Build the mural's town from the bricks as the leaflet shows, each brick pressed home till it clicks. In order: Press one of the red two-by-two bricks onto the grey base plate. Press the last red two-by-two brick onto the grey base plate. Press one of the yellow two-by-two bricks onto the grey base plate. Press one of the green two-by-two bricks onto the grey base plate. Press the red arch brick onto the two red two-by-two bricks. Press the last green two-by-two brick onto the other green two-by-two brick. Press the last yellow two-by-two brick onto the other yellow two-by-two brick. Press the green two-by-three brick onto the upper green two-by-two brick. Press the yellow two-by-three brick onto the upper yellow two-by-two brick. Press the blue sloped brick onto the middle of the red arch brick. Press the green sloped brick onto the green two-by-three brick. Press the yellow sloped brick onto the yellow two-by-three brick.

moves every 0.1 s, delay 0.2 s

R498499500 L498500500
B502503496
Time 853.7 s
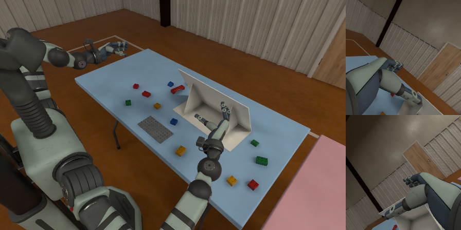C544 R530617374463487592591476533081t513490603i518589604m503589605r489590602e483643266 L446600456599512511511501401081t513510603i518411604m503411605r489410602e346585443

B508512485
B516523470
L499501505 B523534456
B529543445
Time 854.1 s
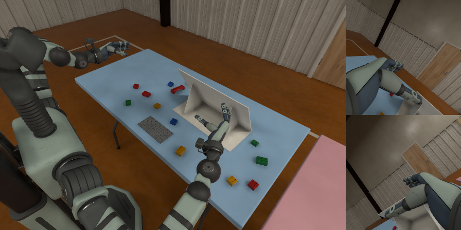C544 R530617372466486593592476530081t513490603i518589604m503589605r489590602e482643266 L448600457599512509509502400081t513510603i518411604m503411605r489410602e347585446

B534549437
B538552433
B538552432
B535550435
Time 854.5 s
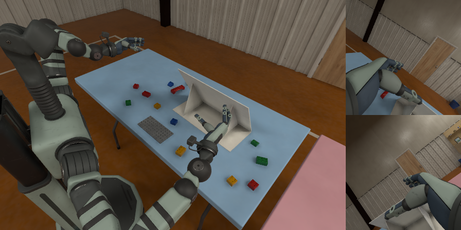C544 R531617371481487597596476515081t513490603i518589604m503589605r489590602e467643273 L464600469599511492492501400081t513510603i518411604m503411605r489410602e361585471

B531544442
B526537452
B519527465
B510516480
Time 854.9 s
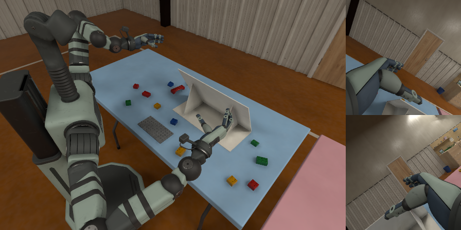C544 R532617369501487599597476496081t513490603i518589604m503589605r489590602e448644286 L485600478596512473473501404081t513510603i518411604m503411605r489410602e388585503

hold
hold
hold
hold
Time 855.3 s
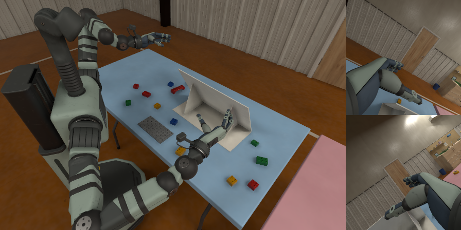C544 R532617368504487599597476493081t513490603i518589604m503589605r489590602e445644289 L489600478595512470469501405081t513510603i518411604m503411605r489410602e392584507

hold
hold
hold
hold
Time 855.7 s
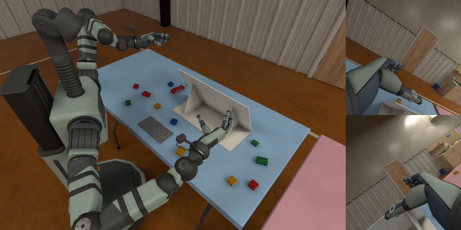C544 R532617368504487599597476493081t513490603i518589604m503589605r489590602e445643288 L489600478595512470470501405081t513510603i518411604m503411605r489410602e393585507

hold
hold
L504503507500501500500
L510507513500502502500
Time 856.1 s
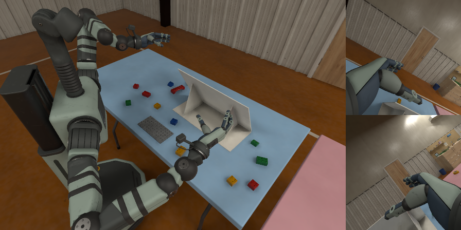C544 R532617368504487599597476493081t513490603i518589604m503589605r489590602e445643289 L489600478595512470470501405081t513510603i518411604m503411605r489410602e392585507

L516511520501506505500e508532532
L520512523503510507500e509548542
L521514527504513509500e505553539
L521513528505514510500
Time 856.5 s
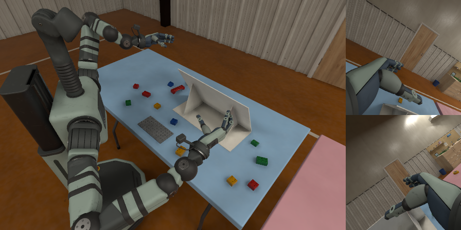C544 R532617368504487599597476493081t513490603i518589604m503589605r489590602e445643289 L495604483592517464464500407081t513510603i518411604m503411605r489410602e394591514

L522512526506515510500
L522512525506516510500
L523513525507516509500
L523513526508516509500
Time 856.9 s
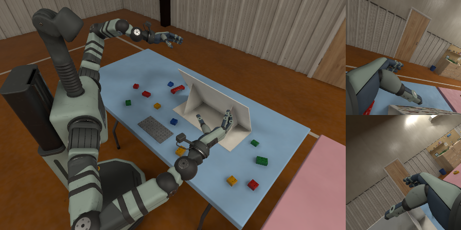C544 R532617368504487599597476493081t513490603i518589604m503589605r489590602e445644289 L505610495577534447443500418081t513510603i518411604m503410605r489410602e395610527

L523513525508516509500
L523513525508516508500
L523513524509516507500
L524513524510516508500
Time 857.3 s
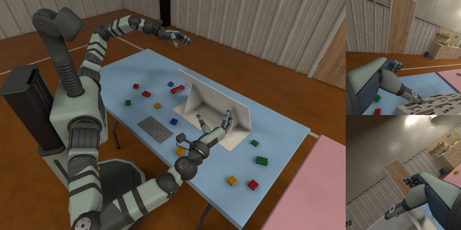C544 R532617368504487599597476493081t513490603i518589604m503589605r489590602e445644289 L515617505558549435426500433081t513510603i518411604m503410605r489410602e401611527

L524513524510515507500
L523513524510515506500
L522513524509514505500
L522512523508511504500
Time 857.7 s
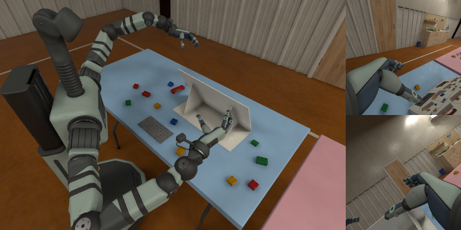C544 R532617368504487599597476493081t513490603i518589604m503589605r489590602e445644288 L524623516537564433412500452081t513510603i518411604m503410605r489410602e417607521

L519510519505507502500
L513508515503504501500
L506504509501501500500
hold
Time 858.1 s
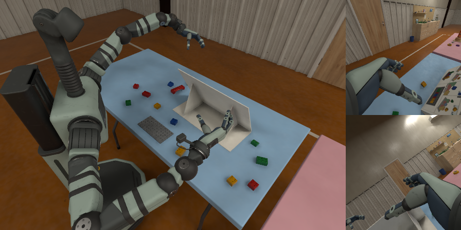C544 R532617368504487599597476493081t513490603i518589604m503589605r489590602e445644288 L532628523526571434407500463081t513510603i518411604m503410605r489410602e431608513

hold
hold
hold
hold
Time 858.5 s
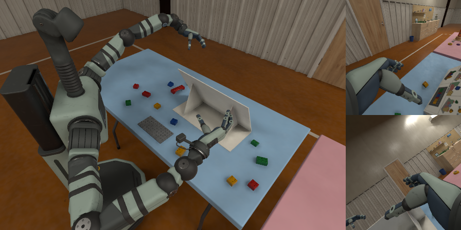C544 R532617368504487599597476493081t513490603i518589604m503589605r489590602e445644288 L533628525526571435407500463081t513510603i518411604m503410605r489410602e436610510

hold
hold
L496499500
hold
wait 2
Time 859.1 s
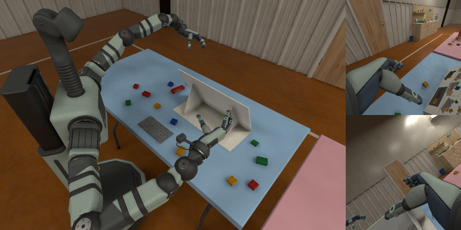C544 R532617368504487599597476493081t513490603i518589604m503589605r489590602e445644288 L532628525526571435407500463081t513510603i518411604m503410605r489410602e435610511

hold
Rm500499500
Ri498500500m500487500r500493501
Ri497500500m500460488r500468497
Ri496500500m501454471r501447475
Ri497500500m502465461r502455458
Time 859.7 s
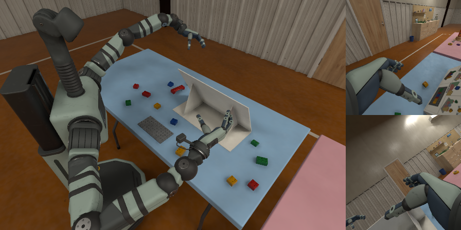C544 R532617368504487599597476493081t513490603i517589604m503586605r489588602e445644288 L532628525526571435407500463081t513510603i518411604m503410605r489410602e435610511

Rm502485470r501478462
hold
Rm500499495r501499493
Rm500500498r501500495
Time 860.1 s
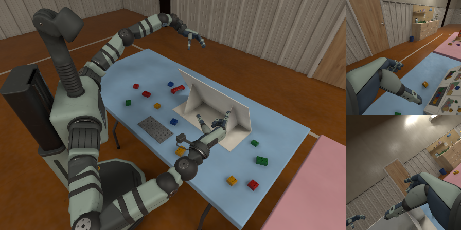C544 R532617368504487599597476493061t513490603i513589604m505537566r491533562e445644288 L532628525526571435407500463081t513510603i518411604m503410605r489410602e435610511

R501503499t500503501i500497501
R506509497499501500500t500507501i500494501
R513517494497503501500t500510501i500491501
R519523492495506502500t500506500
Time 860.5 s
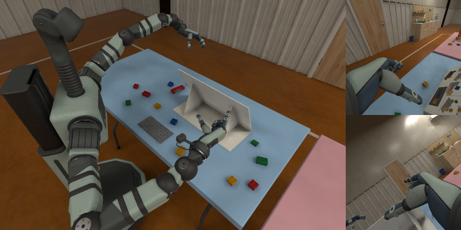C544 R533617368504487599597476493060t513490603i513588604m505537563r492533556e445643289 L532628525526571435407500463081t513510603i518411604m503410605r489410602e435610511

R522527491492509503500t500505500i500494500e507490503
R523527491489512504500e506492502
R523526491487513506500t500511501i500488501m500500498r500500498e506493502
R522526491487514506500t500503500i500497500m500499500r499500500e507488504
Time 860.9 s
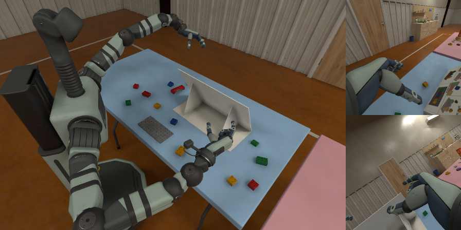C544 R542628364514496599596478485045t513500604i513578605m505537562r492534556e448639290 L532628525526571435407500463081t513510603i518411604m503410605r489410602e435610510

R522528491488514507500t500499500i500502500m500500501
R522526491488514507500m500500501r500500501
R523528492488514508500
R522528493489514508500
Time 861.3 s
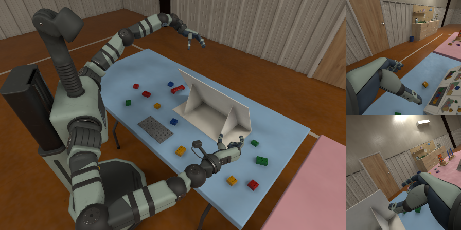C544 R553640360533515593594483470039t513503605i513575606m505536562r491533555e451634291 L532628525526571435407500463081t513510603i518411604m503410605r489410602e435610511

R521528493489514509500
R521528493489514510500
R521529493490514510500
R520530494491514510500
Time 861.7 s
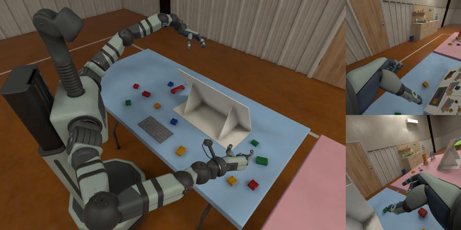C544 R563653357547535581588488454042t513502605i513576606m505536563r492534556e458625297 L532628525526571435407500463081t513510603i518411604m503410605r489410602e435610511

R519531494491514510500
R518531494491514511500
R517532495492515512500
R515533496493515512500
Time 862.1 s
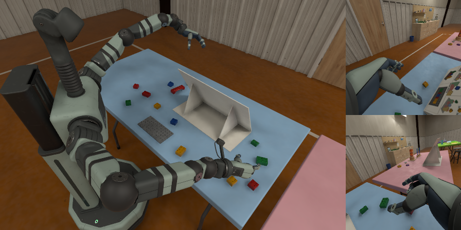C544 R572667354555552565578494438042t513502605i513576606m505536563r492534556e469619308 L532628525526571435407500463081t513510603i518411604m503410605r489410602e435610511

R513536497493513511500
R511538497494510509500
R507534497497507506500
R503526498499504503500
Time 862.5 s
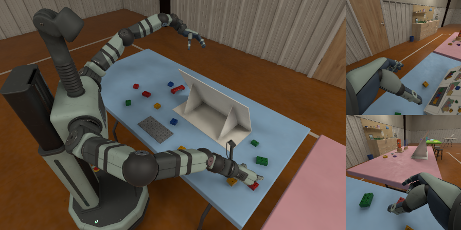C544 R578680352557566550567498426042t513502605i513576606m505536563r492534556e478618319 L532628525526571435407500463081t513510603i518411604m503410605r489410602e435610511

R500515499
R499508499
R499504499499500500500
R499501500
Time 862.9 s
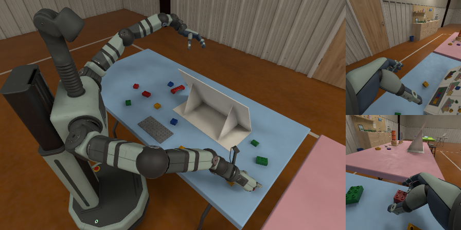C544 R581692351556570544562500421042t513502605i513576606m505536563r492534556e483623326 L532628525526571435407500463081t513510603i518411604m503410605r489410602e435610511

hold
hold
hold
hold
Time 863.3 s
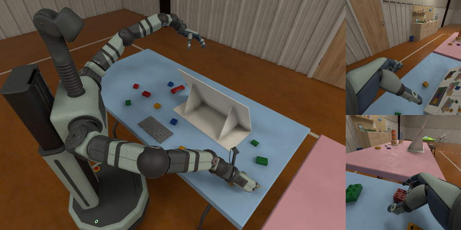C544 R581693351556571543562500421042t513502605i513576606m505536563r492534556e484623326 L532628525526571435407500463081t513510603i518411604m503410605r489410602e435610511

hold
hold
R498498499
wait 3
R501501499i500499500
R502503497501501500500t500504500i500496500
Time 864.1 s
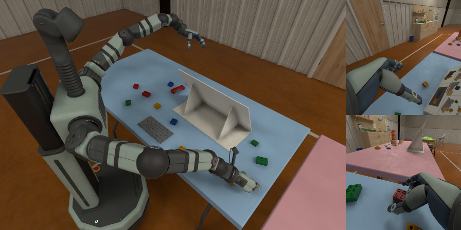C544 R581693350556571543562500421042t513502605i513576606m505536563r492534556e483623326 L532628525526571435407500463081t513510603i518411604m503410605r489410602e435610511

R503506496
R502507496i500496500
R501507498t500503500i500496500
R500506499i499496500
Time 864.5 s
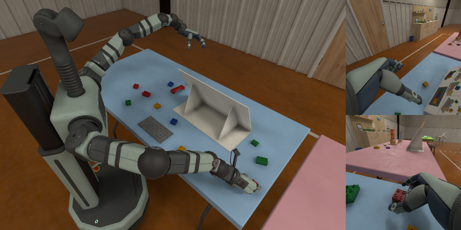C544 R582695349556571544561500421037t513505605i513572606m505536563r492534556e484625327 L532628525526571435407500463081t513510603i518411604m503410605r489410602e435610511

R499504500t500503500i500496500
R499502500t500503500i500496500
Rt500503500i500495500
Rt500503500i500495500
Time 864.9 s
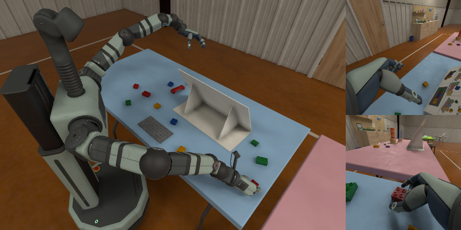C544 R582698349556571544561500421031t513508605i513567606m505536563r492534556e485626327 L532628525526571435407500463081t513510603i518411604m503410605r489410602e435610511

Rt500504500i500495500
Rt500504500i500494500
Rt500504500i500494500
Rt500505500i500494500
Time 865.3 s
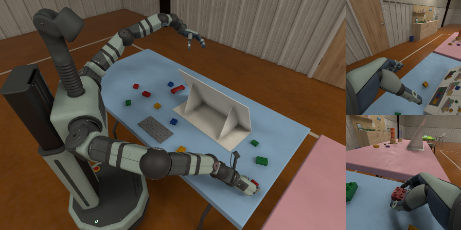C544 R582698349556570544561500421024t513512605i513561606m505536563r492534556e485626327 L532628525526571435407500463081t513510603i518411604m503410605r489410602e435610511

Rt500505500i500494500
Rt500505500i500494500
R498498500t500512497i501488496m500500499r500500499
R496491501t502524493i504476490m500500497r500500497
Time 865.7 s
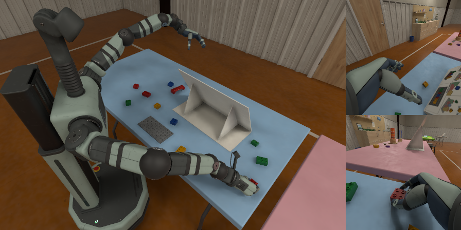C544 R582698349556570544561500421019t513515605i513556606m505536563r492534556e485626327 L532628525526571435407500463081t513510603i518411604m503410605r489410602e435610511

R493484504t503534487i506468483
R484479511500498500500i505470485m500500497
R475478518500496500500t504534487i504468483m500500497r500500498
R468480523500491500500i505468484r500500498
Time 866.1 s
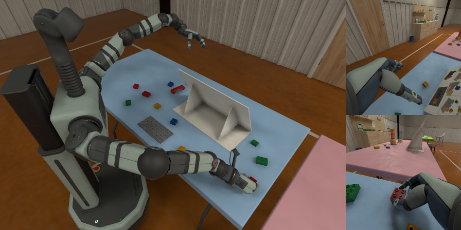C544 R580694350556570544561500421016t512517604i515554605m505537560r492534553e484624326 L532628525526571435407500463081t513510603i518411604m503410605r489410602e435610511

R465484526500486500500m500500497r500500498
R465488526500483500500
R466491525500482500500m500500497r500500498
R467493524500481500500
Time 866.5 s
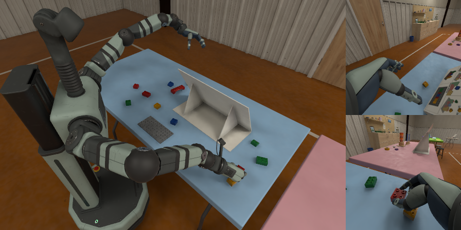C544 R567686360549570551572500431016t512517604i513555605m505537556r492534551e478617320 L532628525526571435407500463081t513510603i518411604m503410605r489410602e435610511

R468494524500481500500
R468495524501481501500t505533487m500501498r500501498
R467495524501481501500
R467496524500481500500
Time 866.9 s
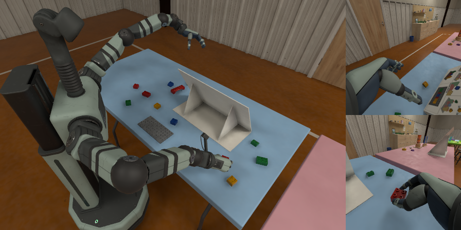C544 R551683372531571563590500456016t512517604i513555605m505537554r492534549e469615310 L532628525526571435407500463081t513510603i518411604m503410605r489410602e435610511

R467496525500481500500e492506489
R468497525500481500500r500501499e494506491
R468498524501481500500e496504495
R468498524501481500500e498502498
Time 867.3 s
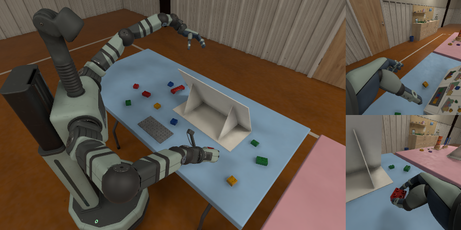C544 R539682382515571569598500478016t513517604i513555605m505538552r492535547e466616306 L532628525526571435407500463081t513510603i518411604m503410605r489410602e435610511

R467498525500481500500
R467499525500481500500
R467499526500481500500
R467500525500481500500
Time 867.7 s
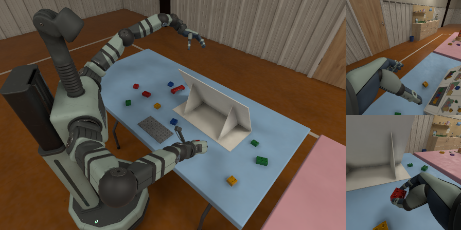C544 R525682392496571570600500505016t514517604i513555605m505538552r492535547e464617305 L532628525526571435407500463081t513510603i518411604m503410605r489410602e435610511

R468500525501481500500
R468501525501482501500
R467502526500482500500
R467502526500481500500
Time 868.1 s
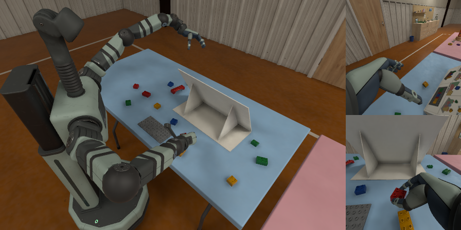C544 R511682403477571567595500532016t514517604i513555605m505538552r492535547e466616307 L532628525526571435407500463081t513510603i518411604m503410605r489410602e435610511

R467503526500481500500
R466504527500482500500
R464505528501483500500
R465508527501487500500
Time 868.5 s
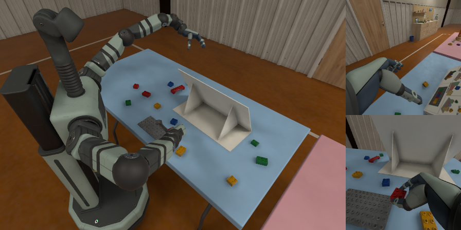C544 R495684415458571557581500559016t514517604i513555605m505538552r492536547e473614316 L532628525526571435407500463081t513510603i518411604m503410605r489410602e435610511

R468511524500492500500
R477511516500496500500
R487511509
R494508504
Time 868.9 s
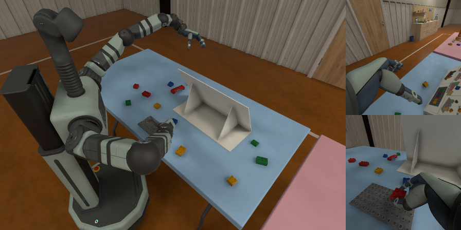C544 R483688424451571551572500569016t514517604i513555605m505538552r492535547e479614324 L532628525526571435407500463081t513510603i518411604m503410605r489410602e435610511

R497505501
Rt502533487i506468483r500501500
hold
hold
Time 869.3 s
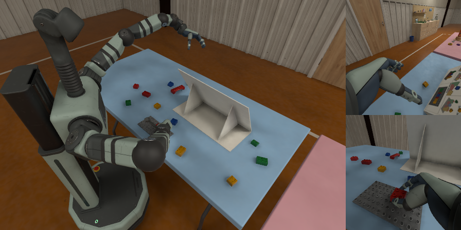C544 R480691426451571551572500570016t514517604i513555605m505538552r492536547e481616327 L532628525526571435407500463081t513510603i518411604m503410605r489410602e435610511

hold
hold
R500502499501500499500
R500505498501500498500
R500507498
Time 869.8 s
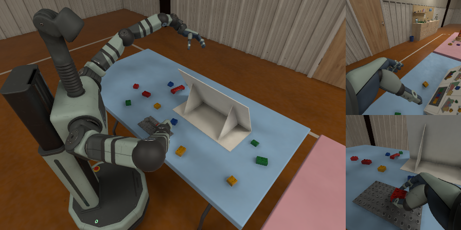C544 R480691426451571551572500569016t513517604i513555605m505538552r492536547e481616327 L532628525526571435407500463081t513510603i518411604m503410605r489410602e435610511

R499506499
R499505499
R499505499e502507498
hold
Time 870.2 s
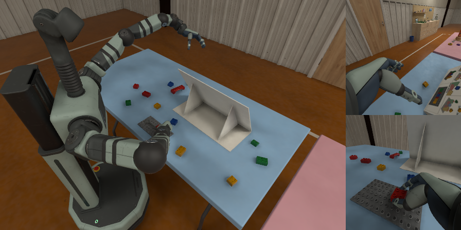C544 R481694425452571551572498569016t513517604i513555605m505538552r492536547e483618327 L532628525526571435407500463081t513510603i518411604m503410605r489410602e435610511

hold
hold
R499500500
hold
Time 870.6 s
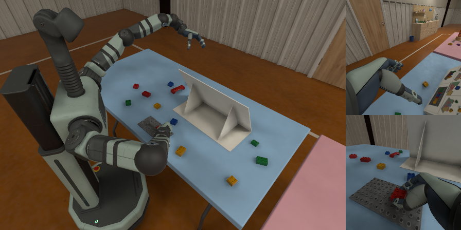C544 R481695425452571551572498569016t513517604i513555605m505538552r492536547e483620327 L532628525526571435407500463081t513510603i518411604m503410605r489410602e435610511

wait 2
R499500500500501500500
R499501500500502501500
R499502500
R499502499
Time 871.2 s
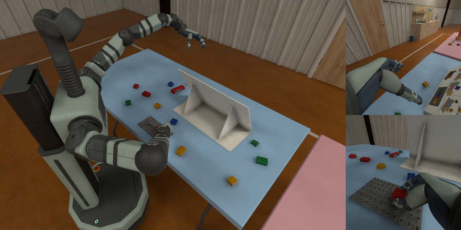C544 R481695425452571552573499569016t513517604i513555605m505538552r492536547e483620327 L532628525526571435407500463081t513510603i518411604m503410605r489410602e435610511

R500502499
hold
R500501499499500500500
hold
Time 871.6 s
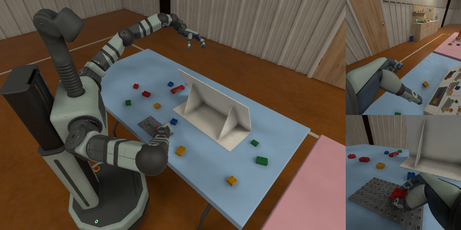C544 R481696426452570552573499568016t513517604i513555605m505538552r492536547e483621327 L532628525526571435407500463081t513510603i518411604m503410605r489410602e435610511

hold
R499501499
hold
hold
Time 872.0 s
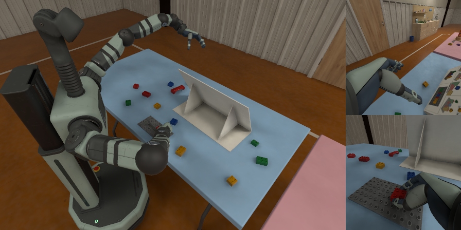C544 R481696425452571552573500568016t513517604i513555605m505538552r492536547e483620327 L532628525526571435407500463081t513510603i518411604m503410605r489410602e435610511

R499501499501500500500
R499501498501500501500
hold
R500501498
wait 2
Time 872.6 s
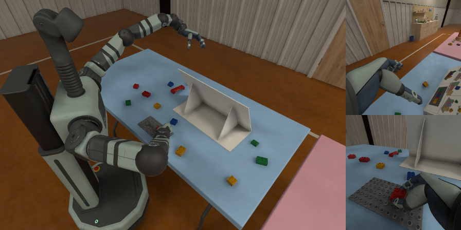C544 R481696425451570552573500568016t513517604i513555605m505538552r492536547e483621327 L532628525526571435407500463081t513510603i518411604m503410605r489410602e435610511

hold
hold
R499501499
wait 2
R499503499501500499500
R499506499
R499509499501500499500
R499511499501500498500
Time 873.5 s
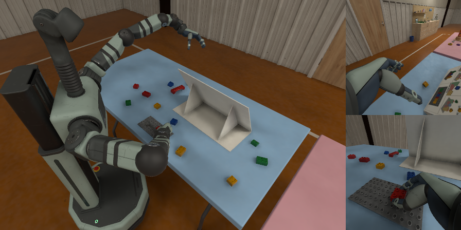C544 R481696425452570553573498568016t514517604i513554605m505538552r492536547e483622326 L532628525526571435407500463081t513510603i518411604m503410605r489410602e435610511

R499510499
R498510499
hold
R498508499
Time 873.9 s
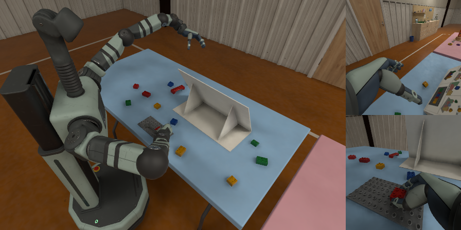C544 R481697425453569555573495568017t516517604i514554605m505538552r492536547e484624326 L532628525526571435407500463081t513510603i518411604m503410605r489410602e435610510

R498504499498500501500
R498500499497501502500
R498498499497501502500
R499497499
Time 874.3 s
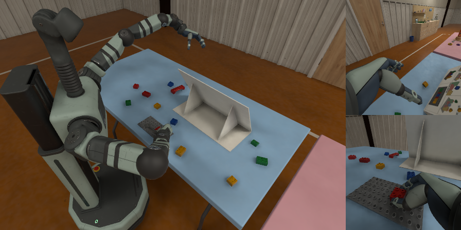C544 R481697425452569554573496568016t516517604i514554605m505538552r492536547e484624326 L532628525526571435407500463081t513510603i518411604m503410605r489410602e435610510

hold
Rt504534487i506469484
hold
hold
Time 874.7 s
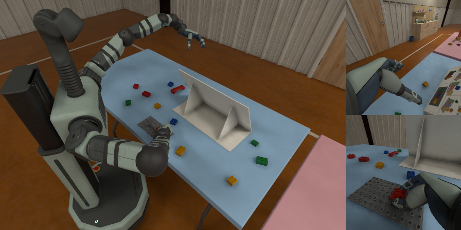C544 R481697425452570553573499568017t513517604i513554605m505538552r492536547e483622327 L532628525526571435407500463081t513510603i518411604m503410605r489410602e435610511

R499499500
hold
hold
hold
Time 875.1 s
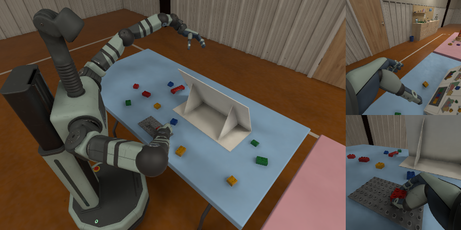C544 R481696425452570553573499568017t514517604i513554605m505538552r492536547e483622327 L532628525526571435407500463081t513510603i518411604m503410605r489410602e435610511

R499500499t502520495i503481493
R499501499t500502500i500498500
R499501499t500499500i500501500
hold
R498500498t500500499
R497500498i500501500
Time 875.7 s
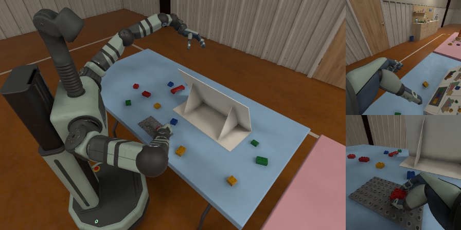C544 R481697425452570553573499568020t514514605i512556605m505538552r492536547e483622327 L532628525526571435407500463081t513510603i518411604m503410605r489410602e435610511

Rt500496500i500504500
Rt499495500i500509500m500499504r500499504
Rt499494500i500512499m500500505r500497505
Rt499493500i500511500m500500506r500498506
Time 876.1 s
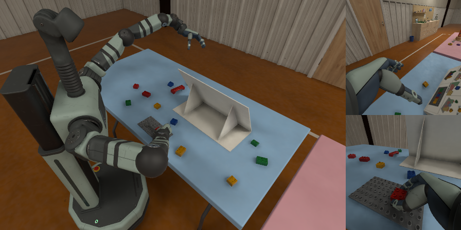C544 R480697425452570553573499568022t514514604i512558605m505538552r492536547e483622326 L532628525526571435407500463081t513510603i518411604m503410605r489410602e435610511

Rt499492500i500510500m500500505r500499505
Ri500508500m500500504
Rm500500503r500500502
hold
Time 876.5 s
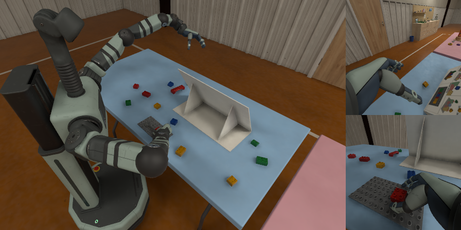C544 R480697425452570553573499568036t513505604i512572605m505537559r492534553e483622326 L532628525526571435407500463081t513510603i518411604m503410605r489410602e435610511

R499498499
R500492500
R500485503
R501478510500503500500
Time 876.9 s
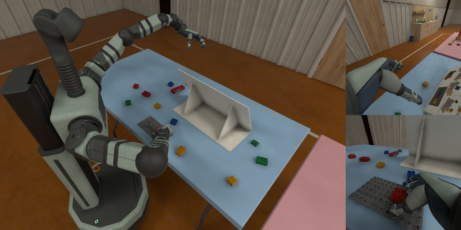C544 R480696425452570553573499568042t512502604i512576605m505537562r492534555e483621326 L532628525526571435407500463081t513510603i518411604m503410605r489410602e435610511

R502475517499507500500
R503477524499512499500
R503482528499515499500
R503487529498517499500
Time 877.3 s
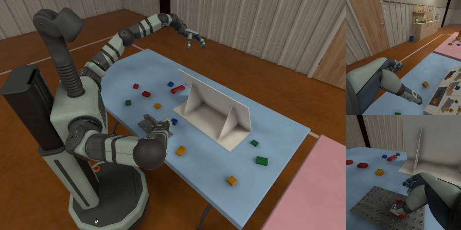C544 R482687431457570557580500561042t512502604i512577605m505537562r492534555e482613331 L532628525526571435407500463081t513510603i518411604m503410605r489410602e435610511

R504489530498518500500
R504491532499518500500
R504493532499518499500
R504495532499518499500
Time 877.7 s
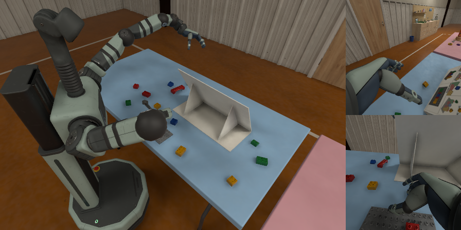C544 R484682444472572564592501539042t512502604i512577605m505537562r492534555e482603351 L532628525526571435407500463081t513510603i518411604m503410605r489410602e435610511

R503495532499518500500e479483565
R503495532499519500500e476490563
R504496532499518500500
R504496530499516500500
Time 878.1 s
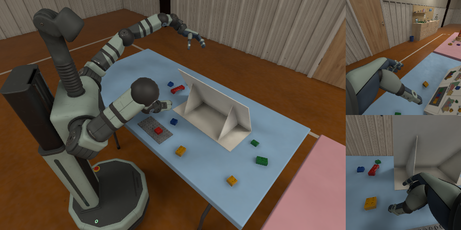C544 R486680458490573567599500515042t512502604i512577605m505537562r492534555e473595377 L532628525526571435407500463081t513510603i518411604m503410605r489410602e435610511

R504497527499514500500
R503497522499509500500
R502497517500505500500
R502497509
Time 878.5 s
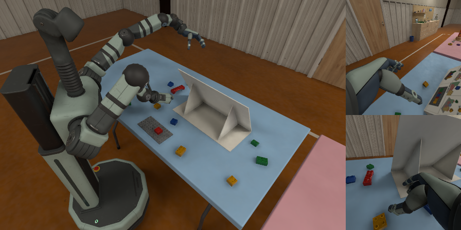C544 R488679470502574567600500496042t512502604i512577605m505537562r492534555e465596394 L532628525526571435407500463081t513510603i518411604m503410605r489410602e435610511

hold
hold
R499500499
B499500501
B492501508
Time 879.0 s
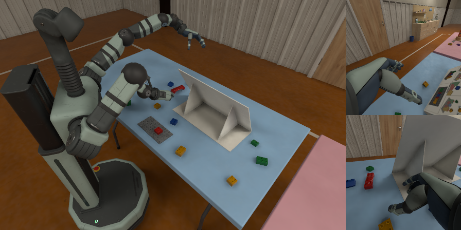C544 R489679473503574567600500494042t512502604i512577605m505537562r492534555e464597396 L532628525526571435407500463081t513510603i518411604m503410605r489410602e435610511

B478501520
B462502534
B450502545
B443502551
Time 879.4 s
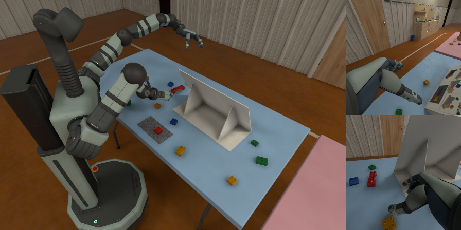C544 R485680475501574567600501497042t512502604i512577605m505537562r492534555e461597397 L527629528527571435408499461081t513510603i518411604m503410605r489410602e428610511

B441502553
B445502551
B454501543
B467501531
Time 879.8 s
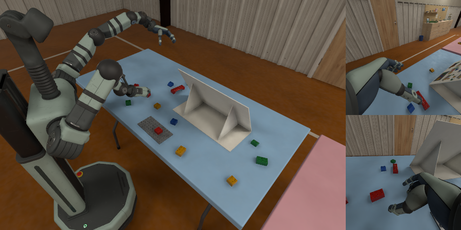C544 R446679482491574567599500513042t512502604i512577605m505537562r492534555e434597402 L479628541538571440416500446081t513510603i518411604m503410605r489410602e382610509

B482501517
hold
hold
hold
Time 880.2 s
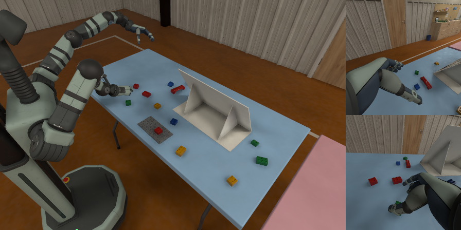C544 R428679484486574566598500521042t512502604i512577605m505537562r492534555e425597403 L456628545543571444420500440081t513510603i518411604m503410605r489410602e368610506

hold
hold
hold
hold
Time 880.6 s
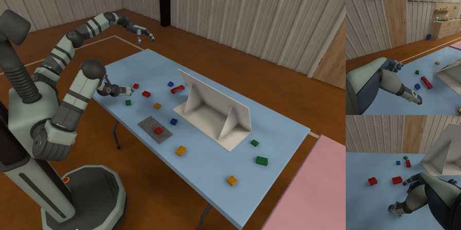C544 R430679484486574566598501521042t512502604i512577605m505537562r492534555e425597403 L458629545542571443420500440081t513510603i518411604m503410605r489410602e367610506

hold
hold
hold
hold
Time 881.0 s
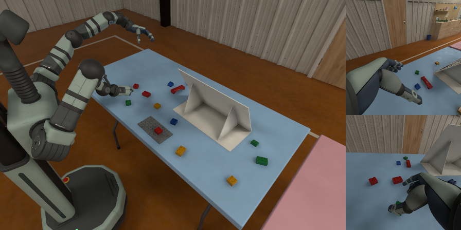C544 R429679484486574566598500521042t512502604i512577605m505537562r492534555e425597403 L457628545542571444420500440081t513510603i518411604m503410605r489410602e367610506

Li499500500m500507500r500502500
Li497500500m500525495r500521501
Li496500500m501544478r501546487
Li496500500m502543461r502550465
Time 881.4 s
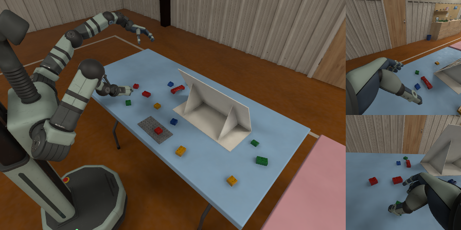C544 R429679484486574566598500521042t512502604i512577605m505537562r492534555e425597403 L457628545542571444420500440081t513510603i518411604m503412605r489410602e367610506

Lm501525464r502532455
Lm501508480
Lm500502493
Lm500501498r500500496
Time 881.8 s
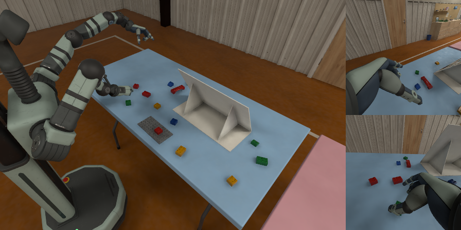C544 R429679484486574566598500521042t512502604i512577605m505537562r492534555e425597403 L457628545542571444420500440061t513510603i513412604m505462570r491465570e367610506

R500498499 L498501497t500498501i500502501r500500498
R500491499 L495507495500499500500t500495501i500506501
R499483499 L490515493500498500500t500492501i500509501
R499473498 L484524489499494499500t500489501i500505500
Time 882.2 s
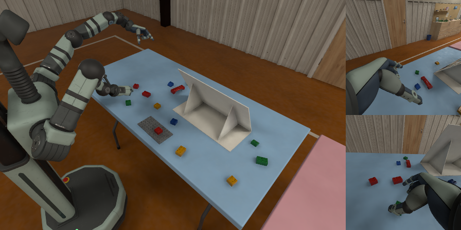C544 R429679484486574566598500521042t512502604i512577605m505537562r492534555e425597403 L457629545542571444420500440060t513510603i513413604m505464563r492466556e367610506

R500464498 L479532485499491499500i500504500
R500456499 L476537482499487498500t500499500i500505500m500500499
R500451499 L475541480499485498500t500490501i501517500m500500498r500500498e450528516
R500449499 L475543480498484497500t500502499i500501500m500499500r500501500
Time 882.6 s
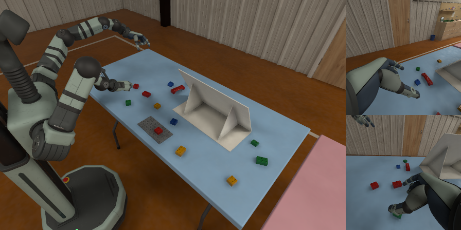C544 R429669484486574566598500521042t512502604i512577605m505537562r492534555e424592398 L452639542547570446425500434044t513499606i513421605m505464563r492466555e350612513

R500449499 L475544481498484497500t500501499m500500501r500500501
R500449499 L477544482498484497500t500504498m500500501r500500501
R500448498 L478546483499483498500t500501499
R500449498 L481547484499483498500i500499500
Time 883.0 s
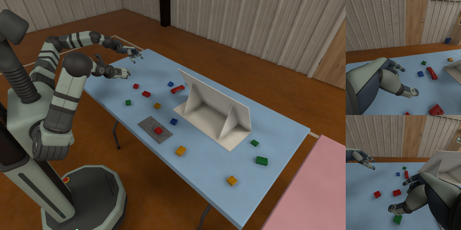C544 R429648484486574566598500521042t512502604i512577605m505537562r492534555e421583389 L442656535561566457442500418040t513498605i513427606m505463562r492467555e330623518

R500451499 L483547486499484497500i500499500
R500456499 L487545489499487497500
R500462499 L490541492499490498500
R500471499 L495530495500494499500
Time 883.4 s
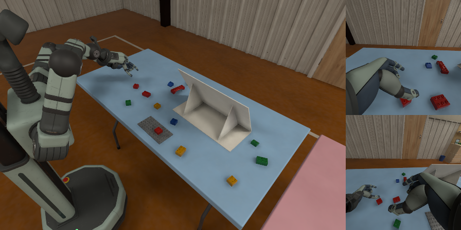C544 R429625484486574566598500520042t512502604i512577605m505537562r492534555e416577381 L434678529573563473466500406042t513499604i513424606m505463563r492466556e322634518

R500479499 L498520497
R500489498 L499511499
L499505499
L500501499
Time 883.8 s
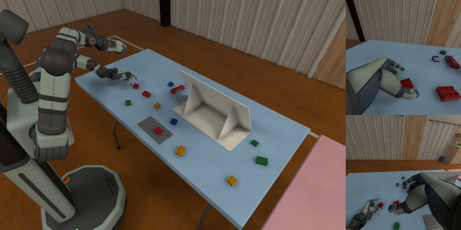C544 R429614484486574566598500520042t512502604i512577605m505537562r492534555e413576380 L432690527576562479473500404043t513499604i513424606m505463563r492466556e323637519

hold
hold
hold
hold
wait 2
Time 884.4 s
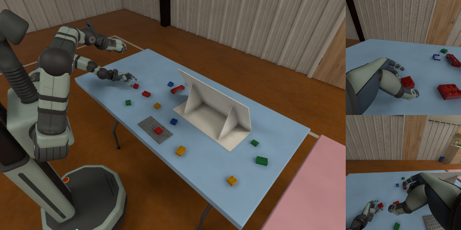C544 R429614484486574566598500520042t512502604i512577605m505537562r492534555e413576379 L432691527576562479473500404043t513499604i513424606m505463563r492466556e324637519

L500499498
R500500498 L501498498
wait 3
L502503501t500497500i500501500
L504506502t500494500i500504500
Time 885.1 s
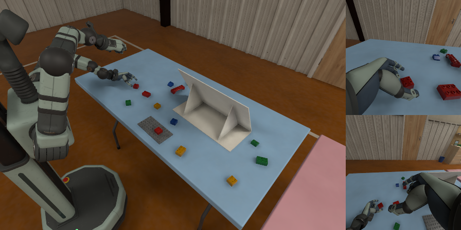C544 R429614484486574566598500520042t512502604i512577605m505537562r492534555e413576379 L432691527576562479473500404043t513499604i513424606m505463563r492466556e324636519

L504510503499500500500
L503512503t500495500i500504500
L502513501t500496500i500504500
L501510499t500496500i500504500
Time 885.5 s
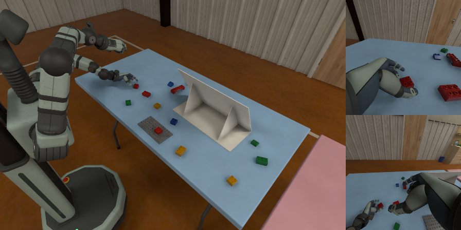C544 R429614484486574566598500520042t512502604i512577605m505537562r492534555e413576379 L434694529576562478473499404036t513494604i513427606m505463563r492466556e327637520

L500506499t500496500i500504500
L500503499t500496500i500504500
Lt500496500i500505500
Lt500496500i500505500
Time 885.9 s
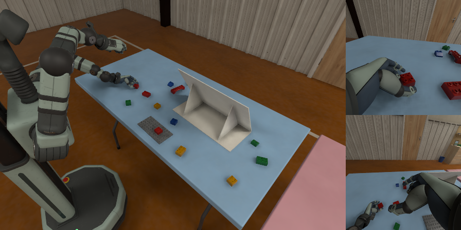C544 R429614484486574566598500520042t512502604i512577605m505537562r492534555e413576379 L435698529576562478473499404030t513489604i513431606m505463563r492466556e328638520

Lt500496500i500505500
Lt500496500i500505500
Lt500496500i500506500
Lt500496500i500506500
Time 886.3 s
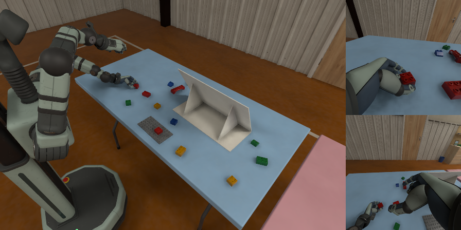C544 R429614484486574566598500520042t512502604i512577605m505537562r492534555e413576379 L435699529576562478473499404021t513484604i513438606m505464562r492466556e329638520

Lt500499500i500504500
Lt500489498i501512497m500500499r500500499
L500498499t502476493i503524491m500500497r500500497
L500491497t503467487i505531485
L502483493m500500497
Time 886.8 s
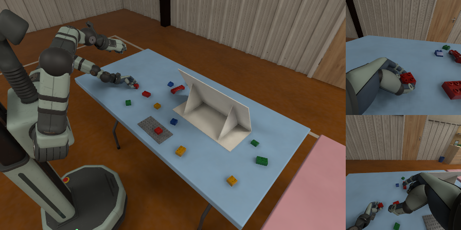C544 R429614484486574566598500520042t512502604i512577605m505537562r492534555e413576379 L435699529576562478473499404016t513482604i513443606m505464562r492466555e329638520

L505477483500501500500t504466486i506531485m500500497r500500498
L509475473501503500500r500500498
L514477462501505500500m500500497r500500498e513490500
L517481455500507500500e520489500
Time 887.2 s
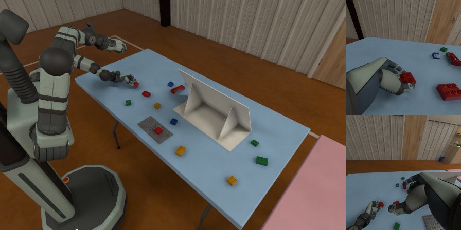C544 R429614484486574566598500520042t512502604i512577605m505537562r492534555e413576379 L436692524576561477472499404015t513481604i513443605m505463558r492466552e329634520

L518487450500509500500t503467487m500500498r500500498e526490500
L519489449500510500500m500500498
L518492449500511500500
L519493449500511500500t504467486m500499498r500499498
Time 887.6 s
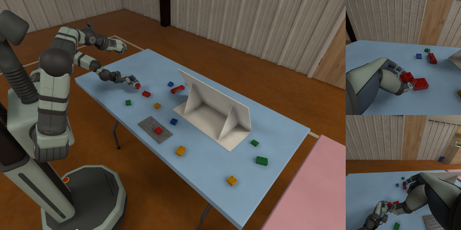C544 R429614484486574566598500520042t512502604i512577605m505537562r492534555e413576379 L443685506573562470461500408015t513481604i513443605m505463555r492466550e339630520

L519496448500510500500
L519497448500510500500
L518498449500510500500
L518499449500510500500r500499499
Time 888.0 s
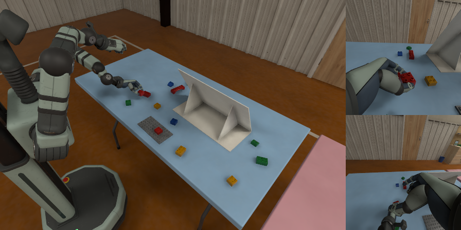C544 R429614484486574566598500520042t512502604i512577605m505537562r492534555e413576379 L450683487568562460450500414015t513481604i513443605m505463553r492465548e351626518

L519501449500510500500e539499484
L519502449500511500500e538504483
L519504449500510500500
L518506450500509499500
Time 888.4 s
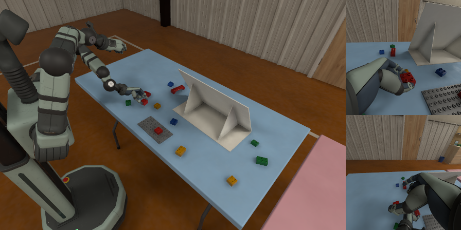C544 R429614484486574566598500520042t512502604i512577605m505537562r492534555e413576379 L459683463560562450436500423015t513481604i513443605m505462553r492464547e371624510

L516509454500507499500
L513512461500505500500
L509512473
L504511485
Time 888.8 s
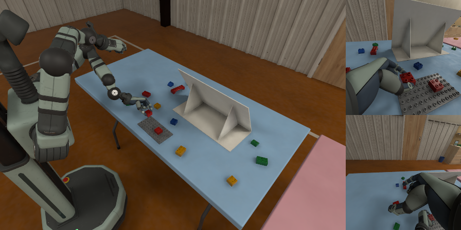C544 R429614484486574566598500520042t512502604i512577605m505537562r492534555e413576380 L466686445555561443428500431015t513481604i513443605m505462553r492464547e383625503

L501508494
L500505497
R499499499
hold
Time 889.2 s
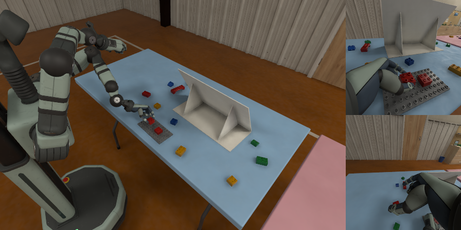C544 R429614484486574566598500520042t512502604i512577605m505537562r492534555e413576380 L468691438553562442427500432015t513481604i513443605m505462553r492464547e390628497

hold
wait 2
L500502500499501500500
L500505500
L499507500499500500500
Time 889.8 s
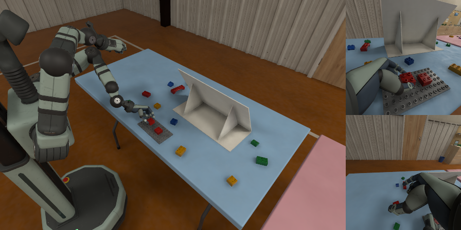C544 R429614484486574566598500520042t512502604i512577605m505537562r492534555e413576379 L469691437554562442427500432015t513481604i513443605m505462553r492464547e390628497

L499507500
L499506499
L500505499
hold
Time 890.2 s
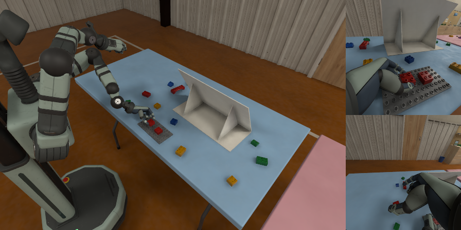C544 R429614484486574566598500520042t512502604i512577605m505537562r492534555e413576379 L469694438553561441426499432015t513481604i513443605m505462553r492464547e390631498

hold
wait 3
L499500499
L499501499500501500500
L498502499
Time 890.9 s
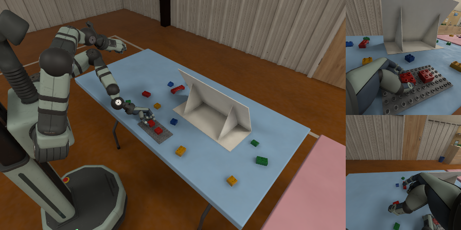C544 R429614484486574566598500520042t512502604i512577605m505537562r492534555e413576379 L469695438553561441426499432015t513481604i513443605m505462553r492464547e390631498

L499502500
hold
L500501499
hold
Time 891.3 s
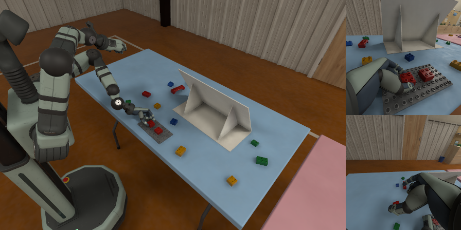C544 R429614484486574566598500520042t512502604i512577605m505537562r492534555e413576379 L469696438553561440426499433015t513481604i513443605m505462553r492464547e390632498

hold
hold
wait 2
L499504499
L499507499501500499500
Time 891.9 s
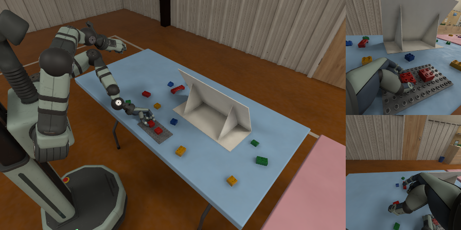C544 R429614484486574566598500520042t512502604i512577605m505537562r492534555e413576380 L469696438553561440426499433015t513481604i513443605m505462553r492464547e390632498

L499510499502500499500
L499512499502500499500
L499511499
L500512498501500500500
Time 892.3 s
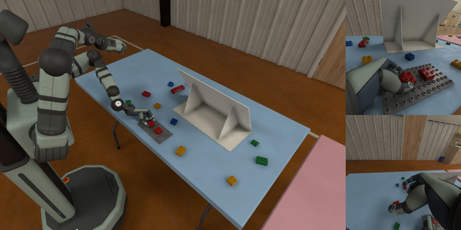C544 R429614484486574566598500520042t512502604i512577605m505537562r492534555e413576380 L468698438554560441426502433015t515481604i513443605m505462553r492464547e390633498

hold
L500510498
L500505498501500503500
L500499498500500504500
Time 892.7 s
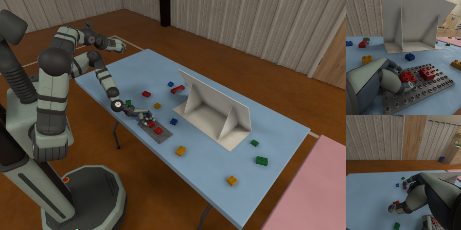C544 R429614484486574566598500520042t512502604i512577605m505537562r492534555e413576380 L468698438556559441426503433015t516481604i514444605m505462553r492464547e390634498

L500497498499500503500
L500496499499500502500
Le498501502
hold
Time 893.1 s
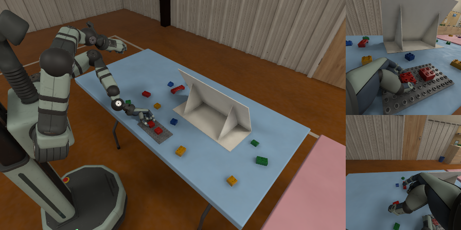C544 R430614484486574566598500520042t512502604i512577605m505537562r492534555e413576380 L469697438553561441426499433015t514481604i513443605m505462553r492464547e390632498

hold
hold
hold
L499500499t502482496i503517495
L499501499t501500500i500501500
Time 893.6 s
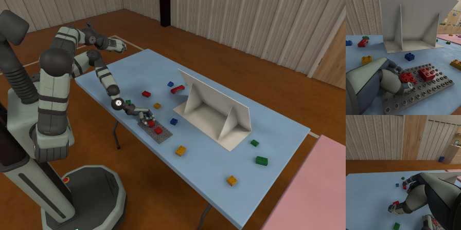C544 R429614484486574566598500520042t512502604i512577605m505537562r492534555e413576379 L469697438553561441426499433015t514481604i513443605m505462553r492464547e390633498

Lt500501500i499500500
L499500498i499499500
Lt500500499
Li500499500
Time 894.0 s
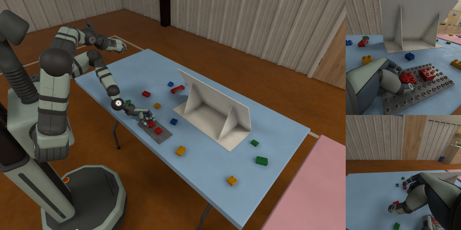C544 R429614484486574566598500520042t512502604i512577605m505537562r492534555e413576379 L468697438553561441426499433019t514484604i513442605m505462553r492464547e390633498

Lt500504500i500496500
Lt500507500i501491499m500501504r500501504
Lt499509500i500489499m500500505r500502506
Lt499509500i500489500m500500505r500501507
Lt500509500i500490500m500500505
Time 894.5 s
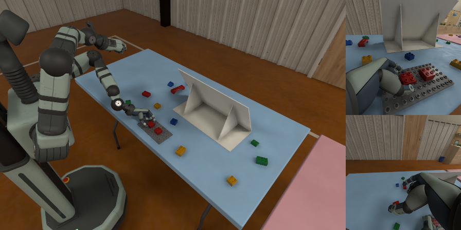C544 R429614484486574566598500520042t512502604i512577605m505537562r492534555e413576379 L468697437553561441426499433024t514487604i513437605m505463554r492465547e390633498

Lt500506500m500500504r500500503
Li500497500m500500503
hold
Le502495497
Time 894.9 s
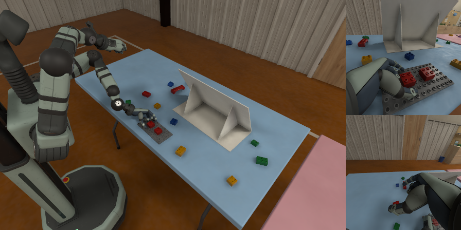C544 R429614484486574566598500520042t512502604i512577605m505537562r492534555e413576379 L468697437553561441426499433042t513497604i513424605m505463561r492466555e390633498

Le507483489
Le510471481
Le511468476
Le511469473
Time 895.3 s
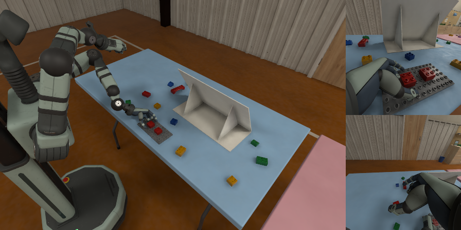C544 R429614484486574566598500520042t512502604i512577605m505537562r492534555e413576379 L468697437553561440426499433043t513498604i513423605m505463562r492466555e392627494

Le511471469
L499499500e509473468
L499492501e504475473
L499483501e496477486
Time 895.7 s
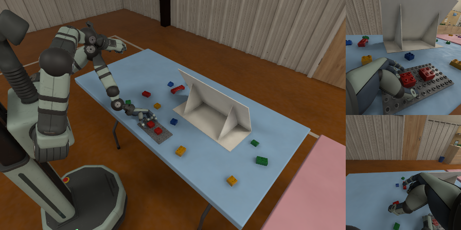C544 R429614484486574566598500520042t512502604i512577605m505537562r492534555e413576379 L468697437553560440426499433043t513498604i513423605m505463562r492466555e396617485

L499472504
L498464509501499501500
L497458518502498502500
L496456526503498502500
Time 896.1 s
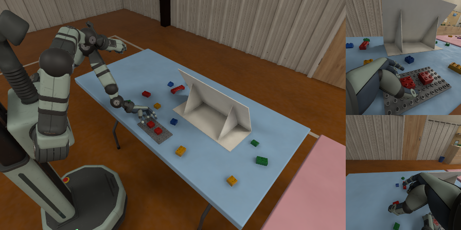C544 R429614484486574566598500520042t512502604i512577605m505537562r492534555e413576379 L468691438553561440426499433043t513498604i513423605m505463562r492466555e394607478

L495460533504498503500
L495464539504497503500
L494471544503497503500
L494474547503497503500
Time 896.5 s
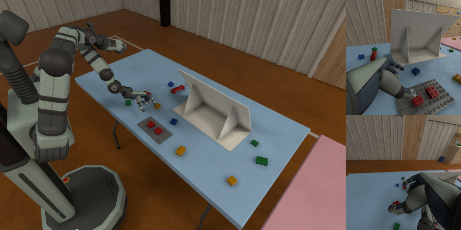C544 R429614484486574566598500520042t512502604i512577605m505537562r492534555e413576379 L466672451552565445428499431043t513498604i513423605m505463562r492466555e378591483

L495481540503498502500
L497490521502499501500
hold
hold
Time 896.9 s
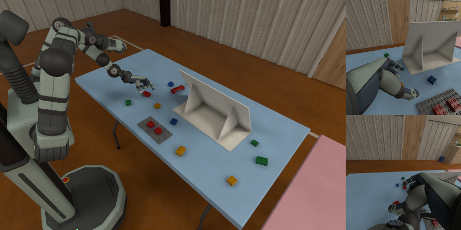C544 R429614484486574566598500520042t512502604i512577605m505537562r492534555e413576379 L464663468552569449431499428043t513498604i513423605m505463562r492466555e367589488

hold
hold
hold
hold
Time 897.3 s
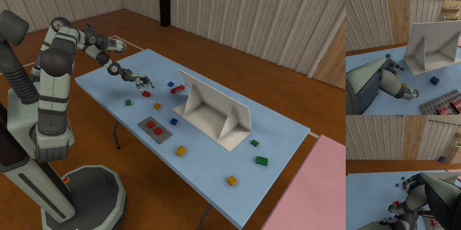C544 R429614484486574566598500520042t512502604i512577605m505537562r492534555e413576379 L464663468552569450431500428043t513498604i513423605m505463562r492466555e367589488

hold
L499500499
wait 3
Le503498496
Le505493487
Le507489479
Le508489475
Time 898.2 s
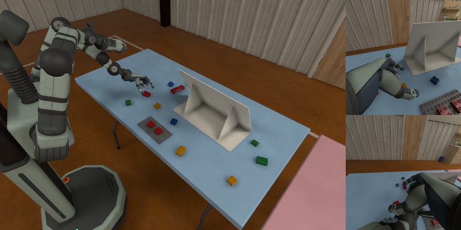C544 R429614484486574566598500520042t512502604i512577605m505537562r492534555e413576380 L464663469552569449431499428043t513498604i513423605m505463562r492466555e368587486

L500501499e509491477
L502506502e510499488
L505512505500499500500
L508521509
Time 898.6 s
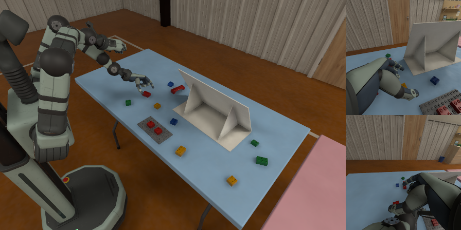C544 R429614484486574566598500520042t512502604i512577605m505537562r492534555e413576380 L464664468552569450431500428043t513498604i513423605m505463562r492466555e371584477

L510527511501499501500
L512534512501498501500
L512538512501497500500
L509537509501498500500
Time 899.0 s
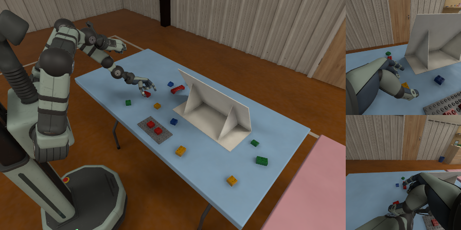C544 R429614484486574566598500520042t512502604i512577605m505537562r492534555e413576380 L468673473552570451432499427043t513498604i513423605m505463562r492466555e379591480

L506532506501499500500
L503523503501499500500
L500515501
L499508499
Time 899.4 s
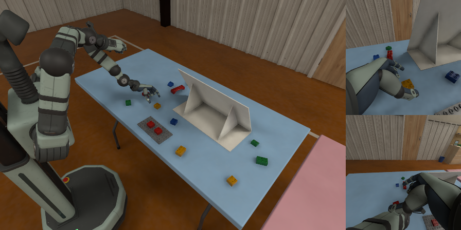C544 R429614484486574566598500520042t512502604i512577605m505537562r492534555e413576379 L472687477553570453433500425043t513498604i513423605m505463562r492466555e386599483

L500504499
hold
hold
L499499499
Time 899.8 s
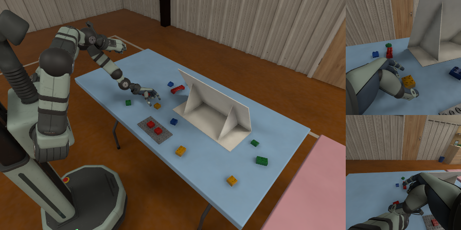C544 R429614484486574566598500520042t512502604i512577605m505537562r492534555e413576379 L472691477553571453434500425043t513498604i513423605m505463562r492466555e388603484

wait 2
L500498499
L500493499
L500488499
L499490499
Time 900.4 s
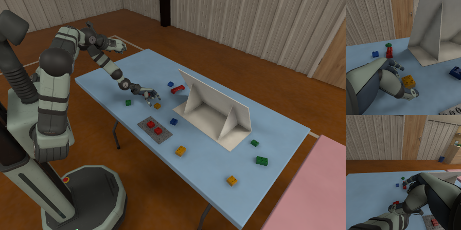C544 R429614484486574566598500520042t512502604i512577605m505537562r492534555e413576379 L472691477553571453434500425043t513498604i513423605m505463562r492466555e388602483

hold
L499504499
L499509499
L499508499
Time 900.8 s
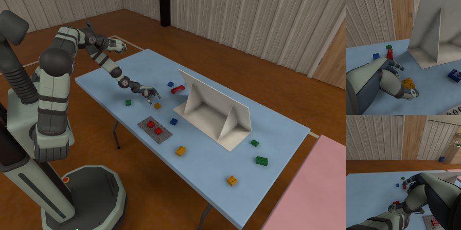C544 R429614484486574566598500520042t512502604i512577605m505537562r492534555e413576379 L472688477553571453434500425043t513498604i513423605m505463562r492466555e387601483

L500504499
hold
hold
hold
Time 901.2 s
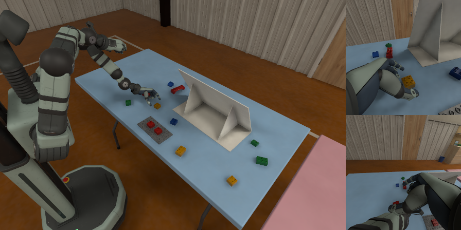C544 R429614484486574566598500520042t512502604i512577605m505537562r492534555e413576379 L472691477553571453434500425043t513498604i513423605m505463562r492466555e388602484

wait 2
L499493499
L499488499
L500490499
L500496499500500501500
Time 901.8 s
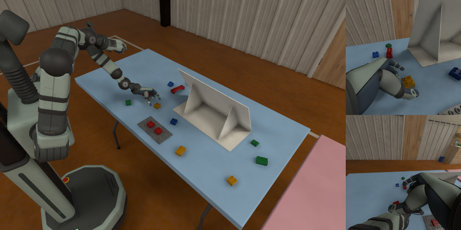C544 R429614484486574566598500520042t512502604i512577605m505537562r492534555e413576379 L472689477553571453434500425043t513498604i513423605m505463562r492466555e387601483

L500504499
L499508499
L499508499
L499505500
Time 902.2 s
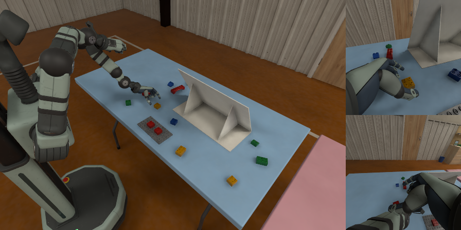C544 R429614484486574566598500520042t512502604i512577605m505537562r492534555e413576379 L472690477553571453434499425043t513498604i513423605m505463562r492466555e387602483

hold
hold
L500499499
hold
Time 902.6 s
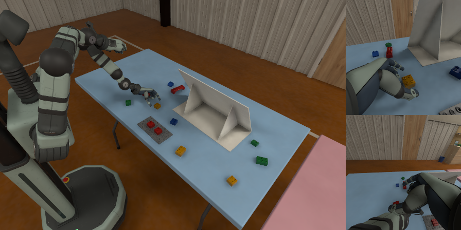C544 R429614484486574566598500520042t512502604i512577605m505537562r492534555e413576379 L472692477553571453434500425043t513498604i513423605m505463562r492466555e388603484

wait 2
L499493499
L499487499
L500489498
L500496498500500499500
L500504498
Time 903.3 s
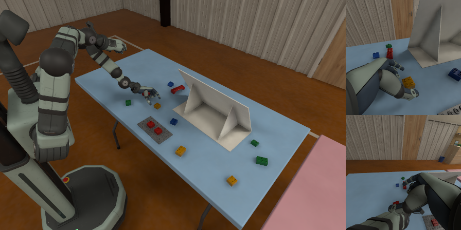C544 R429614484486574566598500520042t512502604i512577605m505537562r492534555e413576379 L472689477553571453434500425043t513498604i513423605m505463562r492466555e387601483

L499509499
L499508499
L499504499
L500501499
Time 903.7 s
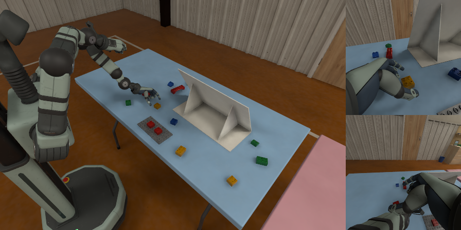C544 R429614484486574566598500520042t512502604i512577605m505537562r492534555e413576379 L472691477553571453434500425043t513498604i513423605m505463562r492466555e388602483

hold
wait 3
L499493499
L499487500
L499489500
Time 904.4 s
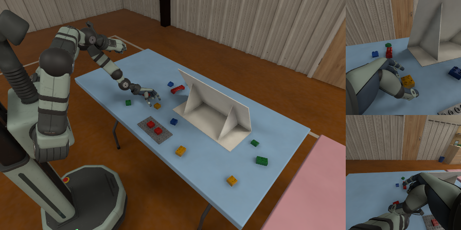C544 R429614484486574566598500520042t512502604i512577605m505537562r492534555e413576379 L472692477553571453434500425043t513498604i513423605m505463562r492466555e388603484

L499497500
L499505500
L500509500
L500508499
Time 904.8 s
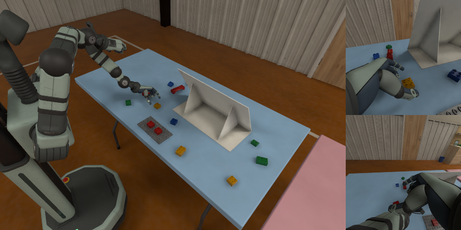C544 R429614484486574566598500520042t512502604i512577605m505537562r492534555e413576379 L472689477553571453434500425043t513498604i513423605m505463562r492466555e387601483

L500504499
L499501499
hold
hold
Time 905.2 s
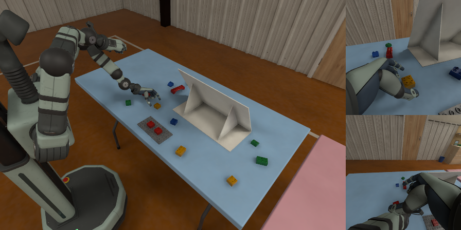C544 R429614484486574566598500520042t512502604i512577605m505537562r492534555e413576379 L472691477553571453434500425043t513498604i513423605m505463562r492466555e388603484

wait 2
L500493499
L500487499
L500489499
hold
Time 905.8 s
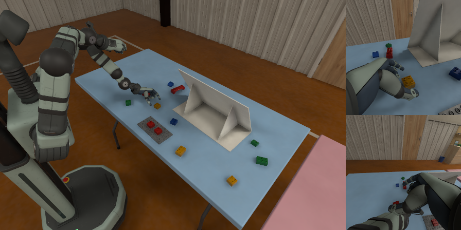C544 R429614484486574566598500520042t512502604i512577605m505537562r492534555e413576379 L472689477553570453434500425043t513498604i513423605m505463562r492466555e387601483

L500504498500500501500
L500509498
L499508499
L499504500
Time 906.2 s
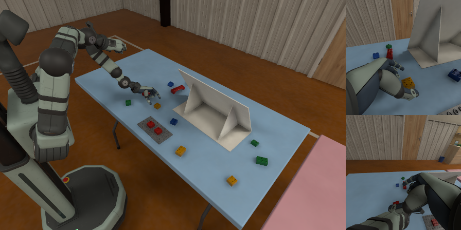C544 R429614484486574566598500520042t512502604i512577605m505537562r492534555e413576379 L472690477553571453434499425043t513498604i513423605m505463562r492466555e387601483

hold
hold
hold
hold
hold
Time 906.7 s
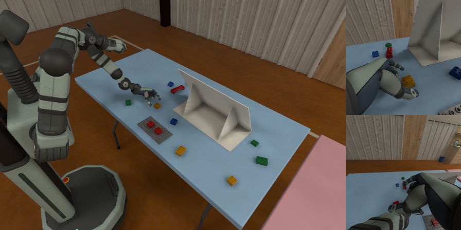C544 R429614484486574566598500520042t512502604i512577605m505537562r492534555e413576379 L472691477553571453434499425043t513498604i513423605m505463562r492466555e388602484

L500493499
L500488499
L499490499
L499496499500500499500
L499504499
L500509499
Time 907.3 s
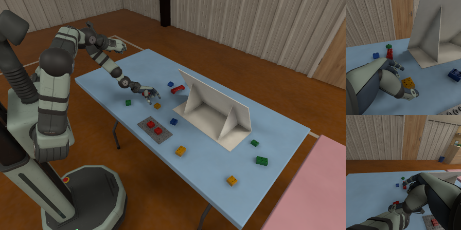C544 R429614484486574566598500520042t512502604i512577605m505537562r492534555e413576379 L472688477553571453434500425043t513498604i513423605m505463562r492466555e386600483

L500508499
L500505499
hold
hold
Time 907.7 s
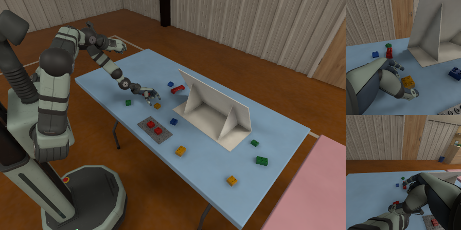C544 R429614484486574566598500520042t512502604i512577605m505537562r492534555e413576379 L472691477553571453434500425043t513498604i513423605m505463562r492466555e388602484

hold
hold
L499499499
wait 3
L502502500t500494500i500505500
L505505501t500493500i500506500
L505509501t500493500i500506500
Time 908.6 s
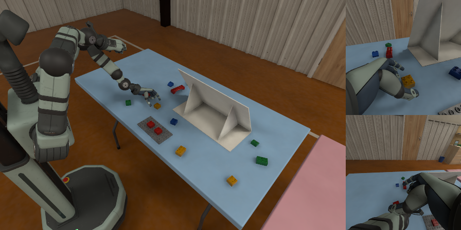C544 R429614484486574566598500520042t512502604i512577605m505537562r492534555e413576379 L472692477553571453434500425042t513498604i513423605m505463562r492466555e388603484

L504511501t500495500i500506500
L502511500t500496500i500506500
L501509500t500496500i500505500
L500506500t500496500i500505500
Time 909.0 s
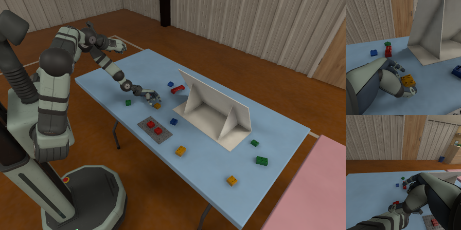C544 R429614484486574566598500520042t512502604i512577605m505537562r492534555e413576379 L474696478553571453434500425030t513490604i513432605m505463562r492466555e391607484

L500504499t500496500i500505500
Lt500496500i500505500
Lt500496500i500504500
Li500504500
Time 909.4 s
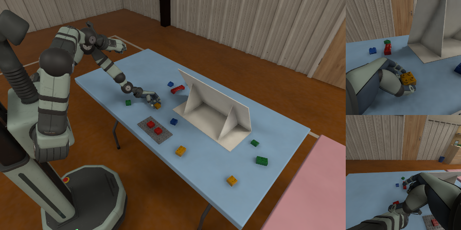C544 R429614484486574566598500520042t512502604i512577605m505537562r492534555e413576379 L474699478553571453434500425023t513486604i513438605m505463562r492466555e392609485

Lt500497500i500504500
Lt500497500i500502500
Lt500489498i501511497r500500499
Lt502477494i503522492m500500497r500500498
Lt503468488i505531486
L499498499r500500498
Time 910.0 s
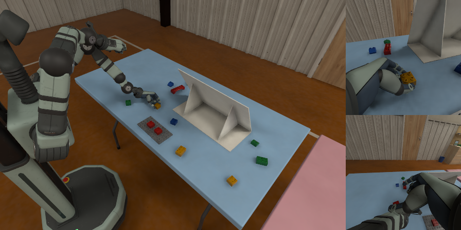C544 R429614484486574566598500520042t512502604i512577605m505537562r492534555e413576379 L474699478553571453434500425017t513482604i513442605m505463562r492466555e392609485

L499492498t503468487i505531486m500500497r500500498
L498485496500501500500r500500498
L495479488m500500497r500500498
L491476480501502500500
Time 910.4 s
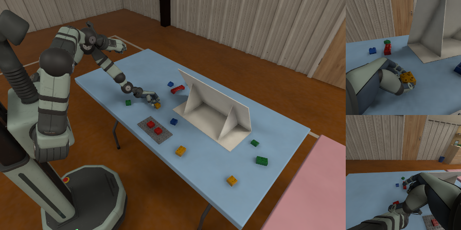C544 R429614484486574566598500520042t512502604i512577605m505537562r492534555e413576379 L474697477553571453434500425015t513480604i514443605m505463558r492466552e391607484

L487479468501503500500t504469488m500500498r500500498
L484484459500504500500
L483492455500505500500t505469488m500500498r500499498
L483499455500505500500
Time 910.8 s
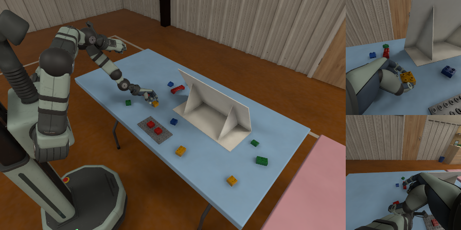C544 R429614484486574566598500520042t512502604i512577605m505537562r492534555e413576379 L471689470552571452432500427015t512480604i514442605m505463555r492466550e388600481

L484506459500504500500
L486510467500504500500m500499499r500499499
L491512479
L495511489
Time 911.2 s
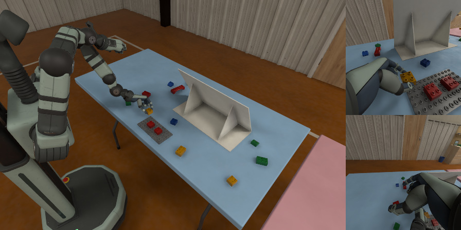C544 R429614484486574566598500520042t512502604i512577605m505537562r492534555e413576379 L463689450548571449427500432015t513480604i514443605m505463553r492465548e390596472

L498508495
L499504497
L499501499
hold
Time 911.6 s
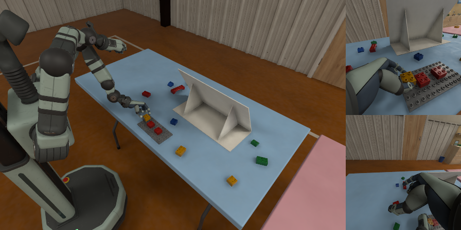C544 R429614484486574566598500520042t512502604i512577605m505537562r492534555e413576380 L462693446548571448426500433015t513480604i514443605m505462553r492464548e392599471

L499500500
hold
hold
hold
L501500495499498501500
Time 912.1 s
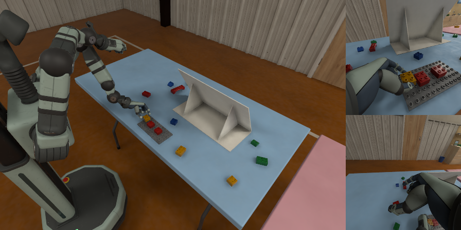C544 R429614484486574566598500520042t512502604i512577605m505537562r492534555e413576379 L462693446548571448426500433015t513480604i514443605m505462553r492464548e393599471

L502501492498497501500
L502502493
L501503496
L500504498500499500500
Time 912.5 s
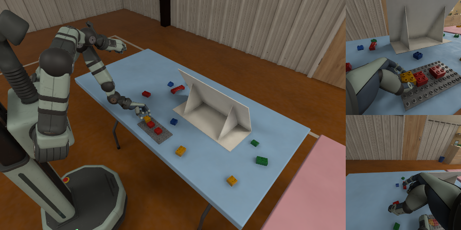C544 R429614484486574566598500520042t512502604i512577605m505537562r492534555e413576379 L462694444548570448428498431015t513480604i514443605m505462553r492464548e393599469

L500504499t505469487r500499499
L500503499
hold
hold
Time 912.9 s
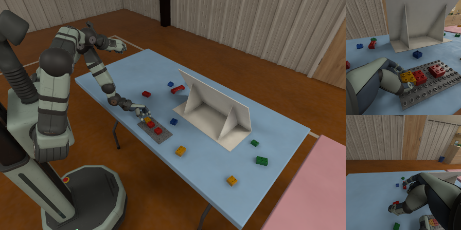C544 R429614484486574566598500520042t512502604i512577605m505537562r492534555e413576379 L463696443549570448428498430015t514480604i514443605m505462553r492463547e395601468

L499499499
hold
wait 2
L499500499501502499500
L499500499501503499500
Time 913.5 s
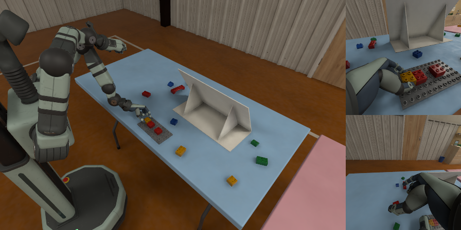C544 R429614484486574566598500520042t512502604i512577605m505537562r492534555e413576379 L463696443549570448428498430015t514480604i514443605m505462553r492463547e395601468

L499501499
L499501499500501499500
L499502499
hold
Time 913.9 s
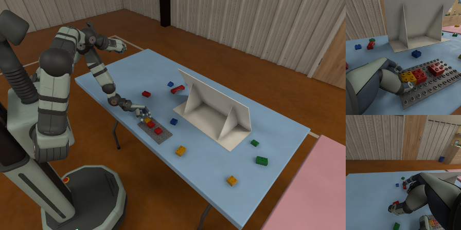C544 R429614484486574566598500520042t512502604i512577605m505537562r492534555e413576379 L463696443548570447426500433015t515480604i514443605m505462553r492463547e395601469

L500501500
hold
hold
hold
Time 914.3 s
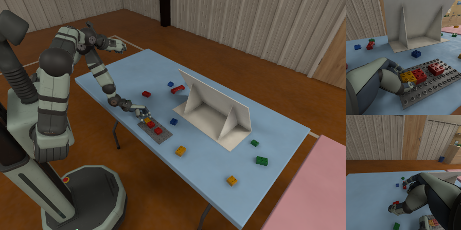C544 R429614484486574566598500520042t512502604i512577605m505537562r492534555e413576379 L463697443548570447426500433015t515480604i514443605m505462553r492463547e395602469

L499500499
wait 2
L499503499
L499506499501500499500
L499509499
L499511499502500499500e507508495
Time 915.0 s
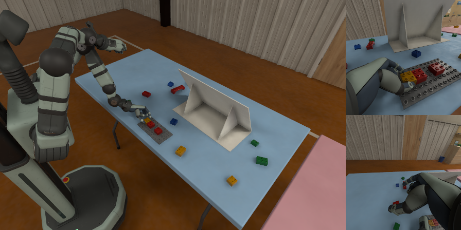C544 R429614484486574566598500520042t512502604i512577605m505537562r492534555e413576380 L463697443549570447426501433015t516480604i514443605m505462553r492463547e396603469

L499510499
L499510499t500469488
L500510499501500501500
L500509499
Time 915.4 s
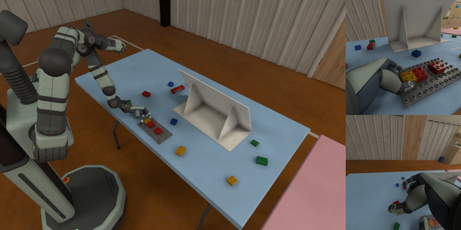C544 R429614484486574566598500520042t512502604i512577605m505537562r492534555e413576380 L463698443551569448426504433015t517480604i515443605m505462553r492463547e397604468

L500504499500500503500
L500499499499500504500
L500497499
L500497499499499502500
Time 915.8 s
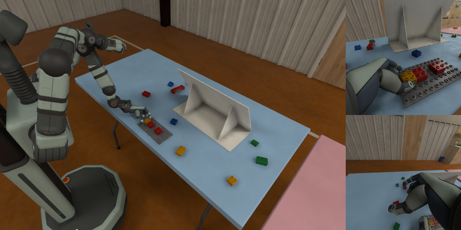C544 R429614484486574566598500520042t512502604i512577605m505537562r492534555e413576380 L463698443549570448426502433015t516480604i515443605m505462553r492463547e396603469

L499497499
hold
hold
Lt503468487
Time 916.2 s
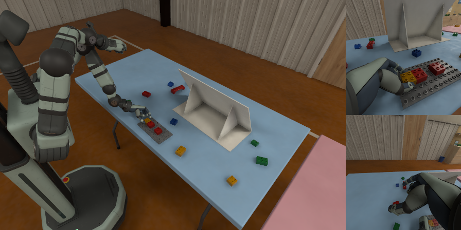C544 R429614484486574566598500520042t512502604i512577605m505537562r492534555e413576379 L463697443548570447426500432015t514480604i514443605m505462553r492463547e396602468

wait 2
L500500499t502483496i502517495
L500501499t500501500i500501500
L499501499i500499500
hold
Lt500500499
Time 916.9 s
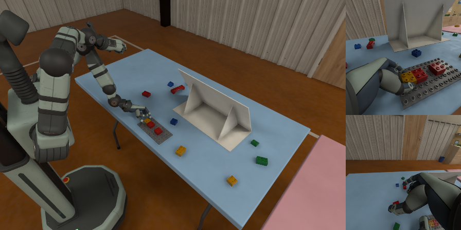C544 R429614484486574566598500520042t512502604i512577605m505537562r492534555e413576379 L463697443548570447426500432018t514482604i514442605m505462553r492463547e396602468

Li500499500
Lt500504500i500496500
Lt499509500i499490500m500501504r500501504
Lt499510501i499489500m500500505
Lt499510501i499488500m500500505r500501504
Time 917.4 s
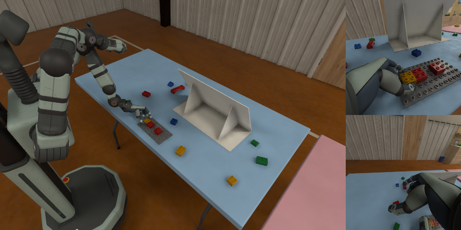C544 R429614484486574566598500520042t512502604i512577605m505537562r492534555e413576379 L463697443548570447426500432025t514486604i514436605m505462554r492464548e396602468

Lt499508500i499490500m500500505r500501504
Li500495500m500501504r500501504
Lm500501503r500501504
L498492501t500501500r500501502
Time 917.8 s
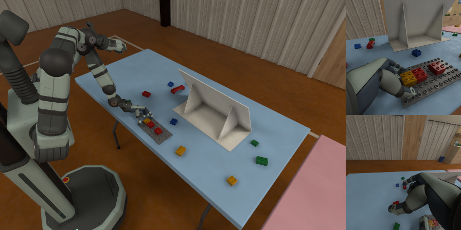C544 R429614484486574566598500520042t512502604i512577605m505537562r492534555e413576379 L463697443548570447426500432042t513497604i513423606m505463560r492465553e396602468

L496483504m500500501
L490476513
L483474523
L476476534500499500500
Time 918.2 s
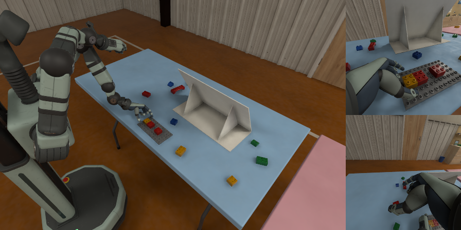C544 R429614484486574566598500520042t512502604i512577605m505537562r492534555e413576379 L461692445548570447426500432042t513498604i513423606m505463562r492466555e391597470

R499500500 L472479541500498500500
R499506499 L469483544500498500500
R499514499 L468487545500498500500
R499525498 L468490545500498500500
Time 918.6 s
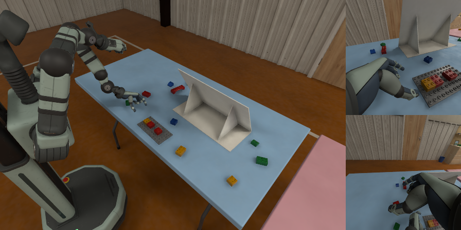C544 R429614484486574566598500520042t512502604i512577605m505537562r492534555e413576379 L452684459549570448428500431042t513498604i513423606m505463562r492466555e380591479

R499533498 L468492546501498500500
R498541498501500500500 L468493546501498500500
R498547497 L468494545500497501500
R498550497501500500500e516513515 L468495545
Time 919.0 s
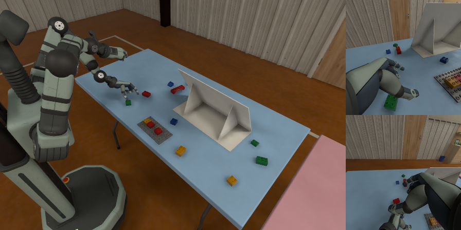C544 R429628484486574566598500521042t512502604i512577605m505537562r492534555e417578381 L436680481551570451430501429042t513498604i513423606m505463562r492466555e355591497

R498551497502500500500 L468496545500498500500
R498551498 L468496546501497500500
R498551498501500500500 L467497546e470501500
R498550497501500500500 L468497545500498500500e488495494
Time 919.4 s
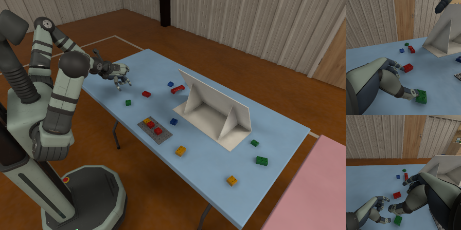C544 R428650483486573567598500521042t512502604i512577605m505537562r492534555e422584388 L423678501553570452433500426042t513498604i513423606m505463562r492466555e335593502

R499551497 L468497545500497500500e502492493
R500552497501500500500 L471497542e511493495
R499550498502500500500 L474497538e516497499
R498546498e512533523 L479497529500499500500e515500501
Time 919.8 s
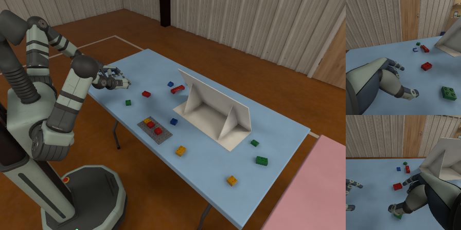C544 R428671483486572568598500521042t512502604i512577605m505537562r492534555e425593399 L410677520554570454435500424042t513498604i513423606m505463562r492466555e333590499

R499539498e520537517 L485497520e512502502
R500529498e519532511 L492498510
R500519498e512522507
R499510498e506512504
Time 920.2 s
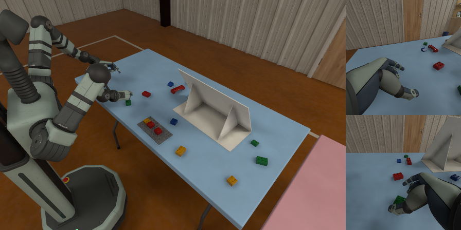C544 R427687483485571569598500521042t512502604i512577605m505537562r492534555e429603405 L403677529554571454436500423042t513498604i513423606m505463562r492466555e337590499

R499506499e502507502
hold
hold
hold
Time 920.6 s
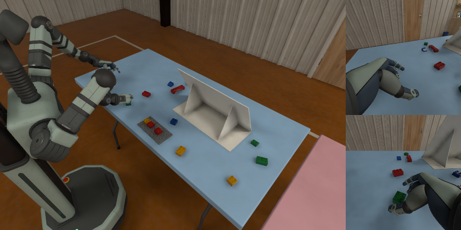C544 R428691483486571569598499521042t512502604i512577605m505537562r492534555e432610407 L403677529554570454436500423042t513498604i513423606m505463562r492466555e338591500

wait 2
R501503499t500505500i500496500
R503506500t500507500i500494500e508510500
R504510500500500501500i500494500e512515500
R504511500501501501500t500505500i500494500e510516501 L500499499
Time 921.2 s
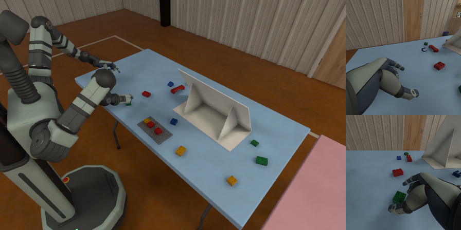C544 R428692483486571569598499521039t512504604i512574605m505537562r492534555e433611407 L403677529554570454436500423042t513498604i513423606m505463562r492466555e338591500

R502511499t500504500i500494500e505512502
R501509499t500504500i500495500e502510503
R500506499t500504500i500495500
R500504499t500504500i500495500
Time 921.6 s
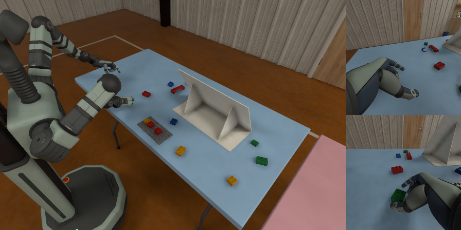C544 R429697483485570570598500520029t512511604i512567605m505537562r492534555e436616408 L403677530554570454436500423042t513498604i513423606m505463562r492466555e338591500

Rt500504500i500495500
Rt500504500i500495500
R499499499t500504500i500496500
Rt500504500i500496500
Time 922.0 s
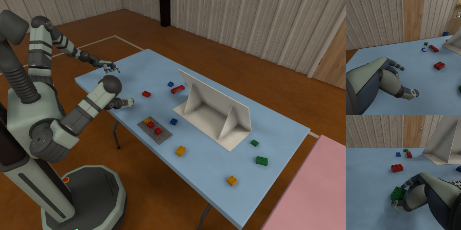C544 R430698483485570570598500520022t512514604i512562605m505537562r492534555e436617408 L403677530554570454436500423042t513498604i513423606m505463562r492466555e338591500

Rt500499500i500499500
Rt501511498i502488497m500500499r500500499
Rt503524494i504477492m500500497r500500498
Rt504533488i505470486
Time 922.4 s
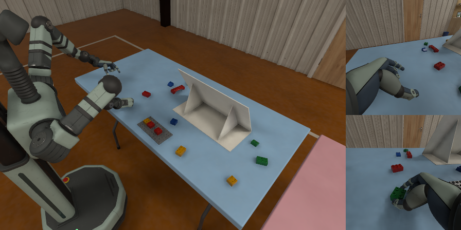C544 R429698483485570570598500520018t512517604i513558605m506537562r492534555e436617408 L403677530554570454436500423042t513498604i513423606m505463562r492466555e338591500

R500498498m500500497r500500498
R501491497t504532487i504469485m500500497r500500498
R504482494i504469486r500500498
R512476485500499500500m500500497r500500498
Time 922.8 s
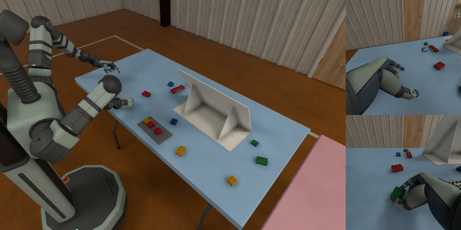C544 R430697483485570570598500520015t512519604i514557605m506537558r492534552e436616408 L403677530554570454436500423042t513498604i513423606m505463562r492466555e338591500

R520475475500497500500
R529478467500494500500i505468485m500500498r500500498
R534483461500491500500t504531488m500500498r500500498
R536487457500489500500
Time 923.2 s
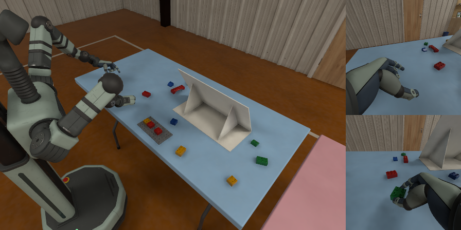C544 R437688474483571569597500524015t513520604i513557605m506537555r492534550e444607394 L403677530554570454436500423042t513498604i513423606m505463562r492466555e338591500

R536490456500488500500m500501498r500501498e532505419
R536492457500488500500e525513419
R536494457501488500500
R537496456501489500500
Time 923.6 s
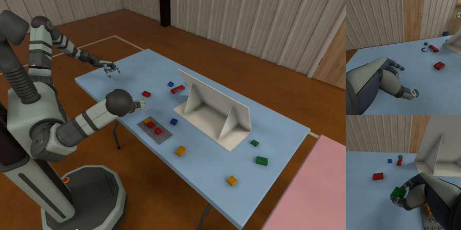C544 R452684457472571565592500539015t513520604i512557605m506538553r492535548e457608362 L403677529554570454436500423042t513498604i513423606m505463562r492466555e338591500

R537499456500489500500r499501499
R537500456500488500500
R537502457500488500500
R537504457500489500500
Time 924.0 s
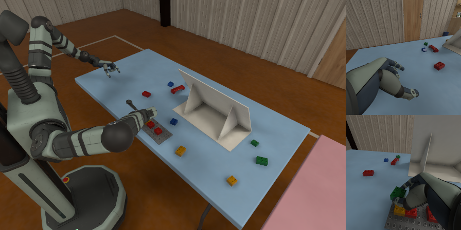C544 R466683441463571561586500551015t513520604i512557605m506538552r491535547e458613341 L403676529554570454436500423042t513498604i513423606m505463562r492466555e337591500

R536507458500490500500
R532510461500492500500
R527513466500494500500
R518513477
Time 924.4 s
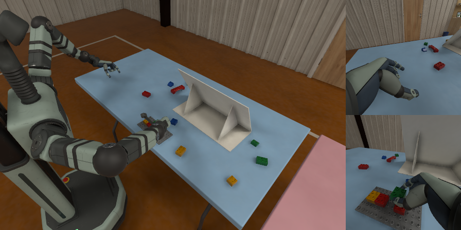C544 R482686421454570554576500565015t513520604i512557605m506538552r491536547e455620323 L403676529554570454436500423042t513498604i513423606m505463562r492466555e338591500

R510512488
R503509495t502531487
R501505498
hold
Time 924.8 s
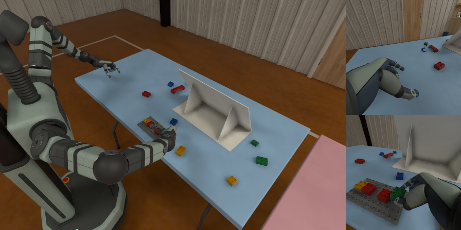C544 R488690415452570553574500567015t513520604i512557605m506538552r491536547e455623322 L403676529554571454436500423042t513498604i513423606m505463562r492466555e338591500

R499500499
hold
hold
R500499500
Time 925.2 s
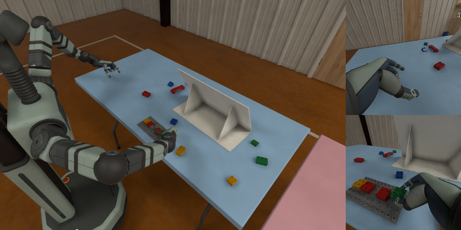C544 R488691414453570553574500567015t513520604i512557605m506538552r491536547e455624322 L403676529554571454436500423042t513498604i513423606m505463562r492466555e338591500

hold
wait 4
R498499500
hold
R499499500
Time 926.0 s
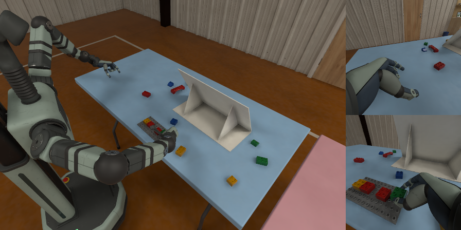C544 R488691415453570553574500567015t513520604i512557605m506538552r491536547e456624322 L403677529554571454436500423042t513498604i513423606m505463562r492466555e338591500

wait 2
R495502504500499500500
R491504507501498499500
R492505507
R495505503
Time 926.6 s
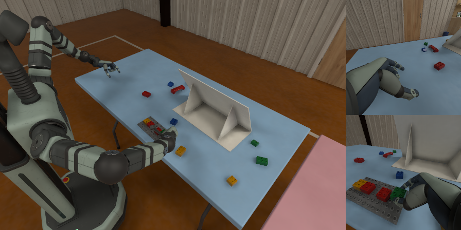C544 R487692416452570552574500567015t513520604i512557605m506538552r491536547e456624323 L403676529554571454436500423042t513498604i513423606m505463562r492466555e338591500

R497506501
R498505500
hold
hold
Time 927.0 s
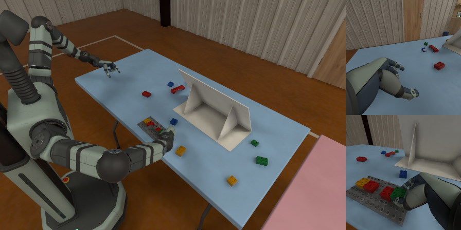C544 R485694417452570553573499568015t513520604i512557605m506538552r491536547e457625324 L403677529554571454436500423042t513498604i513423606m505463562r492466555e338591500

R499500499
hold
hold
Rt502531487
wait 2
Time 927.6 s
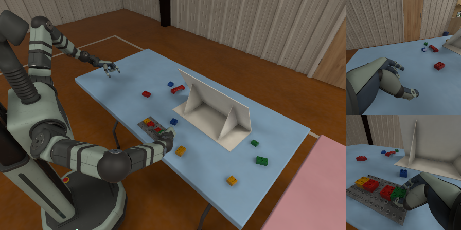C544 R485695417452570553573499568015t513520604i512557605m506538552r491536547e457625324 L403676529554571454436500423042t513498604i513423606m505463562r492466555e338591500

hold
R499500500
R499501500501500500500
R500502500
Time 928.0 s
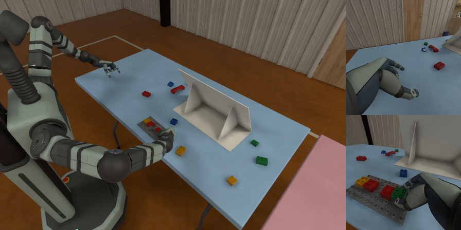C544 R485695417452570553573499568015t511520604i512557605m506538552r491536547e457625324 L403677529554571454436500423042t513498604i513423606m505463562r492466555e338591500

R500502499
R499502499
hold
hold
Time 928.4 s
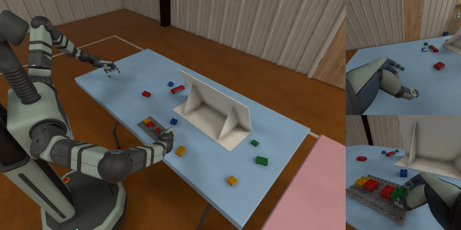C544 R485696418452570553573498568015t511520604i512557605m506538552r491536547e457626324 L403676529554570454436500423042t513498604i513423606m505463562r492466555e338591500

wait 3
R499501499500502501500
R499502499500503502500
R498502499
R498501499
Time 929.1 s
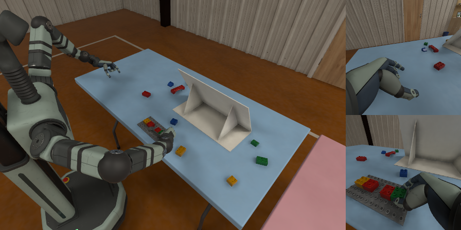C544 R485696418452569554574499567015t512520604i512557605m506538552r491536547e457626324 L403677529554570454436500423042t513498604i513423606m505463562r492466555e338591500

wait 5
R499501499
hold
hold
R499504499500500499500
R499507499
R499510498501500499500
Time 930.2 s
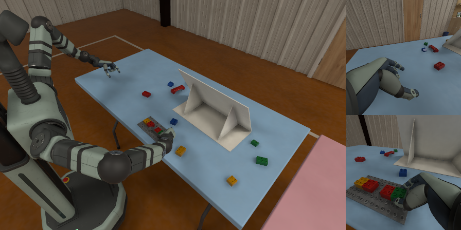C544 R485696418452569555575499566015t512520604i512557605m506538552r491536547e457626324 L403676529554570454436500423042t513498604i513423606m505463562r492466555e338591500

R499513499501500499500
R499512499
R498512499499501499500t503532488
R498512499
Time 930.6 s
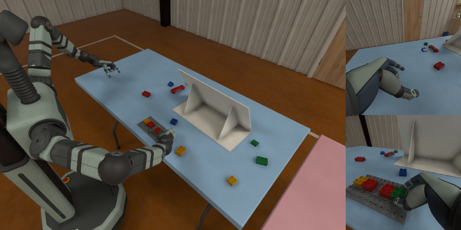C544 R485697418454568556575496566016t513519604i512557605m506538552r491536547e457628324 L403676529554570454436500423042t513498604i513423606m505463562r492466555e338591500

hold
R498506499498500502500
R498500499497500503500
R498498499497501503500
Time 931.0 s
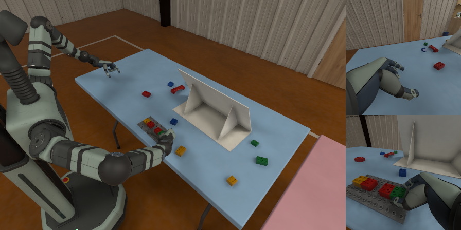C544 R485698418455569557575495566016t515519604i513556605m506538552r491536547e458628324 L403676529554570455436500423042t513498604i513423606m505463562r492466555e338591500

R498497499
R498497499
hold
hold
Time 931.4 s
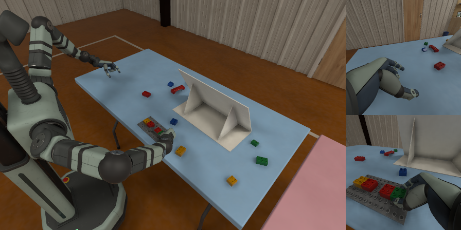C544 R485697418452569555575499566016t513519604i512556605m506538552r491536547e457627324 L403677530554571454436500423042t513498604i513423606m505463562r492466555e338591500

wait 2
R499500499t503517496i503484495
R499501499t501500500i500499500
Rt500499500i500501500
R499500499
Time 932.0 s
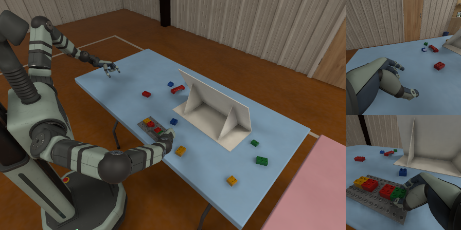C544 R485697417453569555575499566016t513518604i513556605m506538552r491536547e457626324 L403676529554571454436500423042t513498604i513423606m505463562r492466555e338591500

Ri500501500
Rt500500499
Rt500496500i500504500
Rt500492500i500509500m500499504r500499504
Rt500491500i500512500m500498506
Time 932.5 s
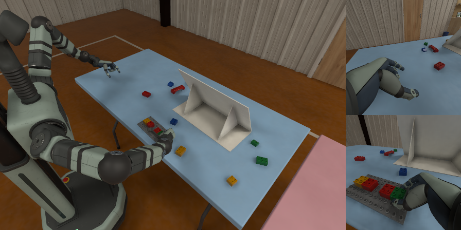C544 R485697417453569555575499566020t513516604i512559605m506538552r491536547e457627324 L403676529554571454436500423042t513498604i513423606m505463562r492466555e338591500

Rt500491500i500512500m500499507r501499504
Rt500492500i500510500m500500505r501499505
Rm500500504
Ri500502500r500500503
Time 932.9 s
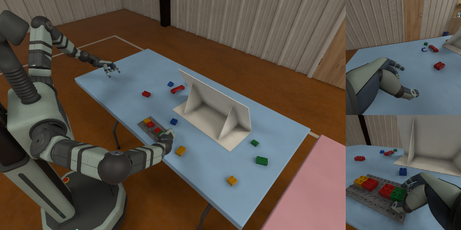C544 R485697417453569555575499566034t513507604i512571605m506536558r491535551e457627324 L403676529554571454436500423042t513498604i513423606m505463562r492466555e338591500

R499498500r500500502
R500491500e499499498
R500484500500501500500e497497495
R500481499499505500500
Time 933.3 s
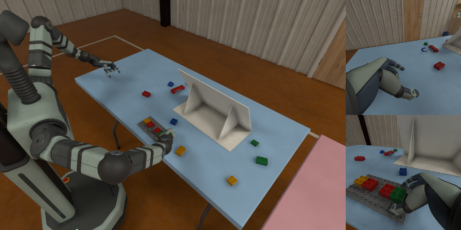C544 R485697417453569555575499566042t513502604i512576605m506536562r492534555e457626323 L403676529554571454436500423042t513498604i513423606m505463562r492466555e338591500

R500481499499511499500
R501483499498515499500
R502485500498518499500
R503485500498519499500
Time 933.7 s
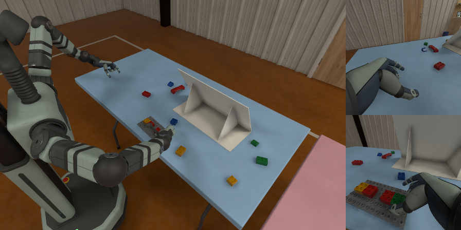C544 R485689417459570559582499557042t513502604i512576605m506536562r492534556e454623319 L403676529554571454436500423042t513498604i513423606m505463562r492466555e338591500

R503486500498519499500
R504487501498518500500
R506488501498518500500
R508489501498519500500
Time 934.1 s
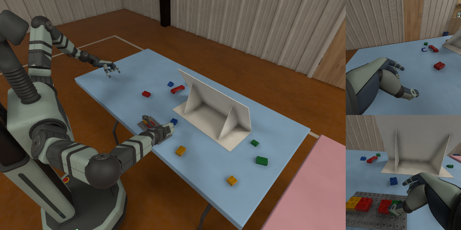C544 R487683418477572566594500533042t513502604i512576605m506536562r492534556e452619318 L403676529554570454436500423042t513498604i513423606m505463562r492466555e338591500

R508490502498518499500
R508491502499517499500
R508492502499515500500
R508493501499511500500
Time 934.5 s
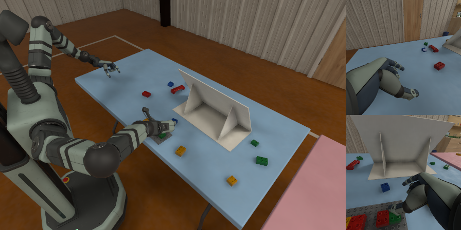C544 R491680418492573568599500511042t513502604i512576605m506536562r492534556e452613323 L403676529554571454436500423042t513498604i513423606m505463562r492466555e338591500

R508493502499507500500
R506495501
R502498500500501500500
hold
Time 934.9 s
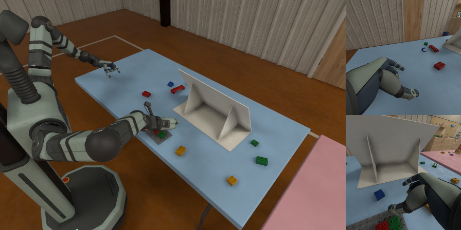C544 R495676420504574567600500494042t513502604i512576605m506536562r492534556e452607331 L403677529554570454436500423042t513498604i513423606m505463562r492466555e338591500

hold
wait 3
R500500498
hold
R499500499
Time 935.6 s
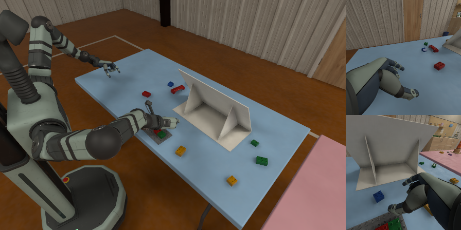C544 R496676419504574567600500493042t513502604i512576605m506536562r492534556e452607330 L403677529554570454436500423042t513498604i513423606m505463562r492466555e338591500

hold
hold
B502503502
B506511509
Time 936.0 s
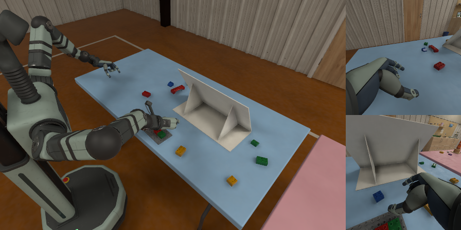C544 R496677419504574567600500493042t513502604i512576605m506536562r492534556e452607330 L403677529554570454436500423042t513498604i513423606m505463562r492466555e338591500

B512523518
B519535527
B524545534
B528552540
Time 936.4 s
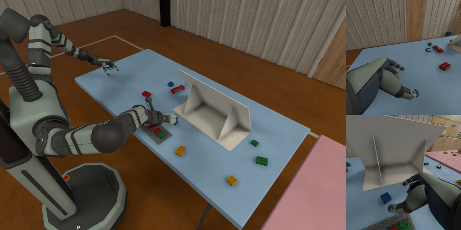C544 R494677430502574568600501497042t513502604i512576605m506536562r492534556e454607338 L398676537556571457438501421042t513498604i513423606m505463562r492466555e335591505

R499499500 B530556543
B530557544
B528555543
B526551539
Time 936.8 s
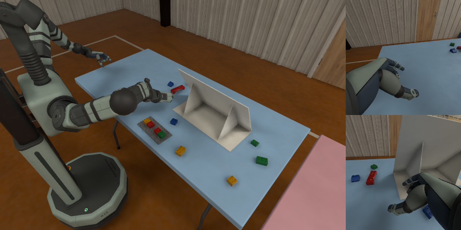C544 R487677473494574567600500508042t513502604i512576605m506536562r492534556e458607374 L379677568561571463448500415042t513498604i513423606m505463562r492466555e321591526

B523543533
B518533525
B512521517
hold
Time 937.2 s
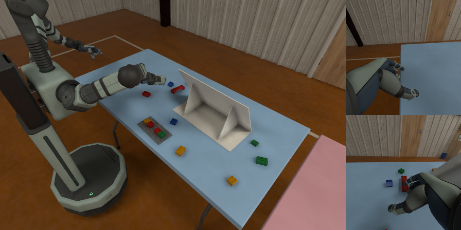C544 R475677513487574566598500520042t513502604i512576605m506536562r492534556e457607415 L356677595565570470458500409042t513498604i513423606m505463562r492466555e301591548

hold
hold
hold
hold
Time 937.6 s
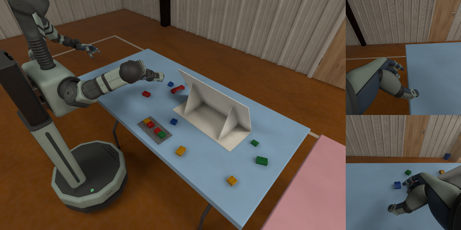C544 R474676515486574566598500521042t513502604i512576605m506536562r492534556e457607418 L355676596565571471459501409042t513498604i513423606m505463562r492466555e300591550

hold
hold
hold
R506501499500502500500
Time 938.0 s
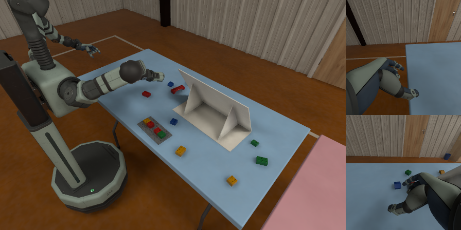C544 R474677516486574566598500521042t513502604i512576605m506536562r492534556e457607419 L354677597565570471459500409042t513498604i513423606m505463562r492466555e300591550

R512503501499505500500
R514504501498510500500
R512504501497514499500
R513503501497517499500
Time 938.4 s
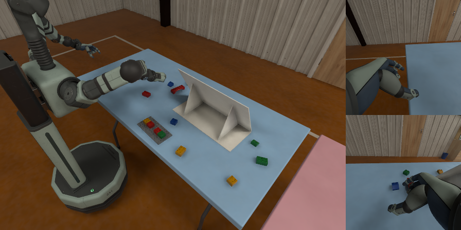C544 R477678517489575566599501516042t513502604i512576605m506536562r492534556e457607420 L354676596565571471459500409042t513498604i513423606m505463562r492466555e300591550

R513503502497519500500
R514503502497520500500
R514503502496520500500
R514503501496520500500
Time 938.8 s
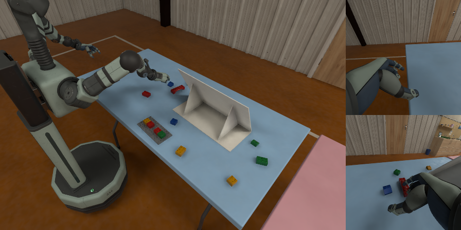C544 R484680518507578562599501488042t513502604i512576605m506536562r492534556e453603437 L354677597565571471459500409042t513498604i513423606m505463562r492466555e300591550

R514504501496520501500
R514504501496520501500
R514505502497520501500
R515505502497520501500
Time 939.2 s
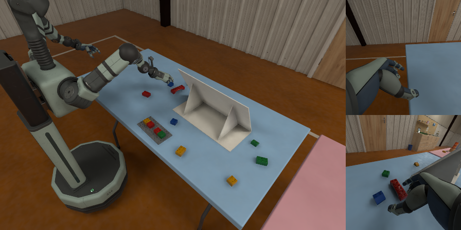C544 R491681518523581553592500460042t513502604i512576605m506536562r492534556e449604453 L354677597565570471459500409042t513498604i513423606m505463562r492466555e300591550

R515506502497519502500
R514506501497519502500
R514507501497520502500e484521536
R514507501497518502500e481521536
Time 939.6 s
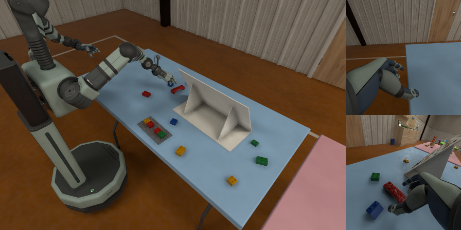C544 R497684519534584542577500436042t513502604i512576605m506536562r492534556e445610466 L354677597565570471459500409042t513498604i513423606m505463562r492466555e300591550

R512508502498515502500e482523532
R509509501499510501500e488522523
R507510500500506500500e492518515
R505508498e495511510
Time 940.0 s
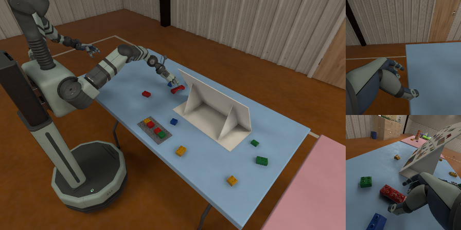C544 R503688520540586531561500421042t513502604i512576605m506536562r492534556e438618478 L354677597565570471459500409042t513498604i513423606m505463562r492466555e300591550

R503505498500501500500
hold
hold
hold
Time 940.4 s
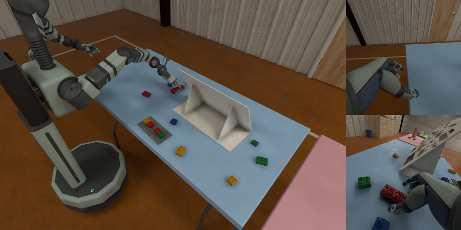C544 R504690520541586530559500419042t513502604i512576605m506536562r492534556e437621480 L354677597565570471459500409042t513498604i513423606m505463562r492466555e300591550

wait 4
R500499498
hold
hold
hold
R502502498t500504500i500497500
R504505497t500506500i500495500
R505509496i500495500
R504510497t500505500i500495500
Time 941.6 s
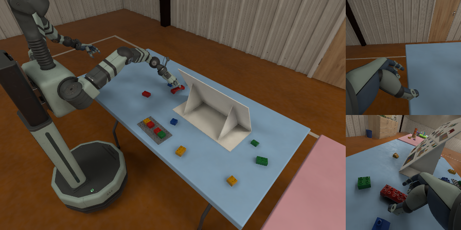C544 R505691520541586530559500419039t513504604i512575605m506536562r492534556e437622480 L354677597565570471459500409042t513498604i513423606m505463562r492466555e300591550

R502510498t500504500i500495500
R501509498t500504500i500495500
R500506498t500504500i500495500
R500503498t500504500i500495500
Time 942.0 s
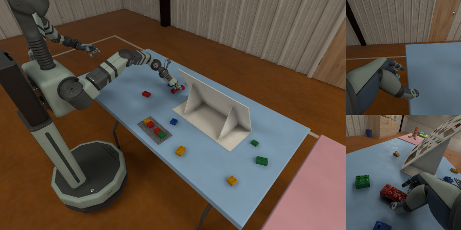C544 R506695519540586530559500419030t513510604i512568605m506536562r492534556e438625481 L354677597565570471459500409042t513498604i513423606m505463562r492466555e300591550

Rt500504500i500495500
R500500499t500504500i500495500
Rt500504500i500495500
R499500499t500504500i500495500
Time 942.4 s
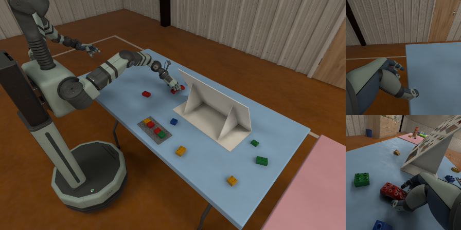C544 R506696519541586530559500419024t513513604i512563605m506536562r492534556e438625481 L354677597565570471459500409042t513498604i513423606m505463562r492466555e300591550

Rt500504500i500495500
Rt500501500i500499500
Rt501511498i502488497m500500499r500500499
Rt502523493i504476491m500500498r500500497
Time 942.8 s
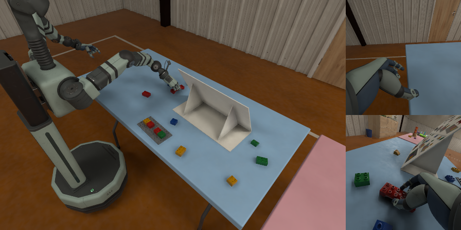C544 R506697519541586530559500419018t513517604i512558606m506536562r492534556e438625481 L354677597565570471459500409042t513498604i513423606m505463562r492466555e300591550

R500499498t503532488i506468485m500500497
R497493497t502527490i504473488m500500497
R494485495t502525490i504476488m500500497r500500498
R488476489500498500500t502527489i504476488m500500497r500500498
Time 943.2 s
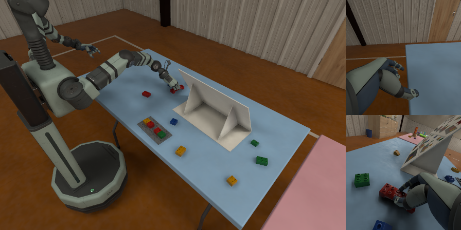C544 R506696519540587530559500419009t514522604i514551604m506536559r492534553e438624480 L354677597565570471459500409042t513498604i513423606m505463562r492466555e300591550

R481473482500494500500i504475487r500500498
R478475474500488500500m500500497r500500498
R480480470500484500500
R482486469500481501500m500500498r500500498
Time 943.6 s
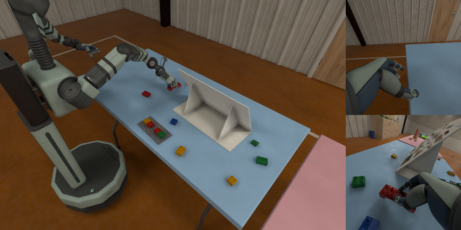C544 R499686513538586533566500425009t513523604i514551604m506536556r492534550e440609470 L354677597565570471459500409042t513498604i513423606m505463562r492466555e299591550

R484490469500481501500
R486492468500481501500
R487492468500481501500m500501499r500501499
R488493467500480500500
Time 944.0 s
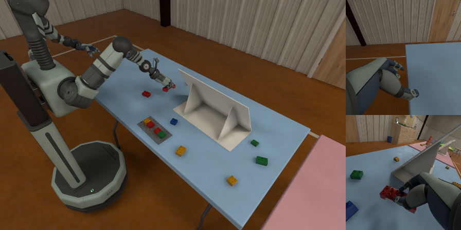C544 R492681501527586542584500446009t513522604i513551604m506536554r492534549e444596450 L354677597565570471459500409042t513498604i513423606m505463562r492466555e300591550

R489494466500481500500
R490496466500481501500r499501499
R491496466500481501500
R492496465500481500500
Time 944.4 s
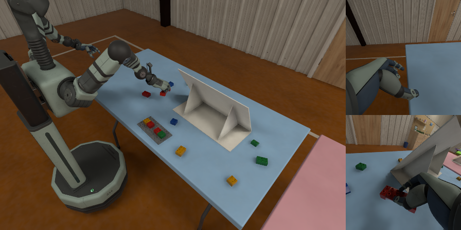C544 R487678487515587548596500471010t513522604i513552604m506537553r492535548e447593424 L354677597565570471459500409042t513498604i513423606m505463562r492466555e300591550

R491497468500481500500e501539419
R491499478500484500500e508563429
R495500484500489500500e513581448
R498500486500493500500e509578465
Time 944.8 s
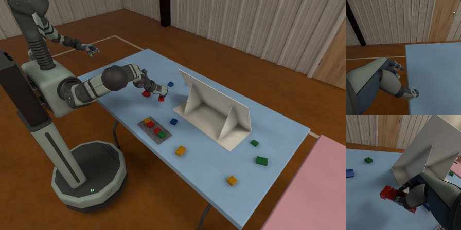C544 R483677475502586550600500496010t513522604i513551604m506537553r491536547e448609391 L354676596565570471459500409042t513498604i513423606m505463562r492466555e300591550

R498500486500494501500e502566477
R496500486500493501500
R495499482499490500500
R494499475500486500500e485566489
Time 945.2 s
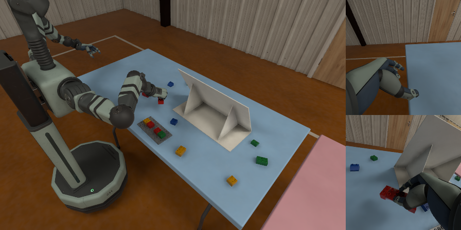C544 R482677470497586550600500505010t513522604i513552604m506537553r491536547e450633381 L354677596565571471459500409042t513498604i513423606m505463562r492466555e300591550

R494501469500483500500e477556486
R494502465500481500500e473538484
R494500465500480500500e473519481
R494500466500481500500e476510483
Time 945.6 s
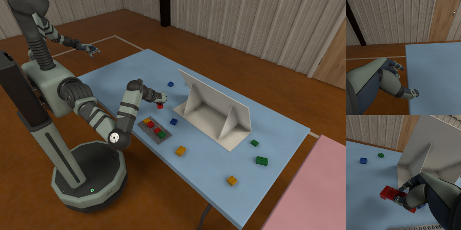C544 R479678458485587548596500529010t513522604i513552604m506537553r491536547e441662374 L354676596565571471459500409042t513498604i513423606m505463562r492466555e300591550

R494501466500481499500e479504485
R494503465500481500500e481498485
R494506464500483500500e481493484
R494508463500486500500e480492485
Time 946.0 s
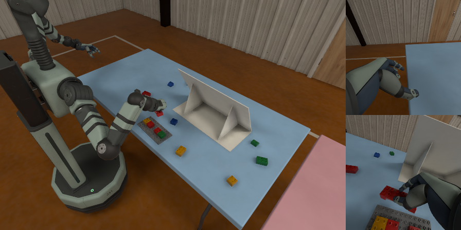C544 R477679443473587542584500554010t513522604i513552604m506537553r491536547e432665367 L354677596565570471459500409042t513498604i513423606m505463562r492466555e300591550

R494510469500491500500e481493487
R495512480500496500500e483494489
R497511490e488495492
R499506495e493495495
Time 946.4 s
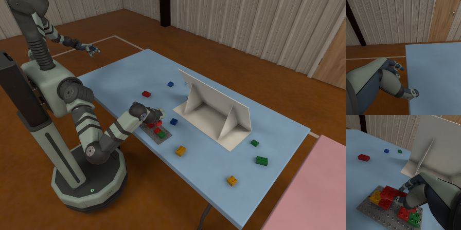C544 R474683431467586538576500566010t513522604i513552604m506537553r491536547e424662362 L354676596565571471459500409042t513498604i513423606m505463562r492466555e300591550

R499503498e498496498
R499501499
hold
hold
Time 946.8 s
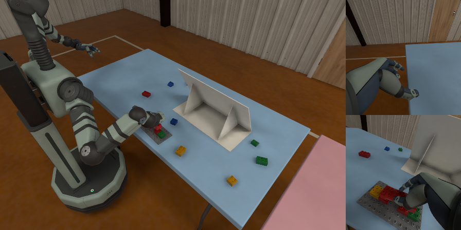C544 R474685429467587537575500566010t513522604i513552604m506537553r491536547e422660360 L354676596565571471459500409042t513498604i513423606m505463562r492466555e300591550

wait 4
R499499501
hold
hold
hold
R499501500506499504500e498497498
R500503500511499509500e497494497
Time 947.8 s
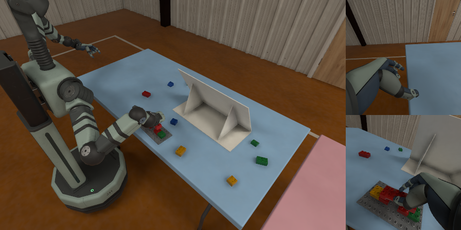C544 R474685430467587538575500566010t513522604i513552604m506537553r491536547e422660360 L354676596565571471459500409042t513498604i513423606m505463562r492466555e300591550

R501504500512500511500e497493497
R501503500510500509500e499494498
R499503500506500505500
R499503500
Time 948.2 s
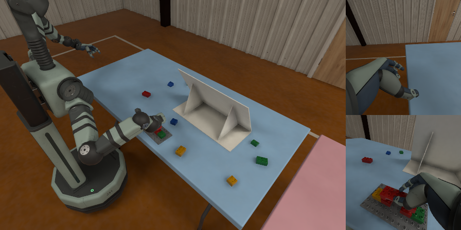C544 R474686430457576548575501566010t513522604i513552604m506537553r491536547e421658359 L354676596565571471459500409042t513498604i513423606m505463562r492466555e300591550

R499503500
R499504500
hold
hold
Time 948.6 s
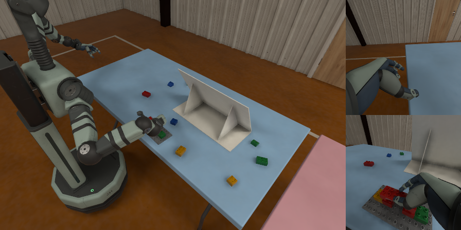C544 R474688431455573551575500566010t513522604i513552604m506537553r491536547e420658359 L354676596565571471459500409042t513498604i513423606m505463562r492466555e300591550

hold
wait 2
R500500498
R501500497500500501500
hold
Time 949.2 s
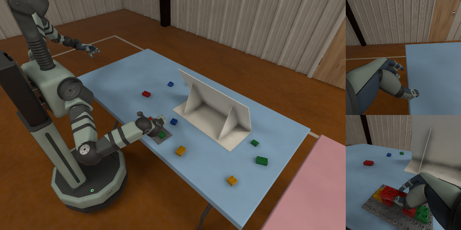C544 R474688430455573551575500566010t513522604i513552604m506537553r491536547e420658359 L354676596565571471459500409042t513498604i513423606m505463562r492466555e300591550

hold
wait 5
R499500500
R499501500
R499502500
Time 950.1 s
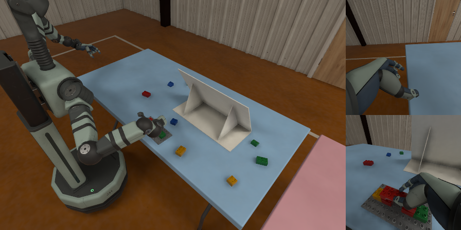C544 R474689430454573551575501566010t513522604i513552604m506537553r491536547e421658359 L354676596565571471459500409042t513498604i513423606m505463562r492466555e300591550

R499502500
R499501500
R499501500
hold
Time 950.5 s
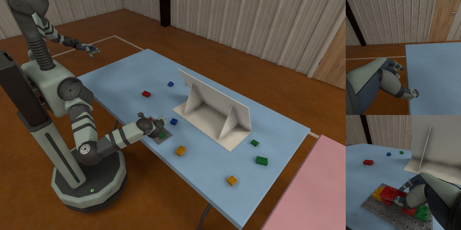C544 R474689430454573551575501566010t513522604i513552604m506537553r491536547e420658359 L354676596565571471459500409042t513498604i513423606m505463562r492466555e300591550

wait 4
Rt502525490i504478489
Rt501513496i502490496m500500502r501499503
R499500500t500498500i500506501m500499506r500500506
Rt499492500i499512501r500500506
Rt498490501i498514501m499500505r500499505
Rt498490501m499500505
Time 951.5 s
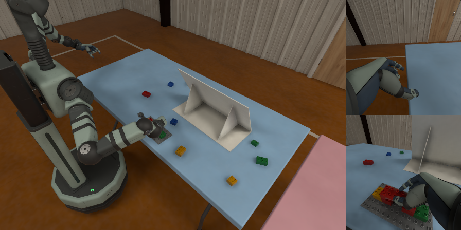C544 R474689430454573551575501566013t514521604i514556605m506536558r491535552e420658359 L354676596565571471459500409042t513498604i513423606m505463562r492466555e300591550

R499499499500500499500t499496500i500503500r500499502
Rt499500500i500499500m500500502
Rt500502500
hold
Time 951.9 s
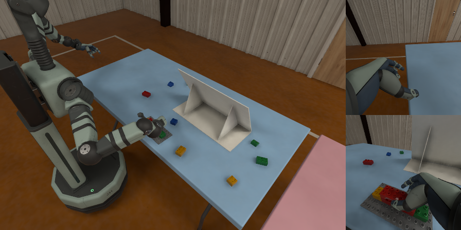C544 R474690430454573551575501566026t512513604i512566605m505536562r491534555e420658359 L354676596565571471459500409042t513498604i513423606m505463562r492466555e300591550

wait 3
R499499500
R499498500
R499496500
R499493500
R499491500
R499492499
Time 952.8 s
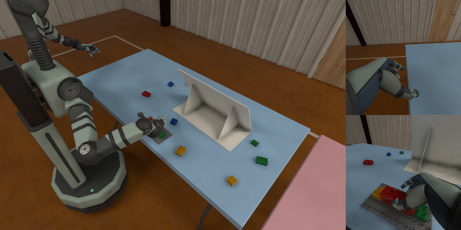C544 R474689430455573551575501566023t512514605i512564605m505536562r491534555e420658359 L354676596565571471459500409042t513498604i513423606m505463562r492466555e300591550

hold
hold
R500499500
hold
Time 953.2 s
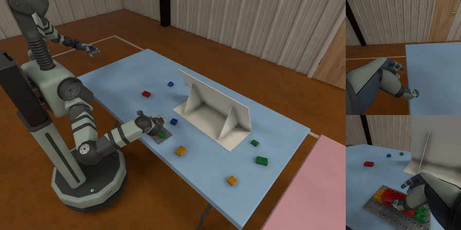C544 R474686430454573551575501566023t512515605i512564605m505536562r491534555e421658359 L354676596565571471459500409042t513498604i513423606m505463562r492466555e300591550

R499499500497500498500t500503500i500496500
R497498499493500493500t500505500i500495500
R496498498490500489500i500495500e494494496
R495498498489501488500t500505500i500495500e492489494
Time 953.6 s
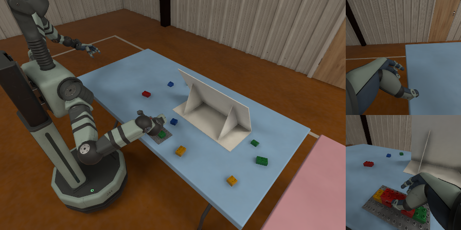C544 R474686430455574550575501566022t512515605i512564605m505536562r491534555e421657359 L354676596565571471459500409042t513498604i513423606m505463562r492466555e300591550

R496498499491501491500t500504500i500495500e494491496
R498499499t500504500i500495500e497495498
Rt500505500i500495500
R499501500t500505500i500495500
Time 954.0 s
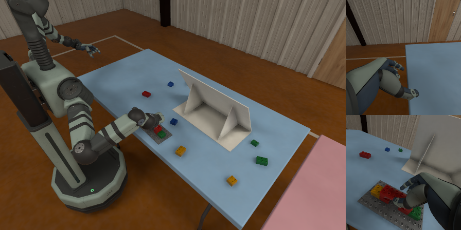C544 R473686429467586539575499566014t512521605i513558605m505536562r491534555e418654357 L354676596565571471459500409042t513498604i513423606m505463562r492466555e300591550

Rt500505500i500494500
R499501500t500505500i501494500
R499502499t500502500i500498500
R499503499t500508498i501492498m500500499r500500499
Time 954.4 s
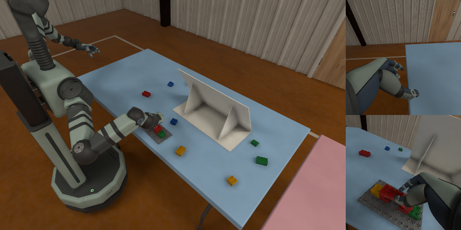C544 R473686429468587538576499566004t513527605i513551606m505536562r491534555e418654357 L354676596565571471459500409042t513498604i513423606m505463562r492466555e300591550

R499504499t500502500i500499500m500501500r501500500
R499506500t500503499i500497499m501500500
R500508500t500499501i500503501m500500501r500500501
R500508499
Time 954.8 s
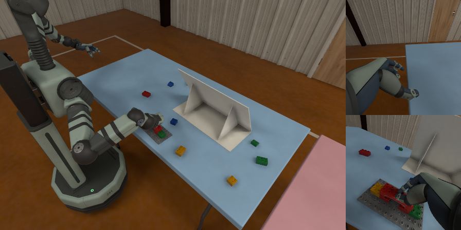C544 R473688429468587538575499566000t513532604i514546605m505537562r492534555e417654357 L354676596565571471459500409042t513498604i513423606m505463562r492466555e300591550

R499508499i499504501
R499508500499500500500t498499500i499505501
hold
Rt497497500i499505501
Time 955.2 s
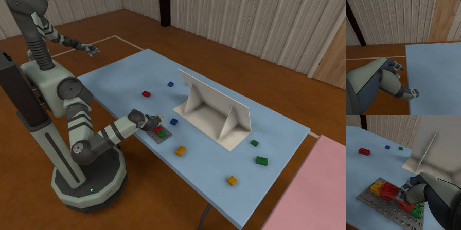C544 R473689429469587538575498566000t514532604i514545605m505537563r492534556e417655357 L354676596565570471459500409042t513498604i513423606m505463562r492466555e300591550

R500504500
R499499500t496496501i498505502
R499493500t498500500i500501500m500500499r500500499
R500487500t500506498i501495498m500500498r500500498
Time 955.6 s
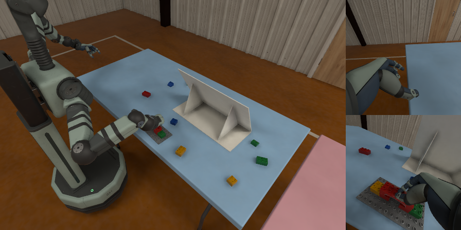C544 R473690429468587538575499566000t514533604i514546605m505537563r492534556e417654357 L354677596565570471459500409042t513498604i513423606m505463562r492466555e300591550

R499486500t501500500i500499499m500500499r500500499
R499490500t500498501r500500501
R499495499m500500501r500500501
R499497499i500501501
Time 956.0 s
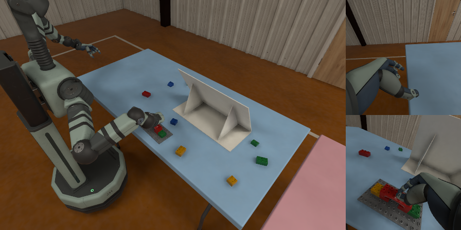C544 R473686429468587537575499566000t513534603i514545604m505537561r492534554e418654357 L354676596565571471459500409042t513498604i513423606m505463562r492466555e300591550

Ri500501501
R499499500
hold
hold
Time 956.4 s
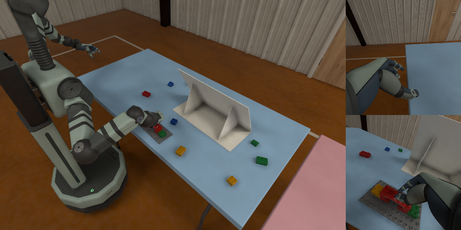C544 R473684429468587537575499566000t512531605i514548606m505537562r492534555e418653357 L354676596565571471459500409042t513498604i513423606m505463562r492466555e300591550

R499493503t500497500i499503500
R498486508t500494500i499506500
R497482519501502501500t500491500i499509500
R497483530501506501500t500489500i499511500
R498487538503510502500t500488500i500512500
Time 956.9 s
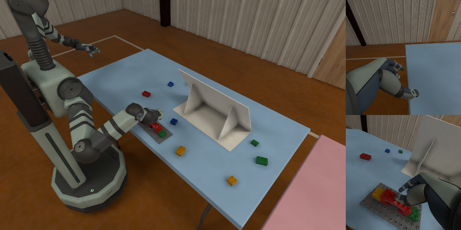C544 R473680433468587538576499565007t512526605i513553606m505537562r492534555e421653358 L354676596565571471459500409042t513498604i513423606m505463562r492466555e300591550

R501491540504514503500t500488500i500512500
R504494539505517503500t500488500i500511500
R505496538505518502500t500488500i500511500
R507498539505517502500t500491500i500509500
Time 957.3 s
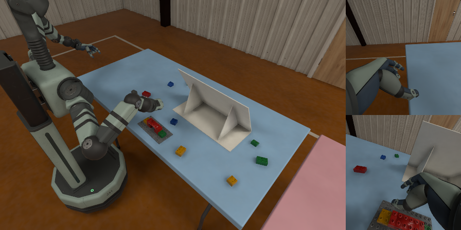C544 R474676450473584548587500550028t512511605i513568606m505537562r492534555e428652361 L354676596565571471459500409042t513498604i513423606m505463562r492466555e300591550

R509499541505517502500
R512501544505516502500
R514502546505515501500
R516503546504514501500
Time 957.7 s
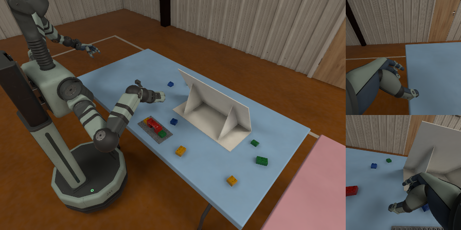C544 R477675465482580558595500530041t512503605i513576606m505537562r492534555e436648366 L354676596565571471459500409042t513498604i513423606m505463562r492466555e300591550

R518503546504513500500
R520504547504511500500
R521505547504510500500
R523506546503509500500
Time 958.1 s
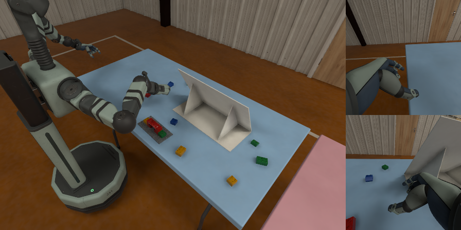C544 R485676485493576565599500511042t512502605i513577606m505537562r492534555e451640382 L354677596565571471459500409042t513498604i513423606m505463562r492466555e300591550

R525507545502508500500e520493552
R526507544502507499500e516498551
R528507543502506499500
R530508541502505500500
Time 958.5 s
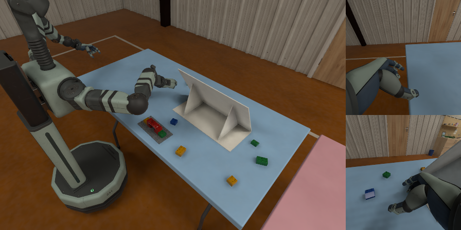C544 R495679505500573568600500499042t512502605i513577606m505537562r492534555e462635403 L354677597565571471459500409042t513498604i513423606m505463562r492466555e300591550

R531509539502505500500
R533511538502504499500
R535512535501503499500
R534513528
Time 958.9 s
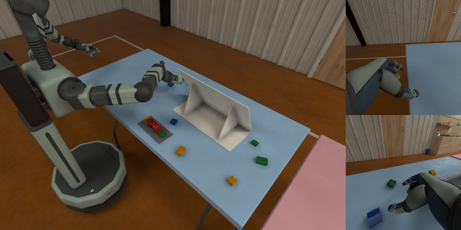C544 R510683525506571570600500491042t512502605i513577606m505537562r492534555e465635428 L354677597565571471459500409042t513498604i513423606m505463562r492466555e300591550

R530512522501501500500
R522512512
R513510505
R507507501500500499500
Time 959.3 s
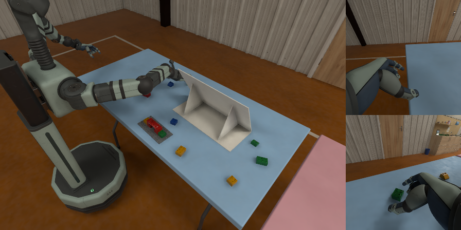C544 R522689535507571570599501489042t512502605i513577606m505537562r492534555e464639443 L354677597565571471459500409042t513498604i513423606m505463562r492466555e300591550

R504503500
hold
R500500499
hold
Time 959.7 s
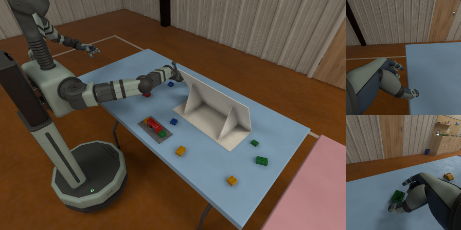C544 R524691536508571570599500489042t512502605i513577606m505537562r492534555e463640445 L354677597565570471459500409042t513498604i513423606m505463562r492466555e300591550

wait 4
R500499498
hold
hold
hold
R501502500t500502500i500498500
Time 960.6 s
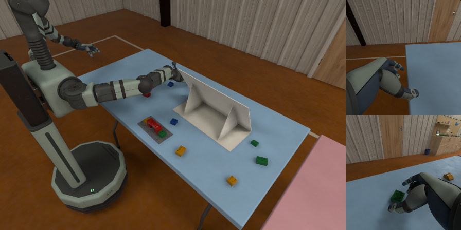C544 R525691536508571570599500489042t512502605i513577606m505537562r492534555e463640445 L354677597565570471459500409042t513498604i513423606m505463562r492466555e300591550

R503505501t500503500i500497500
R504509502t500503500
R504510502t500503500i500497500
R502510501t500503500i500497500
R500509499i500497500
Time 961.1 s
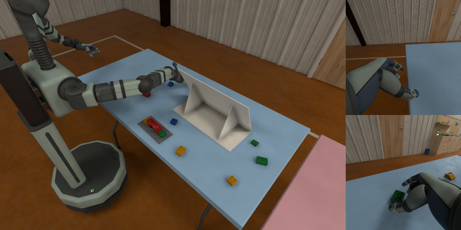C544 R526693536508571570599500489038t512505605i513574606m505537562r492534555e463642446 L354677597565570471459500409042t513498604i513423606m505463562r492466555e300591550

R499506499t500503500i500497500
R499503499t500503500i500497500
R500501499t500503500i500497500
Rt500503500i500496500
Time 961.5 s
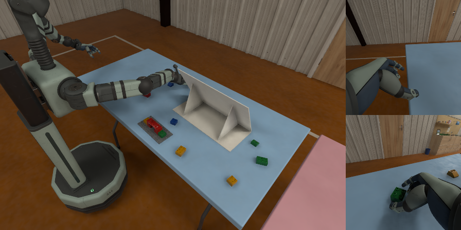C544 R526698537508571570599500489033t512508605i513570606m505537562r492534555e462644448 L354677597565571471459500409042t513498604i513423606m505463562r492466555e300591550

Rt500504500i500496500
R499499499t500504500i500495500
Rt500504500i500494500
Rt500504500i500494500
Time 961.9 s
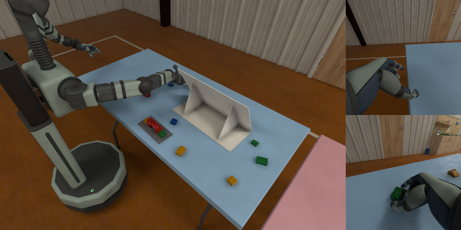C544 R527698537508571570599500489028t512511605i513566606m505537562r492534555e462644448 L354677597565570471459500409042t513498604i513423606m505463562r492466555e300591550

Rt500504500i500493500
Rt500505500i500493500
Rt500505500i500493500
Rt501510498i501489497m500500499r500500499
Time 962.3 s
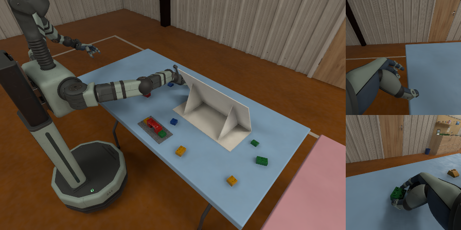C544 R526698537508571570599500489020t512516605i513559606m505537562r492534555e462644448 L354677597565570471459500409042t513498604i513423606m505463562r492466555e300591550

R498494499t502522493i503478491m500500497r500500497 L494499501e503501502
R495486500t504533487i506468484e501497497 L487498502e506501502
R486478502500499500500t503534487m500500497 L483497503e503501502
R475475504500498500500t503535486i506469484m500500497r500500498 L482496503
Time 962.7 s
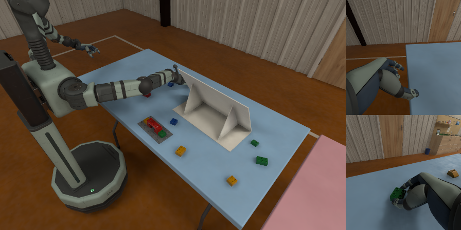C544 R526696537508571570599500489016t513517604i512556605m505537561r492534554e462644448 L353676597565570471459500409042t513498604i513423606m505463562r492466555e300591550

R464475507501496500500r500500498 L481496504e496502502
R456479509500495501500m500500497r500500498 L481497504e502503503
R451483510500492501500 L482497504e502503503
R450486511500490500500i505468484m500500498r500500498 L482497504e500503503
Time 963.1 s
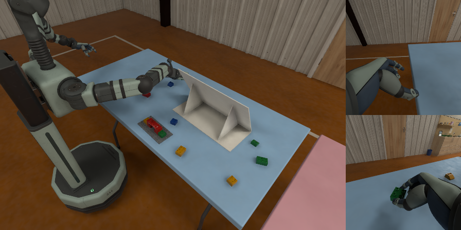C544 R512686540504571571600500494015t511518604i513556605m505537557r492534551e464638442 L344675599565571471459500409042t513498604i513423606m505463562r492466555e300591551

R450488510500488500500t505534486m500500498 L482496503e501504505
R449490510500488500500 L482497503e500504504
R448492511500488500500m500501498r500501498 L482497503
R448492511500488500500 L482497503
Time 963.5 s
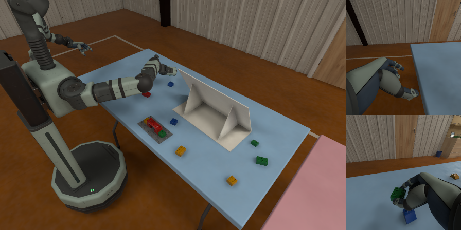C544 R493681544495571571600500508015t511518604i514556605m505537554r492534549e464635440 L338674601565571471459500409042t513498604i513423606m505463562r492466555e300592552

R448492511500487501500 L482496504
R448493511500487501500 L482496504
R449495511500488500500t506534486r500501499e497499512 L482497503
R449495510500488500500 L482497503
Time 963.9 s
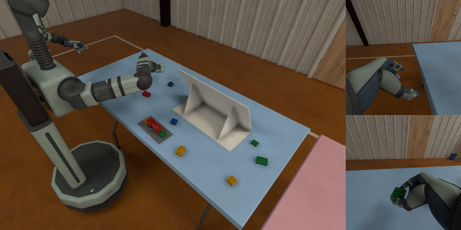C544 R468678549481571568596500527016t511518604i514556605m505538553r492535547e463632443 L329673603565571471459500409042t513498604i513423606m505463562r492466555e295594552

R448496510500488501500 L482496503
R449495511500488501500 L482496503
R449496511500488500500 L482496503
R449496511500487500500e492499521 L482497503
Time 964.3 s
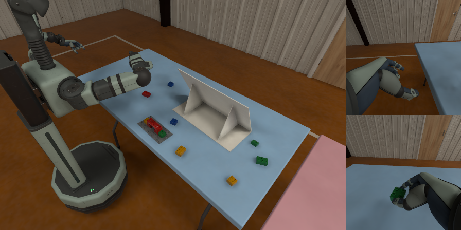C544 R446677554469571564590500543016t513518604i514556605m505538553r492536547e461630449 L322672605565571471459500409042t513498604i513423606m505463562r492466555e290596552

R448496510500487500500e491501522 L487497502
R448497510501488501500
R448497511501488501500
R449497511500488500500
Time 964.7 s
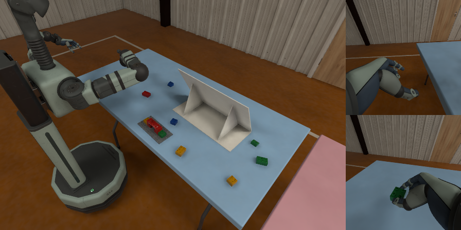C544 R424676559458571557581500559016t513518604i514556605m505538553r492536547e457630458 L316671606565571471459500409042t513498604i513423606m505463562r492466555e287598551

R449496511500488500500
R448496510501488500500
R448497510501488500500e481503527
R448497511500488500500
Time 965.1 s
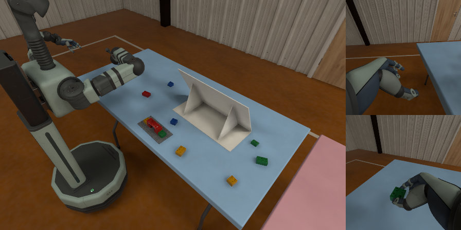C544 R405675563450571550571501570016t513518604i514556605m505538553r492536547e452628466 L316671606565571471459500409042t513498604i513423606m505463562r492466555e287598551

R448497511500489500500
R448496511501490500500
R451497510500493500500
R456497508500495501500
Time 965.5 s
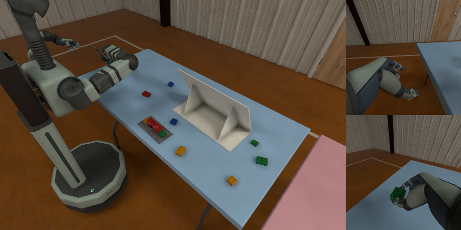C544 R383674567443571541559500581016t513518604i514556605m505538553r492536547e443628476 L316671606565571471459500409042t513498604i513423606m505463562r492466555e287597551

R465497506e476501518
R475497504e481503514
R486498502
hold
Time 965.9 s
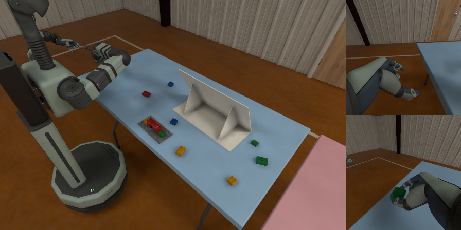C544 R365673571440570537553501585016t513518604i514556605m505538553r492536547e431628487 L316671606565571471459500409042t513498604i513423606m505463562r492466555e287597551

hold
hold
R500499498
B500499500
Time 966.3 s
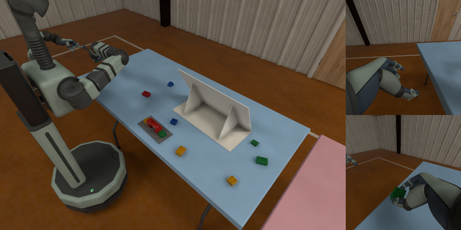C544 R363673572440570538553501585016t513518604i514556605m505538553r492536547e430628487 L316671606565571471459500409042t513498604i513423606m505463562r492466555e287597551

B499496499
B499490497
B498482496
B497475494
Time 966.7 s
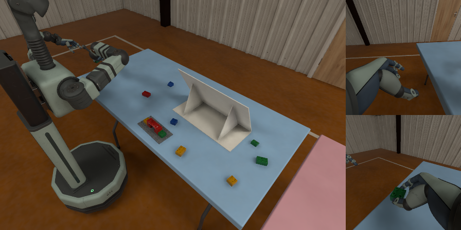C544 R364673570440571538554501584016t513518604i514556605m505538553r492536547e431628486 L318672605565570471459500409042t513498604i513423606m505463562r492466555e289597550

B496468492
B495462491
B495456490
B494451488
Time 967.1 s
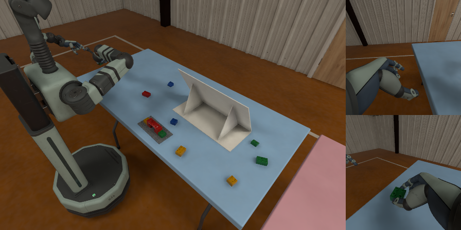C544 R374673561441570539555501583016t513518604i514556605m505538553r492536547e437628478 L327671597564571470457500410042t513498604i513423606m505463562r492466555e296597544

B493446486
B492441485
B492437485
B491433484
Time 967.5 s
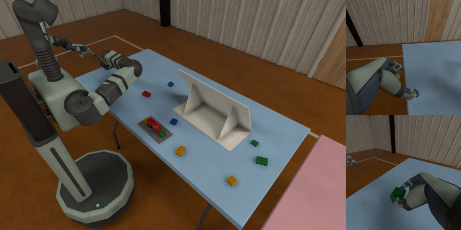C544 R394673541442570541559501581016t513518604i514556605m505538553r492536547e455628453 L349671578563571467453500411042t513498604i513423606m505463562r492466555e317597525

R500499499 B491430483
B491428482
B490427482
B490425482
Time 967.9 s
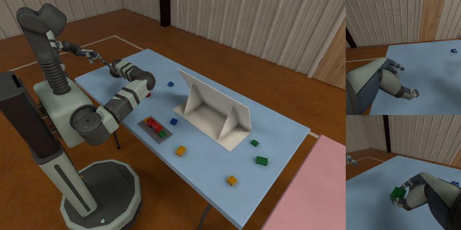C544 R416673515444570544563501578016t513518604i514556605m505538553r492536547e473628424 L373671555561571464449500414042t513498604i513423606m505463562r492466555e339597504

B490425481
B490425481
B490426482
B491427483
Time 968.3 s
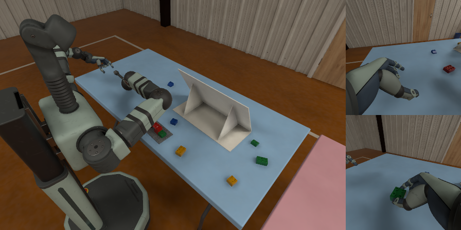C544 R437673490446570547566501575016t513518604i514556605m505538553r492536547e486628401 L396671531559571461445500416042t513498604i513423606m505463562r492466555e356597485

B491430483
B491433483
B491436484
B492441485
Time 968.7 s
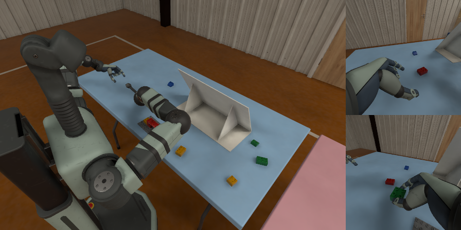C544 R460673458449570550570501571016t513518604i514556605m505538553r492536547e506628362 L421671501557571458440500420042t513498604i513423606m505463562r492466555e381597454

B493445487
B494450488
B495455489
B495461490
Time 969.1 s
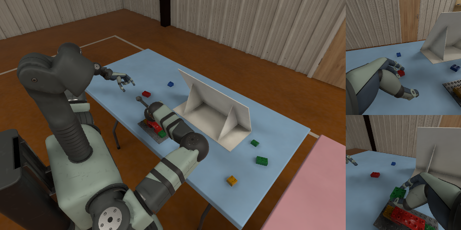C544 R475673434451570552573501568016t513518604i514556605m505538553r492536547e517628337 L438671479555571456437500422042t513498604i513423606m505463562r492466555e396598434

Rt506534486i505469485 B496467492
R499499499500500499500 B497474494
B498481495
B498488497
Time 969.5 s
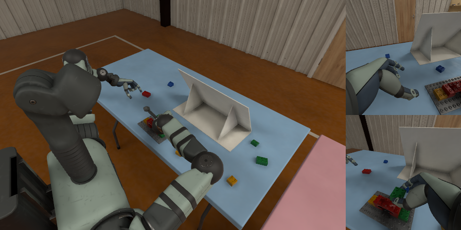C544 R483673420453570553575500566016t516518605i513556605m505538553r492536547e523628321 L448671466554571454435500424042t513498604i513423606m505463562r492466555e405598422

Rt500534486 B499494499
hold
hold
hold
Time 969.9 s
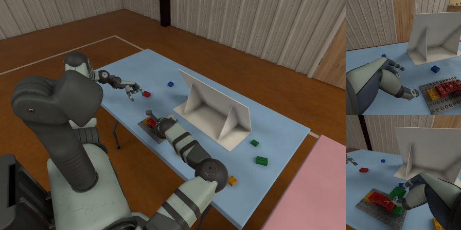C544 R485673417453571553575500566016t517518604i512556605m505538553r492536547e525628318 L450671463554571454435500424042t513498604i513423606m505463562r492466555e407598419

hold
R502505497
R505513497
R506522496t499533487i506468485
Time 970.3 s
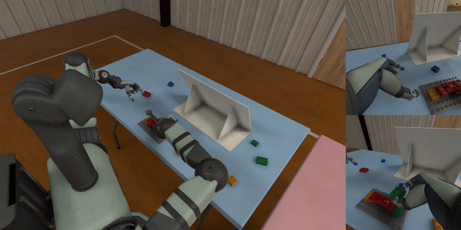C544 R486674417453571553575500566016t516519604i512556605m505538553r492536547e525628317 L450671463554571454435500424042t513498604i513423606m505463562r492466555e407597419

R505527496
R503523497
R501516498
R500509499
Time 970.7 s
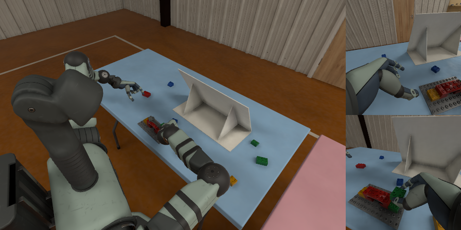C544 R488683416453571553575500566016t513519604i513556606m505538553r492536547e527633317 L450671463554571454435500424042t513498604i513423606m505463562r492466555e407597419

R499505499
R500502499
hold
hold
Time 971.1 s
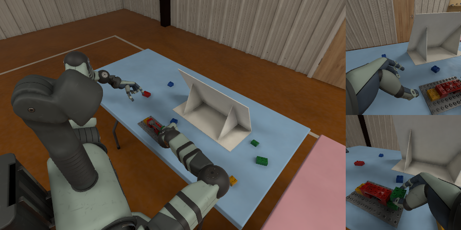C544 R488686416453571553575500566016t512519604i513556606m505538553r492536547e527635317 L450671463554571454435500424042t513498604i513423606m505463562r492466555e407597419

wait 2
R495501502
R491504506500501499500
R492506505
R496506502500501499500
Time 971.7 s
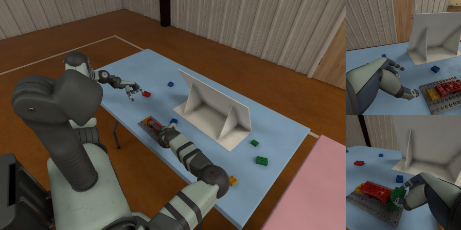C544 R487687416453571553575500566016t512519604i513556606m505538553r492536547e527635317 L450671463554571454435500424042t513498604i513423606m505463562r492466555e407597419

R498505500
R499504499
R499503499
hold
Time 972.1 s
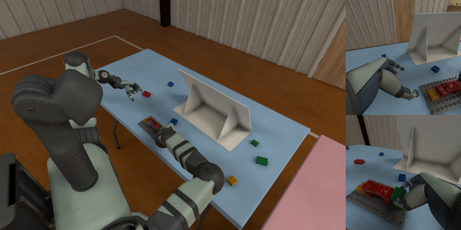C544 R485690418455571554576499565016t512519604i513556606m505538553r492536547e524637320 L450671463554571454435500424042t513498604i513423606m505463562r492466555e407597419

hold
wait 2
R500500499500501500500
R499501499
R499501499
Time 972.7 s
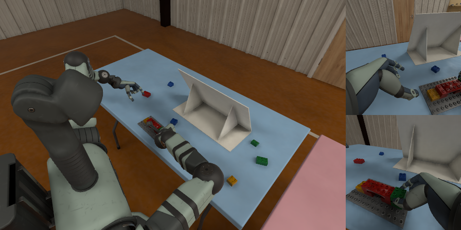C544 R485691418455571554576499565016t512519604i513556606m505538553r492536547e524637320 L450671463554571454435500424042t513498604i513423606m505463562r492466555e407597419

R499502499
hold
R500501498
Rt505533487i506467484
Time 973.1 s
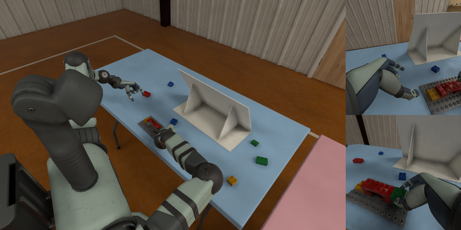C544 R485691418455571554577499564016t512519604i513556606m505538553r492536547e524638321 L450671463554571454435500424042t513498604i513423606m505463562r492466555e407597419

hold
hold
hold
hold
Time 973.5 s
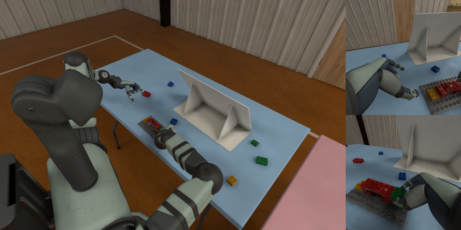C544 R485691418455571554577499564016t513519604i512556606m505538553r492536547e524638320 L450671463554571454435500424042t513498604i513423606m505463562r492466555e407597419

R499504499
R499507499501500499500
R499509498
R499512498500500498500
R499511499e499509503
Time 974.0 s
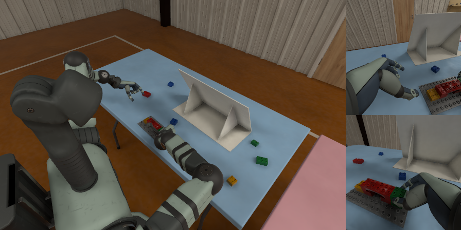C544 R485692418456571555576498564016t514519604i513556606m505538553r492536547e524638320 L450671463554571454435500424042t513498604i513423606m505463562r492466555e407597419

R499512499500500499500
hold
R499510499
R499505499497501500500
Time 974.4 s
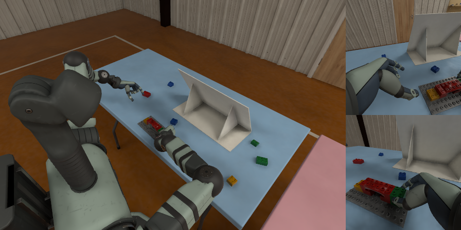C544 R485693418456570557576496564016t515519604i513556606m505538553r492536547e524640320 L450671462554571454435500424042t513498604i513423606m505463562r492466555e407597419

R499500499496501501500
R499498499
R499497499498500501500
hold
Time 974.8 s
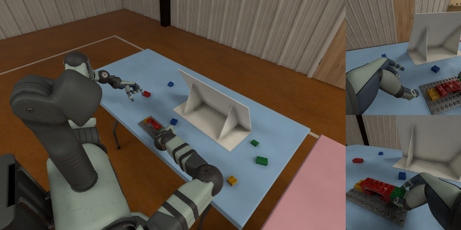C544 R485692418456571554577499564016t513519604i513556606m505538553r492536547e524639320 L450672463554571454435500424042t513498604i513423606m505463562r492466555e407598419

hold
hold
hold
hold
R500500499t502518495i503482494
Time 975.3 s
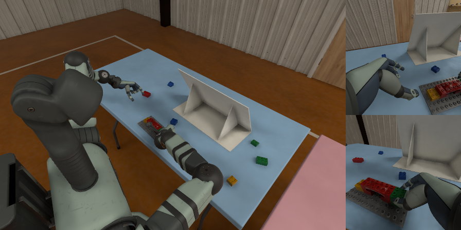C544 R485692418455572554577500564016t513519604i512556606m505538553r492536547e524639321 L450671463554571454435500424042t513498604i513423606m505463562r492466555e407597419

R500501499t501500500i500499500
R499501498t500499500i500501500
R498500498
Ri500501500
Rt500499500
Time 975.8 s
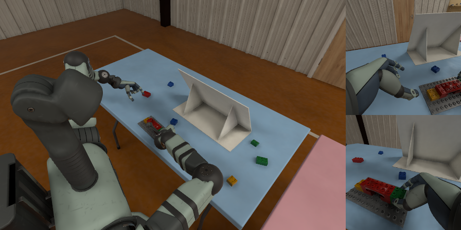C544 R485692418455572554577500564019t513516605i512558606m505538553r492536547e524639321 L450671463554571454435500424042t513498604i513423606m505463562r492466555e407597419

Rt500496500i500504500
Rt500493499i500508499m500499504r500499504
Rt500493500i501510499m500498506r500499505
Rt500492500i501510500m500499506r500500505
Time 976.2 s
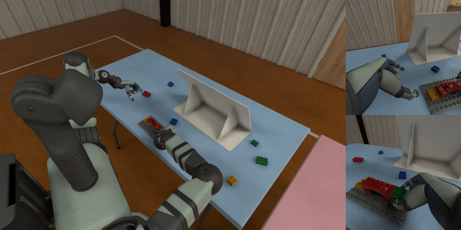C544 R485692418455572554577500564023t513514604i512561606m505538553r492536547e524639321 L450671463554571454435500424042t513498604i513423606m505463562r492466555e407597419

Rt500492500i500510500m500500505r500499505
Rt500493500i500507500m500500504
Rr500499503
hold
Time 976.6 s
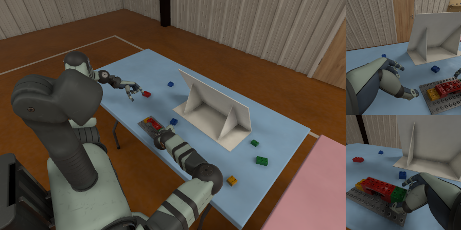C544 R485692418455572554577500564039t513504604i513575605m505536561r492534554e524639321 L450671463554571454435500424042t513498604i513423606m505463562r492466555e407597419

R500498498 L501499498
R502491496 L506500493
R505483493 L512501486
R512478485 L520502477
R521476476501501500500 L528503470500501500500
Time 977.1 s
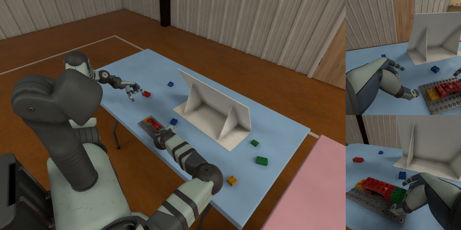C544 R485691418455572554577500564042t513502604i513576605m505536562r492534555e524638320 L451672462554570454435500424042t513498604i513423606m505463562r492466555e408597419

R529478466501503500500e523488468 L534503464500502500500
R533481461500504500500e524490462 L538503461500502500500
R535485458500505500500e523491458 L539503459500503500500
R535488458500506500500e520492457 L539504459500503500500
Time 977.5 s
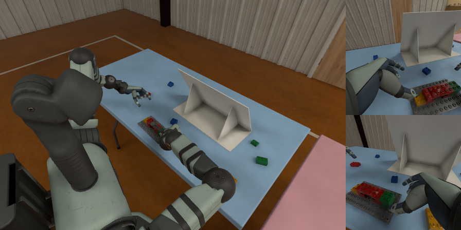C544 R493682409456571555578499563042t513502604i513576605m505536562r492534555e531632311 L462673451553570453434500425042t513498604i513423606m505463562r492466555e416592415

R535491458500507500500e517494455 L538504460500503500500
R536492458500506500500e515497452 L538504460500503500500
R536493457500506501500e512498450 L539503460500503500500
R536494457500506500500e509500448 L539503460500503500500
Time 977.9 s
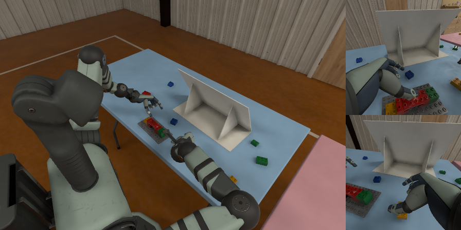C544 R510677390462571559584499555042t513502604i513576605m505536562r492534555e542629287 L481675432551570451431500428042t513498604i513423606m505463562r492466555e431587408

R536495457500506500500e505501448 L539504459500503500500
R536496457499506500500e501503447 L539504459500503500500
R536496457499507500500e497505446 L538505460500503500500
R536496457500507500500e494507448 L538504460500503500500
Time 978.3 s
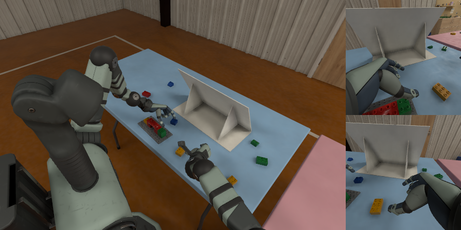C544 R524675374466571562588499548042t513502604i513576605m505536562r492534555e544628271 L495676418549570449428500431042t513498604i513423606m505463562r492466555e440586404

R536496457500506500500e490508447 L539504460500503500500
R536498457500506500500 L539505460501503500500
R536498457500506500500 L539505461501503500500
R536497458500507500500 L538505461500503500500
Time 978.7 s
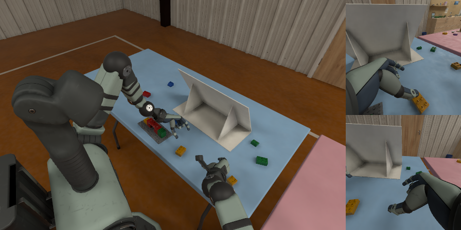C544 R541673354473571565592500539042t513502604i513576605m505536562r492534555e540632243 L514679399546571446425500434042t513498604i513423606m505463562r492466555e457587389

R536497458500507500500 L538505461500503499500
R535498458500506500500 L538507461500503499500e518508476
R535498458500506500500 L538508460500503500500e511507490
R535498459500505500500 L538507462500503500500e509508501
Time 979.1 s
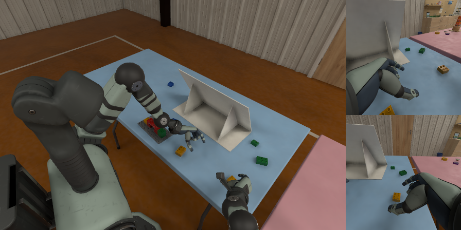C544 R555673339478571567595500531042t513502604i513576605m505536562r492534555e534634230 L529681385544571445422500437042t513498604i513423606m505463562r492466555e466588378

R532497463500504500500 L538507462e512512503
R529498467500503500500 L537509462500502500500e515517501
R522498475 L534511465500502500500e517521502
R515498482 L529512470e517522504
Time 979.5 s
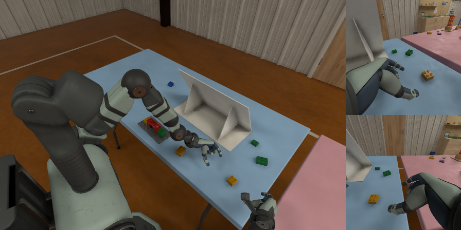C544 R572672320483570569597500523042t513502604i513576605m505536562r492534555e525637218 L547685366542571443419500441042t513498604i513423606m505463562r492466555e472594376

R507497491 L519510480e514519502
L510509489500500499500
L504507495
L502504497
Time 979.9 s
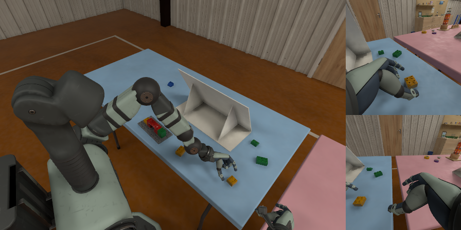C544 R578672313484570569597500523042t513502604i513576605m505536562r492534555e523638216 L558690355540571442419499442042t513498604i513423606m505463562r492466555e477601377

hold
hold
hold
hold
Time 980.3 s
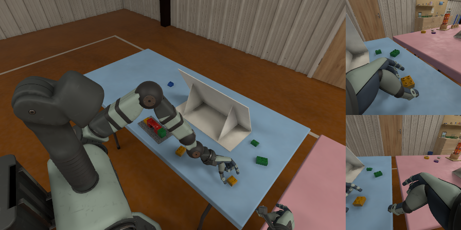C544 R578671313484570569597500522042t513502604i513576605m505536562r492534555e523638216 L560691354541571442418500442042t513498604i513423606m505463562r492466555e478602376

hold
hold
hold
R499499501 L498499501
L498499502
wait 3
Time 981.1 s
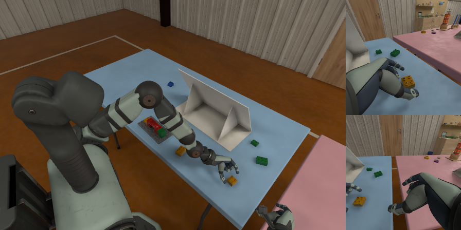C544 R578671314484570569597500522042t513502604i513576605m505536562r492534555e523638216 L559691355541571442419500442042t513498604i513423606m505463562r492466555e478602376

L501503500t500497500i500502500
L504506501500501500500t500495500i500504500
L504510501
L503511502t500496500i500504500e506513508
R498499501 L501511501t500496500i500504500e505514510
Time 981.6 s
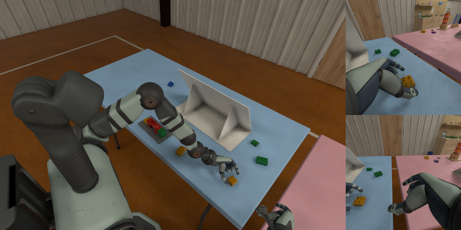C544 R578671314484570569597500522042t513502604i513576605m505536562r492534555e523638216 L561693355540571442418500443038t513495604i513426606m505463562r492466555e479604377

L500509501i500504500e504512510
L499506500t500496500i500504500
L499503500t500496500i500504500
Lt500496500i500505500
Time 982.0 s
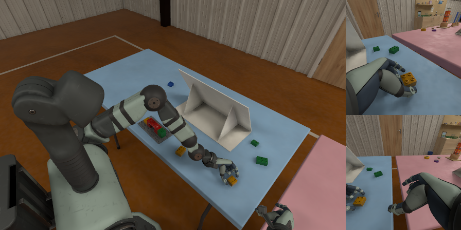C544 R578671314484570569597500522042t513502604i513576605m505536562r492534555e523638216 L562698355540571442418500443030t513490604i513431606m505463562r492466555e481609380

Lt500496500i500505500
R499499500 Lt500496500i500505500
Lt500496500i500505500
Lt500496500i500506500
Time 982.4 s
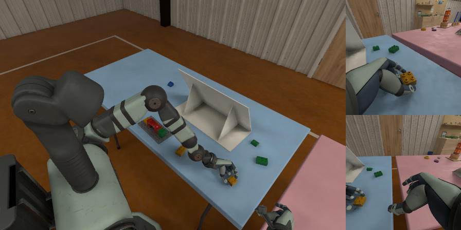C544 R578671314484570569597500522042t513502604i513576605m505536562r492534555e523638216 L562698355540571442418500443023t513485604i513437606m505463562r492466555e481609380

Lt500496500i500506500
Lt500496500i500506500
Lt500494499i500507498
L499498501t501481495i502519493m500500498r500500498
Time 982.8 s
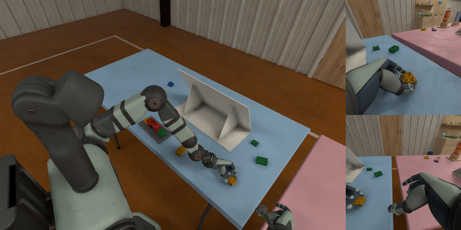C544 R578671314484570569597500522042t513502604i513576605m505536562r492534555e523638216 L562698355540571442418500443018t513483605i513441606m505463562r492466555e481609380

L498491502t503469489i505529487m500500497
L496483503t504467487i506530486r500500497
L490476508t503466486i506531485m500500497
L482472516r500500498
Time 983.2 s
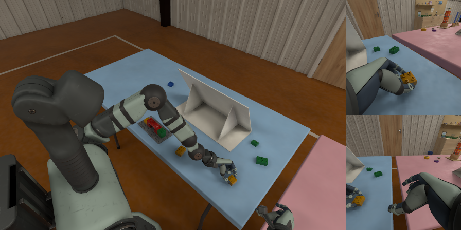C544 R578672314484570569597500522042t513502604i513576605m505536562r492534555e523638216 L561696355540571442418500443015t513481604i512444605m505463560r492466553e481608381

L473471525t503467487m500500497r500500498
L467474530500500500500i506532485r500500498
L463480533500499500500
L462484534m500500498r500500498
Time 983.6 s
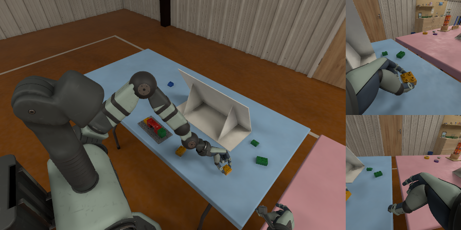C544 R578671314484570569597500522042t513502604i513576605m505536562r492534555e523638216 L553685363541571442418500443015t513481604i513443605m505463557r492466551e473598385

L461487535500499500500
L460489536500499500500
L460491536500498500500m500499498r500499499
L460492536
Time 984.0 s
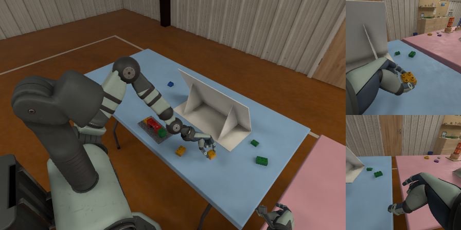C544 R578671314484570569597500522042t513502604i513576605m505536562r492534555e523638216 L537679377542571443419500441015t513481604i512443605m505463555r492466549e459590395

L460493535500499500500
L459494536500499500500
L460496536r500499499
L460497536500499501500
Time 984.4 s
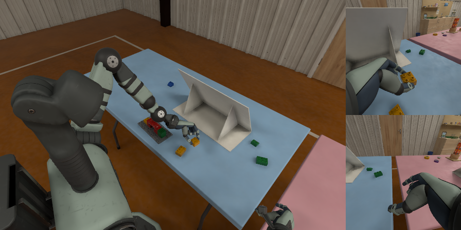C544 R578671314484570569597500522042t513502604i513576605m505536562r492534555e523638216 L519676394543571444421501439016t513481604i512443605m505462553r492465548e437588407

L460498536500498501500
L460498536500498500500
L460500536e470502502
L460501536499499500500e487497496
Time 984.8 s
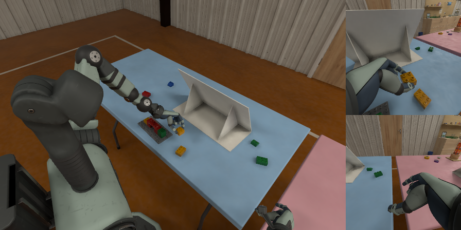C544 R578671314484570569597500522042t513502604i513576605m505536562r492534555e523638216 L504675407544571445422500438016t513481604i512443605m505462553r492464547e423588412

L460502536e501495495
L460502536500498500500e508498498
L460504536e511503503
L460505535500498500500e511508509
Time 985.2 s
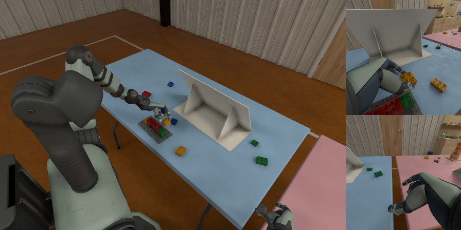C544 R577671314484570569597500522042t513502604i513576605m505536562r492534555e523638216 L488676422545570445423500437016t513481604i512443605m505462553r492464547e415588411

L460507535e506514514
L461510535e502519518
L466513531e494522519
L472515525
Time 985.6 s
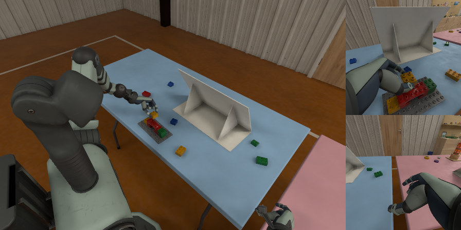C544 R577671314484571569597500522042t513502604i513576605m505536562r492534555e523638216 L469679439546571446424500435016t513481604i512443605m505462553r492464547e418593416

L481515515500499500500
L490513508
L496509503
L498505501
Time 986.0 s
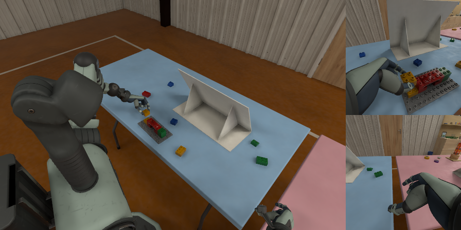C544 R577671314484571569597500522042t513502604i513576605m505536562r492534555e523638216 L461685447546571447425500434016t513481604i512443605m505462553r492464547e414600422

hold
hold
hold
hold
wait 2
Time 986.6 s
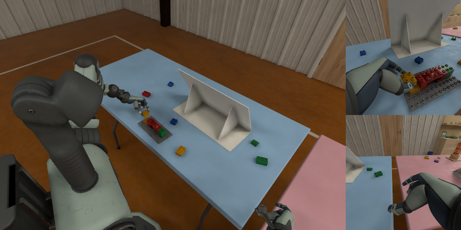C544 R577671314484571569597500522042t513502604i513576605m505536562r492534555e523638216 L460686447546571447425500434016t513481604i512443605m505462553r492464547e414601423

hold
L500500498
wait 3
L503502495500502499500t502467486
L506506491499503498500
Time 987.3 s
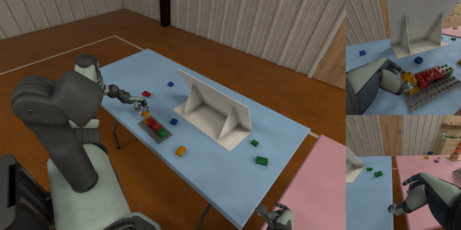C544 R577671314484571569597500522042t513502604i513576605m505536562r492534555e523638216 L461687447546571447425500434016t513481604i512443605m505462553r492464547e414601422

L505508492
L503508495499501499500
L501506497
L500505499
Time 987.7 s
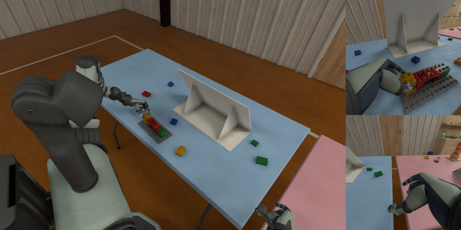C544 R577671314484571569597500522042t513502604i513576605m505536562r492534555e523638216 L463690444546569444423500437015t511481604i512443605m505462553r492464547e414604424

hold
hold
hold
L499500499
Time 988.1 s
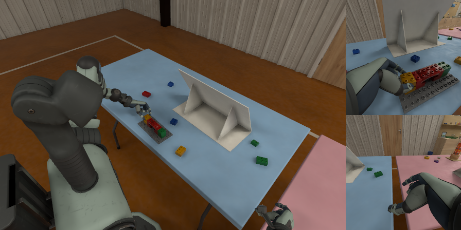C544 R577671314484571569597500522042t513502604i513576605m505536562r492534555e523638216 L463691444546569444423500437015t510481604i512443605m505462553r492464547e414605425

hold
Lt506467486
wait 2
L499499499498497502500
L499500499497494503500
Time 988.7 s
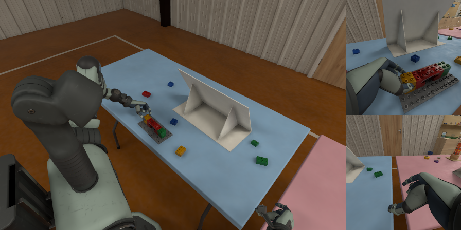C544 R577671314484571569597500522042t513502604i513576605m505536562r492534555e523638216 L463691444546569444423500437015t511481604i512443605m505462553r492464547e414605425

hold
L500501499
L500502499
L499502499
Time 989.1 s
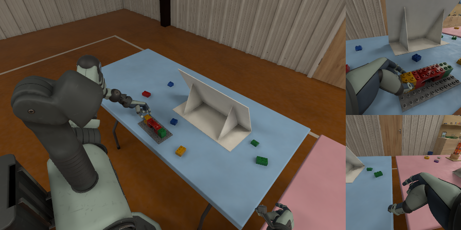C544 R577671314484571569597500522042t513502604i513576605m505536562r492534555e523638216 L463691443547569445426497433015t512481604i512443605m505462553r492464547e415604424

L499501500
hold
hold
hold
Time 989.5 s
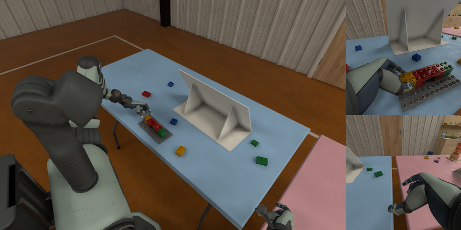C544 R577671314484571569597500522042t513502604i513576605m505536562r492534555e523638216 L463692443547569445426497433015t512481604i512443605m505462553r492464547e415604424

hold
L499503499
L499506499500500499500
L499508500501499499500
L499510500501499499500
L499509499501500499500
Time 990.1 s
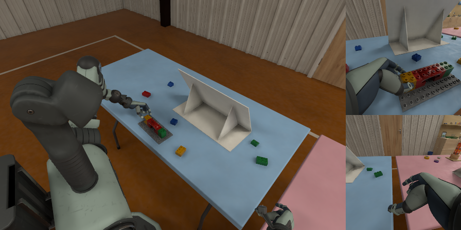C544 R577671314484570569597500522042t513502604i513576605m505536562r492534555e523638216 L463693444548569445426498433015t513481604i513443605m505462553r492464547e414605425

L499509499
L499509499
L499508499
L499504499499499502500
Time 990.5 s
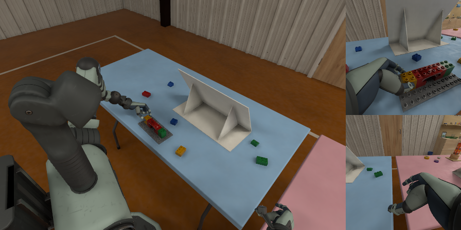C544 R577671314484570569597500522042t513502604i513576605m505536562r492534555e523638216 L463693444549568446426501433016t514481604i513444605m505462553r492464547e413607426

L499499499498499503500
L499498499498499503500
L499497499t504467487
hold
hold
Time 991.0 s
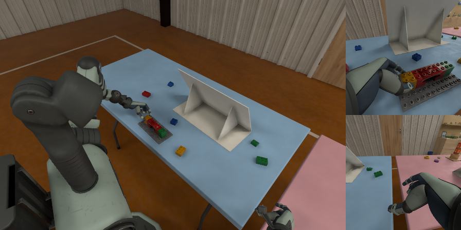C544 R578672314484571569597500522042t513502604i513576605m505536562r492534555e523638216 L463693444547569445426497433016t512481604i513444605m505462553r492464547e415605425

hold
hold
hold
L500500500t503482496i503517495
L500501500t500499500i500501500
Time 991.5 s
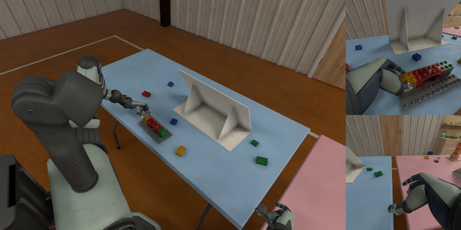C544 R577671314484571569597500522042t513502604i513576605m505536562r492534555e523638216 L463692443547569445426497433016t512481604i512444605m505462553r492464547e415604424

L499501499t500501500i500499500
hold
Li500499500
Lt500501500
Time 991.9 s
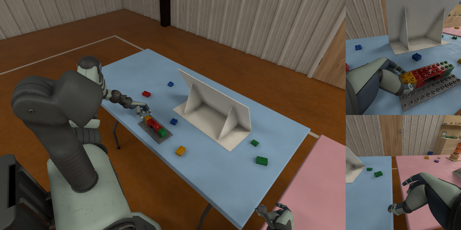C544 R577671314484571569597500522042t513502604i513576605m505536562r492534555e523638216 L463693443547569445426497433019t512483604i513441606m505462553r492464547e415605425

Lt500505500i500496500
L499499499t500507500i500492500m500501504r500501504
Lt501508500i500489500m500502506
Lt501508500i500489500m500501506r500501505
Lt500509500i500490500m500500505r500501505
hold
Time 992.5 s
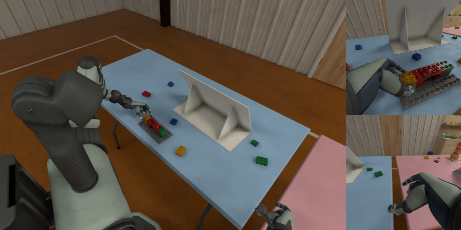C544 R577671314484571569597500522042t513502604i513576605m505536562r492534555e523638216 L463693443547569445426497432031t512491604i512431606m505464557r492465551e415605425

Lm500500503
Lt500501500r500500501
L501492497
L503484494
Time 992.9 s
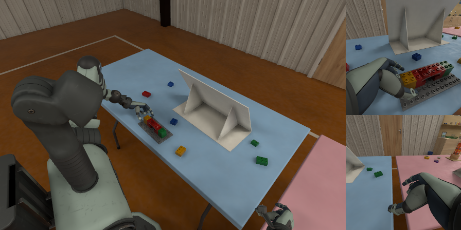C544 R577671314484571569597500522042t513502604i513576605m505536562r492534555e523638216 L463693443547569445426497432042t512498604i512424606m505464562r492466555e415605425

L510477486
L519476477500499500500
L530478470499497500500
L539482467499496500500
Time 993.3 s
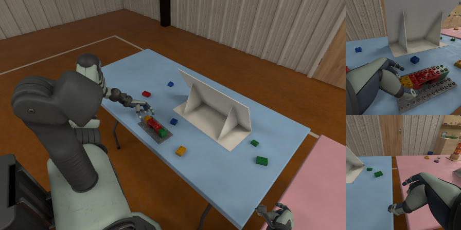C544 R577671314484571569597500522042t513502604i513576605m505536562r492534555e523638216 L466686440548569445426497432042t512498604i512423606m505464563r492466555e419597419

L543487468500495499500
L545491469500494499500
L547494470499494499500
L548496471499494498500
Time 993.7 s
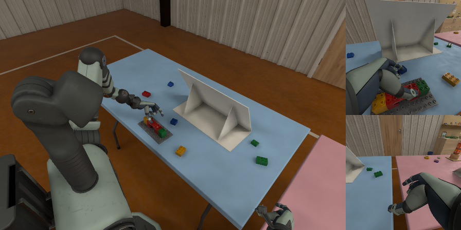C544 R578671314484571569597500522042t513502604i513576605m505536562r492534555e523638216 L480680428551568447430497429042t512498604i512423606m505464563r492466555e426590412

L549497473500493498500
L549498474500493499500
L549499475500493499500
L550500476500493498500e546501459
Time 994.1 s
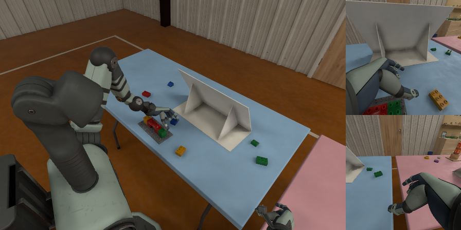C544 R577671314484571569597500522042t513502604i513576605m505536562r492534555e523638216 L504678415557567452438497422042t512498604i512423606m505464563r492466555e445586400

L550501477500494498500e544504454
L551502477500494498500
L551502478500493498500e530508458
L551503478500493498500e520509475
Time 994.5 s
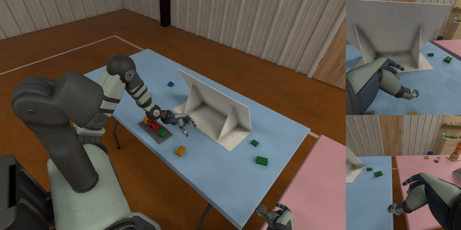C544 R578672314484571569597500522042t513502604i513576605m505536562r492534555e523638216 L525678405562566457445498416042t512498604i512423606m505464563r492466555e462587382

L550504479500493499500e515511492
L550504480499493499500e517516498
L551504481500493498500e520521500
L551506480500493498500e523527500
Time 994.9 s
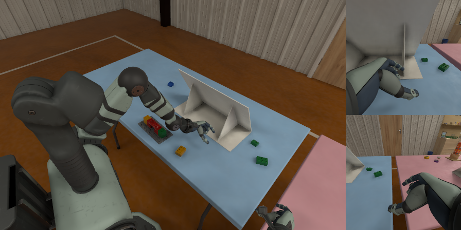C544 R578671314484570569597500522042t513502604i513576605m505536562r492534555e523638216 L545679397567565463452499412042t512498604i512423606m505464563r492466555e468590376

L551506481500493498500e524533503
L551507481501493499500e526538501
L551509482501493499500e527545499
L551510481500494499500e526552495
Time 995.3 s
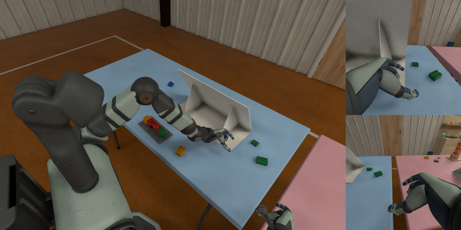C544 R578672314484570569597500522042t513502604i513576605m505536562r492534555e523638216 L567682389571563469461499408042t512498604i512423606m505464563r492466555e477600376

L546512483500496499500e523556493
L540513485501497499500e518557488
L527513490e513548488
L514512494e506534492
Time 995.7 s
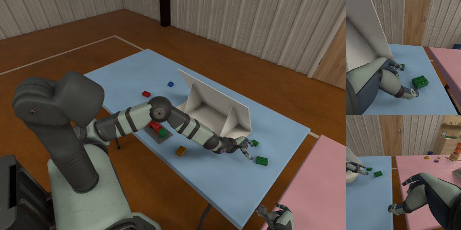C544 R578672314484570569597500522042t513502604i513576605m505536562r492534555e523638216 L589686381574562475469499405042t512498604i512423606m505464563r492466555e487620375

L506507498
L502504499500500499500
hold
L499500500
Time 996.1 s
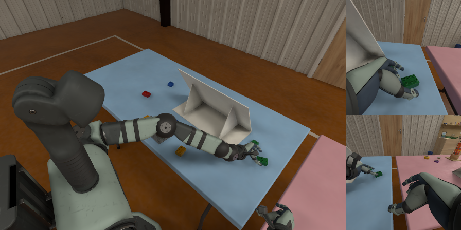C544 R578671314484570569597500522042t513502604i513576605m505536562r492534555e523638216 L597691379575562477470500405042t512498604i512423606m505464563r492466555e491635371

hold
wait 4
L497499501
hold
hold
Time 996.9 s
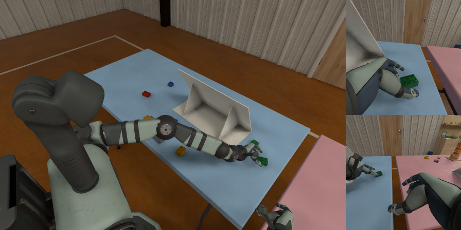C544 R578671314484570569597500522042t513502604i513576605m505536562r492534555e523638216 L598692378575562477470500405042t512498604i512423606m505464563r492466555e491635371

hold
L500501503t500497500i500502500
L501504505500501500500t500495500i500503500
L501508505i500503500
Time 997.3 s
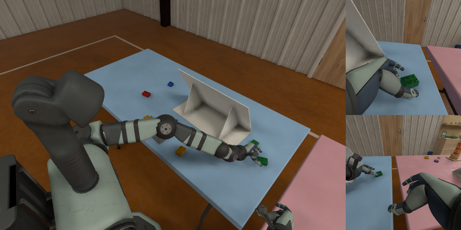C544 R578671314484570569597500522042t513502604i513576605m505536562r492534555e523638216 L597692379575562477470500405042t512498604i512423606m505464563r492466555e491635372

L500511504t500496500i500503500
L499510502t500496500i500504500
L498509502
L499505501t500497500i500504500
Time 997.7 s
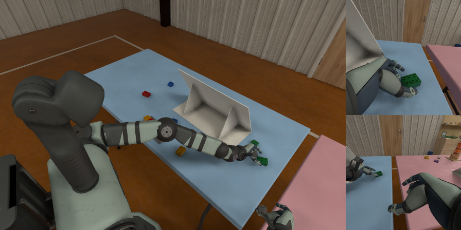C544 R578671314484570569597500522042t513502604i513576605m505536562r492534555e523638216 L598696381575562476469500405035t512493604i513427606m505464563r492466555e491639371

L498503500t500496500i500504500
L498500500t500496500i500504500
Lt500496500i500505500
Lt500496500i500505500
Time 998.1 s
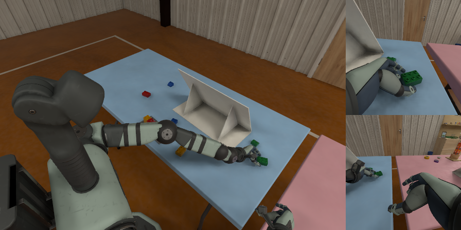C544 R578671314484570569597500522042t513502604i513576605m505536562r492534555e523638216 L599698381575562476469500405027t512488604i513433606m505464563r492466555e491642371

Lt500496500i500506500
Lt500496500i500506500
Lt500496500i500506500
Lt500496500i500506500
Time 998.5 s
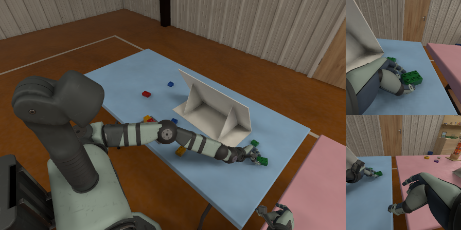C544 R578671314484570569597500522042t513502604i513576605m505536562r492534555e523638216 L599698381575562476469500405019t512483604i513439606m505464563r492466555e491642371

Lt501495499i501507498
L498498501t502482495i503519494m500500498r500500498
L496491501t503470489i505529487m500500497
L493482503t503467487i505531486r500500497
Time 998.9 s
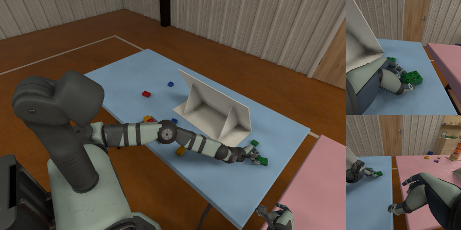C544 R578671314484570569597500522042t513502604i513576605m505536562r492534555e523638216 L599698381575562476469500405017t513483605i513442605m505464563r492466555e491642371

L483475507500501500500t503467487i505532485m500500497
L472472510500502500500m500500497r500500498
L460473515500504500500r500500498
L452476518500506500500m500500497r500500498
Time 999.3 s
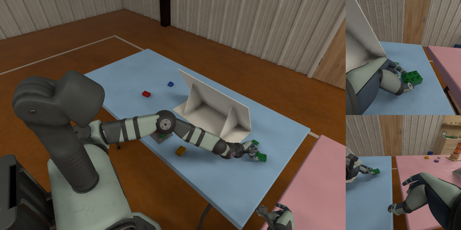C544 R578672314484570569597500522042t513502604i513576605m505536562r492534555e523638216 L594691383575562475469500405015t512481604i513443605m506464559r492466552e490633375

L448481520500507500500
L447485520499508501500m500500497r500500498
L447489520499508501500
L446490520500509500500
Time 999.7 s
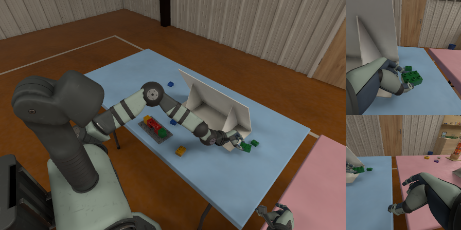C544 R577671314484570569597500523042t513502604i513576605m505536562r492534555e523638216 L572681390572562468460500409015t512481604i513443605m506464555r492466550e475609395

L446492520500509500500t505468487m500499499r500499499
L446493521500509500500
L446495521500508501500e448495535
L446496521499508501500m500499499r500499499e443500533
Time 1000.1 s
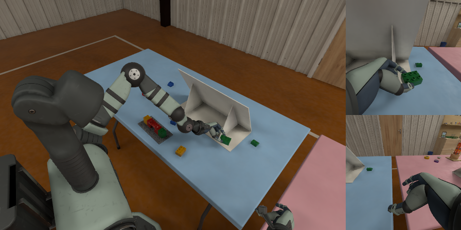C544 R578671314484570569597500523042t513502604i513576605m505536562r492534555e523638216 L550678398568562460449501414015t512481604i513443605m506463553r492465548e456601409

L446497520499509500500
L446497520500509500500
L447498520500508500500
L447499520500508500500
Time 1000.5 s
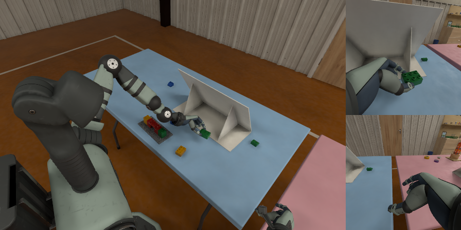C544 R578671314484570569597500522042t513502604i513576605m505536562r492534555e523638216 L530677405563562453440500420016t513481604i513443605m506462552r492464547e437601419

L446501520500509500500
L446502520500509500500
L447504518499508500500e461495489
L449506518499507501500e492471481
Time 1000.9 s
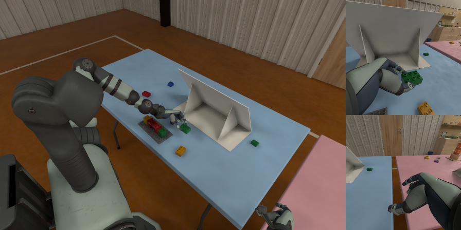C544 R577671314484570569597500523042t513502604i513576605m505536562r492534555e523638216 L505677414556562445430500429016t513481604i513443605m506462552r492464547e402609425

L452507519501505501500e506469482
L458509516501503500500e507483490
L471511511500502500500e509494498
L483511506e512500503
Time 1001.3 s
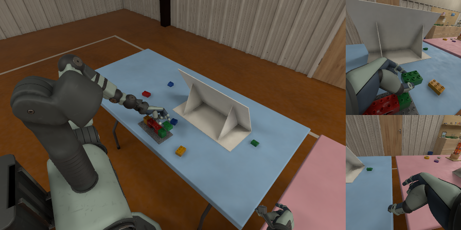C544 R578672314484570569597500522042t513502604i513576605m505536562r492534555e523638216 L487680420552562441425500434016t513481604i513443605m506462552r492464547e400601419

L492508503e511501504
L496505502e509501503
hold
hold
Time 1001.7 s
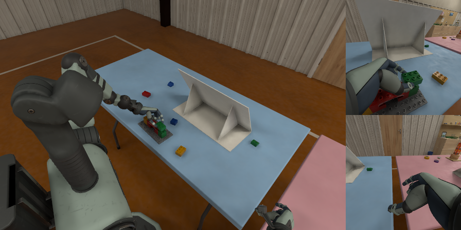C544 R578671314484571569597500522042t513502604i513576605m505536562r492534555e523638216 L481684423551562440424500435016t513481604i513443605m506462552r492464547e404599420

L499499499
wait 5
L500500499
hold
hold
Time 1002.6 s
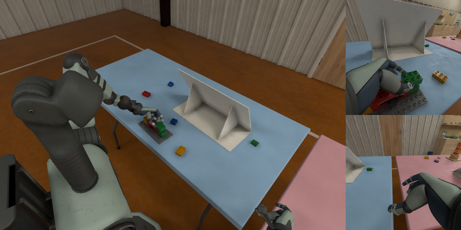C544 R577671314484571569597500522042t513502604i513576605m505536562r492534555e523638216 L481684423551562440424500435016t513481604i513443605m506462552r492464547e405599420

hold
L500501500499499500500e504501502
L501503500498498499500e507503504
L500504500e509503504
L499505500e509503504
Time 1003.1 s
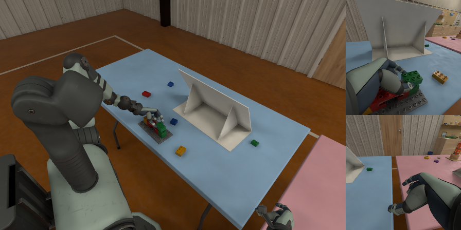C544 R577671314484571569597500522042t513502604i513576605m505536562r492534555e523638216 L481684423551561440424499435016t513481604i513443605m506462552r492464547e405599420

Le509501502
hold
hold
hold
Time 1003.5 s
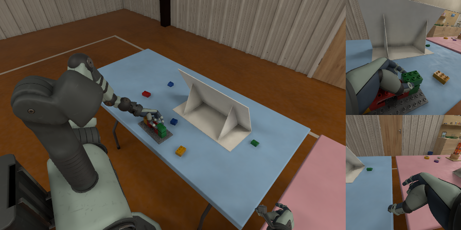C544 R577671314484571569597500522042t513502604i513576605m505536562r492534555e523638216 L481686423552560440425499434016t513481604i513443605m506462552r492464547e409600421

hold
L499500500e508499501
L499501500500500501500e511499501
L499502500t505467486e511500501
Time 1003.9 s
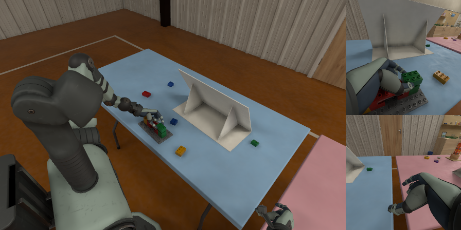C544 R577671314484571569597500522042t513502604i513576605m505536562r492534555e523638216 L481686423552560440425499434016t513481604i513443605m506462552r492464547e410600421

L500502500e509501501
L499502500e506501501
L499501500
hold
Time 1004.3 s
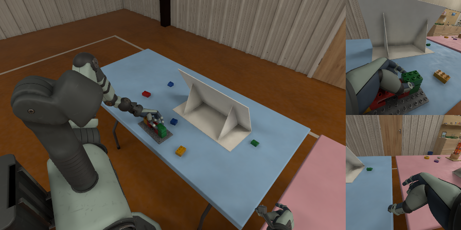C544 R577671314484571569597500522042t513502604i513576605m505536562r492534555e523638216 L481687423552561440425498434015t514480604i514443605m506462552r492464547e414600422

hold
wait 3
L499504499500500499500
L499507499501500499500
L499510499501500499500
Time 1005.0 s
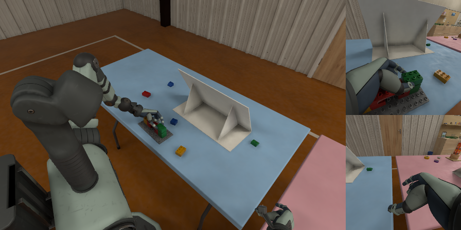C544 R577671314484570569597500522042t513502604i513576605m505536562r492534555e523638216 L481687423552560440425499434015t514480604i514443605m506462552r492464547e414601422

L499512499501499499500
L499512499501499500500t501468487
L500512499501499501500
L500511499
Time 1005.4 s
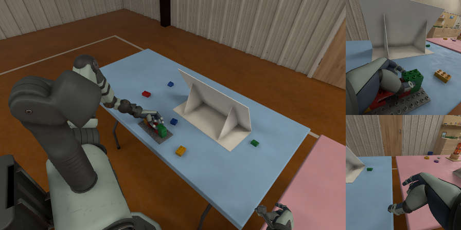C544 R577671314484570569597500522042t513502604i513576605m505536562r492534555e523638216 L481689423554560441425503434015t517480604i515443605m506462552r492464547e412604424

hold
L499503499499500503500
L500498499498500504500
L500496499
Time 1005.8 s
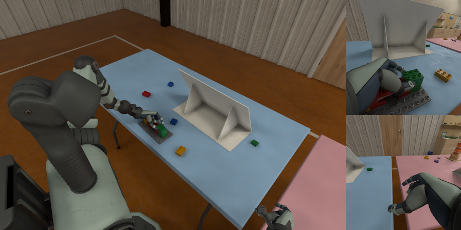C544 R577671314484570569597500522042t513502604i513576605m505536562r492534555e523638216 L481689423554560441425503434015t518480604i515443605m506462552r492464547e412604424

L499495499499499502500
hold
hold
hold
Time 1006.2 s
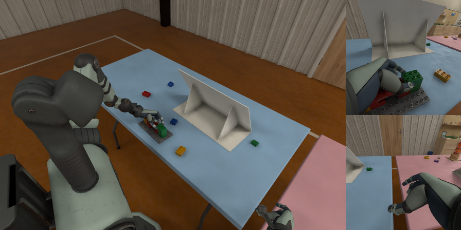C544 R578671314484571569597500522042t513502604i513576605m505536562r492534555e523638216 L481688423552561440425499434015t515480604i513443605m506462552r492464547e414600422

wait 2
L499501500t502483495i502518494
L499502500t499500500i500501500
Lt500501500i500499500
L500500500
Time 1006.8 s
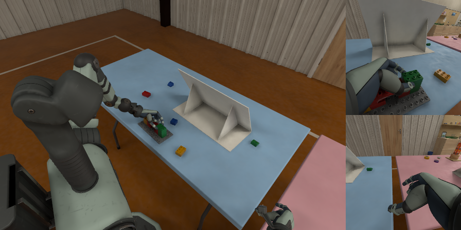C544 R577671314484571569597500522042t513502604i513576605m505536562r492534555e523638216 L481688423552561440425499434017t514482604i513442605m506462552r492464547e414601422

Lt500499500i500499500
Lt500500499
Lt500504500i500495500
Lt499507500i500491500m500501504r500501504
Lt499509500i500490500m500501505
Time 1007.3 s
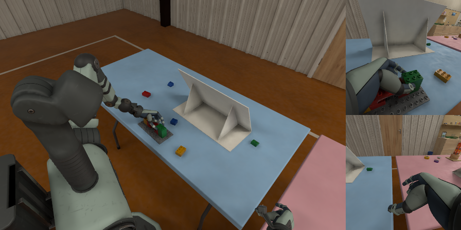C544 R577671314484571569597500522042t513502604i513576605m505536562r492534555e523638216 L481688423552561440425499434021t514484604i513439606m506462552r492464547e414601422

Lt499509500i500490500m500500505r500501505
Lt499509500i500490500m500500505r500501505
Li500494500m500500505
Lm500501504
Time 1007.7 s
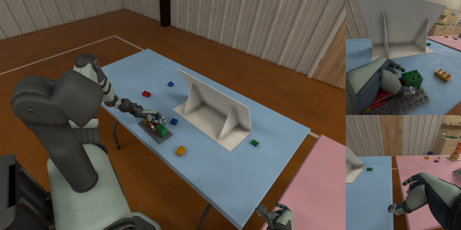C544 R577671314484571569597500522042t513502604i513576605m505536562r492534555e523638216 L481688423552561440425499434038t513495604i513426606m506463558r492466553e414601422

R499499501 L499498500
R495499507 L497492501
R491500515 L493484502
R486501526 L484479507500497500500e503481486
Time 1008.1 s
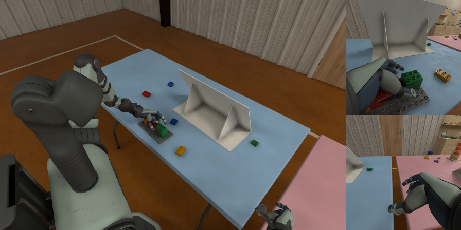C544 R577671315484570569597500522042t513502604i513576605m505536562r492534555e524638217 L481687423552561440425499434042t513498604i513424606m506464562r492466555e414600422

R482501535 L476477513501492500500e510479483
R478501542500501500500 L471480515502487501500e513481484
R476501547 L470485515502484502500e513484486
R475501549e525493540 L470490514502482502500e506488488
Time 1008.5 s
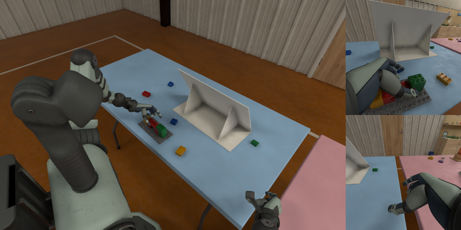C544 R571672326484571569597500522042t513502604i513576605m505536562r492534555e528636221 L474680427556562445430499428042t513498604i513424606m506464562r492466555e415594417

R475501549e523494544 L471493513501481502500
R474501549e521492550 L472493513501481502500e498491490
R474500549500501499500e518490554 L472494513502481502500e507493493
R474501549e514490557 L472495513502481503500e508495494
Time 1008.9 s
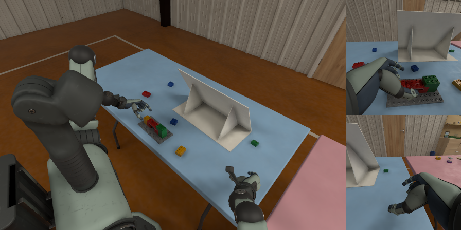C544 R560672349484570569598500522042t513502604i513576605m505536562r492534555e540632242 L461675434567565465454499411042t513498604i513424606m506464562r492466555e417587410

R475501550e509491559 L472496513501481503500e504494493
R475501549e505493561 L472496513501481503500
R475500548e500495560 L472496512501481503500
R474500548500501500500e495496560 L473496512501482503500
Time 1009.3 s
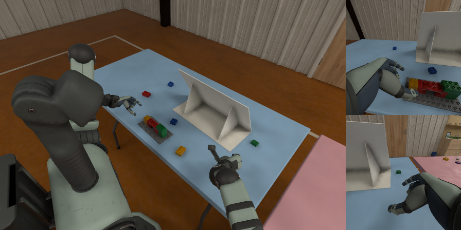C544 R550673370485571569598500521042t513502604i513576605m505536562r492534555e544628267 L449674441571568485481499402042t513498604i513424606m506464562r492466555e419584407

R475501548 L473497512501481502500
R477501544 L473497513500481503500
R480501538 L473498512500481503500
R485500528 L474497512500481503500
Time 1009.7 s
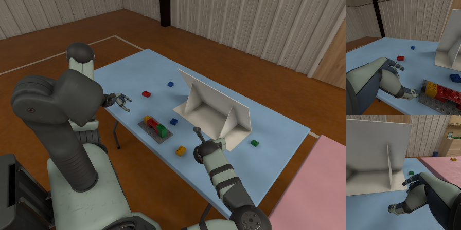C544 R539674391486571569598500520042t513502604i513576605m505536562r492534555e540627290 L438673448570571505508499400042t513498604i513424606m506464562r492466555e420582404

R489500519 L474497512500481503500
R494499509 L474497512500481503500
L474498512500481503500
R500499499 L474498513499481503500
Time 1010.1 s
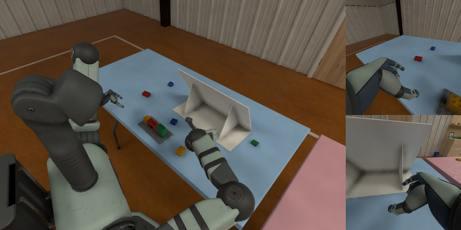C544 R534674400486571569598500520042t513502604i513576605m505536562r492534555e536626300 L427672454563574523535499406042t513498604i513424606m506464562r492466555e427581403

L474498513499481503500
L474498513499481502500
L473498514499482502500e529512501
L471498515499484502500
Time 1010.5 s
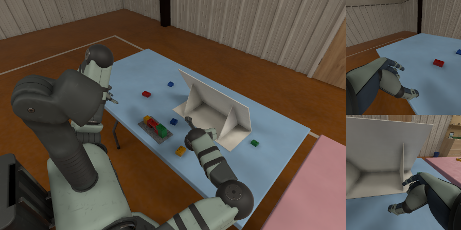C544 R534674400486571569598500520042t513502604i513576605m505536562r492534555e536626300 L417672459553577536556500417042t513498604i513424606m506464562r492466555e436583402

L470498515499487502500
L473498513499491501500
L479498510
L489498504
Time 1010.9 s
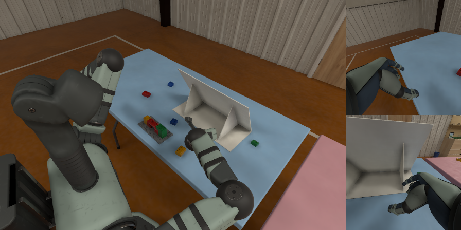C544 R534674400486571569598500520042t513502604i513576605m505536562r492534555e536626300 L404672467542579545573500432042t513498604i513424606m506464562r492466555e443589405

L496499500
hold
hold
L500499499500499500500
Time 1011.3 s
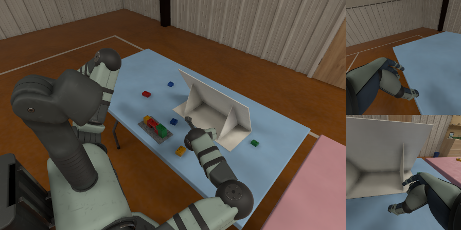C544 R534674400486571569598500520042t513502604i513576605m505536562r492534555e536626300 L401672468542579545574499432042t513498604i513424606m506464562r492466555e441589407

hold
R500499498
R500499497
hold
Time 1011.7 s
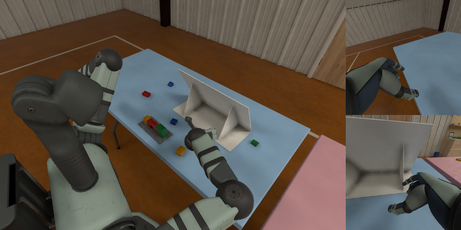C544 R534674400486571569598500520042t513502604i513576605m505536562r492534555e536626300 L401672469541579545574499433042t513498604i513424606m506464562r492466555e442589407

hold
hold
B499502498
B496507492
B491514483
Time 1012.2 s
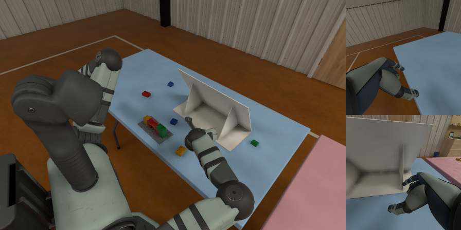C544 R535674400486571569598500520042t513502604i513576605m505536562r492534555e537626300 L401672469541579545574499433042t513498604i513424606m506464562r492466555e442589407

B486523473
B482531464
R498499500 B479538456
B476544449
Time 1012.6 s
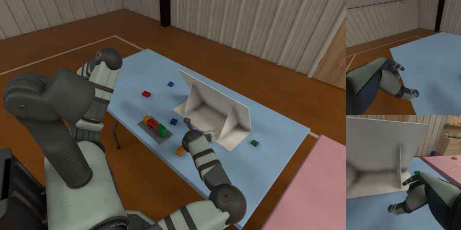C544 R532674397491571570599500513042t513502604i513576605m505536562r492534555e527626297 L404671475545579542569500428042t513498604i513424606m506464562r492466555e440589411

B473550442
B471555436
B469558432
B467561429
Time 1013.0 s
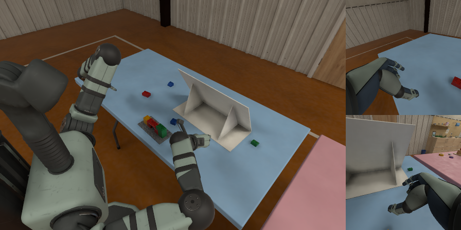C544 R528674392501571571600500499042t513502604i513576605m505536562r492534555e511626295 L411671488550579536558500419042t513498604i513424606m506464562r492466555e438589417

B466564427
B466564426
B467564426
B468563428
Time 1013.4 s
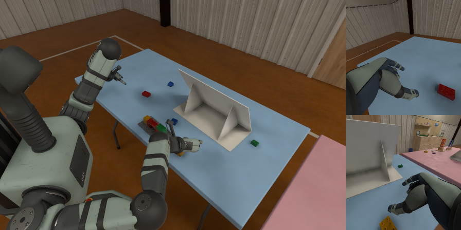C544 R517674386517571569597500476042t513502604i513576605m505536562r492534555e476626295 L427671506557579523538499407042t513498604i513424606m506464562r492466555e437589432

B469560431
B470556435
B472551440
B475546447
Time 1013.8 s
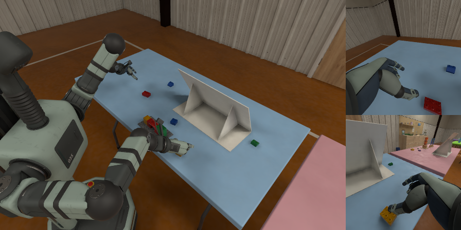C544 R509674383531571564590500457042t513502604i513576605m505536562r492534555e449626302 L444672519560579511518499402042t513498604i513424606m506464562r492466555e439589444

B478539454
B481532462
B485525470
B490518479
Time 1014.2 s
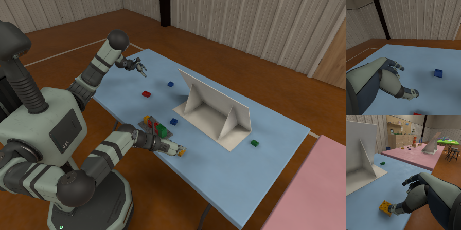C544 R503674381539571559584500445042t513502604i513576605m505536562r492534555e435626308 L456672524561579503506499400042t513498604i513424606m506464562r492466555e441589450

B495510489
hold
hold
hold
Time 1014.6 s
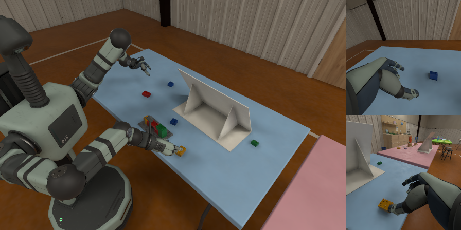C544 R500674381542571557581500441042t513502604i513576605m505536562r492534555e427626312 L461672527561579500500499400042t513498604i513424606m506464562r492466555e443589454

hold
hold
hold
hold
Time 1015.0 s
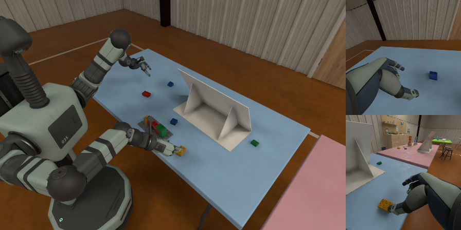C544 R500674381542571557581500441042t513502604i513576605m505536562r492534555e428626312 L461672526561579500501499400042t513498604i513424606m506464562r492466555e443589454

hold
R500504504
R502510509
R505517515
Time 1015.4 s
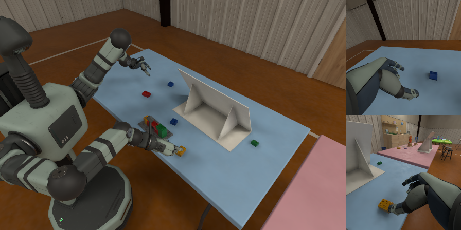C544 R500674381542571557581500441042t513502604i513576605m505536562r492534555e428626312 L461671526561579500500499400042t513498604i513424606m506464562r492466555e443589454

R507521518
R507525518
R506526515
R503522508
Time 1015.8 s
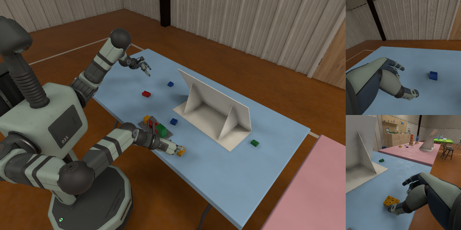C544 R503683389542571557581500441042t513502604i513576605m505536562r492534555e431631320 L461672526561579500500499400042t513498604i513424606m506464562r492466555e443589454

R500515503
R499509501
R499504500
hold
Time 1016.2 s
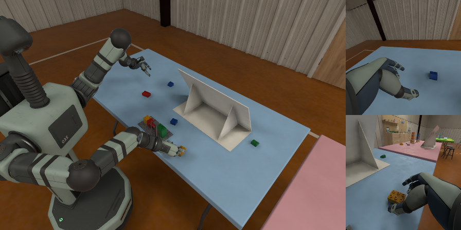C544 R504691391542571557581500441042t513502604i513576605m505536562r492534555e432635323 L461671526561579500500499400042t513498604i513424606m506464562r492466555e443589454

hold
R499499499
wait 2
R501502499t500505500i500496500
R503505499t500506500i500494500
R503509499t500506500i500494500
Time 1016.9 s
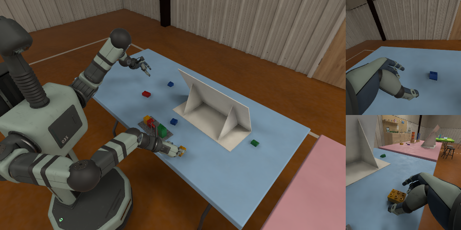C544 R505692391542571557581500441041t513502604i513575605m505536562r492534555e432636323 L461671526561579500500499400042t513498604i513424606m506464562r492466555e443589454

R502511499500501500500t500505500i500494500
R501511499i500495500
R500509499t500504500i500495500
R499506500t500504500i500495500
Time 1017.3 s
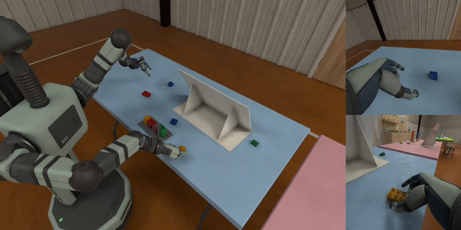C544 R506696391542571557580500440030t512509604i513568605m505536562r492534555e433638324 L461672526561579500500499400042t513498604i513424606m506464562r492466555e443589454

R499503500t500504500i500495500
Rt500504500i500495500
Rt500504500i500496500
Rt500504500i500496500
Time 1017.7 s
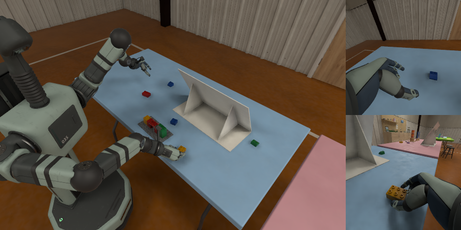C544 R507698391542571557580500440024t513513604i513562605m505536562r492534555e433639324 L461672526561579500500499400042t513498604i513424606m506464562r492466555e443589454

Rt500504500i500496500
Rt500504500i500495500
Rt500505499i500495499
Rt501518496i502483495m500500498r500500498
Rt503529490i505472488m500500497
R498498499t503532488i505470486r500500497
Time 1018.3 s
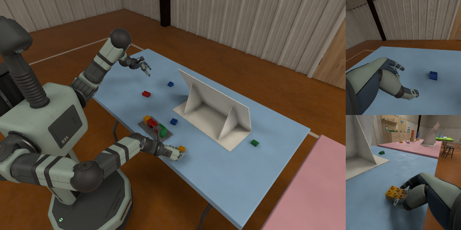C544 R506698391542571557580500440018t513517604i513558606m505536562r492534555e433639324 L461672526561579500500499400042t513498604i513424606m506464562r492466555e443589454

R498492500t503533487i506468485m500500497
R498483501500499500500r500500498
R495473505500496500500t504532487m500500497r500500498e498489496
R492467508500493500500r500500498
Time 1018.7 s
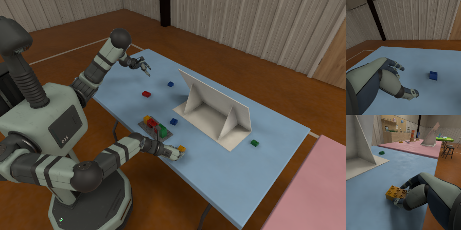C544 R506696391542571557580500440015t512519604i513557605m505536558r492534552e433638324 L461672526561579500500499400042t513498604i513424606m506464562r492466555e443589454

R490469511501488500500
R488473514501484500500m500500497r500500498
R486478516500482500500
R485482517500481500500
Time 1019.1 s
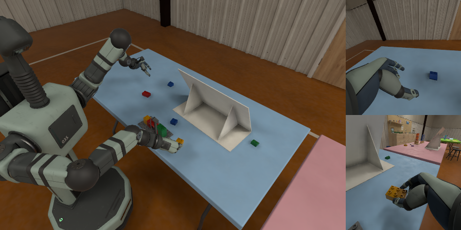C544 R504685394536571561586500449015t512519604i513557605m505536556r492534550e432633321 L461672526561579500500499400042t513498604i513424606m506464562r492466555e443589454

R484485519500481500500m500501499r500501498
R484487520500481500500
R483488521501481500500
R483490521501482500500
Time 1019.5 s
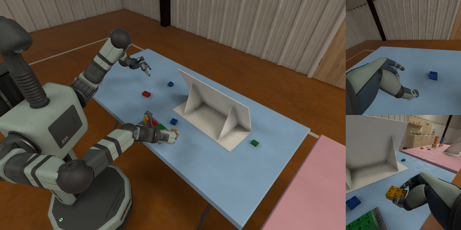C544 R496677403517571568597500476015t512519604i513557605m505537553r492535548e430627318 L461671526561579500500499400042t513498604i513424606m506464562r492466555e443589454

R483492521501482500500r500501499
R483493521500481500500
R482495522500481500500e503504507
R482496522501482499500
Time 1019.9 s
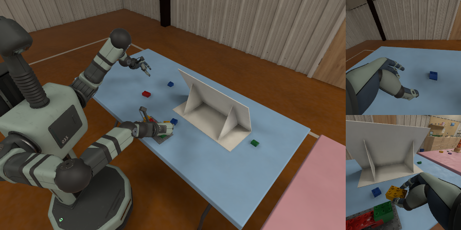C544 R489674412498571571600500503015t512519604i513557605m505537553r492536547e430626319 L461671526561579500500499400042t513498604i513424606m506464562r492466555e443589454

R482498522501482500500
R482498522500481500500
R482499523500481500500
R482501523500482500500
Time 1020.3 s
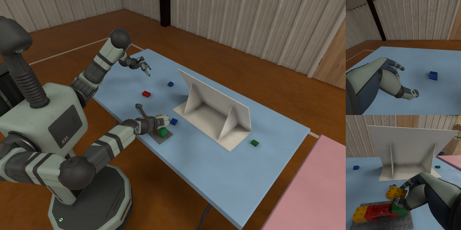C544 R482673421481570568597500526015t512519604i513557605m505537553r492536546e431628321 L461671526561579500500499400042t513498604i513424606m506464562r492466555e443589454

R482503523500482500500
R481505523501483500500
R481510523501485500500
R482514522500488500500
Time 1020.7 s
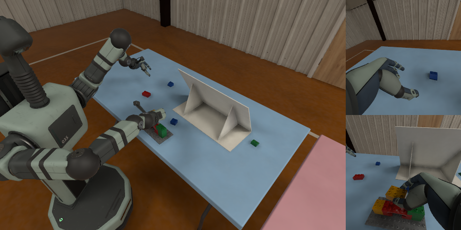C544 R474674431462571559584501554015t512519604i513557605m505537553r492536546e433629331 L461672526561579500500499400042t513498604i513424606m506464562r492466555e443589454

R487515515500493500500
R493513507
R497509501t505532487
R498505500
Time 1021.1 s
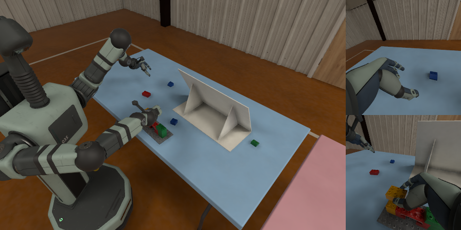C544 R468679439453571553576501565015t512519604i513557605m505537553r492536546e434632337 L461672526561579500500499400042t513498604i513424606m506464562r492466555e443589454

R498502500
hold
hold
hold
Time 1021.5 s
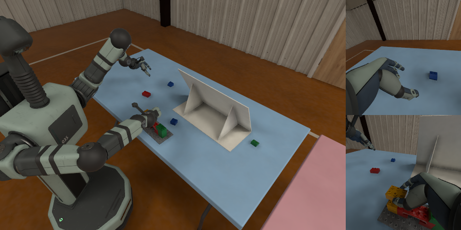C544 R467682440453570554576501565015t513519604i513557605m505537553r492536546e434633338 L461671526561579500500499400042t513498604i513424606m506464562r492466555e443589454

hold
R498502498500499499500
R497504498499498499500
R497505498499498499500
R498505499
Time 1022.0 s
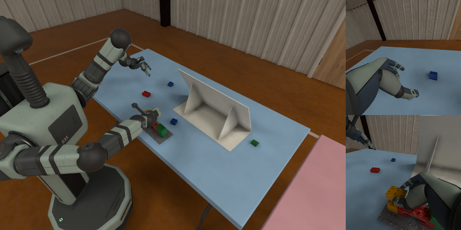C544 R467683439453571553575500566015t513519604i513557605m505537553r492536546e434634337 L461672526561579500500499400042t513498604i513424606m506464562r492466555e443589454

R499506499
R499505499
hold
hold
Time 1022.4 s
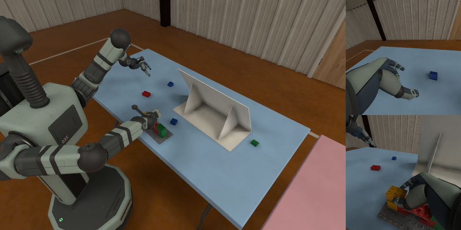C544 R466685439453572552574500567015t513519604i513557605m505537553r492536546e434634338 L461672526561579500500499400042t513498604i513424606m506464562r492466555e443589454

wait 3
R499500499501499500500
R499501499
R499502499
R498502500
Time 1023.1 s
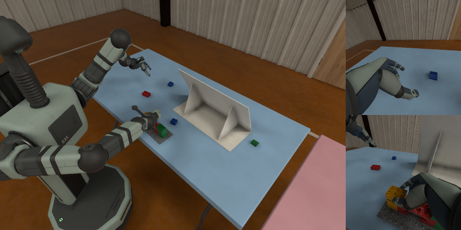C544 R466686439453571552574500567015t513519604i513557605m505537553r492536546e434635338 L461672526561579500500499400042t513498604i513424606m506464562r492466555e443589454

hold
R499501500
hold
hold
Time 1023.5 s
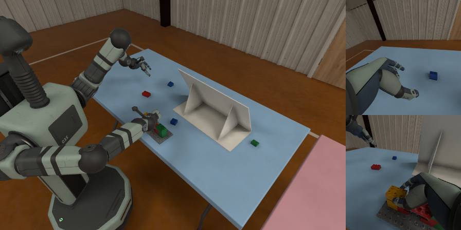C544 R466687439453571552574500568015t513519604i513557605m505537553r492536546e434636338 L461671526561579500500499400042t513498604i513424606m506464562r492466555e443589454

hold
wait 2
R498504499
R498508499501500499500
R498511499501500498500
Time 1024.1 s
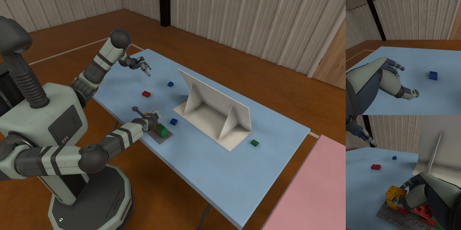C544 R466687439453571552574500568015t513519604i513557605m505537553r492536546e434636338 L461671526561579500500499400042t513498604i513424606m506464562r492466555e443589454

R498513500
R497514500500500499500
R498514500
R498513500499501500500
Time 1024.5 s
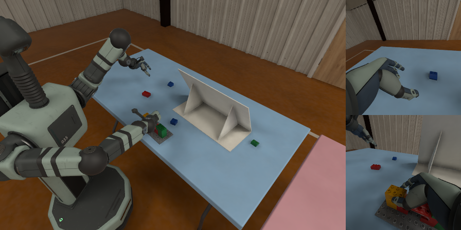C544 R467688439454571554573496568015t516519604i514556605m505537553r492536546e434638337 L461671526562579500500500400042t513498604i513424606m506464562r492466555e443589454

R497511500
R497505500497501501500
R498499500496500502500e500498503
R498497500497500502500
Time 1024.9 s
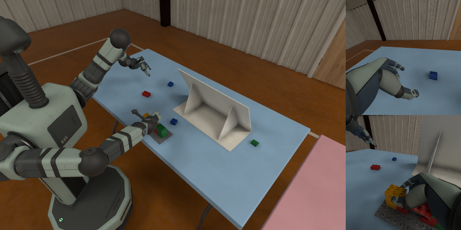C544 R467689439455570554574495567015t517519604i514557605m505537553r492536546e434639337 L461671526562579500500500400042t513498604i513424606m506464562r492466555e443589454

R498496500
R498496500
hold
R498498499500500501500
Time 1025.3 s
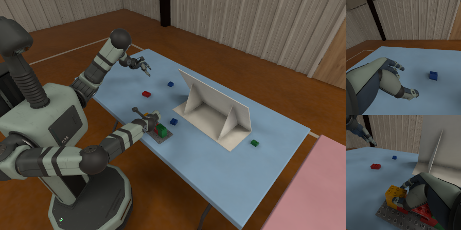C544 R466687439453571552574499568015t514519604i513557605m505537553r492536546e434637338 L461672526561579500500499400042t513498604i513424606m506464562r492466555e443589454

hold
hold
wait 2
R499501499t503525492i504475490
R499502499t501509498i501491498
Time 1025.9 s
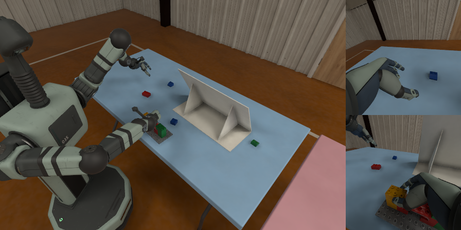C544 R466687439452571552574500568015t514519604i513557605m505537553r492536546e434637338 L461671526561579500500499400042t513498604i513424606m506464562r492466555e443589454

Rt500499500i501500500
Ri501501500
Ri501501500
Rt500501500i501501500
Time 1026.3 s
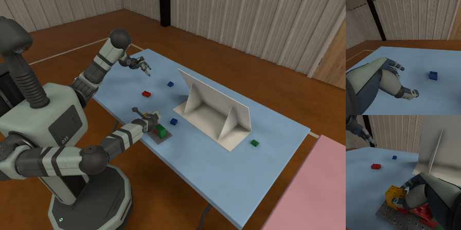C544 R466688439452571552574500568018t514517604i513558605m505537553r492536546e434637338 L461671526561579500500499400042t513498604i513424606m506464562r492466555e443589454

Rt500498499i500503500
Rt500495499i500507500m500499503r500499503
Rt499492500i500510500m500500505r500499504
Rt499491500i500511500m500499506r500500505
Rt499491501i499511500m500500505r500499505
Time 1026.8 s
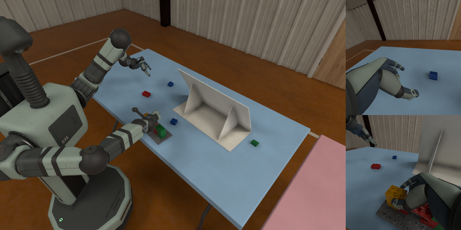C544 R466688439452571552574500568024t514513604i513563605m505537555r492535548e434637338 L461672526561579500500499400042t513498604i513424606m506464562r492466555e443589454

Rt499493500i499508500m500500504r500499504
Rr500499503
R498498499t500498500m500500502 L500500500
R498491499r500500501 L506502501500498500500
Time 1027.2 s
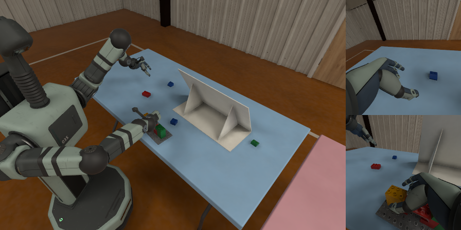C544 R466688439452571552574500568040t513503604i513576605m505536561r492534554e434637338 L461672526561579500500499400042t513498604i513424606m506464562r492466555e443589454

R497482497r500500501 L512505502500496500500
R492473490500500499500 L517506502500492500500
R484469482499500499500 L520507502500488500500
R474472473499500499500 L522507502500484500500
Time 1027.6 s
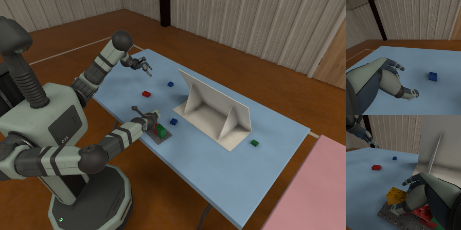C544 R465683438452571552574500568042t513502604i512577605m505536562r492534555e434633335 L464673527561579502505499400042t513498604i513424606m506464562r492466555e448593449

R466480465499500499500 L523508502501482500500
R462490460499500499500e487491455 L524509502501480500500
R461497460498500499500e485496456 L524510503500480499500
R464502463e484498462 L524510504500480499500
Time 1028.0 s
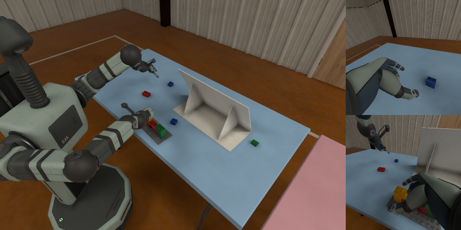C544 R454673426454573551574500567042t513502604i512577605m505536562r492534555e429625318 L474677529559579516527500404042t513498604i513424606m506464562r492466555e457605435

R469505468499499500500 L524511504501480500500
R477507476499499500500 L524512503501481500500
R484507484 L524513502500481499500
R491504492 L521514503500482499500
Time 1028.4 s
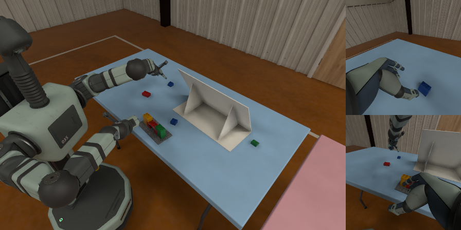C544 R441675411455574550574500567042t513502604i512577605m505536562r492534555e423625304 L484681531552579533553500415042t513498604i513424606m506464562r492466555e461615431

L518515503500485500500
L512515502500491500500
R499500500 L507513501501496500500
L502509500500498500500
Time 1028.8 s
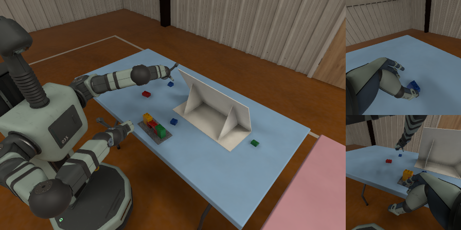C544 R438676408455574549574500567042t513502604i512577605m505536562r492534555e422625302 L493688533543579544572500430042t513498604i513424606m506464562r492466555e464621435

L501504499
L500501499
hold
hold
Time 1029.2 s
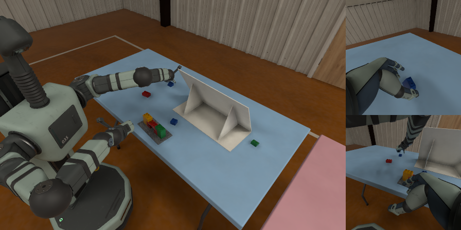C544 R438676409455574549574500567042t513502604i512577605m505536562r492534555e422625302 L495691533542579545574500432042t513498604i513424606m506464562r492466555e464624436

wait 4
L499498499
hold
hold
hold
L499502500t500496500i500502499
L498505501501501500500t500494500i500503499
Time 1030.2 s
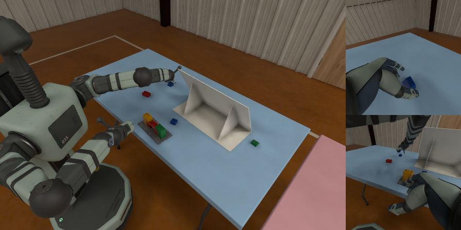C544 R438676409454574549574501567042t513502604i512577605m505536562r492534555e422625302 L495691533542579545573500432042t513498604i513424606m506464562r492466555e464623436

L498509502i500504500
L498512502500501500500t500495500i500506500e503513502
L498512501500501499500t500496500i500507500
L498509500t500496500
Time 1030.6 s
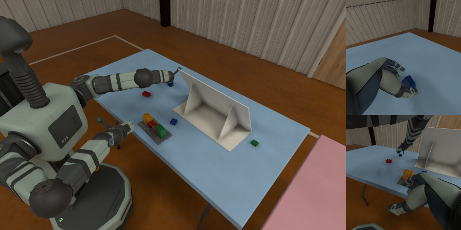C544 R438676409454574549574500567042t513502604i512577605m505536562r492534555e422625302 L494694534542579545573501431035t513493604i513427605m506464562r492466555e465625436

L498506499t500496500i499505500
L499503500t500496500i499504500
Lt500496500i500505500
Lt500496500i500504500
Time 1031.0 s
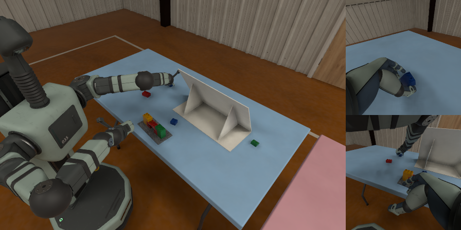C544 R438676409454574549574500567042t513502604i512577605m505536562r492534555e422625302 L494698534543578545572500431026t513488604i512436605m506464562r492466555e465629436

Lt500496500i500504500
Lt500496500i500504500
Lt500496500i500504500
Lt500496500i500504500
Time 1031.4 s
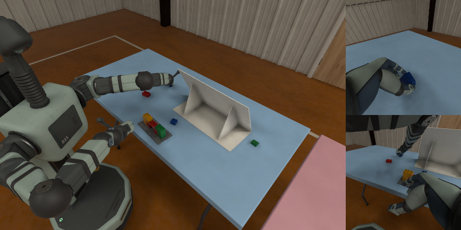C544 R438676409454574549574501567042t513502604i512577605m505536562r492534555e422625302 L494699534543578545572500431018t513483604i512440605m506464562r492466555e465629437

Lt500494499i501506499
Lt502482495i503518494m500500498r500500498
L499498499t503470489i505529488m500500497
L499490498t503469488i505530487r500500497
L498481495500501500500t503468487i505531486m500500497
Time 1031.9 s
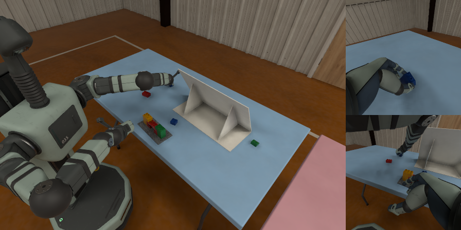C544 R438676409454574549574501567042t513502604i512577605m505536562r492534555e422625302 L494698534543578545572500431015t513481604i513443605m506464561r492466554e465629436

L496474487500505500500m500500497r500500498
L494471480500509500500r500500498
L493474476500514500500m500500497r500500498
L493480476500518500500
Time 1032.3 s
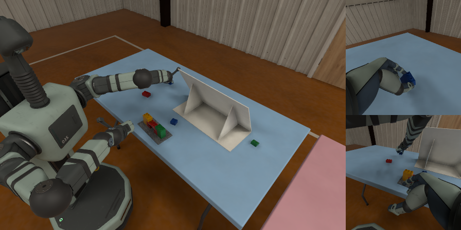C544 R438676409454574549574501567042t513502604i512577605m505536562r492534555e422625302 L494691530545578543569500428014t513480604i513442605m506464557r492466551e464624433

L493487479500519500500m500500497r500500498e491489479
L494490481500520500500
L495492482500520500500
L495492483500520500500m500499499r500499499
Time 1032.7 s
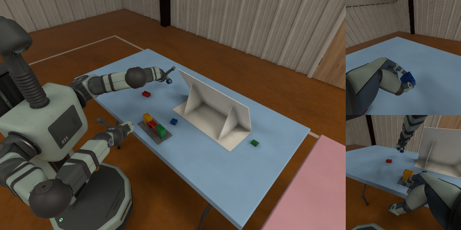C544 R438677409454574549574501567042t513502604i512577605m505536562r492534555e422625302 L491683520555578528545500411014t512480604i513442605m506464554r492466549e459615422

L494492483500519500500
L494493482500519500500
L495494482500520500500
L495494483500520500500t504469488r499499499e495485510
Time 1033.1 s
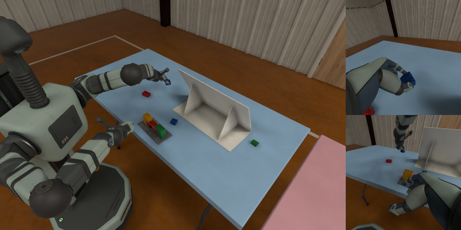C544 R438676409454574549574501567042t513502604i512577605m505536562r492534555e422625302 L490681512561579512518500402015t512480604i513442605m506463553r492465548e456609421

L495494483500520500500
L495495482500520500500
L495495482499520500500
L495496482499520500500
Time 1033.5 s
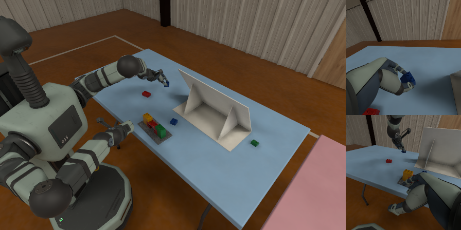C544 R438676409454574549574501567042t513502604i512577605m505536562r492534555e422625302 L488679504562578494490501401015t512480604i513442605m506463553r491464547e453601426

L495496482500520500500
L495496483500520500500
L495496482500520500500
L496497482500520500500
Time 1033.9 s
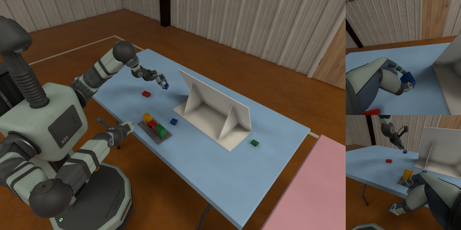C544 R438676409454574549574500567042t513502604i512577605m505536562r492534555e422625302 L487677496558578476462500407015t512480604i513442605m506463553r491464547e448592439

L496497481500520500500t505469487r500499500e490493526
L496497481500520500500
L496497481500520500500
L496497482500520500500
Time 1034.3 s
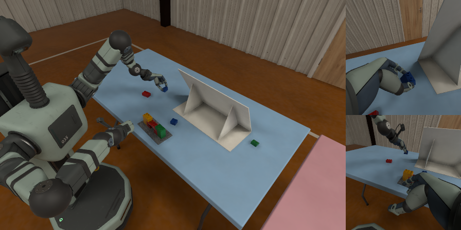C544 R438677409454574549574501567042t513502604i512577605m505536562r492534555e422625302 L485676488549578461437500422015t513480604i513442605m506463553r491464547e443588451

L496497482500520500500
L496498481500520500500
L496498480500520501500e489496516
L497498480500520501500e488496516
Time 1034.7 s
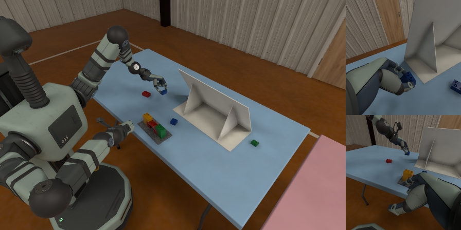C544 R438676409454574549574500567042t513502604i512577605m505536562r492534555e422625302 L483676480536578449418500443015t514480604i513442605m506463553r491463547e439587458

L496498481500520500500e493499512
L496498481500520500500e500503508
L497498480500520500500e502504505
L497499480500520500500e498502508
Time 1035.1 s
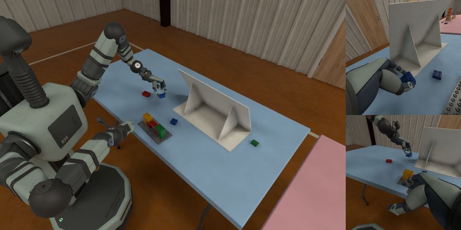C544 R438676409454574549574501567042t513502604i512577605m505536562r492534555e422625302 L482675471519579441405500469015t514480604i513442605m506463553r491463547e436586463

L496499480499520500500e494501511
L496498481499519500500e497502508
L497499480500519500500
L497500479500520500500
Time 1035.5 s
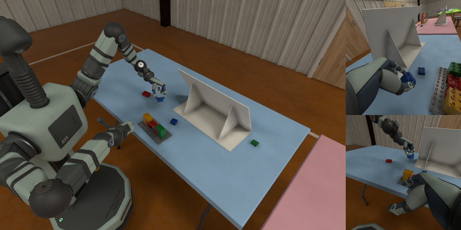C544 R438676409454574549574501567042t513502604i512577605m505536562r492534555e422625302 L480675464504578438400500494015t514480604i513442605m506463553r491463547e435586466

L497500479500520500500e506505502
L496500480500520500500e500503506
L496500479500520500500e501503505
L497500479500520500500
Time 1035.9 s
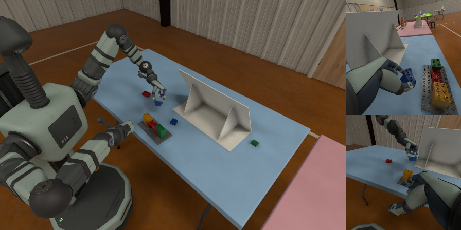C544 R438676409454574549574501567042t513502604i512577605m505536562r492534555e422625302 L479675455484578440403500526015t514480604i513442605m506463553r491463547e436588468

L497501479500519500500
L496501478500519500500e508506499
L495501476500520500500e506505500
L495502474500519500500e508506496
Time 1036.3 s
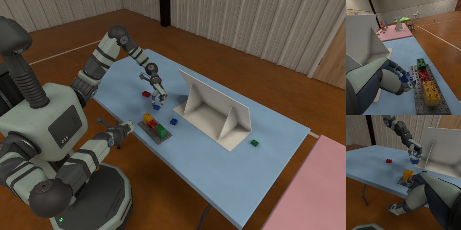C544 R438676409454574549574501567042t513502604i512577605m505536562r492534555e422625302 L477676447470578446413500549015t514480604i513442605m506463553r491463547e438590467

L494505469500517500500
L493509467500514500500
L494510474500508500500
L496511485500503500500
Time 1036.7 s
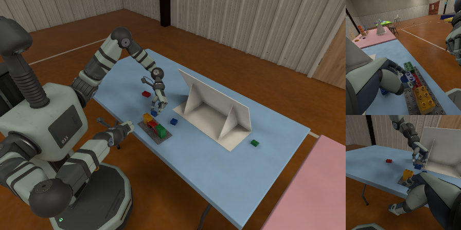C544 R438676409454574549574501567042t513502604i512577605m505536562r492534555e422625302 L475678434455578457430500572015t514480604i513442605m506463553r491463547e443592463

L497508493t502469488
L498504497
L499501498
L499500499
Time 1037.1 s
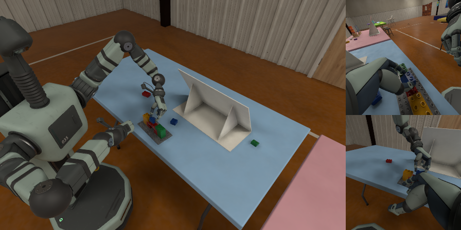C544 R438676409454574549574501567042t513502604i512577605m505536562r492534555e422625302 L474682430454578458433500574015t514480604i513442605m506463553r491463547e445594461

hold
hold
hold
L499501499499503499500
L498504499499506498500
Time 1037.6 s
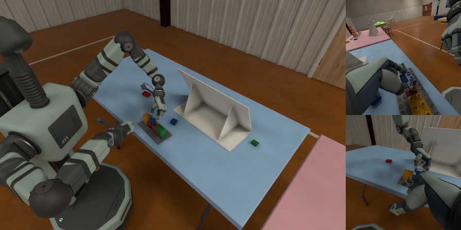C544 R438676409454574549574501567042t513502604i512577605m505536562r492534555e422625302 L474682430454578458432500574015t514480604i513442605m506463553r491463547e446594460

L499505499499505498500
L499505499500503499500
L498505499
L498504499
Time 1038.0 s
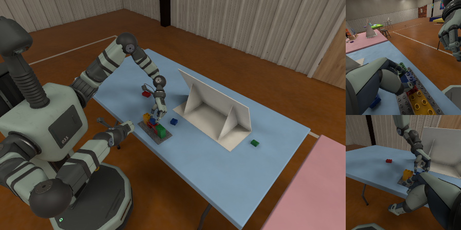C544 R438676409454574549574501567042t513502604i512577605m505536562r492534555e422625302 L474684430453579460437502578015t514480604i513442605m506463553r491463547e447596461

L499502499
hold
hold
hold
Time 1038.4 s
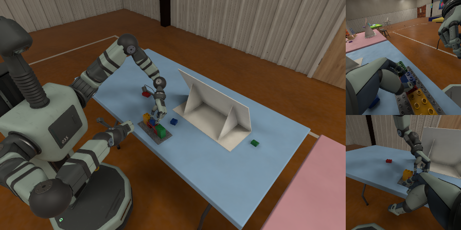C544 R438676409454574549574501567042t513502604i512577605m505536562r492534555e422625302 L474686430453579460437502578015t514480604i513442605m506463553r491463547e448597461

hold
L499500500
L499501500499500499500
L499502500
L499502500
L499501499
L499501499
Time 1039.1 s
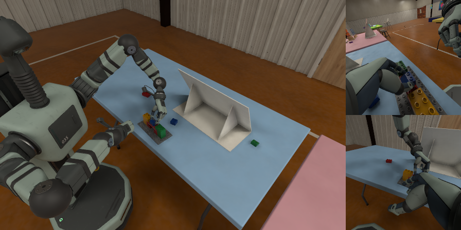C544 R438676409454574549574501567042t513502604i512577605m505536562r492534555e422625302 L474686430454579460438503578015t514480604i513442605m506463553r491463547e449598462

hold
hold
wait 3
L498503500t501468487
L498506500
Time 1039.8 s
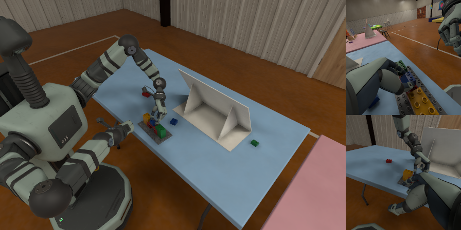C544 R438676409454574549574500567042t513502604i512577605m505536562r492534555e422625302 L474687430454579460438503578015t514480604i513443605m506463553r491463547e449598462

L499508500499499499500
L499510500
L499509500499500499500
L498509499499500499500
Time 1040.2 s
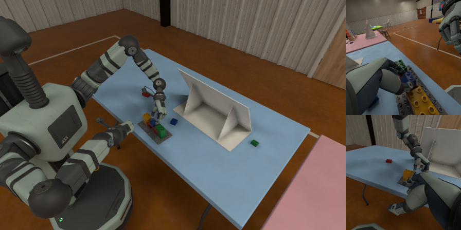C544 R438676409455574549574500567042t513502604i512577605m505536562r492534555e422625302 L474688430455579458437505578015t515480604i514443605m506463553r491463547e449599462

L498509499
L498508499
L498504499502499502500t500469487
L498499499503499502500
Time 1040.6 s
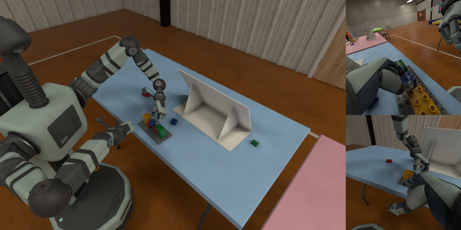C544 R438676409455574549574500567042t513502604i512577605m505536562r492534555e422626302 L474688430456579457438507578015t516480604i514443605m506463553r491463547e450601464

L498498499503500502500
L498497499502500501500
hold
hold
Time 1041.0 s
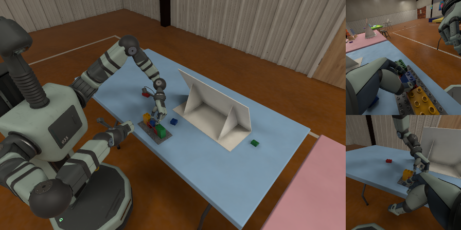C544 R438677408454574549574501567042t513502604i512577605m505536562r492534555e422626302 L474688430454579460438503578015t514480604i514443605m506463553r491463547e449599462

Lt504468487
hold
hold
L499499500500496500500t502483495i502517495
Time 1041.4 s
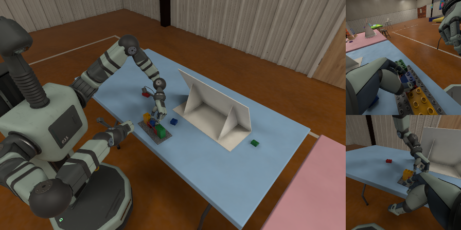C544 R438676409454574549574501567042t513502604i512577605m505536562r492534555e422625302 L474687430454579460437503578015t514480604i513442605m506463553r491463547e449598462

L499500500500493500500t499500500i500501500
L498500500500494500500t500501500i500499500
hold
Lt500500499
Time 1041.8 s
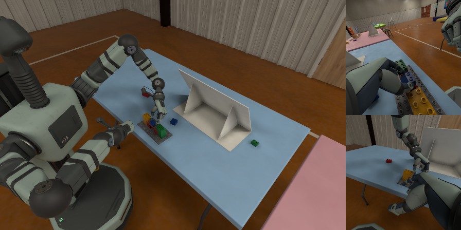C544 R438676409455574549574500567042t513502604i512577605m505536562r492534555e422625302 L474687430456579456432503573018t513482604i513441605m506463553r491463547e448598462

Lt500501500i500500499
Lt500505500i500496500
Lt500505500i500494500m500501504r500501504
L499498500i500496500m500501506
L499497500i499496500m500501507r500501504
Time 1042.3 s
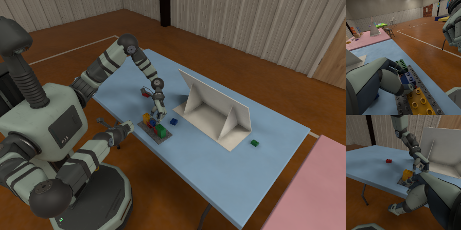C544 R438676409454574549574501567042t513502604i512577605m505536562r492534555e422625302 L474687430457579456432503573021t513484604i513438605m506463553r491463547e448597462

L499494500t499503501m500500505r500501504
L498490499t499503501i499497501r501501504
L498486499t499501501m500500502r501501503
L499484499t500498500i500501500
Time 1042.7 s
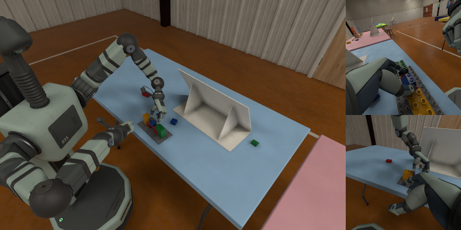C544 R438676409454574549574501567042t513502604i512577605m505536562r492534555e422625302 L474685430457579456432503573026t513487605i512434605m506464561r491465553e447596462

L499489500i500503500
Lr500500501
hold
hold
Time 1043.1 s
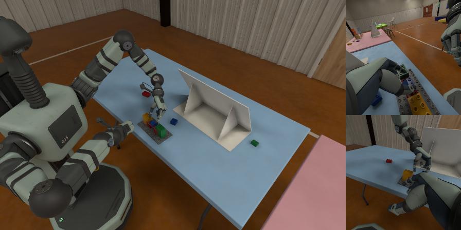C544 R438676409454574549574500567042t513502604i512577605m505536562r492534555e422625302 L474681430457579456432503573023t513486605i512436606m506464562r492466555e445593461

L499499499
hold
L500495499t500503500i500497500
L501488499t500506500i500493500
L504482500500497500500t500509500i500490500
L509481500500492501500t500510500i500490500
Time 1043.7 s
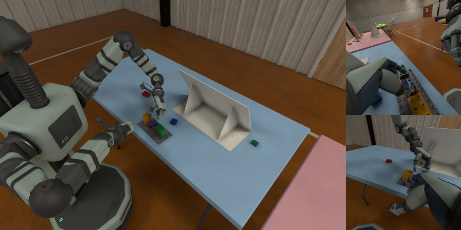C544 R438676409454574549574501567042t513502604i512577605m505536562r492534555e422625302 L474681430456579456432503573024t513486605i512436606m506464562r492466556e444593461

L512483500499487501500
L514488501498484501500
L514492501498482502500
L514493501498481502500
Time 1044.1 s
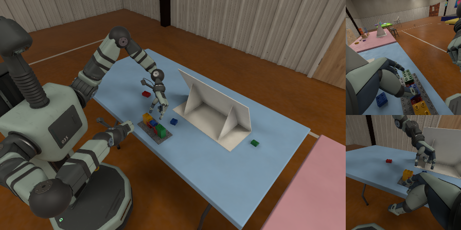C544 R438676409454574549574500567042t513502604i512577605m505536562r492534555e422625302 L479673430462578450423503563040t513497605i512424606m506464562r492466556e439588462

L514494500498481502500
L515495500498482501500
L515497500498482501500
L515498501498481501500
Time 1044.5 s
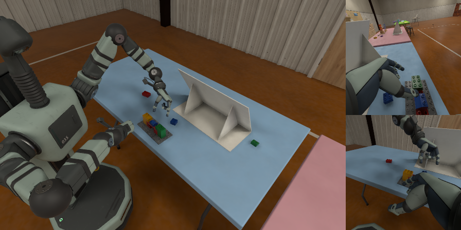C544 R438676409454574549574501567042t513502604i512577605m505536562r492534555e422625302 L485671430472575440410502544042t513498605i512424606m506464562r492466556e437586462

L515498500498481501500
L515498500498481500500
L514498500498483500500
L513498500498484500500e502498487
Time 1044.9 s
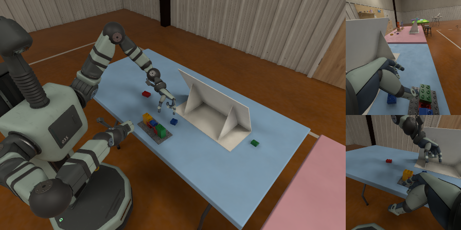C544 R438676409454574549574501567042t513502604i512577605m505536562r492534555e422625302 L492670430488573432402501518042t513498605i512424606m506464562r492466556e435585460

L513498499499488500500e504499487
L513499499499491500500
L511498499499495500500
hold
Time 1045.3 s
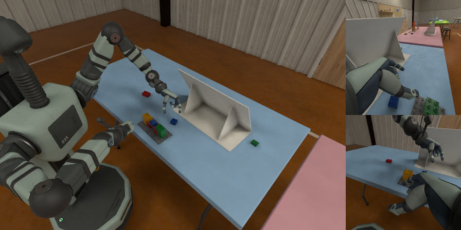C544 R438676409454574549574501567042t513502604i512577605m505536562r492534555e422625302 L499669430503571429400500496042t513498605i512424606m506464562r492466556e435583456

hold
hold
B501499501
B503496503
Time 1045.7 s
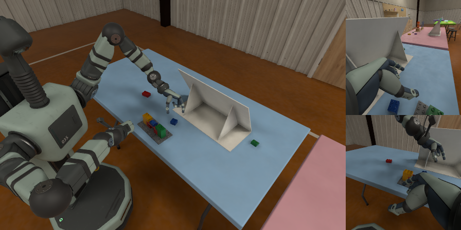C544 R438676409454574549574501567042t513502604i512577605m505536562r492534555e422625302 L502669430506570429400500491042t513498605i512424606m506464562r492466556e436584455

B506491506
B510486509
B514481512
B517477515
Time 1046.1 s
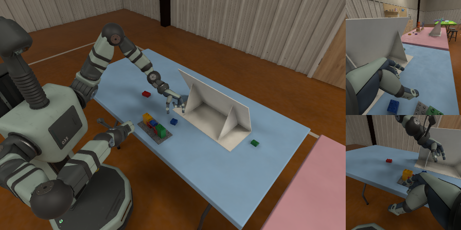C544 R439676406454574548573501569042t513502604i512577605m505536562r492534555e425625299 L502669429507570429401500490042t513498605i512424606m506464562r492466556e436583452

B520473518
B523468521
B526464524
B529461527
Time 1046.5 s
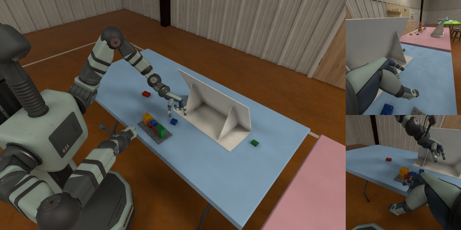C544 R443676397451574546569501572042t513502604i512577605m505536562r492534555e434625289 L505669423511570430401500485042t513498605i512424606m506464562r492466556e438584443

B532457529
B535454531
B537451533
B539448535
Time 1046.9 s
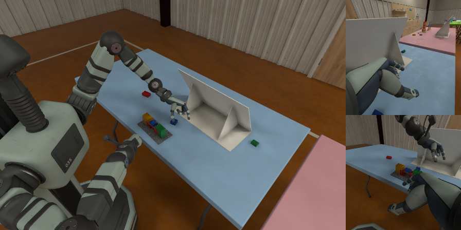C544 R450676383448574542563501578042t513502604i512577605m505536562r492534555e450625275 L510669414517570431403500477042t513498605i512424606m506464562r492466556e441584429

B541445537
B543444538
B544442539
B545441540
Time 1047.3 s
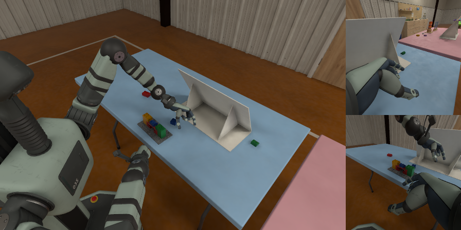C544 R461676366444574536554500584042t513502604i512577605m505536562r492534555e472625259 L517669404524570433406500466042t513498605i512424606m506464562r492466556e447584411

B546440541
B547439541
B547438542
B547439541
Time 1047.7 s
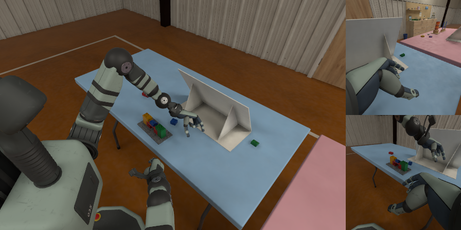C544 R473676351440574530545501589042t513502604i512577605m505536562r492534555e492625248 L525669394531570436410500457042t513498605i512424606m506464562r492466556e454584396

B546440541
B546440541
B545441540
B544443538
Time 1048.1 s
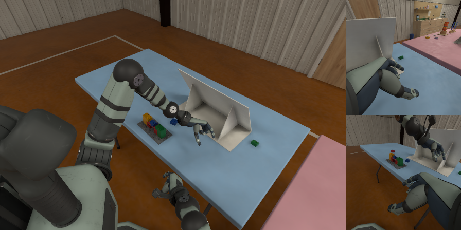C544 R491676333437574522533500594042t513502604i512577605m505536562r492534555e528625232 L537669383539570441417500445042t513498605i512424606m506464562r492466556e468584373

B542445537
B540447536
B538449535
B536452533
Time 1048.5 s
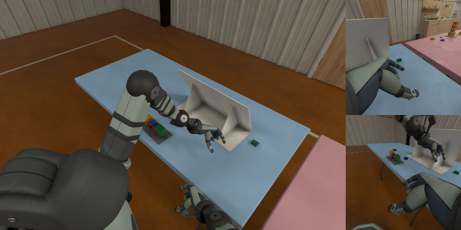C544 R508676321434574515522500597042t513502604i512577605m505536562r492534555e556625224 L548669375546570445423500436042t513498605i512424606m506464562r492466556e480584358

B534455530
B531458528
B528462525
B525466523
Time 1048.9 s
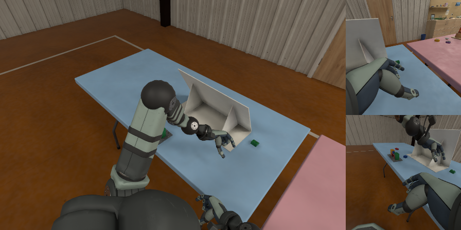C544 R523676312433574509513500599042t513502604i512577605m505536562r492534555e579625220 L558669369550570450429500429042t513498605i512424606m506464562r492466556e491584346

B522470520
B519475517
B515479514
B512483511
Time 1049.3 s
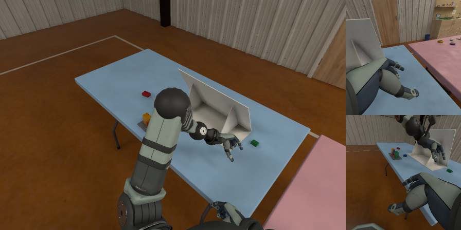C544 R533676307433574505507500600042t513502604i512577605m505536562r492534555e594625218 L564669366553570453434500425042t513498605i512424606m506464562r492466556e499583339

B508488508
B505493505
hold
hold
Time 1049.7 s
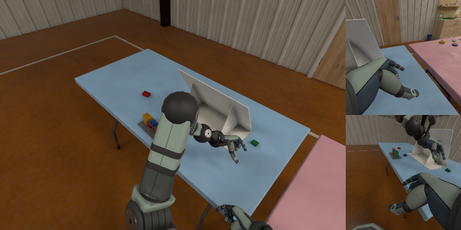C544 R537676305433574503505500600042t513502604i512577605m505536562r492534555e601625218 L567669365554570454435500424042t513498605i512424606m506464562r492466556e502583336

hold
hold
hold
L505501504500498500500
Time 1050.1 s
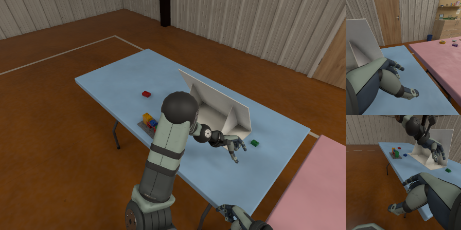C544 R537676305433574503505501600042t513502604i512577605m505536562r492534555e601625218 L567669365555570454436500424042t513498605i512424606m506464562r492466556e503584336

L510504510500496500500
L513506514501492501500
L514506514501487501500
L514505514502483501500
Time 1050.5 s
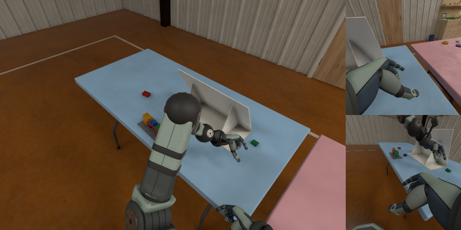C544 R537676305433574503505501600042t513502604i512577605m505536562r492534555e601625218 L570671369557570457440500420042t513498605i512424606m506464562r492466556e506585337

L515504513502481501500
L515505513501480502500
L515505514501480502500
L514506514501480502500
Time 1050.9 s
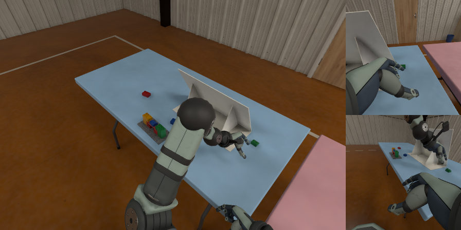C544 R537676305433574503505500600042t513502604i512577605m505536562r492534555e601625218 L577673376564572474463500407042t513498605i512424606m506464562r492466556e515585330

L514506513501480502500
L515505513501480502500
L515505513501480501500
L515506513501480501500
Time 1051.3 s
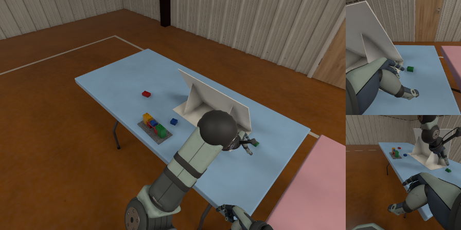C544 R537676305433574503505501600042t513502604i512577605m505536562r492534555e601625218 L582676382567574491487500401042t513498605i512424606m506464562r492466556e523587323

L515506514500479502500
L515506514500479502500
L515507513500480502500
L515508513500480502500
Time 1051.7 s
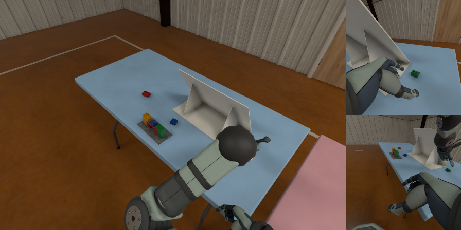C544 R537676305433574503505500600042t513502604i512577605m505536562r492534555e601625218 L590679390564576513520500402042t513498605i512424606m506464562r492466556e535595316

L515508514500480501500
L515509514500480501500
L515510514500481502500
L515512514499482502500
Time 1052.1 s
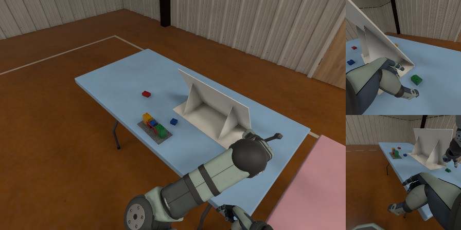C544 R537676305433574503505500600042t513502604i512577605m505536562r492534555e601625218 L596683397556578530547500412042t513498605i512424606m506464562r492466556e543606316

L514514513499484501500
L509515509500490500500
L505513506501496500500
L502508503
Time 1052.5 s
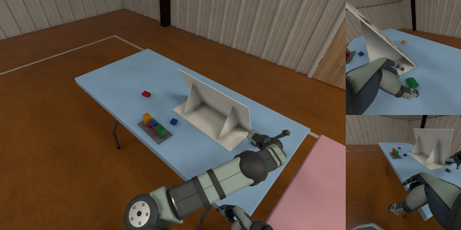C544 R537677305433574503505500600042t513502604i512577605m505536562r492534555e601625218 L602689402547579540565500424042t513498605i512424606m506464562r492466556e549622319

L501505501500499500500
hold
hold
hold
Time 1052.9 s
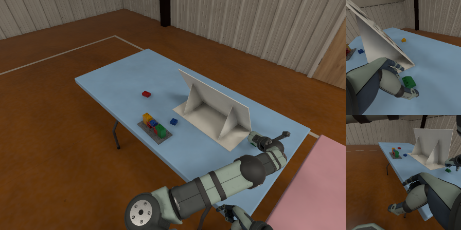C544 R537676305433574503505500600042t513502604i512577605m505536562r492534555e601625218 L602692403546579541566500425042t513498605i512424606m506464562r492466556e550627320

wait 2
L498502502500501500500t500498500i500502500
L497505504t500496500i500503500
L497509504500501499500
L497510502t500496500i500503500
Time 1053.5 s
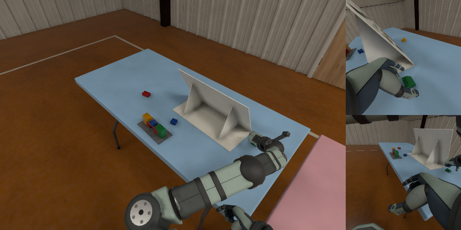C544 R537676305433574503505500600042t513502604i512577605m505536562r492534555e601625218 L602692404546579541566500425041t513498605i512424606m506464562r492466556e550627320

L497511501t500497500i500503500
L498509501t500497500i500503500
L499505500t500497500i500503500
L499502499t500497500i500503500
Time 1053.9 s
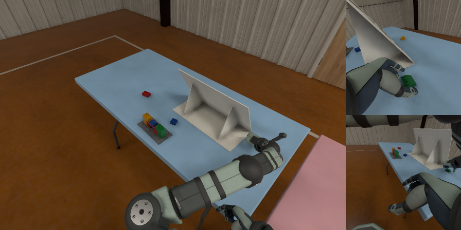C544 R537676305433574503505500600042t513502604i512577605m505536562r492534555e601625218 L602697405547579540565500424034t513493605i512428606m506464562r492466556e550630322

L499500499t500497500i500503500
Lt500496500i500504500
Lt500496500i500505500
Lt500496500i500505500
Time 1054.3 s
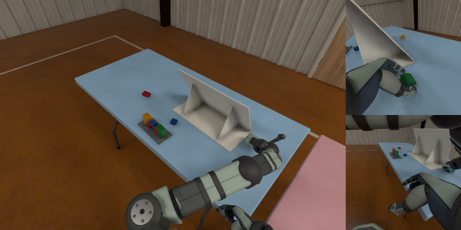C544 R537676305433574503505500600042t513502604i512577605m505536562r492534555e601625218 L602698405547579540565500424029t513489605i512432606m506464562r492466556e550631322

Lt500496500i500506500
Lt500496500i500507500
Lt500496500i500507500
Lt500495500i500507500
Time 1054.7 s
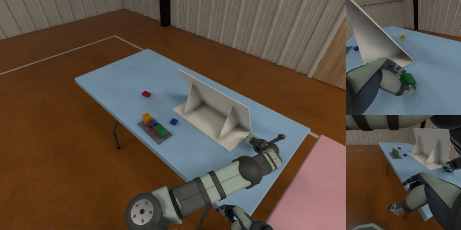C544 R537676305433574503505500600042t513502604i512577605m505536562r492534555e601625218 L602698405547579540565500424021t513485605i512439606m506464562r492466556e550631322

L498498499t500495499i501507498
L496492498t501482495i503519493m500500498r500500498
L491485497500501500500t503470489i505529487m500500497
L481478495500502500500t504466487i506531486r500500497
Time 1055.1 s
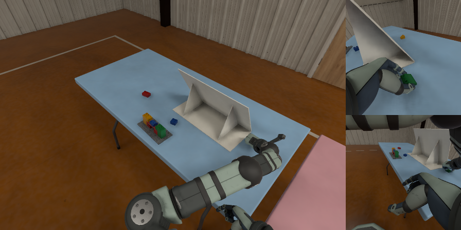C544 R537676305433574503505500600042t513502604i512577605m505536562r492534555e601625218 L601698405547579540565500424017t513483605i512443606m506464562r492466556e550629322

L471476493500503500500i506531485m500500497e491460490
L463474489500507500500m500500497r500500498
L459475485500511501500t503467487r500500498
L458476480500513500500m500500497r500500498
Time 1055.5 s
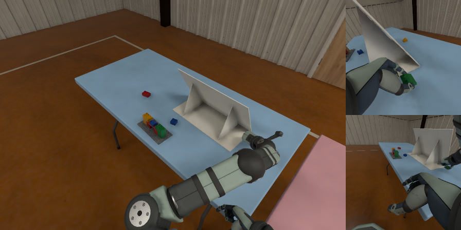C544 R537676305433574503505500600042t513502604i512577605m505536562r492534555e601625218 L595691404548579539563500423015t513482604i512444605m506464559r492466553e547618320

L458478476500514500500
L463479472500515500500m500500497r500500498
L468480468499515501500
L477481462499515501500
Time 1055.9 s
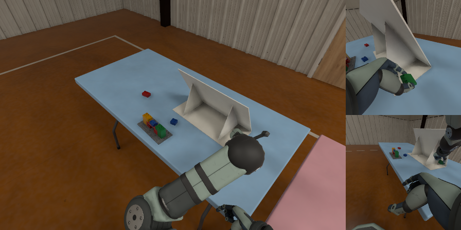C544 R537676305433574503505500600042t513502604i512577605m505536562r492534555e601625218 L578681396554578530548500412015t513481604i512444605m506464555r492466551e537597314

L486481457500515500500m500499499r500499498
L499484455500515500500e478479479
L510487455500515500500e480483485
L521489458499515500500
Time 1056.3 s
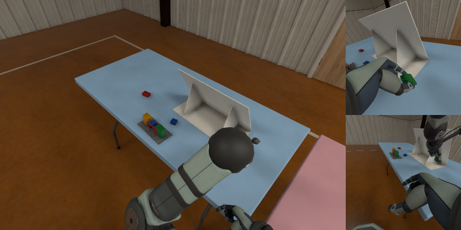C544 R537676305433574503505500600042t513502604i512577605m505536562r492534555e601625218 L569673380559578517528500404015t513481604i512444605m506464553r492465549e526583306

L527491461499515501500m500499500r499499499e489493493
L532492463500515501500e492496500
L535493466500515500500e497499501
L538494469500515499500e504502499
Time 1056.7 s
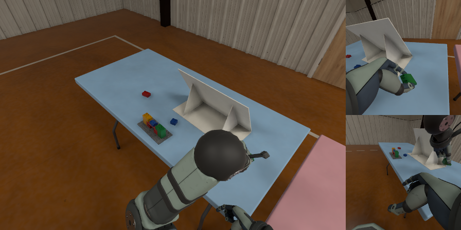C544 R537676305433574503505500600042t513502604i512577605m505536562r492534555e601625218 L578668360561579502504500400016t513481604i512444605m506462553r491464547e518577300

L540494472500514500500e506504505
L538495475499511500500e507504510
L534495480499508500500e510506506
L527496485e511506501
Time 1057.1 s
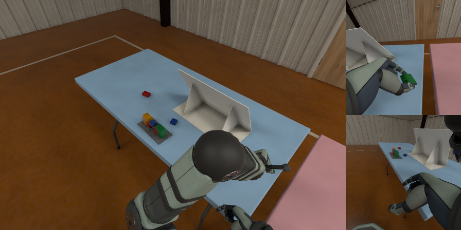C544 R537676305433574503505500600042t513502604i512577605m505536562r492534555e601625218 L594665347560579490483500401016t513481604i512444605m506462553r491464547e519578301

L519497489500502499500e508506503
L509497494e504504504
Le502502503
L499499500
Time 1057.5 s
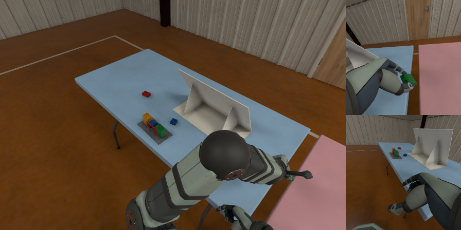C544 R537676305433574503505500600042t513502604i512577605m505536562r492534555e601625218 L605664341560579486478500402016t513481604i512444605m506462553r491464547e522580302

hold
hold
hold
hold
L499500501
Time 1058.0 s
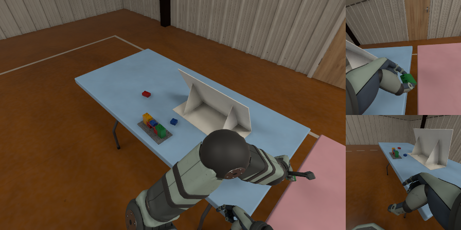C544 R537676305433574503505500600042t513502604i512577605m505536562r492534555e601625218 L605664341560578486478500402016t513481604i512444605m506462553r491464547e522580302

hold
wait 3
B499502499
B496507498
B493513496
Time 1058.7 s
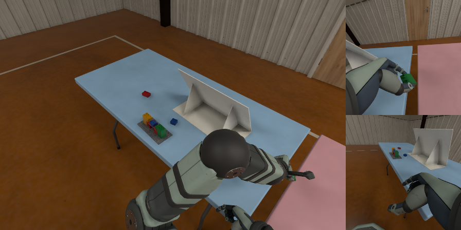C544 R537676305433574503505500600042t513502604i512577605m505536562r492534555e601625218 L605664342560578486478500402016t513481604i512444605m506462553r491464547e522580303

L497499501500500500500 B490518494
L497499501 B488523493
B485528491
B483532489
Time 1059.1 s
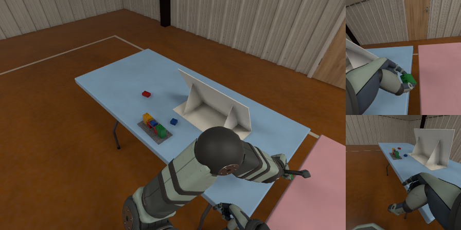C544 R532676307433574504506500600042t513502604i512577605m505536562r492534555e594625221 L601664344560579485477500403016t513481604i512444605m506462553r491464547e516580307

B481537488
B478542487
B476546485
B474549484
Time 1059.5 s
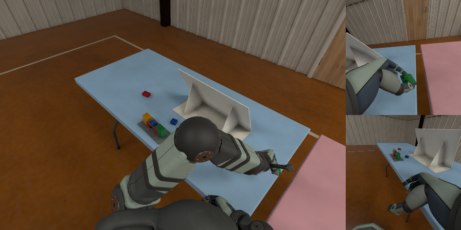C544 R522676315433574506509500600042t513502604i512577605m505536562r492534555e579625227 L591664349559579484474500404016t513481604i512444605m506462553r491464547e505580315

B472553483
B471556482
B470559480
B468562479
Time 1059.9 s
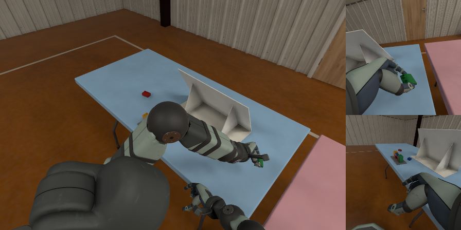C544 R505676328433574509514500599042t513502604i512577605m505536562r492534555e558625237 L577664358559579481469500405016t513481604i512444605m506462553r491464547e489580329

B466564479
B466566479
B465567479
B465568478
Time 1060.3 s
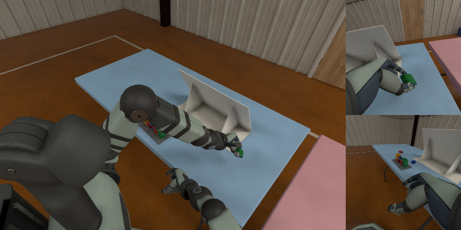C544 R487676344434574513520500598042t513502604i512577605m505536562r492534555e534625250 L560664370557579477463500407016t513481604i512444605m506462553r491464547e470580346

B465568478
B465568478
B465568478
B465568478
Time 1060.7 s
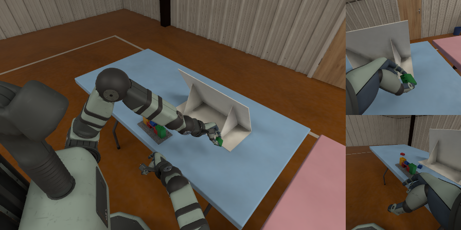C544 R468676363435574517526500597042t513502604i512577605m505536562r492534555e508625266 L542664384556579474457500410016t513481604i512444605m506462553r491464547e451580366

B466566478
B466565479
B468562480
B469560480
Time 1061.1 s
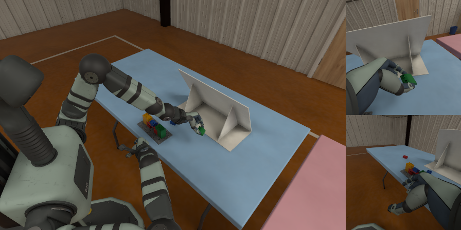C544 R452676380436574521532500595042t513502604i512577605m505536562r492534555e490625279 L527664398554579470452500412016t513481604i512444605m506462553r491464547e437580382

B470557481
B471555482
B473551484
B475547485
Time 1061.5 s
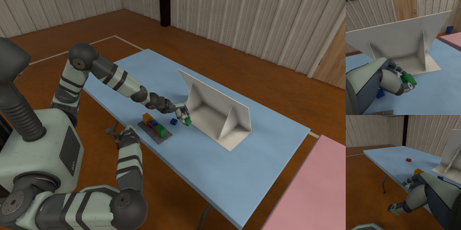C544 R437676399438574525537500593042t513502604i512577605m505536562r492534555e469625296 L513664412552579467447500415016t513481604i512444605m506462553r491464547e423580402

B478543486
B480539487
B482534489
B484530490
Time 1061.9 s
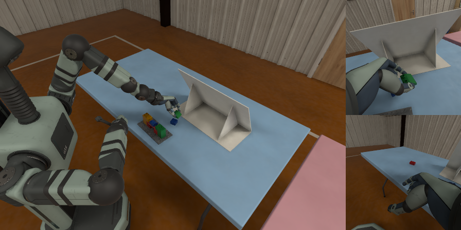C544 R425676415439574527541500591042t513502604i512577605m505536562r492534555e453625310 L502664424551579465444500417016t513481604i512444605m506462553r491464547e411580418

B487525492
B489520494
B492514496
B495509497
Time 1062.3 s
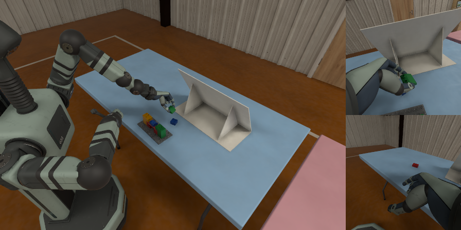C544 R418676426440574529544501590042t513502604i512577605m505536562r492534555e442625321 L495664433550579463441500419016t513481604i512444605m506462553r491464547e404580430

hold
hold
Lt502467486
hold
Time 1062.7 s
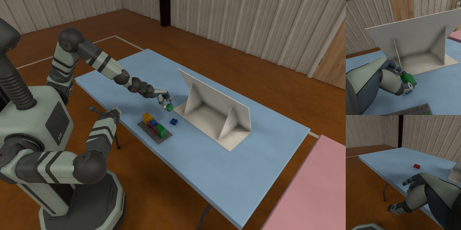C544 R417676429440574530545501589042t513502604i512577605m505536562r492534555e440625323 L494664435550579463440500420016t513481604i512444605m506462553r491464547e403580432

hold
hold
hold
hold
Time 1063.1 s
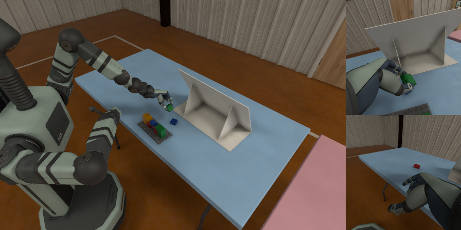C544 R417676428440574530545500589042t513502604i512577605m505536562r492534555e440625323 L494664434549579463440500420016t512481604i512444605m506462553r491464547e403580432

R505500493 L495502494500501500500
R511500486500502500500 L490505487500503500500
R519499477500506500500 L485508479500507500500e500499505
R524499471500510500500 L482511473500511500500e502499510
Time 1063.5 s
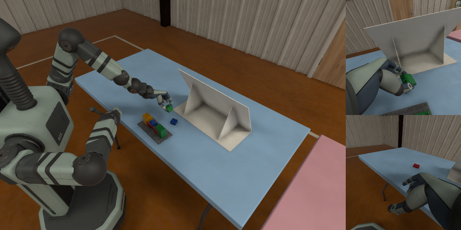C544 R418677427440574530545500589042t513502604i512577605m505536562r492534555e440625322 L493665433549579463440500420016t512481604i512444605m506462553r491464547e402580432

R528500466500514500500 L481516474500512500500
R530500464500516500500 L483520477500512500500
R531500462500518500500 L489520484500508500500
R532500463499518500500 L495516492
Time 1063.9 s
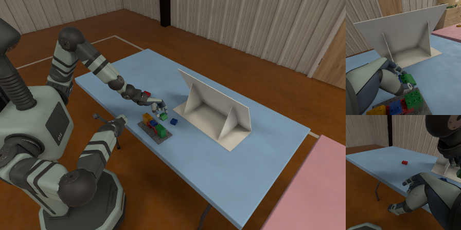C544 R431676413447574541561500579042t513502604i512577605m505536562r492534555e434626304 L485672421542579455427500432016t512481604i512444605m506462553r491464547e403581433

R531500463499518500500 L497511498500501500500
R531500464499518499500e479506469 L498505500
R530500464500518499500
R531500464500518500500
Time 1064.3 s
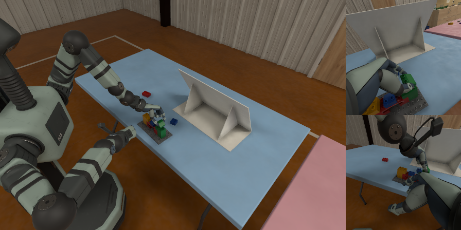C544 R445676397459574553580500560042t513502604i512577605m505536562r492534555e425627290 L484677419541579454425500434016t512481604i512444605m506462553r491464547e406583432

R531499464500518500500
R531500464499518500500 L499500501
R528500466499515500500
R526499470500512500500 Lt505467487
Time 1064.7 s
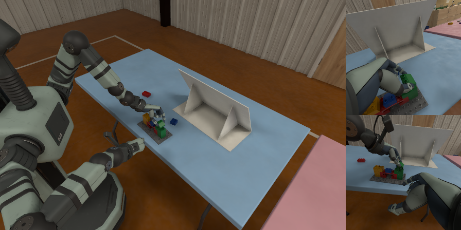C544 R459677382475574562593500538042t513502604i512577605m505536562r492534555e417629281 L484677419541579454425500434016t512481604i512444605m506462553r491464547e406583432

R521499476500508500500
R515500483
R508500492499501499500
hold
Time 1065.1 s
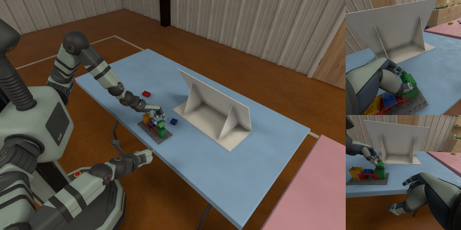C544 R468676371482574565597500526042t513502604i512577605m505536562r492534555e412630277 L484677419541579454425500434016t513481604i512444605m506462553r491464547e406583432

R499499501
R498499501500500500500
L499500500
L500503500499501499500
L500507500498501499500
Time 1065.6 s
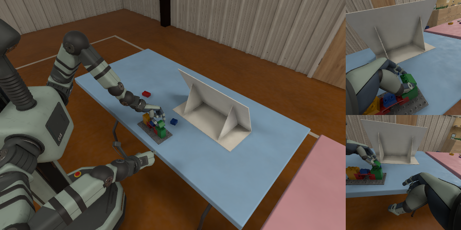C544 R469676371483574565597500526042t513502604i512577605m505536562r492534555e412630277 L484677419541579454425500434016t513481604i512444605m506462553r491464547e406583432

L500508501
L500506501
hold
L499500501
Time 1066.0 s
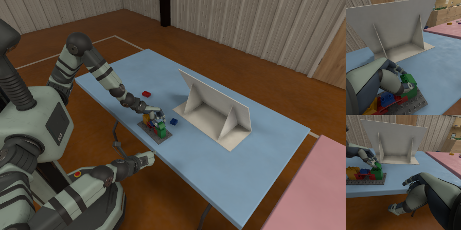C544 R469677371483574565597500526042t513502604i512577605m505536562r492534555e412630277 L484680419541578452424499435016t513481604i512444605m506462553r491464547e409585433

hold
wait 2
L499501500
L498502500501501500500
L498502501
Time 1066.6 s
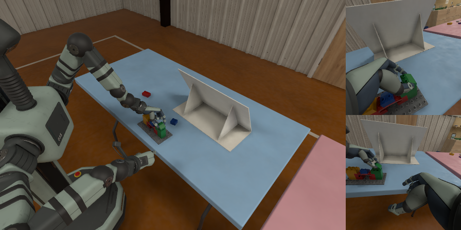C544 R469676371483574565597500526042t513502604i512577605m505536562r492534555e412630277 L484680419541578452424500435016t513481604i512444605m506462553r491464547e409585433

L499502501
L499502501
hold
hold
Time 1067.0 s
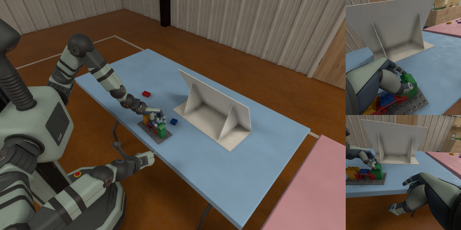C544 R469676371483574565597500526042t513502604i512577605m505536562r492534555e412630277 L484682419540578453424500435016t513481604i512444605m506462553r491464547e410586432

hold
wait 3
L499504500500500499500
L499508500
L498510500501500499500
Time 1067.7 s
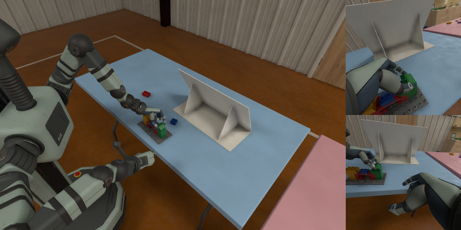C544 R469676371483574565597500526042t513502604i512577605m505536562r492534555e412630277 L484682419541578453424500435016t513481604i512444605m506462553r491464547e410586432

L499512500502500499500
L499512500
L499513500e510509501
L499513500500499501500e509508502
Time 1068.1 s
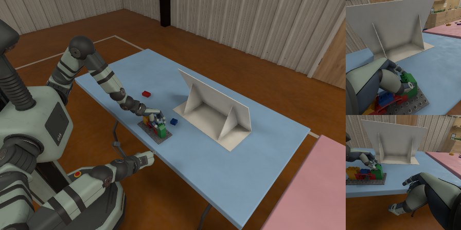C544 R469676371483574565597500526042t513502604i512577605m505536562r492534555e412630277 L484683419543578454424504436016t515481604i512444605m506462553r491464547e412588431

L499511500e507506501
L499505500500500503500e503502507
L499500500499500504500e499498511
L500497500
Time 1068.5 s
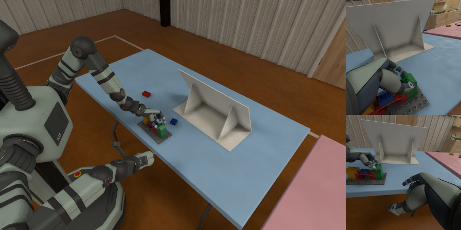C544 R469676371483574565597500526042t513502604i512577605m505536562r492534555e412630277 L484683419543577454424504435016t516481604i512444605m506462553r491464547e412587434

L499496500499499502500
hold
hold
hold
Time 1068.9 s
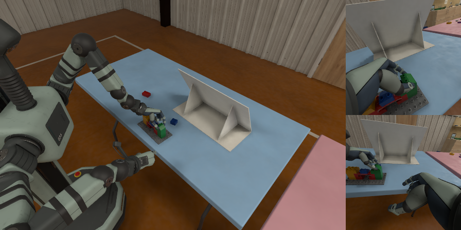C544 R469677371483574565597500526042t513502604i512577605m505536562r492534555e412630277 L484682419541578453424500435016t514481604i512444605m506462553r491464547e411586436

hold
hold
hold
Lt504467487
L499499502
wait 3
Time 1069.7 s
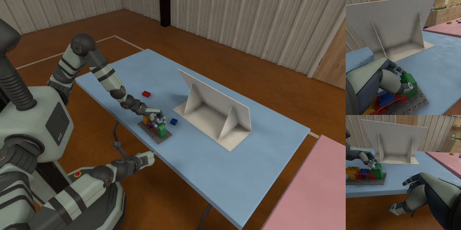C544 R469676371483574565597500526042t513502604i512577605m505536562r492534555e412630277 L484682419541578453424500435016t514481604i512444605m506462553r491464547e411586436

L499500501t502482496i503517495
L499502501t499500500i500501500
L498501500t500501500i500499500
L498500500
L498500500t500500499i500499500
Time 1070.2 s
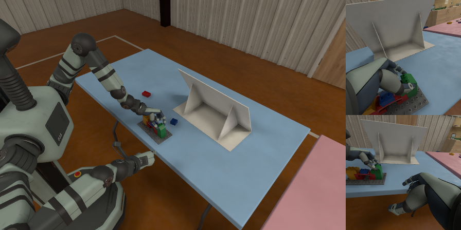C544 R469676371483574565597500526042t513502604i512577605m505536562r492534555e412630277 L484683419541578453424501435019t514484605i512442605m506462553r491464547e411586436

hold
Lt500504500i500496500
Lt499507500i500491499m500501504r500501504
Lt499508500i500489499m500500505r501503505
Lt499508500i500489500m499500505r501502506
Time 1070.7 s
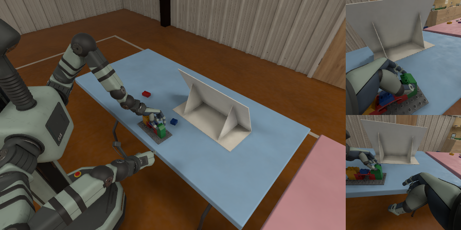C544 R469676371483574565597500526042t513502604i512577605m505536562r492534555e412630277 L484683419541578453424500435021t514485604i512440605m506462553r491464547e411586435

Lt499508500i500490500m499500505r500501505
hold
Lt500504500m500501503r500500502
hold
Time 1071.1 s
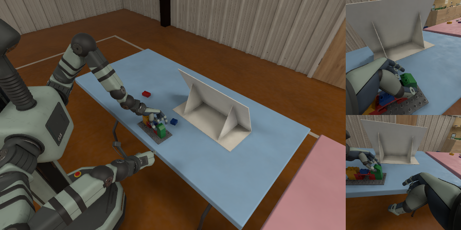C544 R469676371483574565597500526042t513502604i512577605m505536562r492534555e412630277 L484683419541578453424500435039t512496604i512425605m505463560r492466554e411586435

R499499499 L499498501r500500501
R499498494498501500500 L499492501m500500501
R499497486496502499500 L497484503
R499494477493504499500 L494475507500502500500
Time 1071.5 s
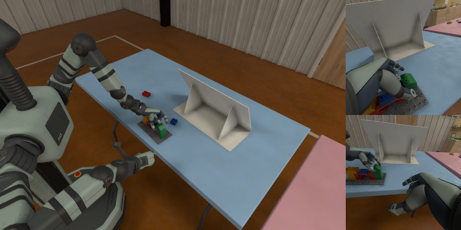C544 R469676370483574565597500525042t513502604i512577605m505536562r492534555e412630277 L484682419541578453424500435042t512498604i512424605m505463562r492466555e411586436

R499493469491505498500 L489470513499503500500
R499491463489506498500e483498490 L483469524499505499500
R498491459487507498500e482498490 L477472532498507499500
R498491461487507498500e485497493 L472478537498509499500
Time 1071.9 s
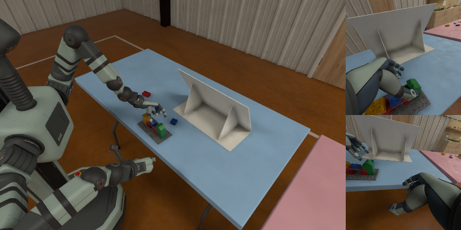C544 R470674357489582556598500518042t513502604i512577605m505536562r492534555e405628273 L480670424539578451421500438042t513498604i512424605m505463562r491466556e401578445

R499493466489506498500 L470485539498509499500
R500494473492504499500 L472490536498507499500
R500496480494503500500 L476494530499506500500e471501529
R499498490496502500500 L482496521499504500500e490489476
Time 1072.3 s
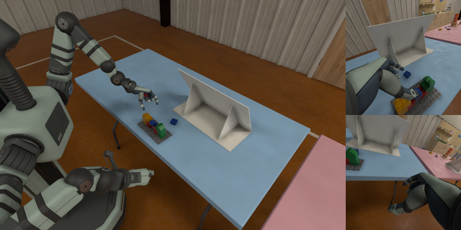C544 R469672343496590544599500510042t513502604i512577605m505536562r492534555e400628270 L469664438535576445415500447042t513498604i512424605m505463562r491466556e389576463

L488495514e503485452
R500500499 L493495508e504492467
L496497504e501498491
Le501500499
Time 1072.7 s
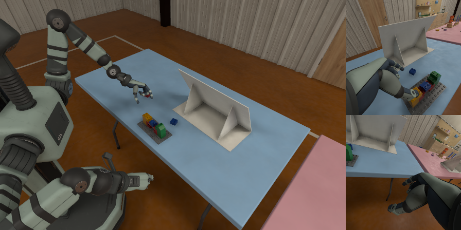C544 R470671338497591541600500508042t513502604i512577605m505536562r492534555e398627270 L462662446532575443413500451042t513498604i512424605m505463562r491466556e382572458

hold
L499500501500501500500
hold
hold
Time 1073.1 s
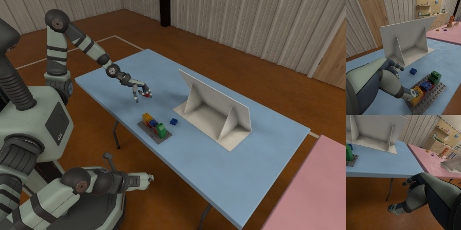C544 R470671339497591540600500508042t513502604i512577605m505536562r492534555e398627270 L462662446532575442413500451042t513498604i512424605m505463562r491466556e382572458

hold
hold
R499499501
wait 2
R499499501
B497503499
B494507498
L498499501 B490512497
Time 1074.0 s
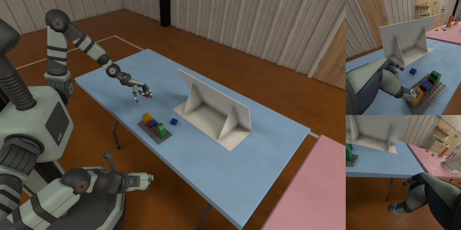C544 R470671339496591540600500508042t513502604i512577605m505536562r492534555e398627270 L462662446532575442413500452042t513498604i512424605m505463562r491466556e382572459

B486516496
B482520495
B479524494
B475528493
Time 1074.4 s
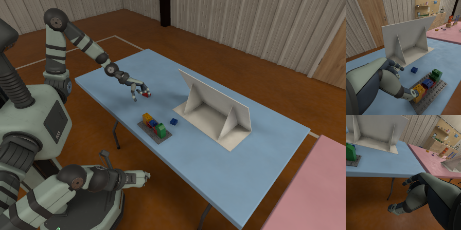C544 R464671343497591540600500507042t513502604i512577605m505536562r492534555e391627275 L458662450531575442412500452042t513498604i512424605m505463562r491466556e377572464

B472532491
B469536490
B466539490
B463542489
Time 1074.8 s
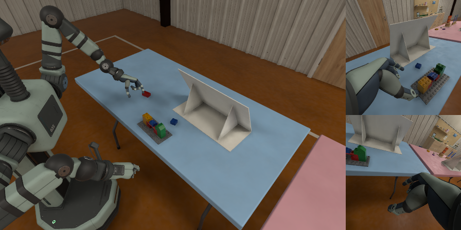C544 R452671352498591541600500505042t513502604i512577605m505536562r492534555e376627287 L448661459530575441411500454042t513498604i512424605m505463562r491466556e366572476

B461545488
B459548487
B457550487
B455552487
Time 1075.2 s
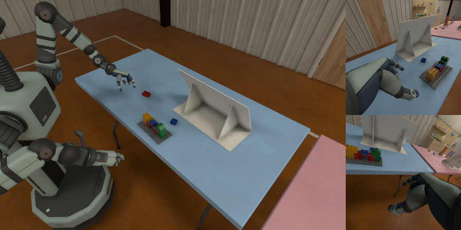C544 R434671366499591541600500501042t513502604i512577605m505536562r492534555e355627304 L433661473528575440410500457042t513498604i512424605m505463562r491466556e352572493

B454554486
B452556486
B451557485
B450557485
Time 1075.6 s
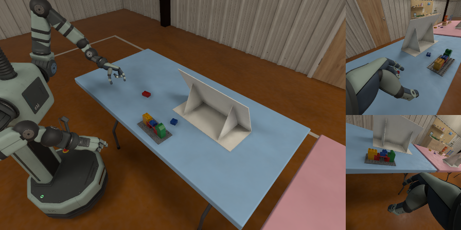C544 R413671383501591541600500497042t513502604i512577605m505536562r492534555e331627325 L416661491525575439408500461042t513498604i512424605m505463562r491466556e336572514

B450558484
B450559485
B450559485
B450558485
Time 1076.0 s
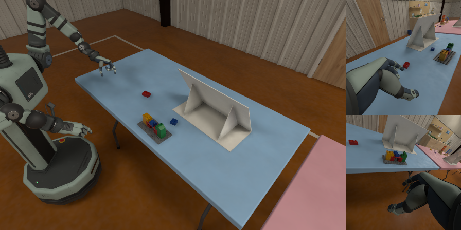C544 R390671403503591541600500493042t513502604i512577605m505536562r492534555e307627349 L399661511523575438406500465042t513498604i512424605m505463562r491466556e320572538

B451557485
B452556485
B452555486
B454552486
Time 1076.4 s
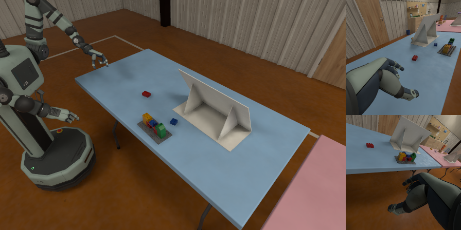C544 R369671425504591540599500488042t513502604i512577605m505536562r492534555e283627374 L382661532520575437405500469042t513498604i512424605m505463562r491466556e304572562

B456550487
B459548487
B461546488
B463543489
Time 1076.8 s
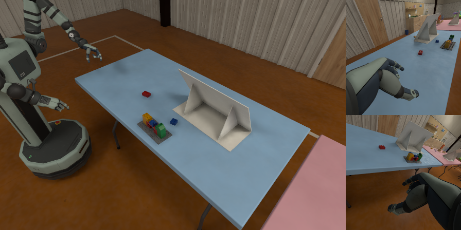C544 R352671443506591540599500485042t513502604i512577605m505536562r492534555e267627391 L369661549518575436404500473042t513498604i512424605m505463562r491466556e294572578

B465540490
B468536491
B472532491
B475529492
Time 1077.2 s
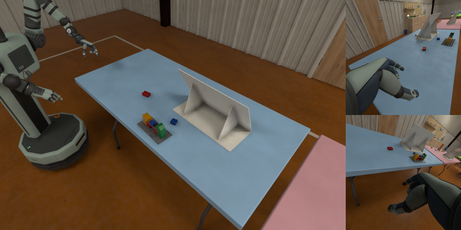C544 R336671462507591540598500481042t513502604i512577605m505536562r492534555e247627415 L357662567515575436403500476042t513498604i512424605m505463562r491466556e282572601

B478525493
B482521495
B486517496
B489512497
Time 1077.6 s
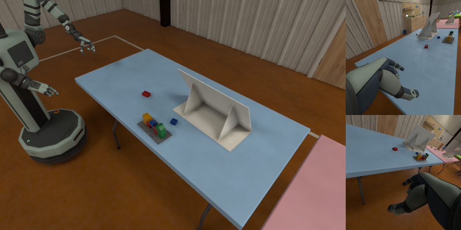C544 R327671473508591540598500479042t513502604i512577605m505536562r492534555e238627428 L350662578514575435402500478042t513498604i512424605m505463562r491466556e276572613

B493508498
B496504499
B499502499
B502504499
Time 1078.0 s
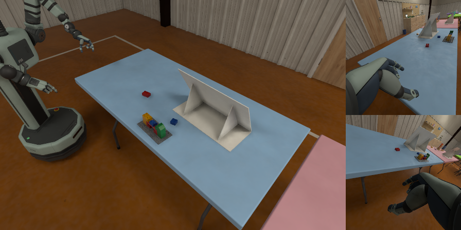C544 R323671478508591540598500478042t513502604i512577605m505536562r492534555e235627432 L347661583514575435402500479042t513498604i512424605m505463562r491466556e274572617

B503508498
B504513496
B505517495
B507520495
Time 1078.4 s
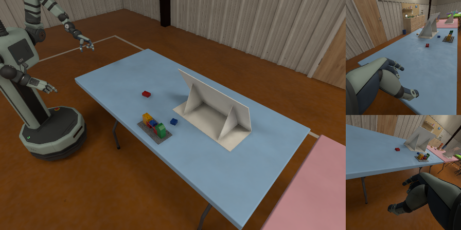C544 R324671479509591540598501478042t513502604i512577605m505536562r492534555e236627435 L348662583513575436402500480042t513498604i512424605m505463562r491466556e276572619

B508524494
B509528493
B510531491
B511535491
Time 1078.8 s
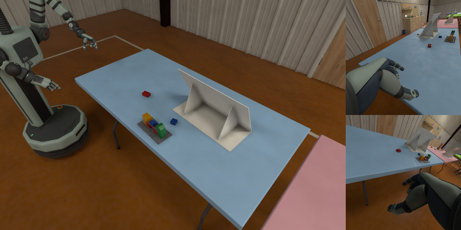C544 R327671485509591540597500476042t513502604i512577605m505536562r492534555e239627443 L353661589512575435402500481042t513498604i512424605m505463562r491466556e283572627

B512538490
B513542489
B514545488
B515548487
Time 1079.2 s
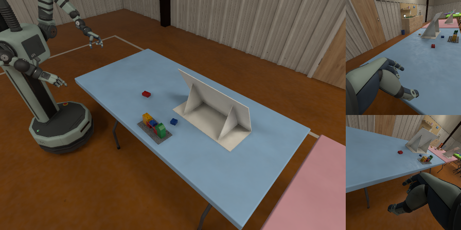C544 R332671494510591539597500474042t513502604i512577605m505536562r492534555e242627453 L361661598511575435401500484042t513498604i512424605m505463562r491466556e290572636

B517550487
B518554486
B518557485
B519559484
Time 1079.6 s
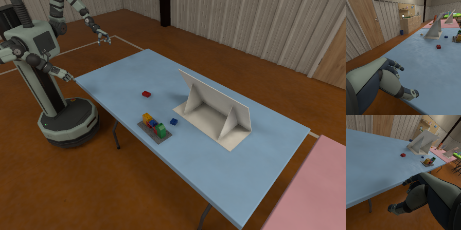C544 R341671508512591539596500471042t513502604i512577605m505536562r492534555e249627470 L373661610508575435401500487042t513498604i512424605m505463562r491466556e304572651

R499499502 B520561484
B521563483
B521565482
B522568482
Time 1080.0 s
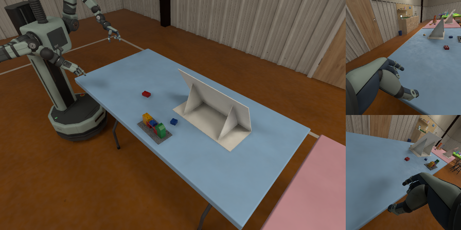C544 R352671525513591538594500466042t513502604i512577605m505536562r492534555e259627491 L389661625505575434400500492042t513498604i512424605m505463562r491466556e321572669

B522569482
B523571481
B524572481
B525573481
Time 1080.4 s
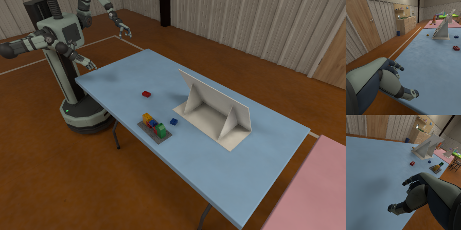C544 R366671543515591538592500461042t513502604i512577605m505536562r492534555e271627514 L408661642502575434400500497042t513498604i512424605m505463562r491466556e343572689

B524573481
B524575480
B525575480
B525575480
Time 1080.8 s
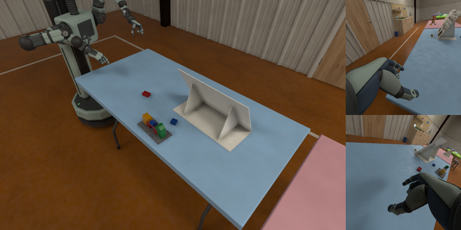C544 R384671564518591537590500456042t513502604i512577605m505536562r492534555e289627544 L432662660498575434400500503042t513498604i512424605m505463562r491466556e373572714

B525575480
B525575480
B525575480
B524574480
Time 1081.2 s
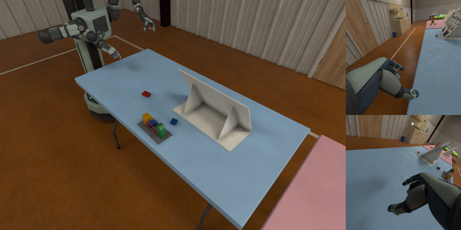C544 R400671580520591535587500451042t513502604i512577605m505536562r492534555e302627562 L453662674494575434400500508042t513498604i512424605m505463562r491466556e393572728

B524574480
B524572481
B524571481
B523570481
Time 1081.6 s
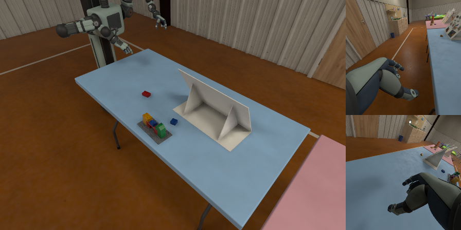C544 R420671600522591534584500445042t513502604i512577605m505536562r492534555e324627591 L479661690490575435401500515042t513498604i512424605m505463562r491466556e427572750

B522568482
B522567482
B521565483
B520563483
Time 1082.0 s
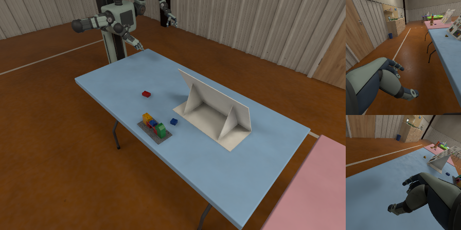C544 R438671615524591533581500441042t513502604i512577605m505536562r492534555e341627611 L502662701486575435402500520042t513498604i512424605m505463562r491466556e453572764

B520560484
B519558484
B518556485
B517553486
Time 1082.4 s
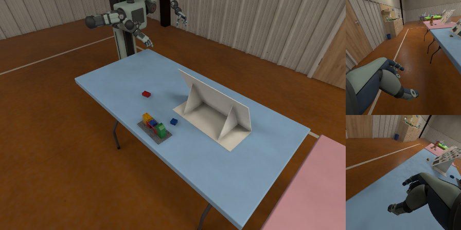C544 R455671628525591532578500437042t513502604i512577605m505536562r492534555e358627628 L523661711483575436403500525042t513498604i512424605m505463562r491466556e477572775

B516550487
B515546488
B514543488
B513540489
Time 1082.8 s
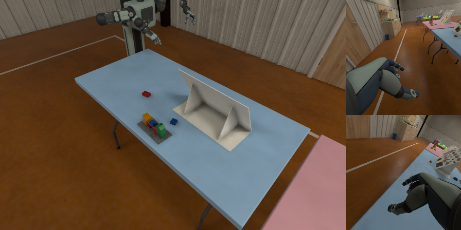C544 R470671638526591531575500434042t513502604i512577605m505536562r492534555e372627642 L542662718481575437404500529042t513498604i512424605m505463562r491466556e496572784

B512537490
B511534492
B509530492
B508526493
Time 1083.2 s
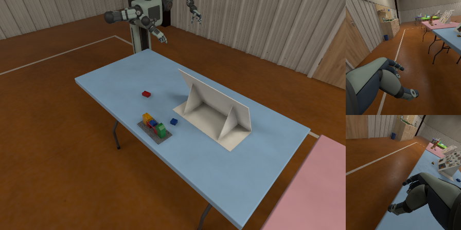C544 R481671645527591530573500432042t513502604i512577605m505536562r492534555e383627651 L555662723479575438405500532042t513498604i512424605m505463562r491466556e512572790

B507522494
B506519495
B505515496
B503511497
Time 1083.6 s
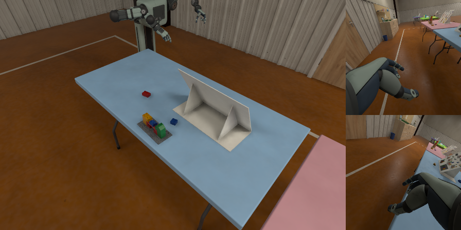C544 R489671649528591529572500430042t513502604i512577605m505536562r492534555e390627657 L564662726478575438406500534042t513498604i512424605m505463562r491466556e521572794

B502507498
hold
hold
hold
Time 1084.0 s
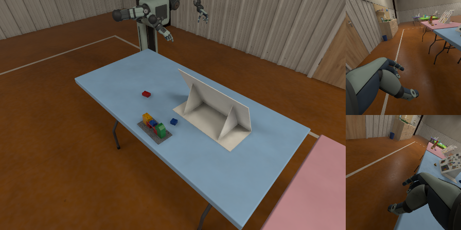C544 R492671651528591529571500430042t513502604i512577605m505536562r492534555e392627659 L568662727477575438406500534042t513498604i512424605m505463562r491466556e524572795

B501500500
B504500499
B509501498
B514501498
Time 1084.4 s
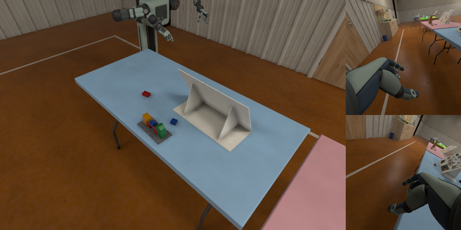C544 R491671650528591529571500430042t513502604i512577605m505536562r492534555e393627659 L567661726477575438406500534042t513498604i512424605m505463562r491466556e525572794

B519501497
B524501496
B528502495
B532502494
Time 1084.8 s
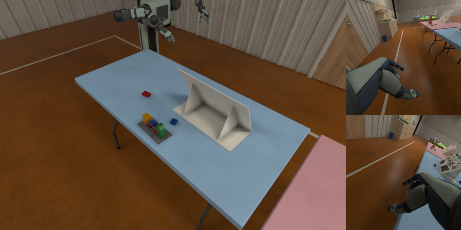C544 R495671646528591529571500429042t513502604i512577605m505536562r492534555e397627654 L572661721477575438406500535042t513498604i512424605m505463562r491466556e531572788

B537502493
B542502493
B545502492
B549502492
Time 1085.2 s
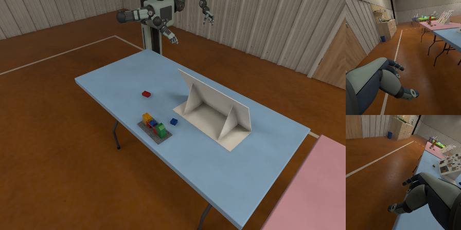C544 R503671636529591528569500428042t513502604i512577605m505536562r492534555e406627645 L581661710476575439407500537042t513498604i512424605m505463562r491466556e542572777

B552503491
B555503490
B558503490
B561503490
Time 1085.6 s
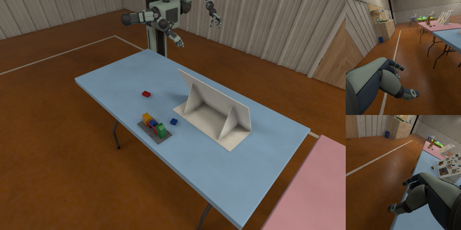C544 R515671620530591528567500426042t513502604i512577605m505536562r492534555e419627631 L595661692474575439408500539042t513498604i512424605m505463562r491466556e558572760

B563503489
B564502488
B565503488
B566503489
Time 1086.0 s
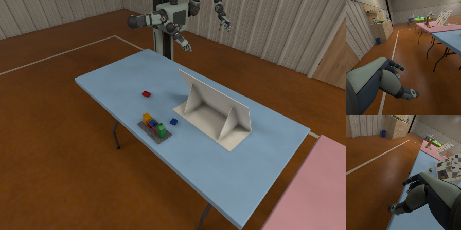C544 R529671600530591527565500424042t513502604i512577605m505536562r492534555e433627614 L611662670472575440409500542042t513498604i512424605m505463562r491466556e576572738

B567503489
B568503488
B568503488
B567503488
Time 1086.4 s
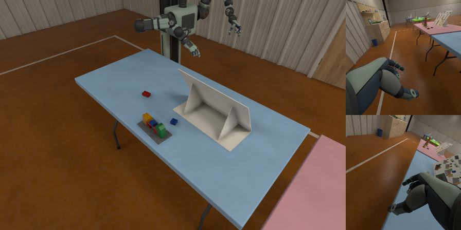C544 R543671579531591526563500422042t513502604i512577605m505536562r492534555e448627596 L628661645470575441411500545042t513498604i512424605m505463562r491466556e595572715

B566503489
B564503489
B562503489
B561503489
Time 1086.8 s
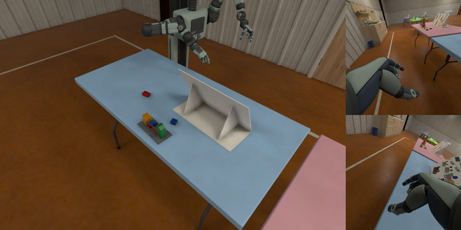C544 R555671559532591525560500420042t513502604i512577605m505536562r492534555e459627582 L642661623468575442412500548042t513498604i512424605m505463562r491466556e609572697

B559503490
B556503490
B553503491
B550502491
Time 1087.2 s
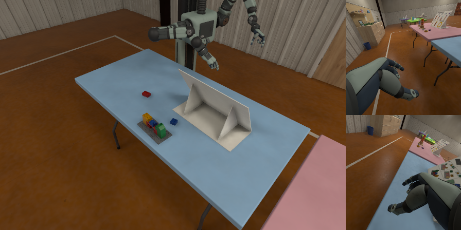C544 R569671536533591524557500418042t513502604i512577605m505536562r492534555e474627560 L657662597466575443414500551042t513498604i512424605m505463562r491466556e628572669

B546502492
B542502492
B538502493
B534502494
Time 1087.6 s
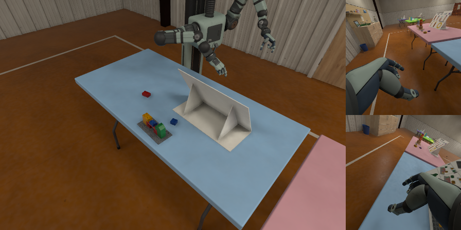C544 R578671519534591523555500417042t513502604i512577605m505536562r492534555e483627546 L667662577465575444415500553042t513498604i512424605m505463562r491466556e640572652

B529501495
B524501496
B520501497
B515501498
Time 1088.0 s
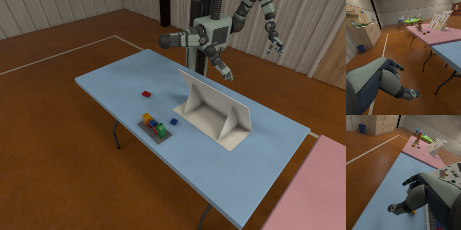C544 R583671508534591522554501416042t513502604i512577605m505536562r492534555e488627539 L674662566464575445416500554042t513498604i512424605m505463562r491466556e646572642

B510501498
hold
hold
hold
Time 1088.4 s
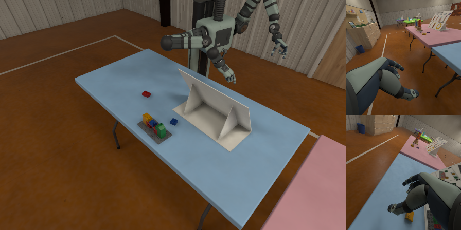C544 R586671503534591522553500415042t513502604i512577605m505536562r492534555e491627534 L677662559464575445416500555042t513498604i512424605m505463562r491466556e650572636

hold
hold
R496503497499499501500
R490506494498499502500
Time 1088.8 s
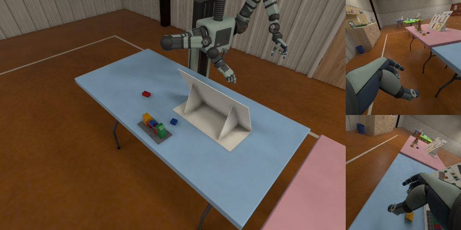C544 R585671503534591522553500415042t513502604i512577605m505536562r492534555e491627534 L677661560464575445416500555042t513498604i512424605m505463562r491466556e650572636

R484511491497498504500
R480515487497497505500
R476521484496496506500
R474525482495496506500
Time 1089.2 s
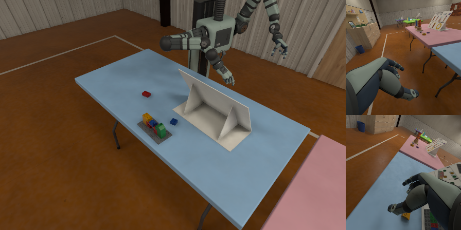C544 R582674500531593520555500416042t513502604i512577605m505536562r492534555e489629534 L677661559464575445416500555042t513498604i512424605m505463562r491466556e650572636

R477526485496497506500
R482524488497498504500
R489519493498499503500
R494514497
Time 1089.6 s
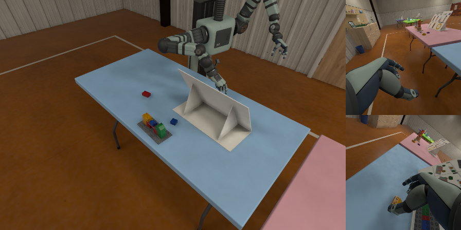C544 R572684493522596516559500419042t513502604i512577605m505536562r492534555e486633536 L677661559464575445416500555042t513498604i512424605m505463562r491466556e650572636

R498507500
R499504501499500500500
hold
hold
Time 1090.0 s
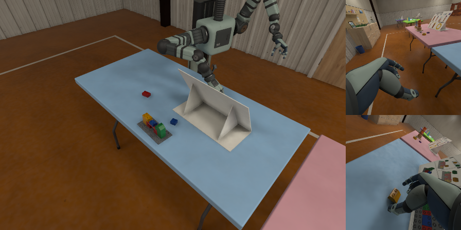C544 R568691490519597515560500420042t513502604i512577605m505536562r492534555e485635537 L677661559464575445416500555042t513498604i512424605m505463562r491466556e650572636

hold
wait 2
R503502500500499500500t500503500i500497500
R505505499t500505500i500496500
R505509499500499500500i500496500
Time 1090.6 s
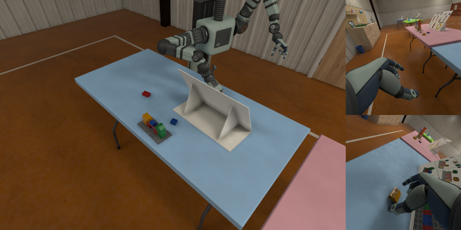C544 R569691490519597514560500420041t513502604i512576605m505536562r492534555e485635537 L677661559464575445416500555042t513498604i512424605m505463562r491466556e650572636

R504511499t500504500i500496500
R502511500t500504500i500496500
R501509500i500496500
R500506501t500504500i500495500
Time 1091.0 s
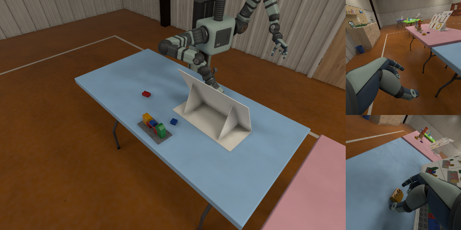C544 R570696490519597515561500421033t513508604i512571605m505536562r492534555e487635535 L677662559464575445416500555042t513498604i512424605m505463562r491466556e650572636

R500503501t500504500i500495500
Rt500504500i500495500
Rt500504500i500495500
Rt500504500i500495500
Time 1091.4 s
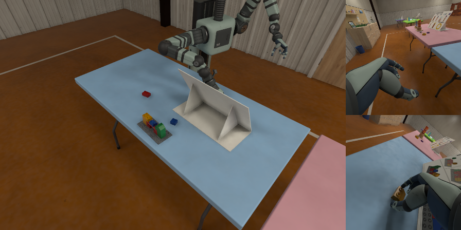C544 R570698489519597515561500421026t513512604i513565605m505536562r492534555e487636535 L677661559464575445416500555042t513498604i512424605m505463562r491466556e650572636

Rt500504500i500494500
Rt500504500i500494500
Rt500504500i500494500
Rt500501500i500498500
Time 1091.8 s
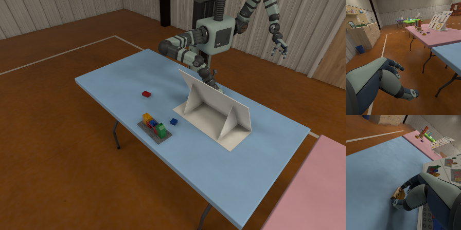C544 R570698489519597515561500421019t513516604i513559606m506536562r492534555e487636535 L677661559464575445416500555042t513498604i512424605m505463562r491466556e650572636

Rt501513497i502487496m500500499r500500499
R500498501t502525492i504475490m500500497r500500497
R499492503t503533487i506469485
R496484506m500500497
R488479514500501500500t503533487i506468485m500500497r500500498
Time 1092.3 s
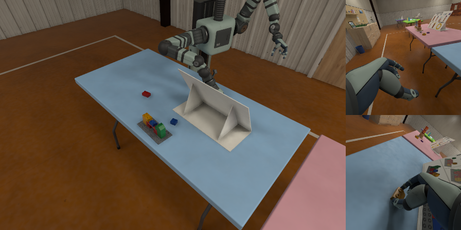C544 R570697489519597515561500421016t513518604i512556605m506536561r492534554e487636536 L677661559464575445416500555042t513498604i512424605m505463562r491466556e650572636

R480478522500502500500r500500498
R471480530500504500500m500500497r500500498
R464485534500505500500
R459489534500506500500m500500497r500500498
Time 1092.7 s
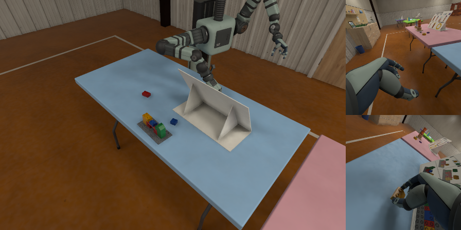C544 R566690494520597514560500420015t513519604i513556605m506536558r492534551e482637540 L677662559464575445416500555042t513498604i512424605m505463562r491466556e650572636

R456491532501507501500
R454492528501508501500e482526541
R453493524501509500500m500501499r500501498e483517546
R450494518501511500500e485507548
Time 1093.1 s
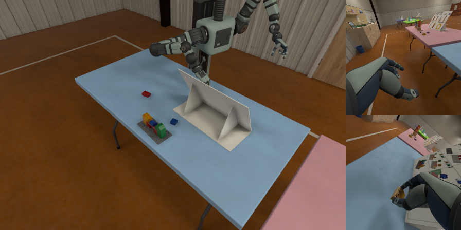C544 R549685508521597512552499415015t513519604i513556605m506537554r492534549e471649556 L677661560464575445416500555042t513498604i512424605m505463562r491466556e650572636

R448493511500512501500e488498546
R448492504500514501500e490490545
R449491499500515501500m500500499r500501499e493484539
R451491494500515501500e495477531
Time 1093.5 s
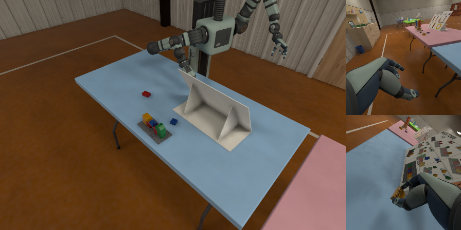C544 R528683515523597509539500408015t513519604i513556605m506537553r492535547e464654576 L677661560464575445416500555042t513498604i512424605m505463562r491466556e650572636

R452491489500516500500e496471526
R454491486500516500500e498476517
R455490483499516501500e501483507
R457490480499517501500e500482502
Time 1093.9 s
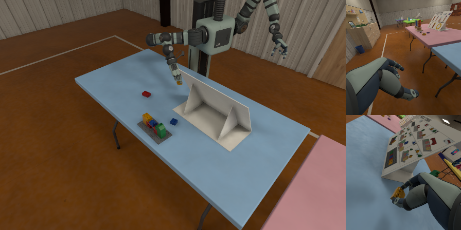C544 R505679511525597504514501401015t513519604i513556605m506537552r492536547e462642592 L677661559464575445416500555042t513498604i512424605m505463562r491466556e651572635

R459490479500517500500e501482495
R461490477500517500500
R463490474500517501500
R464490472500517501500
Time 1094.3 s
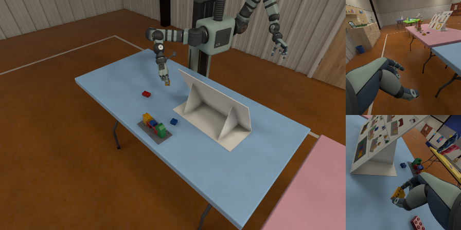C544 R487675502525597498491501400015t513519604i513556605m506537552r492536546e462636590 L677661559464575445416500555042t513498604i512424605m505463562r491466556e650572635

R466491470499517501500
R469491468499517501500
R472491466499517501500
R476492462500517501500
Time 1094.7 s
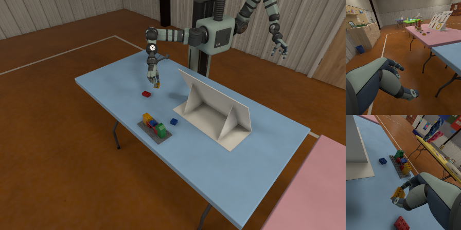C544 R474672491524597493470501405015t513519604i513556605m506537552r492536546e463634583 L677661559464575445416500555042t513498604i512424605m505463562r491466556e650572635

R480493458500517501500
R486495454499517500500
R491497452499516500500
R497502451500515501500
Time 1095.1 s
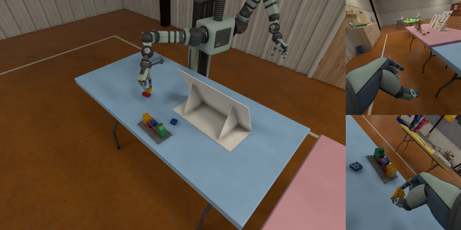C544 R463669475521597488447501415015t513519604i513556605m506537552r492536546e467633566 L677661559464575445416500555042t513498604i512424605m505463562r491466556e650572636

R503507451500513501500e540511444
R507510455500511501500e538496457
R507508461499509501500
R505508475499506502500
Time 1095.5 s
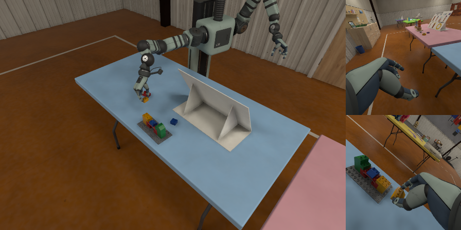C544 R461671454519597484431502428015t513519604i513556605m506537552r492536546e480639542 L677662559464575445416500555042t513498604i512424605m505463562r491466556e650572636

R503510488
R500507496499501501500
R500504498
hold
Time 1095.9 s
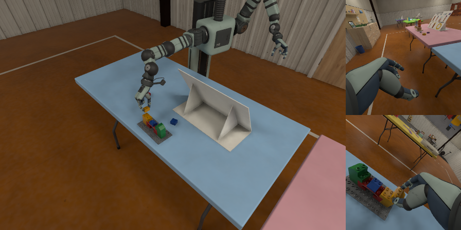C544 R463675443516597483424501434015t513519604i513556605m506537552r492536546e491636532 L677662559464575445416500555042t513498604i512424605m505463562r491466556e650572636

hold
hold
hold
hold
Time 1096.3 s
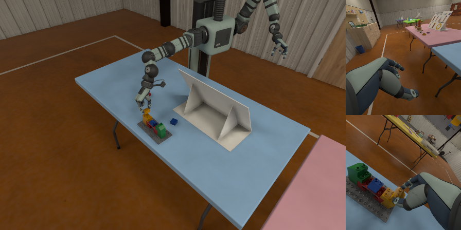C544 R463677442516597482424500435015t513519604i513556605m506537552r492536546e491637532 L677661559464575445416500555042t513498604i512424605m505463562r491466556e650572636

R502503499499501501500
R503507497
R502507498499501501500
R501505500
R500502502
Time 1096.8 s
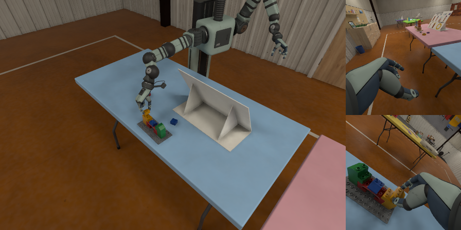C544 R463678441515597481424499435015t513519604i513556605m506537552r492536546e491638532 L677661559464575445416500555042t513498604i512424605m505463562r491466556e650572636

hold
hold
hold
hold
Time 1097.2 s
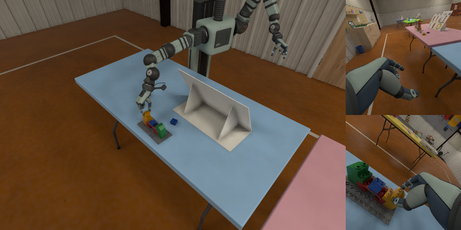C544 R463680440514597481423499436015t513519604i513556605m506537552r492536546e491638532 L677661559464575445416500555042t513498604i512424605m505463562r491466556e650572636

R500500502
R500501502500499500500
R500502502
R500502501
R500501501
hold
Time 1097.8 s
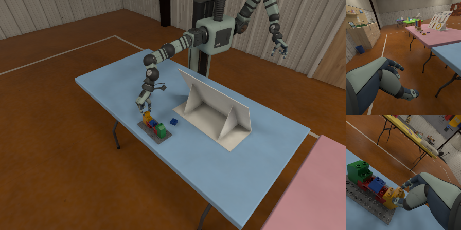C544 R463681441515597481424499435015t513519604i513556605m506537552r492536546e491639532 L677661559464575445416500555042t513498604i512424605m505463562r491466556e650572636

R500500502
hold
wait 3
R500503501
R500507502499500501500
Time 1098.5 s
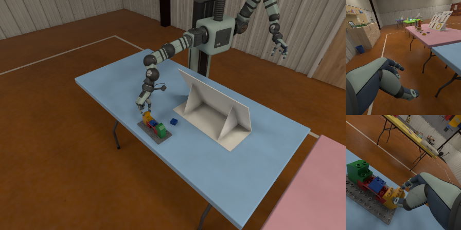C544 R463681441515597481424499435015t513519604i513556605m506537552r492536546e491639532 L677661559464575445416500555042t513498604i512424605m505463562r491466556e650572636

R500509502499500502500
R500511502499500502500
R500512501t504532487
R500513501500500501500
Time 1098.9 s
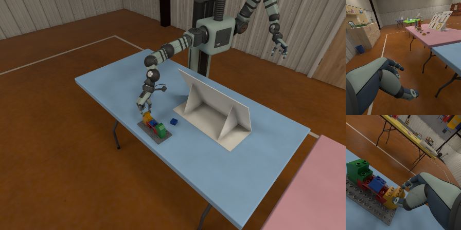C544 R463682441513597478424496435015t514520604i513557605m506537552r492536546e489641533 L677661560464575445416500555042t513498604i512424605m505463562r491466556e650572636

hold
R499511500
R499506500503500499500
R499500500504500498500
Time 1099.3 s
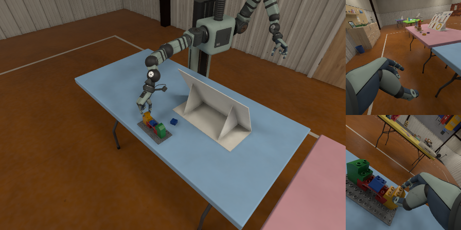C544 R463683441513596477424495435015t514520604i513558606m506537552r492536546e488641534 L677662560464575445416500555042t513498604i512424605m505463562r491466556e650572635

R500498500
R500497501
R500496501
hold
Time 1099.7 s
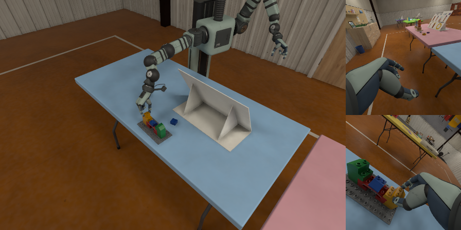C544 R463682441515597480424498435015t514520604i513557606m506537552r492536546e490640532 L677662559464575445416500555042t513498604i512424605m505463562r491466556e650572636

R501497502500500499500
R501498502
hold
hold
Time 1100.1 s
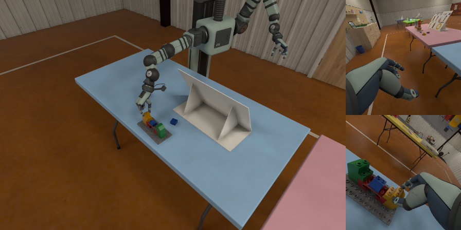C544 R463682441515597481424499435015t514520604i513557606m506537552r492536546e491639532 L677661559464575445416500555042t513498604i512424605m505463562r491466556e650572636

R501500502t501517495i502482494
R501501502t501500500i500499500
Rt500499500i500501500
hold
Rt500501500i500501500
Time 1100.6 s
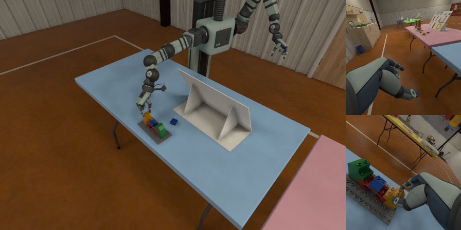C544 R463682441515597481424499435018t514517604i513558606m506537552r492536546e491639532 L677661559464575445416500555042t513498604i512424605m505463562r491466556e650572636

Rt500500499
Rt500496500i500505500
Rt500493500i501509500m500499505r500499504
Rt499491500i500510499m500500506
Rt499492500i500510499m500501506r500499504
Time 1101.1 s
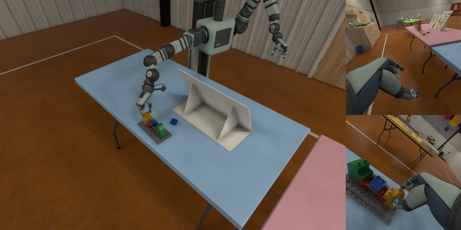C544 R463682441515597481424499435024t514514604i513564606m506537553r492536547e491639532 L677661559464575445416500555042t513498604i512424605m505463562r491466556e650572636

Rt499491501i499509500m500500505r500499505
hold
Rt500496500m500499503r500499504
R501498502i500501500r500500502
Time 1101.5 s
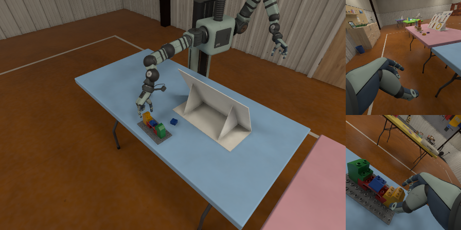C544 R463682441515597481424499435041t513503605i512576605m506537561r492534554e491639532 L677661559464575445416500555042t513498604i512424605m505463562r491466556e650572636

R500492503t500496500i500504500
R499484506499499500500t500495500i500505500
R496477515498497498500
R492473525496495495500
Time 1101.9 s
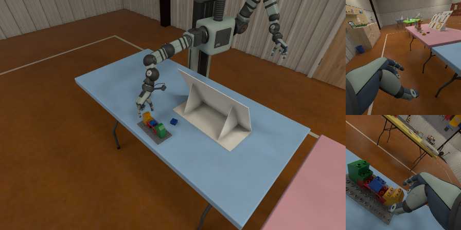C544 R463680441515597481424499435045t513500605i512579606m506536562r492534555e490639532 L677661559464575445416500555042t513498604i512424605m505463562r491466556e650572636

R487475536495494493500
R484479544494492491500
R483483548493491490500
R484487549492490490500
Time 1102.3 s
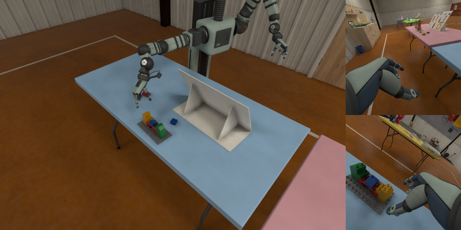C544 R459670452523594476429500430049t513497605i512581606m506536562r492534556e481638542 L677661559464575445416500555042t513498604i512424605m505463562r491466556e650572636

R484490549492490490500
R484492549493490490500
R485494546493490491500
R487495540494491492500e491501535
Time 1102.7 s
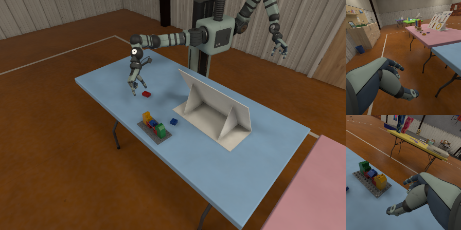C544 R453666472540587471439501420049t513497605i512581606m506536562r492534556e467639564 L677661560464575445416500555042t513498604i512424605m505463562r491466556e650572636

R489496531495494493500e494494530
R492497523496496495500e497494522
R496498513498497498500e498497511
R499499505
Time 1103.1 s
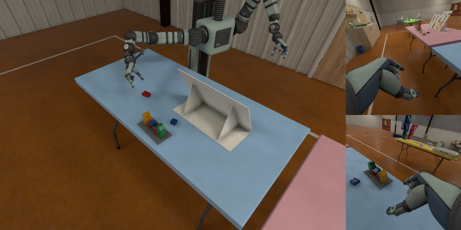C544 R448664486552580469448500414049t513497605i512581606m506536562r492534556e463640579 L677661560464575445416500555042t513498604i512424605m505463562r491466556e651572635

hold
hold
hold
hold
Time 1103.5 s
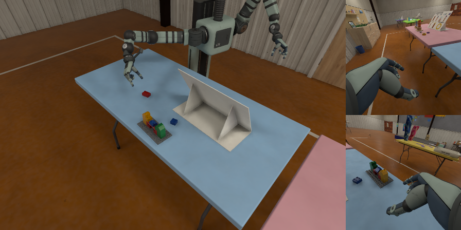C544 R447664488553579469450500413049t513497605i512581606m506536562r492534556e463639582 L677661559464575445416500555042t513498604i512424605m505463562r491466556e650572636

hold
hold
hold
hold
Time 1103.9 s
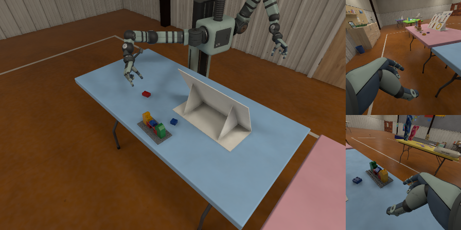C544 R447664488553579469450500413049t513497605i512581606m506536562r492534556e463639582 L677661559464575445416500555042t513498604i512424605m505463562r491466556e650572636

hold
hold
hold
hold
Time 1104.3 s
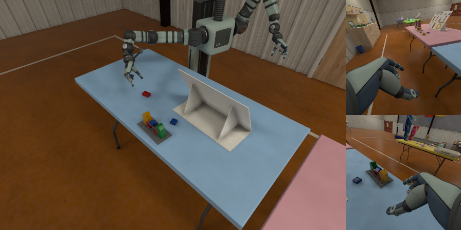C544 R447664488553579469450500413049t513497605i512581606m506536562r492534556e463639582 L677661559464575445416500555042t513498604i512424605m505463562r491466556e650572636

done
